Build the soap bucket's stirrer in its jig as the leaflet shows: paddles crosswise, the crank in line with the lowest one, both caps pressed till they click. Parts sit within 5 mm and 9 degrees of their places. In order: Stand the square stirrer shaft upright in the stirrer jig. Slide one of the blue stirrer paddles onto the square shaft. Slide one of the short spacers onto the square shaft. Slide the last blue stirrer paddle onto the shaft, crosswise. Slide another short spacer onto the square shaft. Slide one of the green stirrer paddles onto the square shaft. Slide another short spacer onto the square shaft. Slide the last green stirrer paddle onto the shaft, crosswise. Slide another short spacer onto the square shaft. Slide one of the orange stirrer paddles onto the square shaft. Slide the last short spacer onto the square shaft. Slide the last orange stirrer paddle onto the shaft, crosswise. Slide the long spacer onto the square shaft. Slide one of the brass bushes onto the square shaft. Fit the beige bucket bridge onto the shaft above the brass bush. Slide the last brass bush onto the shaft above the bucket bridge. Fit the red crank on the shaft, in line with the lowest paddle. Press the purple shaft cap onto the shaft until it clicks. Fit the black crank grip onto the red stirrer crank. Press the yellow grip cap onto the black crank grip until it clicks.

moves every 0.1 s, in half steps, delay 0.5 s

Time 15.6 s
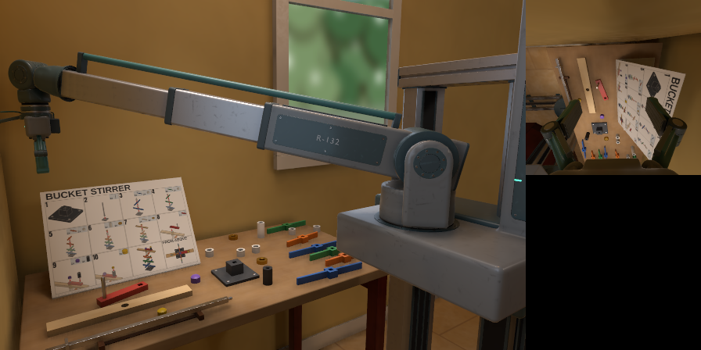C510 R363536478500600500449500586096e387484473

hold
B500504496
B500514486
B500529472
B499542459
B498552450
B496558445
B493560442
B491557444
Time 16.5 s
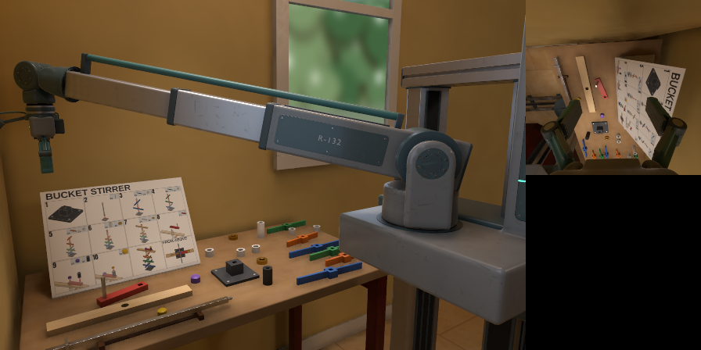C510 R365537481500600500451500587096e388484475

B489550450
B489541459
B492529470
B495515484
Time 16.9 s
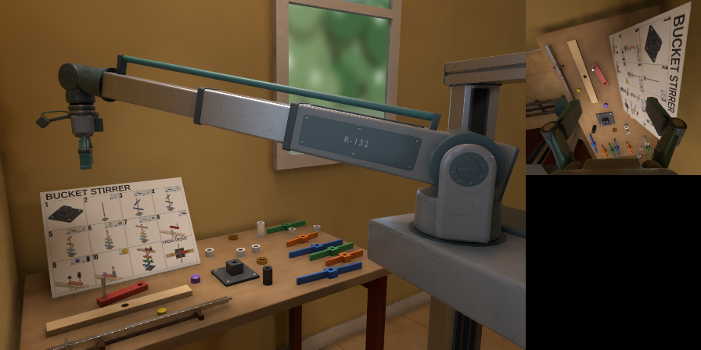C510 R387536495500600500465500594096e406484485

hold
hold
hold
hold
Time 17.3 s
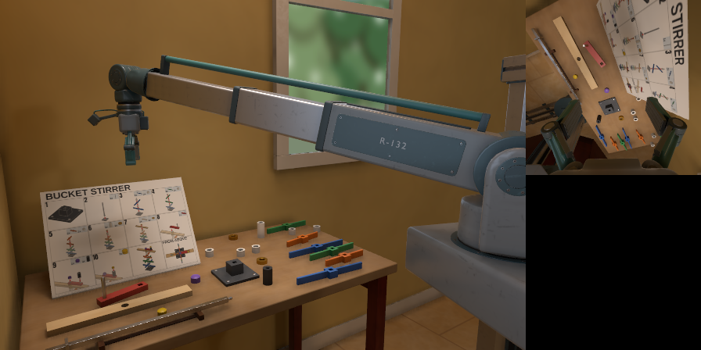C510 R409536506500600500478500597096e430484494

hold
hold
hold
R510504493500502500500
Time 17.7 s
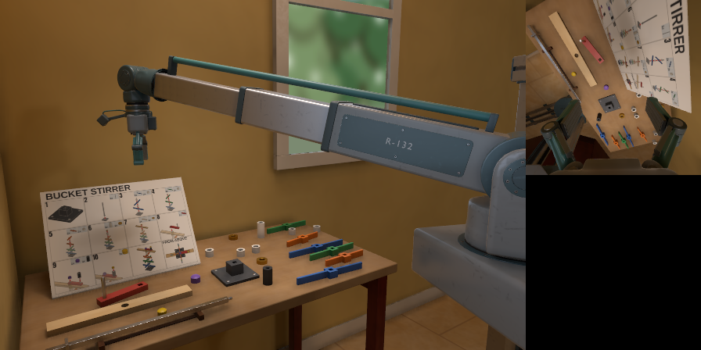C510 R414536508500600500480500598096e435484496

R523512483
R543520468500506500500
R557528457500508500500
R572536446500510500500
R584542438500510500500
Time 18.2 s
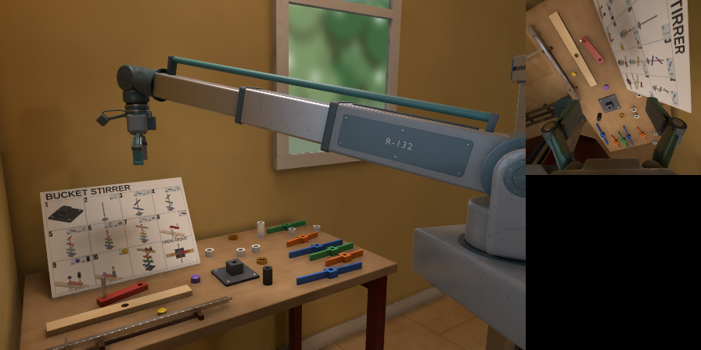C510 R414536508500600500480500598096e435484496

R591544433500510500500
R593544433500510500500
R591544433500512500500
R589544434500512500500
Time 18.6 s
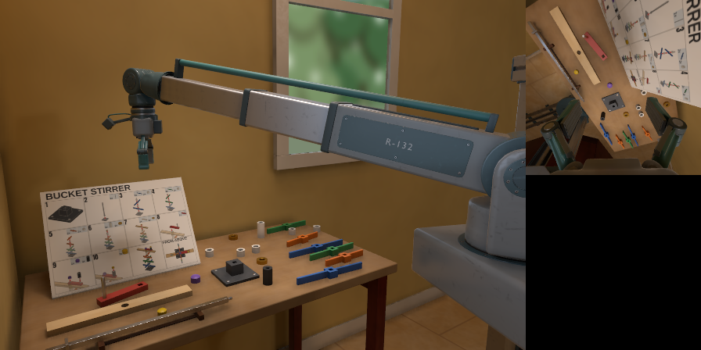C510 R420539503500600500483500599096e441487491

R581538440500510500500
R569532449499508498500
R554524463499506498500
R537518475
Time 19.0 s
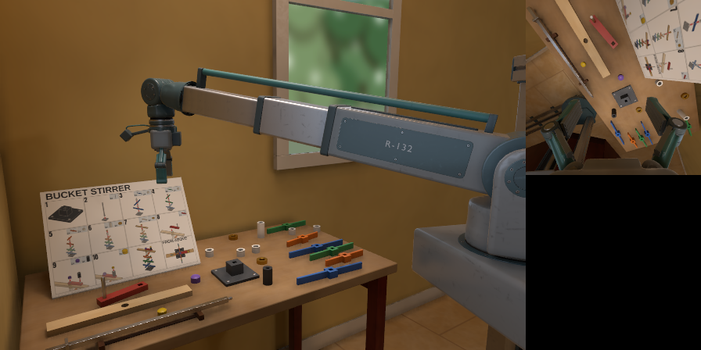C510 R436547492500600500490500599096e457495479

R520510487500502500500
hold
hold
hold
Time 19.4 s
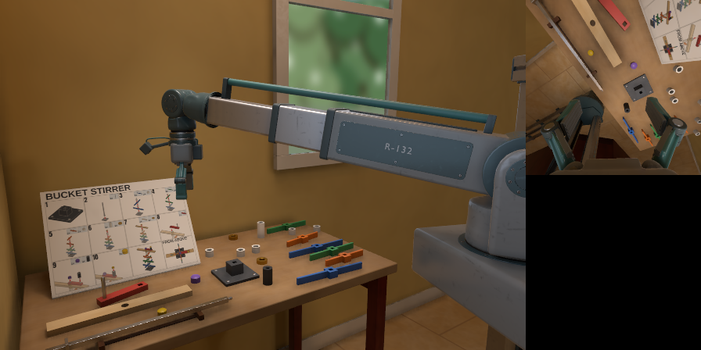C510 R451554481500600500496500600096e472501468

R494510492499498503460
R489522481499492507460
R481538467499486512460
R473550455499480518500
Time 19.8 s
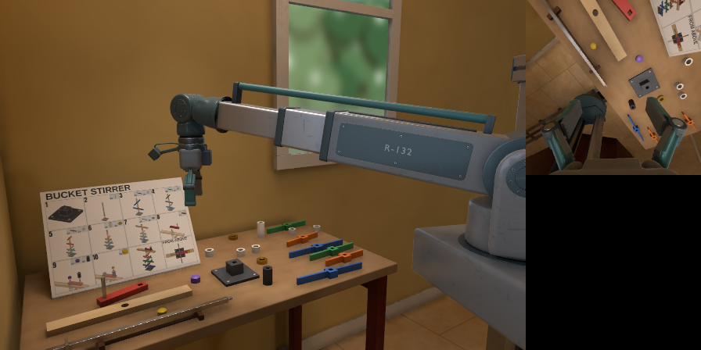C510 R456556477500600500498500600096e477503465

R466564443497474523460
R463576436496470526460
R461580432494468527473
R458580429492466527500
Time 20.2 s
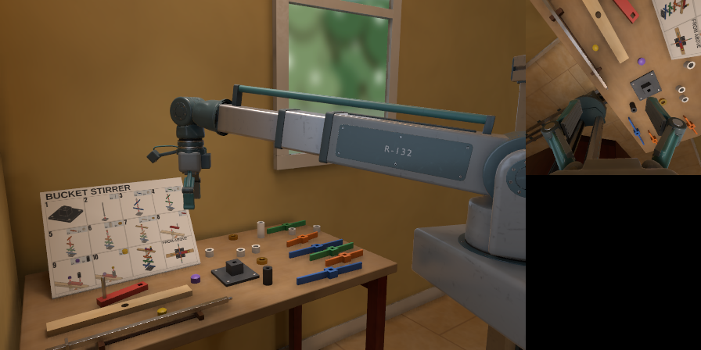C510 R454559475497600500495500600093e477505464

R458580429490466526500
R460578430490468526500
R465572437490472522500
R469562446491476519500
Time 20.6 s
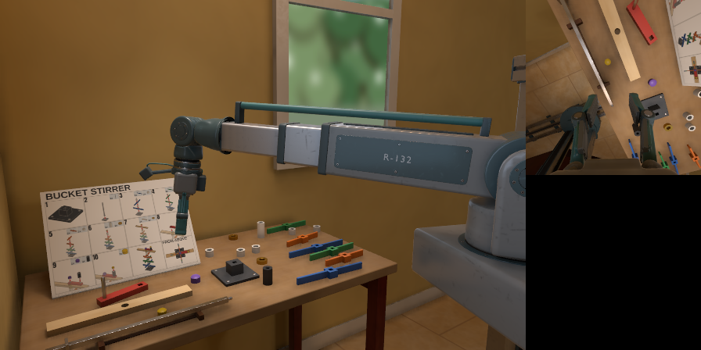C510 R449569467486599497482500598050e479515457

R476546460493482514500
R483532472494486511500
R493516484
hold
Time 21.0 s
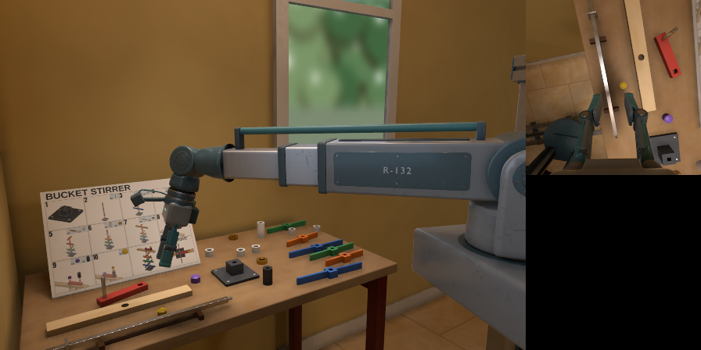C510 R441586452470594486459500591036e480529451

hold
R500500500
hold
R500502500
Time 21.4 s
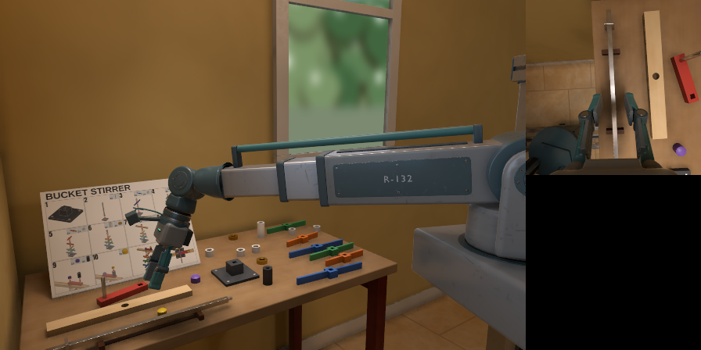C510 R437594445464591479449500586036e480539448

R497516497
R491534495
R488560492
R485582491
R488590492
R491586495
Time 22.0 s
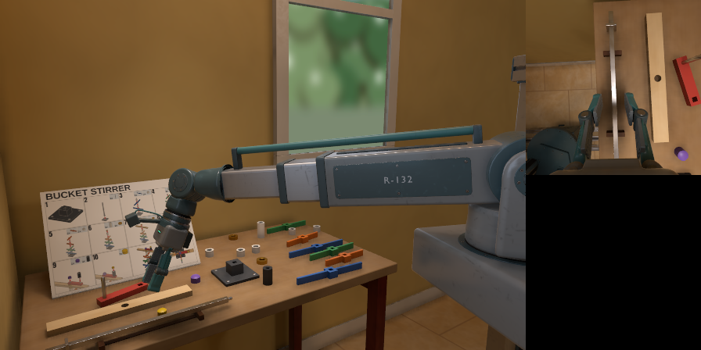C510 R436594445464591478449500586036e480540447

R495568498
R497546499
R500524500
R500510500
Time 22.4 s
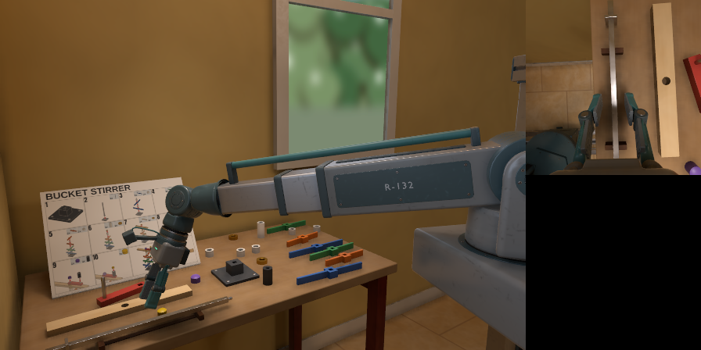C510 R434606443464591478449500586036e478548447

hold
R500500500500500500464
R500500500
hold
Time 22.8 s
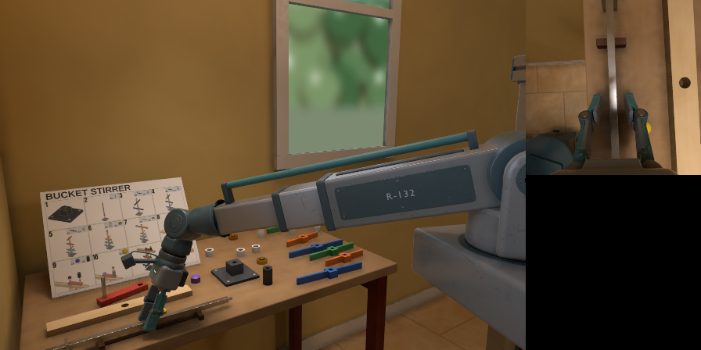C510 R433617443464591478449500586036e476559446

hold
hold
hold
hold
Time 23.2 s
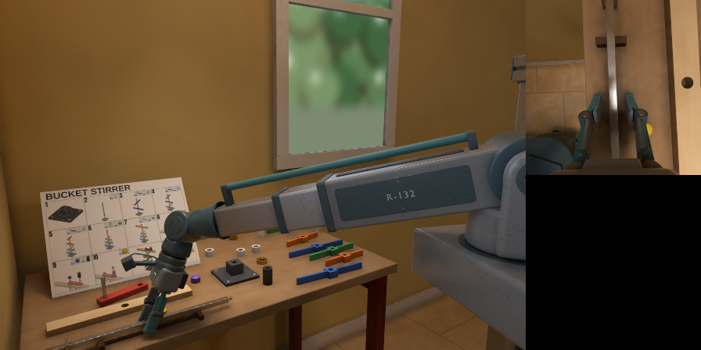C510 R433618443464591478449500586036e476560446

hold
R501486502
R502468504501498497500
R506440508504494494500
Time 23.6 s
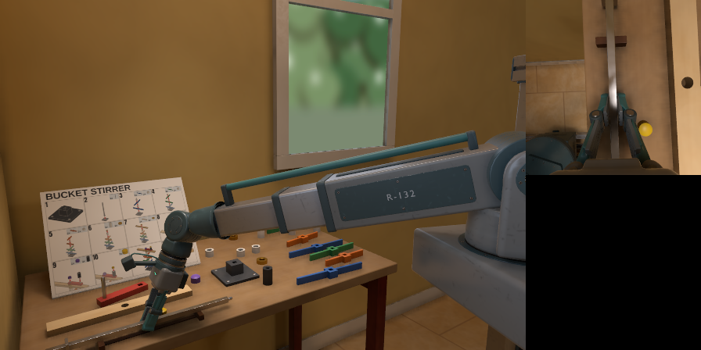C510 R433618443464591478449500586012e476560446

R514420516505488491500
R521408528510482487500
R528408538514476483500
R530418543517472479500
R531430545519468478500
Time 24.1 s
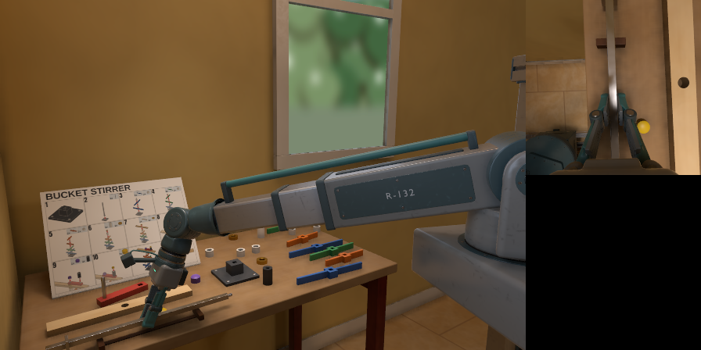C510 R433616443464591478449500586012e476558446

R532440547520468480500
R533444549522468479500
R533446549522468481500
R533448549524468481500
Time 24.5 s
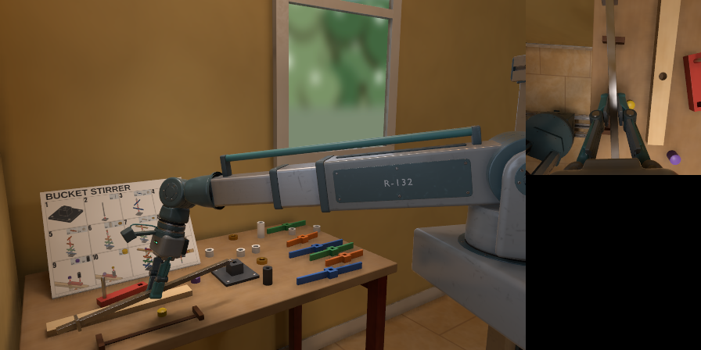C510 R437601448474595481440500580012e474544449

R533450549525468482500
R532450547526470484500
R530452548527470486500
R530454548527470488500
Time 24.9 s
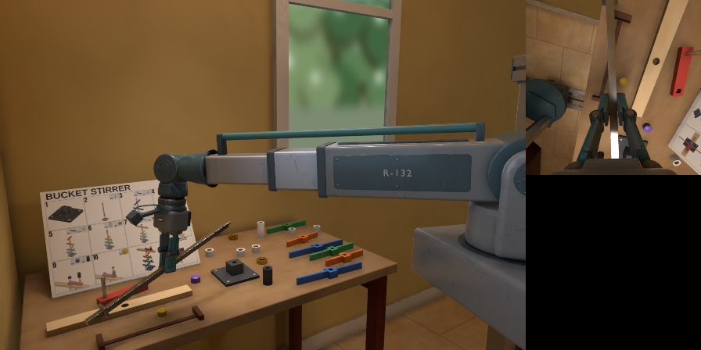C510 R443589457492599491423500564012e471532452

R530454548527468488500
R532456547528468490500
R530458548529468491500
R530458548530470493500
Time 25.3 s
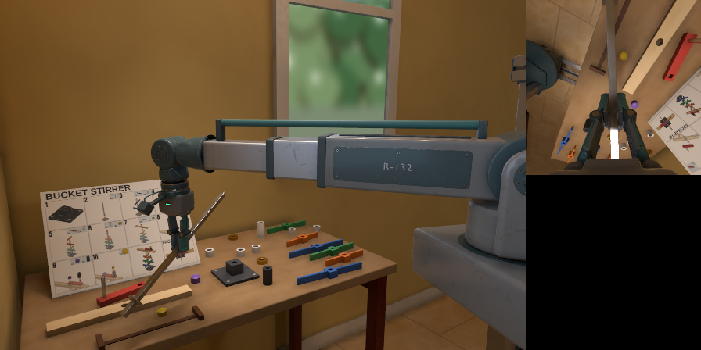C510 R448581465502600504413500550012e470524453

R530460548531470495500
R530462548531470495500
R530464548531470497500
R527464547532470499500
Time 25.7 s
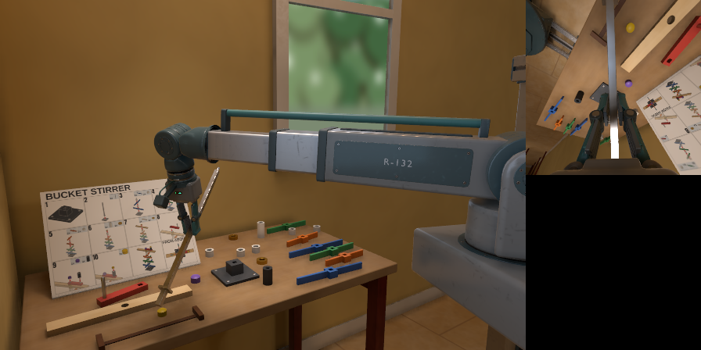C510 R455572475508597524404500529012e473519451

R529466546533470501500
R529468546531470501500
R529470546532470503500
R527472545530470504500
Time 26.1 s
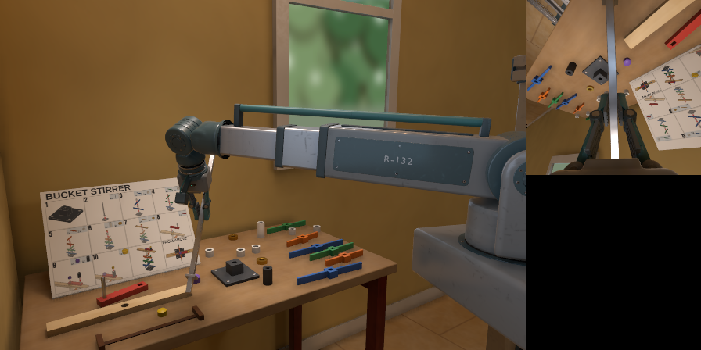C510 R459566483505591541401500513012e479516449

R526476543531470506500
R525478541529472507500
R524480540527472508500
R525480541528472509500
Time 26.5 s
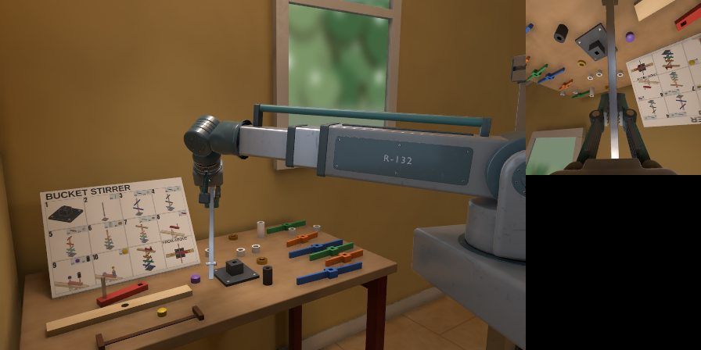C510 R465560492495579560400500491012e489516447

R526484543529472511500
R527490541528472514500
R524502533525476511500
R518510527520480511500
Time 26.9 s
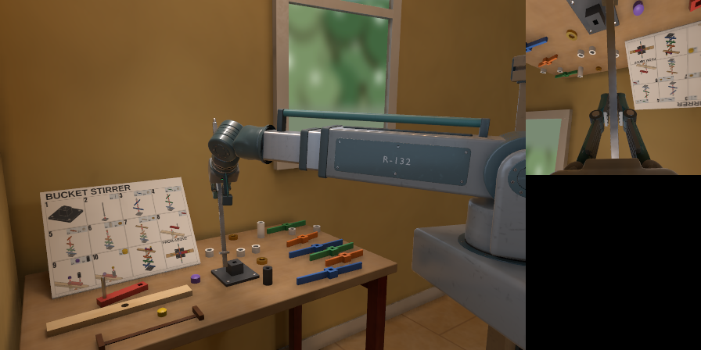C510 R470556500480566572404500473012e502519448

R513522518514486507500
R508526512509492505500
R505522506
R503512501
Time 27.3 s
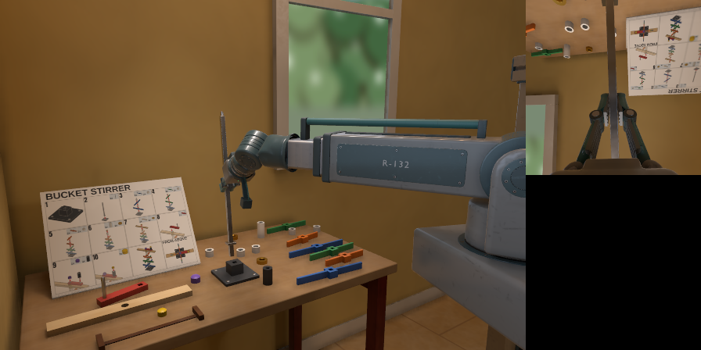C510 R474554508462551577410500456012e515524450

hold
hold
hold
R504508498
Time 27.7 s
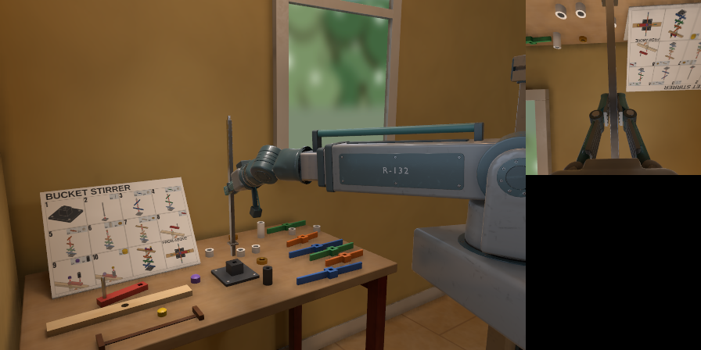C510 R476557511454543578414500449012e523531453

R506520499
R506526499
R504524500
R502514499
hold
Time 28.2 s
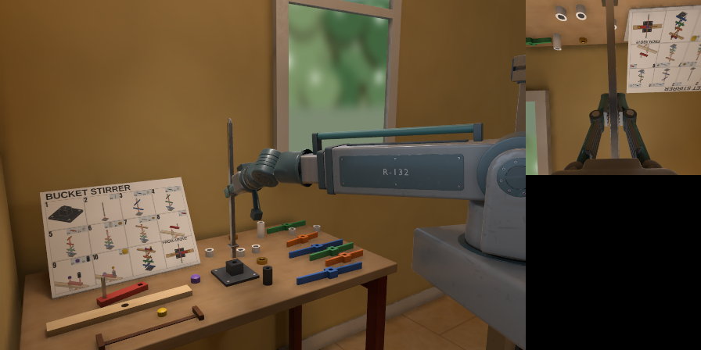C510 R477559512454543578414500449012e523533453

hold
hold
R502506499
R502516499
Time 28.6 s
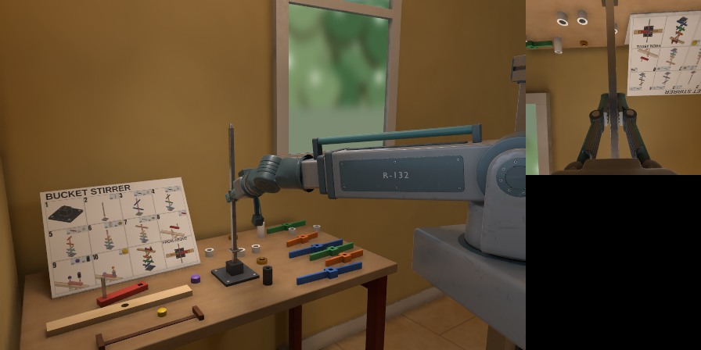C510 R477563512454542578414500449012e524536453

R500526500
R500530500
R500524500
R499518498
R499510498
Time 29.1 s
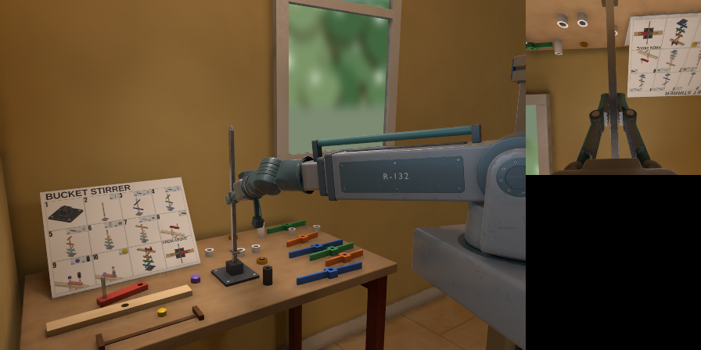C510 R477564512454543578414500449012e524537453

R500504500500498500534
R500500500
hold
hold
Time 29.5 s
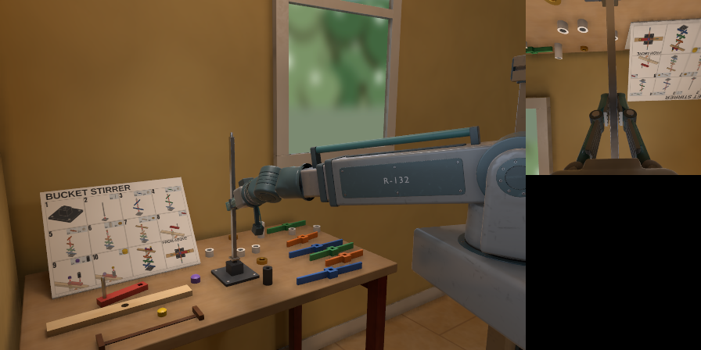C510 R477569512454542578414500449012e524541453

hold
hold
hold
hold
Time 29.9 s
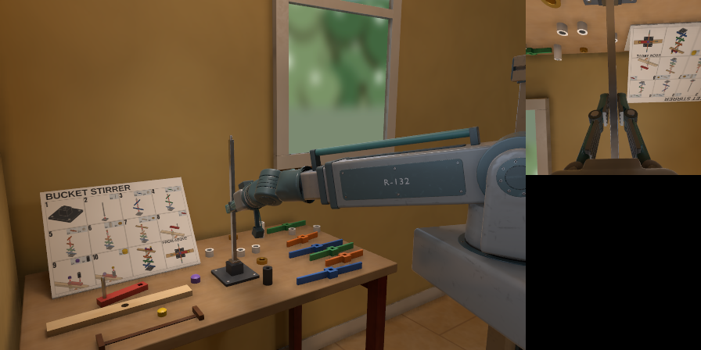C510 R477571512453542578414500448018e524542453

hold
hold
hold
hold
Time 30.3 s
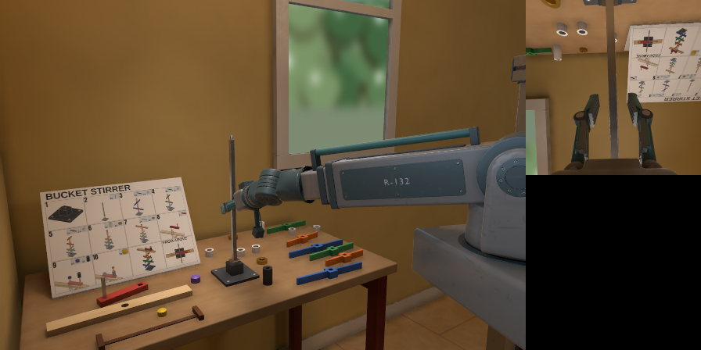C510 R477571512453542577415500448046e524542453

hold
hold
hold
hold
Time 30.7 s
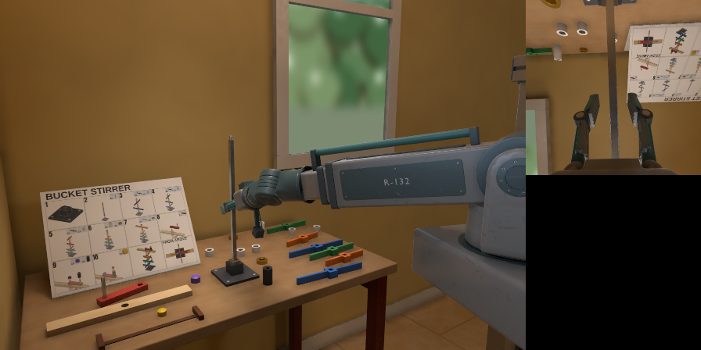C510 R477571512453542577414500448046e524542453

hold
hold
R508496488497502499500
R515492474495504498500
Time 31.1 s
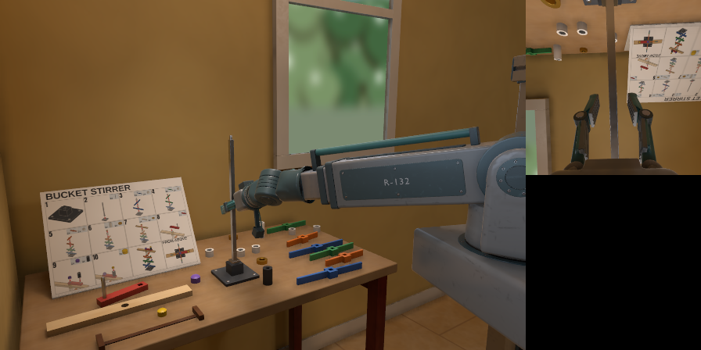C510 R477571512453542577414500448046e524542453

R521494462491510495500
R520502461488514492504
R519516463481520491500
R518526466475526489500
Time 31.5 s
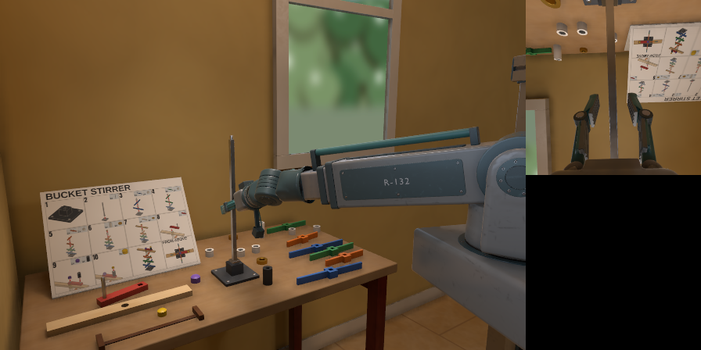C510 R477571512453542577414500448046e524542453

R517530470470528487500
R520532476468530488500
R524534481468530488500
R529534487467532490500
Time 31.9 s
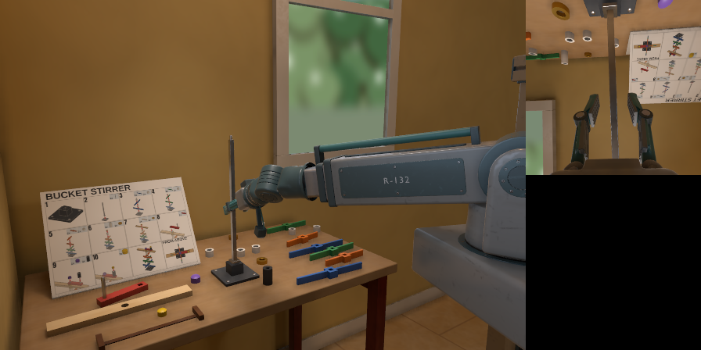C510 R480570507457546578413500451046e524539448

R534530492468532492500
R538528496467532495500
R543526498468532497500
R547526501466532498500
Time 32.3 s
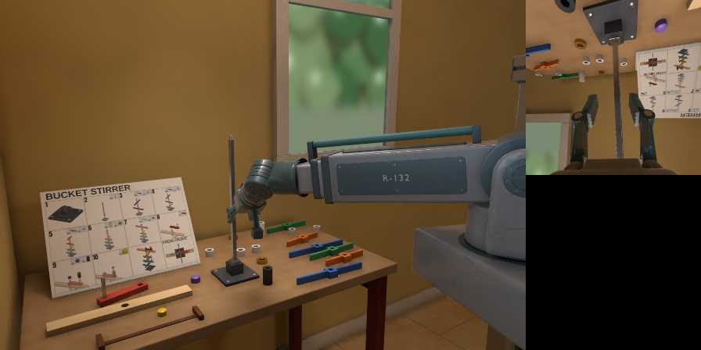C510 R484575501475562574405500468050e519536446

R549524502467532499500
R553522505467530499500
R553520507466530502500
R556520508467532504500
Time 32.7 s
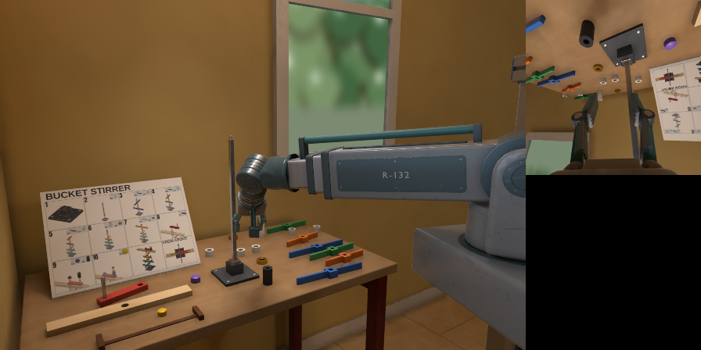C510 R489580499490575565401500485050e515534450

R557520510468532506500
R557520510468532508500
R558518512469532509500
R560518511469532509500
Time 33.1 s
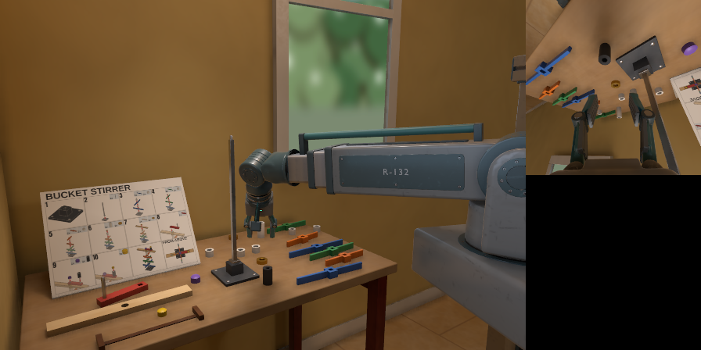C510 R498585499503589546400500507050e517533458

R560518511468530512500
R558518512469530514500
R558516513472530515500
R558516513472532515500
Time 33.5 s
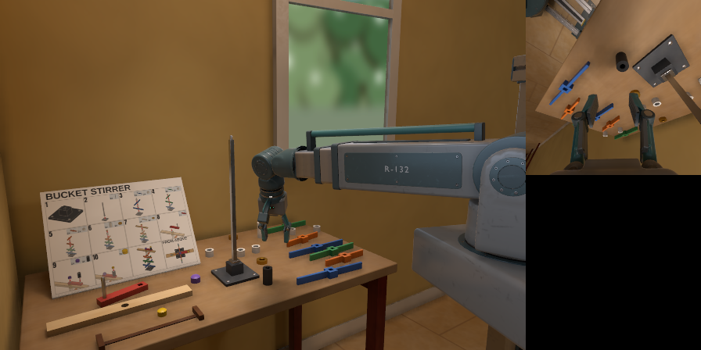C510 R509589501507596526404500527050e523532469

R559516515472532517500
R557516516473530518500
R557516516474530520500
R557516514475530522500
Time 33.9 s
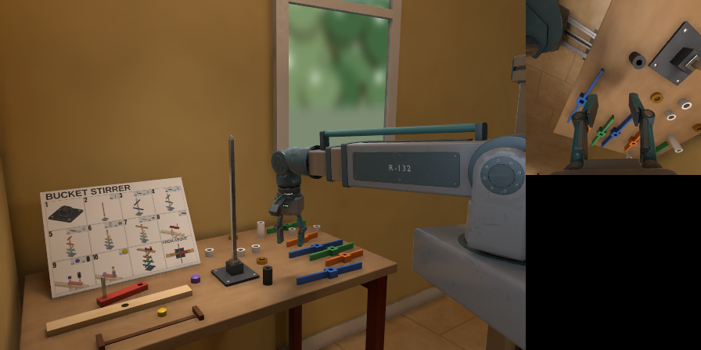C510 R519592503502600505411500545050e534534480

R557514516477532523500
R557514516477532523500
R557514516480532524500
R558514518481530526500
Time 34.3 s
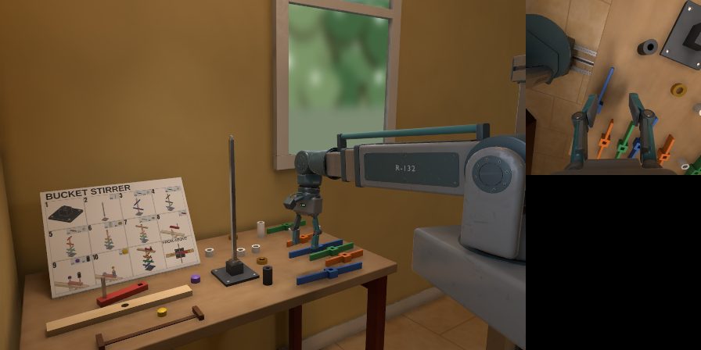C510 R530595505491599488421500562050e547536490

R553514516483528525500
R546512515486524522500
R534508511489518516500
R523506507494512511500
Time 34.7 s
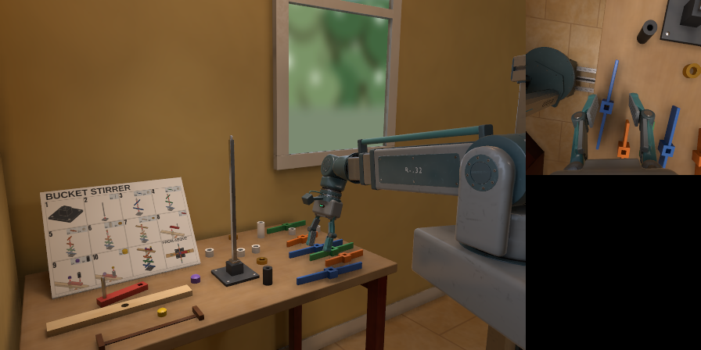C510 R540598508473594477435500576050e564541498

R513502505
hold
hold
hold
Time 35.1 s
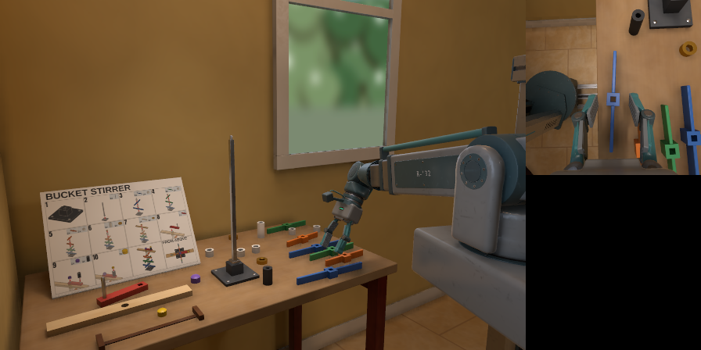C510 R550600511455585474450500586050e581547502

R495512498
R489526494
R485546491
R483558492
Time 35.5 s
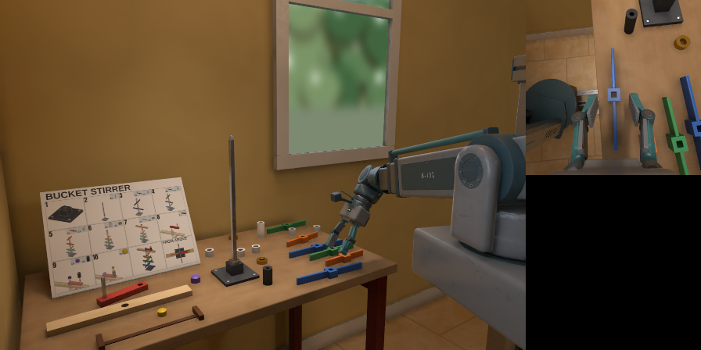C510 R553601512449582474455500589050e586549502

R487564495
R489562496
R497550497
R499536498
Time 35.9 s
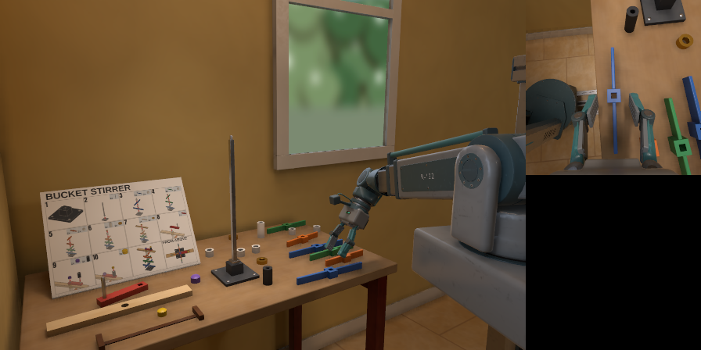C510 R552604511449582474454500589050e585551502

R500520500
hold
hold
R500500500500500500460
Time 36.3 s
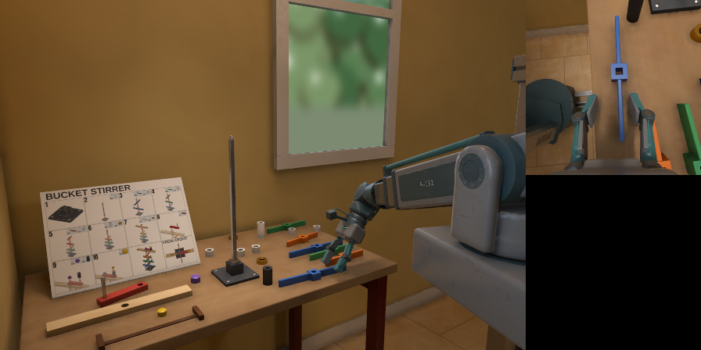C510 R550614510449582474454500589050e583560502

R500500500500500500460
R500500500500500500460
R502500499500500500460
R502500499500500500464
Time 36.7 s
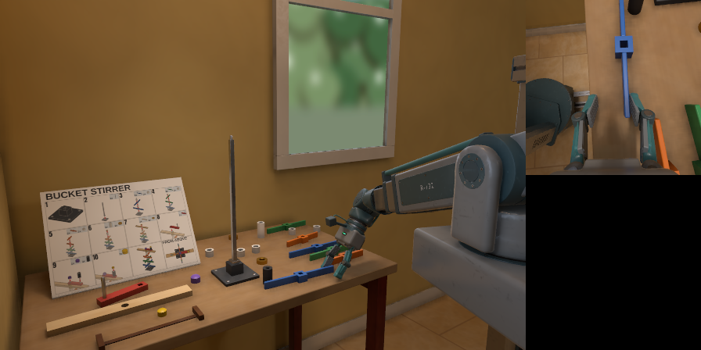C510 R550619510449582474454500589050e583564502

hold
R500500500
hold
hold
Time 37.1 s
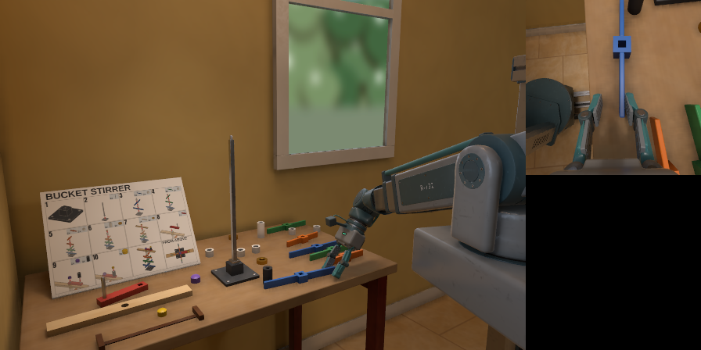C510 R550619510449582474454500589030e583564502

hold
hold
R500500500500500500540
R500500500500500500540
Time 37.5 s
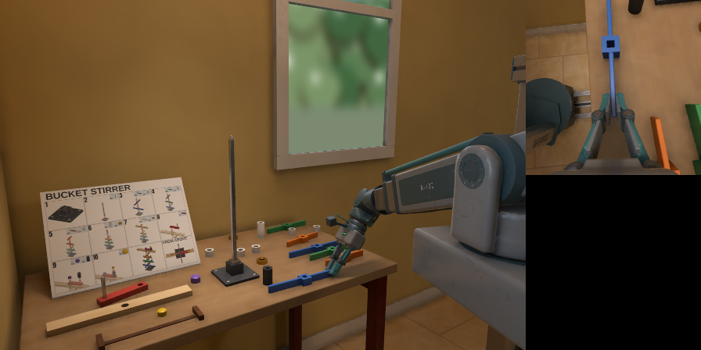C510 R550619510449582474454500589007e583564502

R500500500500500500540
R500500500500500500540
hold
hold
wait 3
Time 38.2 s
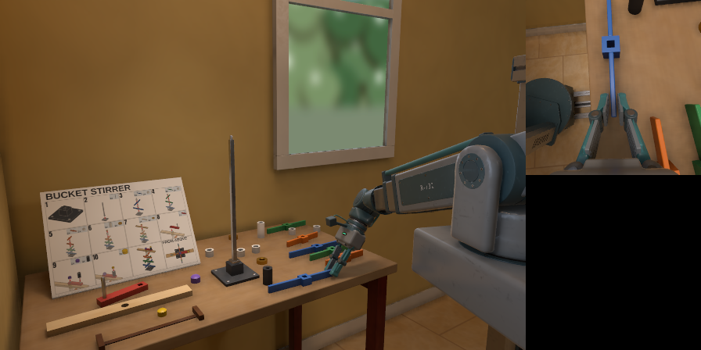C510 R550619510449582474454500589019e583564502

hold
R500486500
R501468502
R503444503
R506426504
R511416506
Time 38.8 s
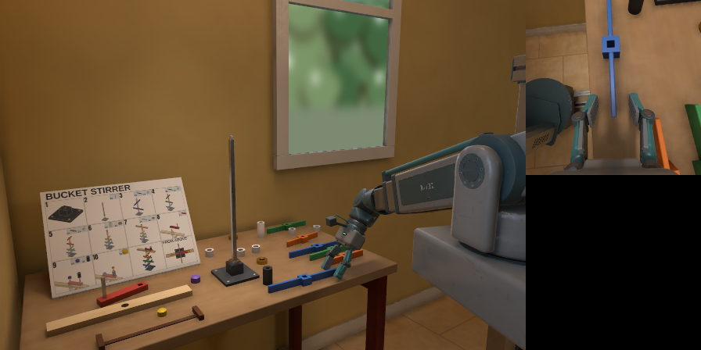C510 R550619510449582474454500589050e583564502

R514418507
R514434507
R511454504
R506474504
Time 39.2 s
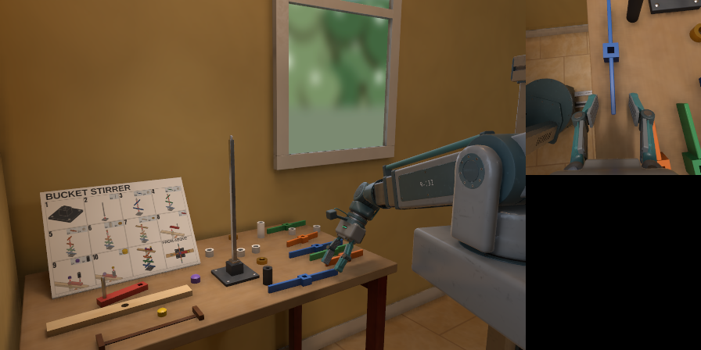C510 R550612511449582474454500589050e583559502

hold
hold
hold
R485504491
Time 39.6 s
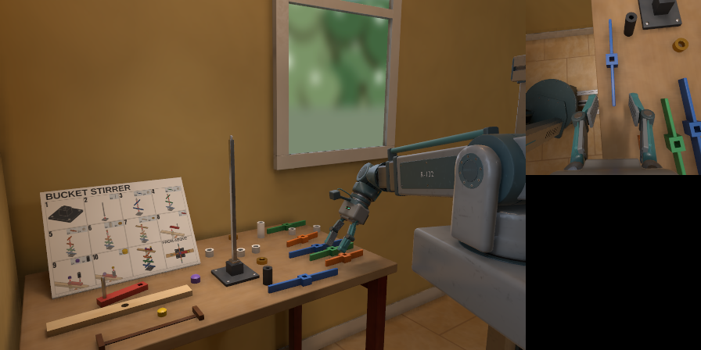C510 R552599512449582474454500589050e585548502

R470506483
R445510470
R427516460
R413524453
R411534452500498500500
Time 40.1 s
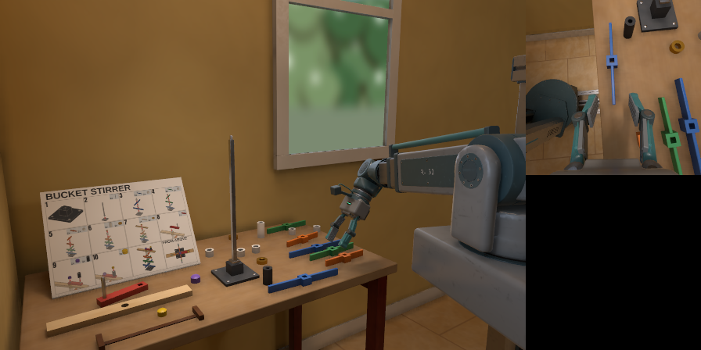C510 R553596512449582474454500589050e586545502

R426546461
R448560473
R471570484
R486574493
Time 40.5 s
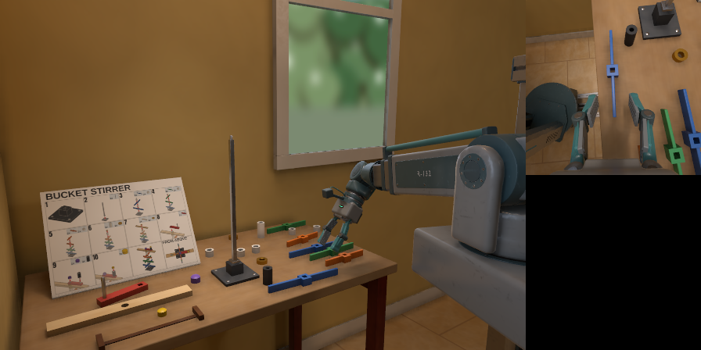C510 R545598507449582474454500589050e579546498

R494562496
R497546499
R500524500
hold
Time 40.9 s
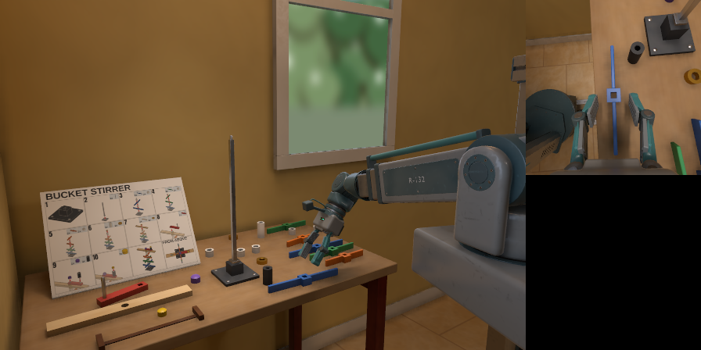C510 R531606500450582473453500588050e568553492

hold
R500500500500500500460
R500500500500500500460
R500500500500500500460
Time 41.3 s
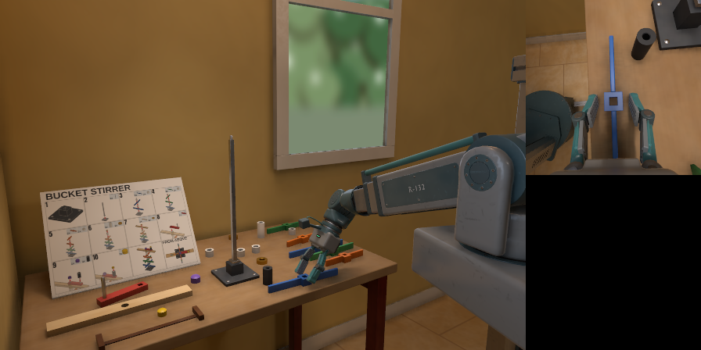C510 R529617499449582473453500588050e566562492

hold
R500500500500500500460
hold
hold
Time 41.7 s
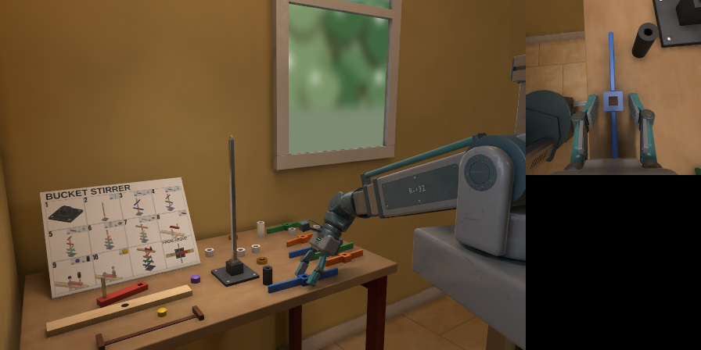C510 R529619499449582474453500588050e566563492

hold
hold
hold
hold
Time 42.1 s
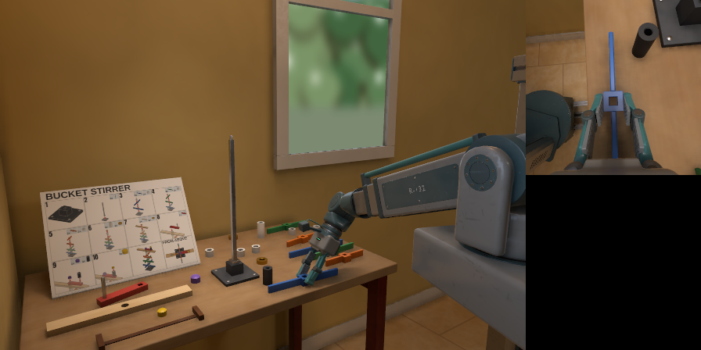C510 R529619499449582474453500588030e566563492

hold
R498484501
R498464501
R495436502
R490414502
R483392505498498501500
R476380506
R472374510499498503500
R465374511499498503500
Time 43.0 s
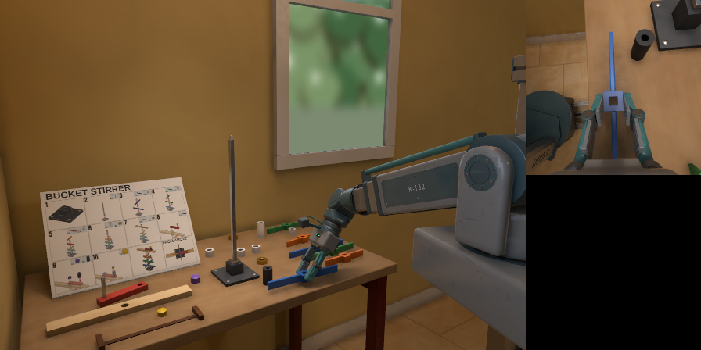C510 R529615499449582474453500588030e566561492

R462372513497498503500
R460374513497498503500
R461374515497498503500
R459374516
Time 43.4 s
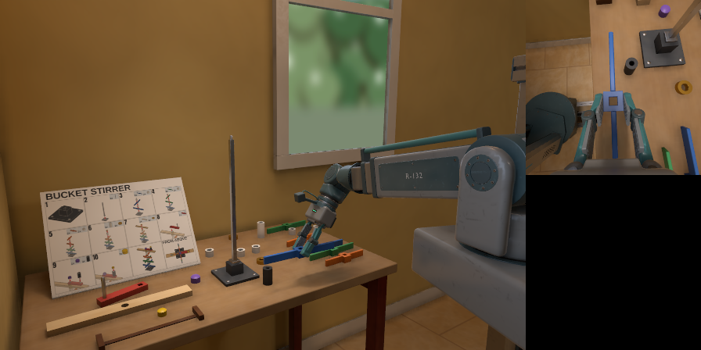C510 R525595500450582473453500588030e564546493

R456374515499498503500
R455374516499496503500
R455376516497496503500
R452376519
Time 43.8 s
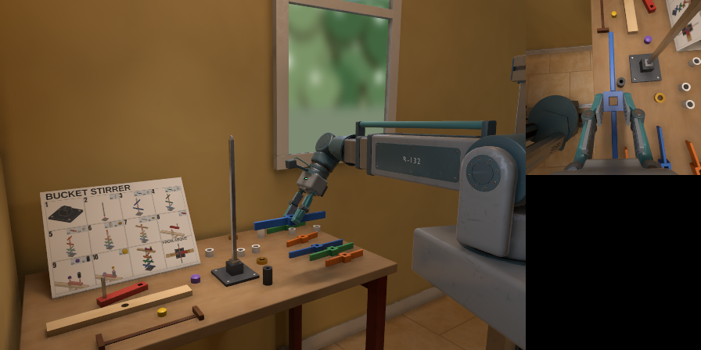C510 R519572503449581472452500588030e559528495

R450378520
R446380522499498503500
R441382524
R435386527
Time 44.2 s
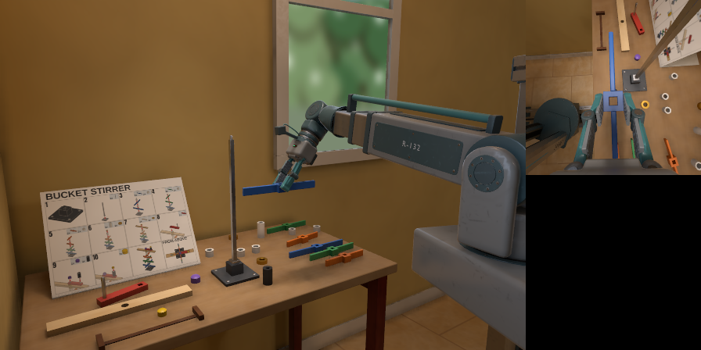C510 R511550506449581471450500587030e552510499

R425398529500498500500
R415416529
R409442527501500497500
R411468526503500497500
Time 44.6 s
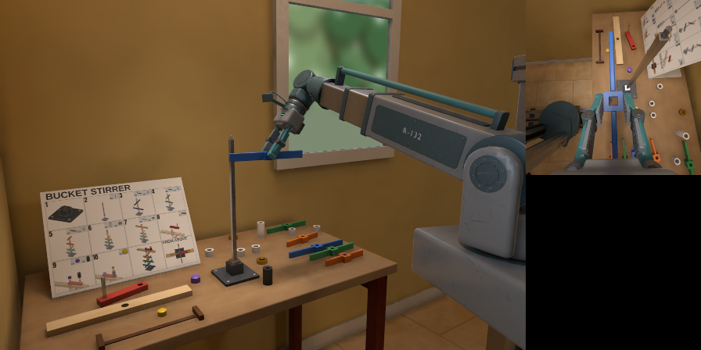C510 R504530509449580470450500586030e544491505

R428488519
R447498513502500499500
R472502506502502499500
hold
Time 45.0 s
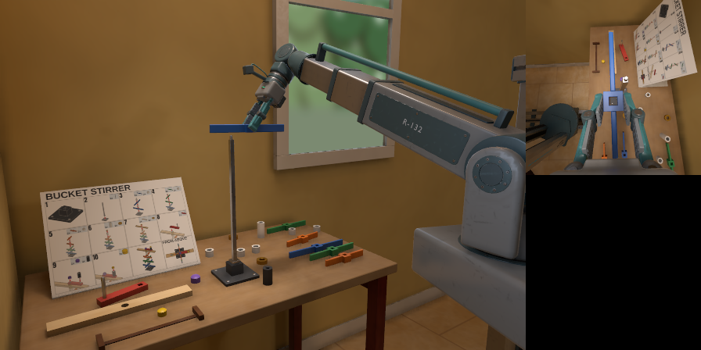C510 R489510514449580469448500586030e532474511

R498500501
hold
hold
hold
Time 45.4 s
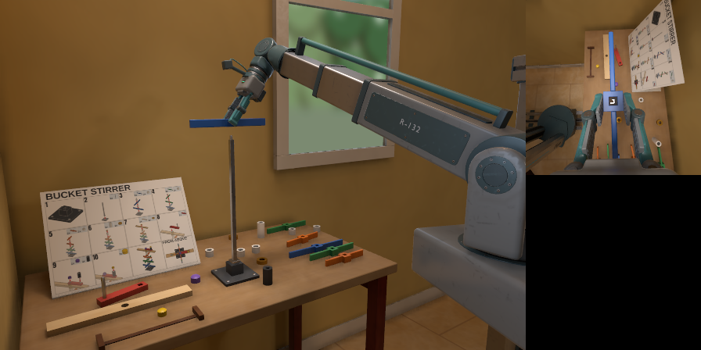C510 R476507518451582470448500586030e518470515

R508502488
R514504478
R517514475
R513524481
R507538490
R502544495
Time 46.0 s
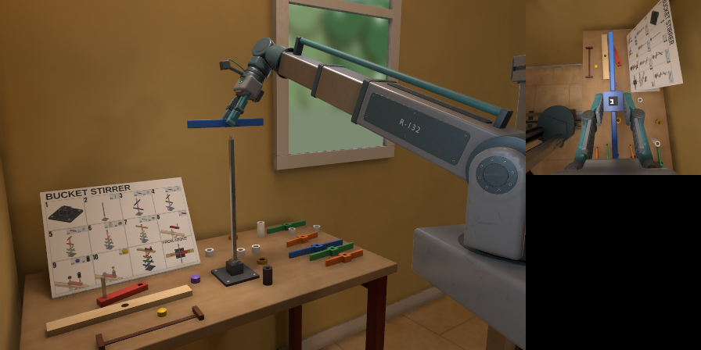C510 R475508518451582471449500586030e517470515

R501540497
R500530500
R500516500
hold
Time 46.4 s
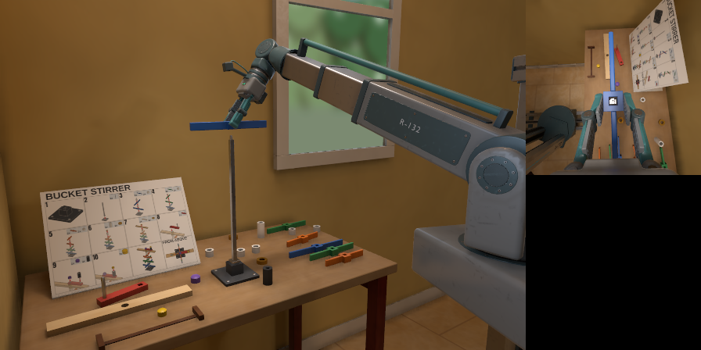C510 R478509514451582471449500586030e519472512

R500502500
hold
hold
R500514500
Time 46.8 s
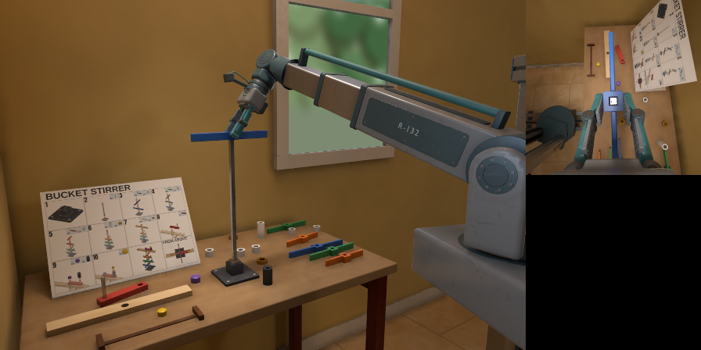C510 R478517513451582471449500586030e520478511

R500530500
R500554500
R500574500
R500594500
R500610500
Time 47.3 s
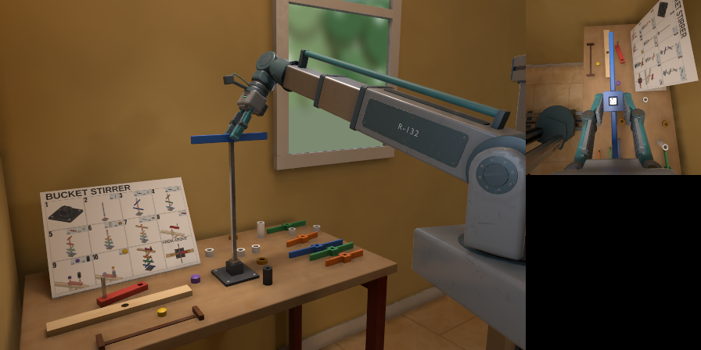C510 R478518514451582471449500586030e520479511

R500618500
R503620501
R503620501
R502620499
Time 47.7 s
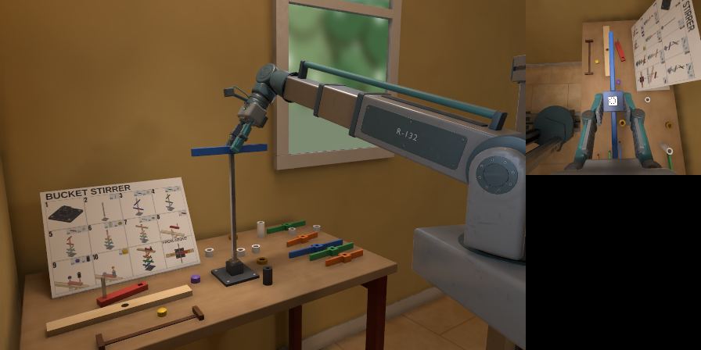C510 R478528513451582471449500586030e520486510

R500620500
R500620500
R500620500
R500620500
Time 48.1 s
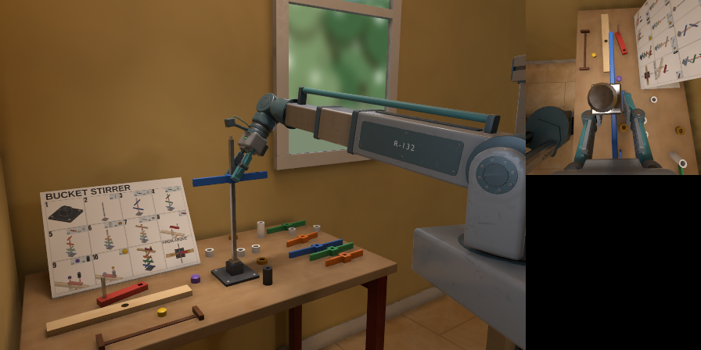C510 R478550513450582471449500586030e520504510

R500620500
R502616499
R502604499
R502590499
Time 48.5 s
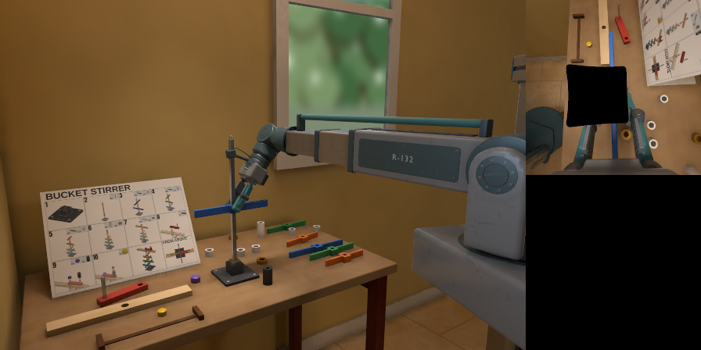C510 R478572514450582471449500586030e521523510

R500568500
R500546500
R500524500
R500510500500500500516
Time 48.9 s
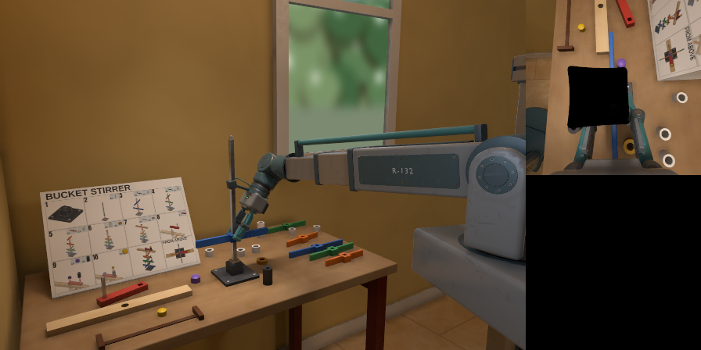C510 R478593513450582471449500586030e520542510

hold
hold
hold
hold
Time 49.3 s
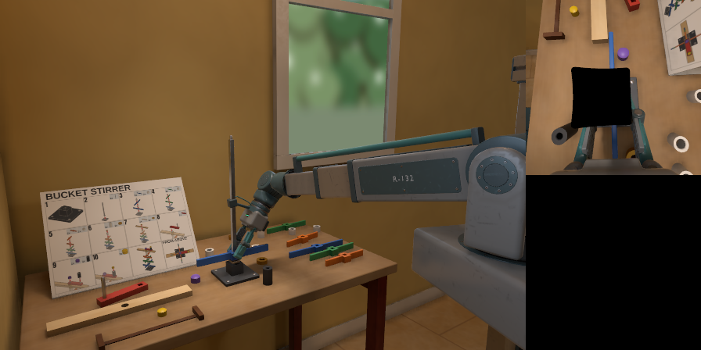C510 R478605513451582471449500586030e520553510

hold
hold
hold
R513494510
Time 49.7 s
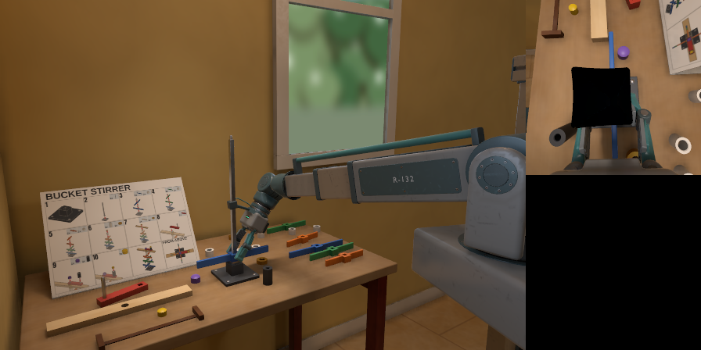C510 R478606513451582471449500586046e520554510

R530488517
R551478532
R564470541500498500503
R563460549
R551456552
R524464559499498498500
R500478568
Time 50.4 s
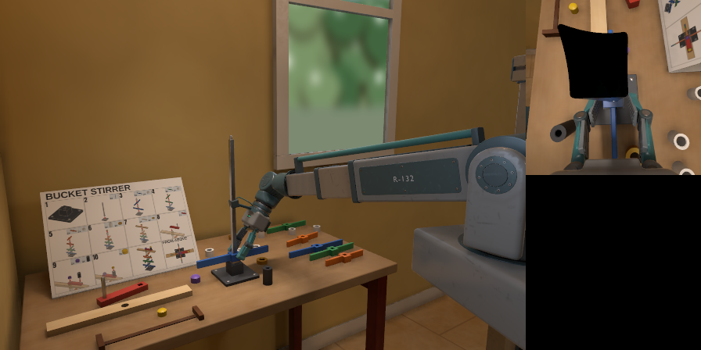C510 R480605515450582471449500586046e522554511

R477500587
R464516601
R463526604
R467526598500502500500
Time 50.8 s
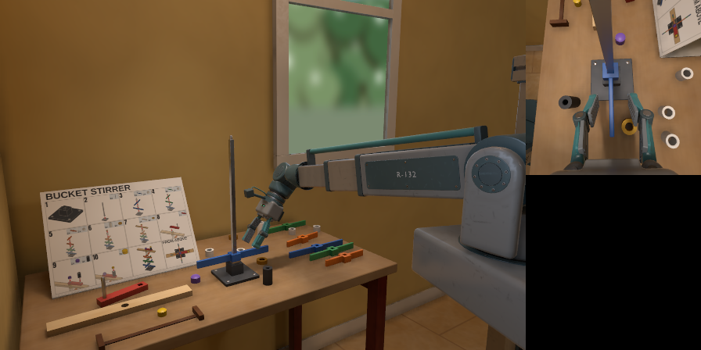C510 R490600522451582471448500586048e531548518

R477520576
R484512553
R490508526
R496502511
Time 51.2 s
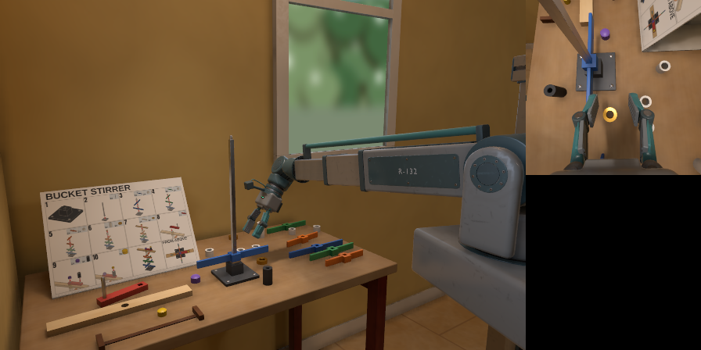C510 R489597537451582470447500585049e528547533

hold
hold
hold
R495512498
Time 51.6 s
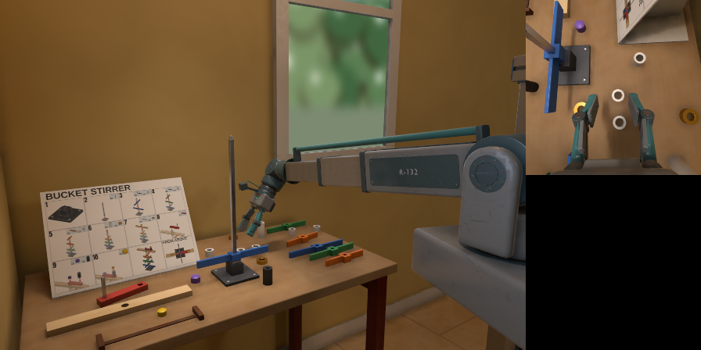C510 R484601552451582470448501585049e523551548

R490526493
R485546491
R485560491
R489566494
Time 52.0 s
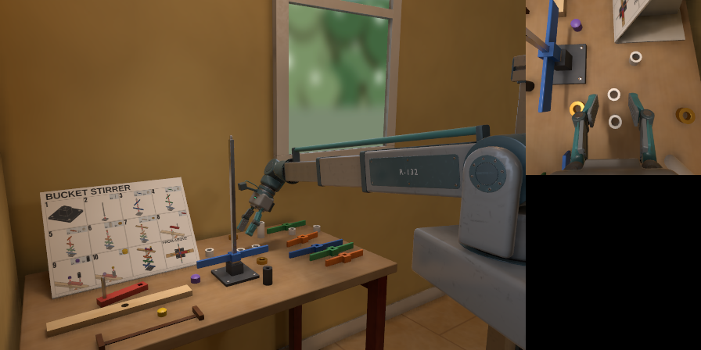C510 R484601554451582470448500586049e523551549

R494562496
R497550497
R497534499
R499520498
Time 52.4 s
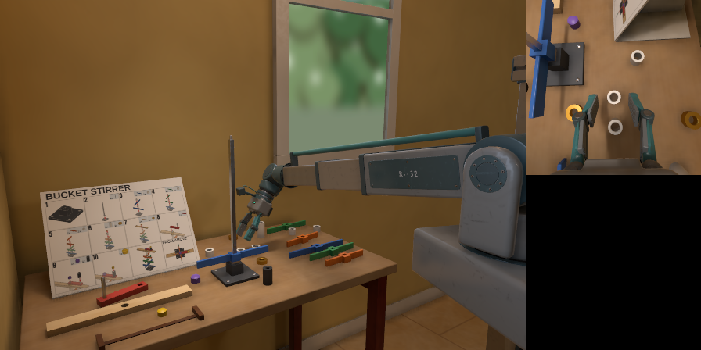C510 R482605553451582470448500586049e521554548

R500508500
hold
R500500500500500500460
R500500500500500500460
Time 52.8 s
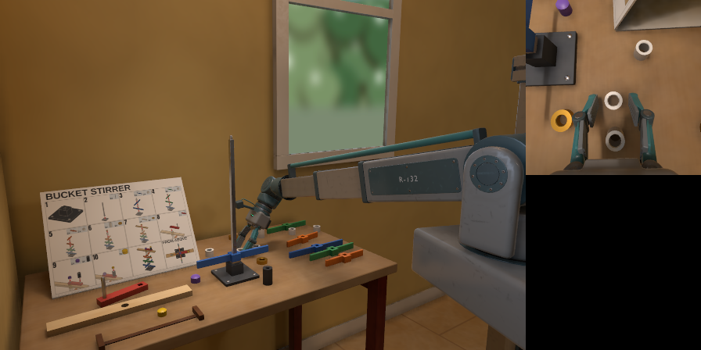C510 R480617552451582470448500586049e520564547

R500500500500500500460
hold
R500500500500500500460
hold
hold
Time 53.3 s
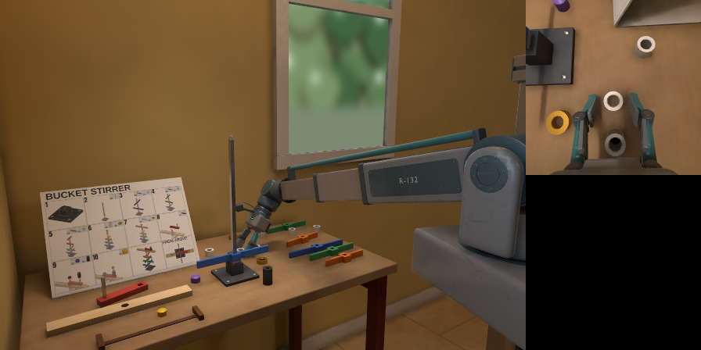C510 R480619552451582470448500586049e520566547

hold
hold
hold
R500484500
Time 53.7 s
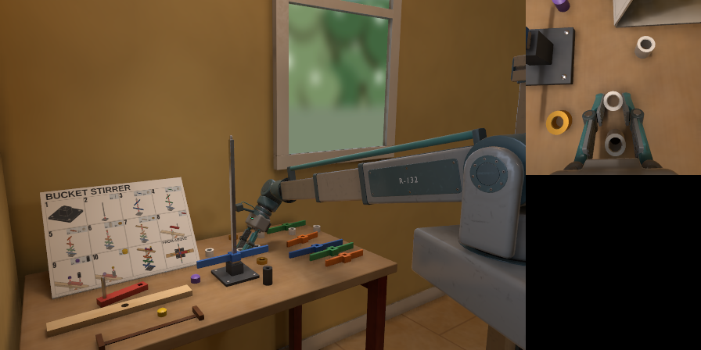C510 R480619552451582470448500586028e520566547

R500464500
R501436497
R503414492
R504394485
R505380478
R505374472
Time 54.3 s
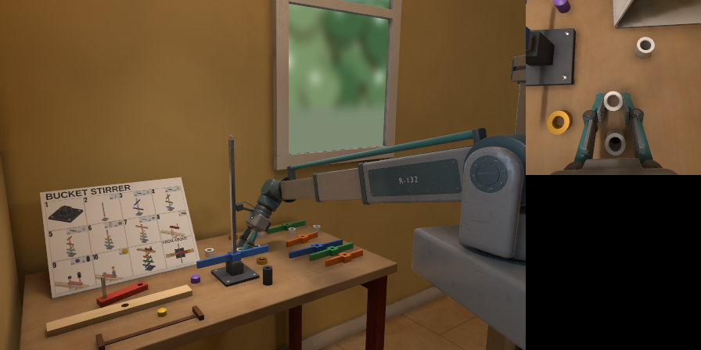C510 R480617552451582470448500586027e520566547

R506372469
R507372466
R507374466
R506374464
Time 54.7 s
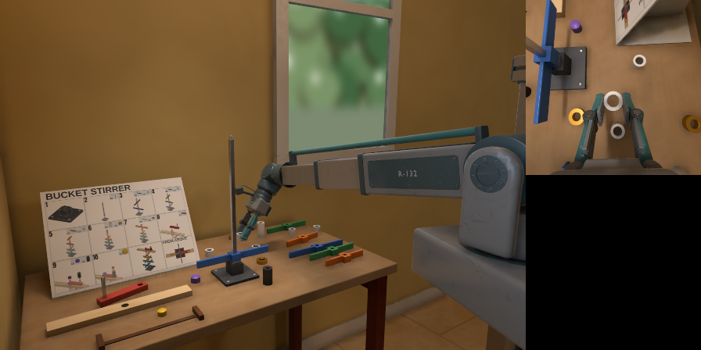C510 R481604551451582470448500586027e520553546

R505374463
R507374462
R507376462
R506376460
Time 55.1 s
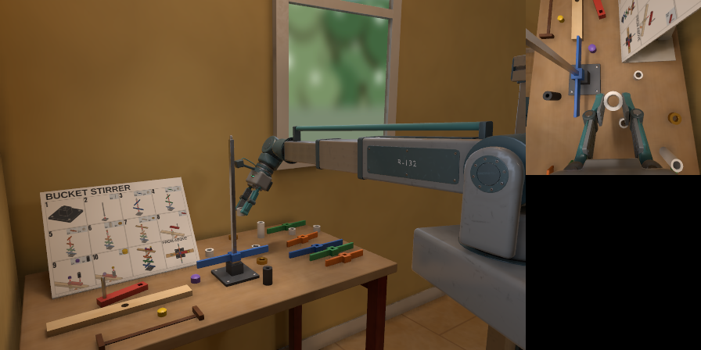C510 R482578545451582471448500586027e522533540

R504376459
R503376457
R502378455
R498382451
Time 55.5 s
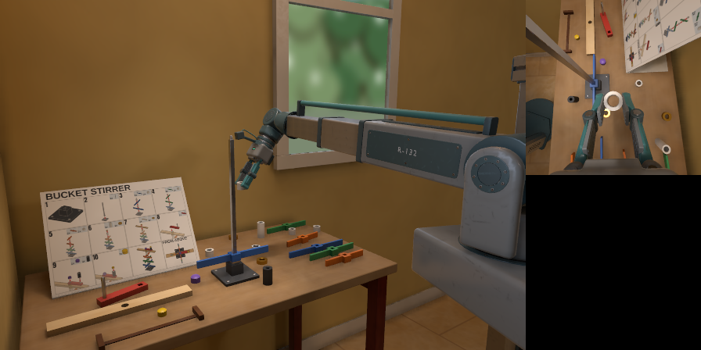C510 R483555538451582471448500586027e523513534

R491388445
R479410439
R472434438
R472464447
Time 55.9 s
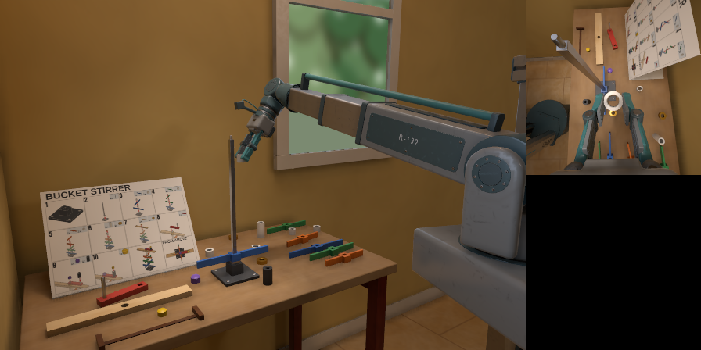C510 R484532530451582471448500586027e524493527

R476484460
R483496477
hold
hold
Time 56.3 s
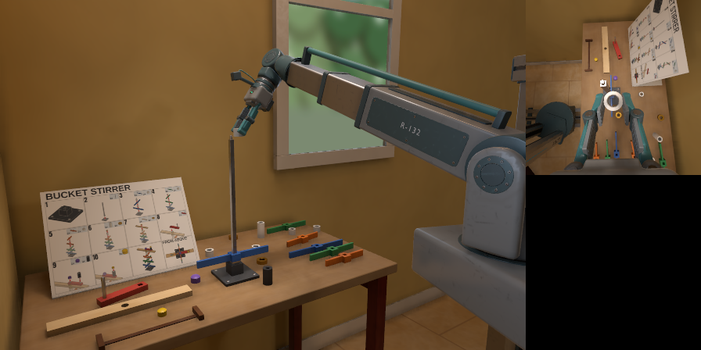C510 R482513520451582471448500586027e523476519

hold
R501512502
R500524500
R500532500
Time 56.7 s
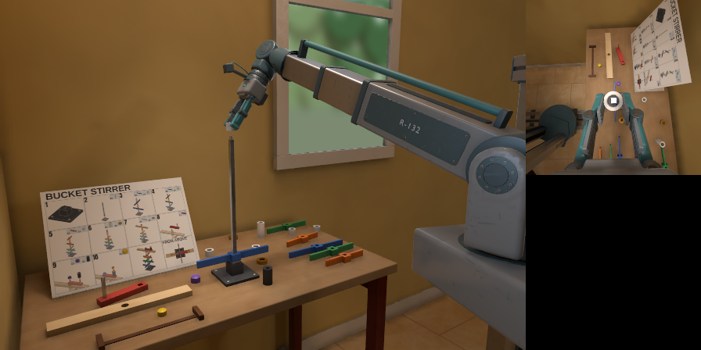C510 R478510514451582470448500586027e520472512

R500532500
R500528500
R500522500
R500514500
hold
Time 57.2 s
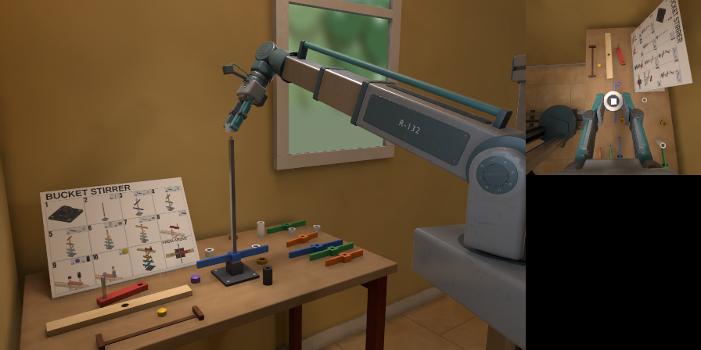C510 R478512513451582470448500586027e519474511

hold
hold
R500516500
R500534500
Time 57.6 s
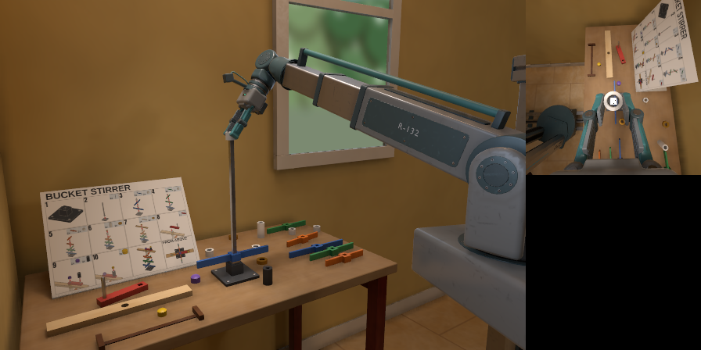C510 R478517513451582470448500586027e519478511

R500560500
R500580500500502500500
R500604500
R502618499
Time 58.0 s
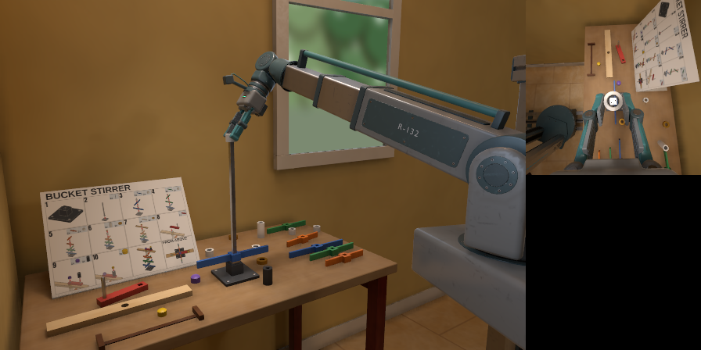C510 R478518513451582470448500586027e519479511

R502626499
R503626501
R501628502
R501628502
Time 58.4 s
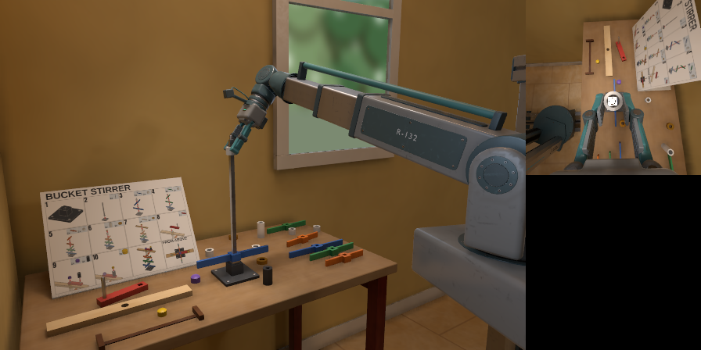C510 R478529513451582470449501586027e520487511

R500628500
R502626499
R502626499
R502624499
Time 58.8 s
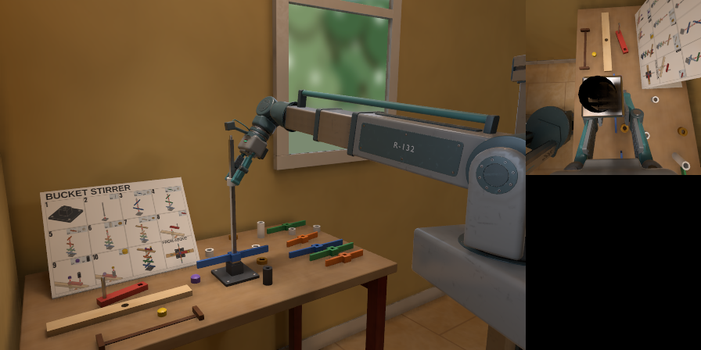C510 R478552513451582470449501586027e520506510

R500614500
R500598500
R500574500
R500552500
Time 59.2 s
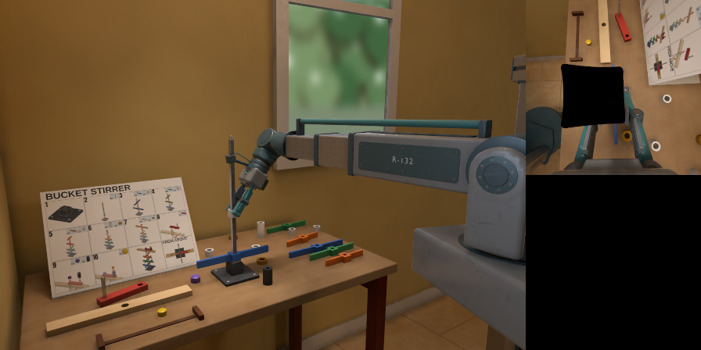C510 R478576513451582470449501586027e520526510

R500528500
R500512500500500500518
hold
hold
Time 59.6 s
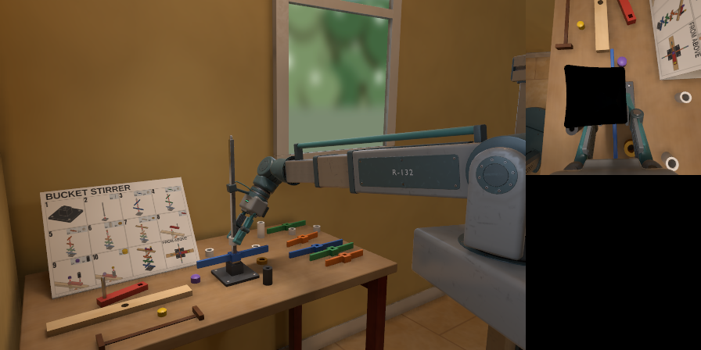C510 R478594513451582470449500586027e520544510

hold
hold
hold
hold
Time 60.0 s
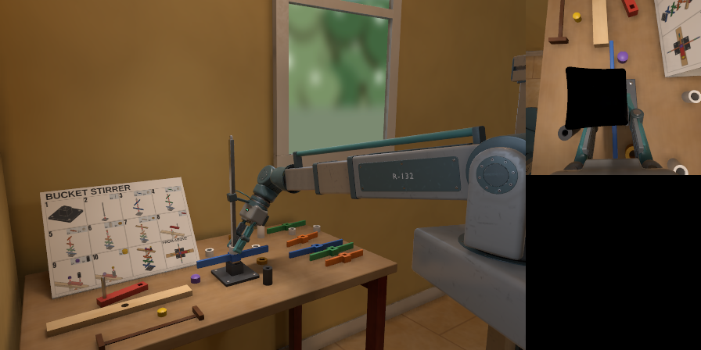C510 R478601513451582470449500586027e520550510

hold
R514496507
R530490517
R554484533
R573482546500500500495
R591484558
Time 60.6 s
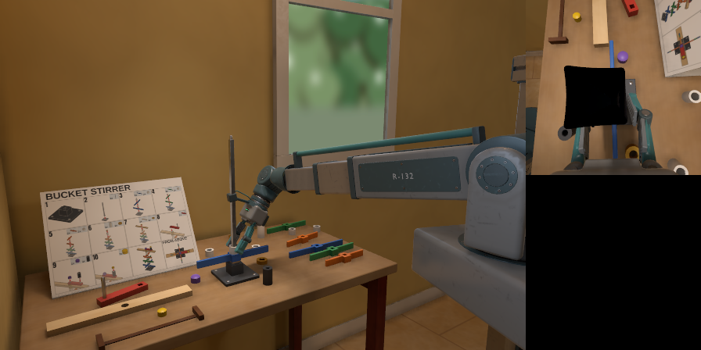C510 R478601513451582470449500586045e520550510

R604490566
R610496571
R612500575
R610504576
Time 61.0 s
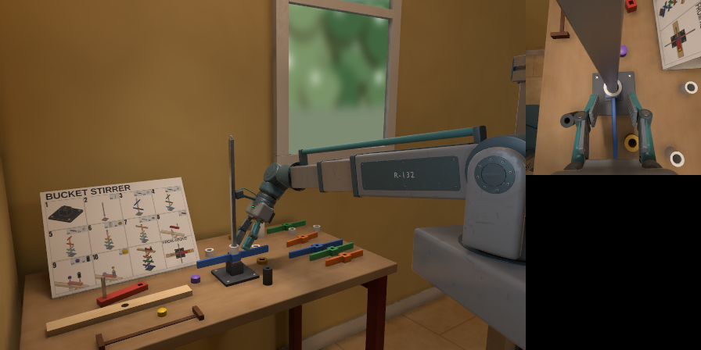C510 R483599516451582470449500586045e524548512

R608508577
R608510577
R608512577
R608512577
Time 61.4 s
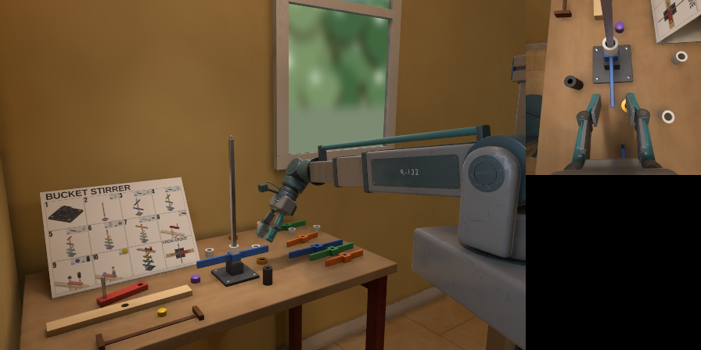C510 R501597527450582470449500586040e540547522

R608512575
R599512570
R586510560
R564508546
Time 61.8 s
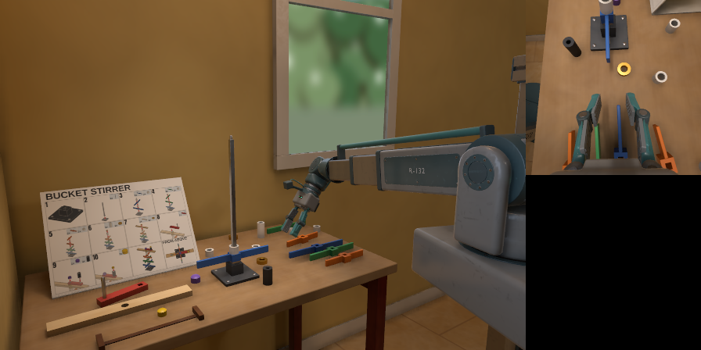C510 R521598541450582470449500586040e556548535

R545506532
R525504517
hold
hold
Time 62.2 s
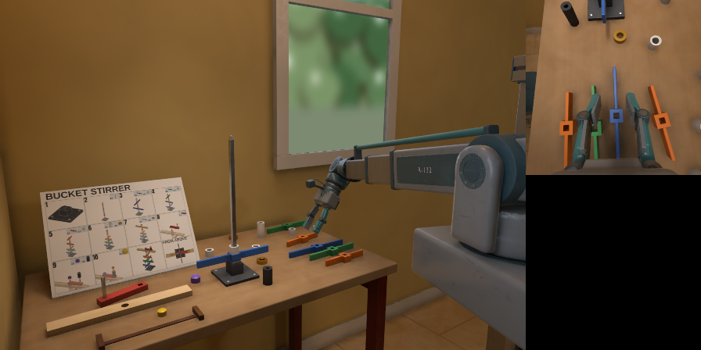C510 R542600556450582470449500586040e573550547

hold
hold
hold
R498500501
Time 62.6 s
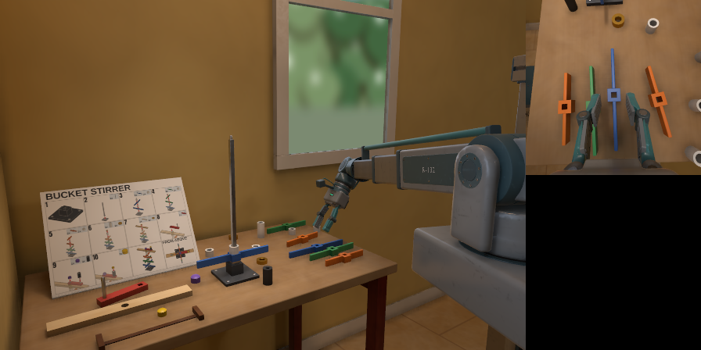C510 R550601562451582470449500586040e581551554

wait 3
R495510498
R489524494
R485544491
R485558491
R488564492
R491564495
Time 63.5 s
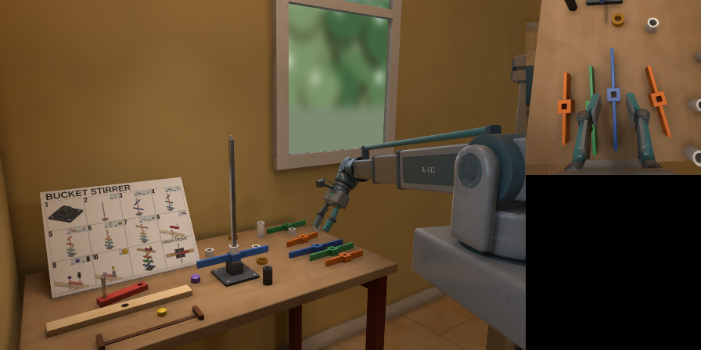C510 R550601562451582470449500586040e581551554

R497550497
R499536498
R500518500
hold
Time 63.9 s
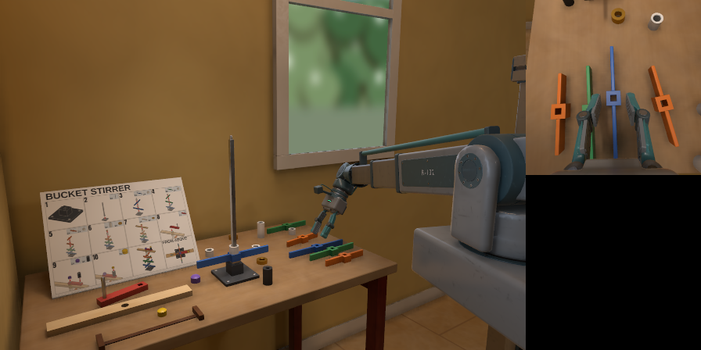C510 R547608561451582470449500586040e579556553

hold
R500500500500500500460
hold
hold
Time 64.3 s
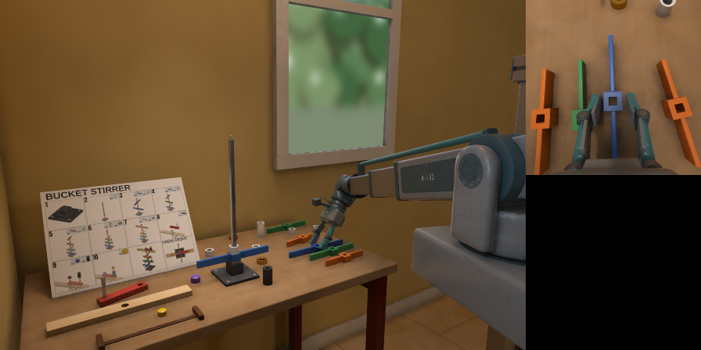C510 R546618560451582470449500586040e578565553

hold
hold
hold
hold
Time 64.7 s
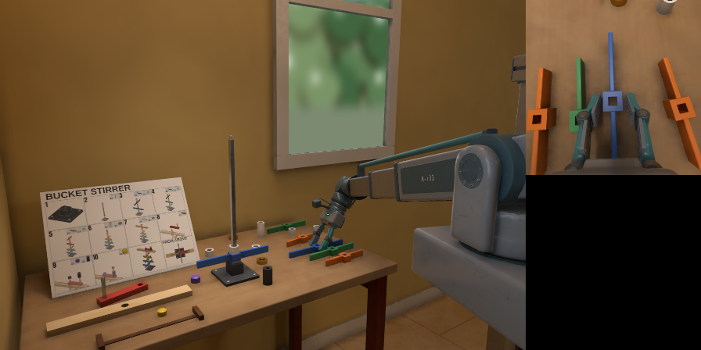C510 R546619560451582470449500586040e578566553

hold
R500484500
R497466499
R493436494500504500500
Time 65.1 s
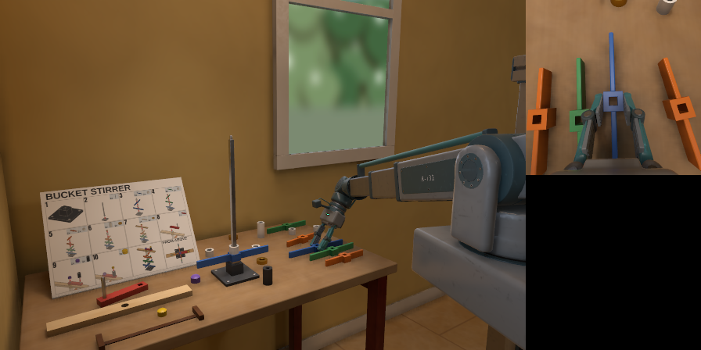C510 R546619560451582470449500586030e578566553

R487412490500510500500
R478392481500520500500
R468382473501526502500
R459380466501532502500
R452380462500538500500
R450382461498540501500
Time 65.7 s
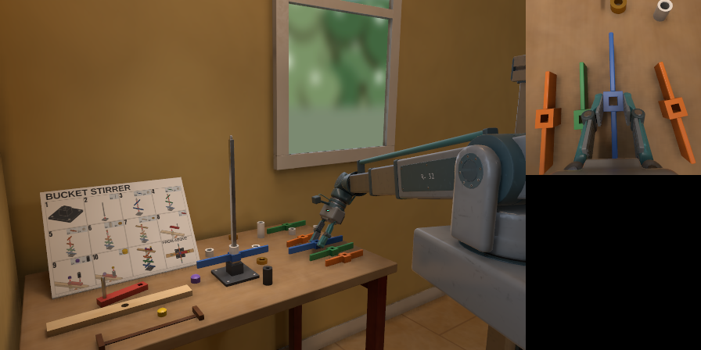C510 R546615560451582470449500586030e578561552

R449382459498542501500
R448384457501542502500
R448386457501544502500
R446388456501544502500
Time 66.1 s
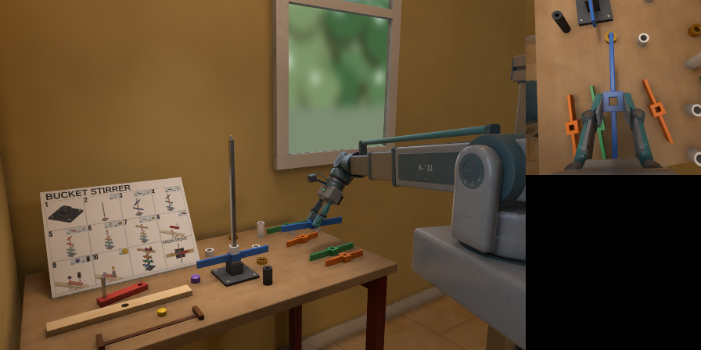C510 R542596556447582477460500592030e575543543

R443388455499546503500
R441390456499546503500
R440392454501546502500
R440396454500546500500
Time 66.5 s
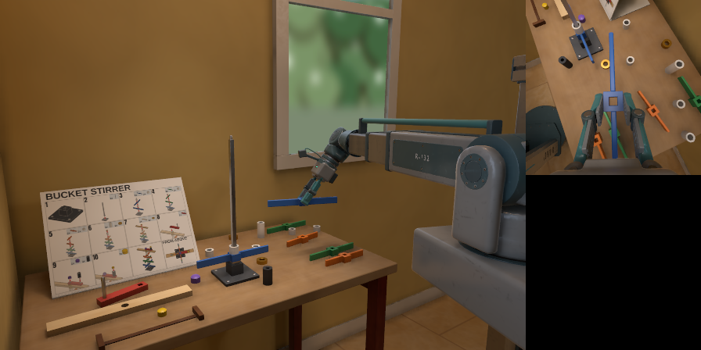C510 R533574549444582491485501599030e570524528

R438398453500546500500
R435402452499546503500
R431408454499546503500
R429416453501546502500
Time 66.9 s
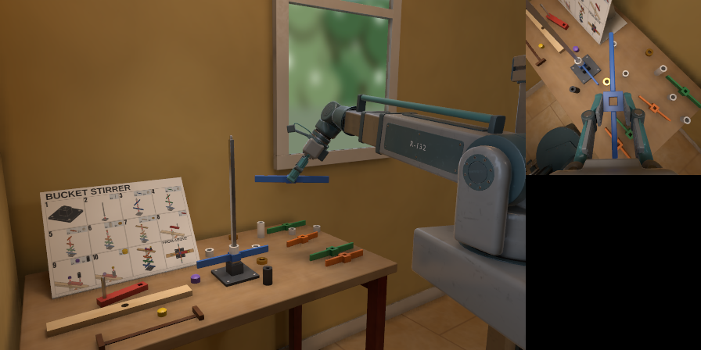C510 R521551540443582509516500599030e562508512

R424422453500546500500
R421430450500546500500
R419436451499546503500
R424446453501542502500
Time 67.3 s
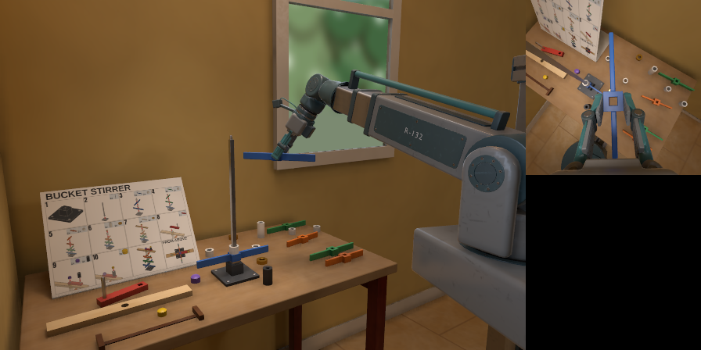C510 R510532532449582525544500590030e550492496

R432454460501536502500
R447466469500528500500
R462478479498520501500
R480490489
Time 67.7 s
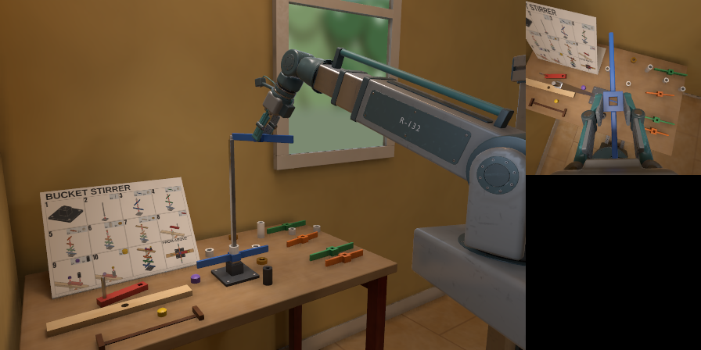C510 R497517523458582539568500573030e535480483

R493496494
hold
hold
R500500500
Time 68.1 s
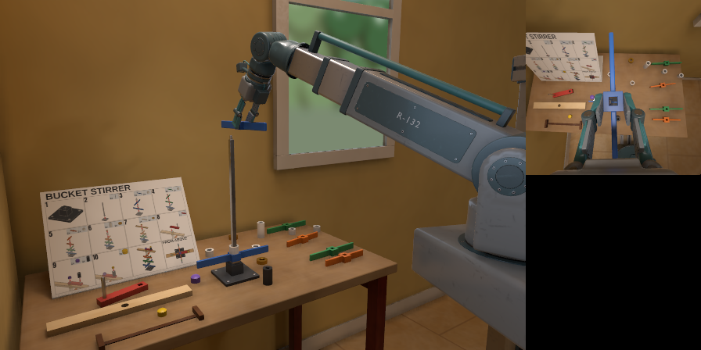C510 R484508516468582548583500555030e519473473

R498500501
R489502494
R478506486
R476516485
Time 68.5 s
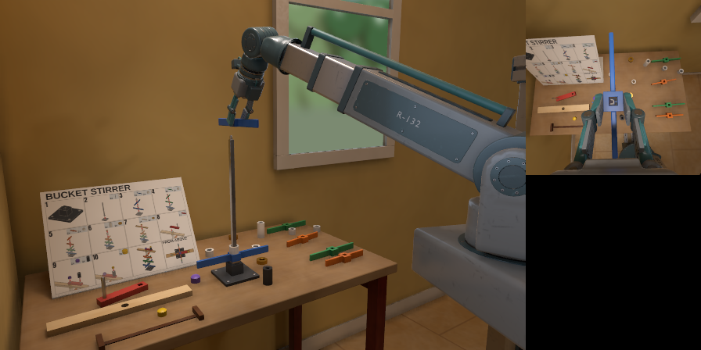C510 R482507514470582549586501551030e516471471

R482526488
R491536495
R497542497
R499540498
R500530500
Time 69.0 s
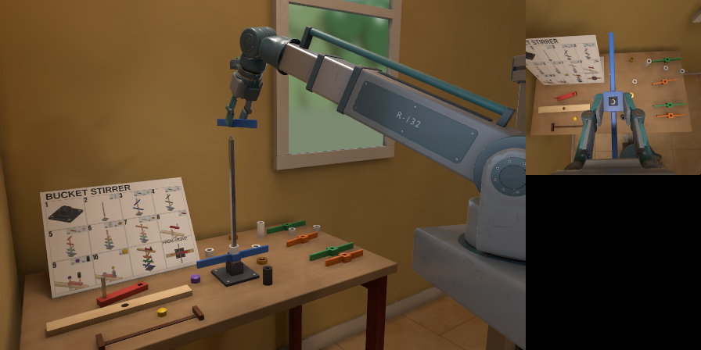C510 R480508513470582549586501552030e514471470

R500516500
hold
hold
hold
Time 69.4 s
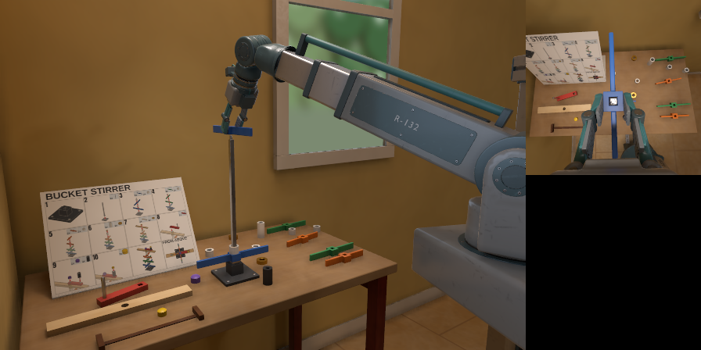C510 R478512512470582549586501551030e512476469

R500514500
R500530500
R500554500
R500574500
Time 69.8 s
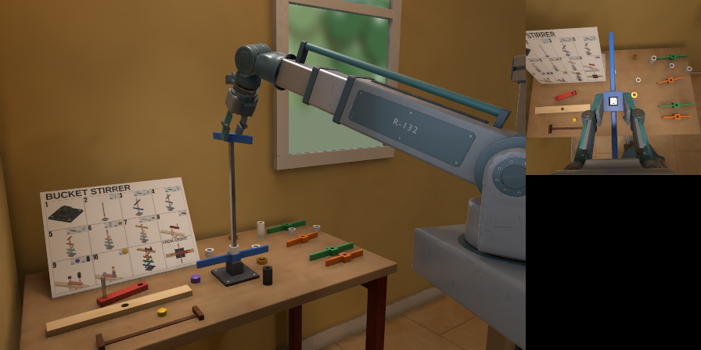C510 R477517512470582549586501552030e513480469

R502596499
R502610499
R500618500
R500620500
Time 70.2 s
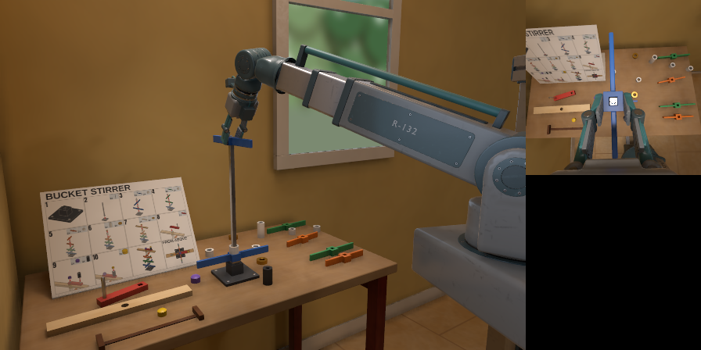C510 R477521512470582549586501552030e513482469

R499620498
R501620497500500500500
R501620497
R500620500
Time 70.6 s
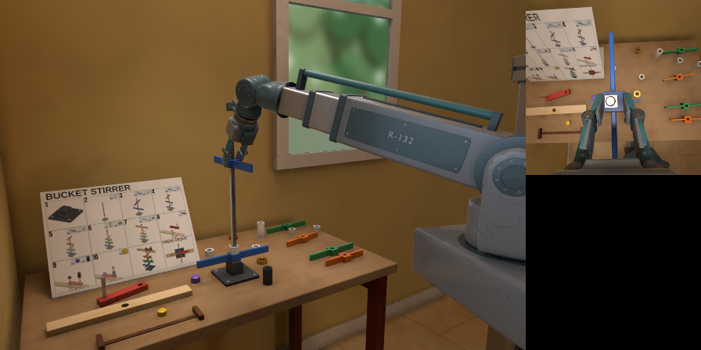C510 R477538512470582549586501551030e513495468

R500618500
R500616500
R502604499
R502590499
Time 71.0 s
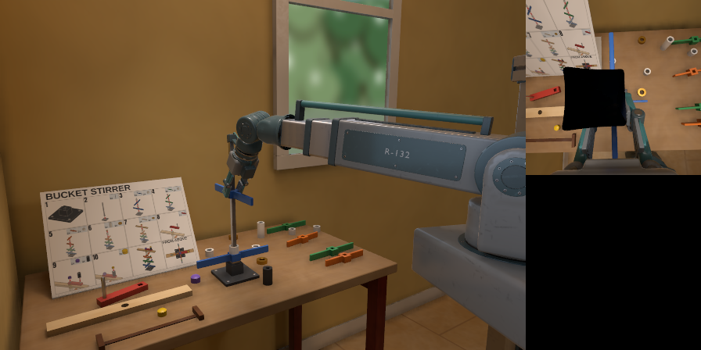C510 R477561512470582549586500552030e514514468

R499566498
R499546498
R499524498
R500510500500500500516
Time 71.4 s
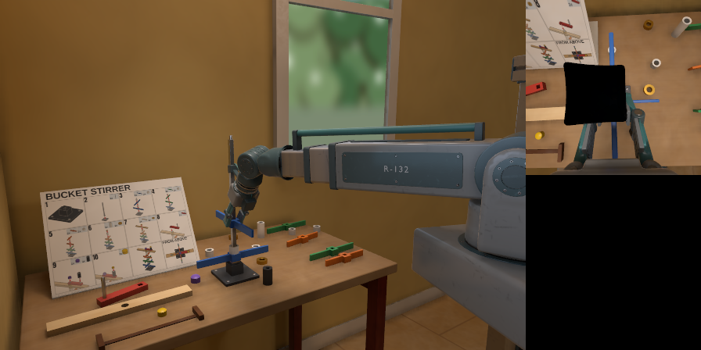C510 R477582512470582549586501552030e514532468

R500502500
hold
hold
hold
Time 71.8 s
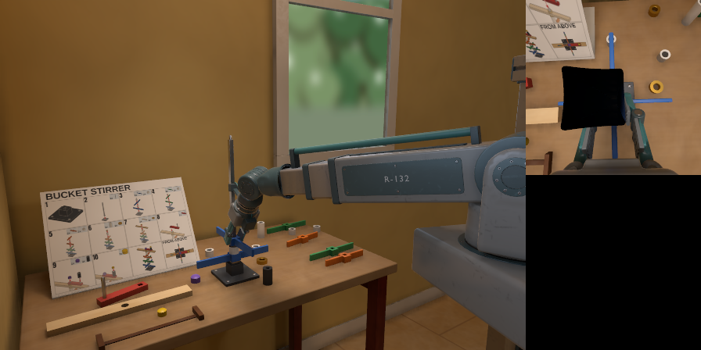C510 R477593512470582549586500552030e513543468

hold
hold
hold
R508496488
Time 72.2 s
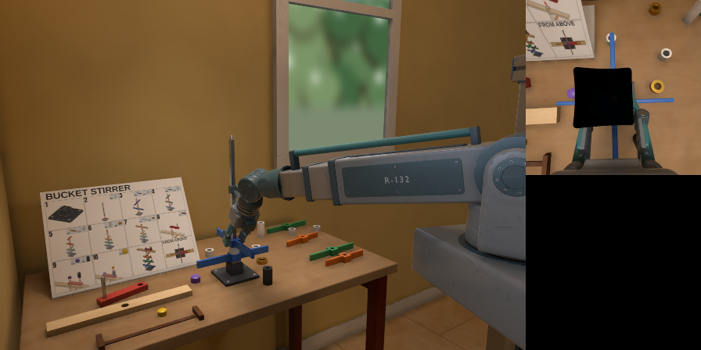C510 R477595512470582549586500552045e513544468

R517490475
R531480456500498500500
R537470446500496500503
R540464452500492500500
R537460470500488500500
R533464501500484500500
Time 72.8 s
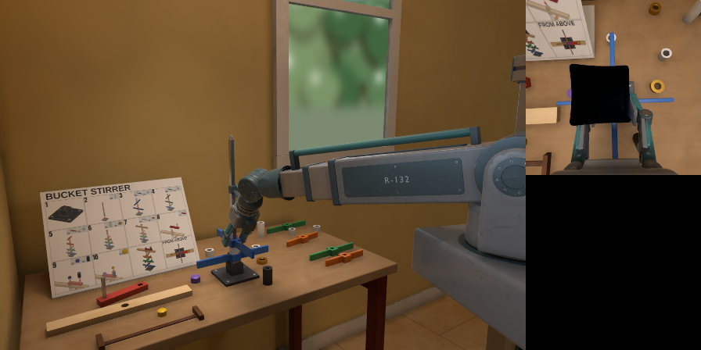C510 R477595511470582549586500552046e514544468

R533474529500480500500
R535492559500478500500
R537506582500476500500
R532522602500474500500
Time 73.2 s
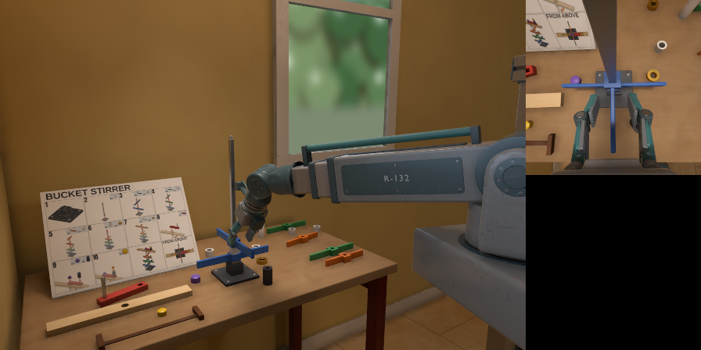C510 R483590503469582549584500554047e521540460

R526532613500474500500
R520538618502474499500
R513540619502476499500
R508542617501476497500
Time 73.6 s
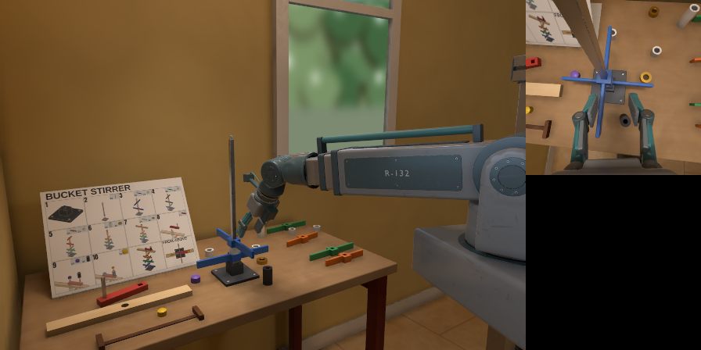C510 R490585506463582545578500563049e529536464

R504542617499476498500
R503540606500478500500
R501534591500482500500
R501526567500486500500
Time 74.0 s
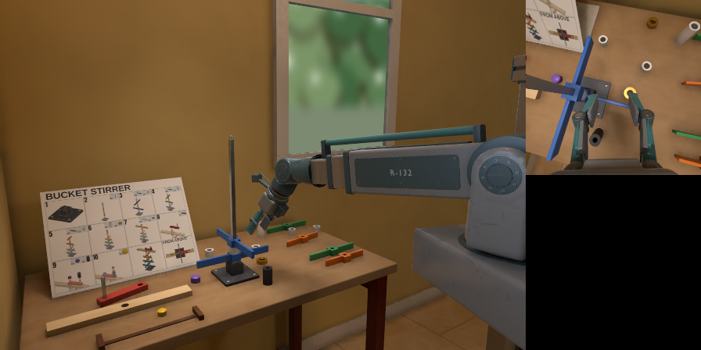C510 R495590525457582538567501575049e535540484

R500516548502490499500
R501508526
hold
hold
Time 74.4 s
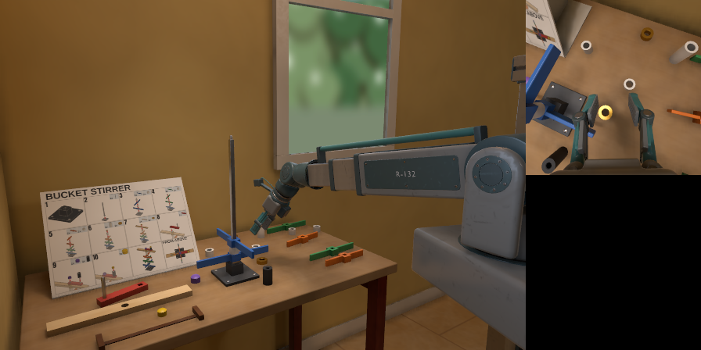C510 R496597546452582531555500584049e536547507

hold
R495512502
R489526505
R486546508
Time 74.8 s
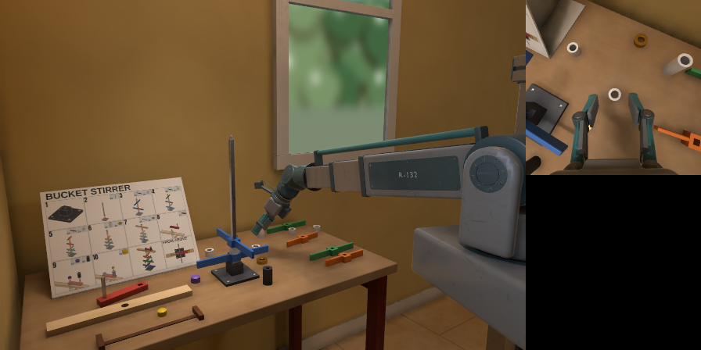C510 R496601556450582528548500587049e536550519

R486560508
R488566508
R491562504
R496550502
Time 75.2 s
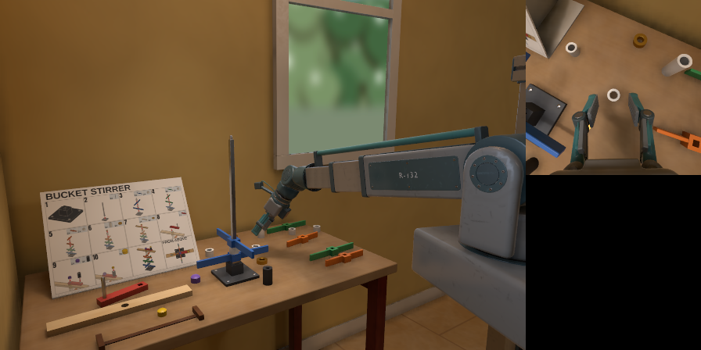C510 R496601557450582528548500587049e536550519

R498536501
R500520500
hold
hold
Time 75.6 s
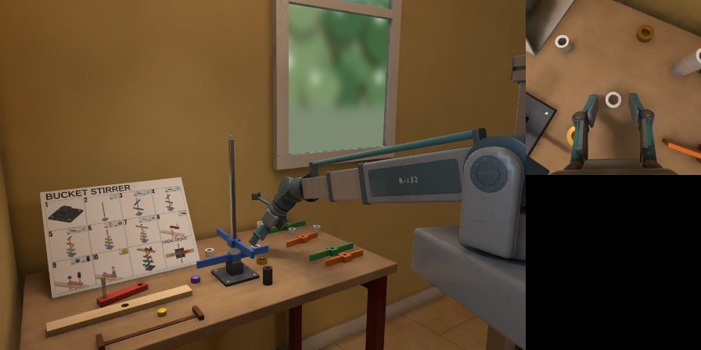C510 R494611558450582528548500587049e534559521

R500500500500500500460
R500500500500500500460
R500500500500500500460
R500500500500500500460
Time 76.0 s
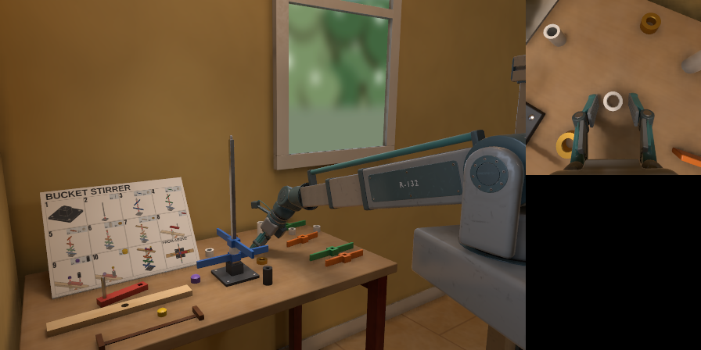C510 R493619558450582528549500587049e533565521

R500500500500500500465
hold
hold
hold
R500484500
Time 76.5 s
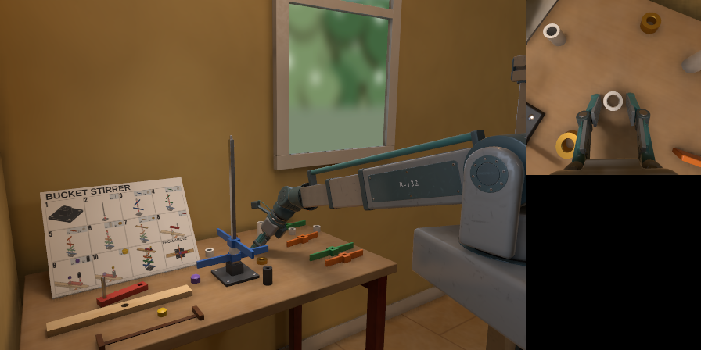C510 R493619558450582528548500587035e533565521

R499466498
R500440496500498500500
R499420492500494500500
R500398485500488500500
R497384479500484500500
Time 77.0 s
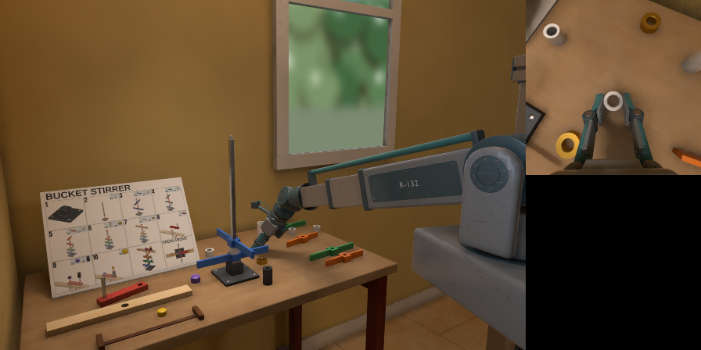C510 R493619558450582528548500587028e533565521

R497378473500478500500
R495376469500476500500
R496376467499474503500
R495376465499472503500
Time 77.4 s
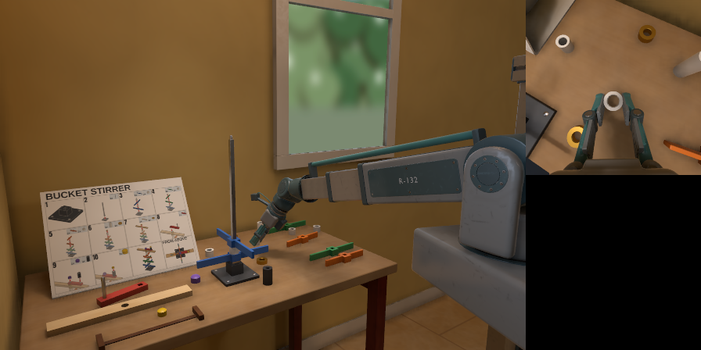C510 R493610558450582527547500588028e533558521

R496378462500472500500
R495380463500470500500
R494380461500470500500
R493380459499470503500
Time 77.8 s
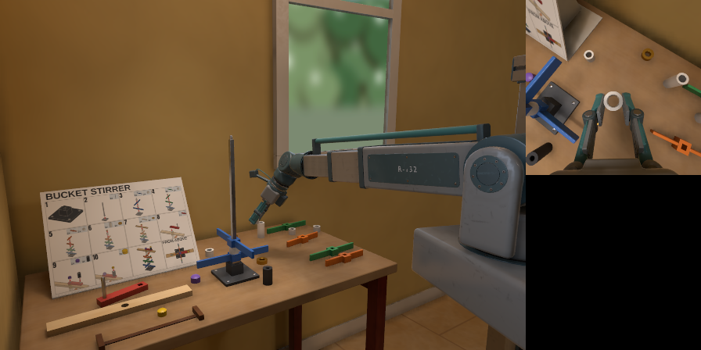C510 R493591554447582522538499592028e535539519

R494380457499468503500
R491380456498468501500
R491382456500466500500
R488382453500466500500
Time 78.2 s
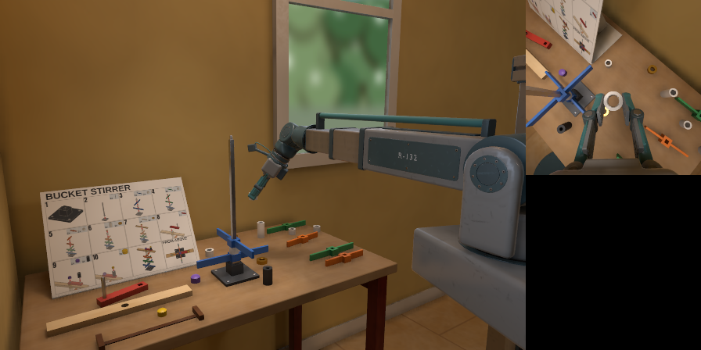C510 R492566546444582512520499598028e536520518

R486384449500464500500
R482388445498462501500
R472402438498460501500
R464420433498460501500
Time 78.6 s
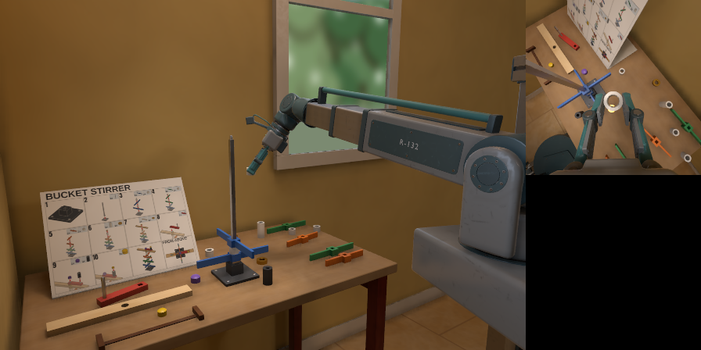C510 R491544539442582500500500600028e535501517

R457446434500462500500
R457466438500466500500
R465486452500474500500
R474494466500482500500
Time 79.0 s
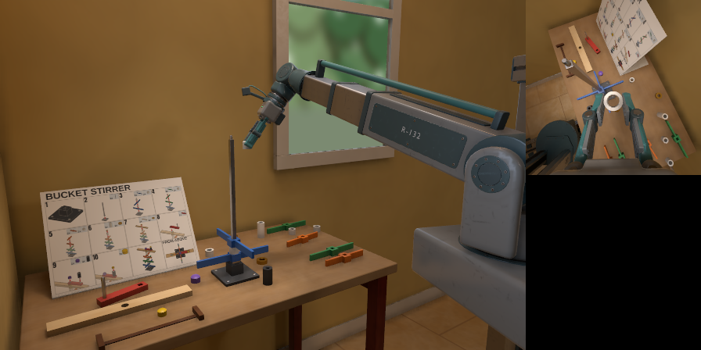C510 R488522530444582488479499598028e532483516

R485498481498490501500
R494500492
hold
hold
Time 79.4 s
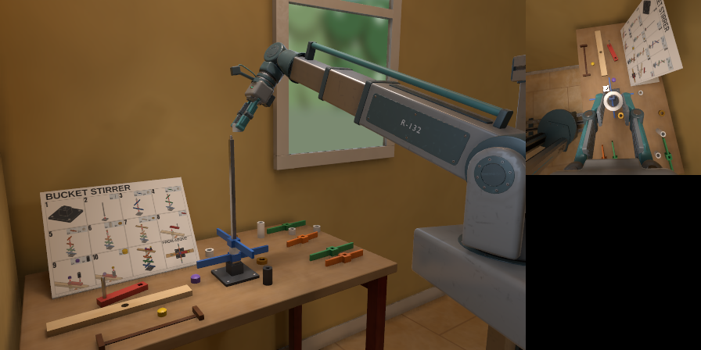C510 R481511518448582475456499590028e524473513

hold
R501512502
R501522502
R501532502
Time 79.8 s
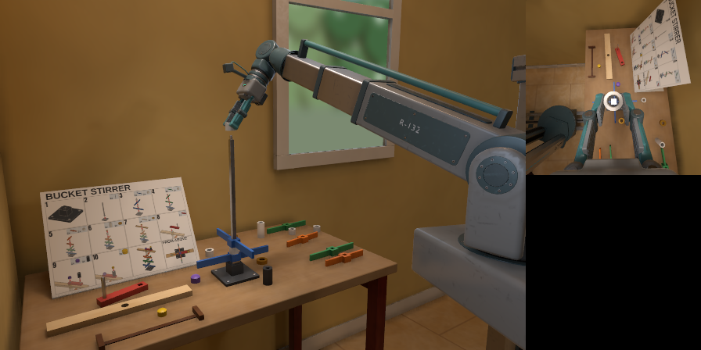C510 R478510513451582470449500586028e520472511

R500532500
R500528500
R500522500
R500514500
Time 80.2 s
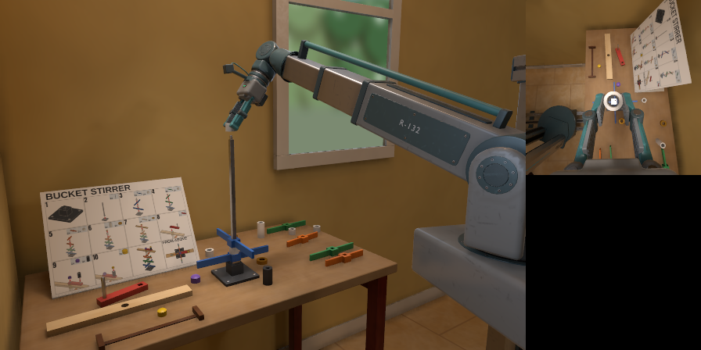C510 R478510513450582470449500586028e520473511

hold
hold
hold
R500514500
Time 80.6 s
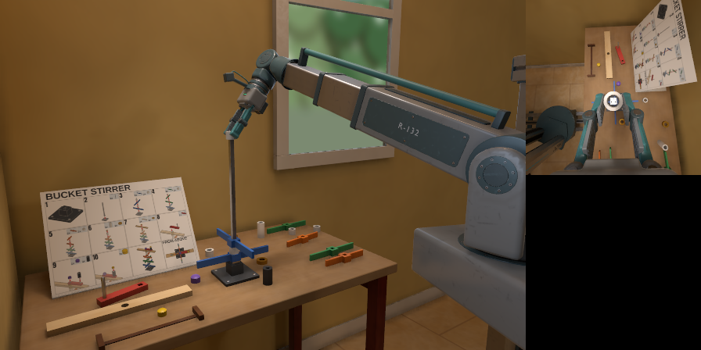C510 R478517514450582470449500586028e520478511

R500534500
R500562500
R500582500
R500604500
R500618500
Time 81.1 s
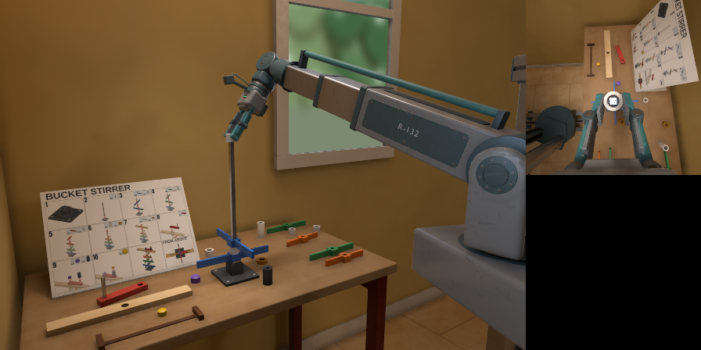C510 R478518514450582470449500586028e520479511

R500626500502500499500
R500628500
R502628499
R502628499
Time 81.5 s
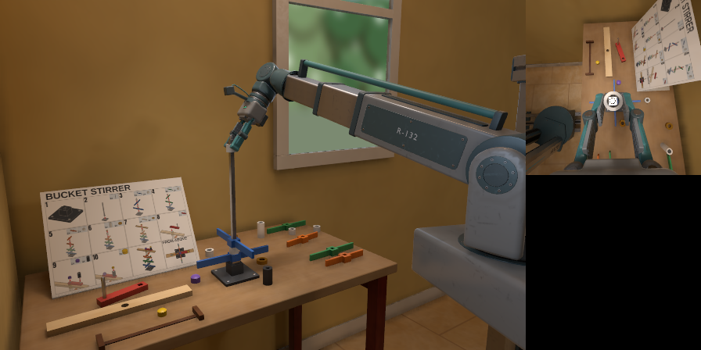C510 R478527514450582470449500586028e520487511

R500628500
R500626500
R500616500
R500600500
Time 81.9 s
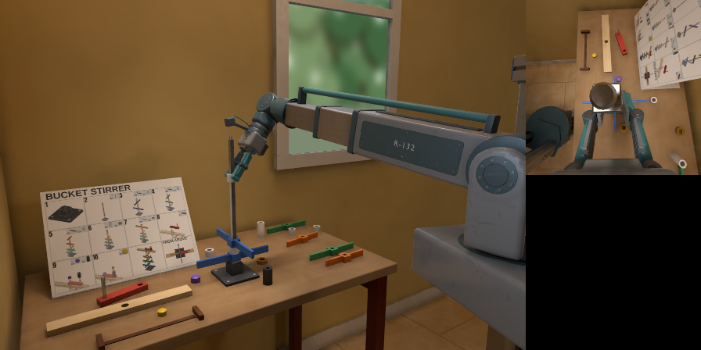C510 R478549513450582470448500586028e520506510

R500576500
R500552500
R500526500
R500510500500500500518
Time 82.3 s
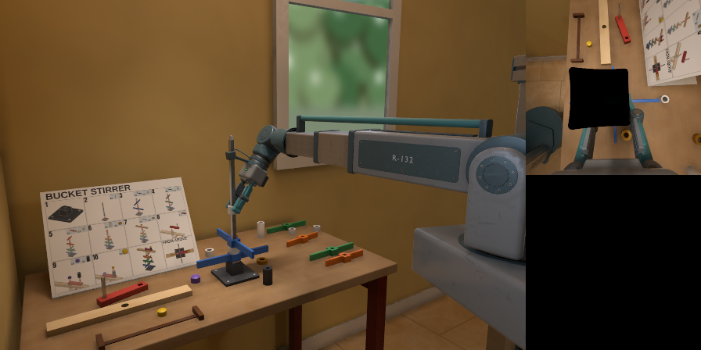C510 R478573513450582470449500586028e521526510

R500502500
hold
hold
hold
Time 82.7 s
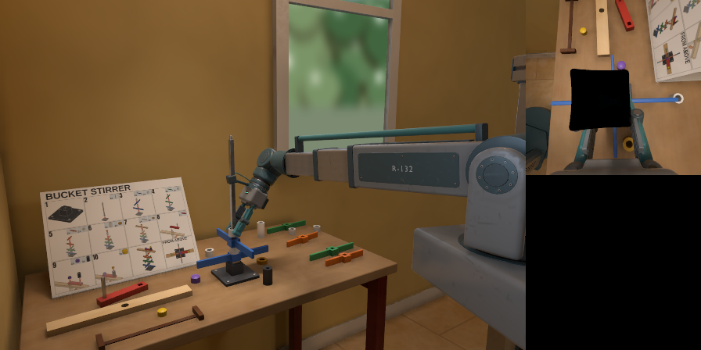C510 R478588513450582471449500586028e520539510

hold
R514496507
R530492517
R553488531
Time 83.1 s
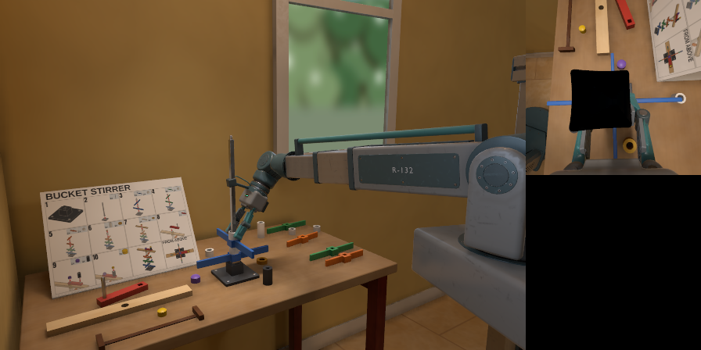C510 R478590513450582471449500586045e520540510

R571486541500500500505
R590490550
R603496555
R611506558500498500500
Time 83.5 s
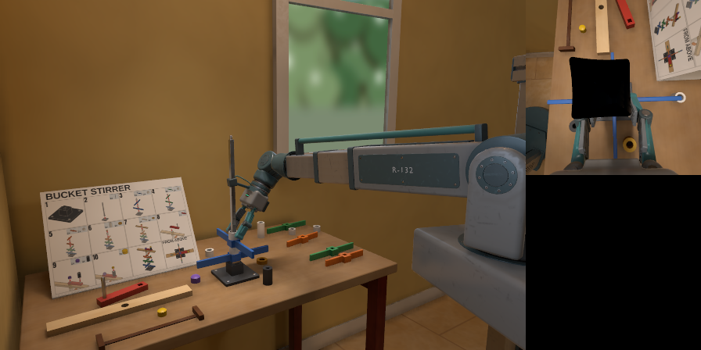C510 R479589514451582471449500586046e521540510

R613512557
R615520556
R615522556499498498500
R614526554
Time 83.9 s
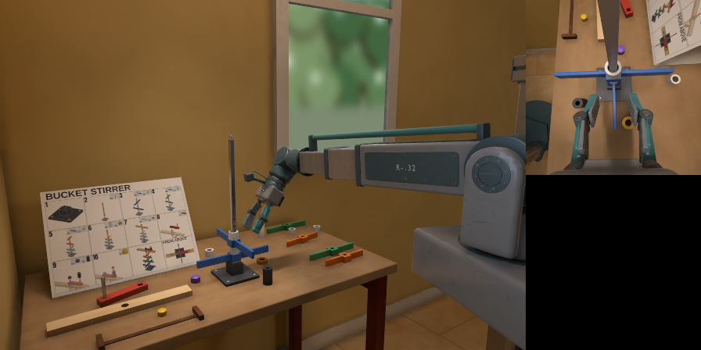C510 R490587520450582471449500586047e531538516

R614526554501496497500
R614528554
R614528554
R614530554500498500500
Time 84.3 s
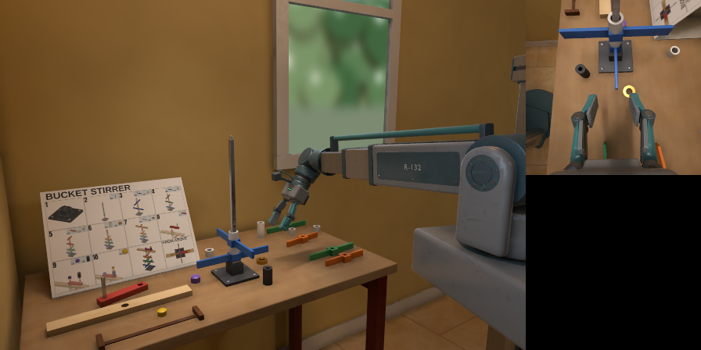C510 R511589531450581470448499585051e548540525

R610528552
R602526547500496500500
R589522542
R567518532
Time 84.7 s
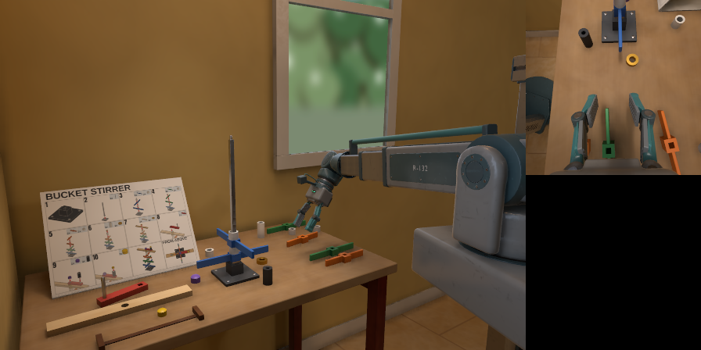C510 R534594542451582469446500584051e565544534

R547512523
R525506511
hold
hold
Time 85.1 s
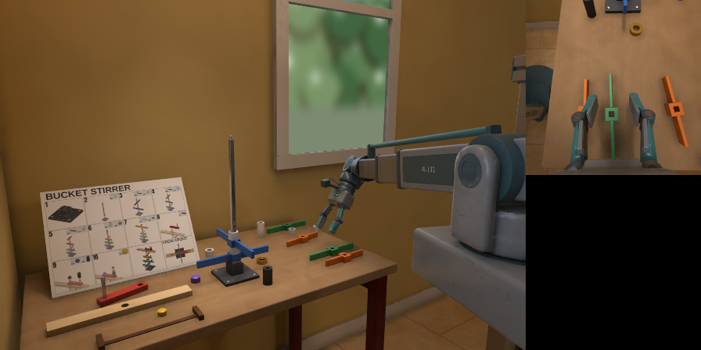C510 R554599551451581469445500584051e582548543

hold
R495510498
R491524495
R485544491
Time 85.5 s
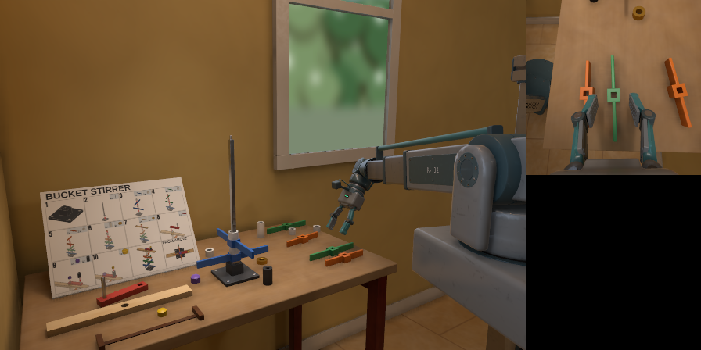C510 R562601555452582468445500583051e591551548

R485560491
R488566492
R493564494
R497550497
R497536499
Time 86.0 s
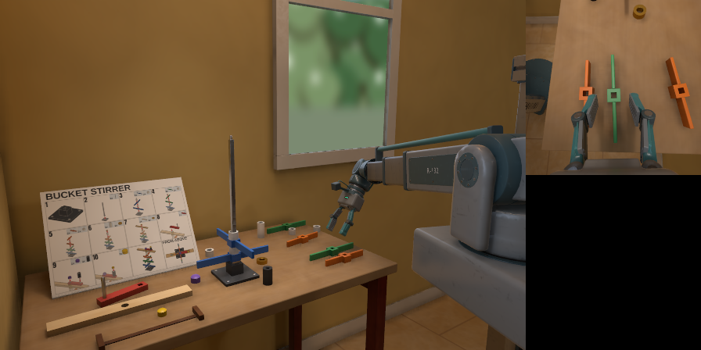C510 R561602554452582468445500583051e590552548

R500520500
R500508500
hold
R500498500500500500460
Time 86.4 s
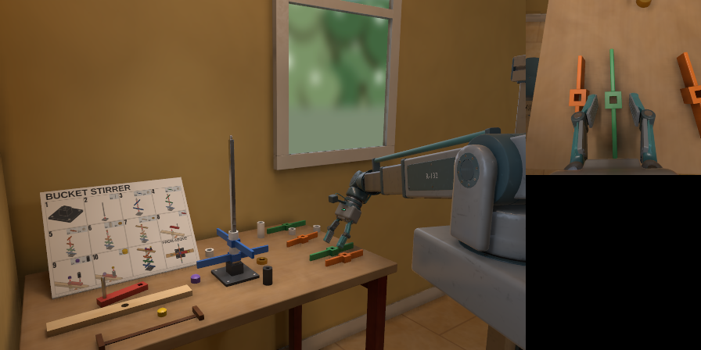C510 R559613553452582468445500583051e588562547

R500500500499500498460
R500500500500500500460
R500500500500500500460
R500500500500500500460
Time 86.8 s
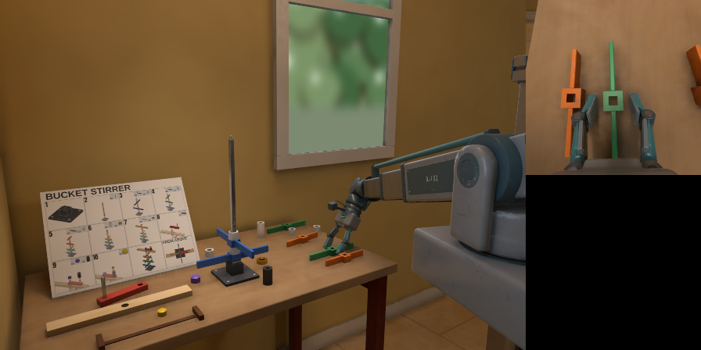C510 R559619553452582468445500583051e588566547

hold
hold
hold
R500486500
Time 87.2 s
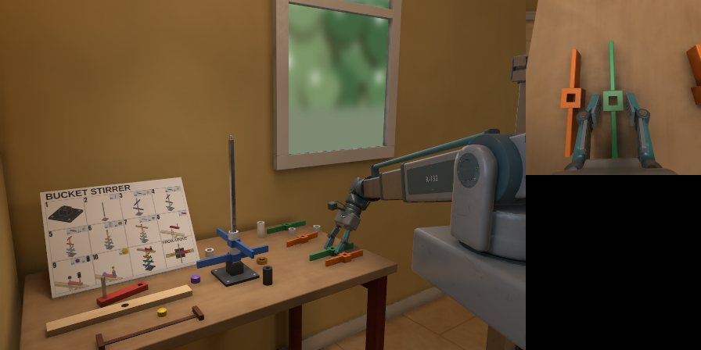C510 R558619553452582468445500583034e588566547

R497468499
R490442498
R483422497
R470404496
R457394493500502500500
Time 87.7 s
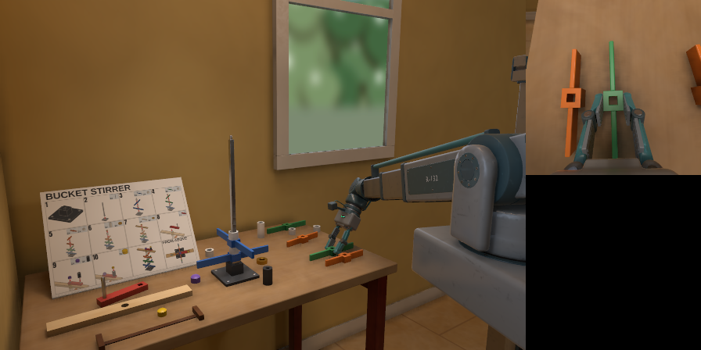C510 R559619553452582468445500583030e588566547

R444390492
R437390491499502503500
R432394491499502503500
R432396489
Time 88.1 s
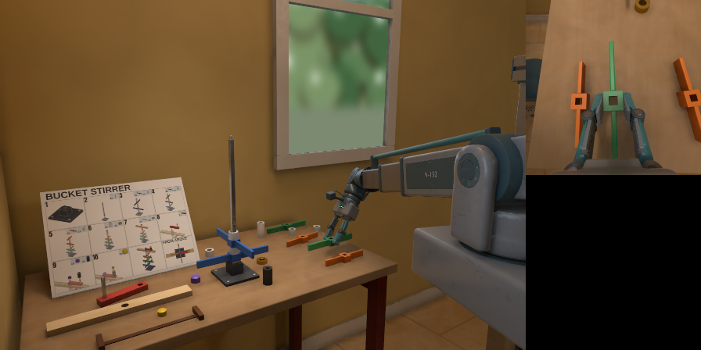C510 R557608552452582468445500583030e587558546

R429398488499502503500
R426398487498502501500
R424400486498504501500
R424400486
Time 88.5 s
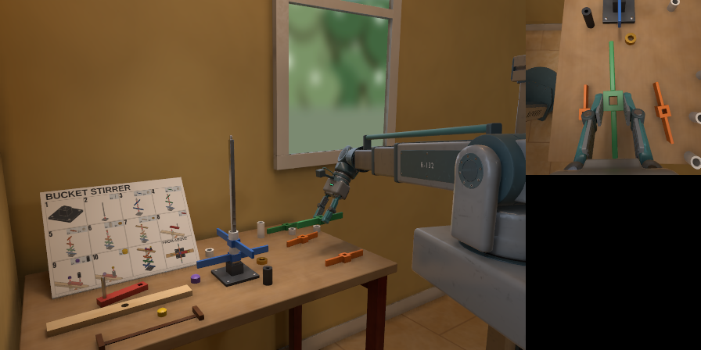C510 R547588551452582469446500584030e579541544

R425400485
R425400483499502503500
R424402481
R421404480
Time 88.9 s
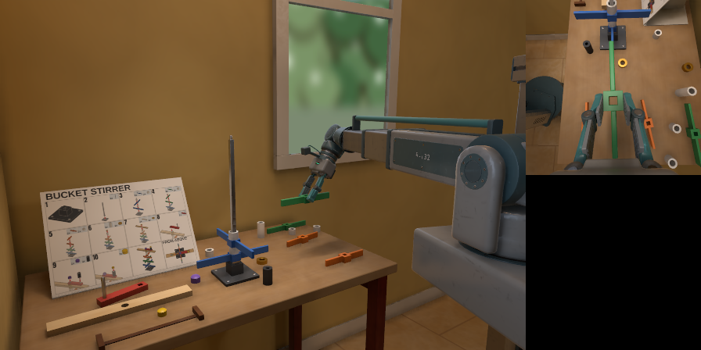C510 R534569549451582469447500585030e569525542

R421404476
R421404474499502503500
R420408468
R420412463500502500500
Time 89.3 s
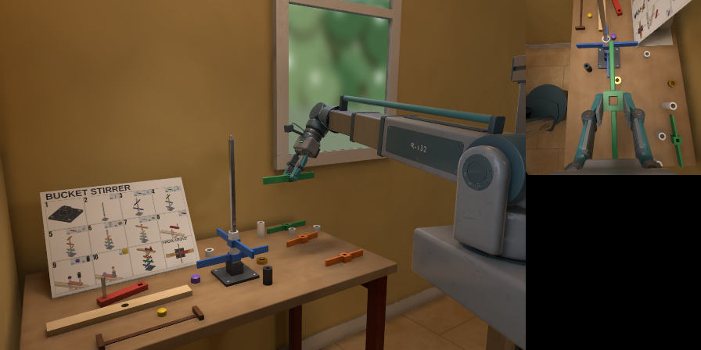C510 R520551546451582470448500586030e557509540

R421416454
R419420446
R419428435
R421438430
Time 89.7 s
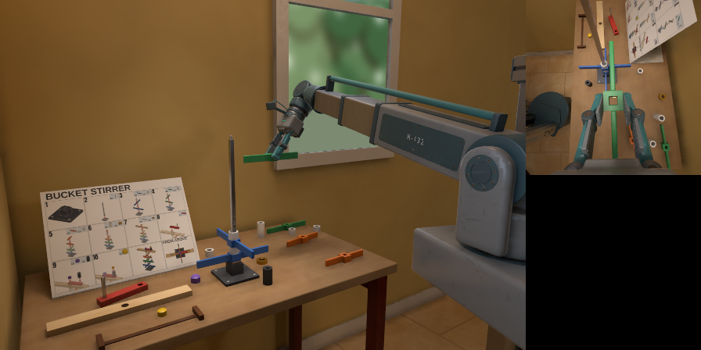C510 R505534542450581470449500586030e545494537

R430448431500498500500
R441458436
R457470451
R469482465
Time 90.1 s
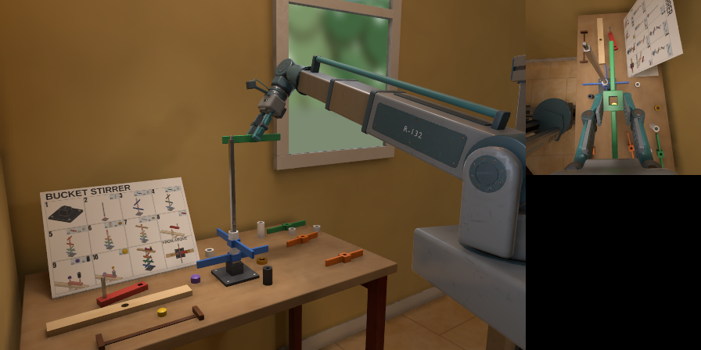C510 R493520535450582471449500586030e532481530

R485490481
hold
R499498498
hold
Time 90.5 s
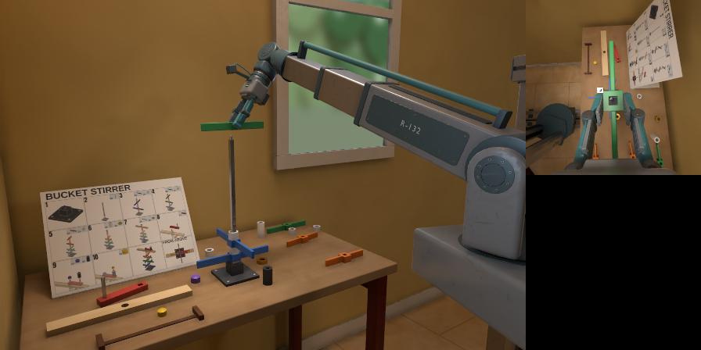C510 R478509521451582471449500586030e520472520

hold
R508502488
R514506478
R515514476
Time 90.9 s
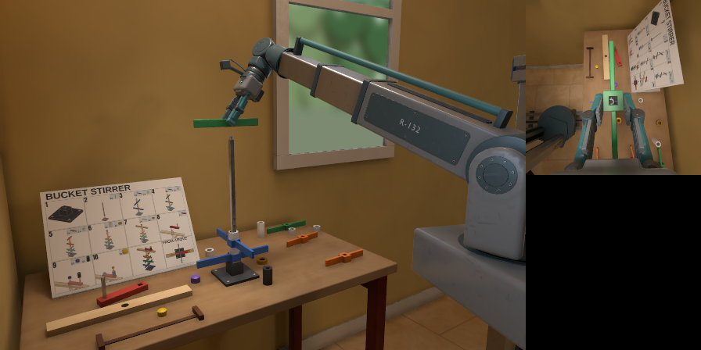C510 R475507518451582470449500586030e517470515

R512524482
R507538490
R503544497
R502540499
R500530500
R500516500
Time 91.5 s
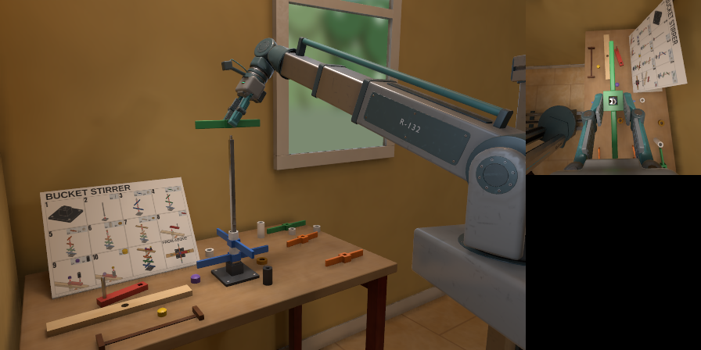C510 R477508515451582470449500586030e519471513

hold
R500502500
hold
hold
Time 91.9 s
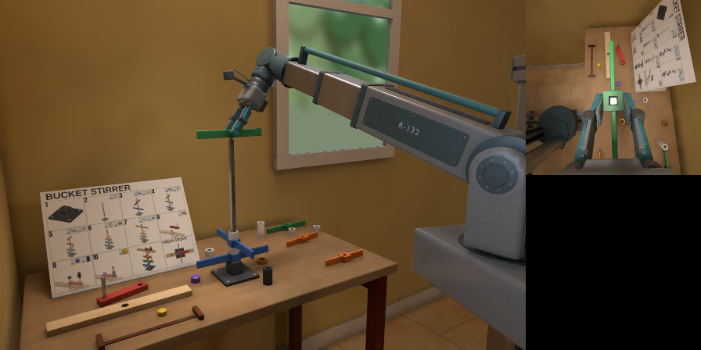C510 R478516514451582470449500586030e520477511

R500514500
R500530500
R500554500
R500574500
R500596500
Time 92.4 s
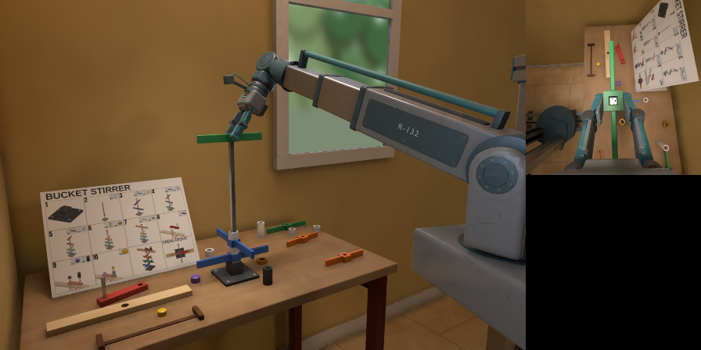C510 R478518514451582470449500586030e520479511

R500610500
R500618500
R502620499
R502620499
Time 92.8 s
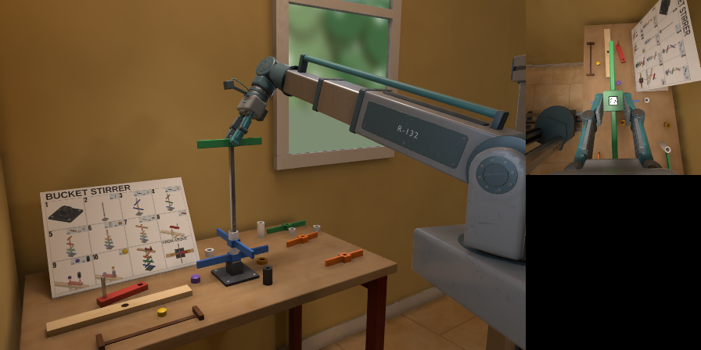C510 R478523514451582470449500586030e520483511

R503620501
R501620502
R500618500
R500606500
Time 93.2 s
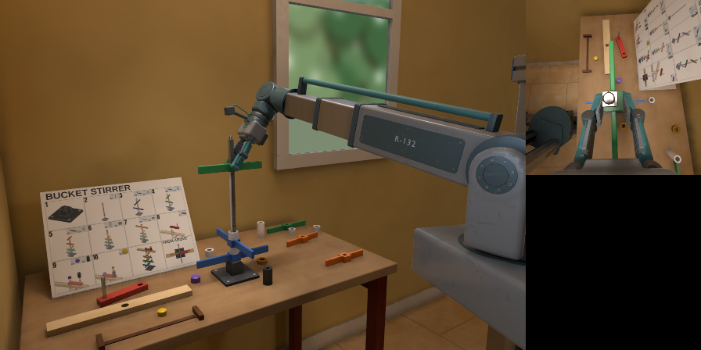C510 R478541514450581470449500586030e520500511

R502590499
R502566499
R502546499
R500524500
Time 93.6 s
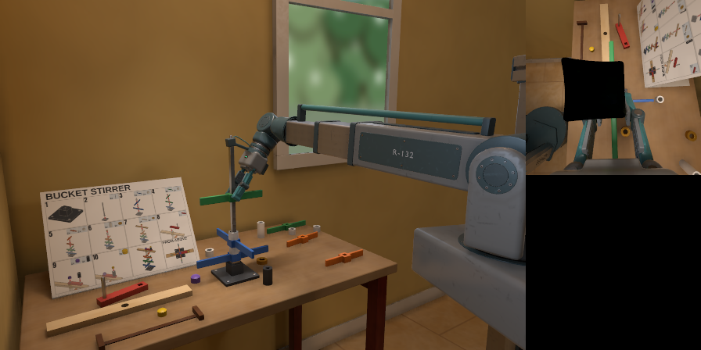C510 R478564514450581470449500586030e521518510

R500512500500500500516
hold
R500500500
hold
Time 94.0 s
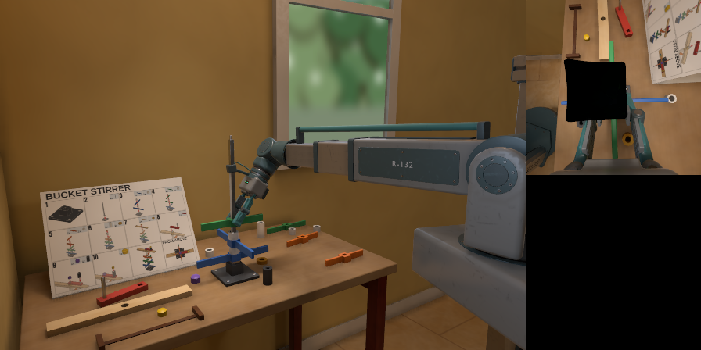C510 R478581513450582470449500586030e521533510

hold
hold
hold
hold
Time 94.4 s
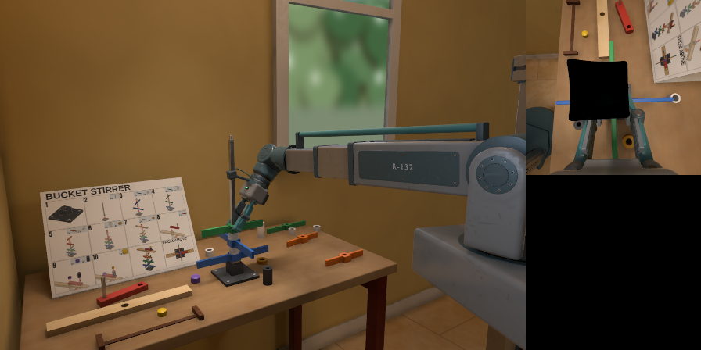C510 R478584513450582470449500586030e521536510

R513496510
R528488518
R549476531
R557466540500500500503
R548460544
R528458544499500503500
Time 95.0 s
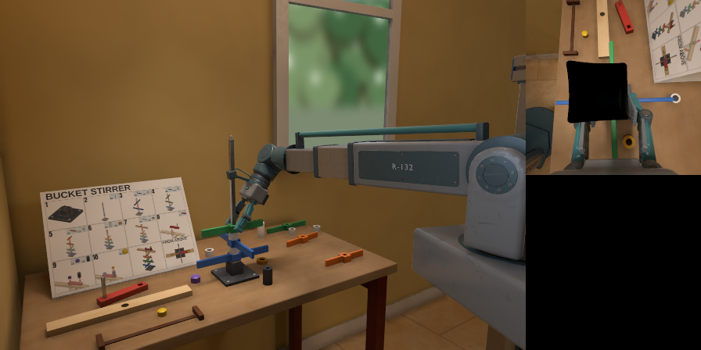C510 R478584513450582470449500586046e521536510

R499466551497498503500
R474482560497498503500
R450506575497500503500
R435528586498500505500
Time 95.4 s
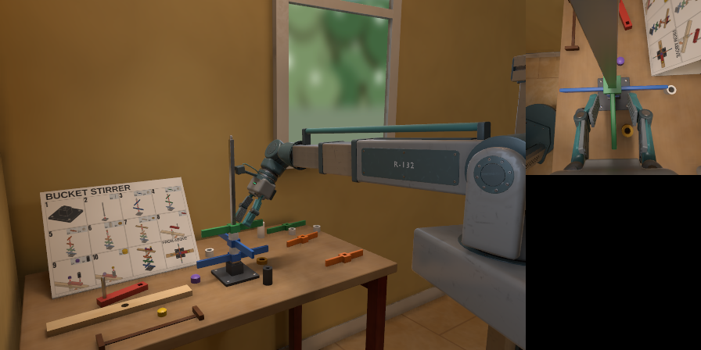C510 R485580518450582470449500586046e527533514

R430550593498500505500
R429564591498500505500
R427574583496502506500
R426580570496502506500
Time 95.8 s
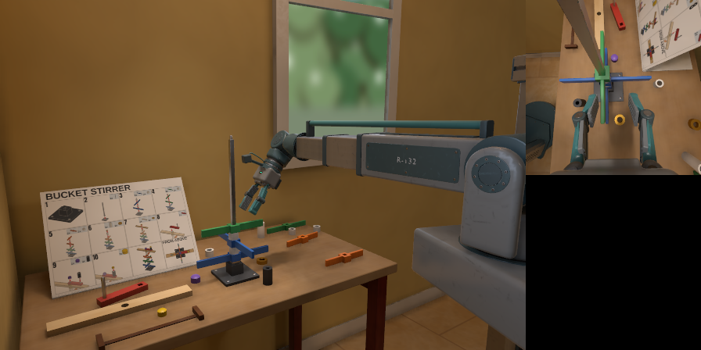C510 R487574527449580469448500585049e528528523

R429580551496500506500
R433574532498500505500
R447558515498500505500
R463542505
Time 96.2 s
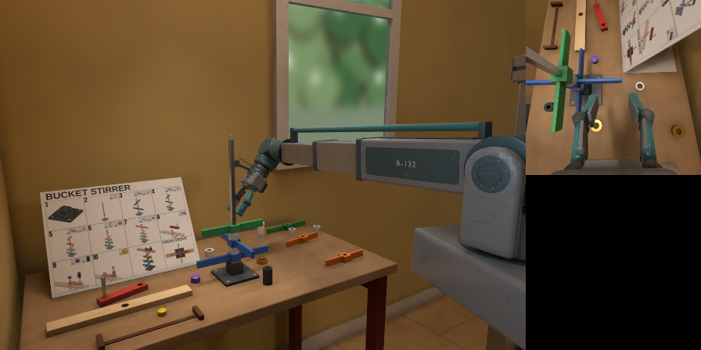C510 R477580541447579468448500585049e518535540

R481522502
hold
hold
hold
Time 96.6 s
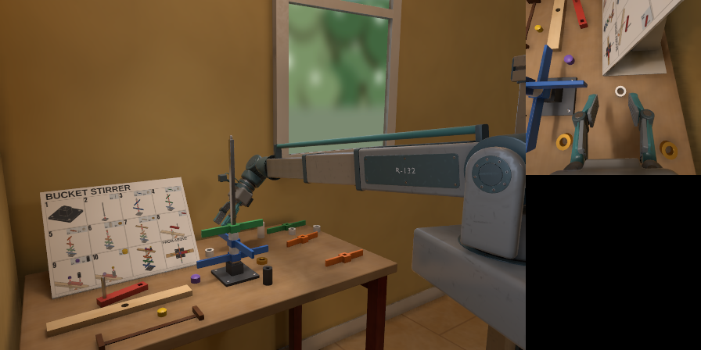C510 R462596554444575466448501585049e507549552

hold
hold
R497510497
R491524495
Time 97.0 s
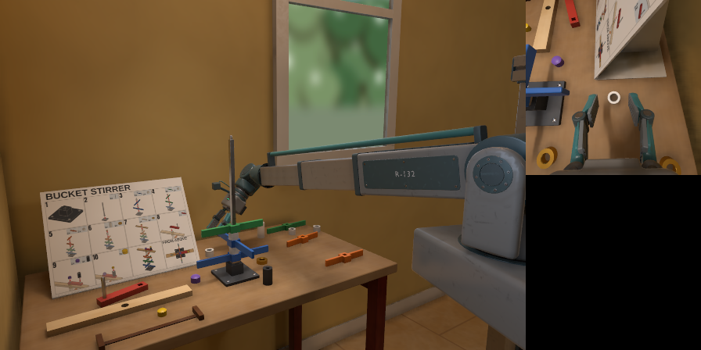C510 R457601555443574465448500586049e503555553

R485546491
R485560491
R488566492
R491562495
R495550498
R497536499
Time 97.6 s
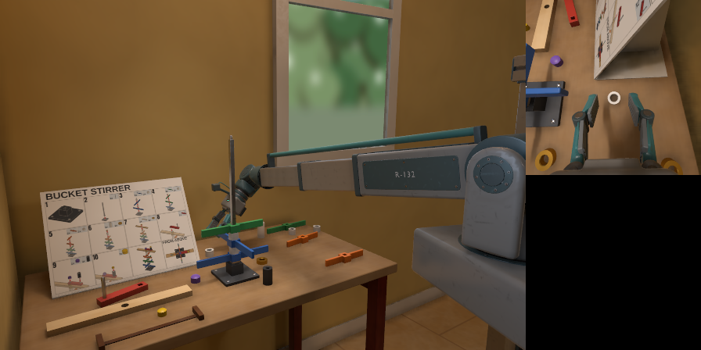C510 R457602554443574465448500586049e502556553

R500520500
hold
hold
R500500500500502500460
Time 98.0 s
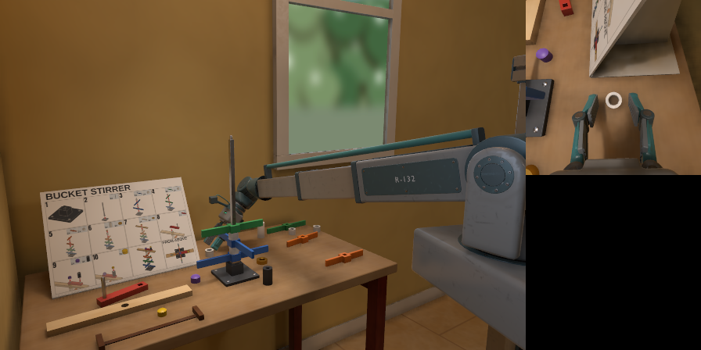C510 R454614553443574465448500586049e500566552

R500500500500500500460
R500500500500500500460
hold
R500500500500500500460
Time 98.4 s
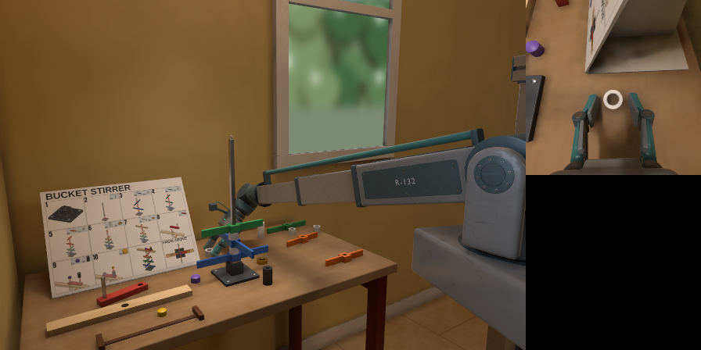C510 R454619553443574465448500586049e500571552

hold
hold
hold
hold
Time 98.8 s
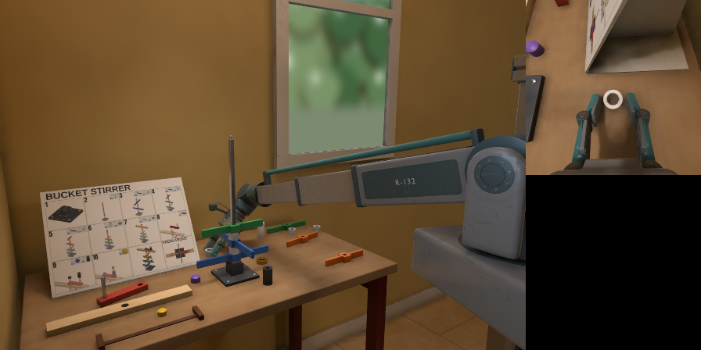C510 R454619553443574465448500586035e500571552

hold
R500484500
R502468499
R503442497
R506422495
R512400492
R519386489
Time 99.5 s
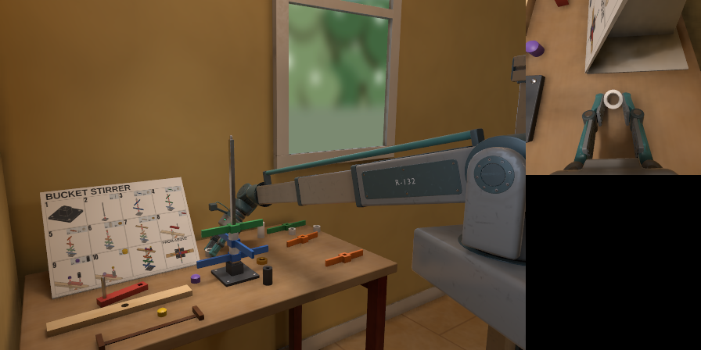C510 R454619553443574465448500586028e500571552

R524380485
R529378481
R530380480
R533380476
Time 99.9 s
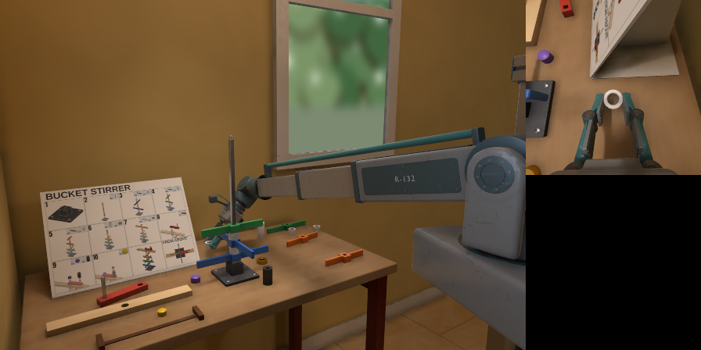C510 R455610552443574466448500586028e500563551

R534382474
R535384471
R537386470498500501500
R538386468
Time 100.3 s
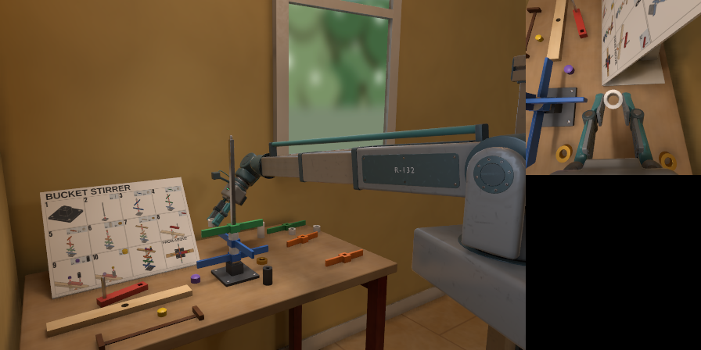C510 R458591550443575466449500586028e504544548

R537386466
R538386463
R538386461
R536388458
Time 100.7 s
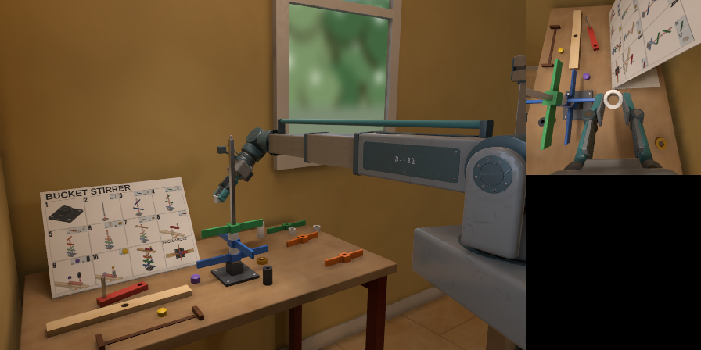C510 R464570546443575466449500586028e510525543

R534390454
R533392450
R530396445
R523406437
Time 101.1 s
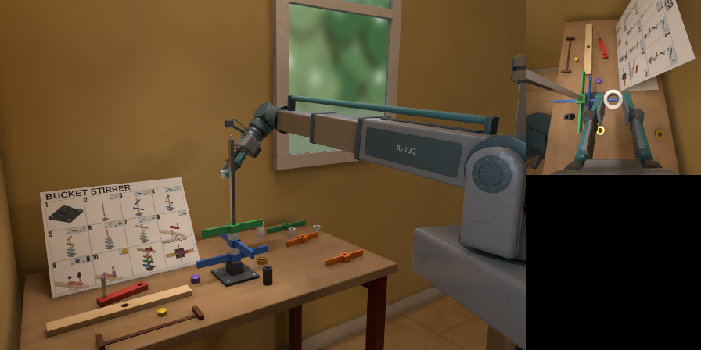C510 R472546539443574466449500586028e517507537

R508426433
R496450432
R487474442
R486490458
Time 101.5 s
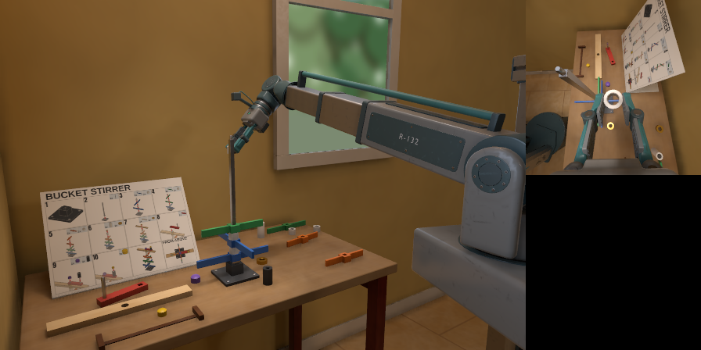C510 R477528532443574466449500586028e523489530

R489498476
hold
hold
hold
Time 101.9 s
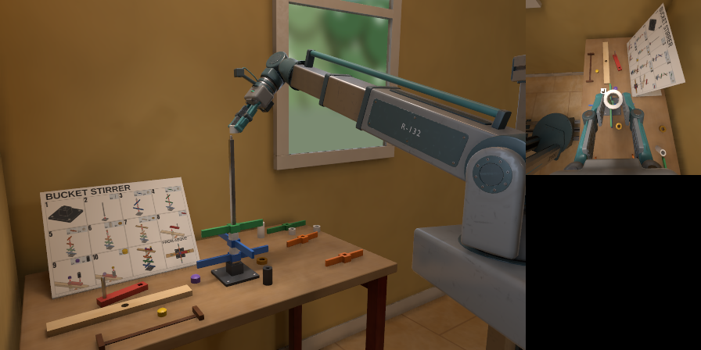C510 R480511519443574466449500586028e526477519

R500510500
R500522500
R500532500
R500532500
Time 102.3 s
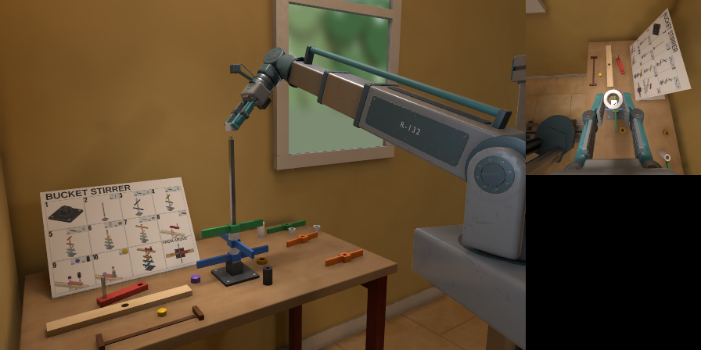C510 R479510514443574465449500586028e524476514

R500528500
R501522502
R501514502
hold
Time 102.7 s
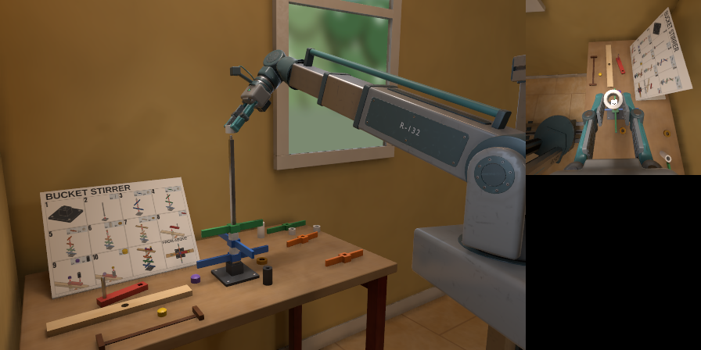C510 R478512514443574465449500586028e524478514

hold
hold
R500516500
R499534498
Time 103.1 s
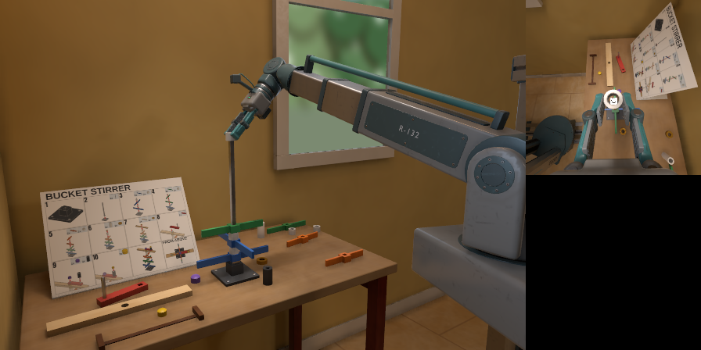C510 R479517514443574465449500586028e524482514

R499562498
R500584500
R500606500
R500620500
R500628500
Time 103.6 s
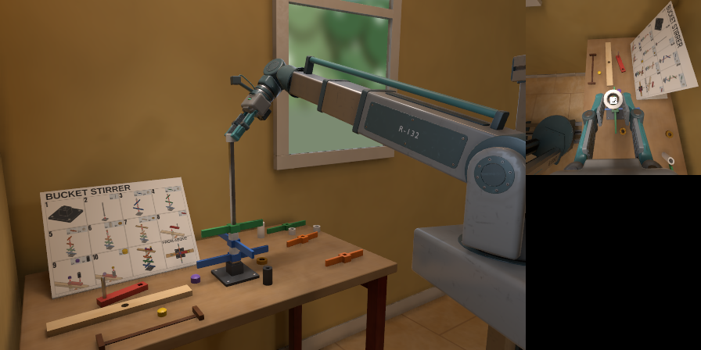C510 R479518514443574465449500586028e524483514

R502630499
R502630499
R502628499
R500616500
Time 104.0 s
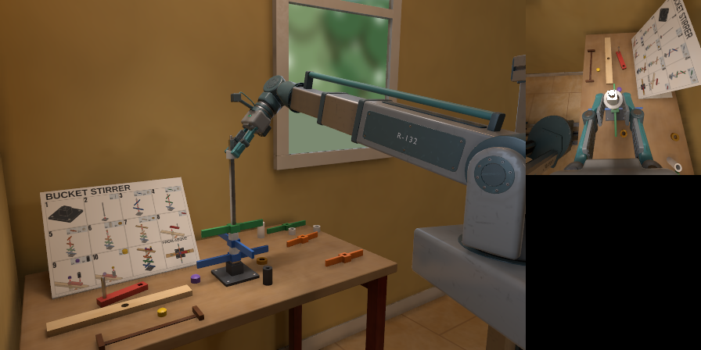C510 R478532514442574465448500586028e525495513

R501602502
R501576502
R500552500
R500528500
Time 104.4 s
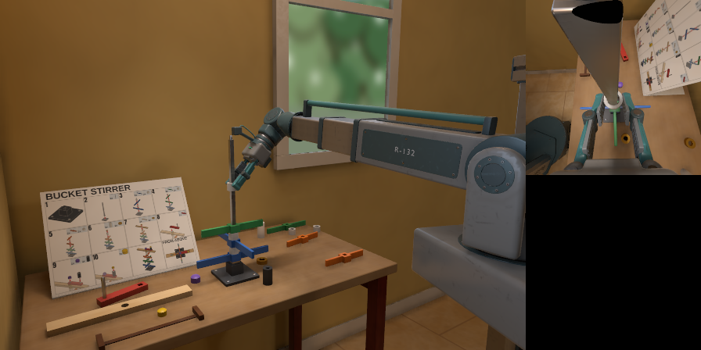C510 R478556514442574465448501586028e525516513

R500512500502500499517
hold
hold
hold
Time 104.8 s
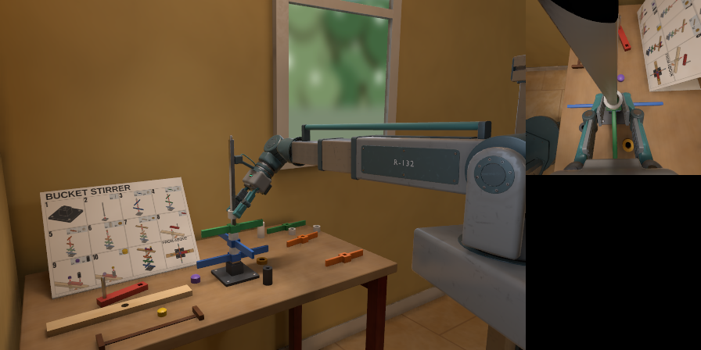C510 R479575514442574465448501586028e525532513

hold
hold
hold
hold
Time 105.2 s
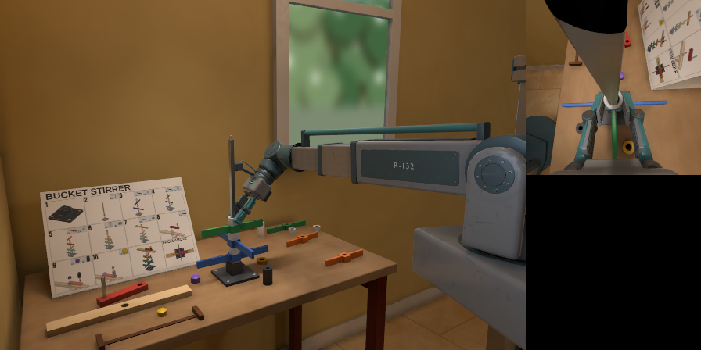C510 R479579514443574466449500586032e525535513

R512496508
R527492516
R545486532
R559482548500500500505
R568480570
R573480586501498497500
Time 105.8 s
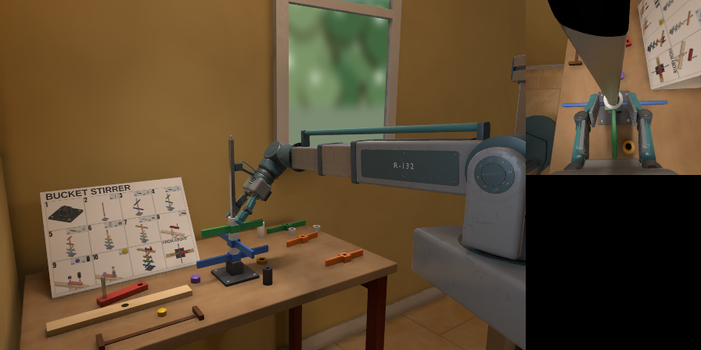C510 R479579514443574466449500586045e525535512

R569486601
R561494608501498497500
R555504614501498497500
R549512614502498495500
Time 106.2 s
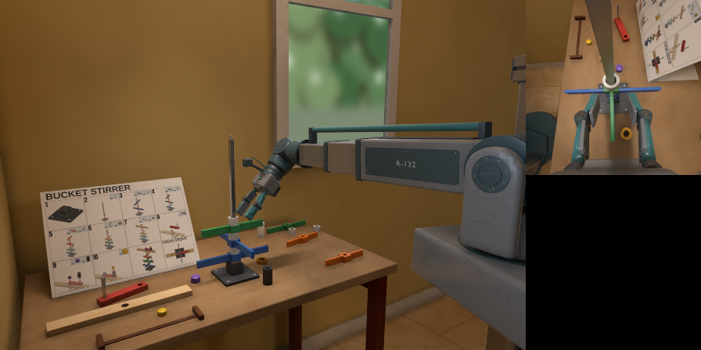C510 R485576519443574466449500586045e531533517

R545522616502498495500
R540528616503498497500
R539534616503498497500
R538536615503498497500
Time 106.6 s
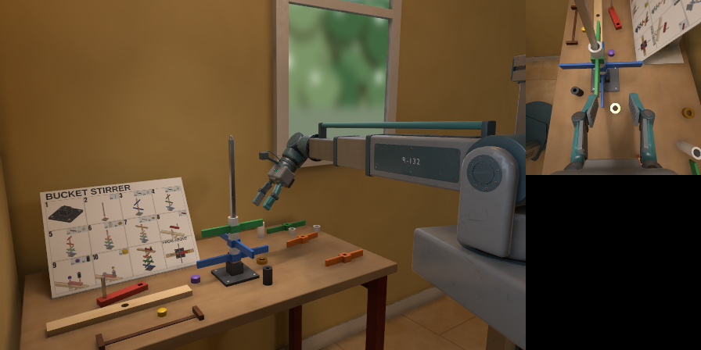C510 R499574538444575466448500585050e540530533

R538538615503498497500
R535540614503498497500
R535542614503498497500
R533544612503498497500
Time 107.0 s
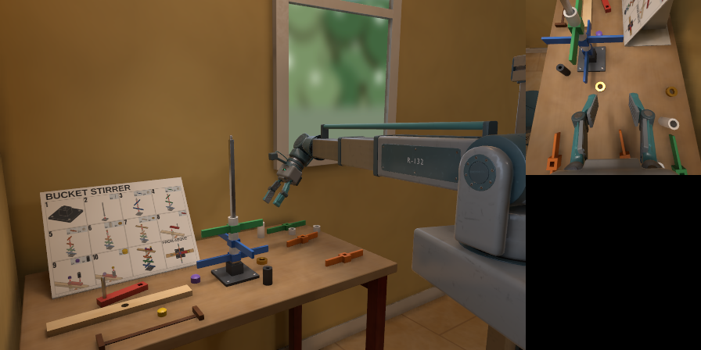C510 R507577557446577466447500585050e546532553

R533544614503498497500
R533544614503498497500
R533544614503498497500
R534544610503498497500
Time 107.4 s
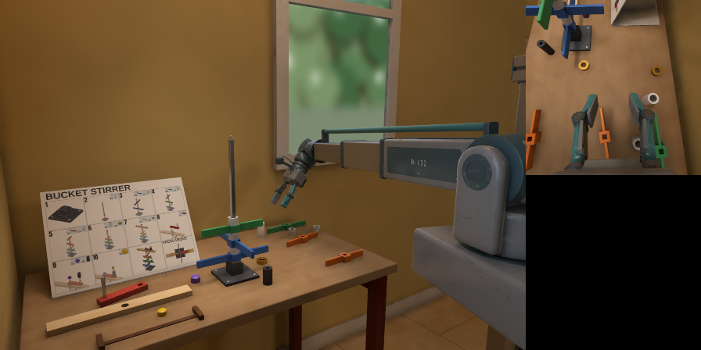C510 R514585580448578466445500584050e550537573

R529540601503498497500
R526534587503500497500
R520524565503500497500
R513516544
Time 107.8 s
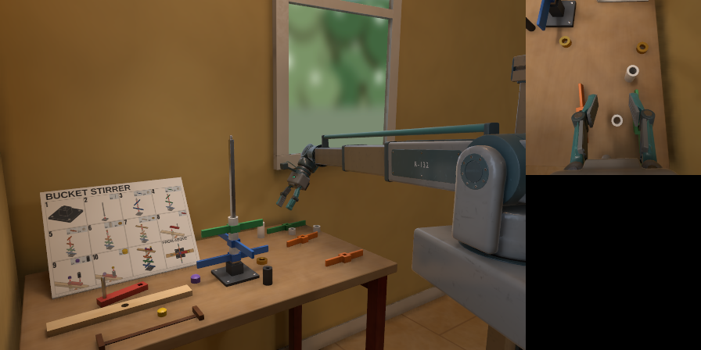C510 R520593601450580466444500583050e554544593

R506508524
R502504510
hold
hold
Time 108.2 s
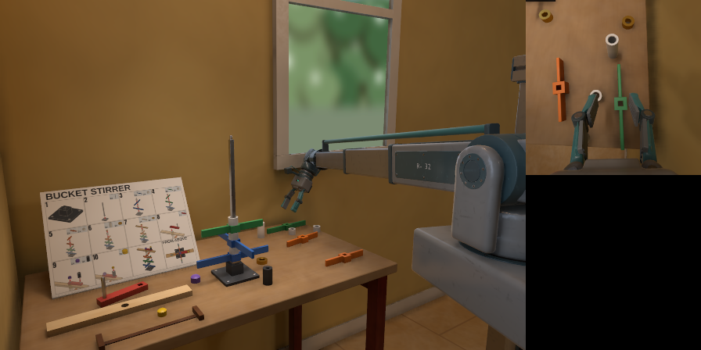C510 R525599617452581467443500582050e558550612

R494512496
R490524493
R487546490
R486560489
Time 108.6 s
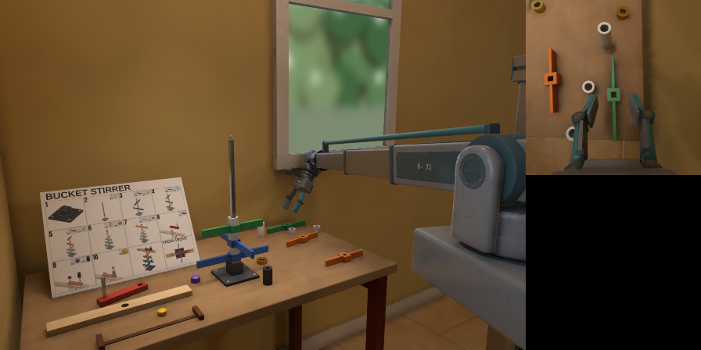C510 R527601623453582467443500582050e559552617

R487566490
R491562495
R497550497
R500536500
R500520500
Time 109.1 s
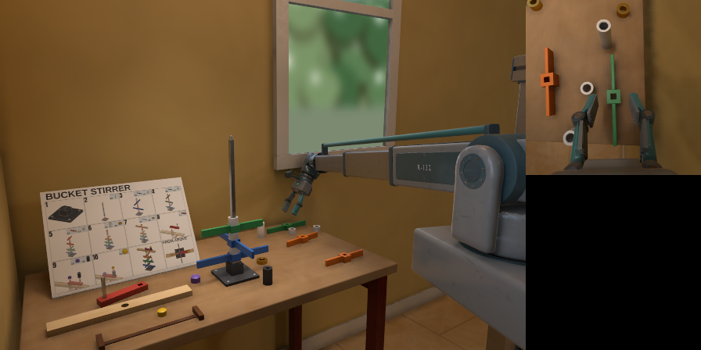C510 R526604622453582467443500582050e558555616

hold
hold
R500500500500500500460
R500500500500500500460
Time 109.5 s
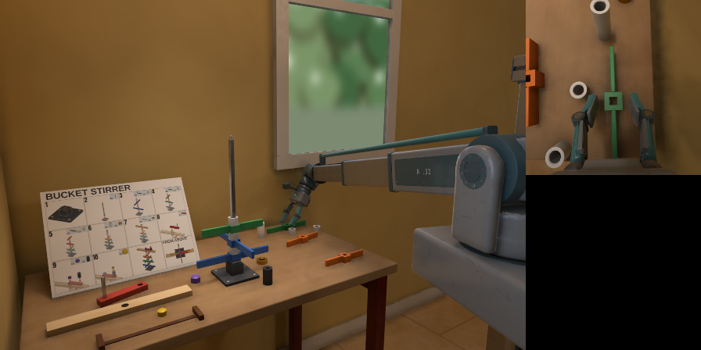C510 R524615621453582467443500582050e556565615

R500500500500500500460
R500500500500500500460
R500500500500500500468
hold
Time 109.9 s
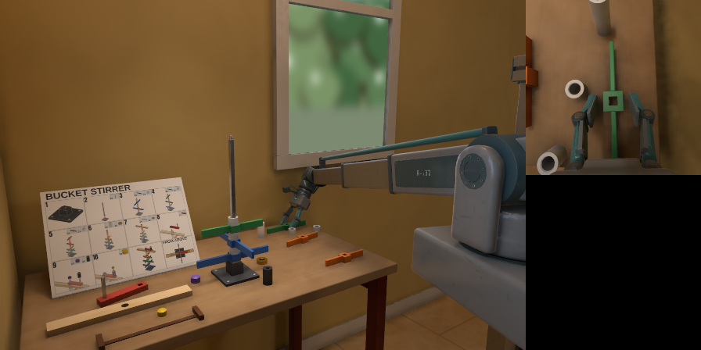C510 R524619621453582467443500582050e556568615

hold
hold
R500484500
R498466496500502500500
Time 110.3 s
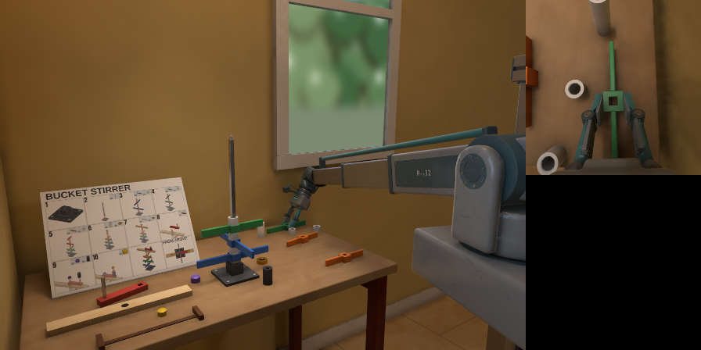C510 R524619621453582467443500582030e556568615

R495438489500506500500
R493418479500510500500
R486400464500516500500
R483392451500522500500
R477390438500528500500
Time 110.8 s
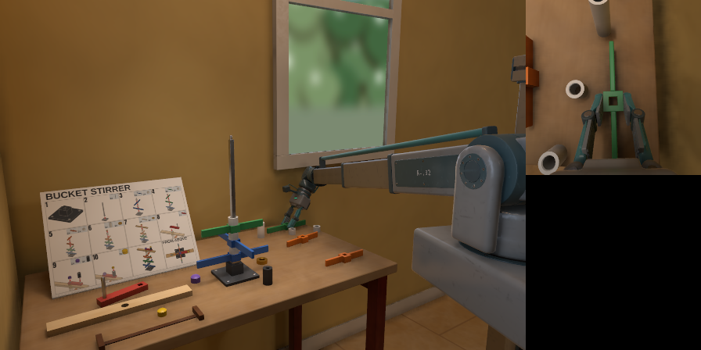C510 R524618621453582467443500582030e556567615

R476394432500532500500
R474396426498534501500
R470398423499536503500
R470400422499536503500
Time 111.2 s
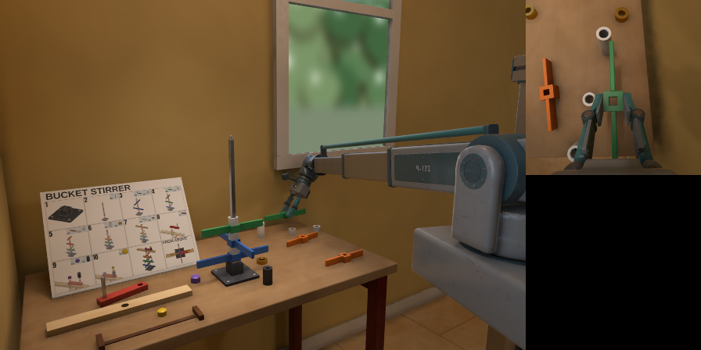C510 R522603616450582471449500586030e556555610

R471402421500538500500
R471404421500538500500
R471404419500538500500
R471404419501538502500
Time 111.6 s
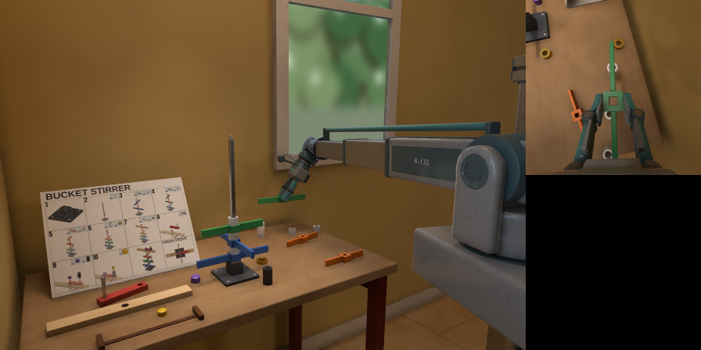C510 R518583604446582481468500595030e555537593

R470406417501538502500
R469408415500538500500
R468408413498538501500
R468410413498538501500
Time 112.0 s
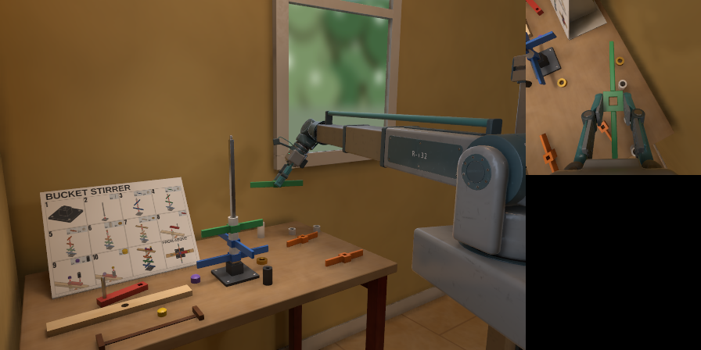C510 R513568591443582493488500599030e552521571

R465412412501540502500
R465416411501540502500
R464418409501540502500
R464422404500540500500
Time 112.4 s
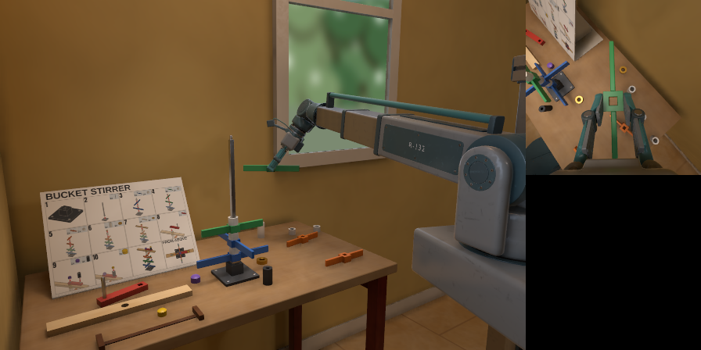C510 R507548574443582509515500599030e548507549

R461426403500542500500
R457432399498542501500
R456438397498542501500
R456446395498542501500
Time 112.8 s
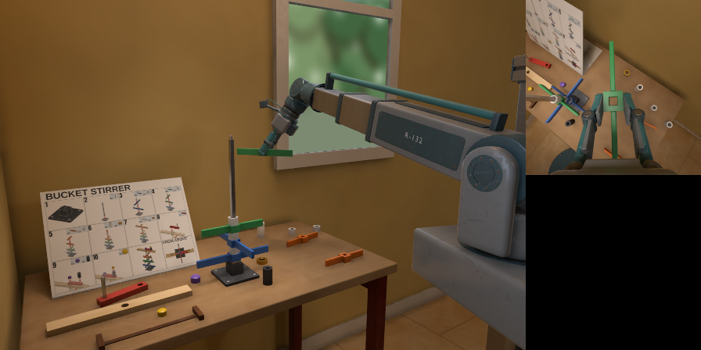C510 R500532558447581523539500592030e542493526

R456452395500542500500
R456458401500538500500
R462466414500534500500
R471476434498526501500
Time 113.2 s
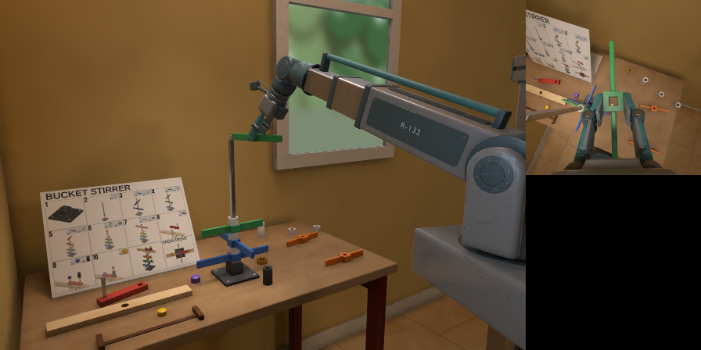C510 R494520543454582535559500581030e533482503

R480484454498518501500
R489492476
R495496489500504500500
R499500498
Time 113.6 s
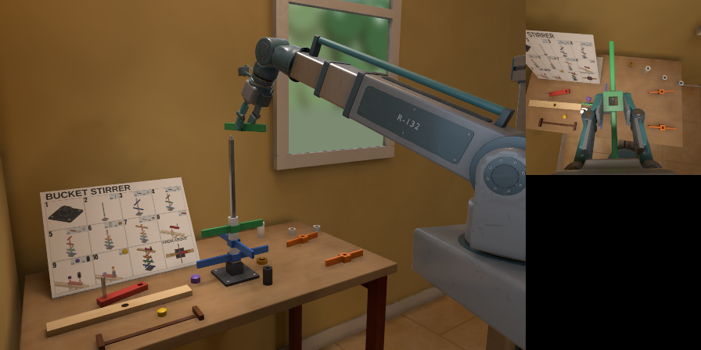C510 R485510522465582546580500561030e522475481

hold
hold
R486502493
R476504486
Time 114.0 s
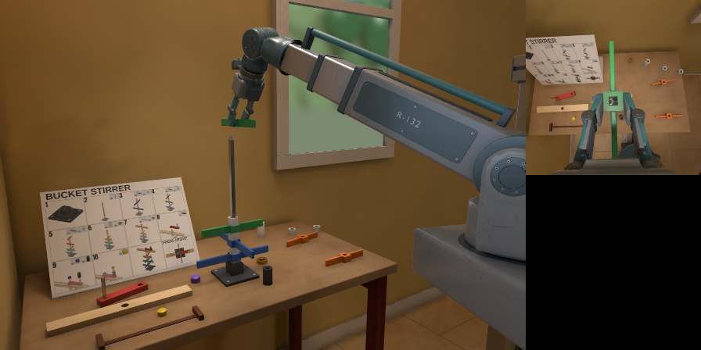C510 R482508514470582549586500552030e516472472

R474514485
R482526488
R491538495
R497544497
R499540498
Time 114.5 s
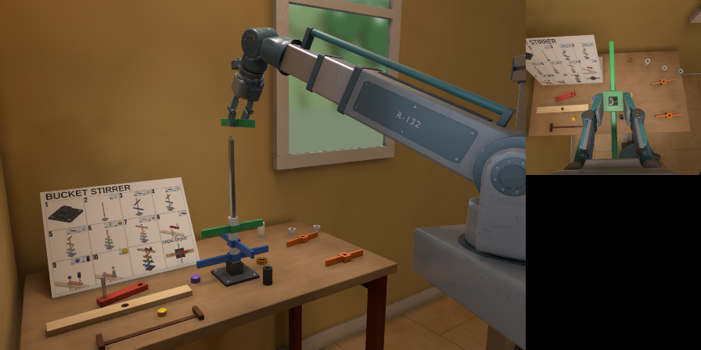C510 R481508514470582549586500551030e515472471

R500530500
R500516500
hold
hold
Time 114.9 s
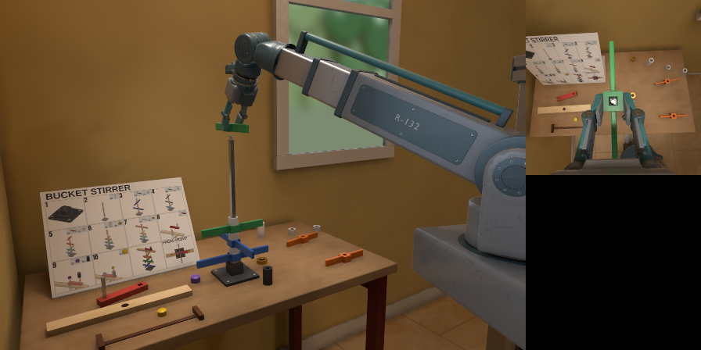C510 R477512512470582549586500551030e512475469

hold
R500514500
R500532500
R500560500
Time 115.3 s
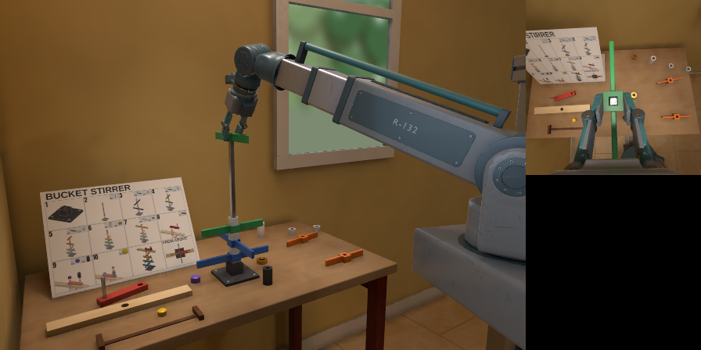C510 R477517512470582549586500551030e512480469

R502580499
R502602499
R501616497
R499624498
R499626498
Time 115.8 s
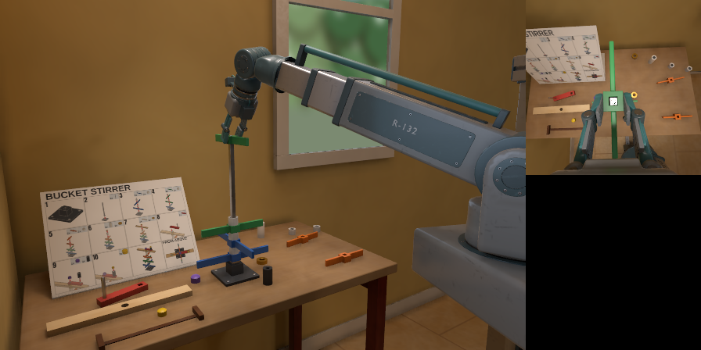C510 R477520512470582549586500551030e512482469

R500624500
R502618499
R502602499
R501582497
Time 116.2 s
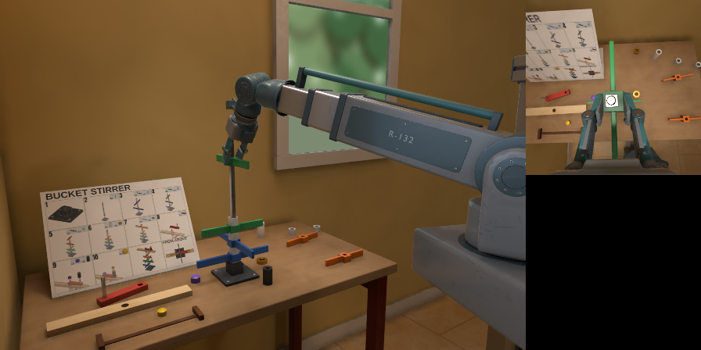C510 R477537512470582549586500551030e513497468

R500556500
R500538500
R500518500
R502508499500500500516
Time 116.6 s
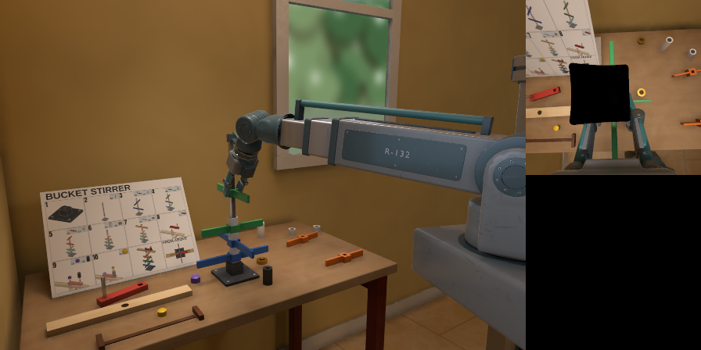C510 R477560512470582550586500551030e513516468

hold
R500500500
hold
hold
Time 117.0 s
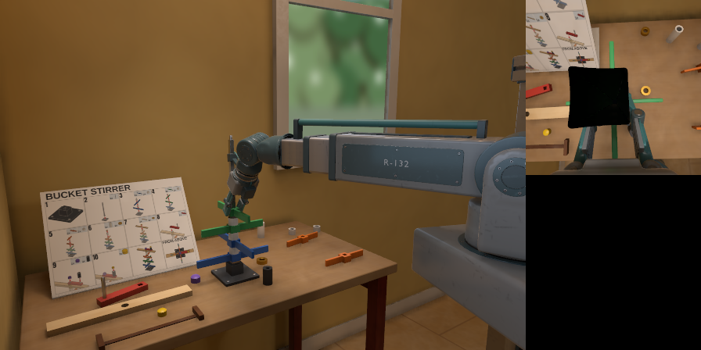C510 R477572512470582549586500551030e514526468

hold
hold
hold
R508496488
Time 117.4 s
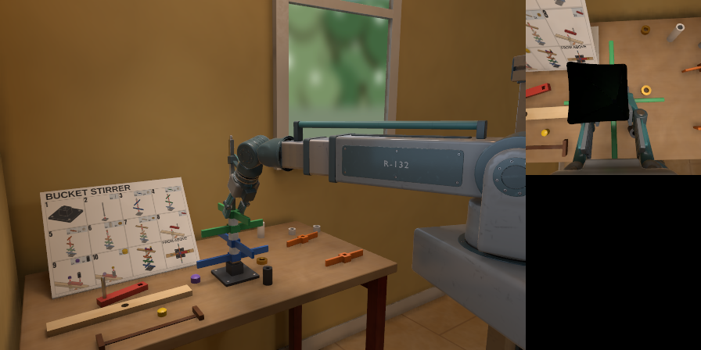C510 R477573512470582549586500551040e514526468

R518490472
R531478451500502500500
R540466443500506500503
R542460451500512500500
R538458472500518500500
R537466503499522498500
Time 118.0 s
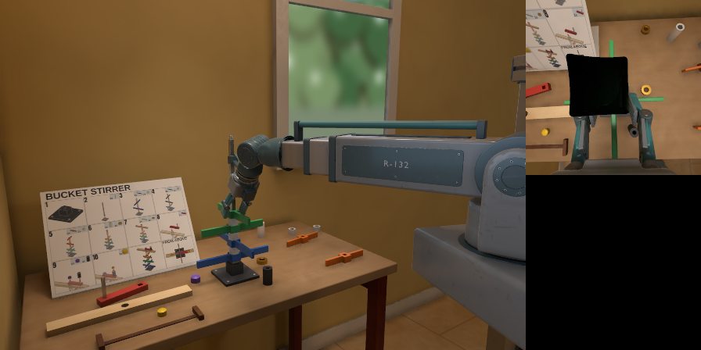C510 R478573511470582549586500551046e514526467

R541476532497528499500
R548496564497532499500
R554514588500534500500
R556530606500534500500
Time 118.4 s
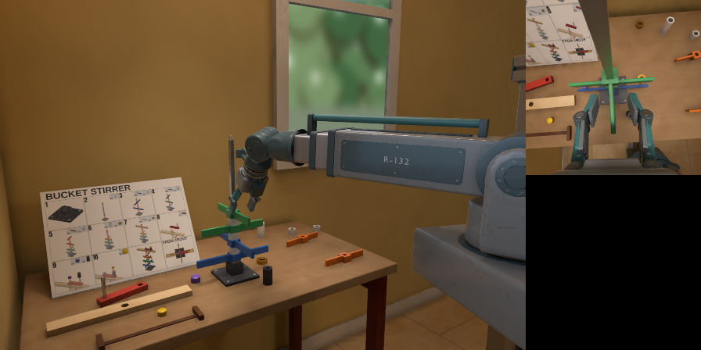C510 R484568502472582550587500548047e520522458

R555538614500534500500
R549544616500532500500
R546546618502532499500
R541548617502530499500
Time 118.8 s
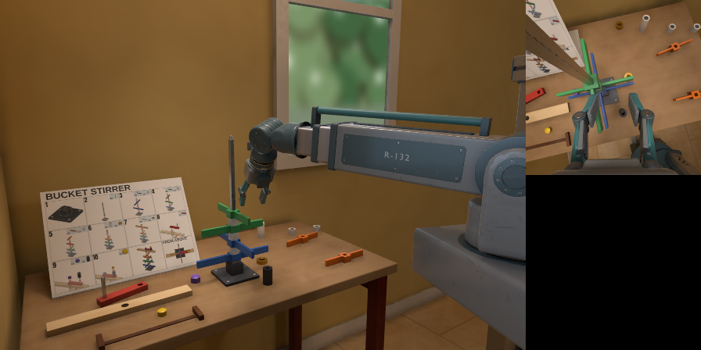C510 R493563508482582554595500531049e522518460

R539548618502530499500
R539550616500530500500
R537550617500530500500
R537550617500530500500
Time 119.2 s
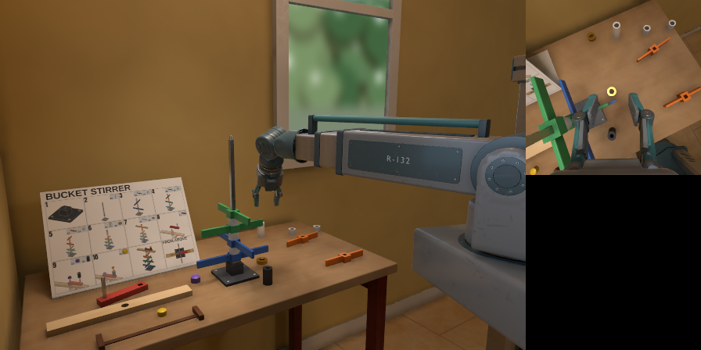C510 R501569526492582556599501513049e523523476

R535550618502530499500
R535550618501528497500
R533550619500528500500
R533550619500528500500
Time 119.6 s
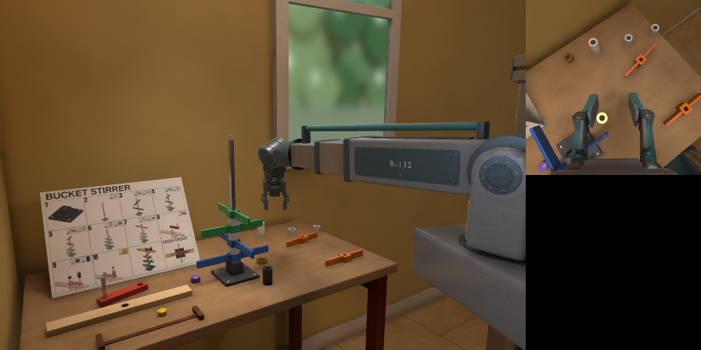C510 R510579550504582557600500492049e523530495

R531552615500528500500
R530546607502526499500
R526540593502522499500
R520530570500518500500
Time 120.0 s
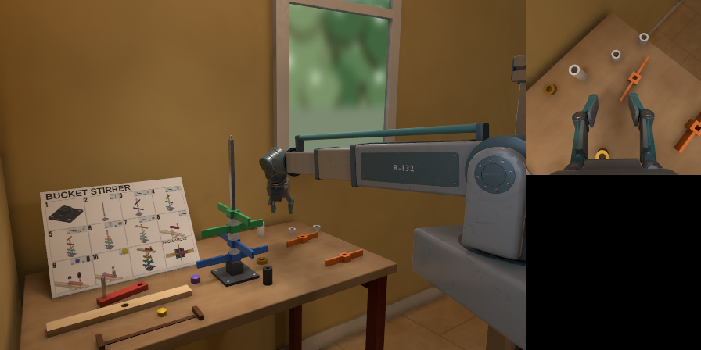C510 R516589572515582555597500474049e521538516

R513520549500512500500
R507510525
hold
R501502502
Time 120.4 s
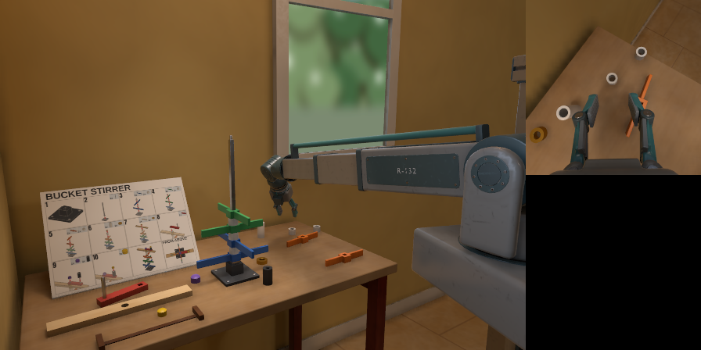C510 R521597590523582552591500459049e520547539

R500500500
hold
R500502500
R502510504
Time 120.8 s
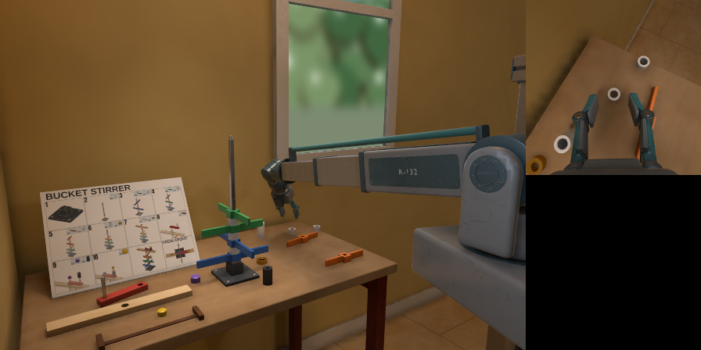C510 R524601600528582550587500452049e520551550

R504524509
R508544514
R509560516
R508566512
R504562509
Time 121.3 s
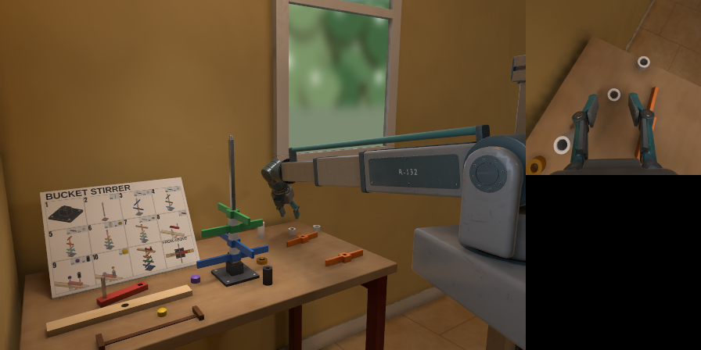C510 R524601600528582550588500452049e520551550

R502550504
R501536502
R502520499
hold
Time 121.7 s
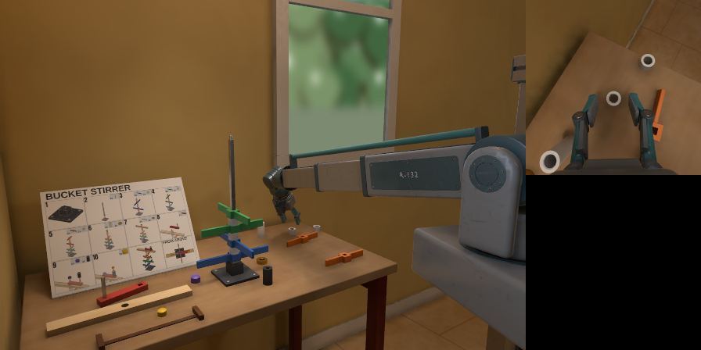C510 R526608602528582550588500452049e521557552

hold
R500500500500500500460
R500500500500500500460
R500500500500500500460
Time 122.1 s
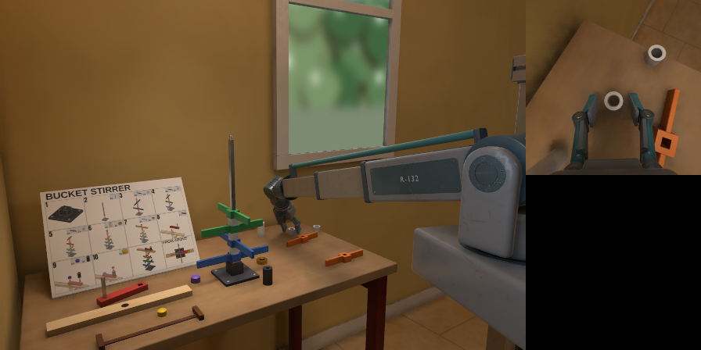C510 R526618604528582550588500452049e521565553

R500500500500500500460
R500500500500500500468
hold
hold
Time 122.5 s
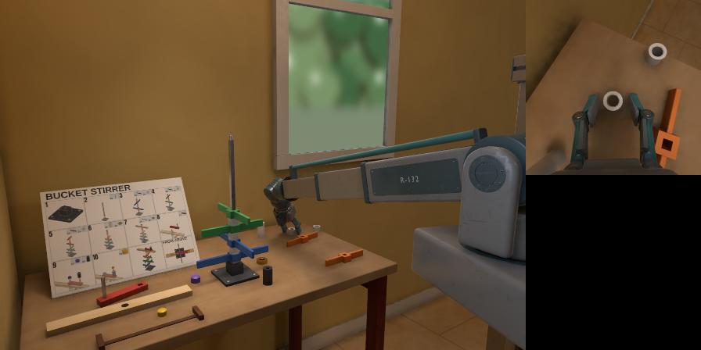C510 R526619604528582550588500452047e522566553

hold
R497484499
R497464497
R494434492
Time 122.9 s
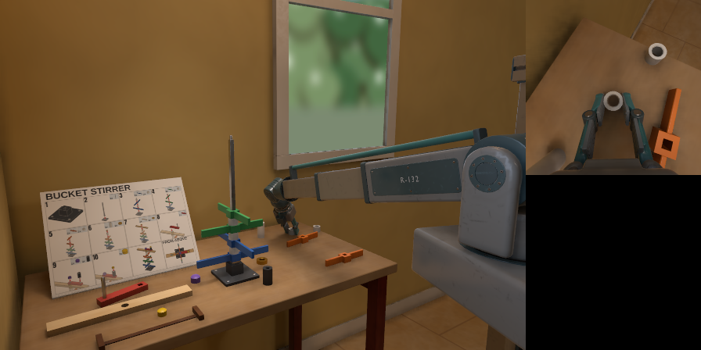C510 R526619604528582550588500452028e522566553

R493414484
R485394472498500501500
R479384459
R474380450498500501500
R471382445498500501500
R470384441
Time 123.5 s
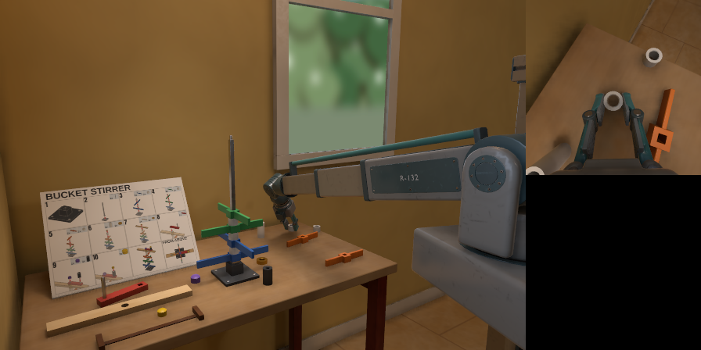C510 R526613603528582550588500452028e521561553

R466386438498498501500
R465388437498498501500
R464390433
R463392431498500501500
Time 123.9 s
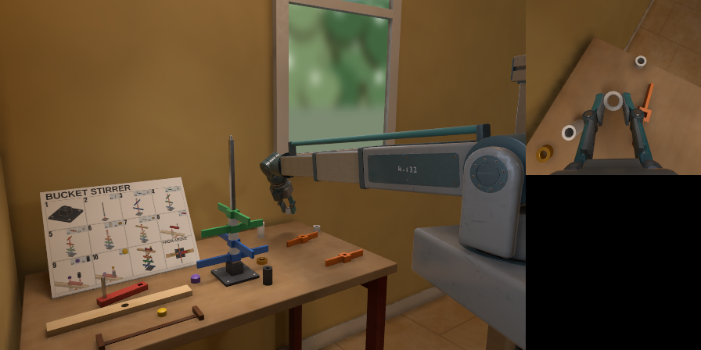C510 R523596598527582550588500452028e519543547

R463392431
R460394430
R459396428
R458400425
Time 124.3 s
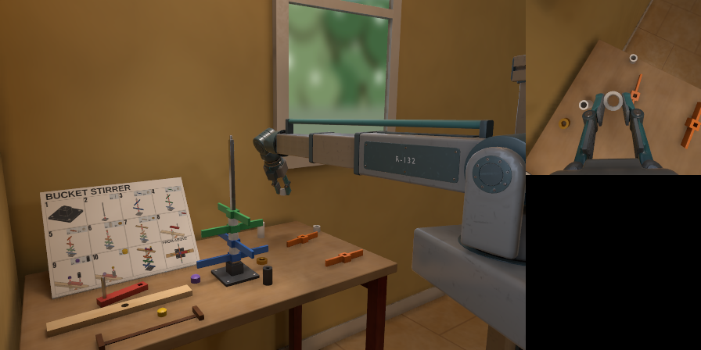C510 R516572585526583549588500453028e515525536

R456402421
R453406420
R452408416
R448414414
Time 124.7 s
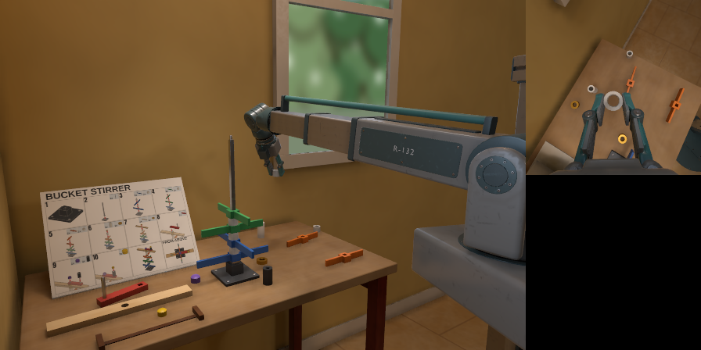C510 R509552573526584548588500453028e509507525

R448420407502500499500
R445430402
R445440395502502499500
R442454390502502499500
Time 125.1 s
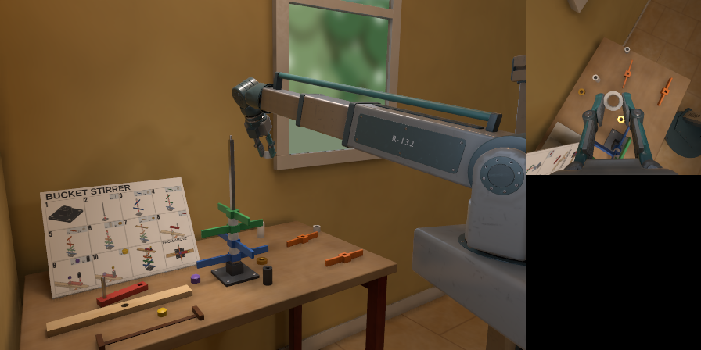C510 R501534559526584548588500453028e503492513

R441464388501502497500
R445474395
R452482407502502499500
R465490430
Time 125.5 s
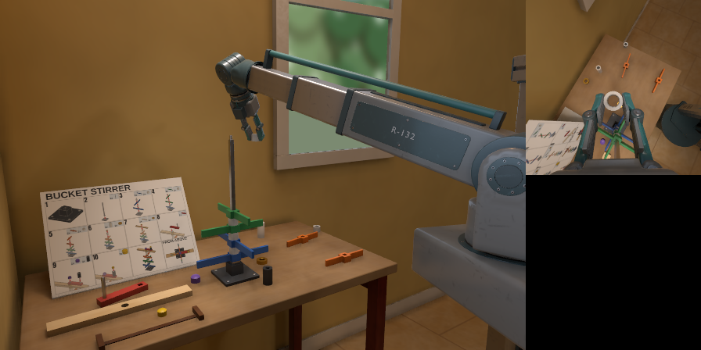C510 R492519542526583549588500453028e495479498

R475496450502500499500
R488498473
hold
hold
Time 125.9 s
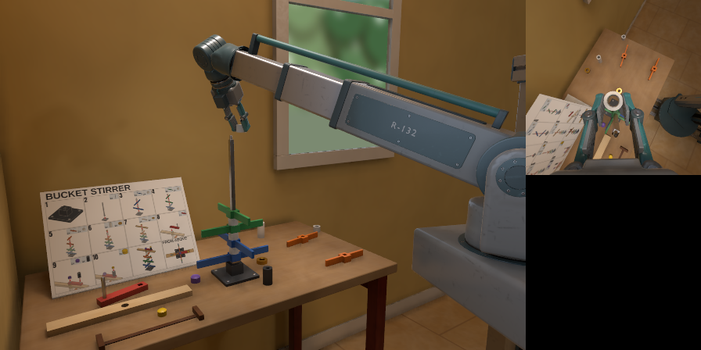C510 R481511522527583550588500452028e485473480

hold
R499512503
R499522503
R500532500
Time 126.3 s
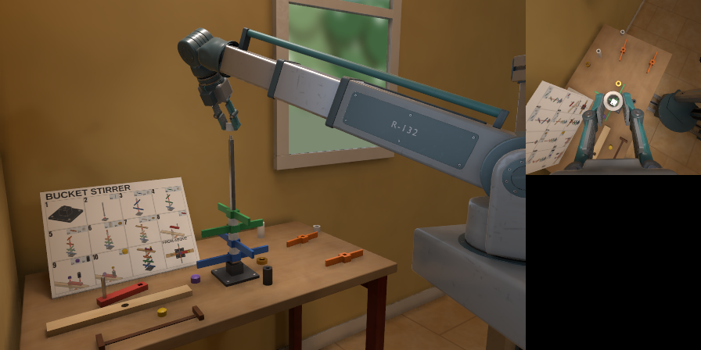C510 R476510512528582550587500452028e480472471

R500532500
R500528500
R500522500
R500514500
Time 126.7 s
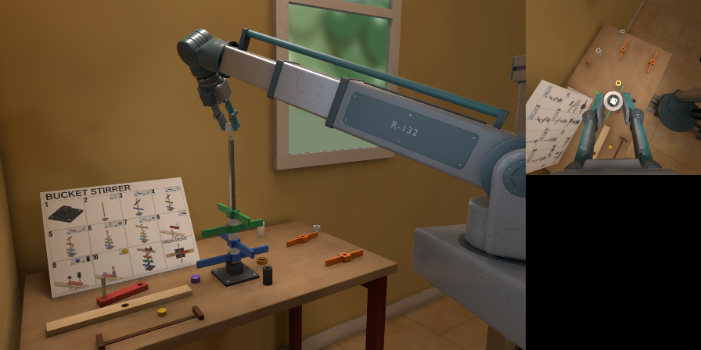C510 R476510511528582550587500452028e480473471

hold
hold
hold
R500514500
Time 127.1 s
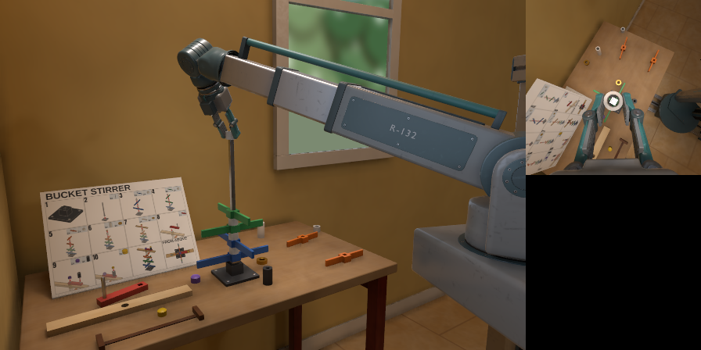C510 R476516512528582550587500452028e480477471

R500530500
R500552500
R500570500
R500590500
R500604500
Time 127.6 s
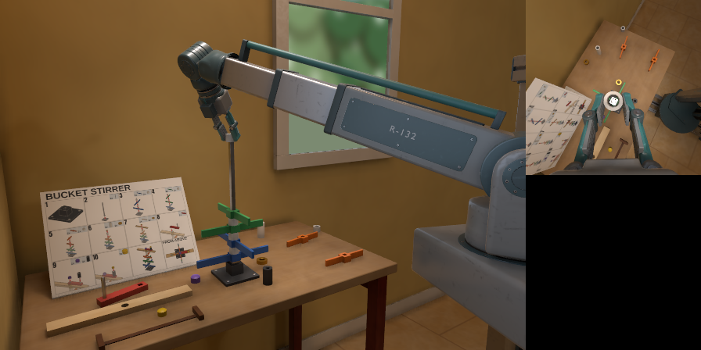C510 R476518512528582550587500452028e481479470

R499614498
R499616498
R499614498
R500606500
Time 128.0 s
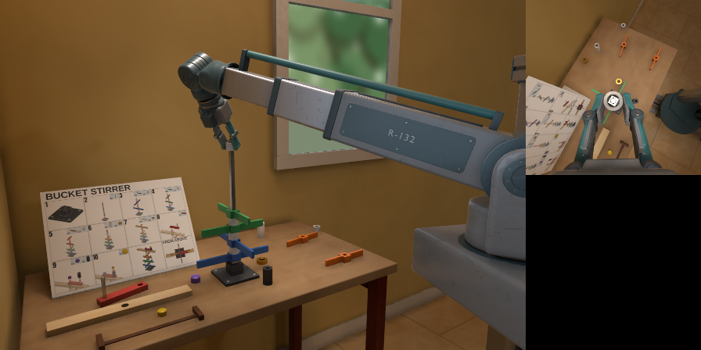C510 R476526512528582550587500452028e481486470

R500590500
R500574500
R500552500
R502534499
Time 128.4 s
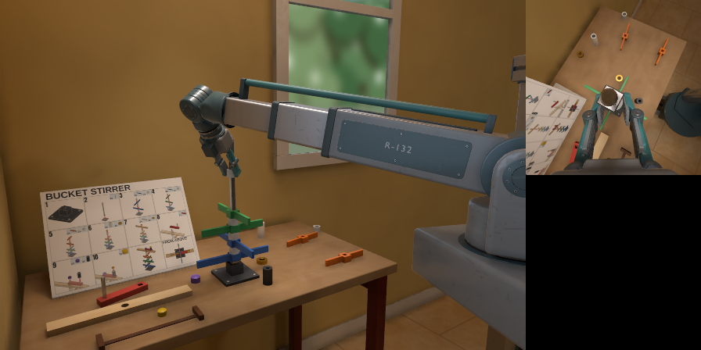C510 R476546512528582551587500451028e481503470

R500516500
R500508500500500500518
R500502500
hold
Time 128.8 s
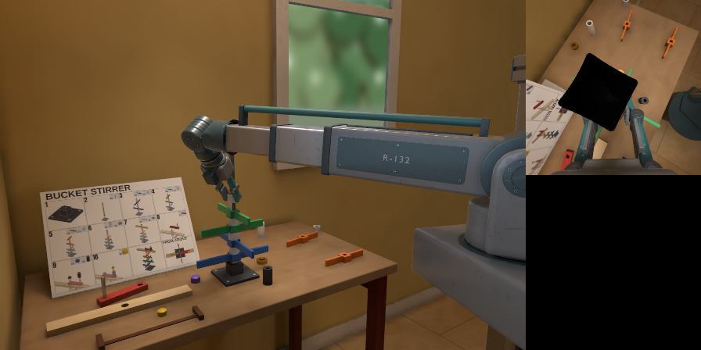C510 R476563512528582551587500452028e481518470

hold
hold
hold
R493496485
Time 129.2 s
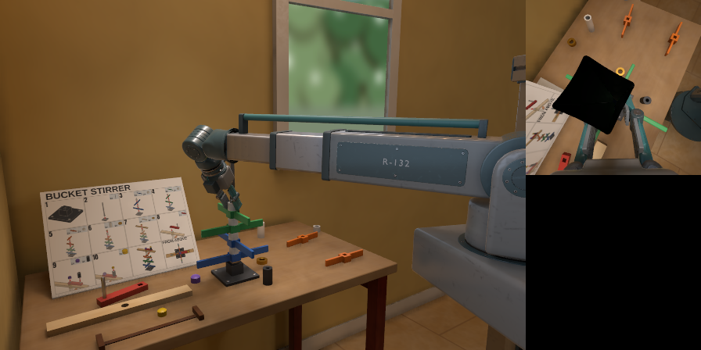C510 R476568512528582550588500452028e481522470

R487490471
R484482450
R490478439498502501505
R508476439496502502500
R530478449496504502500
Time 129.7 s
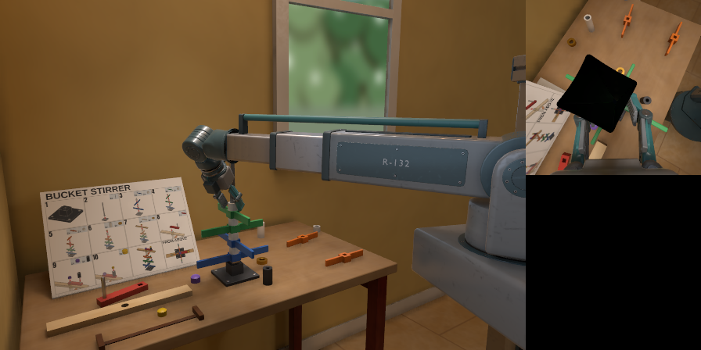C510 R476568512528582551587500452046e482522470

R559484471496506502500
R584492491495506502500
R600504519495508502500
R606516542495508502500
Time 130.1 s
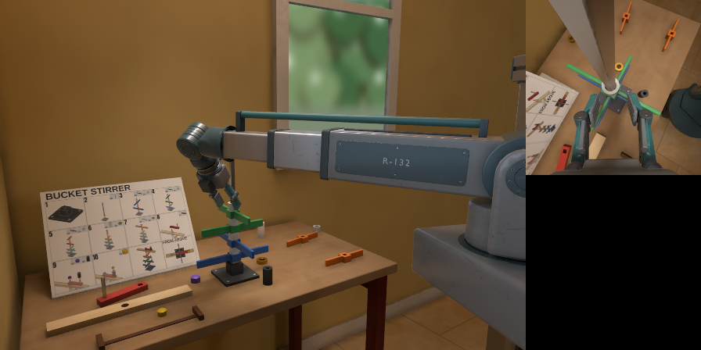C510 R474566506528582551587500452046e480519463

R601528565496510502500
R593536577496510502500
R585540587496510502500
R578542592498510501500
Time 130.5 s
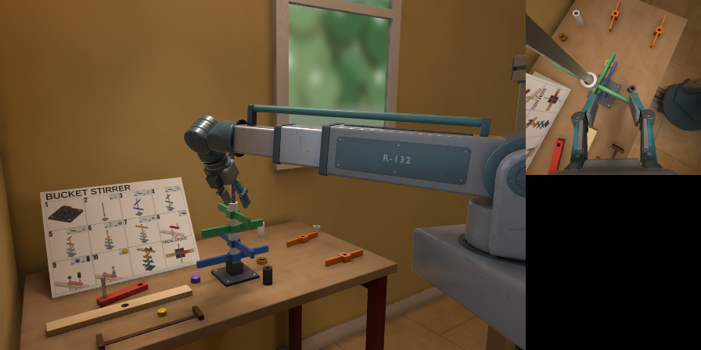C510 R483562498528583547586500449051e488516459

R570544598499510503500
R563548601500510500500
R557548604500510500500
R552550606502510499500
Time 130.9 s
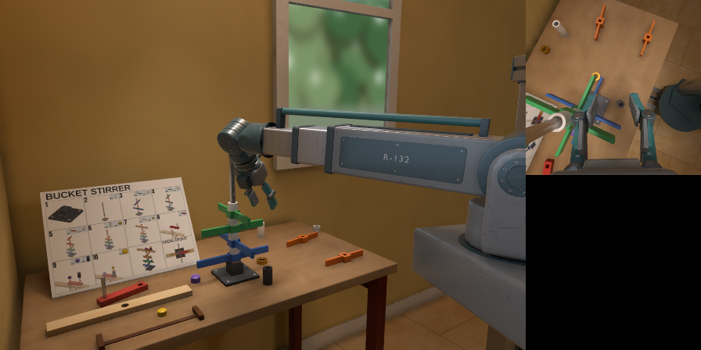C510 R499565506529585544583500445051e504519468

R545552607502510499500
R542554608504512498500
R536554611503512497500
R532554611505512496500
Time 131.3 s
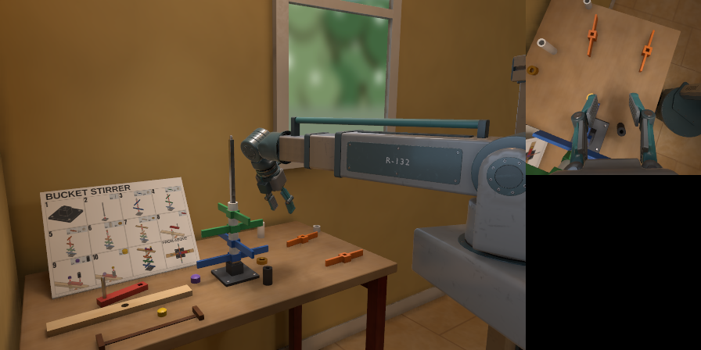C510 R513573522531586540580500439051e514525484

R526554613505512496500
R523554610505512496500
R519552601505510496500
R515544588505508496500
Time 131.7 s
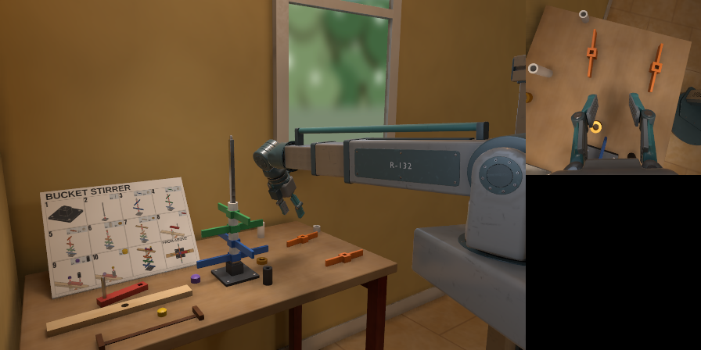C510 R523584544534586538575500434051e519533503

R511534565505506496500
R508522547
R504512524502504499500
hold
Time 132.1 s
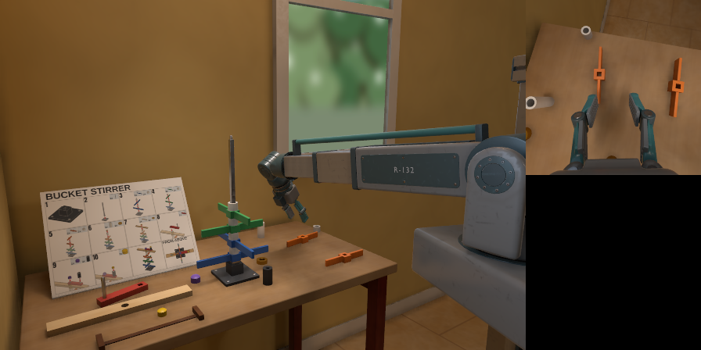C510 R529594565539584538569500428051e520543522

hold
hold
R503510503
R508524508
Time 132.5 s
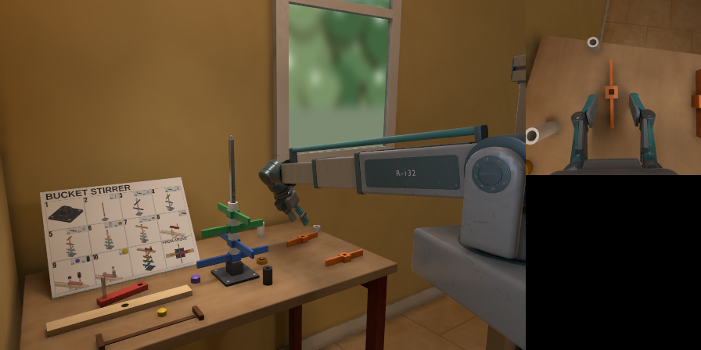C510 R531600577543582538566500425051e519550535

R511546510
R512560512
R511566510
R508562508
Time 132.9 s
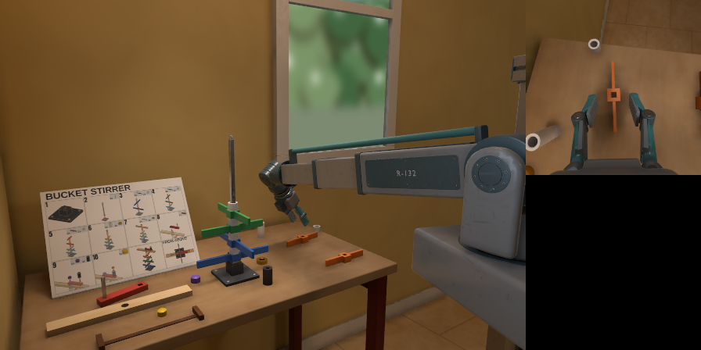C510 R531601579543582537565500424051e519551537

R503550503
R500536500
R500520500
hold
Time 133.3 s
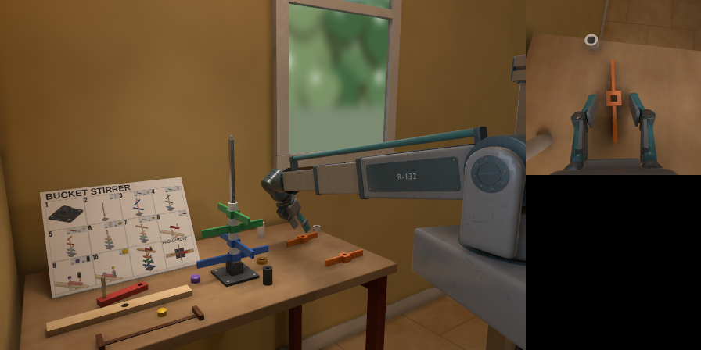C510 R533610581544582537565500424051e520557538

hold
R500500500500500500460
R500500500500500500460
R500500500500500500460
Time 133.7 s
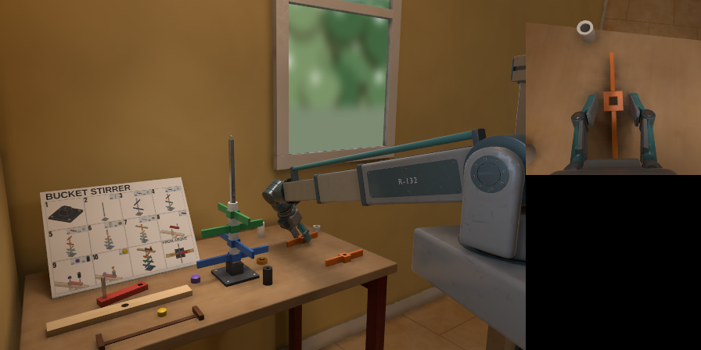C510 R534618582544582537565500424051e521565539

R500500500500500500460
R499500498500500500464
hold
hold
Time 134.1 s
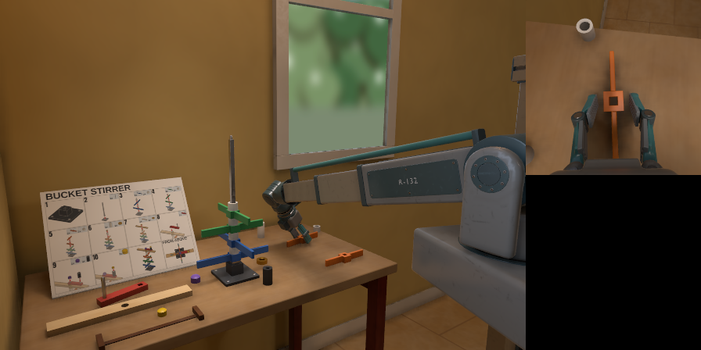C510 R534619582543582538565500424050e521566539

hold
R500484500
R497464499500496500500
R494436496500490500500
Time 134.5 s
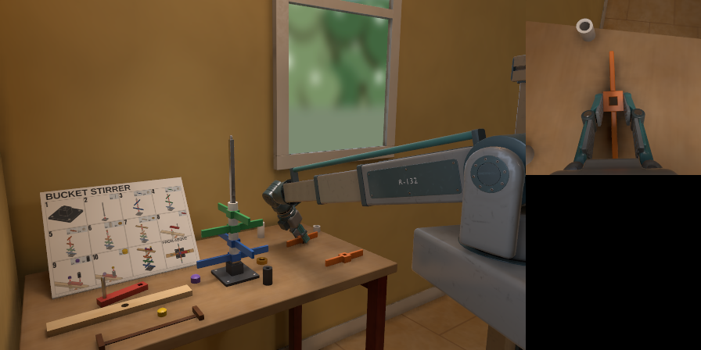C510 R534619582543582538565500424030e521566539

R487416490500482500500
R479404483500472500500
R473402479500462500500
R470408476502456499500
R470416476502454499500
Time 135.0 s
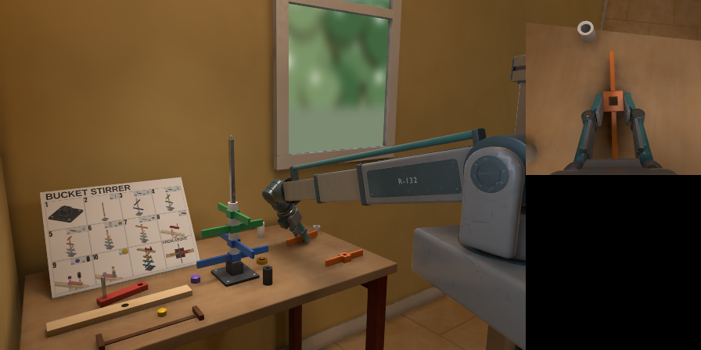C510 R534616582543582538566500425030e521564539

R467424475500454500500
R467430475500454500500
R466432473500454500500
R467432475500454500500
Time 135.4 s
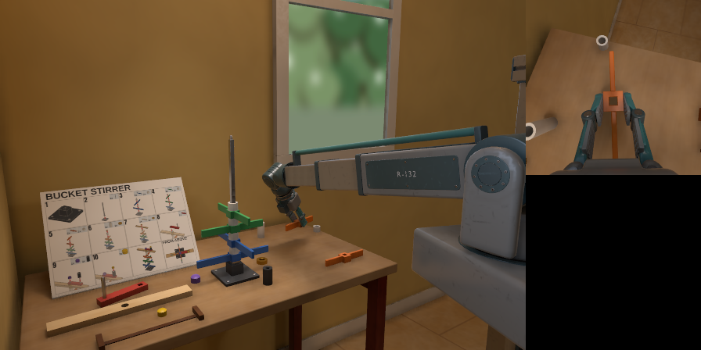C510 R531600579537582544577500436030e522550533

R467434475500454500500
R467436475500454500500
R468438473500454500500
R468436473503456501500
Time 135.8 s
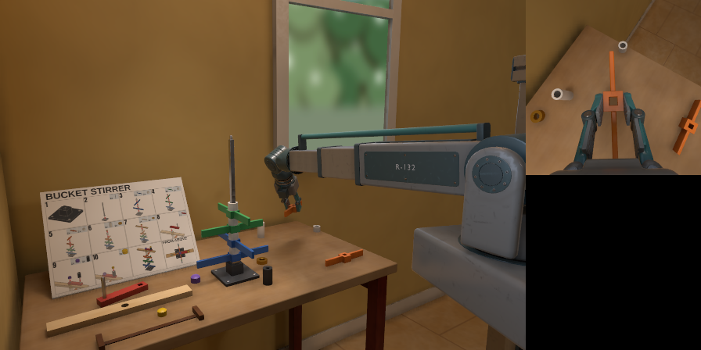C510 R525586575523582553592500460030e525537523

R468438473501456502500
R466438473501454502500
R468440473500454500500
R468440473500454500500
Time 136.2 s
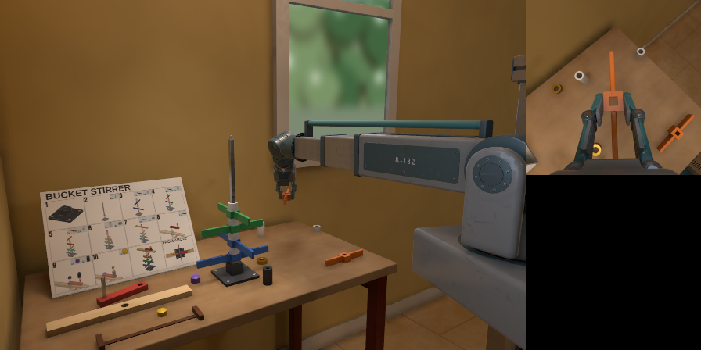C510 R519574570507582557599500488030e528527516

R467442471500454500500
R467442471500454500500
R467442471500454500500
R468444468500454500500
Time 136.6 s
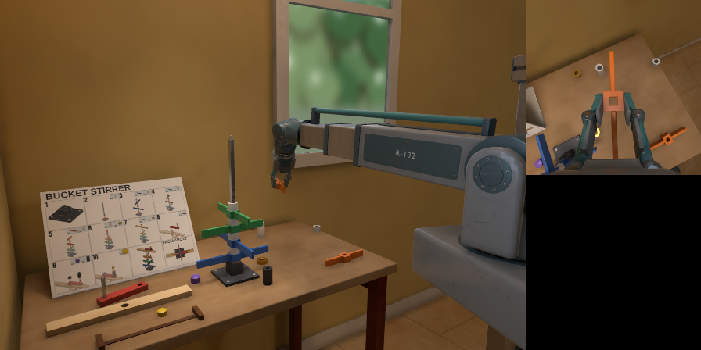C510 R513564565492582557599500513030e531517511

R468444468500454500500
R468446468500454500500
R468446468501454502500
R468448468501454502500
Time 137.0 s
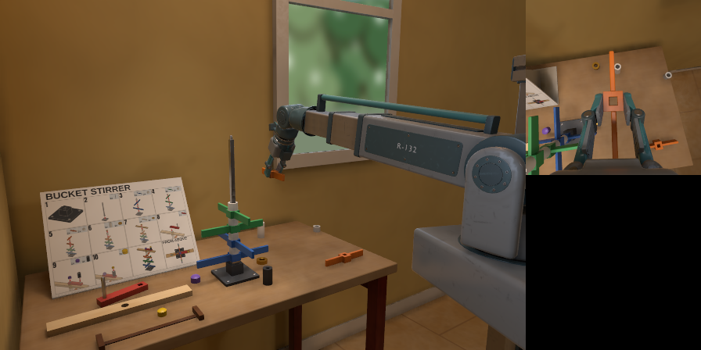C510 R507551560475582552590500544030e534508509

R468448466500454500500
R469450465500454500500
R469450464498454501500
R470454463498454501500
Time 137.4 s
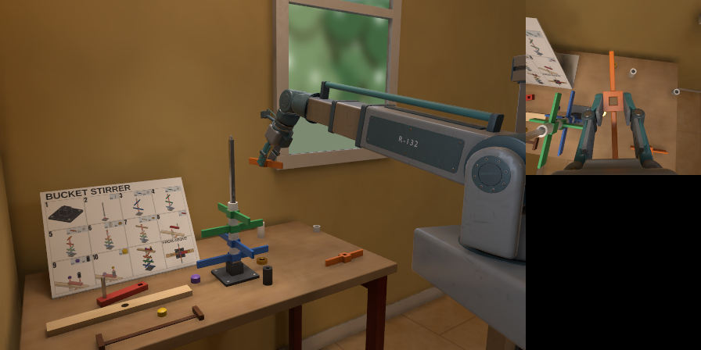C510 R501541554461582542574500568030e535499509

R470456461500454500500
R470458461500454500500
R471460458500454500500
R471460458500454500500
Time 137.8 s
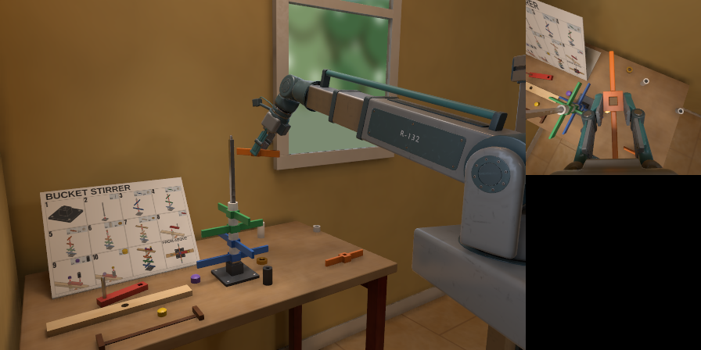C510 R495532548451582530551499586030e535491510

R472462456500454500500
R471466454498454501500
R471468454498456501500
R473468453500456500500
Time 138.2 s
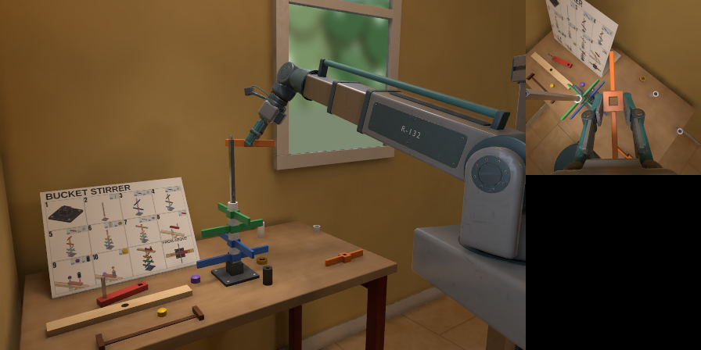C510 R490523541444582514524500597030e533484512

R472468451500454500500
R472472451500454500500
R474476457499458498500
R478478461500464500500
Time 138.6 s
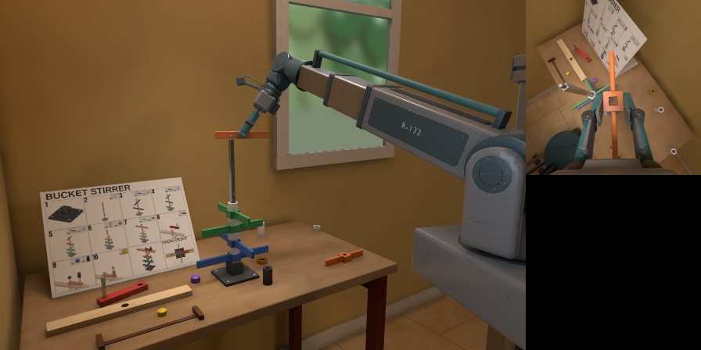C510 R484517533443582498496500600030e529478514

R484482470498472501500
R488488479498480501500
R493494490
hold
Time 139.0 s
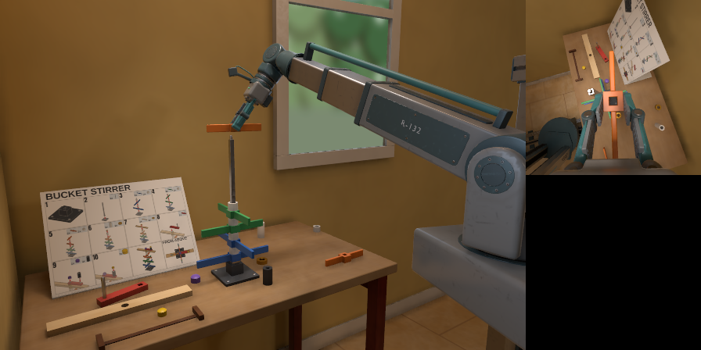C510 R480511525445582484471500596030e523473515

hold
hold
R508502488
R514506476
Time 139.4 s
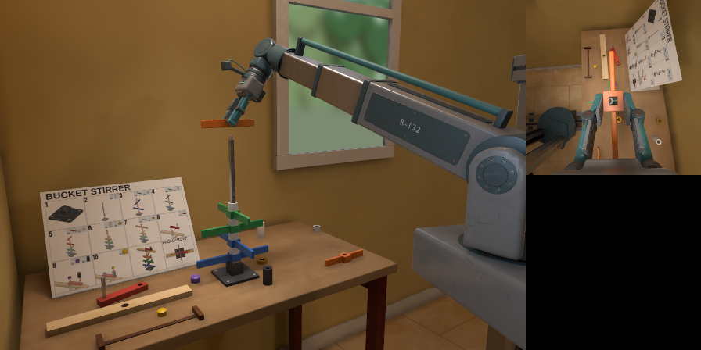C510 R476508519450582472451500587030e518470516

R516514473
R513524479
R507536490
R503544497
R500540500
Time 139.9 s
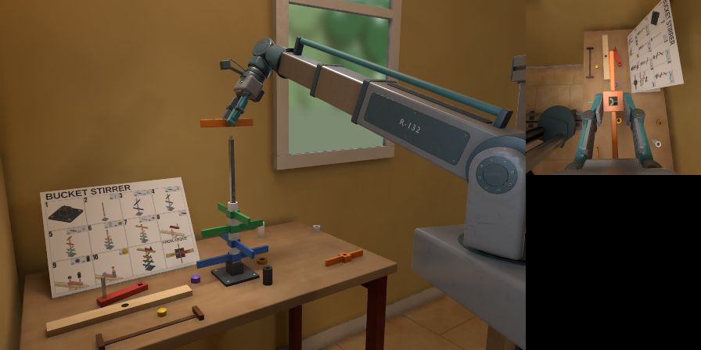C510 R475507518451582470449500586030e517470515

R500532500
R500518500
hold
hold
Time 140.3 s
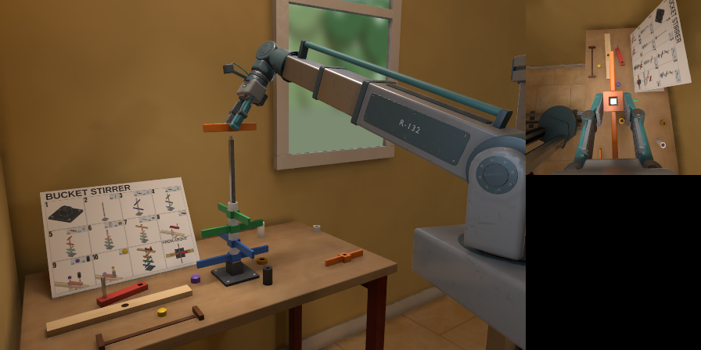C510 R478511513451582470449500586030e520473511

hold
R500514500
R500532500
R500558500
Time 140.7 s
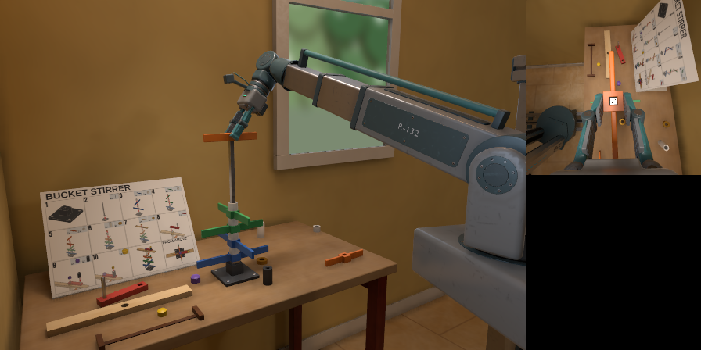C510 R478517513451582470449500586030e520479511

R500578500
R500600500
R500614500
R500620500
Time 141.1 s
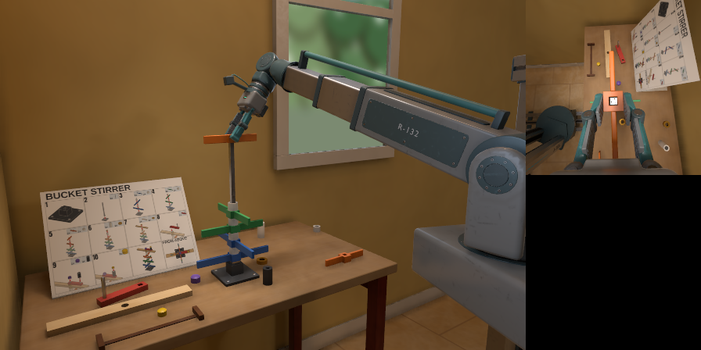C510 R478518513451582470449500586030e520479511

R501618502502500499500
R503604501
R502588499
R502562499
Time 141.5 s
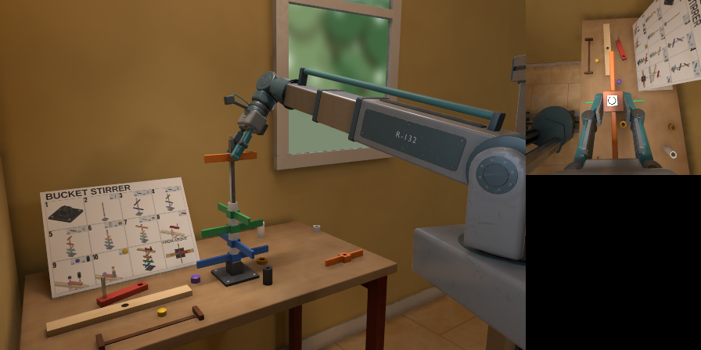C510 R478534513451582470449500586030e520491511

R500542500
R500520500
R500508500500500500516
hold
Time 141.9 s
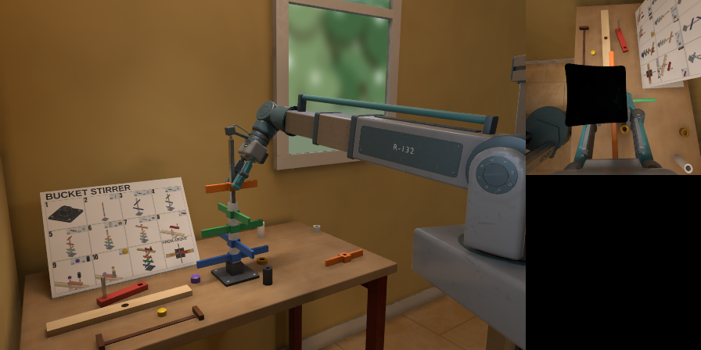C510 R478555513451582470449500586030e520509510

hold
hold
hold
hold
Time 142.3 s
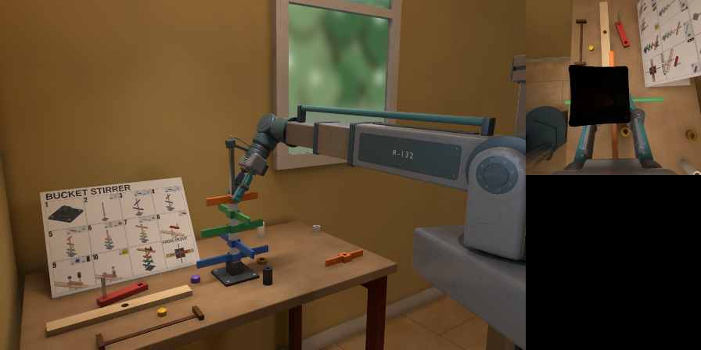C510 R478562513451582471449500586030e521517510

hold
hold
R512496508
R528492518
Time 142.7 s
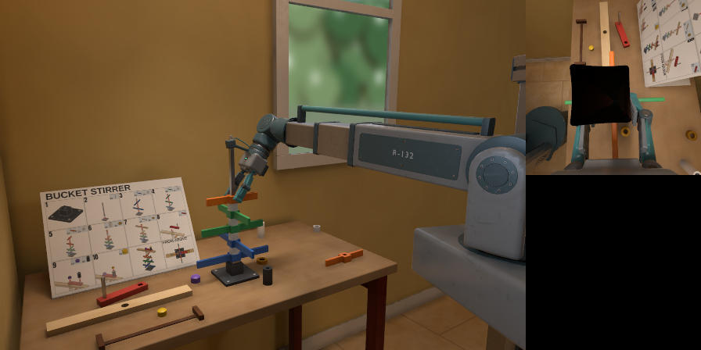C510 R478562513451582470449500586046e521517510

R551486532
R571480541500500500503
R589476552
R599478561
R603486570
R603496575
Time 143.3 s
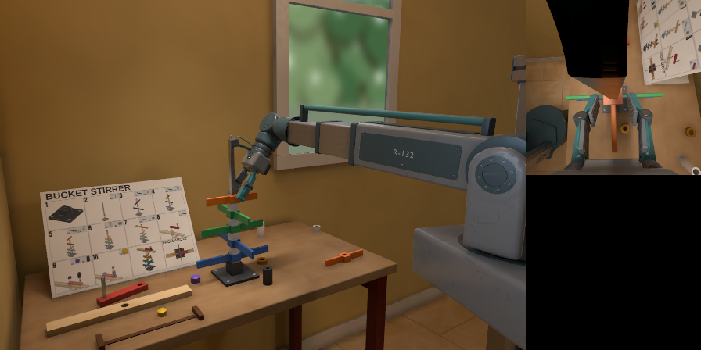C510 R481561515451582471449500586046e522516511

R599514579498498501500
R592530584
R582546586
R573554590
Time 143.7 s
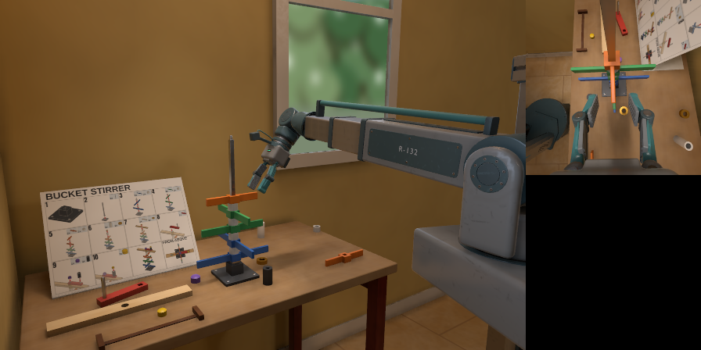C510 R497557525450582471449500586049e535513518

R567562591
R564562594
R561562598
R560560600
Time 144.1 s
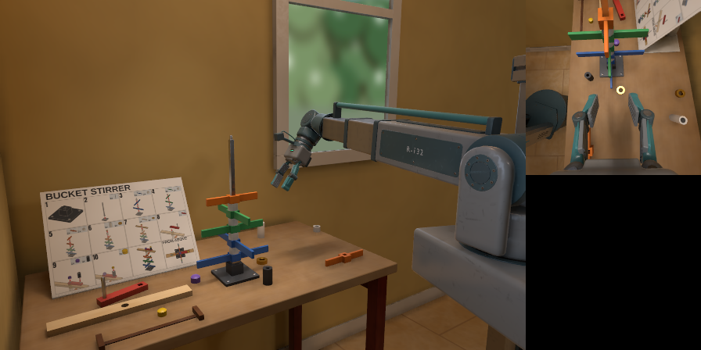C510 R515560540450581470448500586049e550515531

R556560602
R554558603
R553556604
R551554604
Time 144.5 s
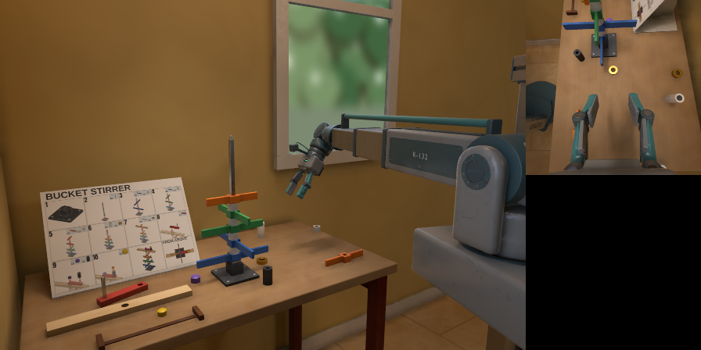C510 R527571556450581469448500585049e561524547

R552552606
R552552606502502499500
R552552608
R549550605
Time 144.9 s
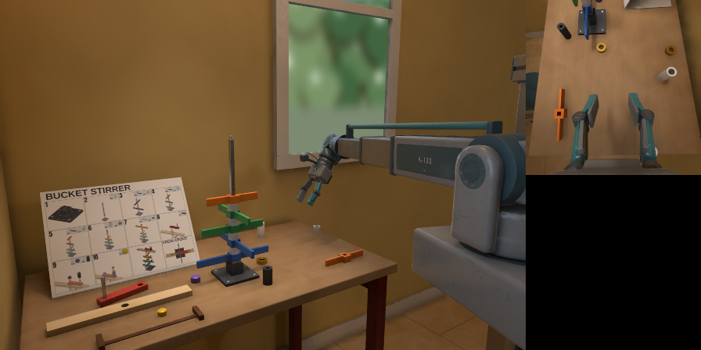C510 R538582575450581469448500585049e569533565

R546546598501500497500
R538540586
R528530564
R522520545
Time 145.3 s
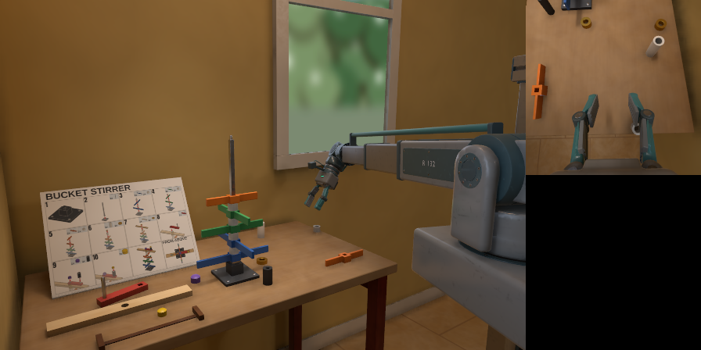C510 R547591594450581470448500586049e577542584

R512510523
hold
hold
hold
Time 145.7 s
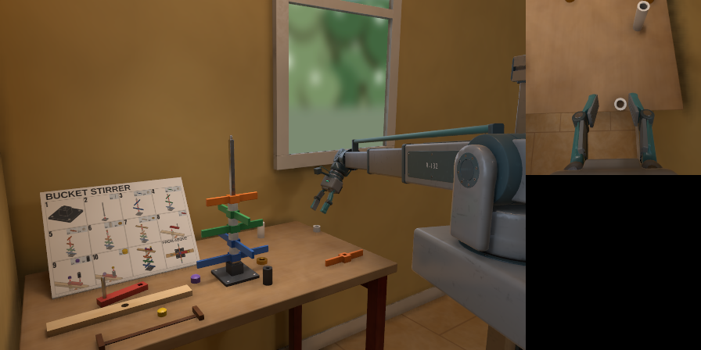C510 R555599611451582470448500586049e584549602

R495512498
R489526496
R485546491
R485560491
R488564492
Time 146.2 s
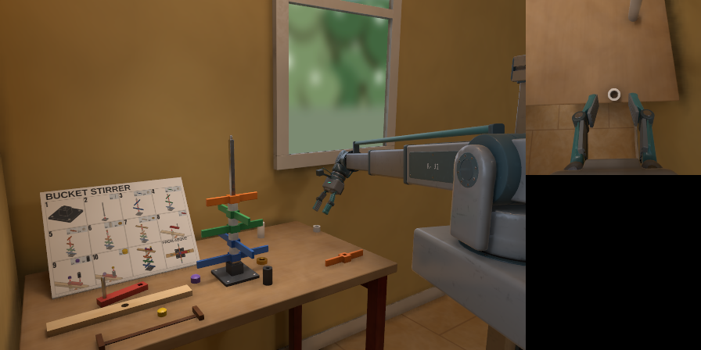C510 R557601615451582470449500586049e587551607

R492562497
R495550498
R497536499
R500520500
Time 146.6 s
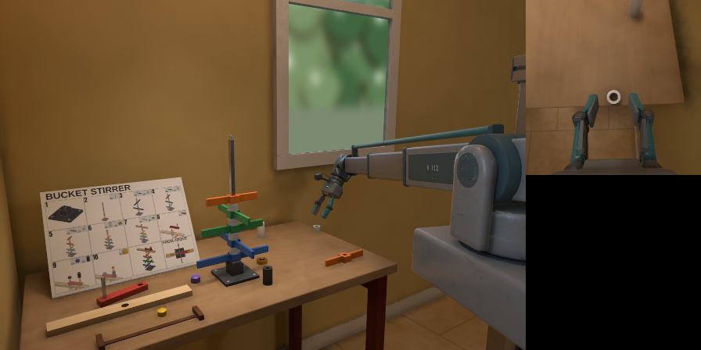C510 R555607614451582470449500586049e585555607

hold
hold
R500500500500500500460
R500500500500500500460
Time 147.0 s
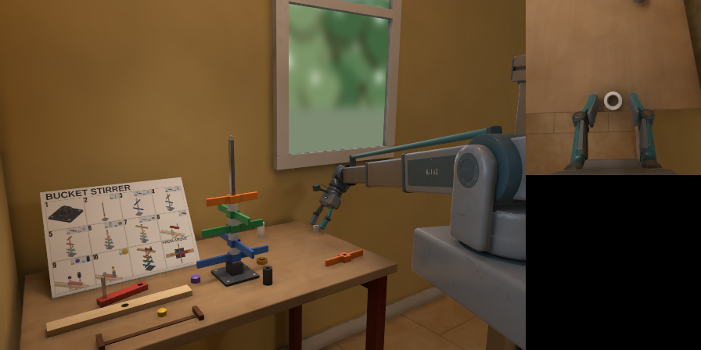C510 R554617614451582470448500586049e584565606

R500500500500500500460
R500500500500500500460
hold
hold
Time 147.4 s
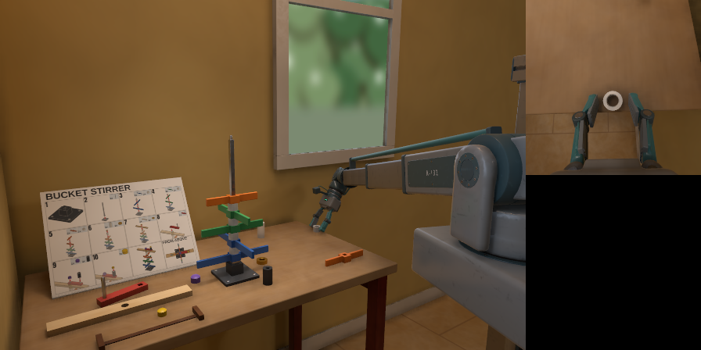C510 R554619614451582470449500586049e584567606

hold
hold
hold
hold
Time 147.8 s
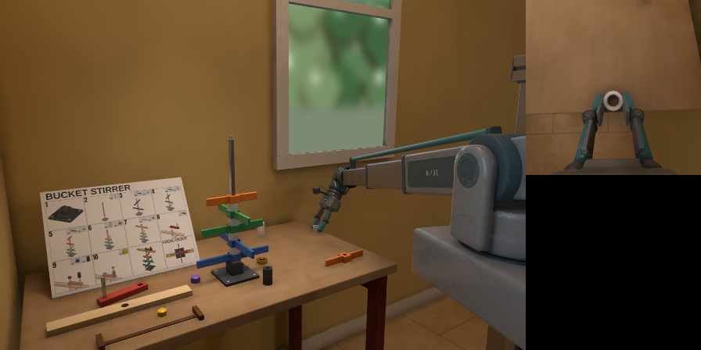C510 R554619614451582470449500586028e584567606

R499486498
R498468496
R493442490
R488422483
R480406470
R472396456
R464396444
R459398437
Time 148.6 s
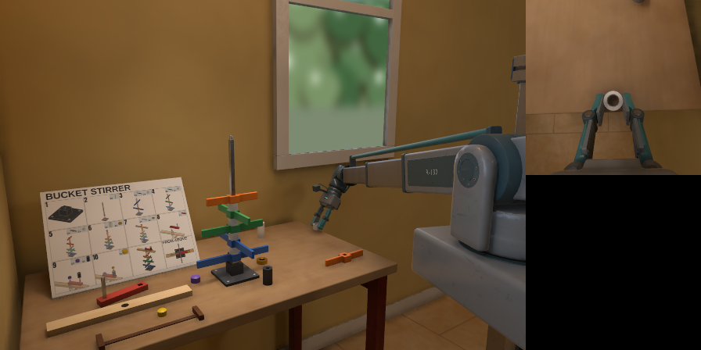C510 R554615613451582470449500586028e584565606

R456400434
R455404433
R451404430
R452406427
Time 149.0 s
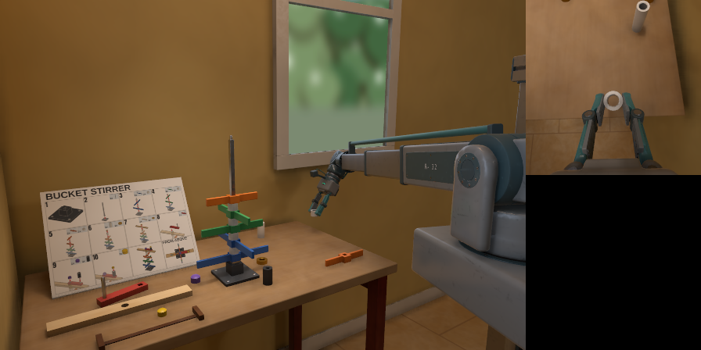C510 R550598607451582471449500586028e581551601

R452408427
R450408428
R450410428
R450410426
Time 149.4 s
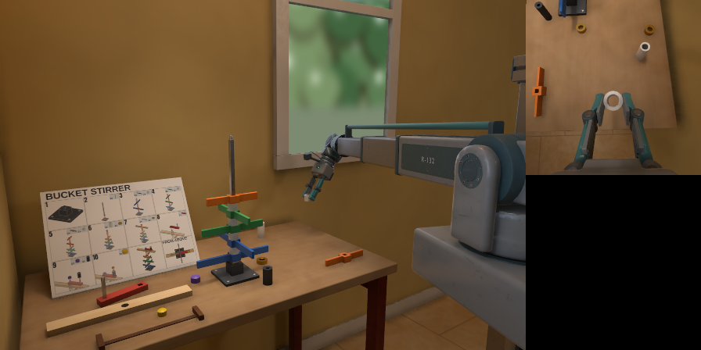C510 R543582597451582471449500586028e574535589

R449412424
R449414424
R446414423
R446416423
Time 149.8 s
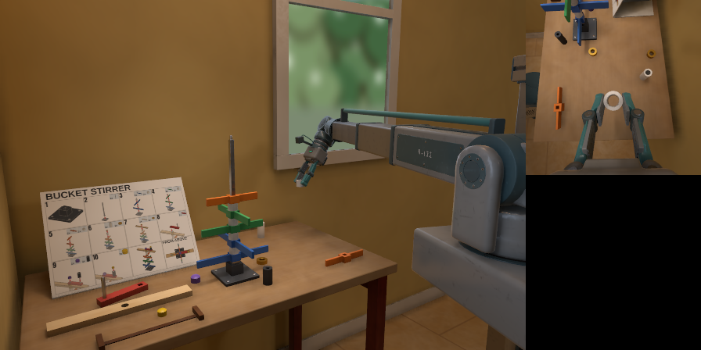C510 R533563582451582471449500586028e567520576

R445418421
R443420420
R440422419
R437426418
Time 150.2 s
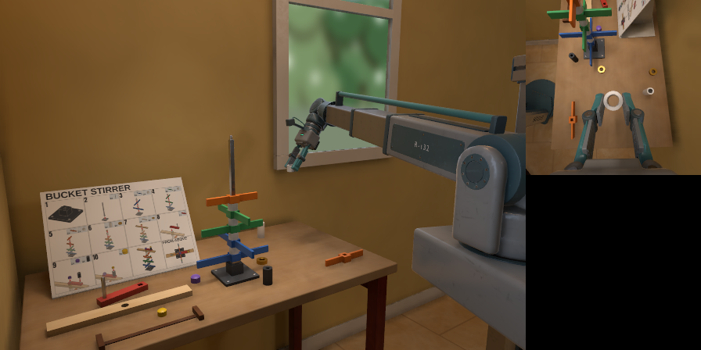C510 R524547569451582471449500586028e559505563

R434432416
R431438415
R428446412
R425452411
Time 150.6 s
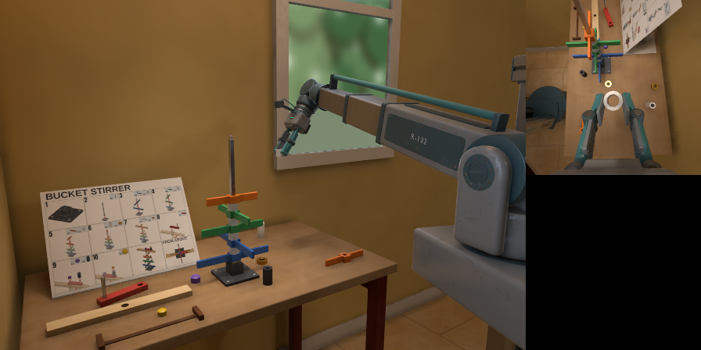C510 R513532554451582471449500586028e550492550

R423460410
R422466412
R427472419
R436478430
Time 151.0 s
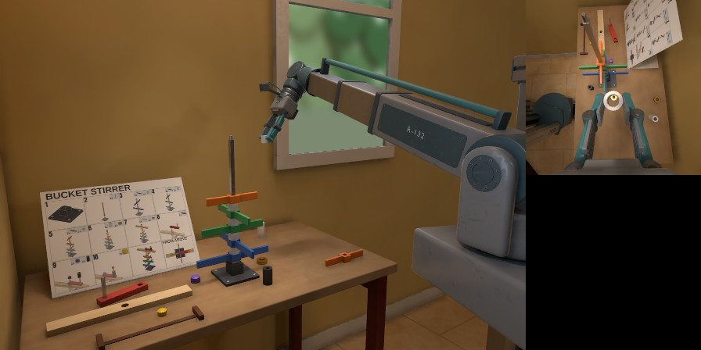C510 R501520539451582471449500586028e540481536

R450486448
R464492463
R480496480
hold
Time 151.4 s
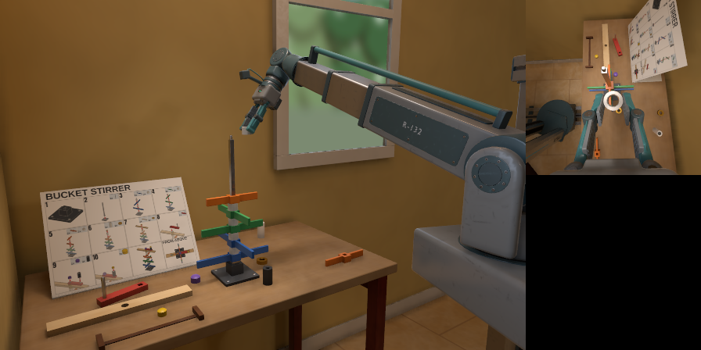C510 R489514525451582470449500586028e528475521

hold
hold
hold
hold
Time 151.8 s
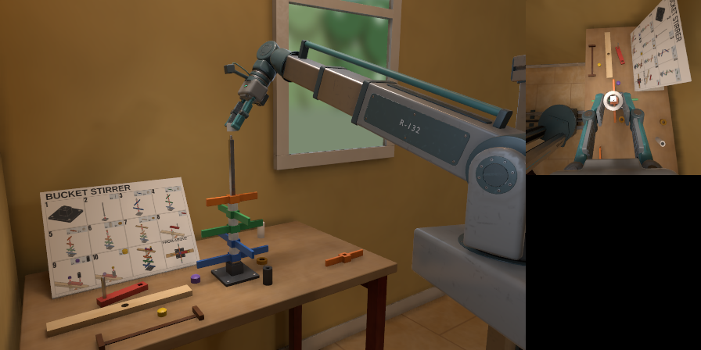C510 R478510514451582470449500586028e520472512

R501510502
R501522502
R501532502
R500532500
R500528500
R500522500
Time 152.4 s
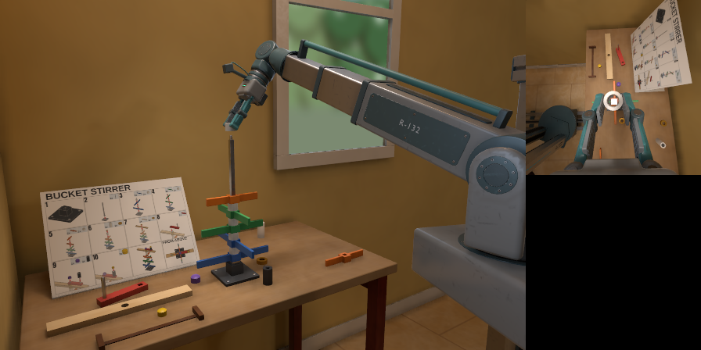C510 R478510513451582470449500586028e519472511

R500514500
hold
hold
hold
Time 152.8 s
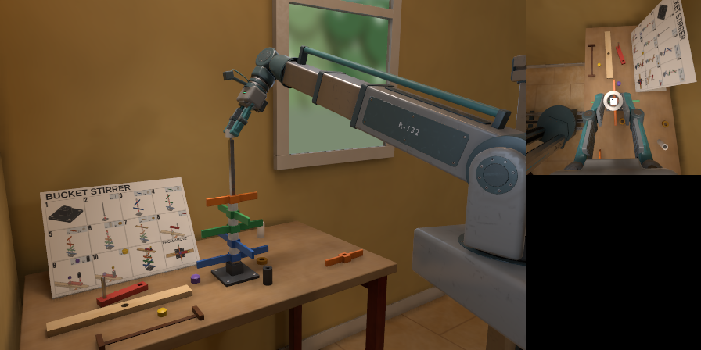C510 R478516513451582470449501586028e520477511

R500512500
R500528500
R500550500
R500566500
R500586500
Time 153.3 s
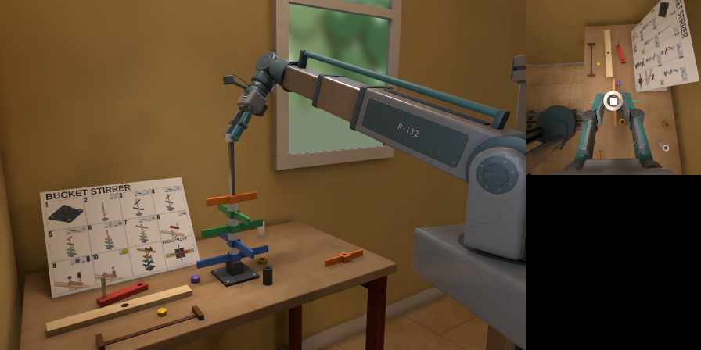C510 R478518513451582470449500586028e520479511

R500602500
R500608500
R502606499
R502592499
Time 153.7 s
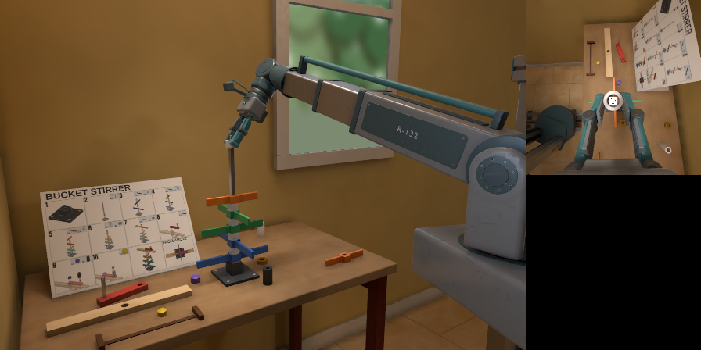C510 R478524513451582470448500586028e520483511

R500576500
R500554500
R500538500
hold
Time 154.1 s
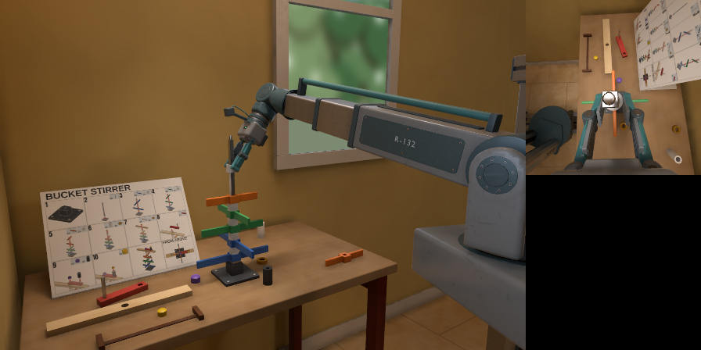C510 R478542513451582470448500586028e520498510

R500508500500500500517
hold
hold
hold
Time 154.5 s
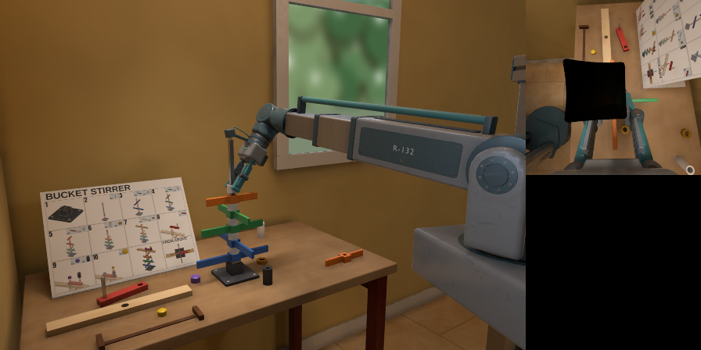C510 R478555513451582470448500586028e520510510

hold
hold
hold
hold
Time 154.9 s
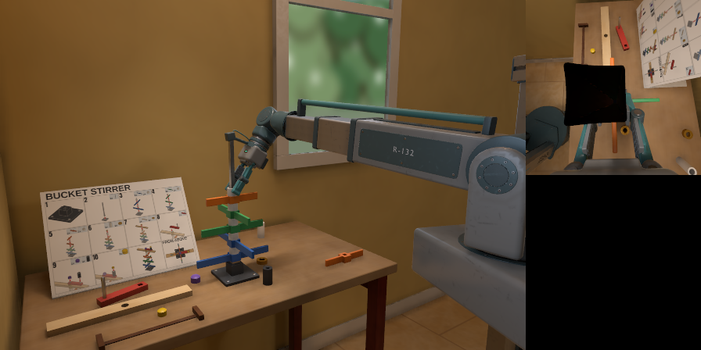C510 R478557513451582470448500586032e520512510

hold
R513496510
R530492517
R554490533
R573492542500500500505
R593502553
R604514557
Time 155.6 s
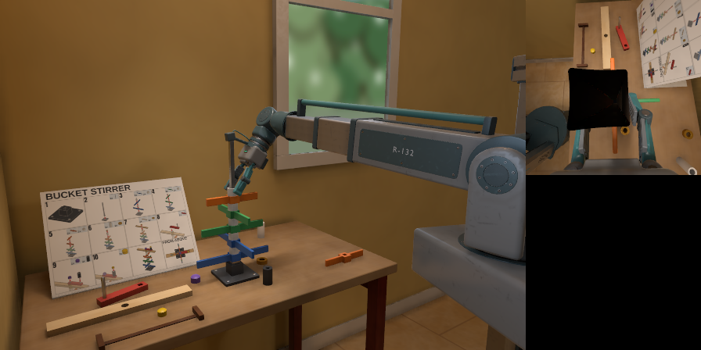C510 R478557513451582470448500586045e520512510

R609532554
R611546549
R610558541500498500500
R609564533
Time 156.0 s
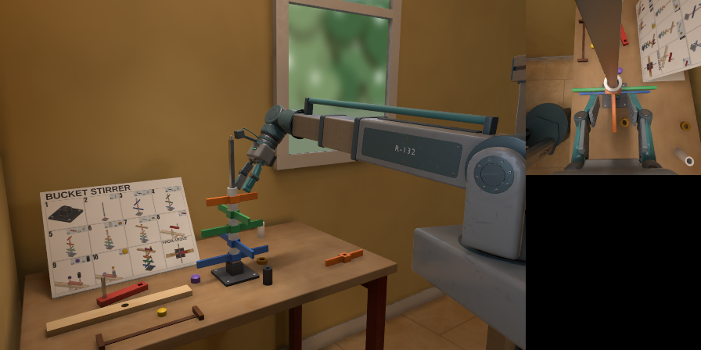C510 R484555517451582470449500586045e527511514

R608568526
R609570524
R610570521
R609572519501498497500
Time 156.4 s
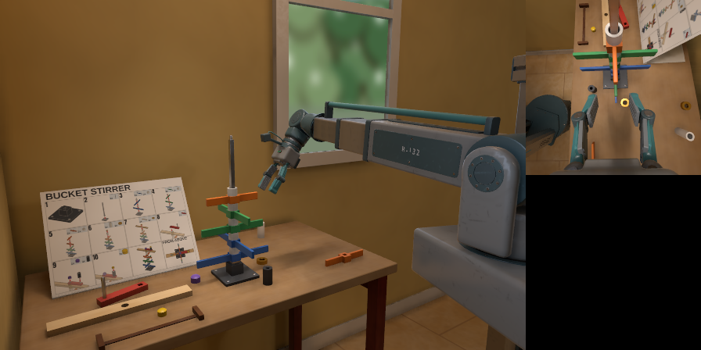C510 R506560528450582470449500586050e544515522

R609572519
R608572517
R608572517
R606570516
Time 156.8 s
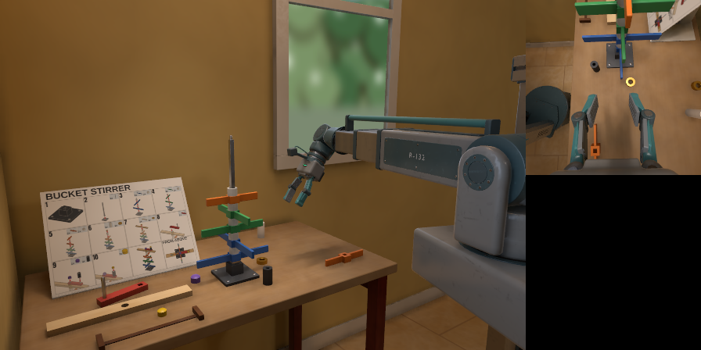C510 R525572533450581470448500585050e561526527

R597566516
R585558515
R564544511
R544530506
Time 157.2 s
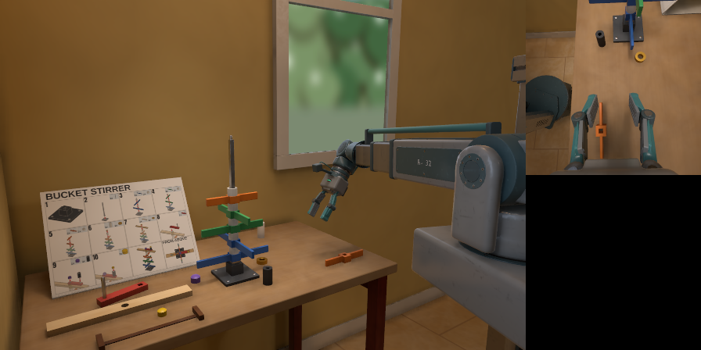C510 R543583536451582469447500585050e578537530

R523516503
hold
R503502501500498500500
hold
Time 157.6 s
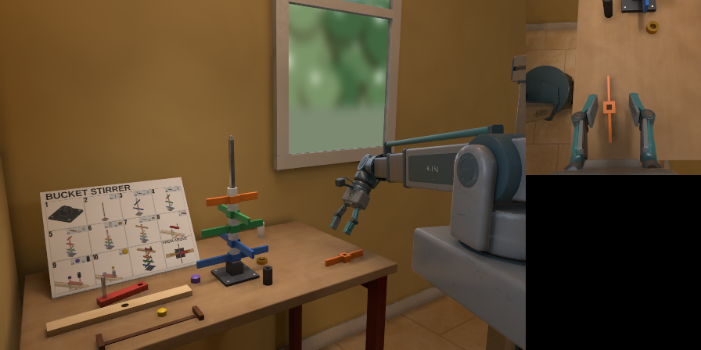C510 R563597540451582469447500585050e593547532

hold
R494510496
R490524493
R485544491
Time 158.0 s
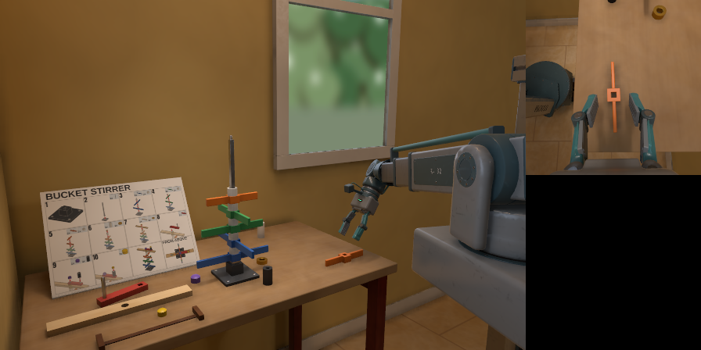C510 R569601540451582469447500585050e598550533

R485560491
R488566492
R491562495
R497548497
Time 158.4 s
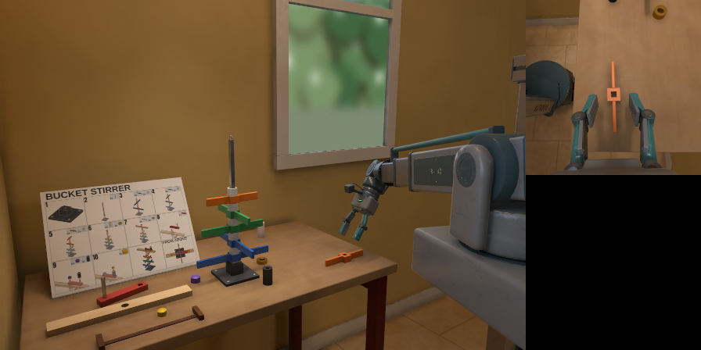C510 R569602540451582469446500584050e598551533

R499536498
R500520500
hold
hold
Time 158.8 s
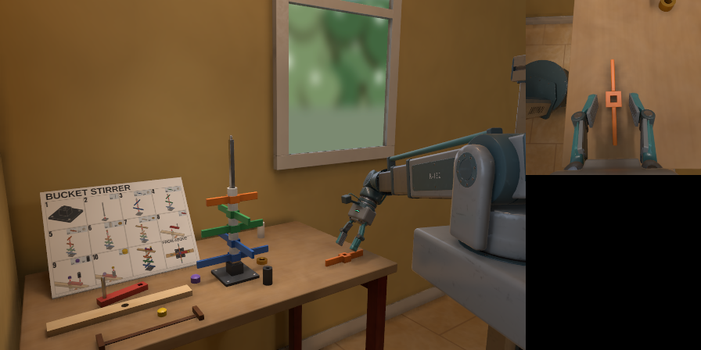C510 R567611539451582469446500584050e595559532

R500500500502500499460
R500500500500500500460
R500500500500500500460
hold
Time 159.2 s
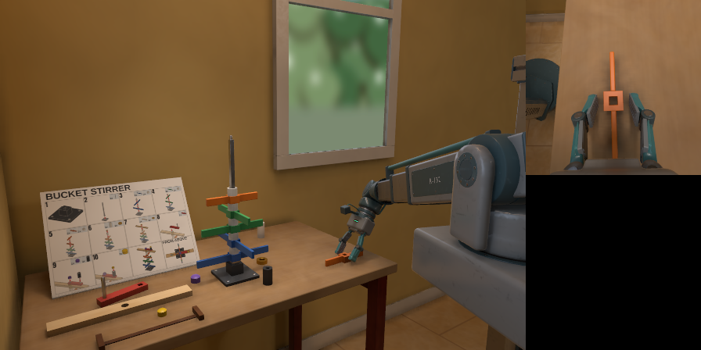C510 R566618538451582469446500584050e595565532

R500500500500500500460
R500500500500500500470
hold
hold
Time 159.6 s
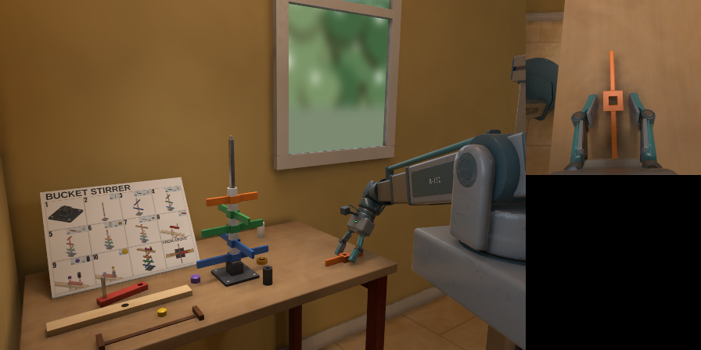C510 R566619538451582469446500584050e595565532

R500484500
R497466499
R492440497500504500500
R484422494500510500500
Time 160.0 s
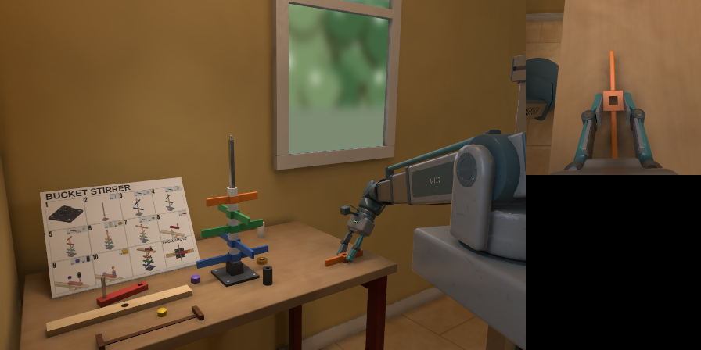C510 R566619538451582469446500584030e595565532

R474402490500516500500
R461390487500524500500
R450388481500530500500
R443390480500534500500
R437392477499536503500
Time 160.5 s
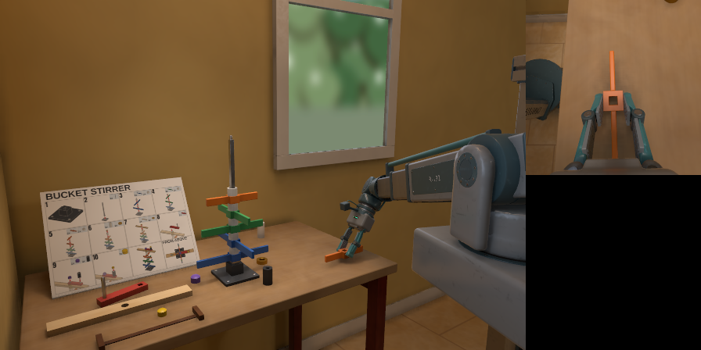C510 R566614538451582469447500585030e594561532

R434392479499538503500
R433394477499540503500
R430394476501542502500
R430396476501542502500
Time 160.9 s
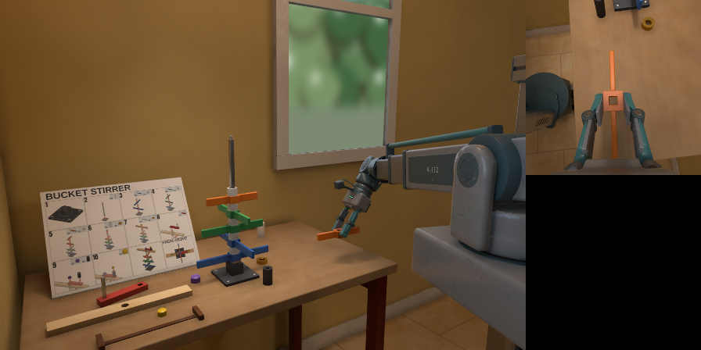C510 R559595536448582476459500591030e591544525

R430398476501542502500
R429400477501542502500
R428400475501542502500
R426400476499542503500
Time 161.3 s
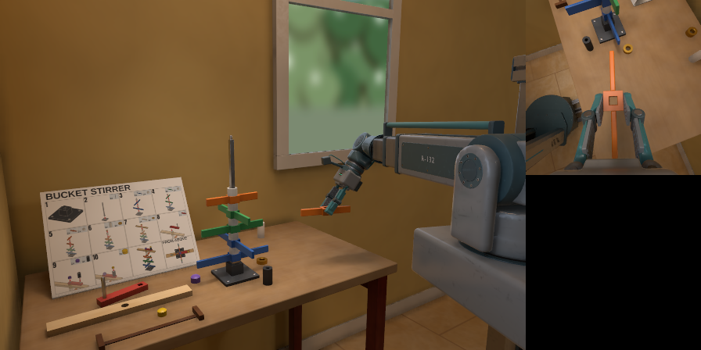C510 R548575532444582489481500598030e583528514

R424402477499544503500
R424404477498544501500
R421408476500544500500
R420412477501544502500
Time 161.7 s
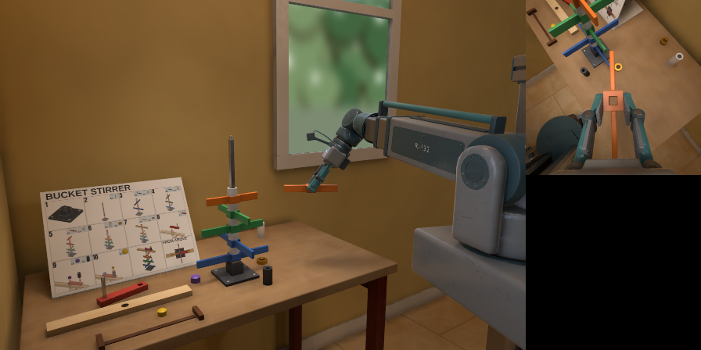C510 R537558529443582503504500600030e574512501

R416418478501544502500
R413424477501544502500
R411430478500544500500
R409436477501542502500
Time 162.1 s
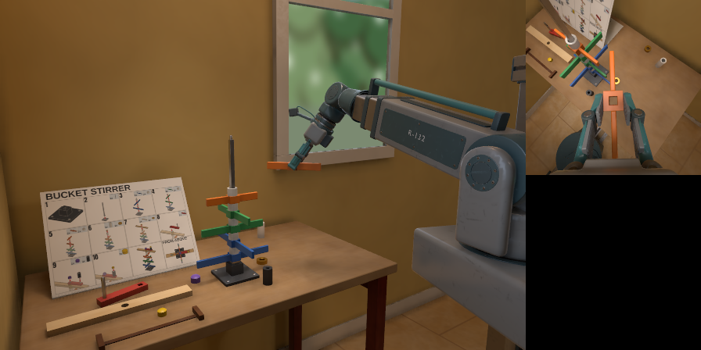C510 R523540524446582518531500595030e561498490

R410442479501542502500
R415450481499538503500
R426458482498534501500
R444468488500526500500
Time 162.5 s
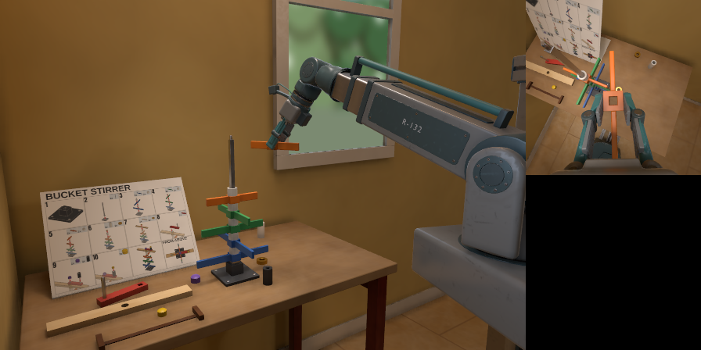C510 R508525520453582532556500583030e546485481

R461480491500518500500
R478490495
hold
hold
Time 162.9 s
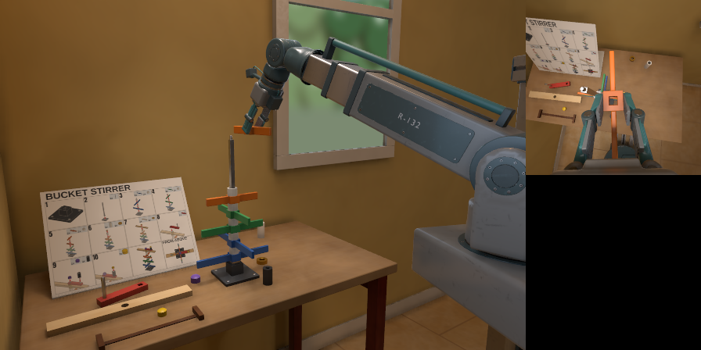C510 R492513516463582544576499565030e527476474

hold
R489502494
R477506488
R474514485
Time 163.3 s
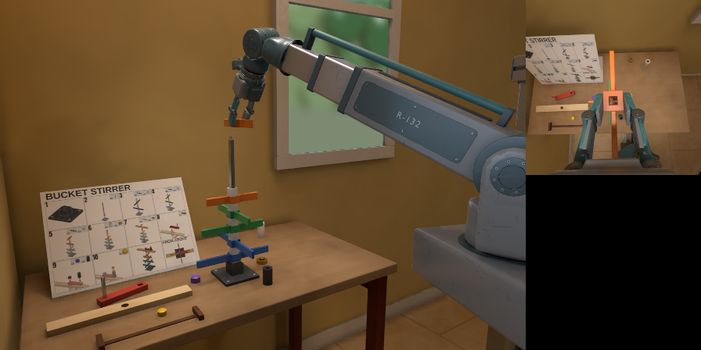C510 R482508514470582549585500552030e516472471

R480526489
R491536495
R497544497
R499540498
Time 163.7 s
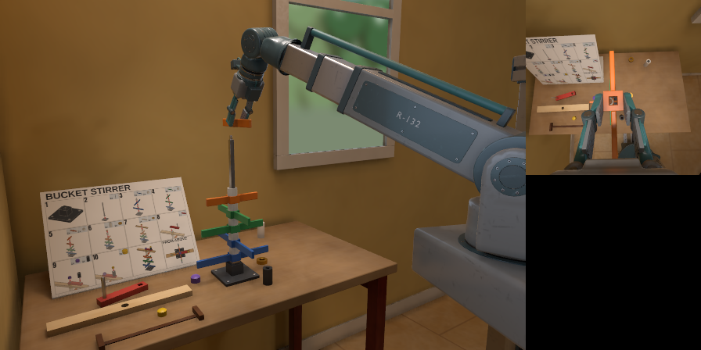C510 R481508513470582549585500552030e515472471

R500530500
R502516499
hold
hold
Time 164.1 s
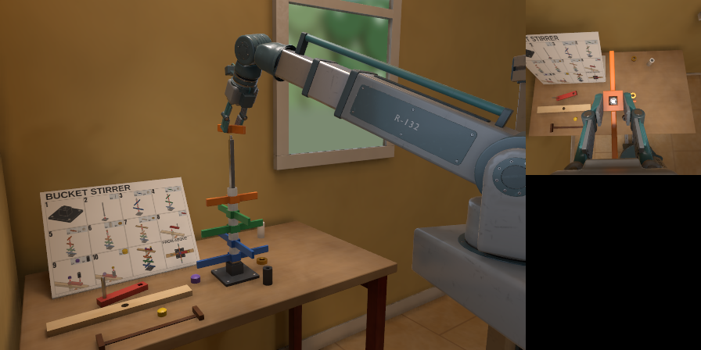C510 R477513512470582549585500552030e512475469

hold
R500514500
R500532500
R500556500
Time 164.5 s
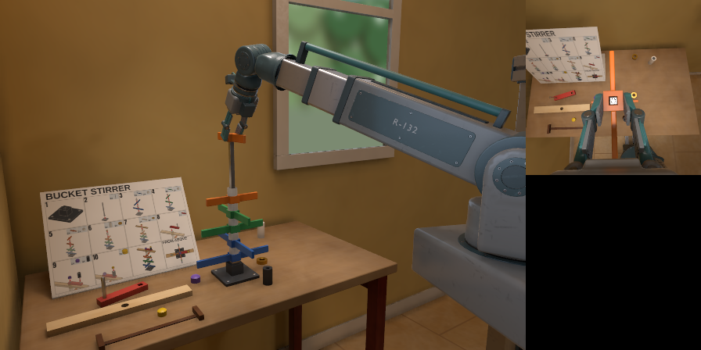C510 R478518512470582549585500552030e513480469

R500576500
R500596500
R500608500
R501604497
R501590497
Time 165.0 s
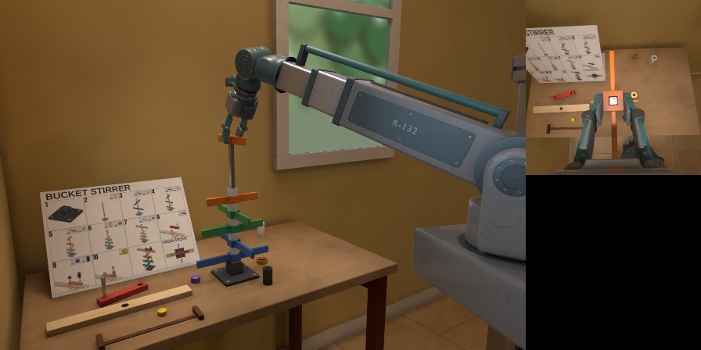C510 R478520512470582549585500552030e513482469

R501566497
R500546500
R500524500
R500510500500502500516
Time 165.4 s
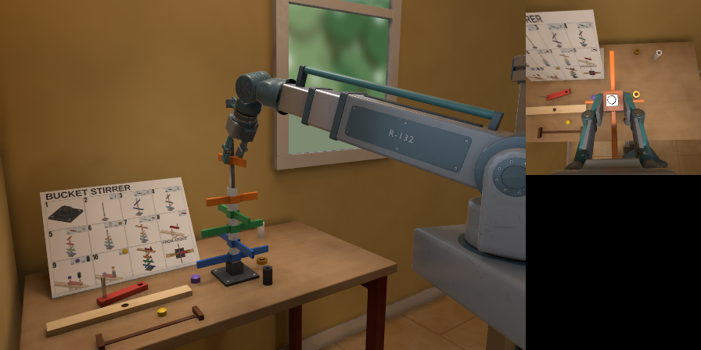C510 R477534512470582549585500552030e513496468

hold
hold
hold
hold
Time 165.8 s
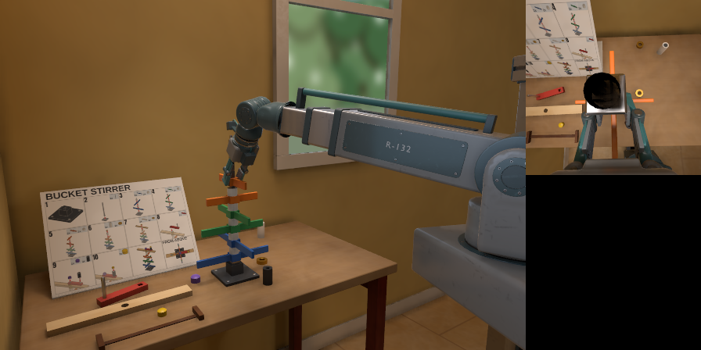C510 R477550511470582549585500552030e514507468

hold
hold
hold
R508496488
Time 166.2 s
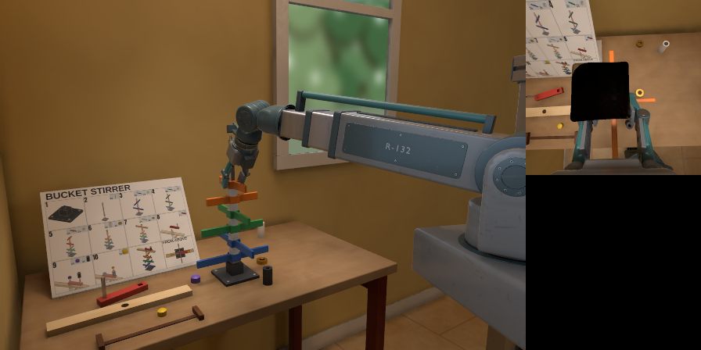C510 R477551511470582550586500551045e513508468

R516490473
R532478455500498500500
R542466446500498500503
R542458457
R539456478500498500500
R538468512
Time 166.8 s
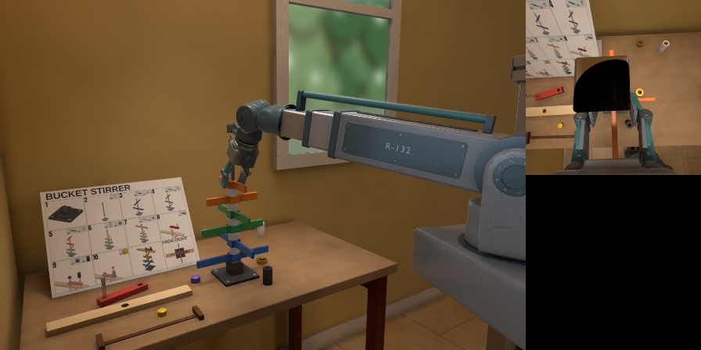C510 R478551511470582549586500551046e514508467

R540482541
R543504573499498498500
R545522592
R543542606
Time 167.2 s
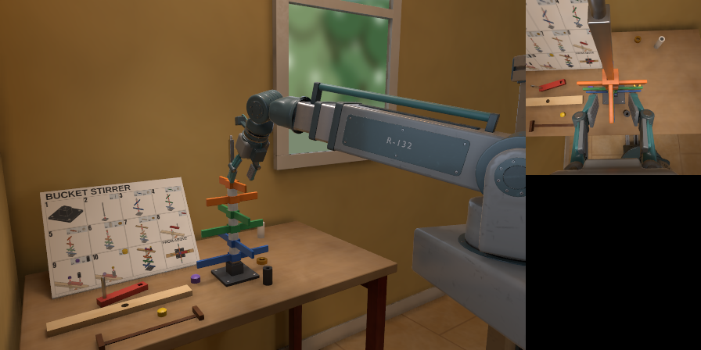C510 R485544502470582549585500552049e521504459

R536554611
R527564610
R520568609500502500500
R515572607
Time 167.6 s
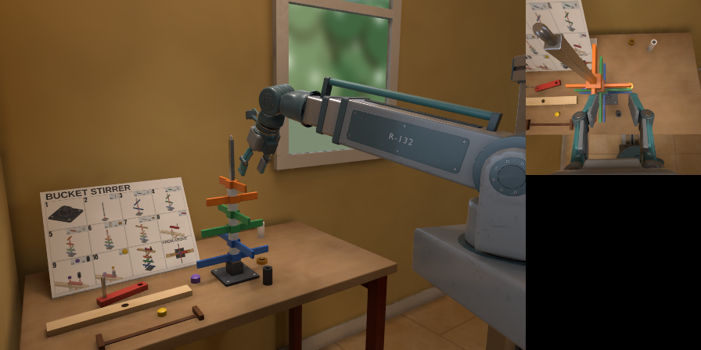C510 R492542510470582549585500553049e527501464

R510574607
R508576606
R504578603500502500500
R502580602
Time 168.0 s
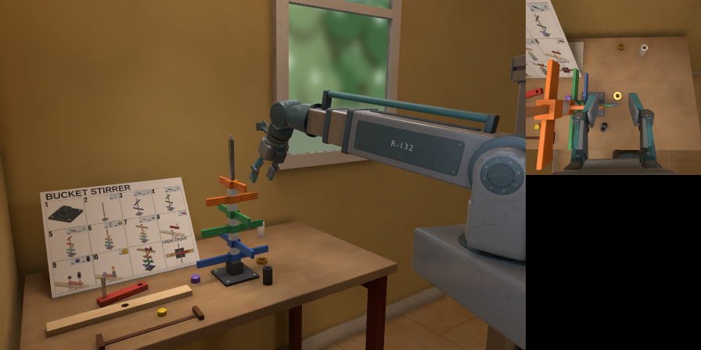C510 R499552530469582548584500554049e531508481

R499582601
R497582602
R495582601
R495584601500502500500
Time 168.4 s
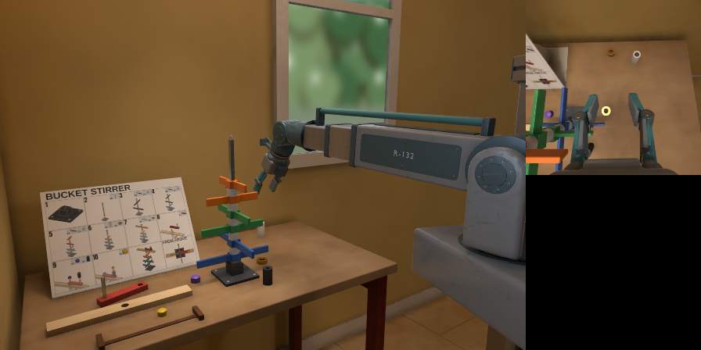C510 R501566549470582548585500553049e532519499

R494582599
R494574590
R495566577
R496550559
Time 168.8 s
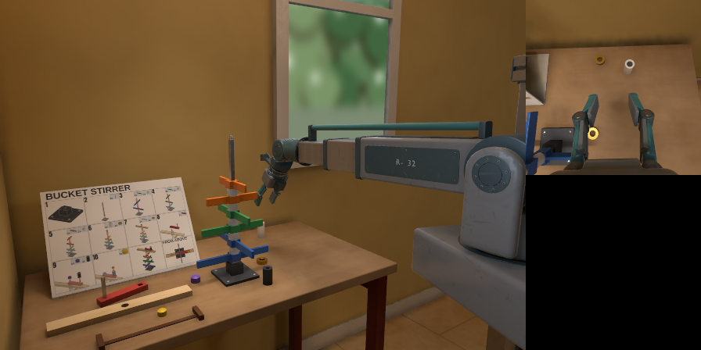C510 R500579566470582548585500553049e530531517

R496536541
R496518521
hold
hold
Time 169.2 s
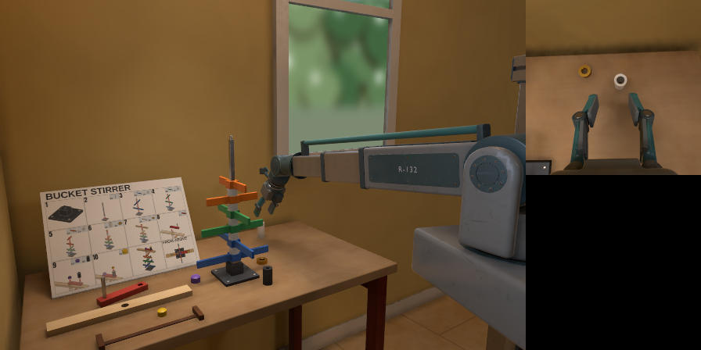C510 R499594584470582548585500552049e528544534

hold
R498510505
R496524511
R493544514
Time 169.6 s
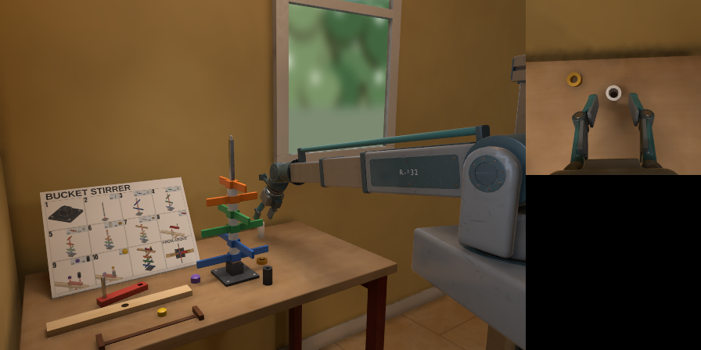C510 R499601593470582549586500552049e527551543

R491560515
R492566512
R495564509
R497550503
R498534501
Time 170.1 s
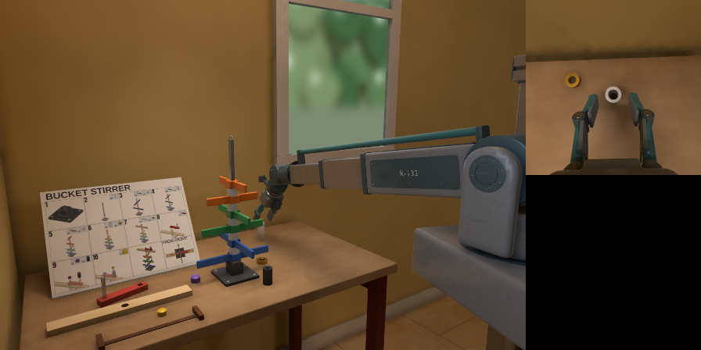C510 R498604594470582549586500552049e526552544

R500520500
R500508500
hold
R500498500502500499460
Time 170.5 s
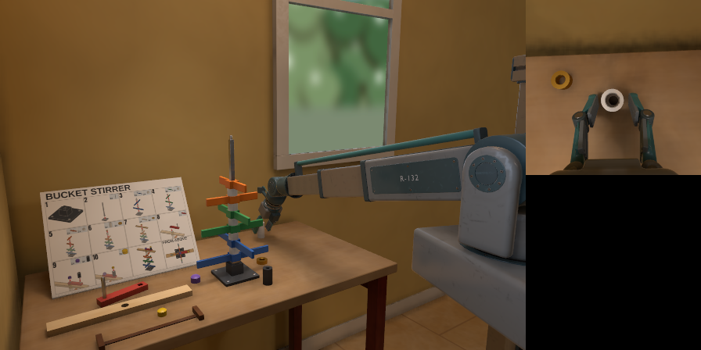C510 R497614596470582549586500552049e525562546

R500498500502500499460
R500500500500500500460
R500500500500500500461
hold
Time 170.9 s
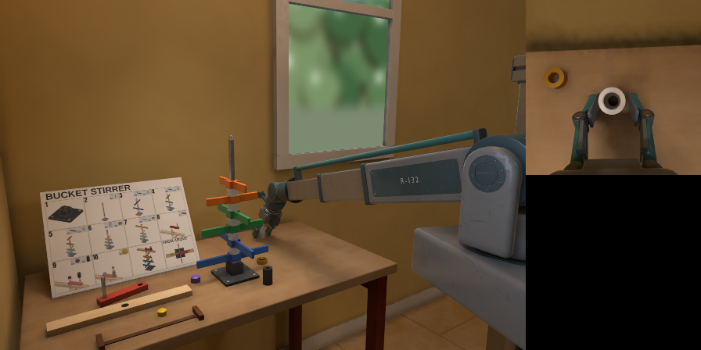C510 R497619596470582549586500552049e525566546

hold
hold
hold
R499484498
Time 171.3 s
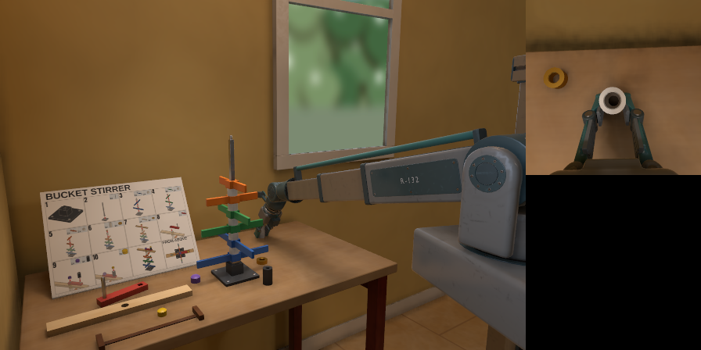C510 R497619596470582549586500552028e525566546

R498466496
R496436491
R492414482
R485396467
R480386454
R476384445
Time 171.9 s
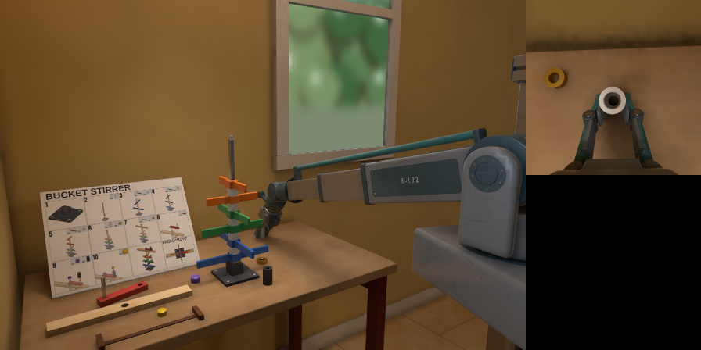C510 R497618596471582549586500552027e525566546

R475386439501502502500
R471388434
R472390432
R469390431
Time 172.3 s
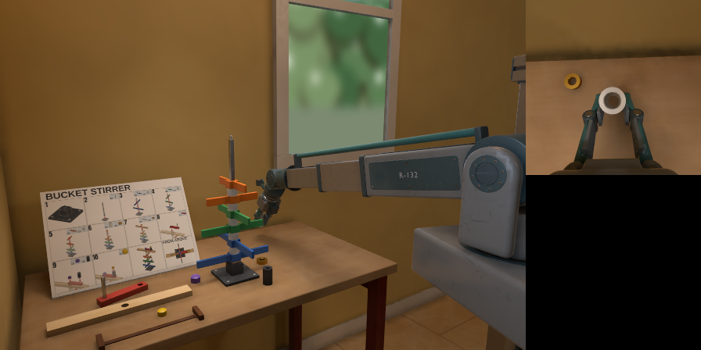C510 R495604593471582549586500552027e524553543

R469390431
R468392429
R469394426
R469394426
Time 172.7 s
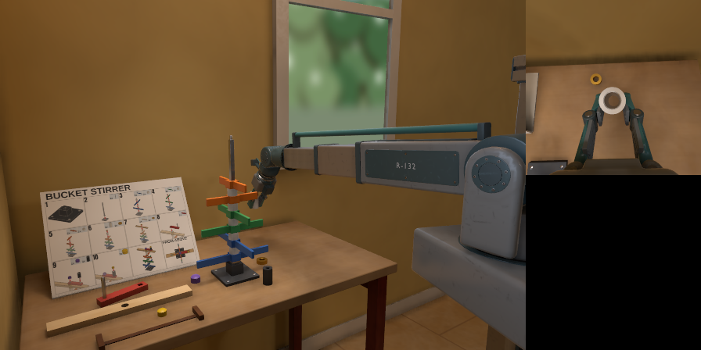C510 R491583582471582550586500551027e520535532

R470394423
R470396423
R470398423
R471398421
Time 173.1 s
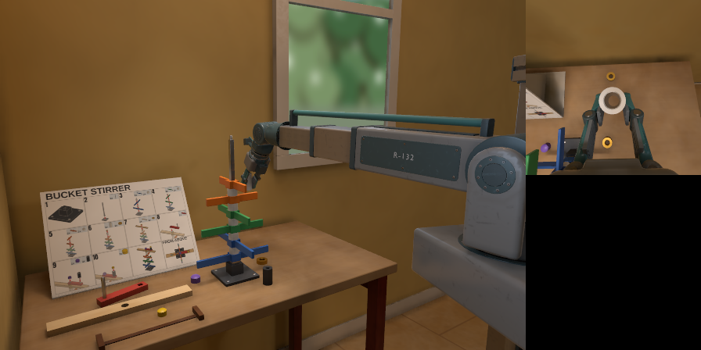C510 R485563569471582550586500551027e516518520

R472400418
R475402415
R478404411
R487414403
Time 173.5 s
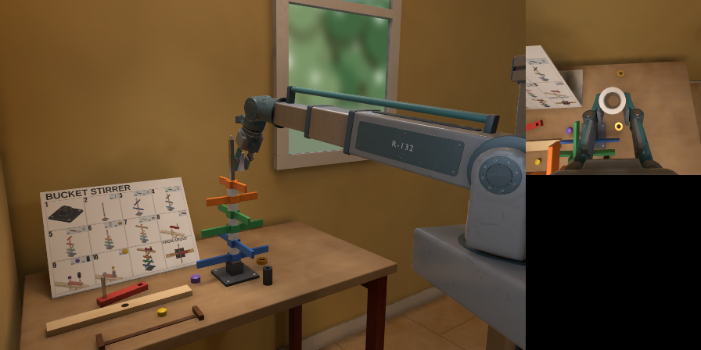C510 R480544555471582550586500551027e512501508

R498426398
R511448397
R521470405
R525490428
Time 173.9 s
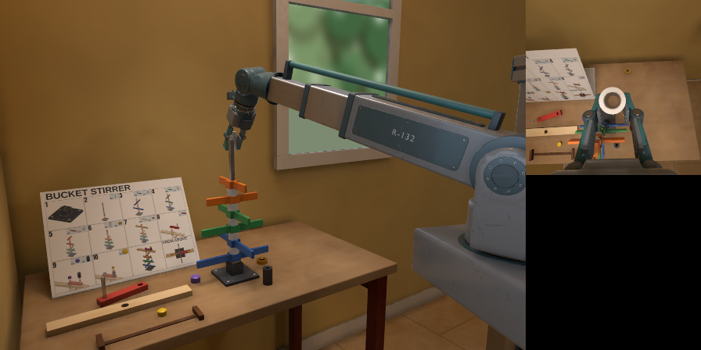C510 R475525541471582550586500551027e508486495

R521498449499498498500
R513502475
hold
hold
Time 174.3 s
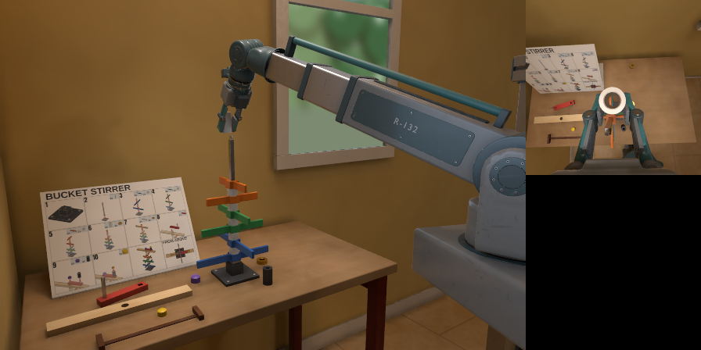C510 R474511522471581550586500551027e508474479

hold
R500512500
R500522500
R500532500
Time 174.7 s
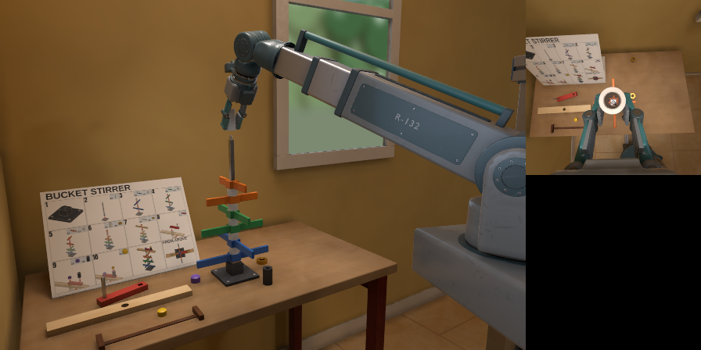C510 R478510512471582550586500552027e512474469

R500532500
R500528500
R500522500
hold
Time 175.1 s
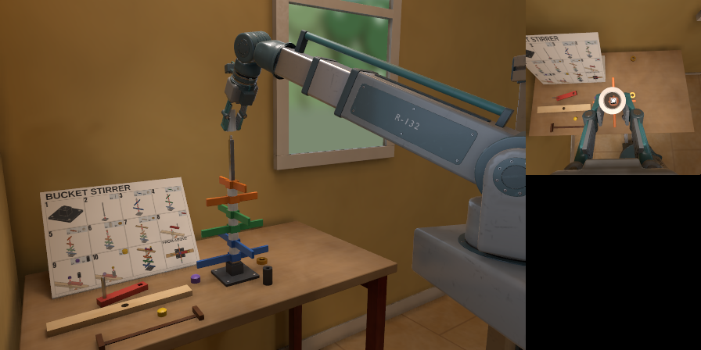C510 R478510512471582549586499552027e512474469

hold
hold
hold
R500514500
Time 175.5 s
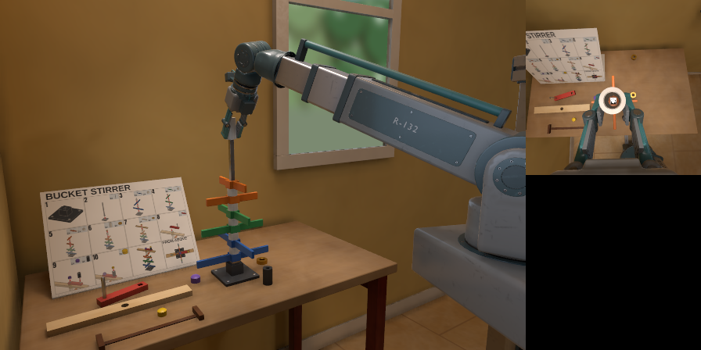C510 R478516512471582549586499552027e512479469

R500528500
R499550498
R499566498
R499584498
R500592500
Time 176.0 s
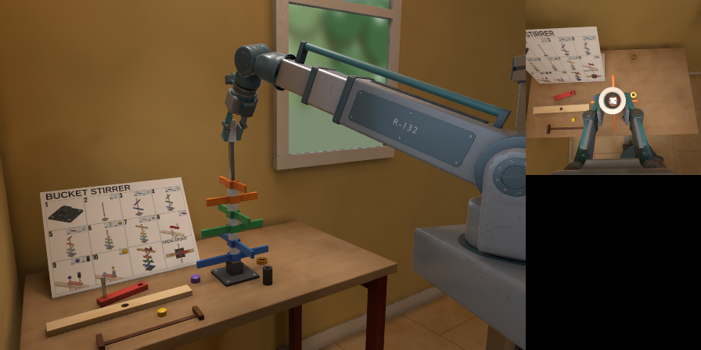C510 R478518512471582549586499552027e512480469

R500586500
R502572499
R502552499
R500536500
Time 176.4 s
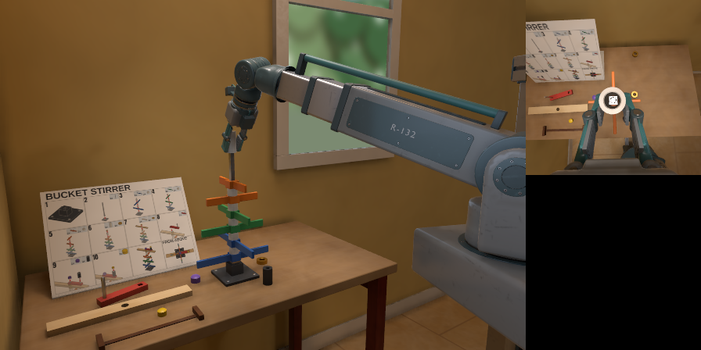C510 R477527511471582550586499552027e512487468

R500518500
R500508500498500501518
hold
hold
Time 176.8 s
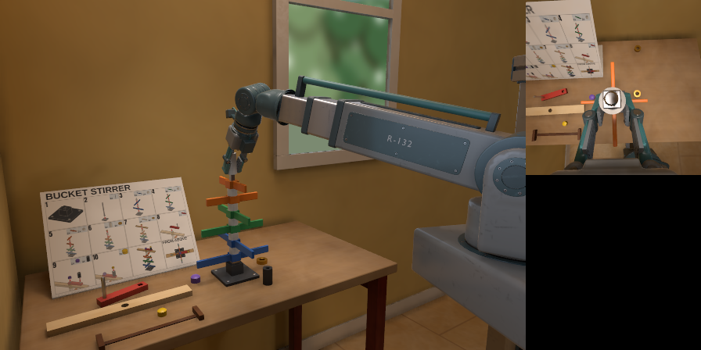C510 R477542511471582550586499552027e513500468

hold
hold
hold
hold
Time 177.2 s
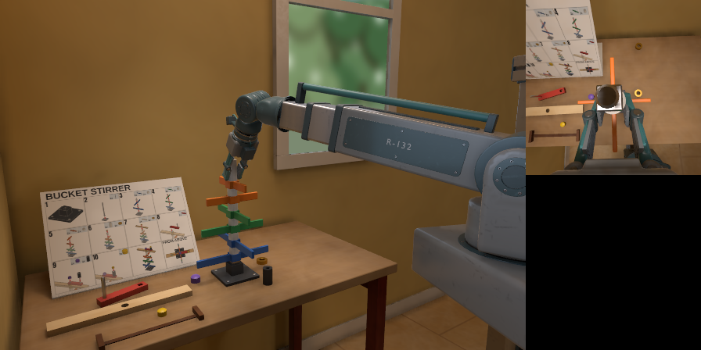C510 R478546511470582549586500552030e513504468

hold
R508496488
R517490475
R535484460503496501500
R549480458503492501511
R558480472503488503500
R557482496506482504500
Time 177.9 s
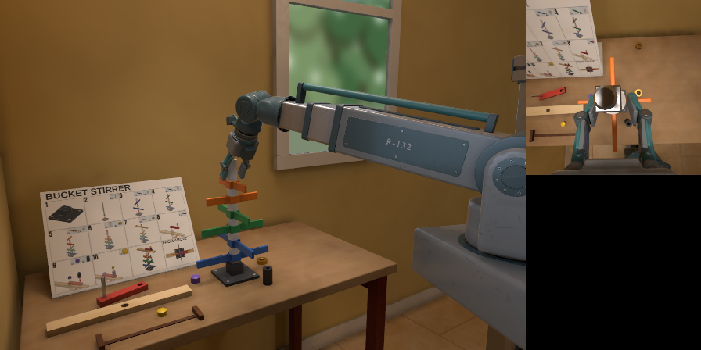C510 R478546511470582549586500552045e513503468

R553494531507476506500
R550504559507470506500
R538522586506468504500
R525538601504468505500
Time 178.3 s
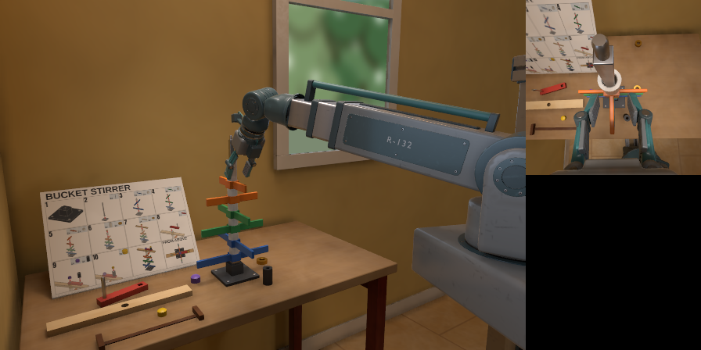C510 R483543506469582549584500554046e519502462

R507552609504470505500
R494560610503472503500
R484564608503476501500
R479568606500478500500
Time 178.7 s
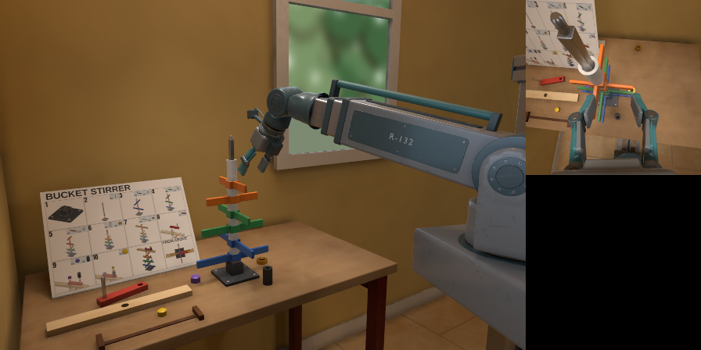C510 R493542509460579547576500565056e533502465

R473570602499480498500
R470572599499480498500
R467574598499482498500
R466576596499482498500
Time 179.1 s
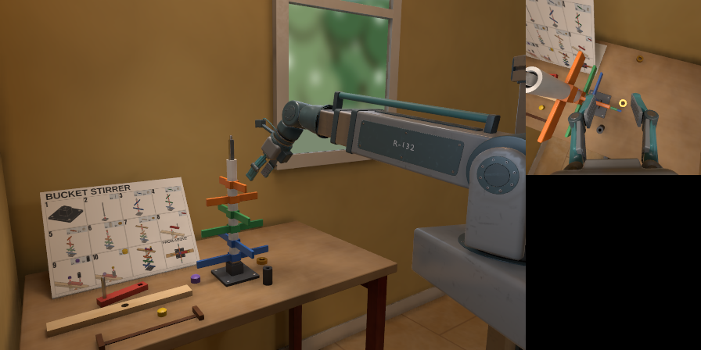C510 R495550528449576540562500578056e538510485

R465576594498482496500
R464578592498482495500
R464578592498484495500
R464580592498484495500
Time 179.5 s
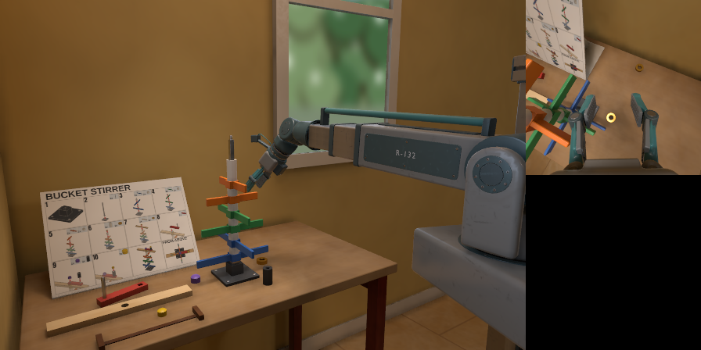C510 R491562546445577533551500586056e535520506

R464578591499484494500
R465578590499484494500
R466572581498486495500
R470562570498488496500
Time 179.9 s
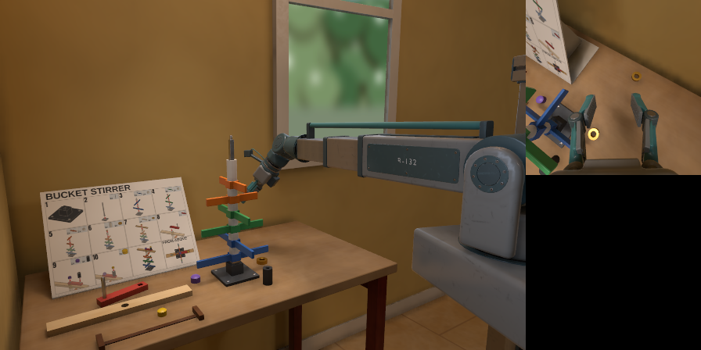C510 R484576564443578525541500591056e529531528

R477546552498490496500
R485532535
R493518518
hold
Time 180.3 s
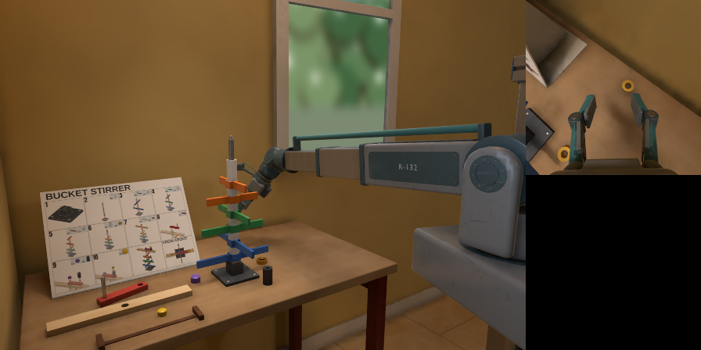C510 R478591581443580519531500595056e522543548

hold
hold
R495510502
R489524505
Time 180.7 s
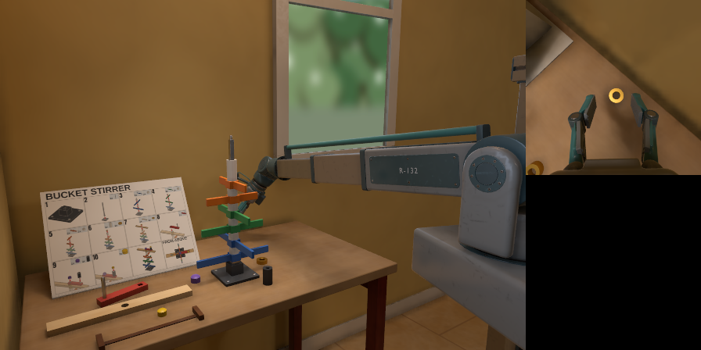C510 R473600591444582514525500597056e517550561

R485544505
R483560505
R486566504
R490564502
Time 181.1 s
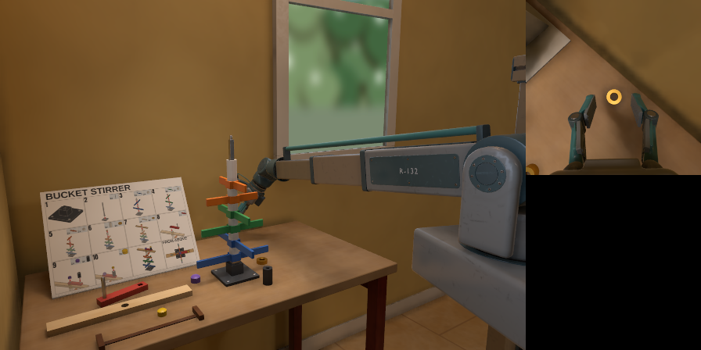C510 R473601592444582514525500597056e516551562

R496548502
R500536500
R500518500
hold
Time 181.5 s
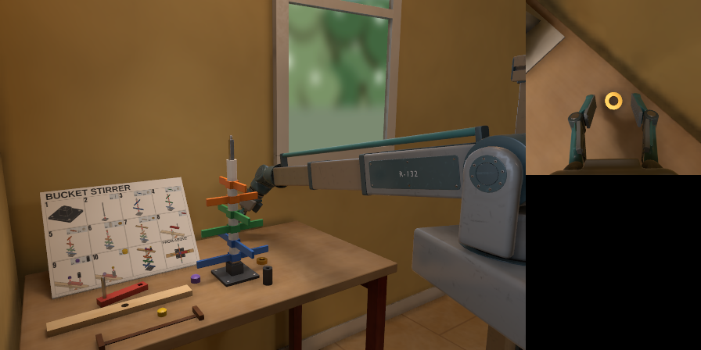C510 R470610593444582514525500597056e514557563

R500502500
R500500500500500500460
R500500500500498500460
R500500500500498500460
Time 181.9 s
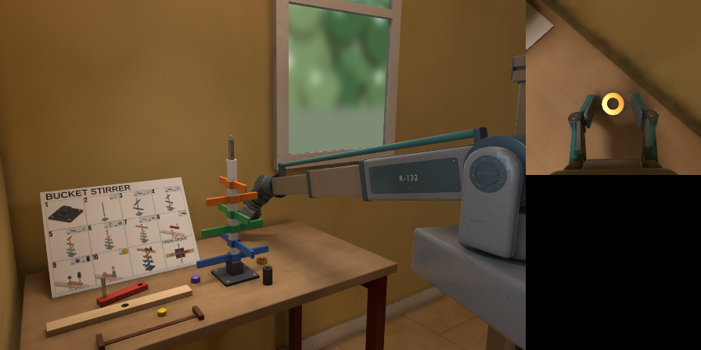C510 R470618593444582514525500597057e513566564

hold
R500500500500500500460
R500500500500500500463
hold
hold
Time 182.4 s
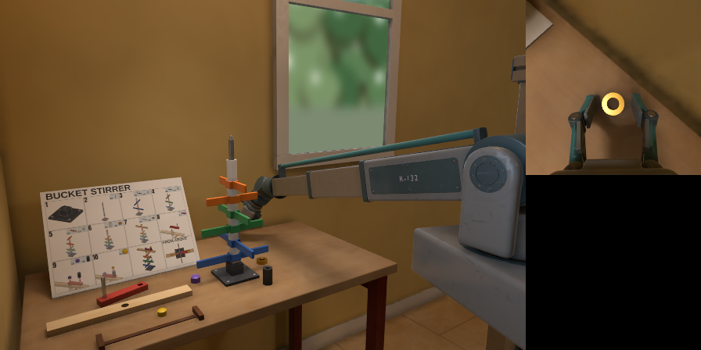C510 R470619593444582514524500597054e513567564

hold
hold
R500484500
R501466497
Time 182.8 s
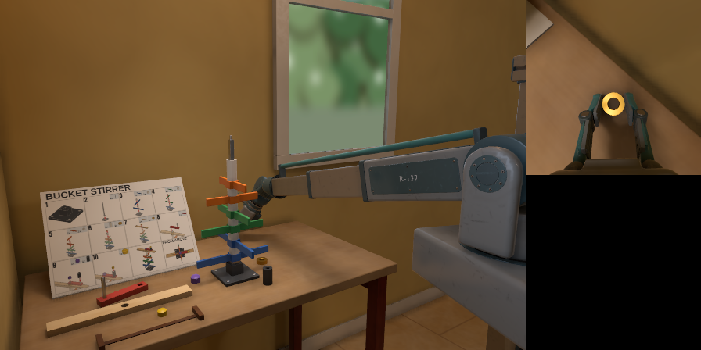C510 R470619593444582514524500597035e513567564

R500438489
R497416479
R495398465
R495388454
R494386442
R493386435
R491390430501500502500
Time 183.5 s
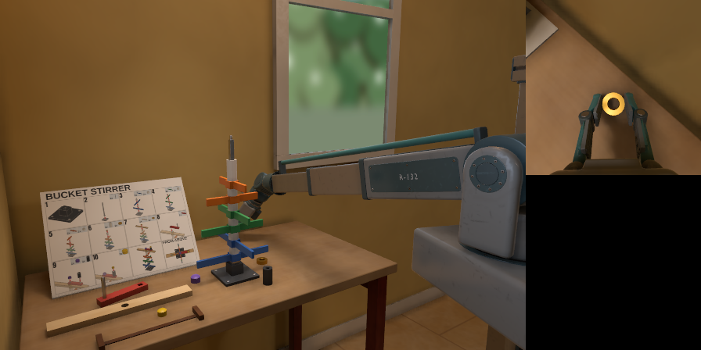C510 R470615593444582513524500597035e513562563

R492392427
R492392427
R493392424
R493394424
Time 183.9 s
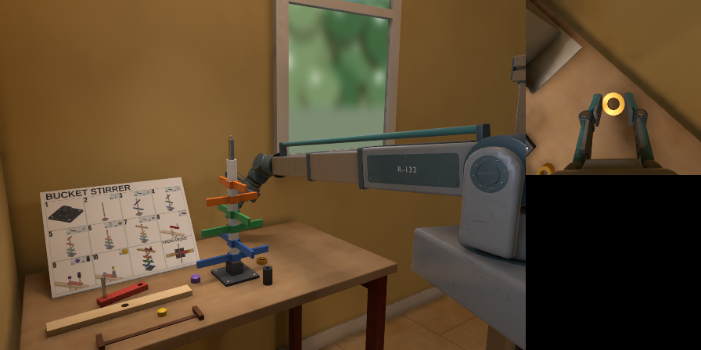C510 R469594585444582514524500597035e513545556

R495396424
R492396423501500502500
R492396423
R494396422
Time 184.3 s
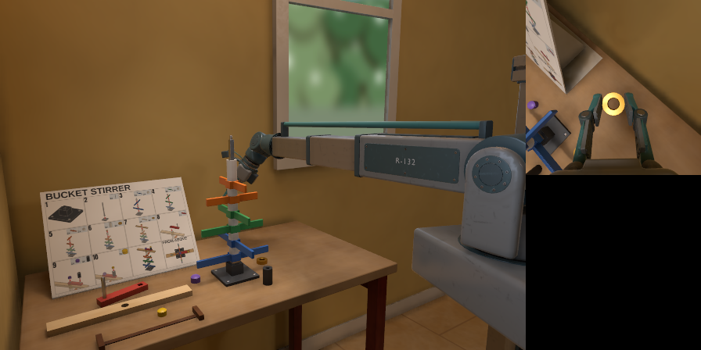C510 R467574572444582514524500597035e512527543

R496396421
R499396419499500503500
R501398419
R503400418
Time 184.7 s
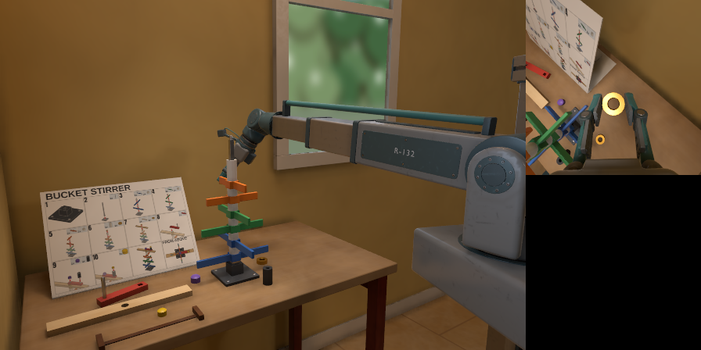C510 R466555558444581514524500597035e512511529

R506404416
R516410412
R528420411499500498500
R541440416
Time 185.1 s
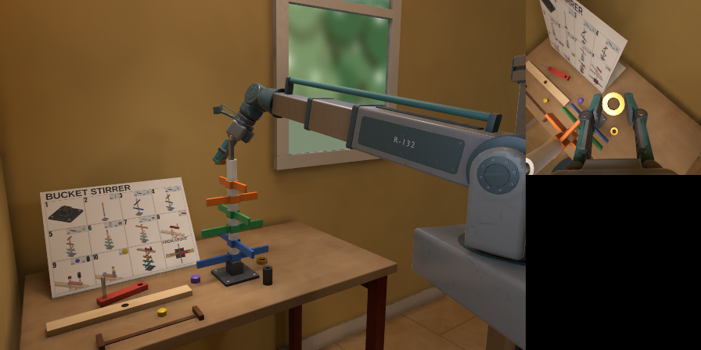C510 R465536544443581515525500597035e512495516

R548462426
R546484447497500499500
R537496466
R523500483499498498500
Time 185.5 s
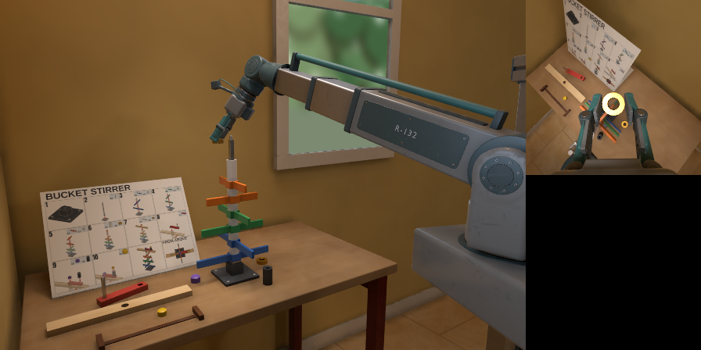C510 R466518529443581515525500597035e514480502

hold
hold
hold
R500512500
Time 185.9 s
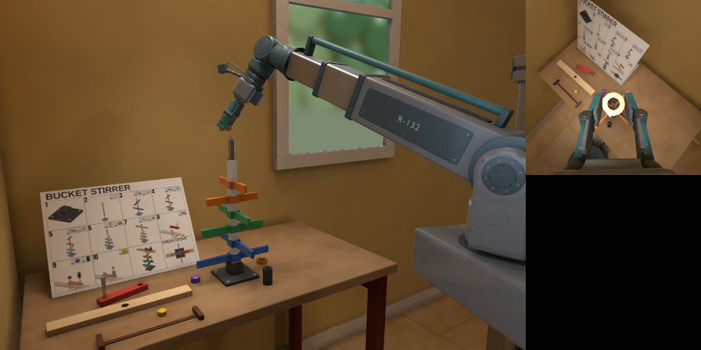C510 R474510515444581514525500597035e521473489

R500524500
R500532500
R500532500
R500528500
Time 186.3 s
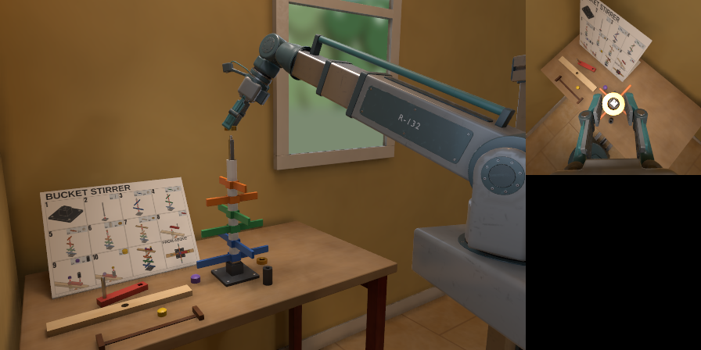C510 R477510513444582514524500597035e524473487

R500522500
R500514500
hold
hold
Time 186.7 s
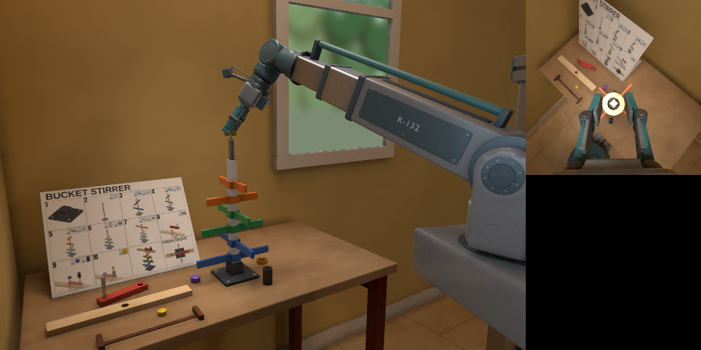C510 R477513513444582514524500597035e524476487

hold
R500514500
R500530500
R500548500
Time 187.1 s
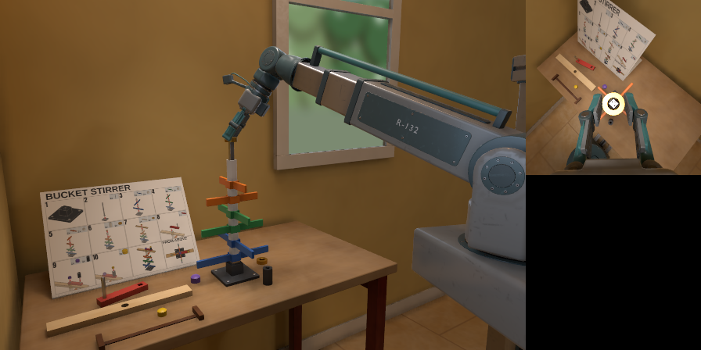C510 R477518513444582514524500597035e524480487

R500558500
R500552500
R500540500
R500522500
R500510500500502500517
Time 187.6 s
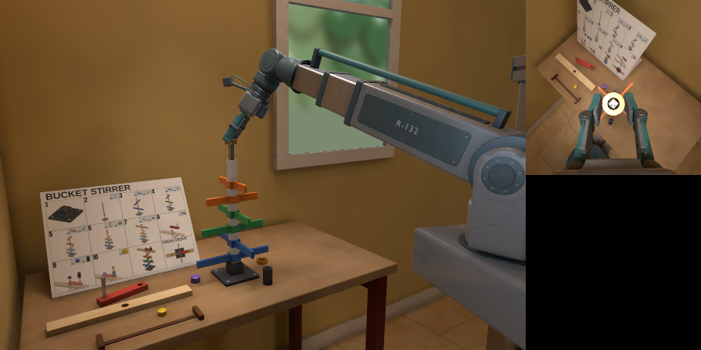C510 R477520513444582514524500597035e524482487

hold
hold
hold
hold
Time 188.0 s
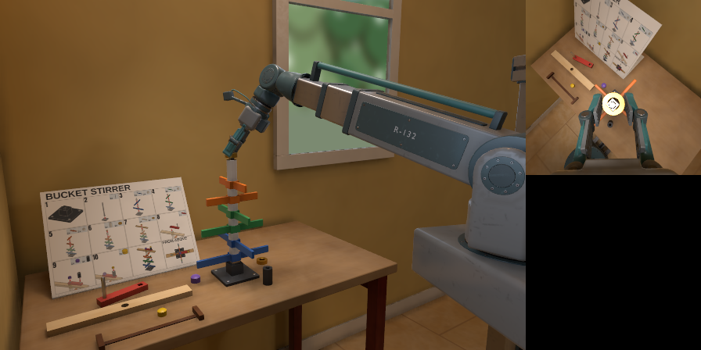C510 R477529513444582514524500597035e524490487

hold
hold
hold
R515496495
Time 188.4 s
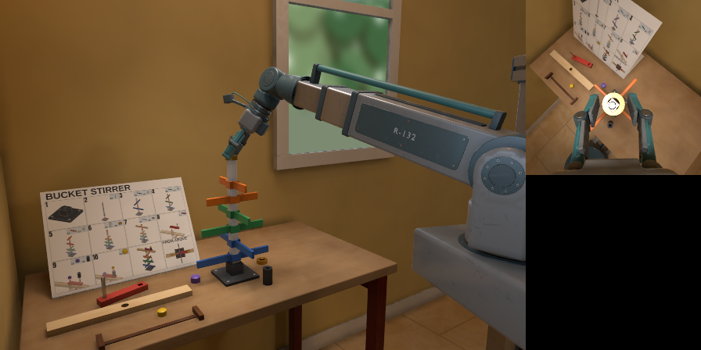C510 R477531513444582514525500597046e524491486

R532492488500498500500
R554490474499496498500
R562492462498494496508
R553504448499492494500
R531516438499488492500
R497536425498482490500
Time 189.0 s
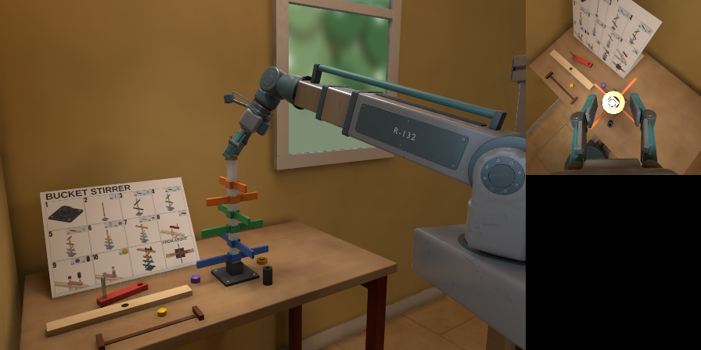C510 R477530513444582514525500597053e525491486

R468552418499478487500
R438564420499476487500
R420568428500474489500
R406572441500474489500
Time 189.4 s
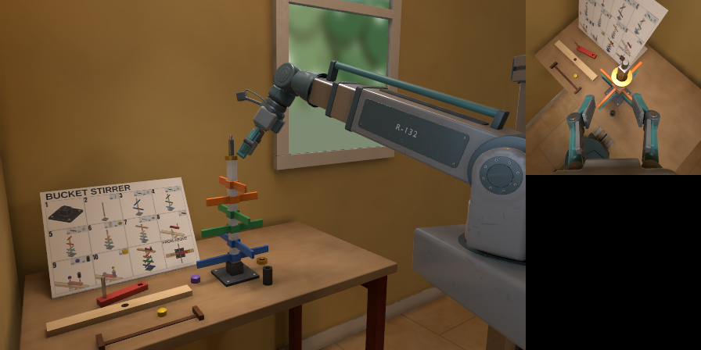C510 R488530505446583511521500598060e533490481

R401572450499474492500
R397574456499474494500
R397576460500474496500
R399580464500474496500
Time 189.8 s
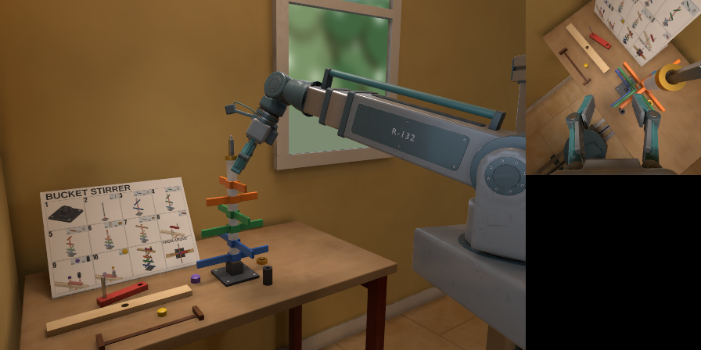C510 R482539491451587504508500600061e528495472

R400582468500474496500
R404586471501474497500
R405590472501474497500
R409592473500474500500
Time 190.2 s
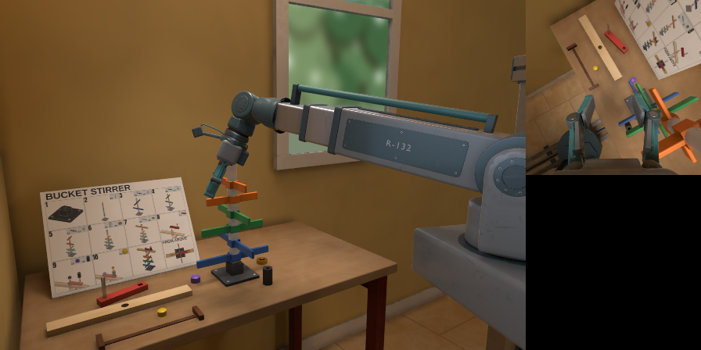C510 R464553482456589496491500600060e511504469

R412596474500474500500
R414598475500474500500
R416598474500474500500
R426592476500476500500
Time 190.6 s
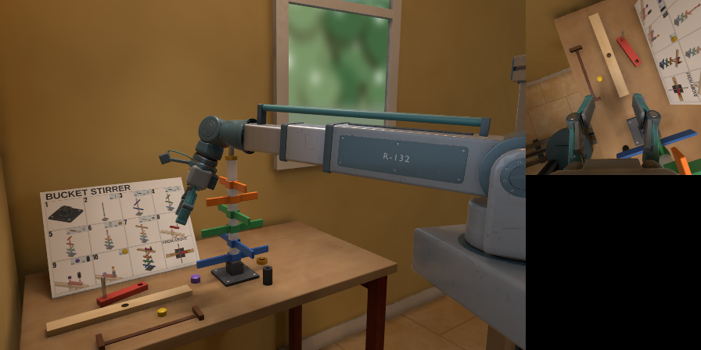C510 R445568476459591490475500597061e492516468

R436582480500478500500
R451562484500484500500
R466544489500488500500
R482522495
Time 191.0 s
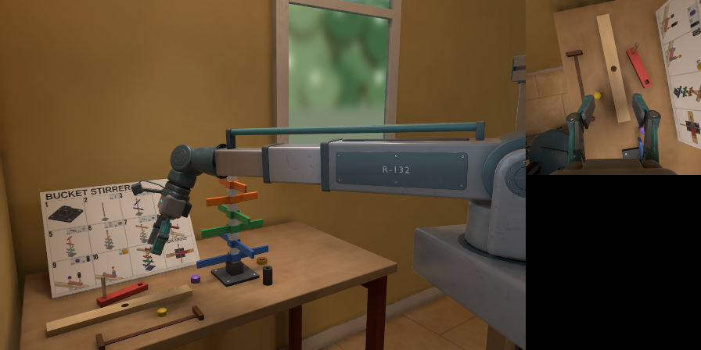C510 R431583472461591484461500592060e475531468

hold
hold
hold
hold
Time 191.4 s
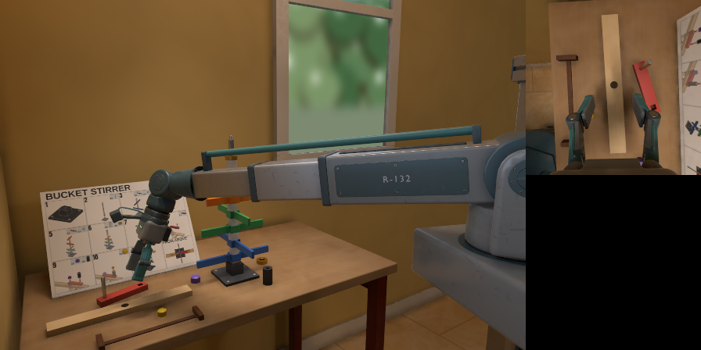C510 R419599468464591478449500586061e461544469

R497512497
R490524493
R487544490
R484558489
R490566491
R491564495
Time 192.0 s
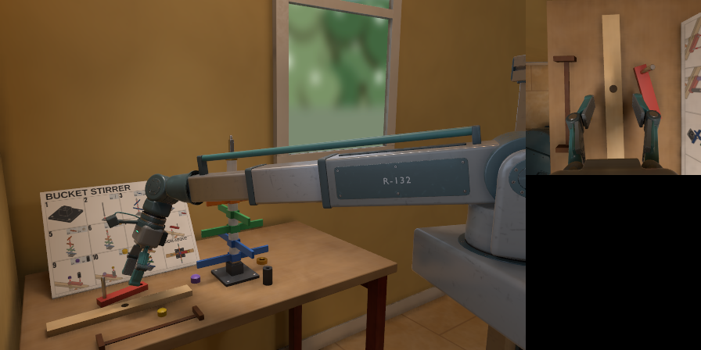C510 R417601467465591478446500584061e459546469

R497550497
R499536498
R500518500
hold
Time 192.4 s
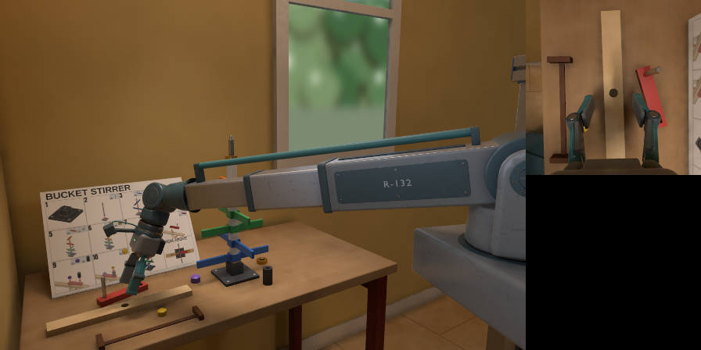C510 R415608466465591478446500584060e457552468

hold
R500500500500500500460
R500500500500500500460
R500500500500500500460
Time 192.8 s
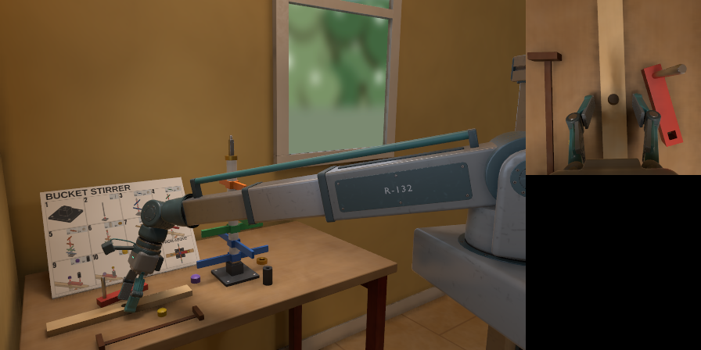C510 R413618465465591478446500584061e456561467

hold
R500500500500500500460
R500500500500500500460
R500500500500500500490
R500500500500500500490
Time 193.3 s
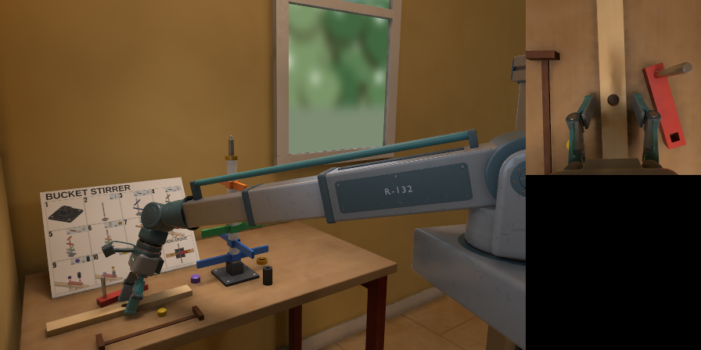C510 R413619465465591478446500584058e455562467

R500500500500500500490
hold
hold
hold
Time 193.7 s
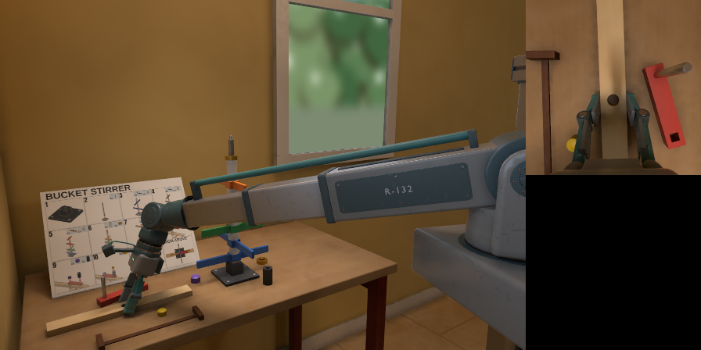C510 R413619465465591478446500584040e455562467

hold
R500484500
R501466502
R501436508
R503412516500498500500
R502392530501496497500
R503384542502496495500
R506382552504496494500
R511382559504496494500
R517384563505494496500
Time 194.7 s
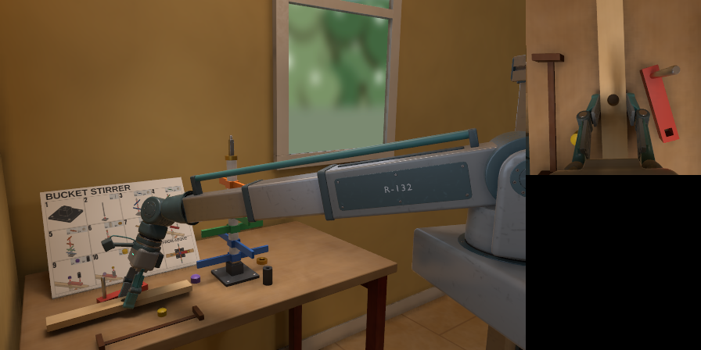C510 R414615465465591478446500584040e456557467

R521386563505496496500
R527388565503496497500
R533388564502498495500
R540390565
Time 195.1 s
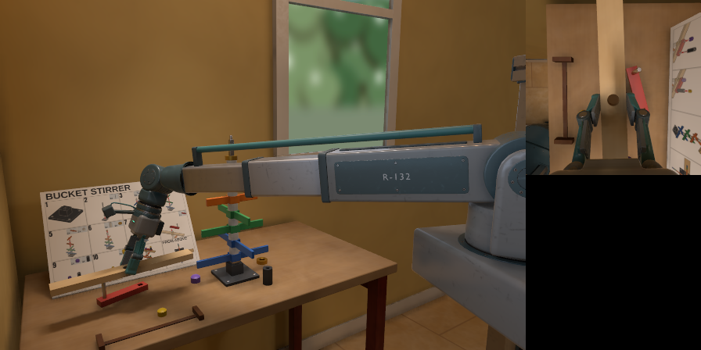C510 R414596471467592478445500583040e455539473

R545392563
R552396562502502499500
R558398562
R564400559500504500500
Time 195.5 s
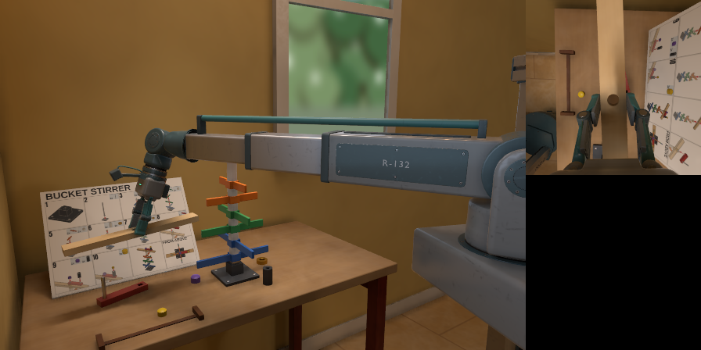C510 R418573484471593480442500582040e456520482

R567402558498504501500
R572406558499504503500
R577410555497504503500
R584414552497504503500
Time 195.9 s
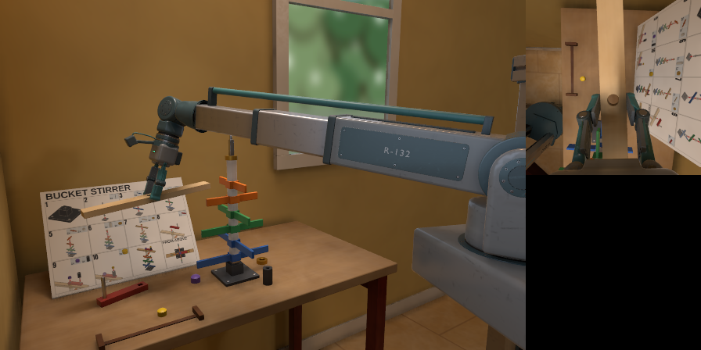C510 R426553495473594480442500581040e462502492

R589416552495504504500
R594422550496504506500
R597428546496504506500
R592436540498504505500
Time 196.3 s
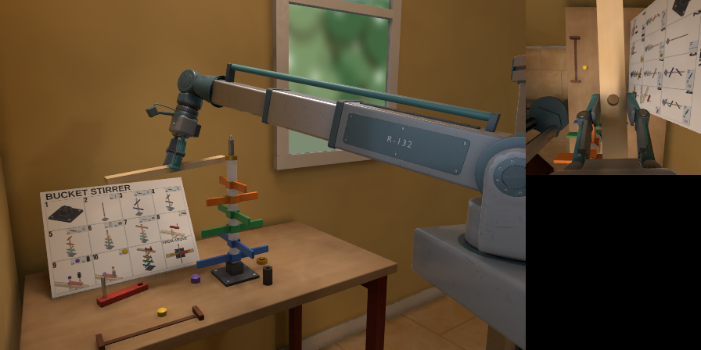C510 R438535506472594481444500583040e473487501

R583446533497504503500
R563460524497502503500
R546474519
R524486509
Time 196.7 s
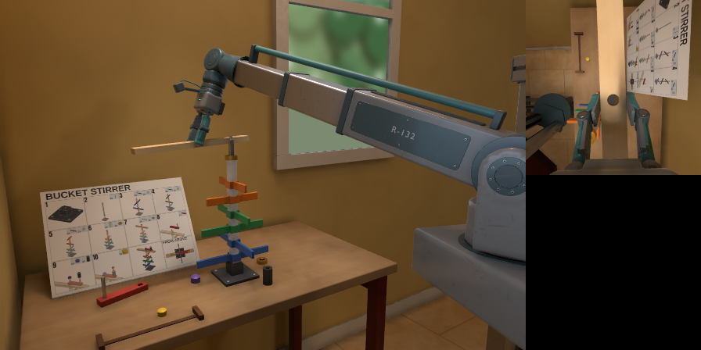C510 R454520515468593479446500584040e489474510

hold
hold
R500500500500502500500
hold
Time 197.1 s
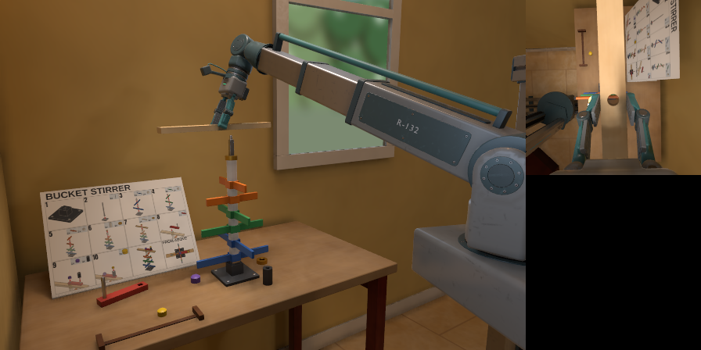C510 R469509522465591479448500586040e504466516

hold
R508500488
R515500474
R525502458
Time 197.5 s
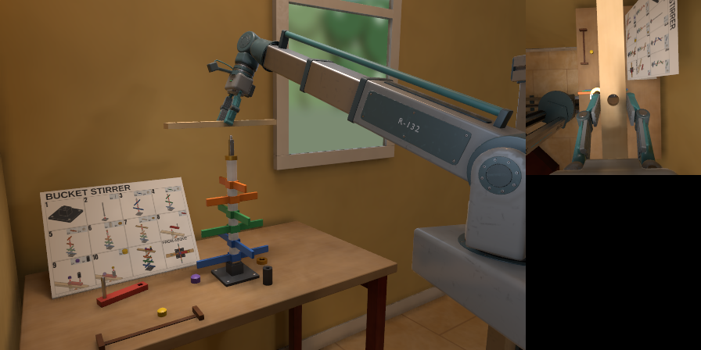C510 R472508523464591478448500585040e507465517

R529506452
R526516460
R517524475
R506534489
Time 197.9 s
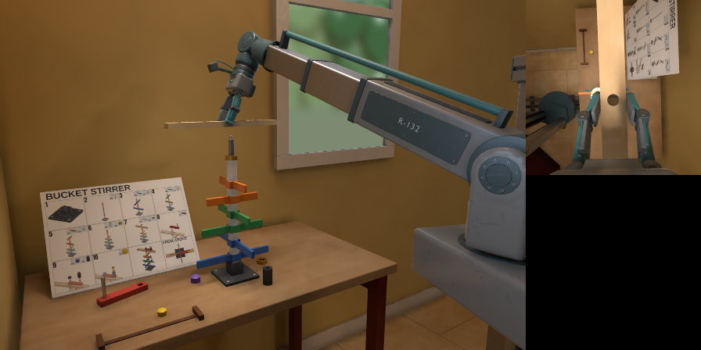C510 R473508522464591479449500586040e507465516

R501540497
R500538500
R500528500
R502516499
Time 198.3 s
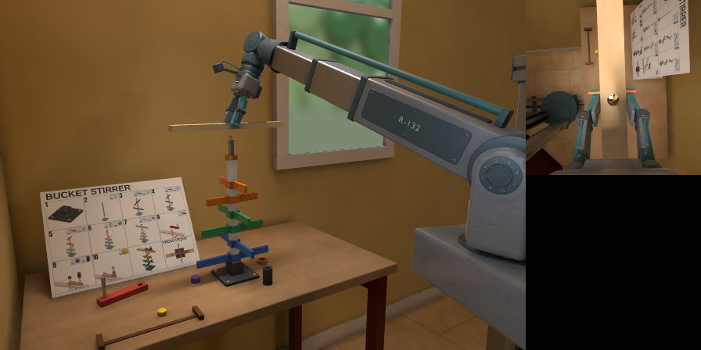C510 R478510514464591479449500586040e512467509

hold
hold
hold
R500510500
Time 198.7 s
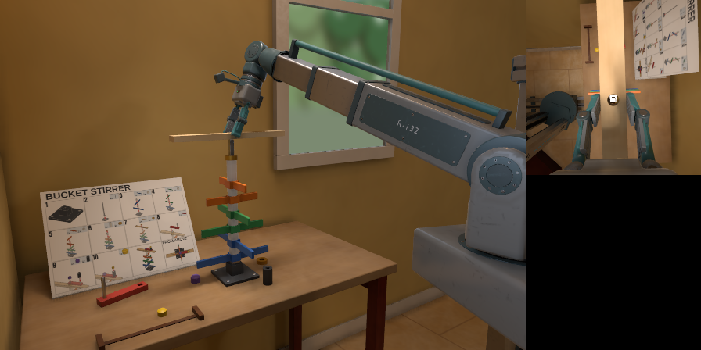C510 R478516514464591479449500586040e513473507

R500522500
R500538500
R500544500
R500540500
R500530500
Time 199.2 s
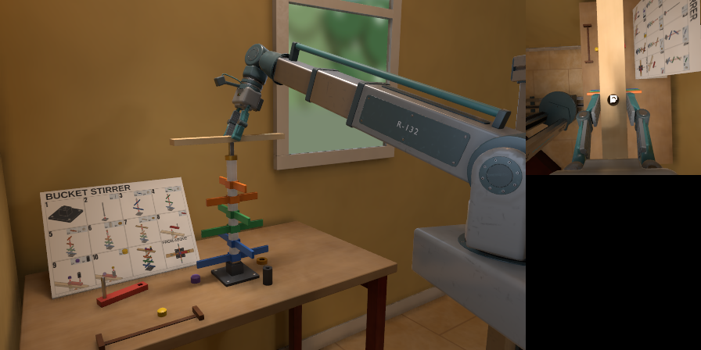C510 R478518514464591479449500586040e513475507

R500516500
R502506499500500500516
hold
hold
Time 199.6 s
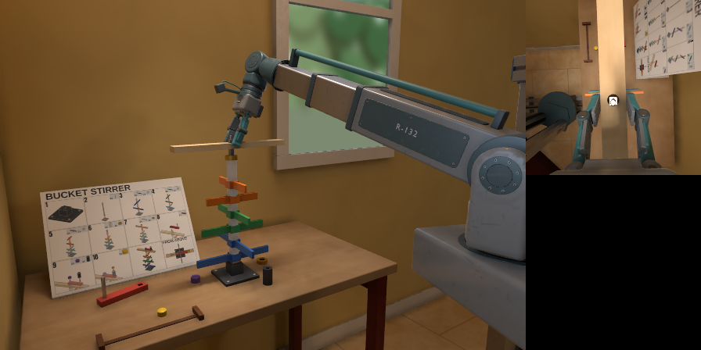C510 R478523514464591479449500586040e513480507

R500500500
hold
hold
hold
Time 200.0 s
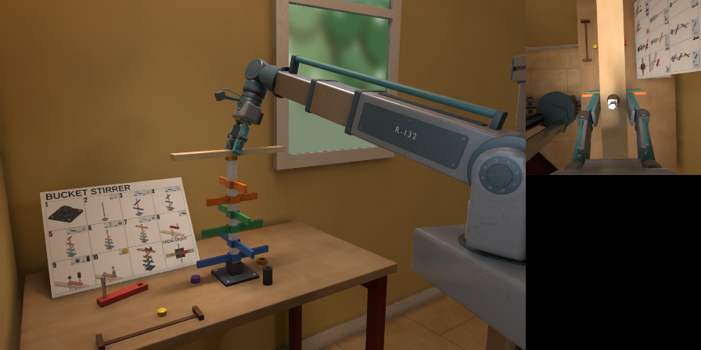C510 R478528514464591479449500586040e513483507

hold
R503486503
R507468510500498500500
R513450525499496503500
R514442542497494503500
R513452564496490506500
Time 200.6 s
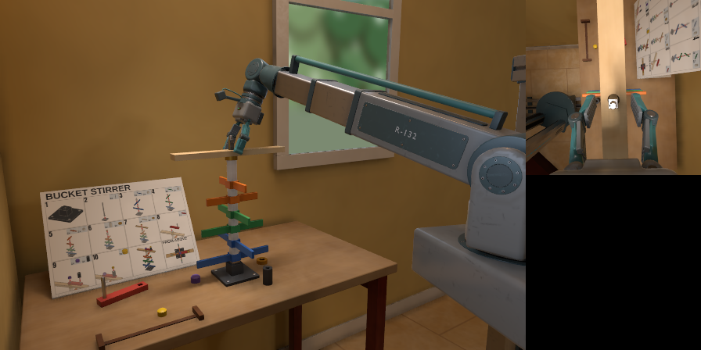C510 R478528514464591479449500586056e513483507

R509474584494486507500
R507506600491480510500
R510536607490476513500
R518566599489474514500
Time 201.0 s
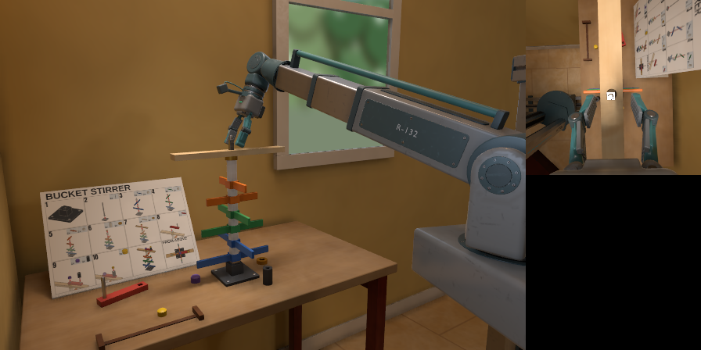C510 R480522516464590478448500585056e514479509

R526588583490474513500
R531608561490476511500
R537618543491476509500
R537624525491476509500
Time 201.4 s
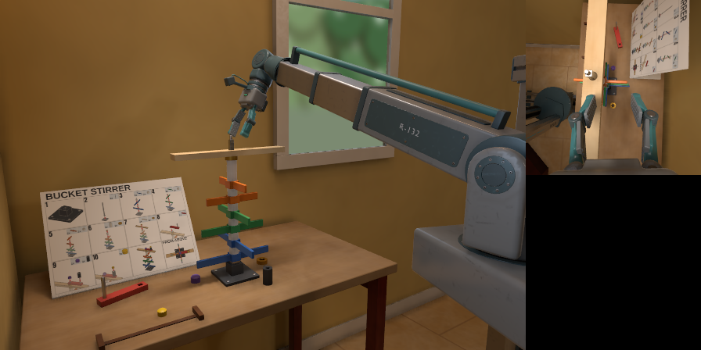C510 R481518531462588471440500580056e516475525

R540626515492476508500
R538626507494476505500
R536628502496476502500
R530628493498474501500
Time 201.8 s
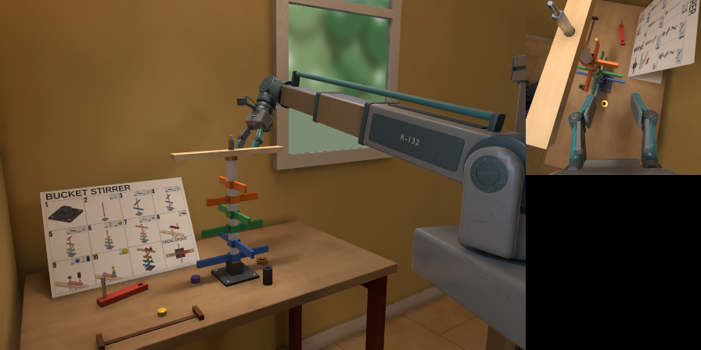C510 R485532545460583460429500570056e520490546

R527630486500472500500
R519630478504470498500
R515628474507470497500
R507618471509470496500
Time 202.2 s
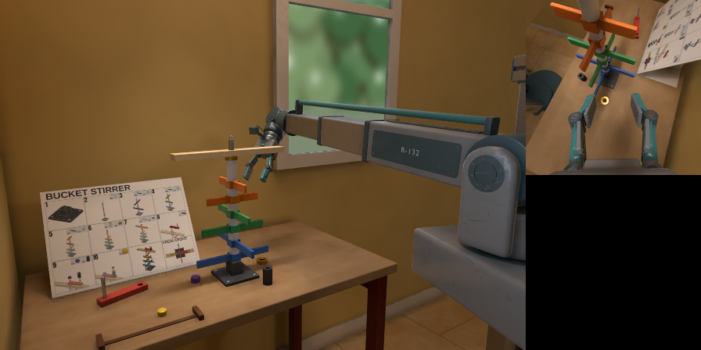C510 R493557548464578448418500557056e524512555

R503602472509472496500
R501578478507478497500
R499554483505486498500
R500530491504492498500
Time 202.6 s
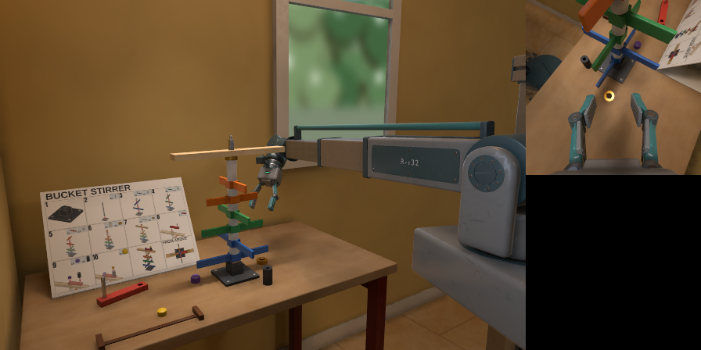C510 R498581546474578443409500542056e524533556

hold
hold
hold
R499510494
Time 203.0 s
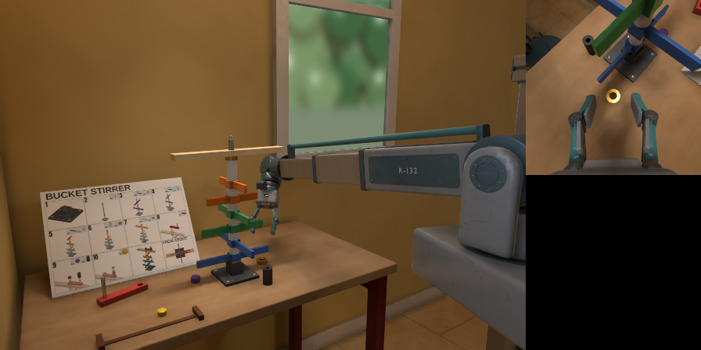C510 R498599541485581443404500526056e519548552

R497524488
R496544482
R495558483
R496566486
R499562492
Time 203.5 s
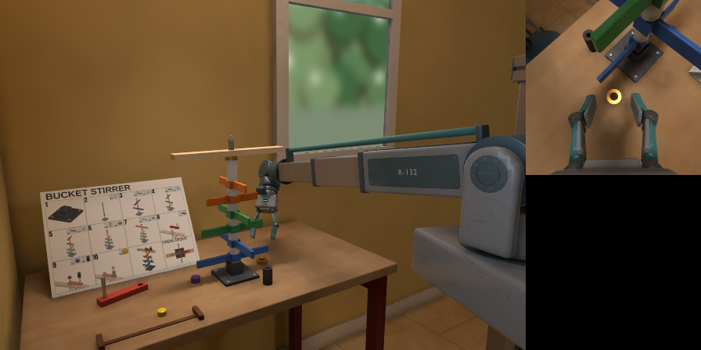C510 R498601540486582444403500524056e518551550

R500550496
R499534498
R499520498
hold
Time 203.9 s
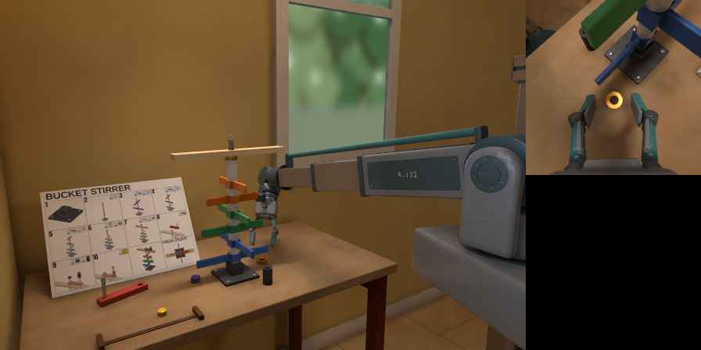C510 R498607538486582444403500524056e517557548

hold
R500500500500500500460
R500500500500500500460
R500500500500500500460
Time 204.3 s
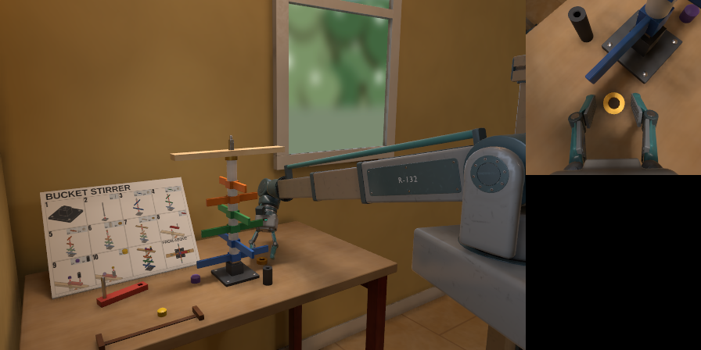C510 R497617536486582444403500524056e517565547

hold
R500500500500500500460
R500500500500500500466
hold
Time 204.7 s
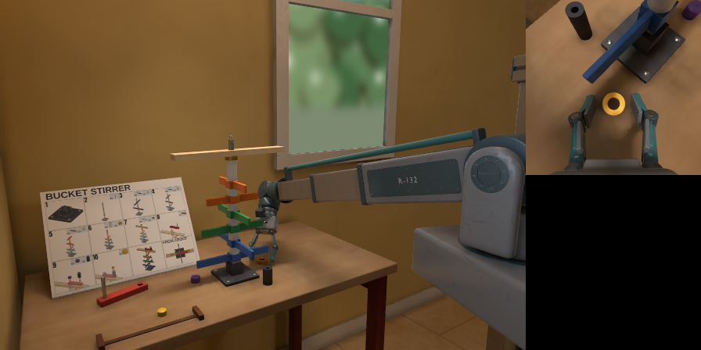C510 R497619536486582444403500524056e517566547

hold
hold
hold
R499486503
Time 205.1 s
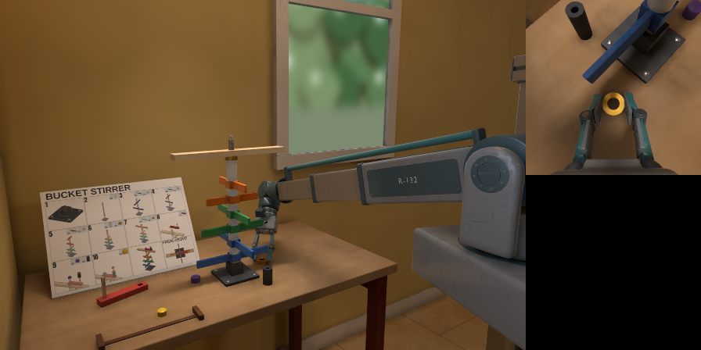C510 R497619536486582444403500524034e517566547

R500468504
R501442513502502499500
R503424521502504499500
R504408538500508500500
R504400553500510500500
R504394564500514500500
R501394567502516499500
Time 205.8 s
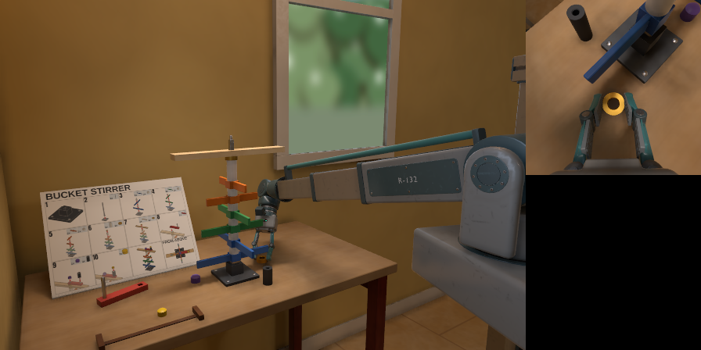C510 R497617537486582444403500524034e517564547

R498390560502518499500
R494388551502518499500
R490382533502520499500
R486380517500522500500
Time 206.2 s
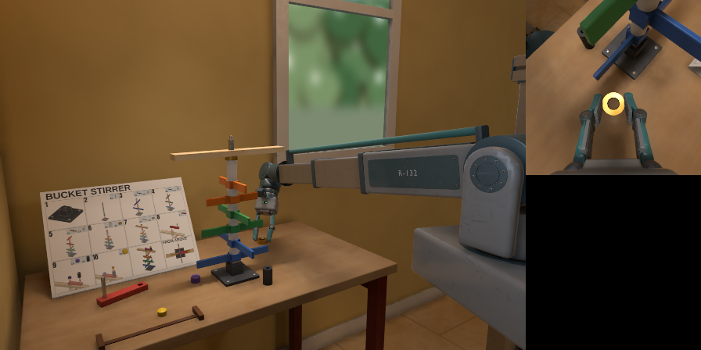C510 R498601543484582445404500528034e518551552

R481378502501524502500
R478378490500522500500
R477380477500522500500
R475382469500520500500
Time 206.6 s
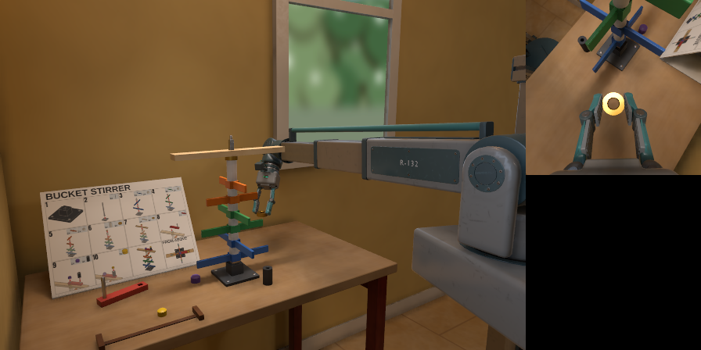C510 R498581554479583448408500538034e521533561

R476384460500520500500
R475386454498518501500
R476390445498518501500
R474396437498516501500
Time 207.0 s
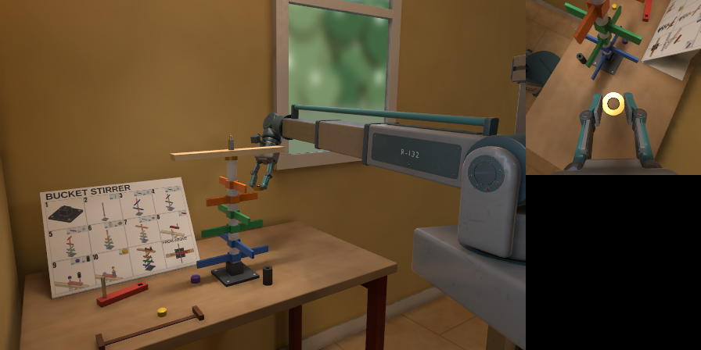C510 R495559555472583453414500551034e522513560

R474406426498514501500
R470416417499510503500
R467428405497508503500
R464442400
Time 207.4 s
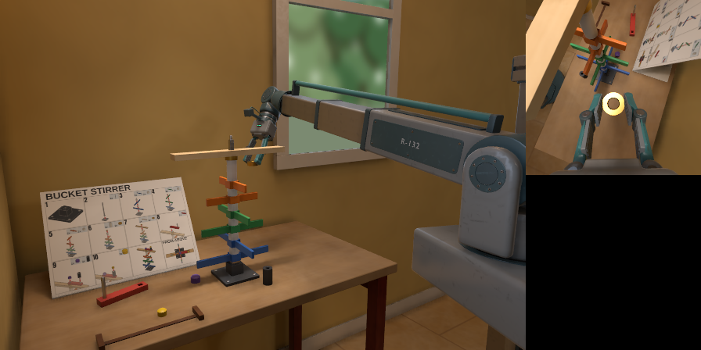C510 R491540550467584456420500560034e521494552

R466458404496502502500
R468470413
R477482434
R484490455499500503500
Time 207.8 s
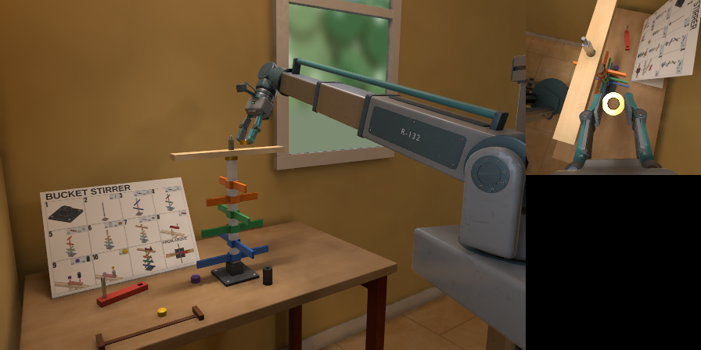C510 R486522538463583459426500568034e519479538

R491496475
hold
hold
hold
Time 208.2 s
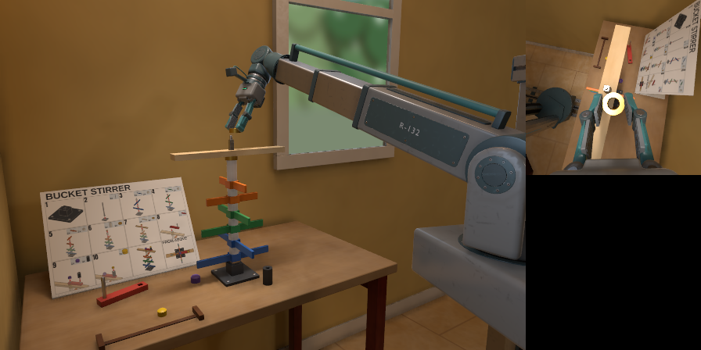C510 R480512521461582459428500570034e515473523

R500510500
R500522500
R500530500
R500532500
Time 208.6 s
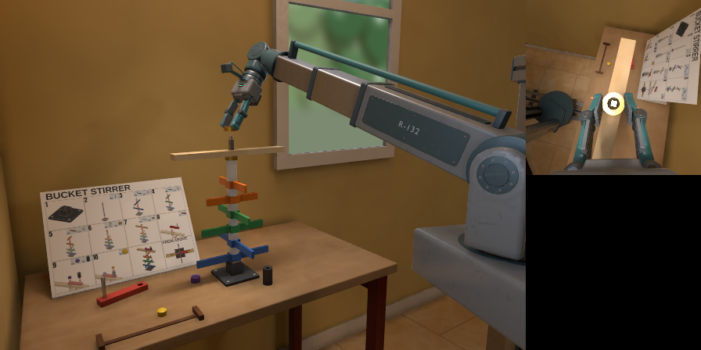C510 R477510513460582459429500570034e514472517

R501528502
R501524502
hold
R500506500
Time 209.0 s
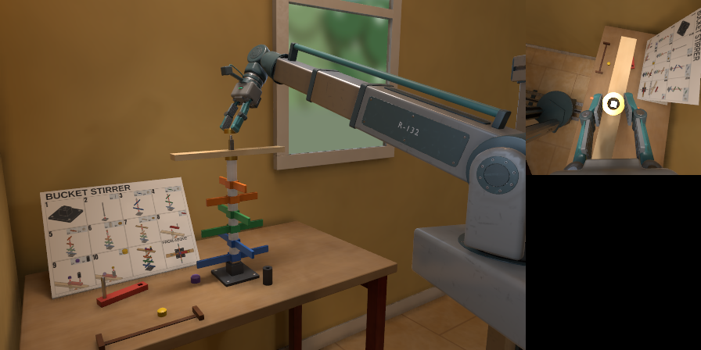C510 R477513513460582459428500570034e514473517

hold
hold
R500512500
R500524500
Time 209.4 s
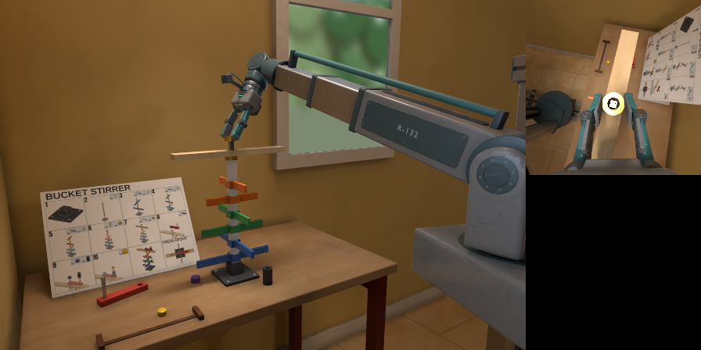C510 R477518513460582459428500570034e514478517

R502530499
R502528499
R502518499
R500510500500500500518
hold
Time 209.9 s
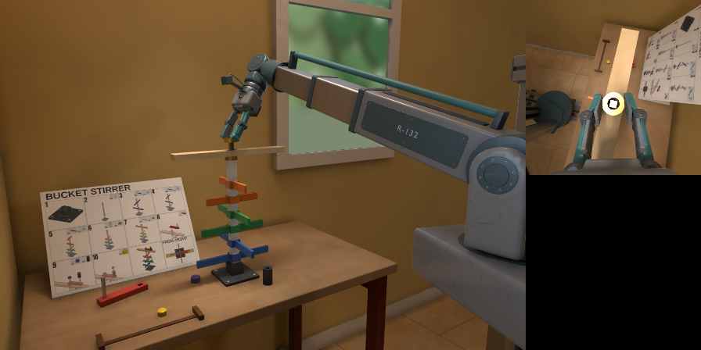C510 R477518513460582459428500570034e514479517

hold
hold
hold
hold
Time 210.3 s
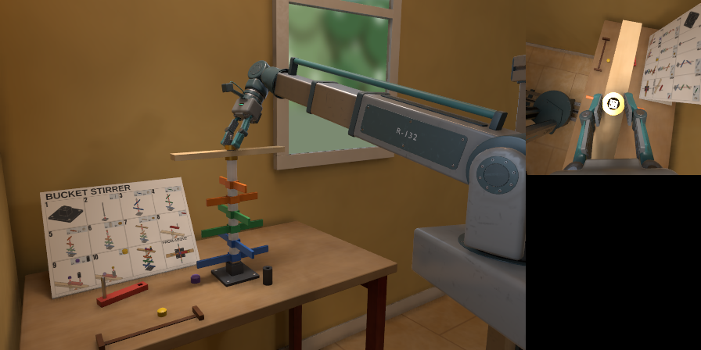C510 R477523513460582459428500570034e514484517

hold
hold
R502484504
R502468505
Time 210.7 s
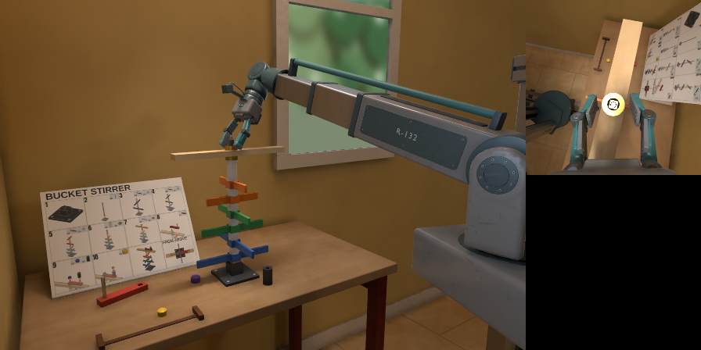C510 R477524513460582459428500570052e514484517

R495448509503500497500
R484440507504498494496
R461442502509498491500
R439454496512498488500
R413476493517500484500
R393494491520500480500
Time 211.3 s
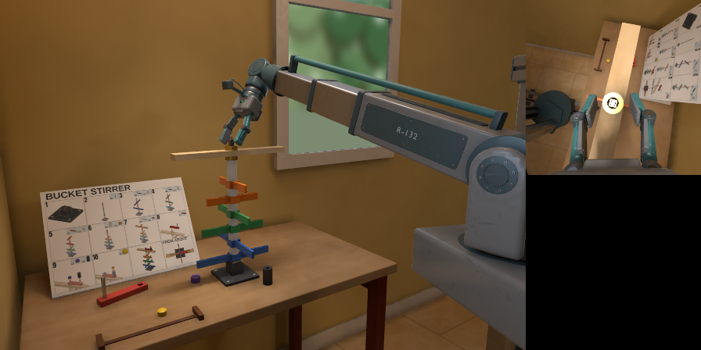C510 R477520513460582459428500570052e514482517

R381516489522498479500
R379532488522498479500
R385548488522498481500
R390560488522500481500
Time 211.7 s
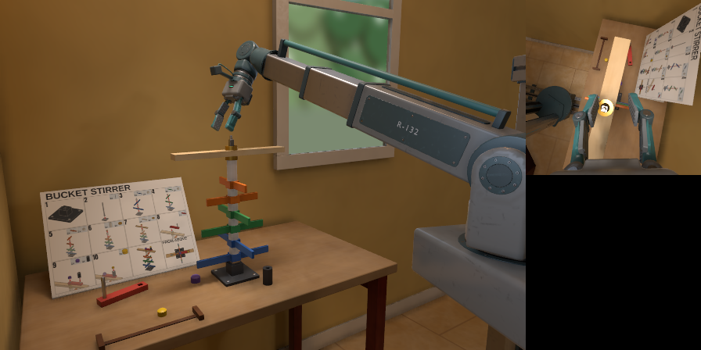C510 R470511514466587464428500569048e506471517

R399570484522500481500
R404580481521500482500
R414586475521498482500
R423594469519498483500
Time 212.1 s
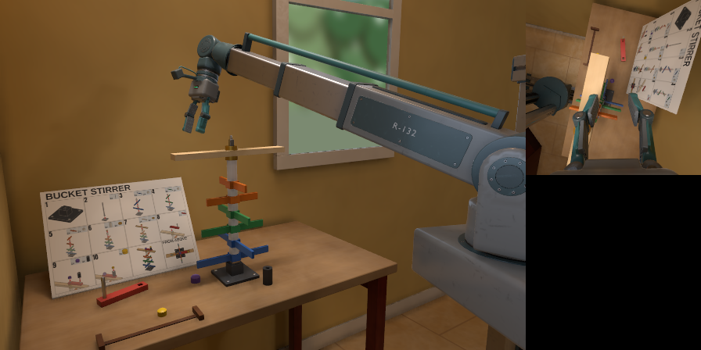C510 R449514512478594475427501568048e482468511

R434600464519500485500
R442604462518500486500
R452610462516500486500
R459612461514500487500
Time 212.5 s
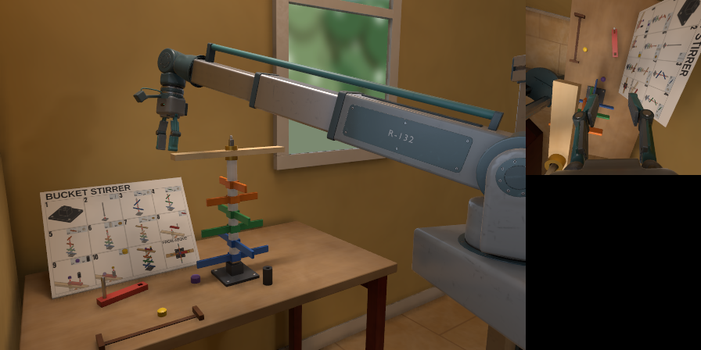C510 R430527509489599488427501568048e458476503

R467616460513500490500
R472616462511500491500
R477620464509500491500
R484622468508500492500
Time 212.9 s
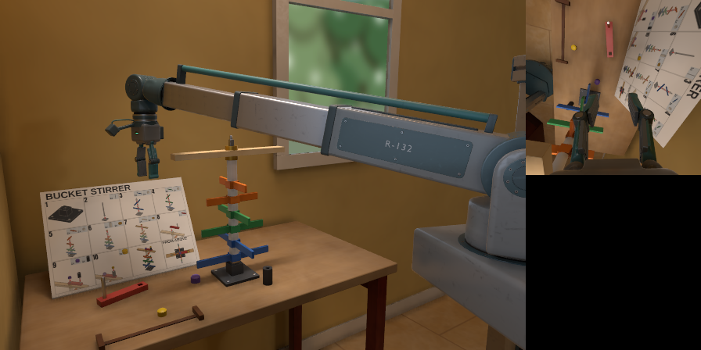C510 R419543504499600498427500568048e441490492

R486622469506500495500
R490620472505500496500
R490610474505500496500
R493596479
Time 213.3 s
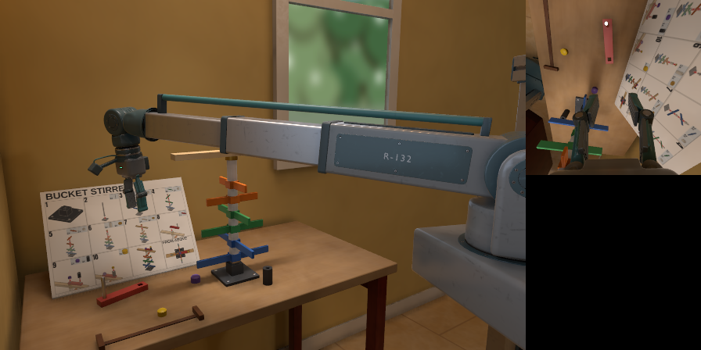C510 R412566496507600507427500568048e431509482

R496572486
R498550490502500499500
R499526494
hold
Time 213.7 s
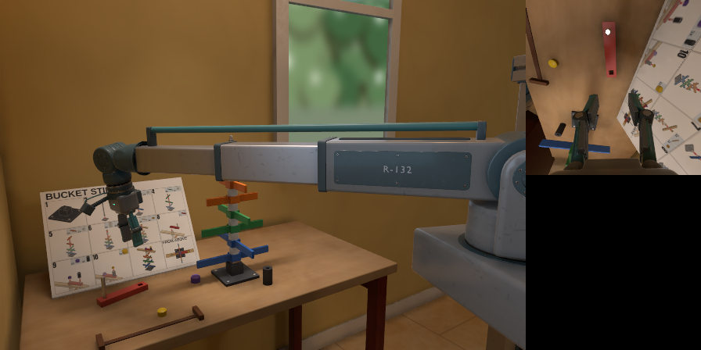C510 R409589490511599511427500568048e427529475

hold
hold
R496510495
R492524492
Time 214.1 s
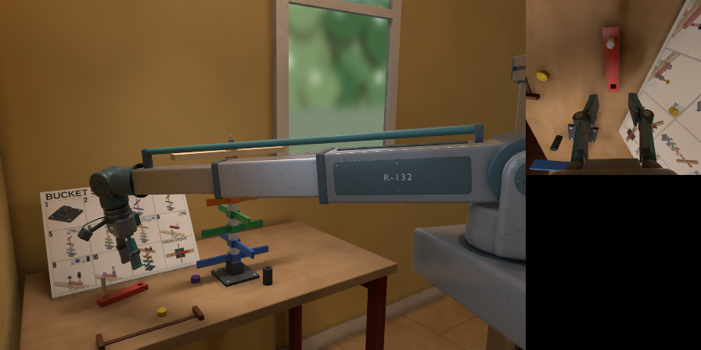C510 R409601488512598513427500568048e425542471

R488546488
R488560488
R489564490
R493562494
R497550497
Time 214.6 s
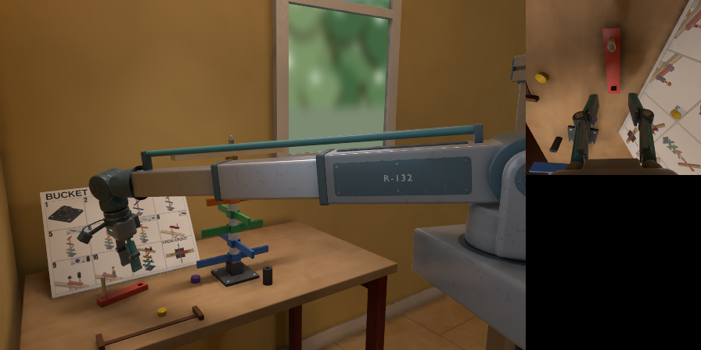C510 R409602488512598513427500568048e425544471

R499536498
R500520500
hold
hold
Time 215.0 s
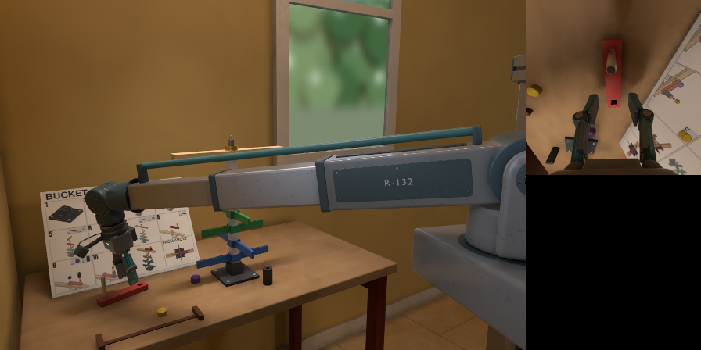C510 R406612485512598513427500568048e423552469

R500500500500500500460
R500500500500500500460
R500500500500500500460
hold
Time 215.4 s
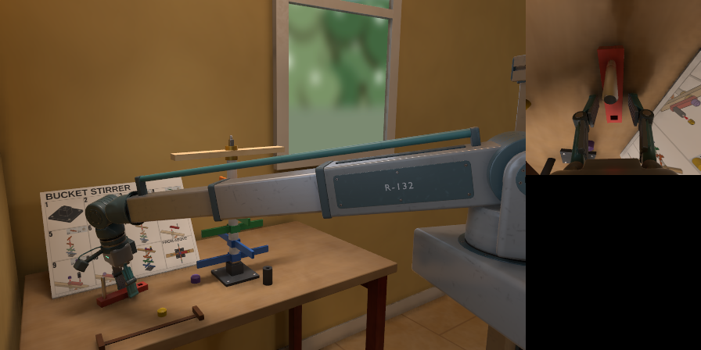C510 R406619485512598513427500568048e422559468

R500500500500500500460
R500500500500500500470
hold
hold
hold
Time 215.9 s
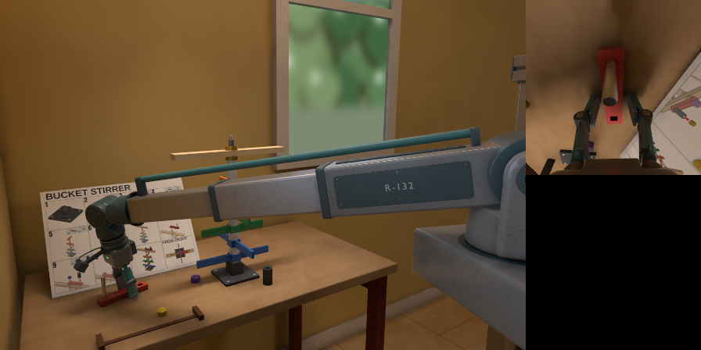C510 R406619485512598513427500568042e422559468

hold
R500484500500502500500
R500464500500506500500
R502438499499514503500
R502422499497522503500
R502416499497532503500
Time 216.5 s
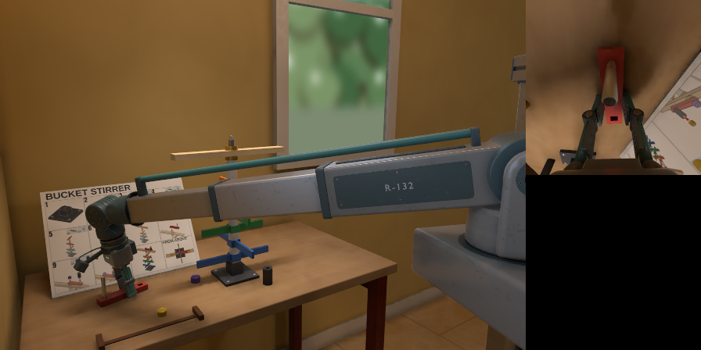C510 R406619485512598513427500568028e422559468

R502416499497540503500
R503424501497544503500
R503430503497544503500
R503436503498546505500
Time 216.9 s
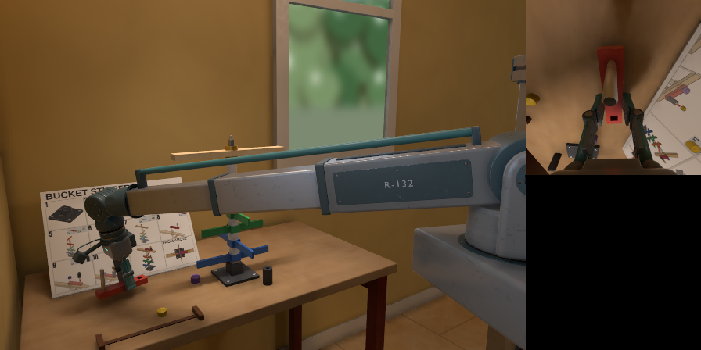C510 R406612485512599512430500572028e422554469

R503440503498546505500
R503444503498546505500
R505446506498544505500
R506448508498544505500
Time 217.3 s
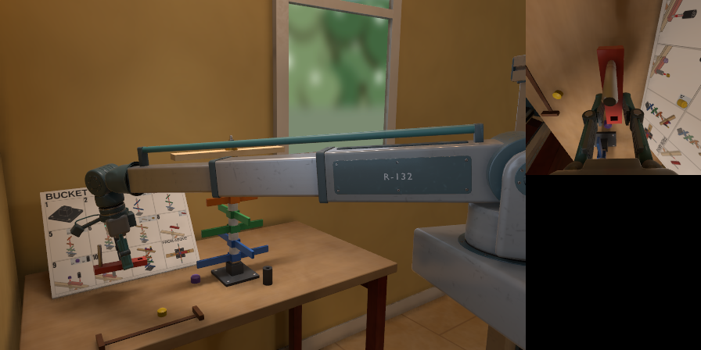C510 R407598485512599507450500587028e423541471

R506446508498546505500
R507446510500546504500
R507448510500546504500
R508448512502544504500
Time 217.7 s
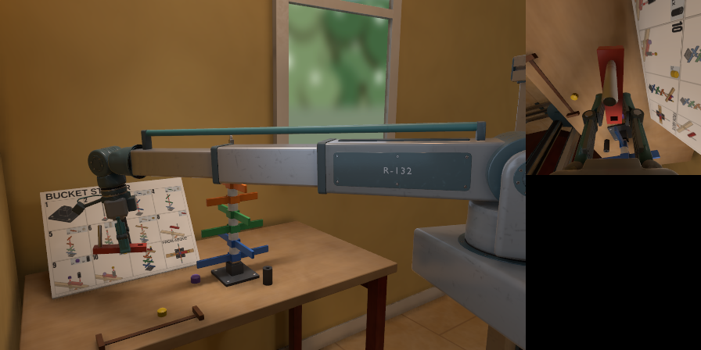C510 R407587486510599503477500597028e424531474

R508448514502544504500
R512448517502546504500
R513448518500546504500
R515448519501546502500
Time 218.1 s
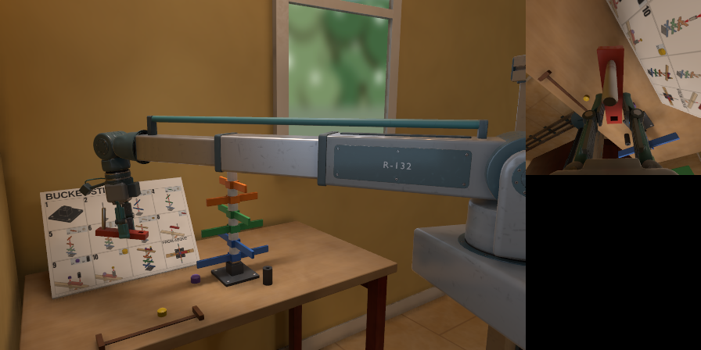C510 R408578487508600499506500600028e426522477

R516448521501544502500
R517448523501544502500
R518448525502546504500
R521448528501546502500
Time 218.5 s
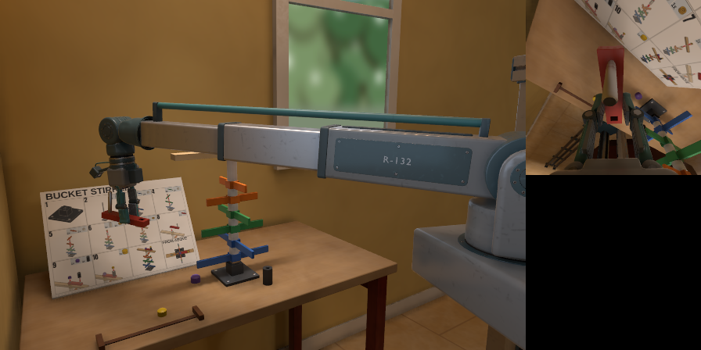C510 R410568490505600499534500594028e429514479

R524446529501546502500
R526446530500544500500
R529446531502544499500
R532444534502546499500
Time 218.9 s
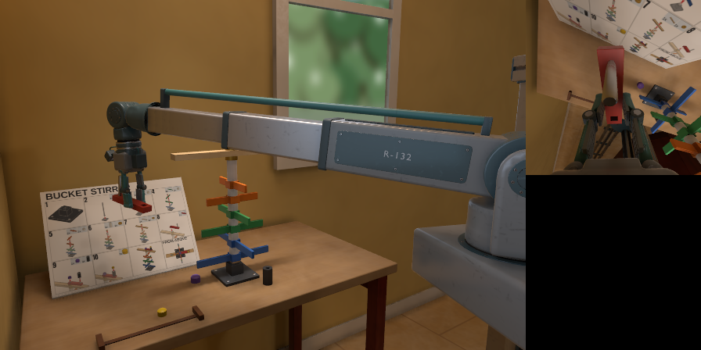C510 R413559494503600498559500581028e433506483

R535446535500546500500
R538444536500546500500
R540444537500546500500
R543444538500546500500
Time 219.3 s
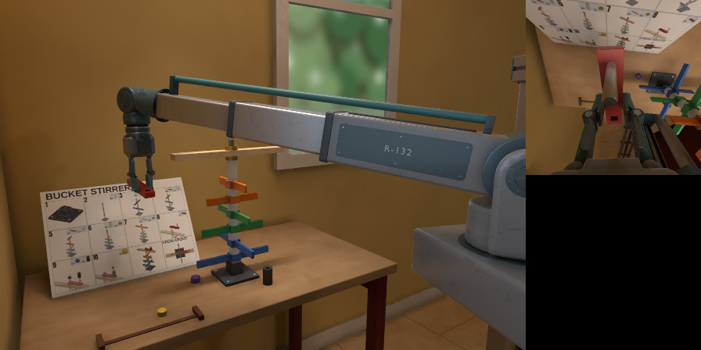C510 R417551498501600497577501563028e437497488

R546442539498544501500
R550442539497544499500
R552442538497544499500
R554442537496546500500
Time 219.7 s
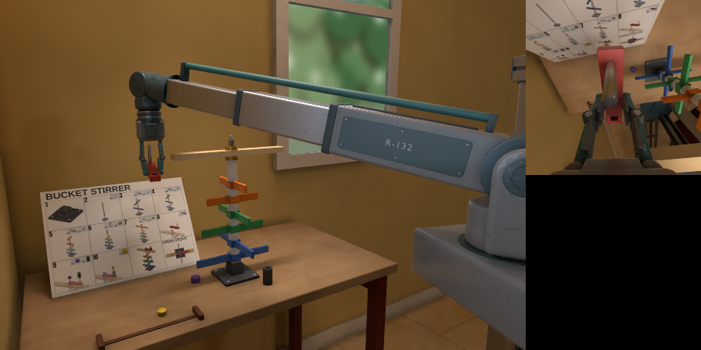C510 R424539505501600497594500535028e443489493

R558444538496546500500
R562444536496546500500
R566446534496544500500
R568448529495544502500
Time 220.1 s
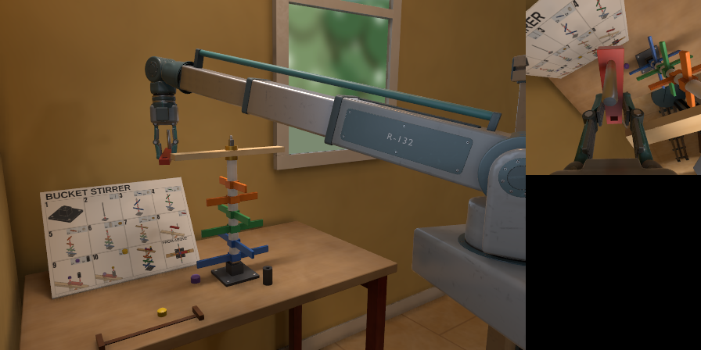C510 R431531511500600496599500511028e451480500

R572452525495544502500
R579458520495546502500
R582464516495546502500
R588472511495546502500
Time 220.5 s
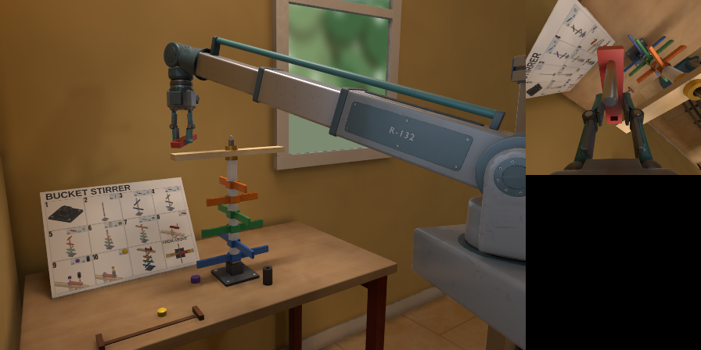C510 R442520518499600494598500482028e461471507

R592478505495544502500
R597484496495544502500
R599492491497544503500
R595498486497540503500
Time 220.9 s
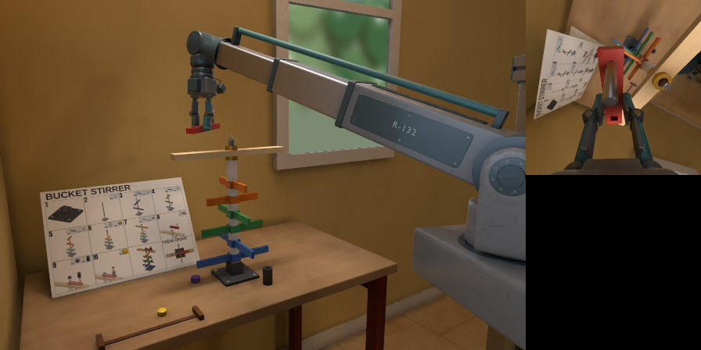C510 R456511523494599491588501452028e475463512

R587502483497536503500
R568504485498528501500
R548506490498518501500
R526504495500510500500
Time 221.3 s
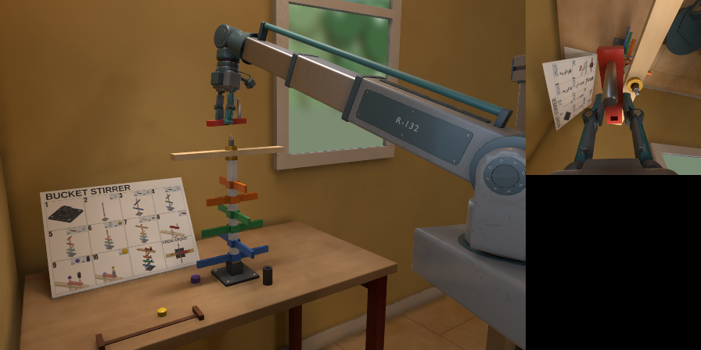C510 R473507524490599490571500429028e492460513

hold
R502498499
hold
hold
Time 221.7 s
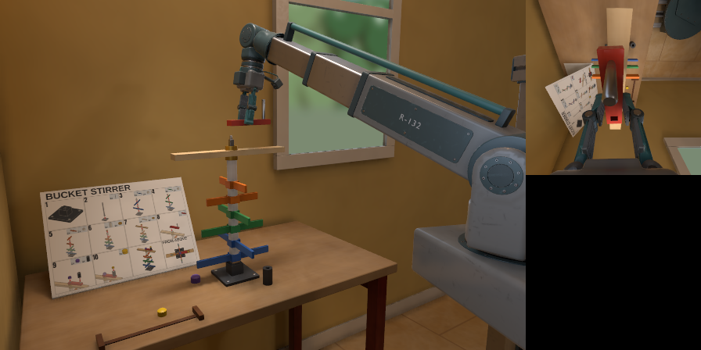C510 R488508521485598491554500416028e510461509

R490500493
R480502489
R471506484
R471510484
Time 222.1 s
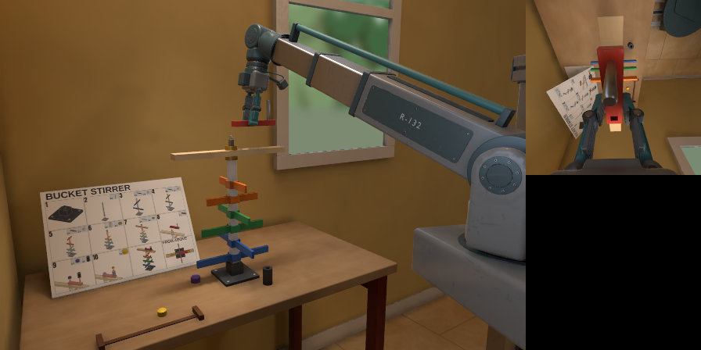C510 R490508521485598491551500414028e513462508

R482520488
R490532493
R497536497
R500534500
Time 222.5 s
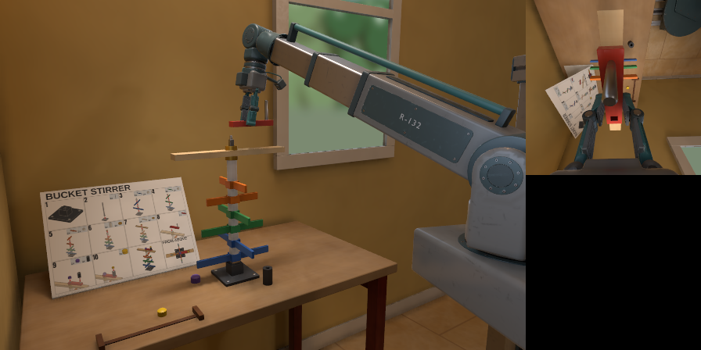C510 R488508519485598491551500414028e511462507

R500528500
R502524499
hold
R500504500
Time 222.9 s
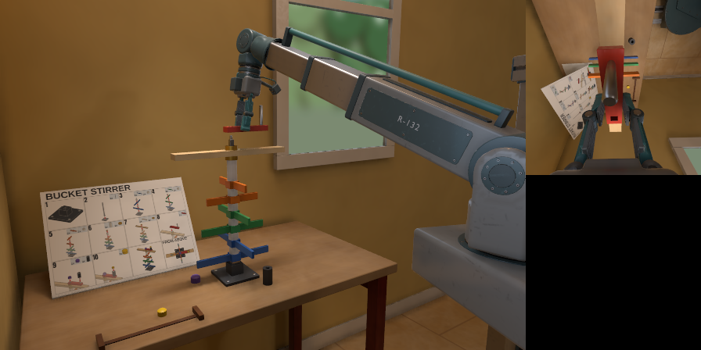C510 R485513518485599491551500414028e508465505

hold
hold
R500504500
R502510499
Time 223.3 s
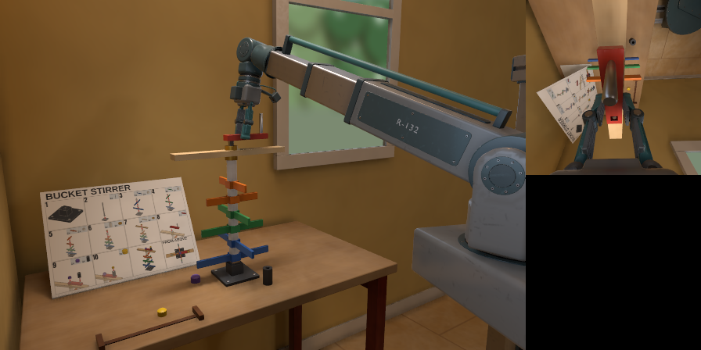C510 R485518517485598491551500414028e508470505

R502514499
R502514499
hold
R500504500500500500516
R500502500
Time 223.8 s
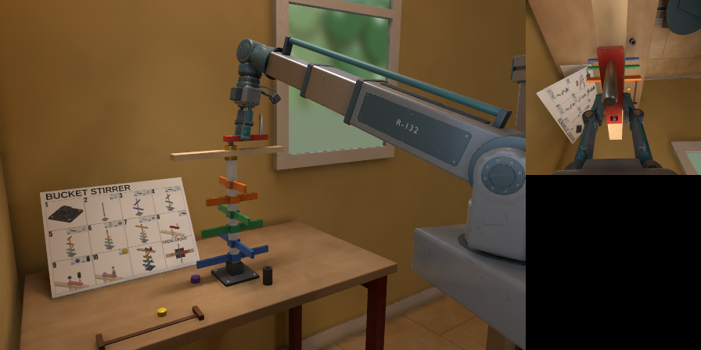C510 R484518518485598491551500414028e508471505

hold
hold
hold
hold
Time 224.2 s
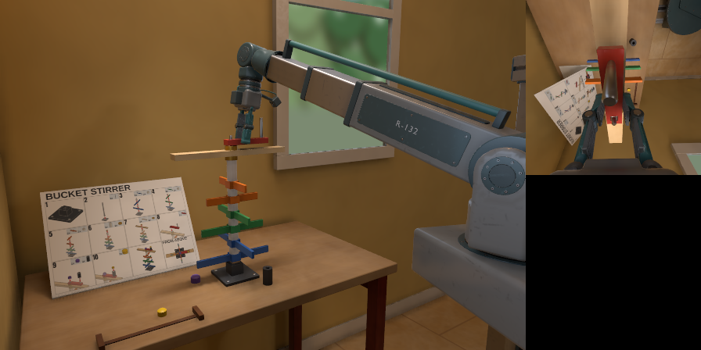C510 R485521517485598491551500414028e509473504

hold
hold
hold
R496484495
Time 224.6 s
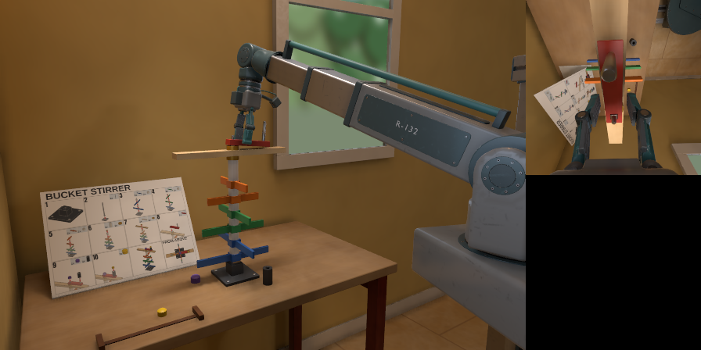C510 R485521517485598491551500414043e509474505

R487470490500498500500
R469452474500490500500
R453448459500482500504
R434454440500470500500
R424470429499462498500
R419486422499456498500
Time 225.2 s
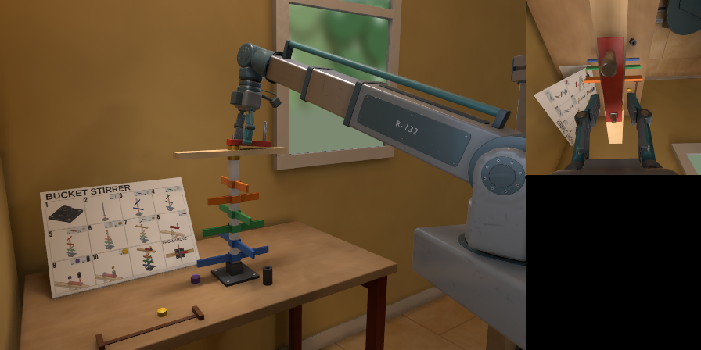C510 R485521517485598491551500414044e508473504

R424500422500456500500
R430512426500454500500
R437518432500454500500
R443524436500454500500
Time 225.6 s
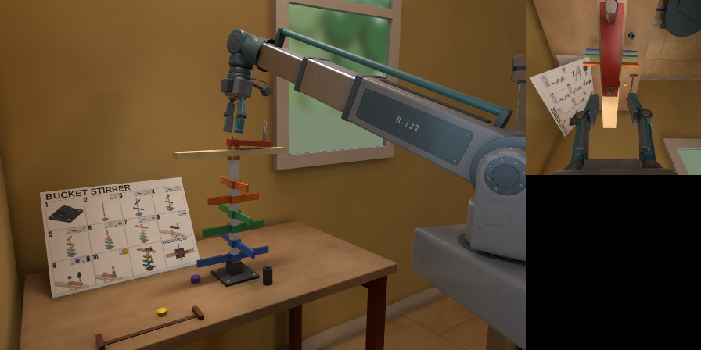C510 R477512511486599490560500420048e501466500

R449528439500456500500
R454532442500456500500
R457534447498454501500
R461538452498454501500
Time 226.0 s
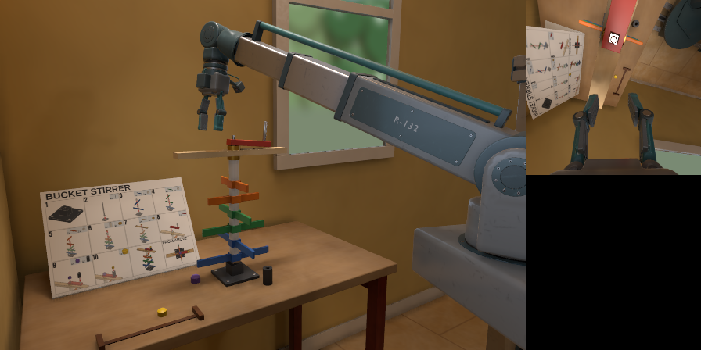C510 R465511499490599487577500436048e487464490

R465540456498454501500
R467544460498454501500
R470544463498454501500
R473548468498456501500
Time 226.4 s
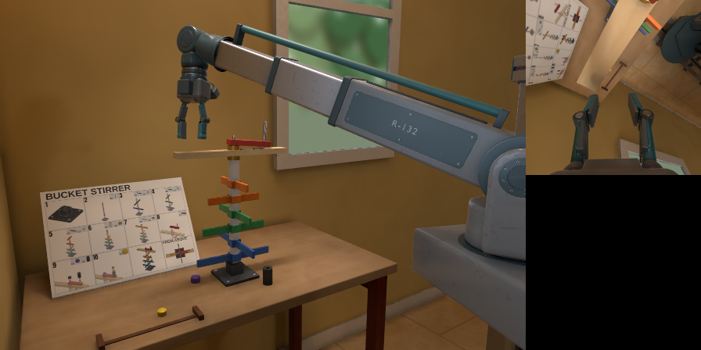C510 R453516486495599485593500464048e476468481

R475548474498456501500
R479550478498456501500
R480550480497454499500
R482552484497454499500
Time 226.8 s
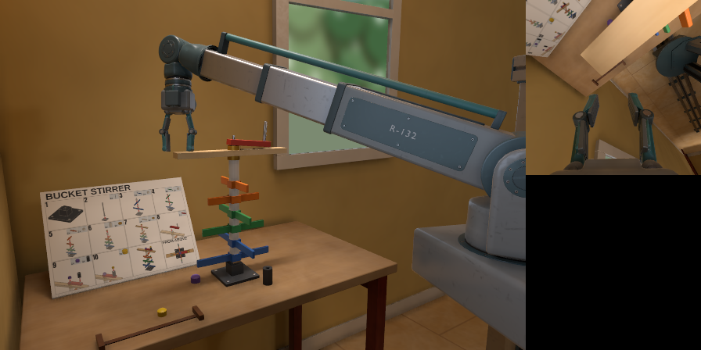C510 R447522478499599483599500489048e468475475

R484554489497454499500
R484556494497454499500
R487556495497456499500
R488556499497456499500
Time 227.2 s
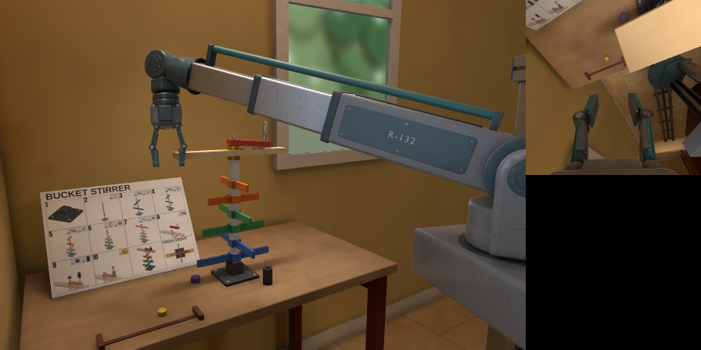C510 R442532472504598482598500521048e461482471

R490556502497456497500
R492558506497454497500
R492558508497454497500
R494560511496454495500
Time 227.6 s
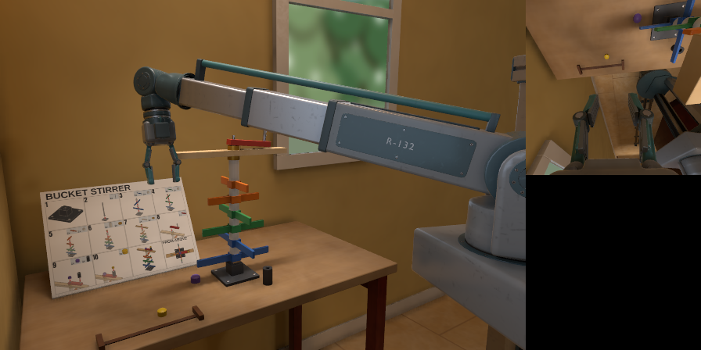C510 R439540470509598483589500545048e455491469

R495558513496456495500
R496560515497456493500
R497560517497456493500
R499560518497456493500
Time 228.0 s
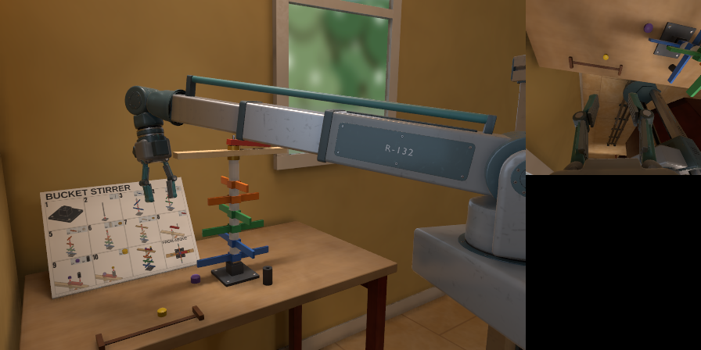C510 R437552470516597484570500571048e450500468

R498560521498456490500
R502560523499456487500
R501560526497456484500
R501560528498458481500
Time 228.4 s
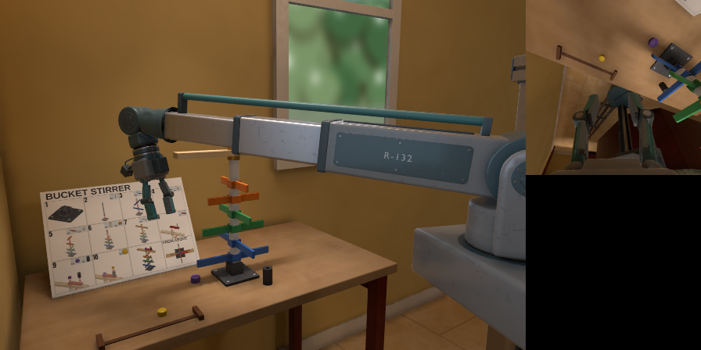C510 R436563472523597487548500588048e446510469

R502556530499460478500
R502556530501462478500
R503554531502462475500
R504554533503464472500
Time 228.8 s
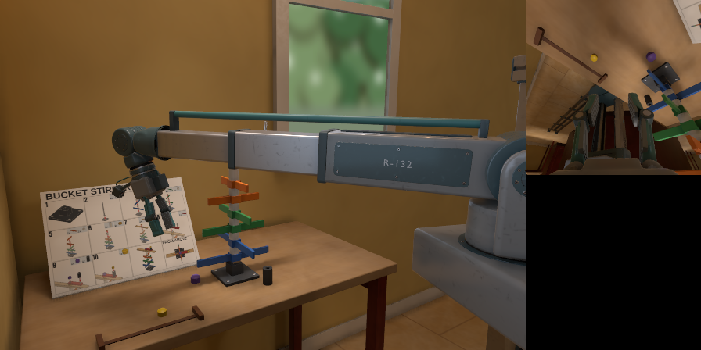C510 R436574476532595493522500598048e441521469

R505552535505466472500
R505550535509466470500
R505548535510468469500
R503548536512468468500
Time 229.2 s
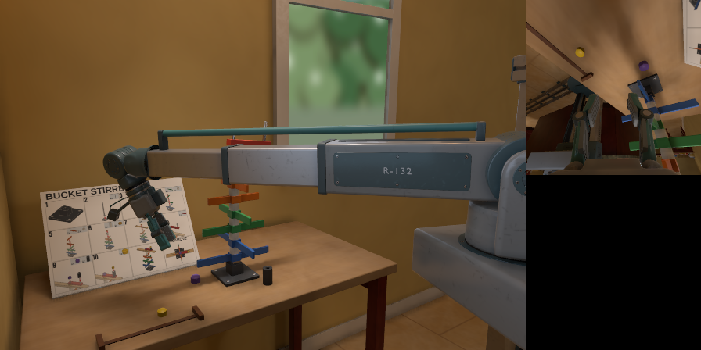C510 R436585481544590502496500600048e434533470

R503546536512470468500
R504540533514474472500
R504534529513478475500
R501524522512484482500
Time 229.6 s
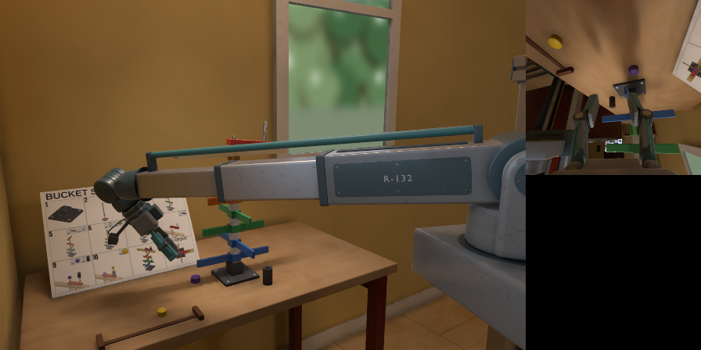C510 R437594487557580515474500597048e427546469

R500518515507488486500
hold
R502504504
hold
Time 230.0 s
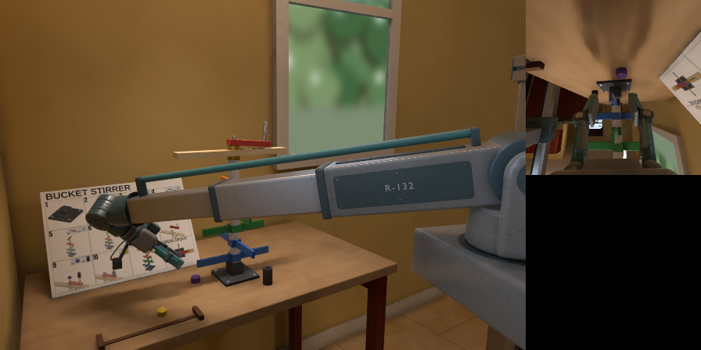C510 R438603494567566533456500590048e422560466

hold
hold
R506508504
R515516509
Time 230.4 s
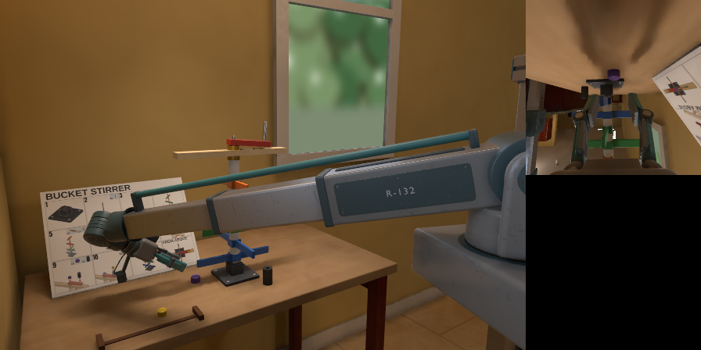C510 R438606497570558541449500586048e421568465

R527530516
R533538520
R533544520
R528542518
R522536514
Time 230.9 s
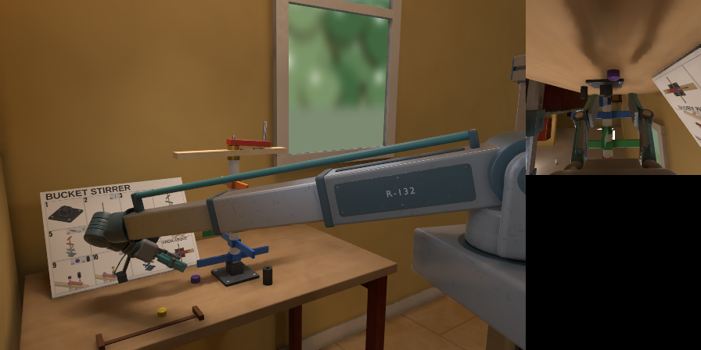C510 R438607497570558542449501586048e421568465

R516526511
R509514505
hold
hold
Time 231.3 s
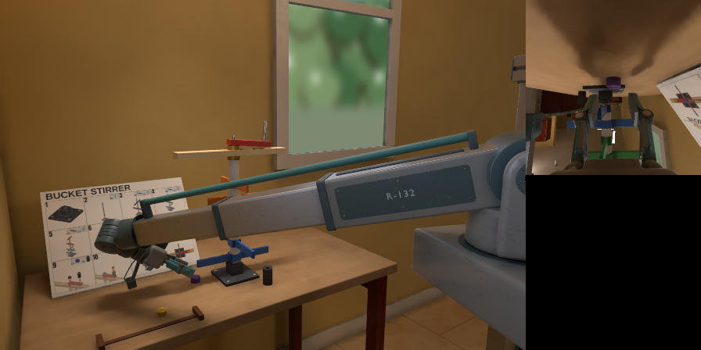C510 R444613500570558542449501586048e426574468

R500500500502500499460
R500500500502500499460
R500500500500500500460
hold
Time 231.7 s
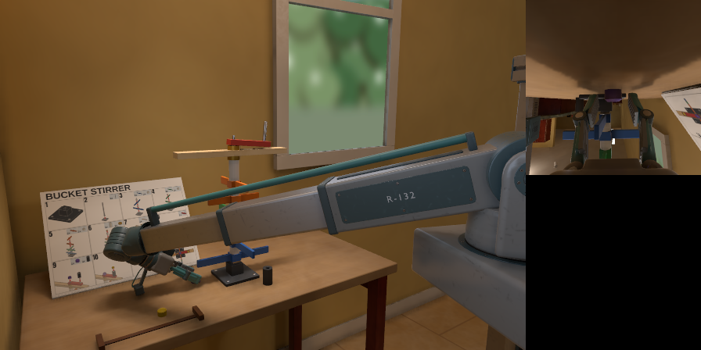C510 R447618503570558542449501586048e429579470

R500500500500500500461
hold
hold
hold
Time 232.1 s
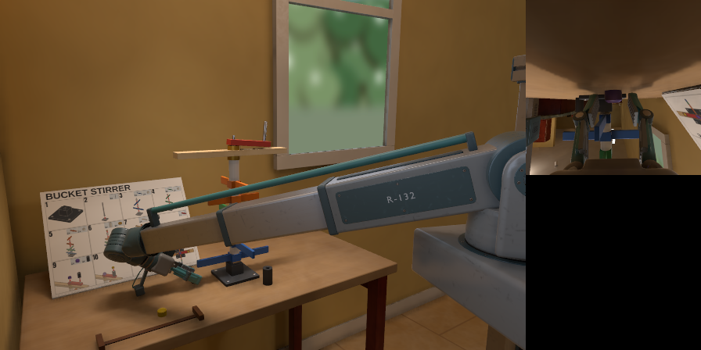C510 R447618503571557542449500586044e429579469

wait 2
R490488498
R477478493
R452472491499498503500
R429474492499496503500
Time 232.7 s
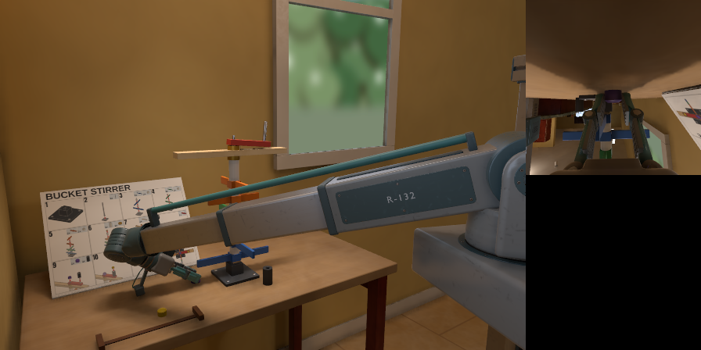C510 R447618503571557542449500586027e429579469

R405482498499494503500
R393492506498494501500
R396492513498492501500
R412482519499492503500
R439460525501490502500
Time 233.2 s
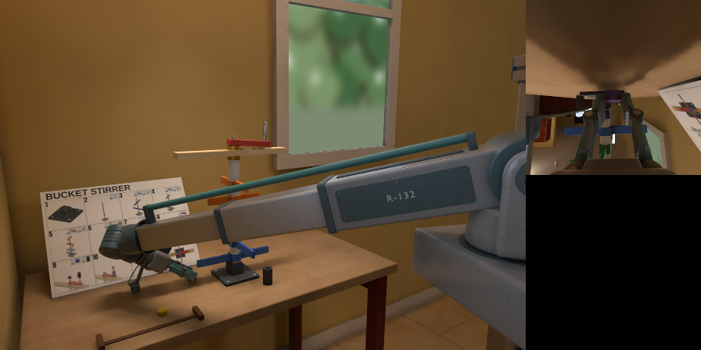C510 R443615502570557542449500586027e426576468

R460438529501490502500
R482414532500488500500
R498394536500488500500
R516384537502488499500
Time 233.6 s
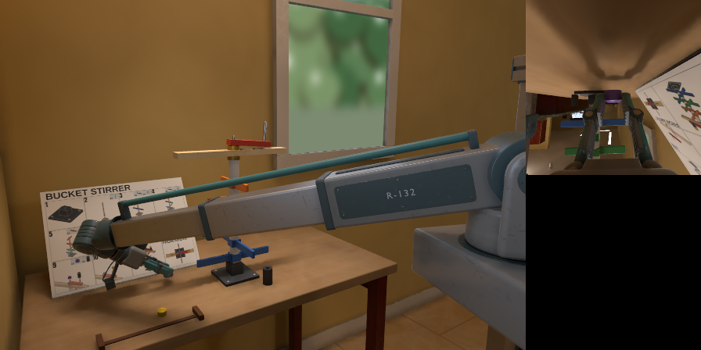C510 R425613502568559544445501584027e409574469

R525382537502488499500
R531382536502488499500
R536384537502488499500
R541384534502490499500
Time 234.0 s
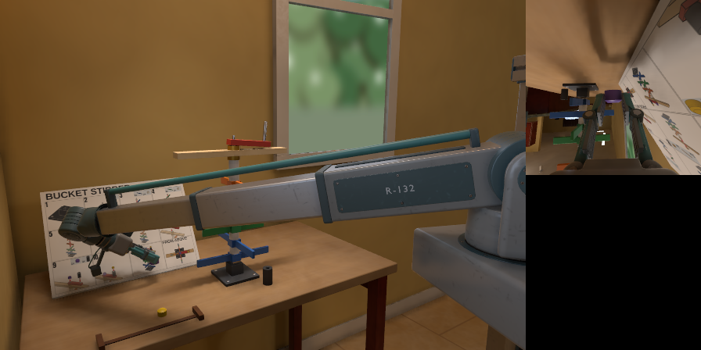C510 R416603507565559548440500580027e403565471

R545386532501490497500
R549388531501488497500
R553388531502488499500
R557390529502488499500
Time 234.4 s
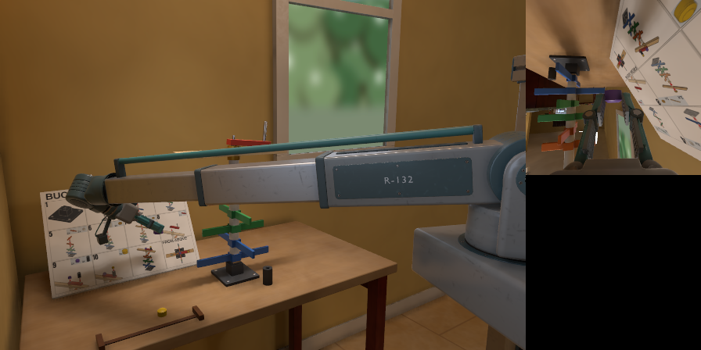C510 R420582514561559553434500575027e408546474

R561392528500490500500
R564396522500488500500
R571398517502488499500
R578402509502488499500
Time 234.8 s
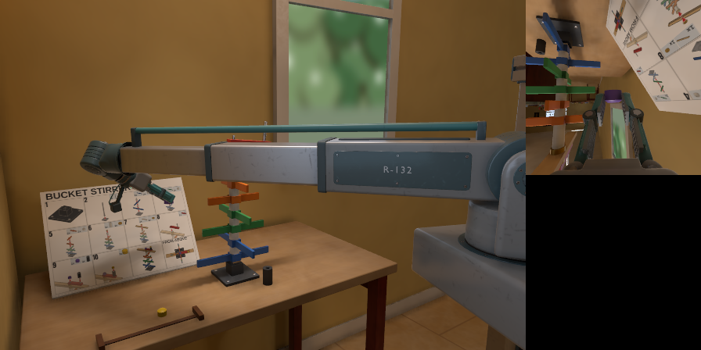C510 R428561520557558557429500571027e418527477

R584406502502488499500
R590412495500486500500
R595420488500486500500
R600428479500486500500
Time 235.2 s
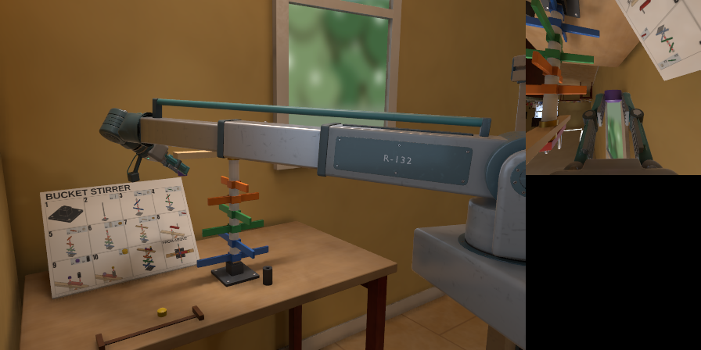C510 R439541525553559561424500565027e431510479

R599436471502488499500
R592446470502488499500
R581456471500490500500
R562470477500492500500
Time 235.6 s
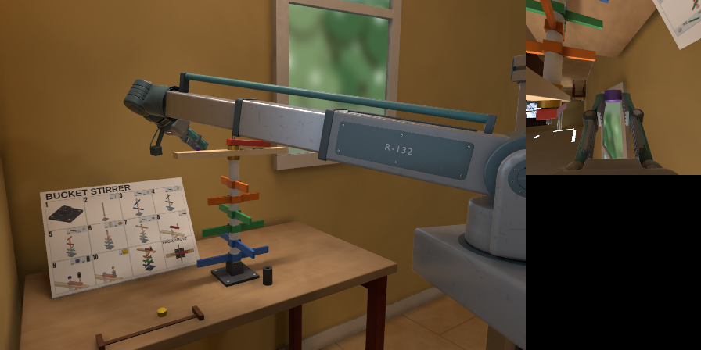C510 R453524526548558566419499559027e448495477

R543480483
R522490490
R509496496
hold
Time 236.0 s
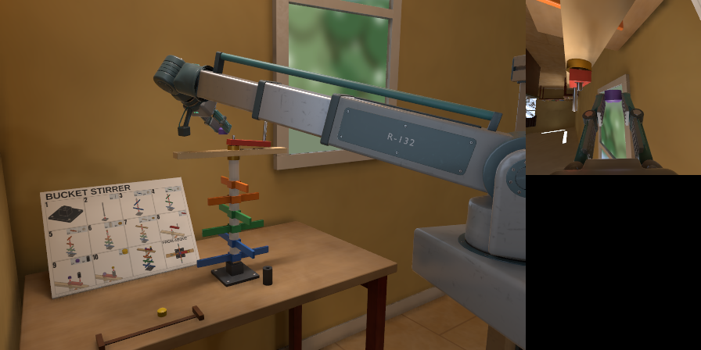C510 R471512521542558570415499552027e469485470

hold
R492502488
R488502477
R484508470
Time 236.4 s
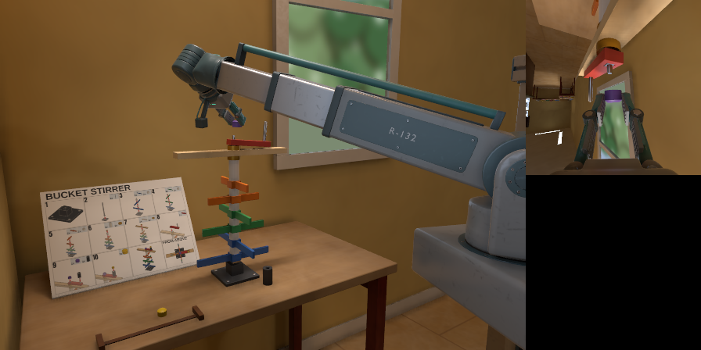C510 R480507518539558571413499549027e479481465

R488514473
R492522482
R496530491
R497530499
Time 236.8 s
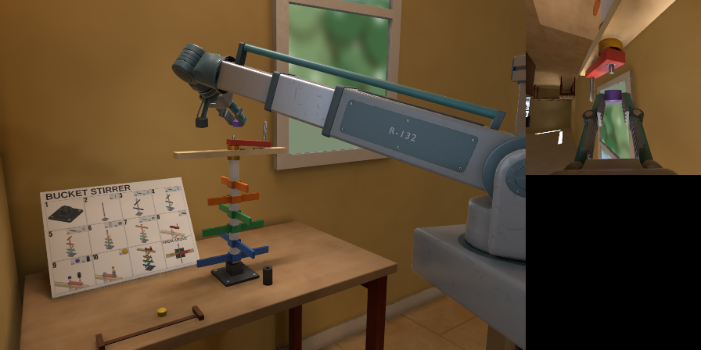C510 R480507516539558571413499549027e479481465

R498526501498500501500
R500516500
hold
hold
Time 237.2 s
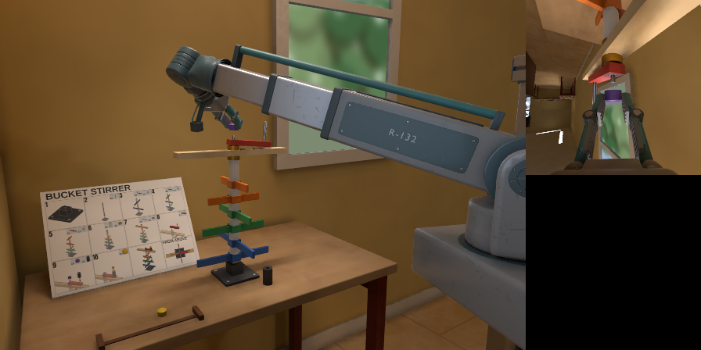C510 R478510512539558571413499549027e477483461

hold
R500502500
R500504500
R500508500
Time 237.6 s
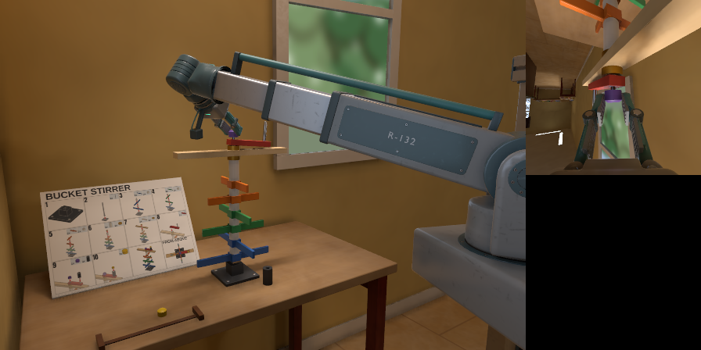C510 R478514512539559571413499549027e477487461

R500510500
R500512500
R500512500
R500514500
R498516501
hold
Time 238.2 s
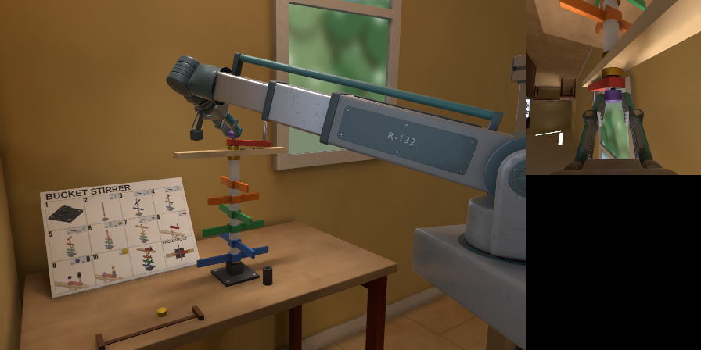C510 R478515512539559571413499549027e477488460

hold
hold
hold
R499510503
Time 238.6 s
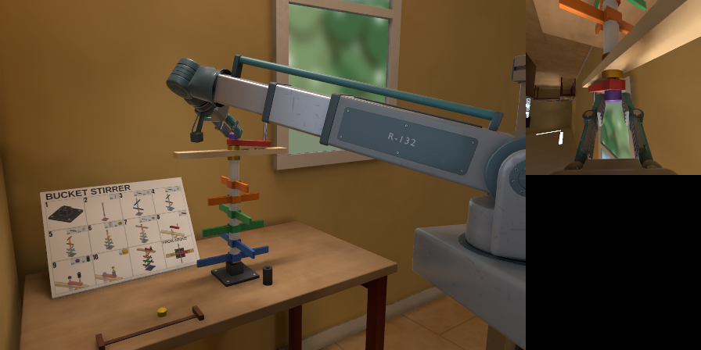C510 R478516512539558571413499549027e477489460

R499506503
R501504502
R501500502497498499517
hold
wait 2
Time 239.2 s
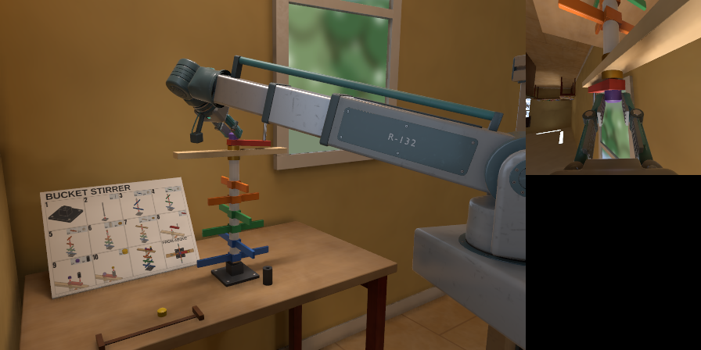C510 R478516512539558572413499549027e477489460

hold
hold
hold
hold
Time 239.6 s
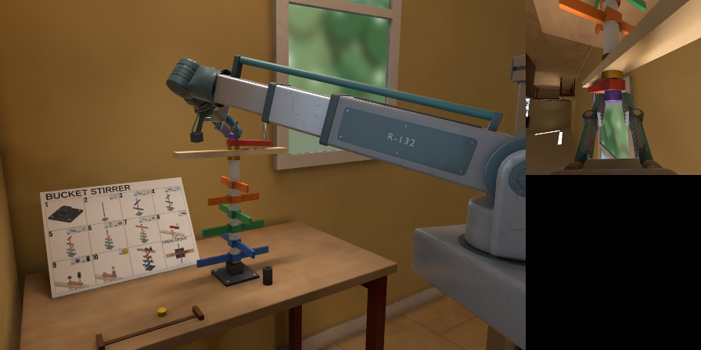C510 R478516512539558571413499548029e477489460

R498486495
R497470488499502503500
R498456475495504504500
R503454463492506506504
R512470453484510509500
R523494448479514512500
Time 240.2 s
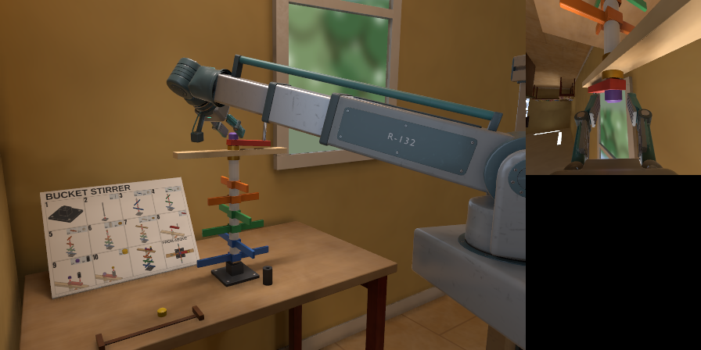C510 R478516512539558571412500548044e477489460

R534524448474518516500
R541546449471522519500
R544562456470524522500
R546574466469524523500
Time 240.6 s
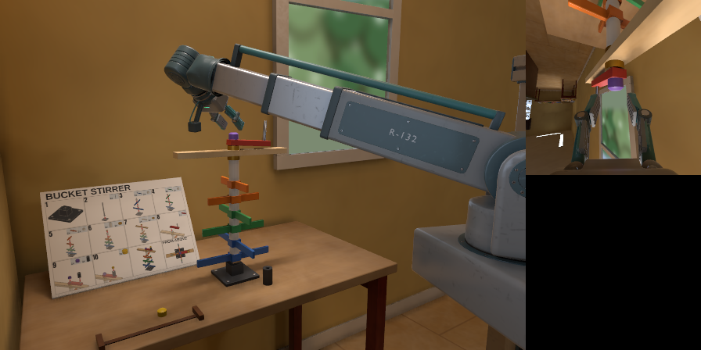C510 R477509508539561569413499550044e477482458

R548584479469524525500
R546590490470524526500
R546596499473524527500
R544602506473524527500
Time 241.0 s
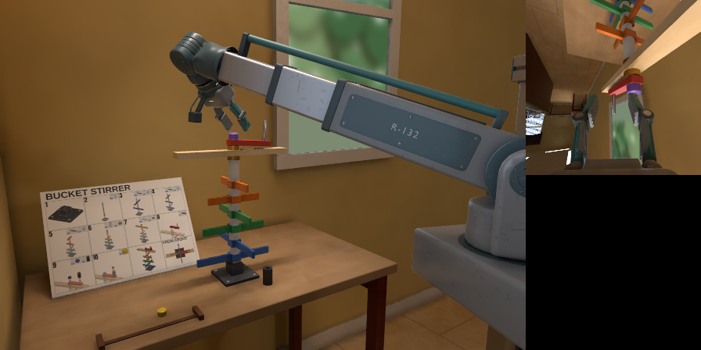C510 R482510500539572558418499557048e482478457

R544608511475526528500
R542612516476526530500
R539616518479526531500
R534620518481526530500
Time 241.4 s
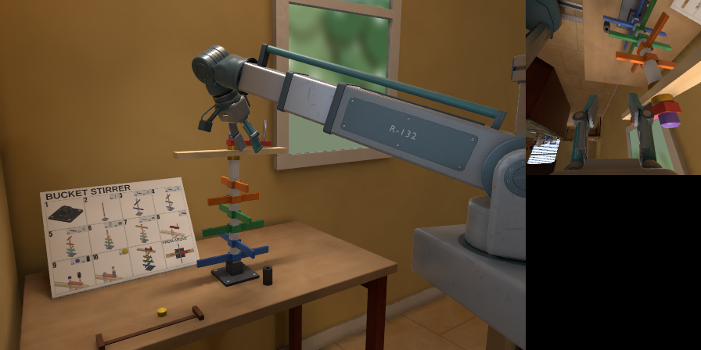C510 R490524494534586537428499569048e492484462

R527624516483526530500
R520628515484526529500
R512628512486524528500
R508626508488524527500
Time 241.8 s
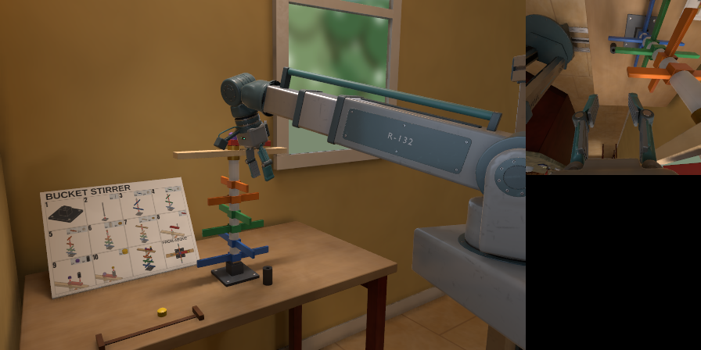C510 R499546496521597515441500581048e506496472

R502616505491522524500
R502602504494520520500
R499578503496514515500
R498554501498510510500
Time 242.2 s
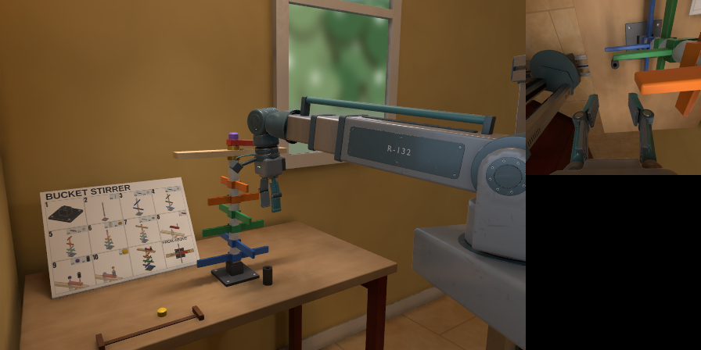C510 R504568499504600502455500589048e520514480

R498528501
hold
hold
R500500500
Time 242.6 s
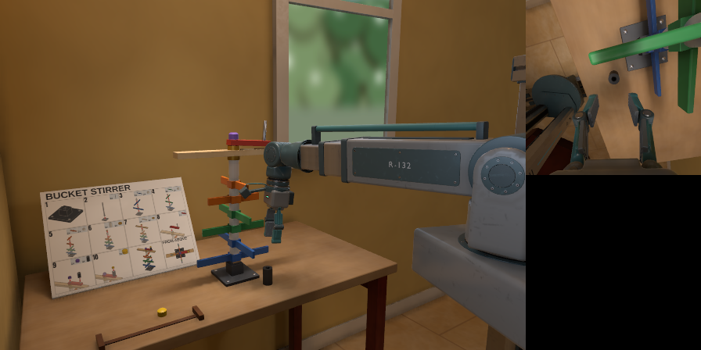C510 R505590500488599496468500595048e528532484

hold
R499502498
R495510498
R489524496
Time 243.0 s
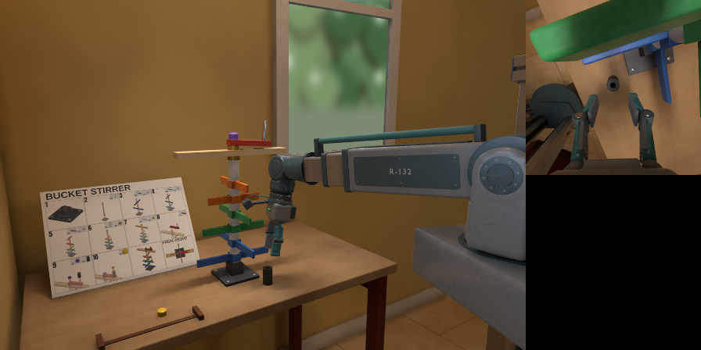C510 R505597500484599495473500596048e530538484

R485544496
R482560495
R485564496
R489562496
R497550497
R500536500
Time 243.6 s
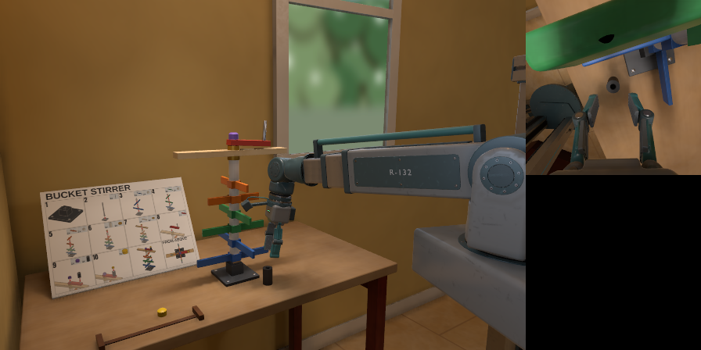C510 R504599500484599496473500596048e529540484

R500520500
hold
hold
R500498500500500500460
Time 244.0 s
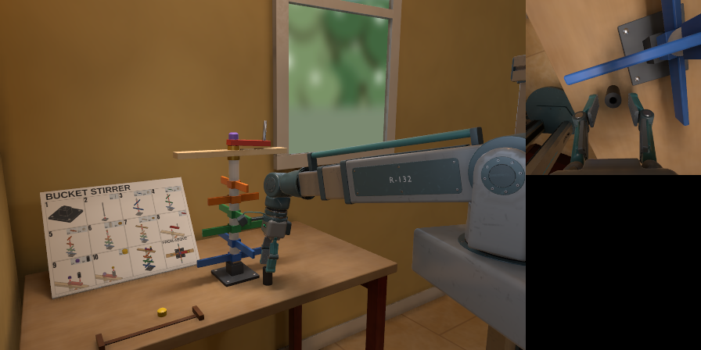C510 R501610499484599495473500596048e527549483

R500498500500500500460
R500500500500500500460
hold
R500500500500500500460
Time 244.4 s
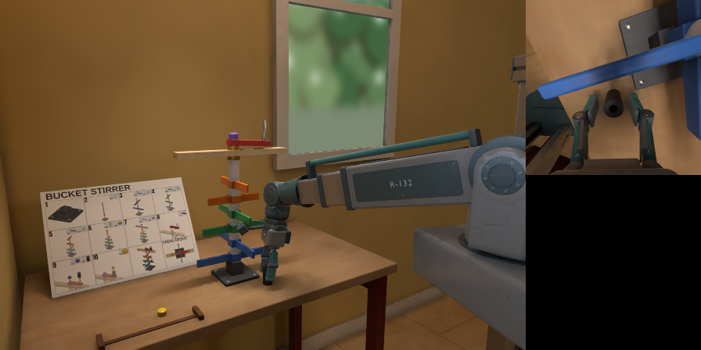C510 R501615499484599495473500596048e526553483

hold
hold
hold
R501484502
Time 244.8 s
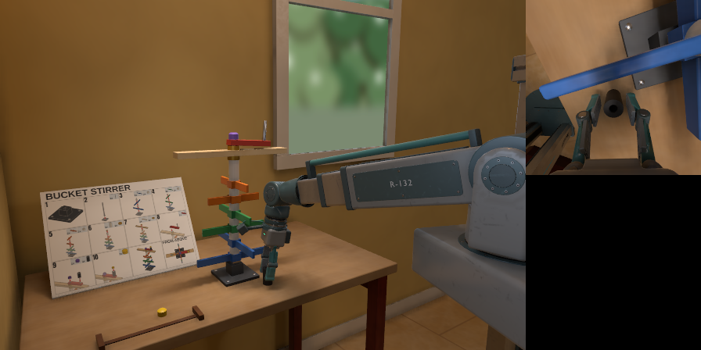C510 R501615499484599495473500596041e526553483

R501466502
R505438502499500503500
R509416505
R515394509499500503500
R519382513499498503500
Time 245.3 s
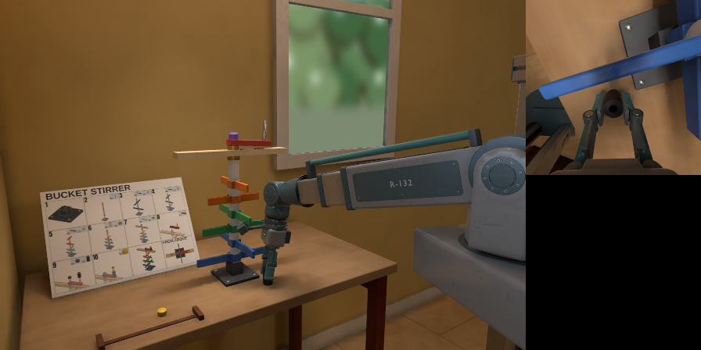C510 R501615499484599495473500596027e526553483

R523376516498498505500
R523374518
R523372516497500503500
R520372515497500503500
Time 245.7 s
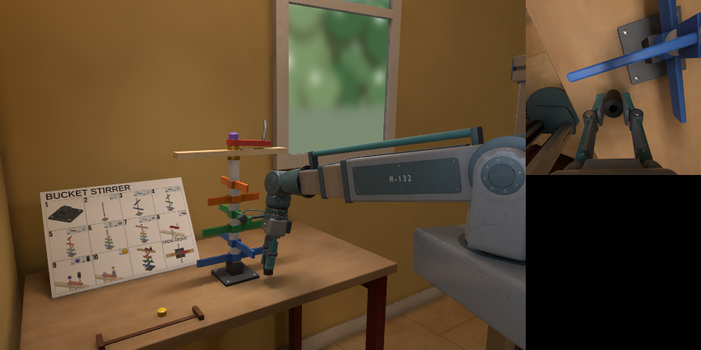C510 R502607500483598495473500596027e528545484

R517370514
R514370511499498503500
R511370510
R509370509498500501500
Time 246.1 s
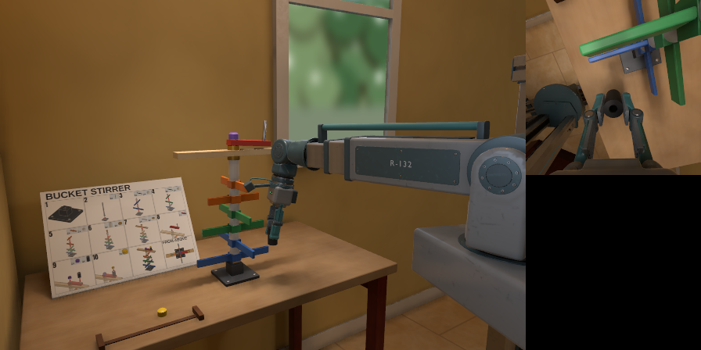C510 R505586502481598494472500596027e532527486

R507370510
R503370512498500501500
R498370516498500501500
R496370519
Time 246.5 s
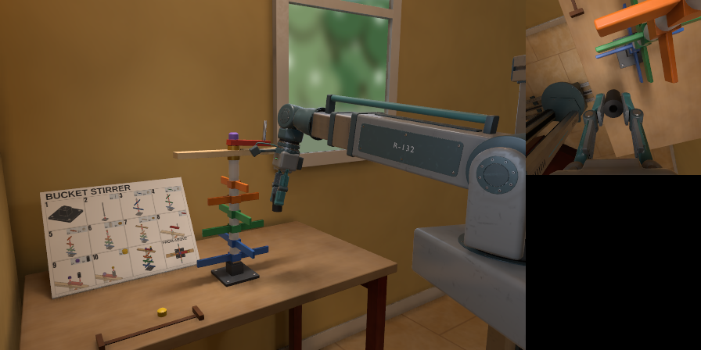C510 R509562505479597493472500596027e536508489

R491372528498500501500
R486376537
R479384551
R470392561498502501500
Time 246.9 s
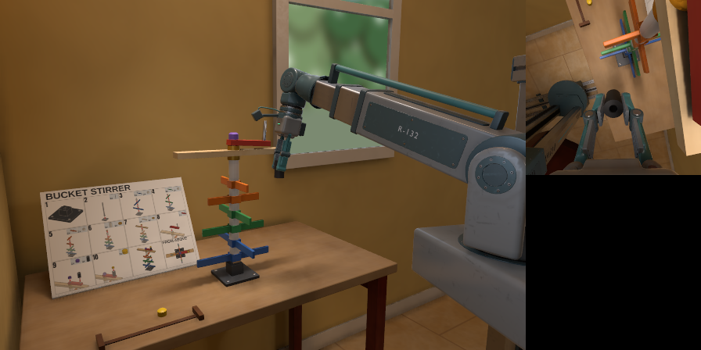C510 R511536507478597493472501596027e537488491

R467408567
R468426565
R473448553
R479466538
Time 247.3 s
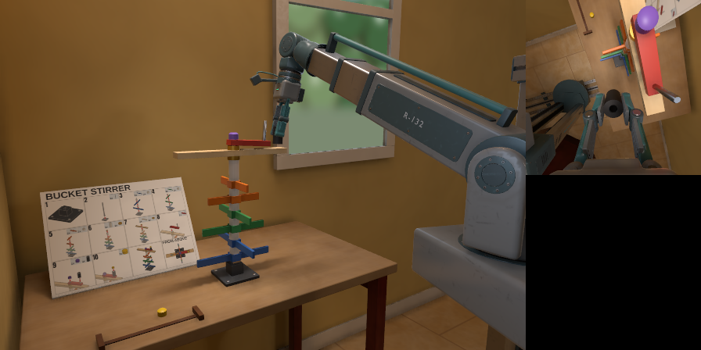C510 R510515510478597492472501596027e535468497

R487484521
R495494509
hold
hold
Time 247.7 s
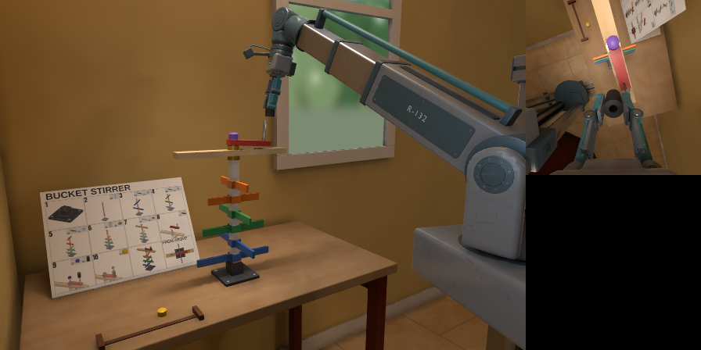C510 R504495522477597492473502596027e529452509

hold
R501512502
R503526503
R501542502
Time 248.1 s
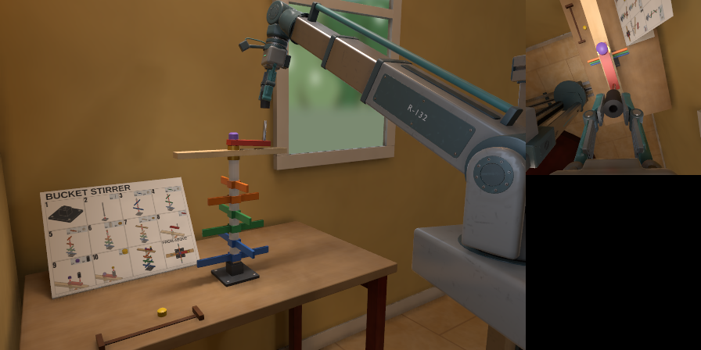C510 R501491528477597492472502596027e526448514

R500548500
R497542499
R497532499
hold
R499506498
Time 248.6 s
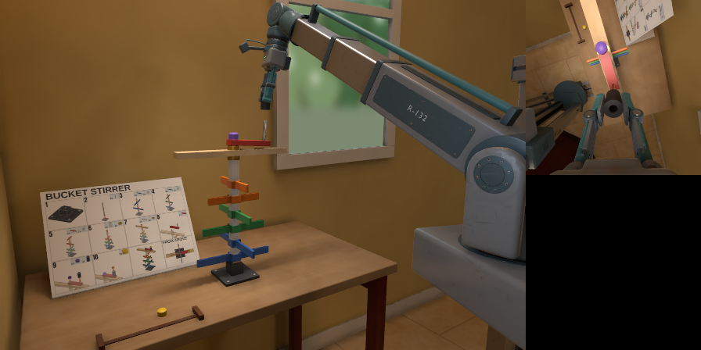C510 R502493528477597492472502596027e527449514

hold
R500500500
hold
R500502500
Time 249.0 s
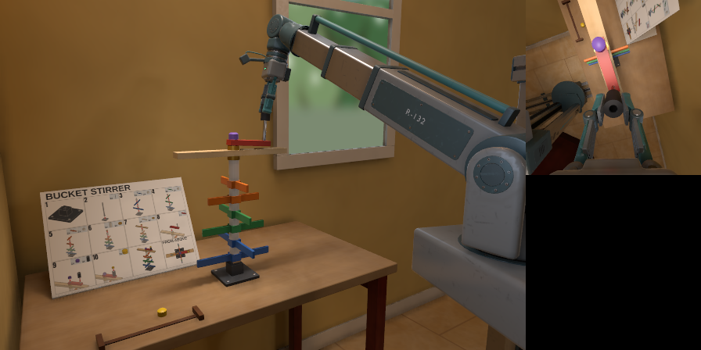C510 R501500528477597492472502596027e527456514

R500514500
R497530499
R497550497
R497560497
R497554497
R497540499
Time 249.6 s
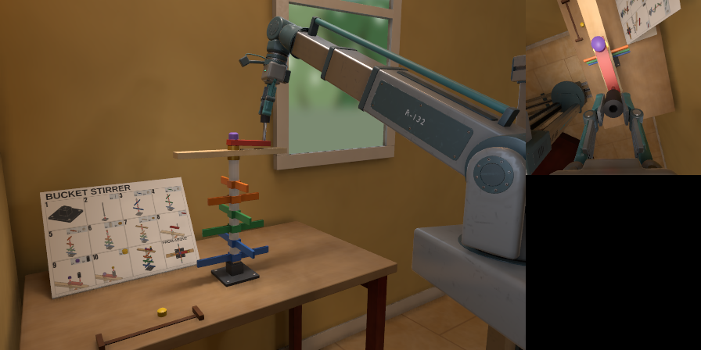C510 R501501528477597492473502596027e526457513

R497524499
R499510498500500500518
hold
hold
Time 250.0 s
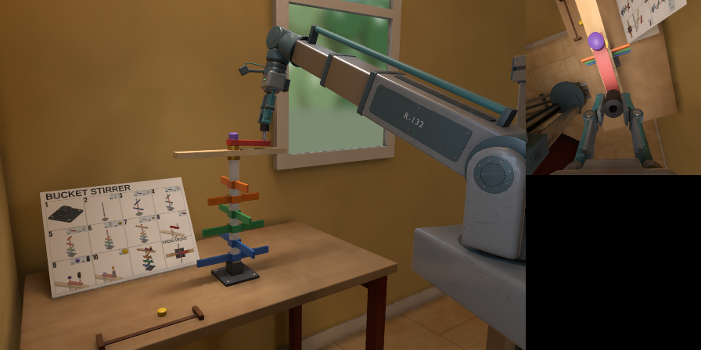C510 R501509527477597492473502596027e526464513

hold
hold
hold
hold
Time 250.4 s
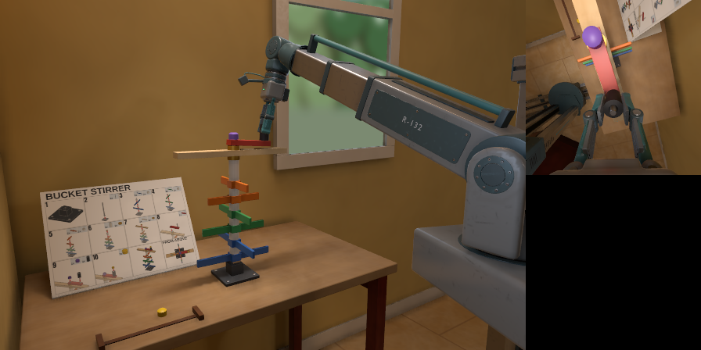C510 R500514527477597492473502596027e526469512

hold
R503484503
R505468502
R506444499500504500500
R500432491499508498497
R487436482500512496500
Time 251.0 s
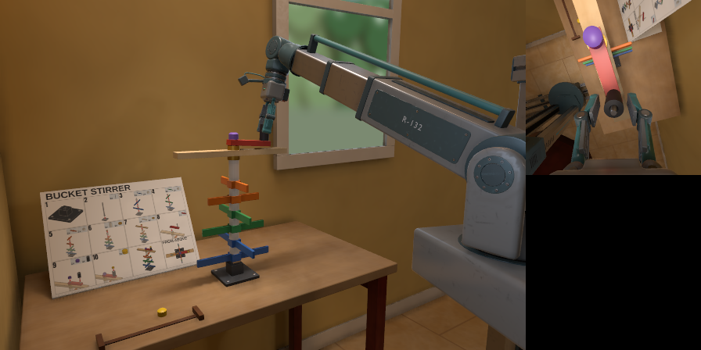C510 R500514527477597492473502596045e526469512

R475452468501516493500
R465482450502518490500
R462508434503520488500
R464538420502518486500
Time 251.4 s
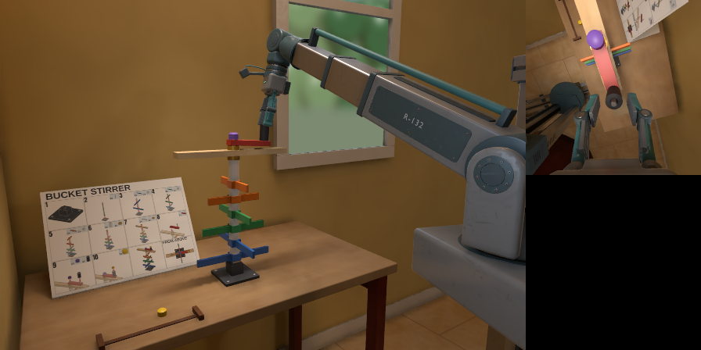C510 R501508527477597492474502596045e527464512

R468560409502516486500
R474578407502512486500
R475588408501508488500
R473594416501506488500
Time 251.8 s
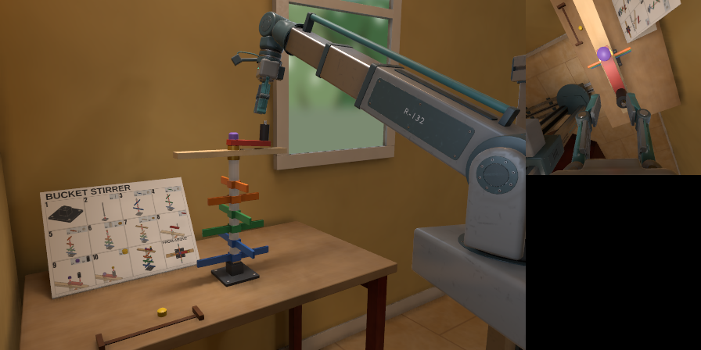C510 R497500520481598495484502599042e522456507

R470598422500504489500
R464600429500502491500
R459602433501500493500
R455602437500498496500
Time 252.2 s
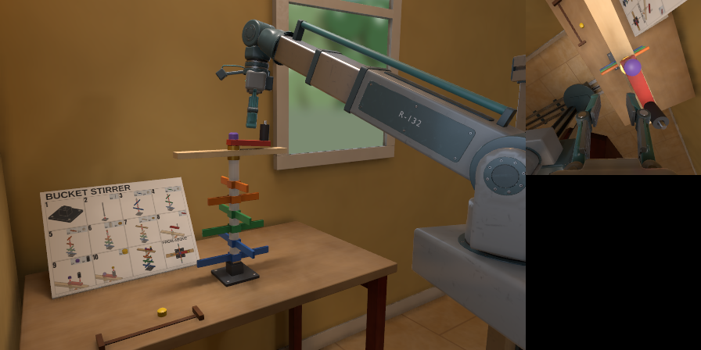C510 R491509506489599498493501600042e513464491

R450602441501496497500
R446602447499494498500
R443604451500494500500
R439604452499492503500
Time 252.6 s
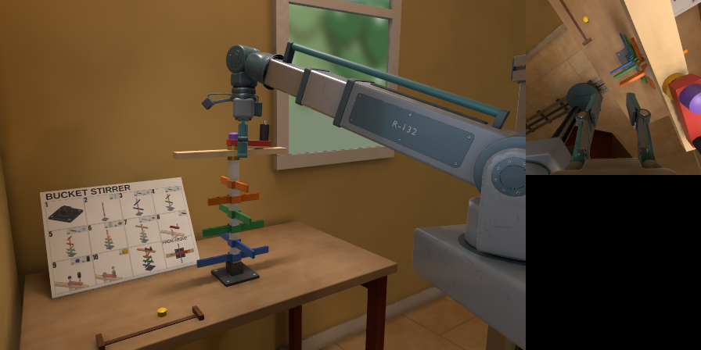C510 R485530490496600499496501600042e506479477

R438604453500492504500
R435602457499490507500
R432602460500490509500
R431602463500488509500
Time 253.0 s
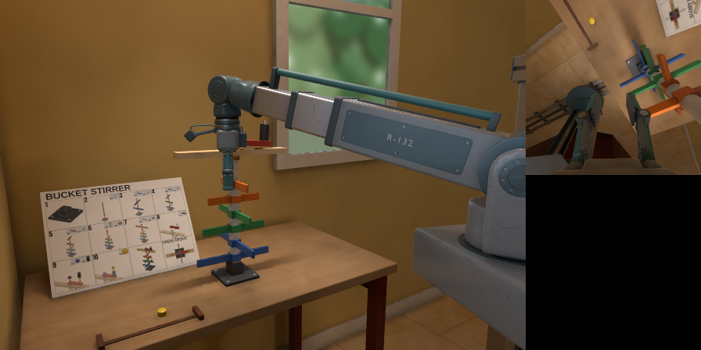C510 R476548480499600499493501600042e498495467

R430602465498488510500
R428600466499486512500
R429598468499486512500
R433590468499488512500
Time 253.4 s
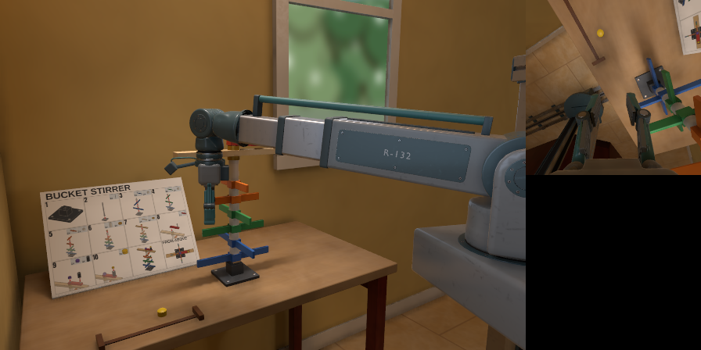C510 R464568472496600499488501599042e489511461

R442580473497490512500
R456560480498492510500
R468540488499494507500
R482520495
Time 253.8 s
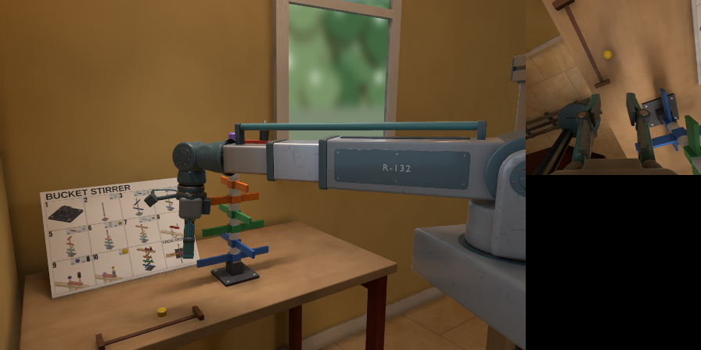C510 R451586466490600498480500598042e480527456

R493508499
hold
hold
hold
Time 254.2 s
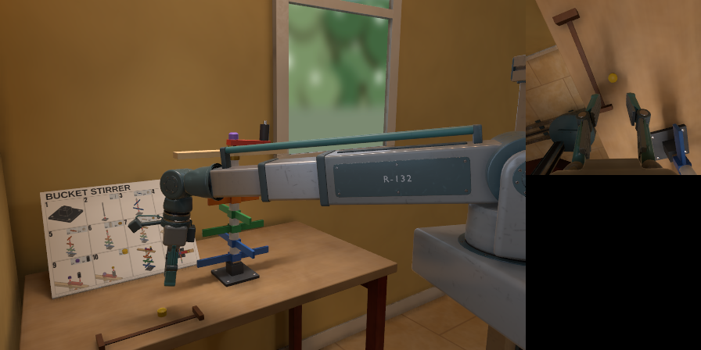C510 R441600461484599496474500596042e473540453

hold
R495510498
R490524498
R485544496
R482560495
R485566496
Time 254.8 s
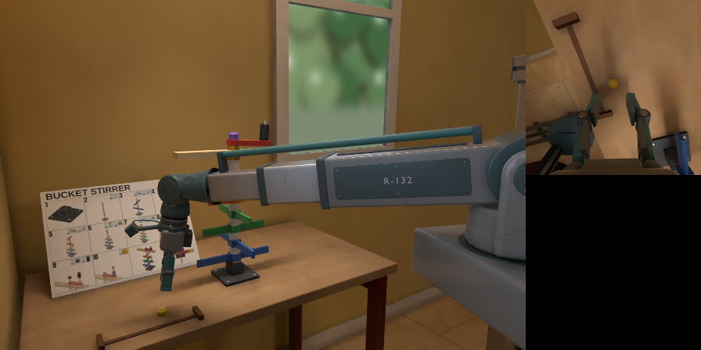C510 R440602461483598496473500596042e472542453

R492564497
R495548498
R499534498
R499518498
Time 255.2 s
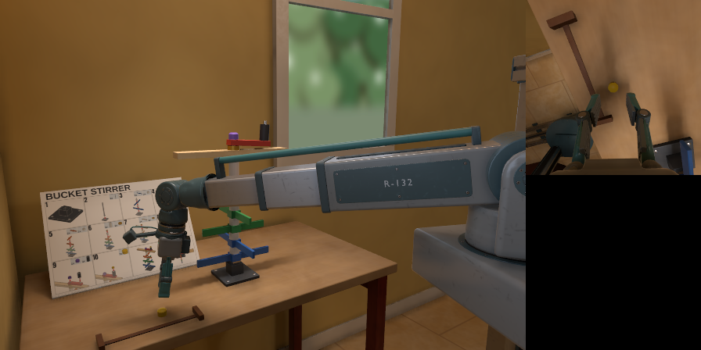C510 R438605460483599496473500596042e471546453

R500508500
hold
R500500500500500500460
hold
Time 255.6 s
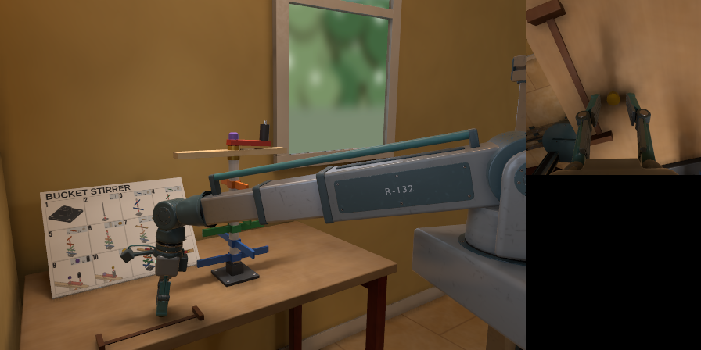C510 R436617460483598496473500596042e468555453

hold
hold
hold
hold
hold
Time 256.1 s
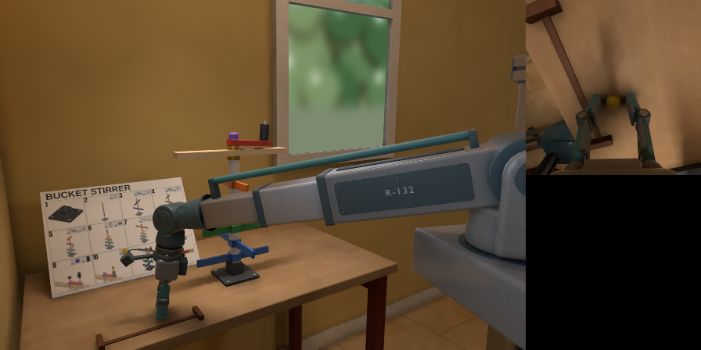C510 R436619459483598496473500596042e468557452

hold
R501486502
R503466503
R509438505500502500500
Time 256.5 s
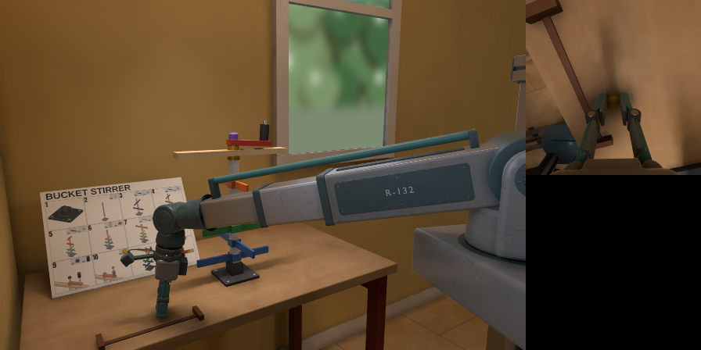C510 R436619459483598496473500596021e468557452

R515416509499506498500
R525396517499512498500
R533384525497516499500
R542380530498520501500
R545382532499522498500
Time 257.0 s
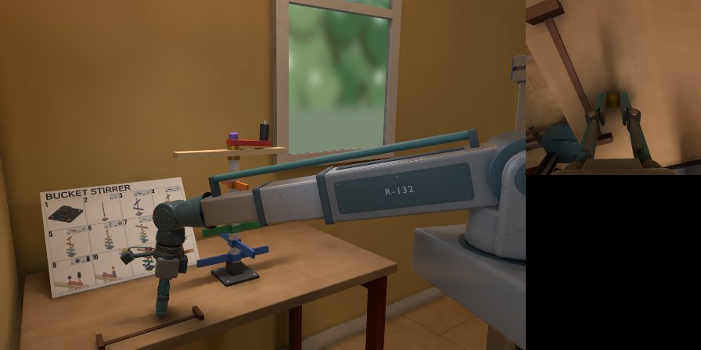C510 R436617460483598496473500596021e469555453

R548384533499524498500
R549384537499526498500
R553384540497526499500
R553386540497526499500
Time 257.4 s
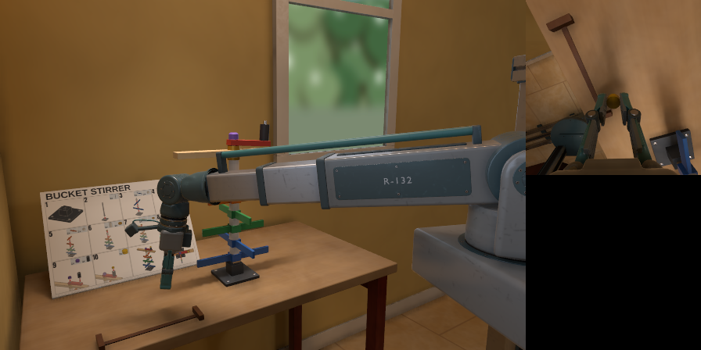C510 R439602462484599496477500597021e472540454

R554386542497526499500
R553388544499526498500
R553388546499528498500
R552390549499528498500
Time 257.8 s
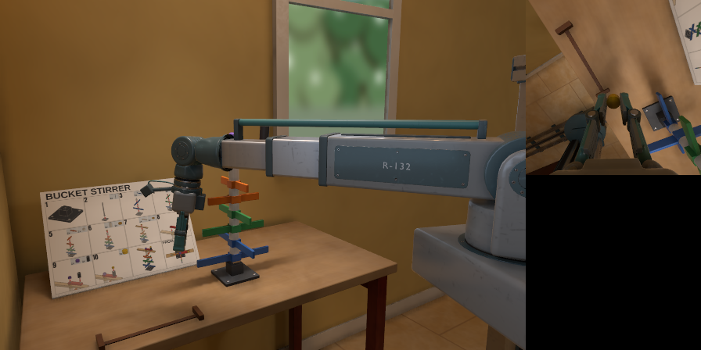C510 R449578468484599498493501600021e480522458

R552390549497528499500
R554390553498528501500
R553392555498530501500
R553394560500530500500
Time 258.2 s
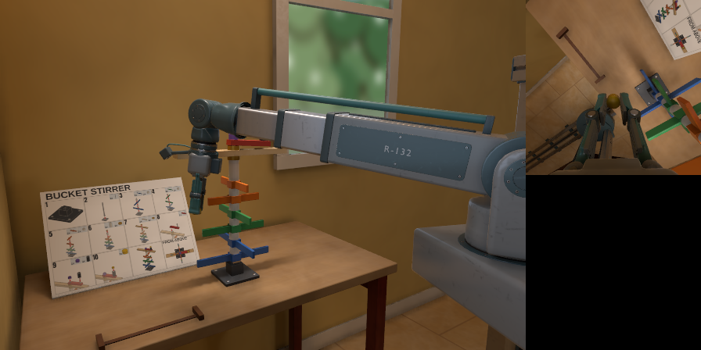C510 R457559475484599499507503600021e489505464

R552396562499530498500
R553398566498532501500
R553400570498534501500
R555404574498534501500
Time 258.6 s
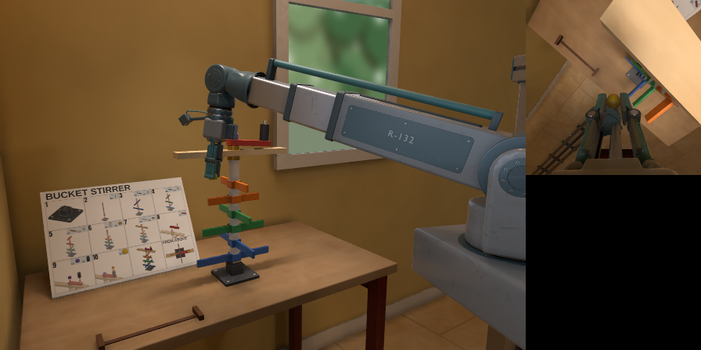C510 R468537484484599501527504596021e497488470

R555414580500536500500
R556426587500538500500
R557446593499542503500
R555468594499544503500
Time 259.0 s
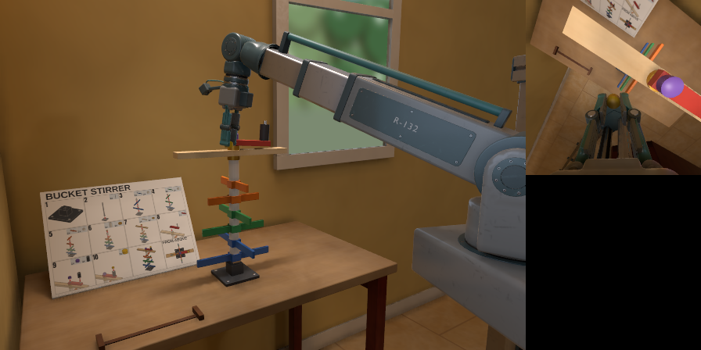C510 R478518495484599503544505590021e505471479

R549494585501542502500
R540512574501536502500
R527520556501526502500
R517518538501518502500
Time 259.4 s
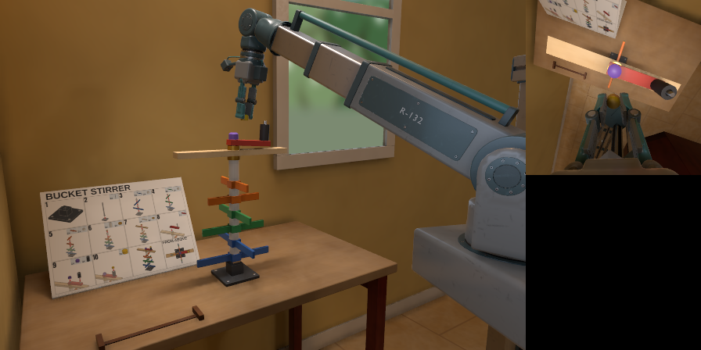C510 R488501509484599506563506577021e512457490

R511512519
hold
R501502502500502500500
hold
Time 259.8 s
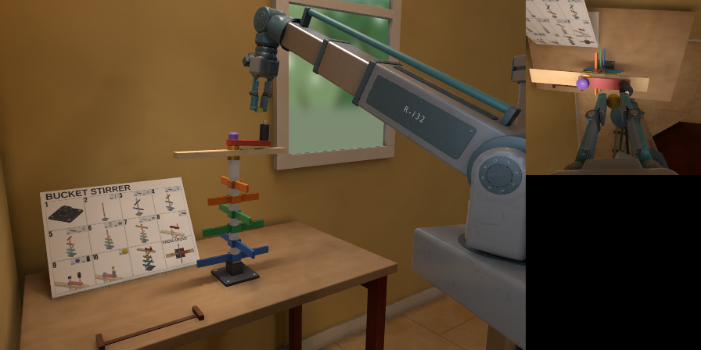C510 R497498523484598509579507560021e520454502

hold
R505502491
R509506485
R509512485
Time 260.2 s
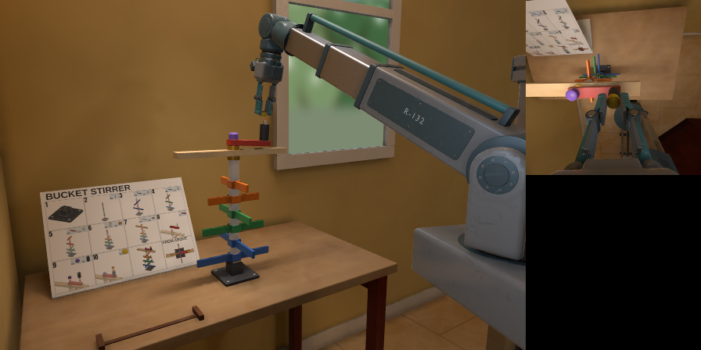C510 R500501530485598511585508552021e522456506

R505518491
R500522496
R499520498
R499514498
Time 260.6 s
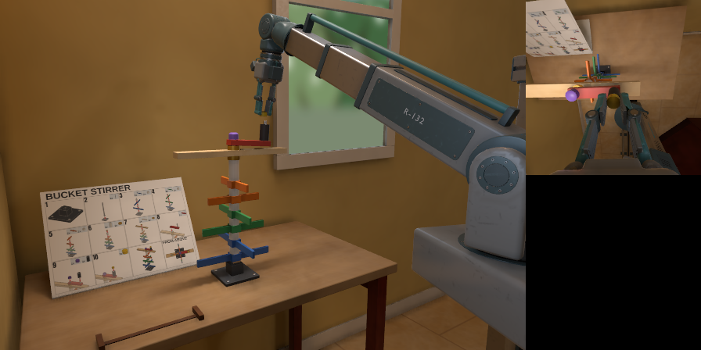C510 R500501530485598511586508551021e522456506

hold
hold
hold
R497500499
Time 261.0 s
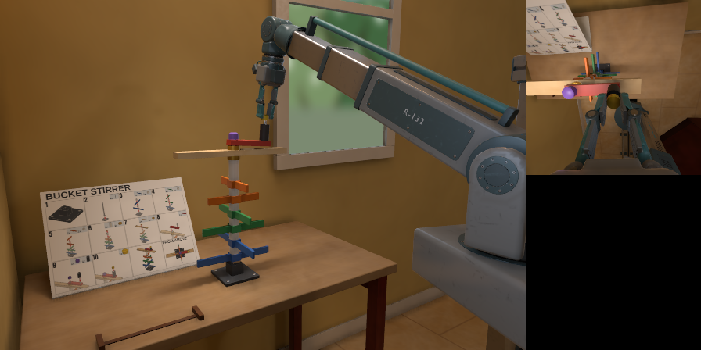C510 R501504528485598511586508551021e523459504

R494500496502500499500
R488498492503500497500
R484498489503500497500
R479500487502500495500
R478504486
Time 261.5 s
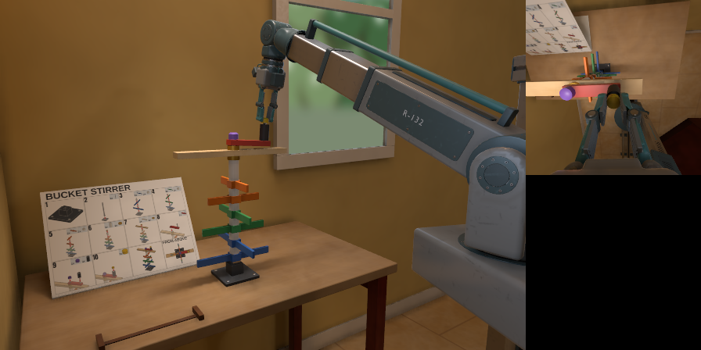C510 R501506528485598511586508551021e523461503

R476508486501500497500
R480512489
R483514492
R483516492
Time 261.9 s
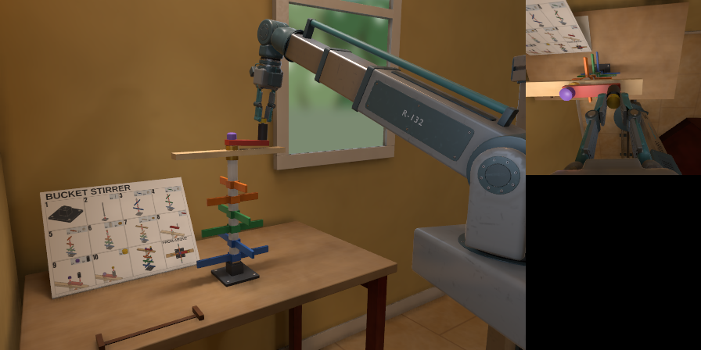C510 R499505526486598512586506551021e521460502

hold
hold
R486514493
hold
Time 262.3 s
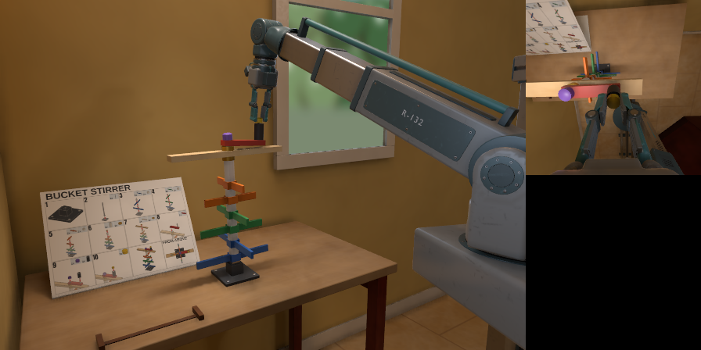C510 R496505525489598513586503551021e517460500

hold
R489512494
R494510496
R497508499
R501504502
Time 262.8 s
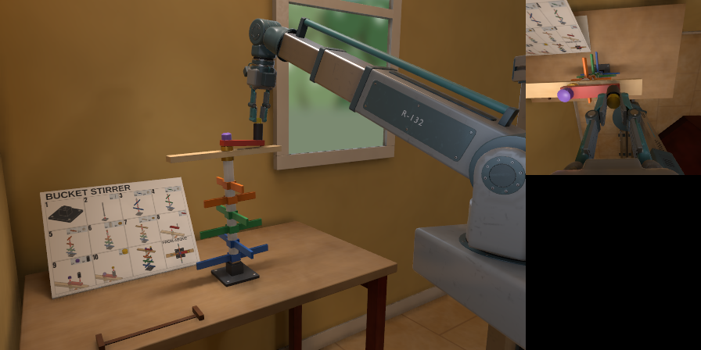C510 R496506525489598514586502551021e516461499

R503502503
R503502503499498503514
hold
hold
hold
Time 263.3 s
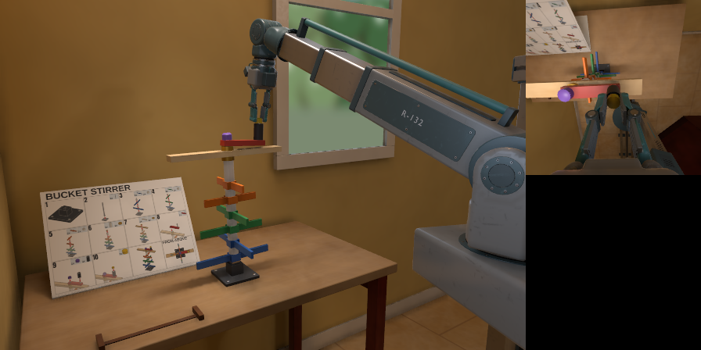C510 R496506525489598514586503551021e516461499

hold
hold
hold
R503500501
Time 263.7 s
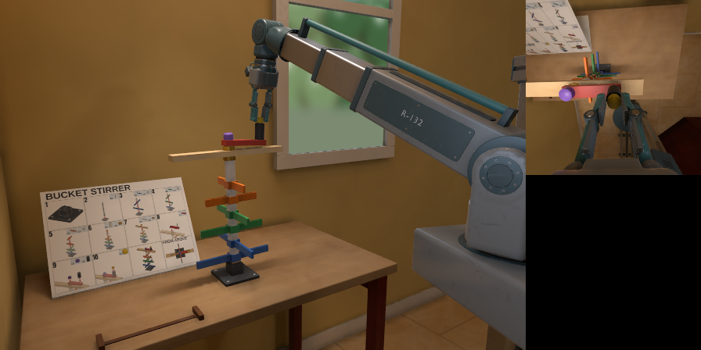C510 R497506525488598513586504552029e518461500

R506500504
R508500503
R506500504
R503500503
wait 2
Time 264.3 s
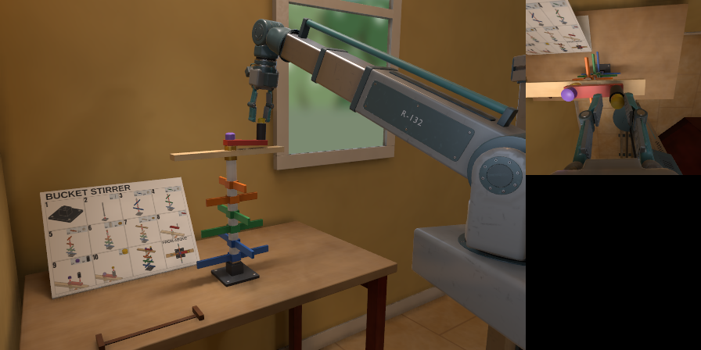C510 R497506525487598513586504552035e518461500

hold
R502484495
R507466490
R512442482
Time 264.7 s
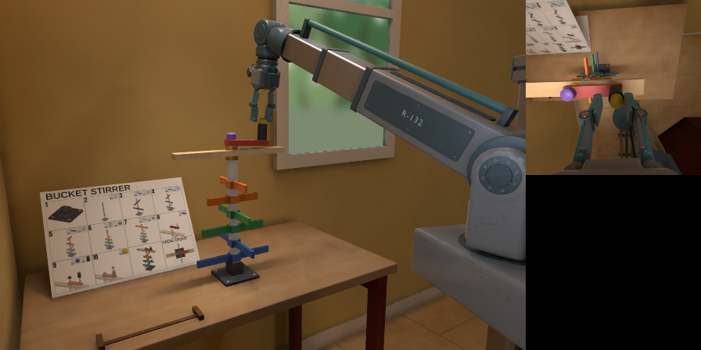C510 R498506526487598513586504552035e519461501

R517426475500500500512
R524424465
R531434458499500498525
R542452446
R546470442
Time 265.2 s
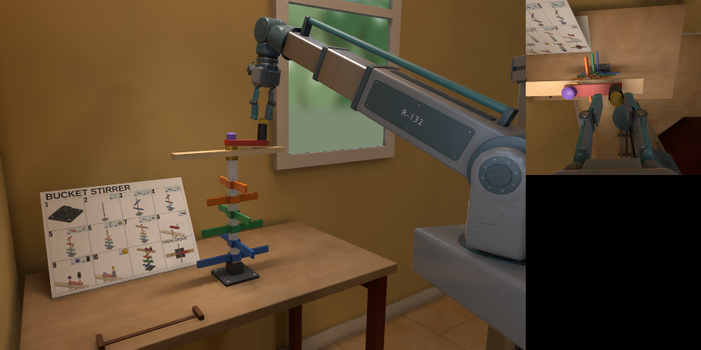C510 R499503525487598513586504552035e520458500

R543484448
R533490461
R519496478
hold
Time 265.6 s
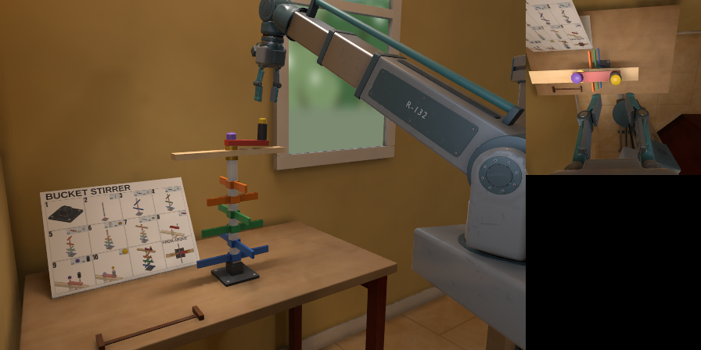C510 R503490520488598513586504552044e523447496

R501500497
hold
hold
hold
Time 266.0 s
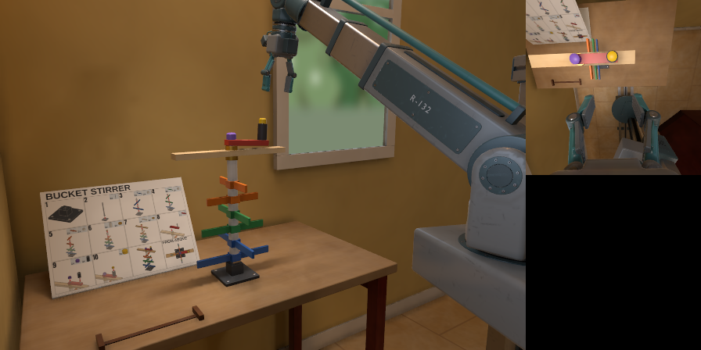C510 R510486510488598513586504552060e530444487

hold
hold
hold
hold
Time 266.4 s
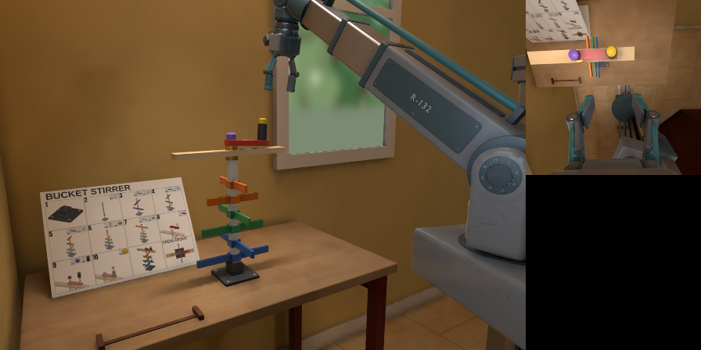C510 R511486509488598513586504552060e531444486

hold
hold
hold
hold
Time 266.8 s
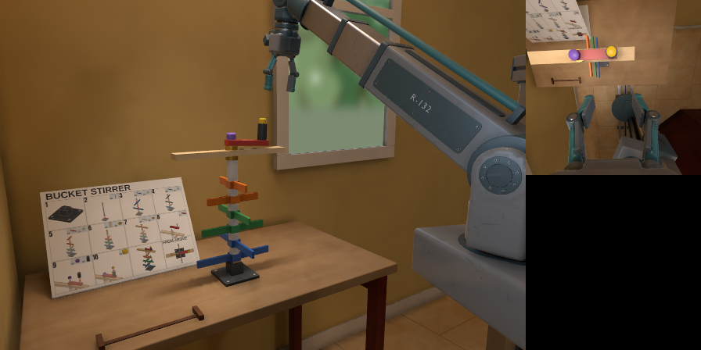C510 R511486509488598513586504552060e531444486

hold
hold
hold
hold
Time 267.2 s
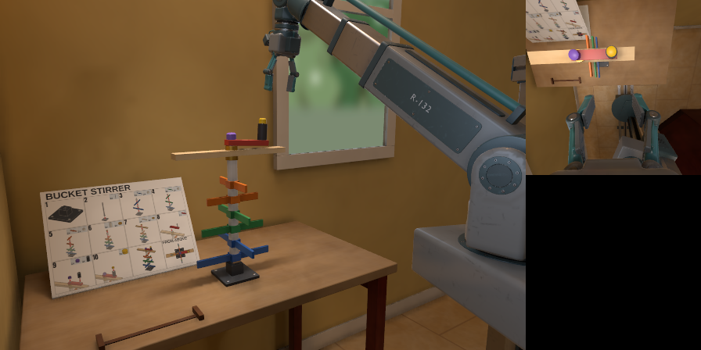C510 R511486509488598513586504552060e531444486

done
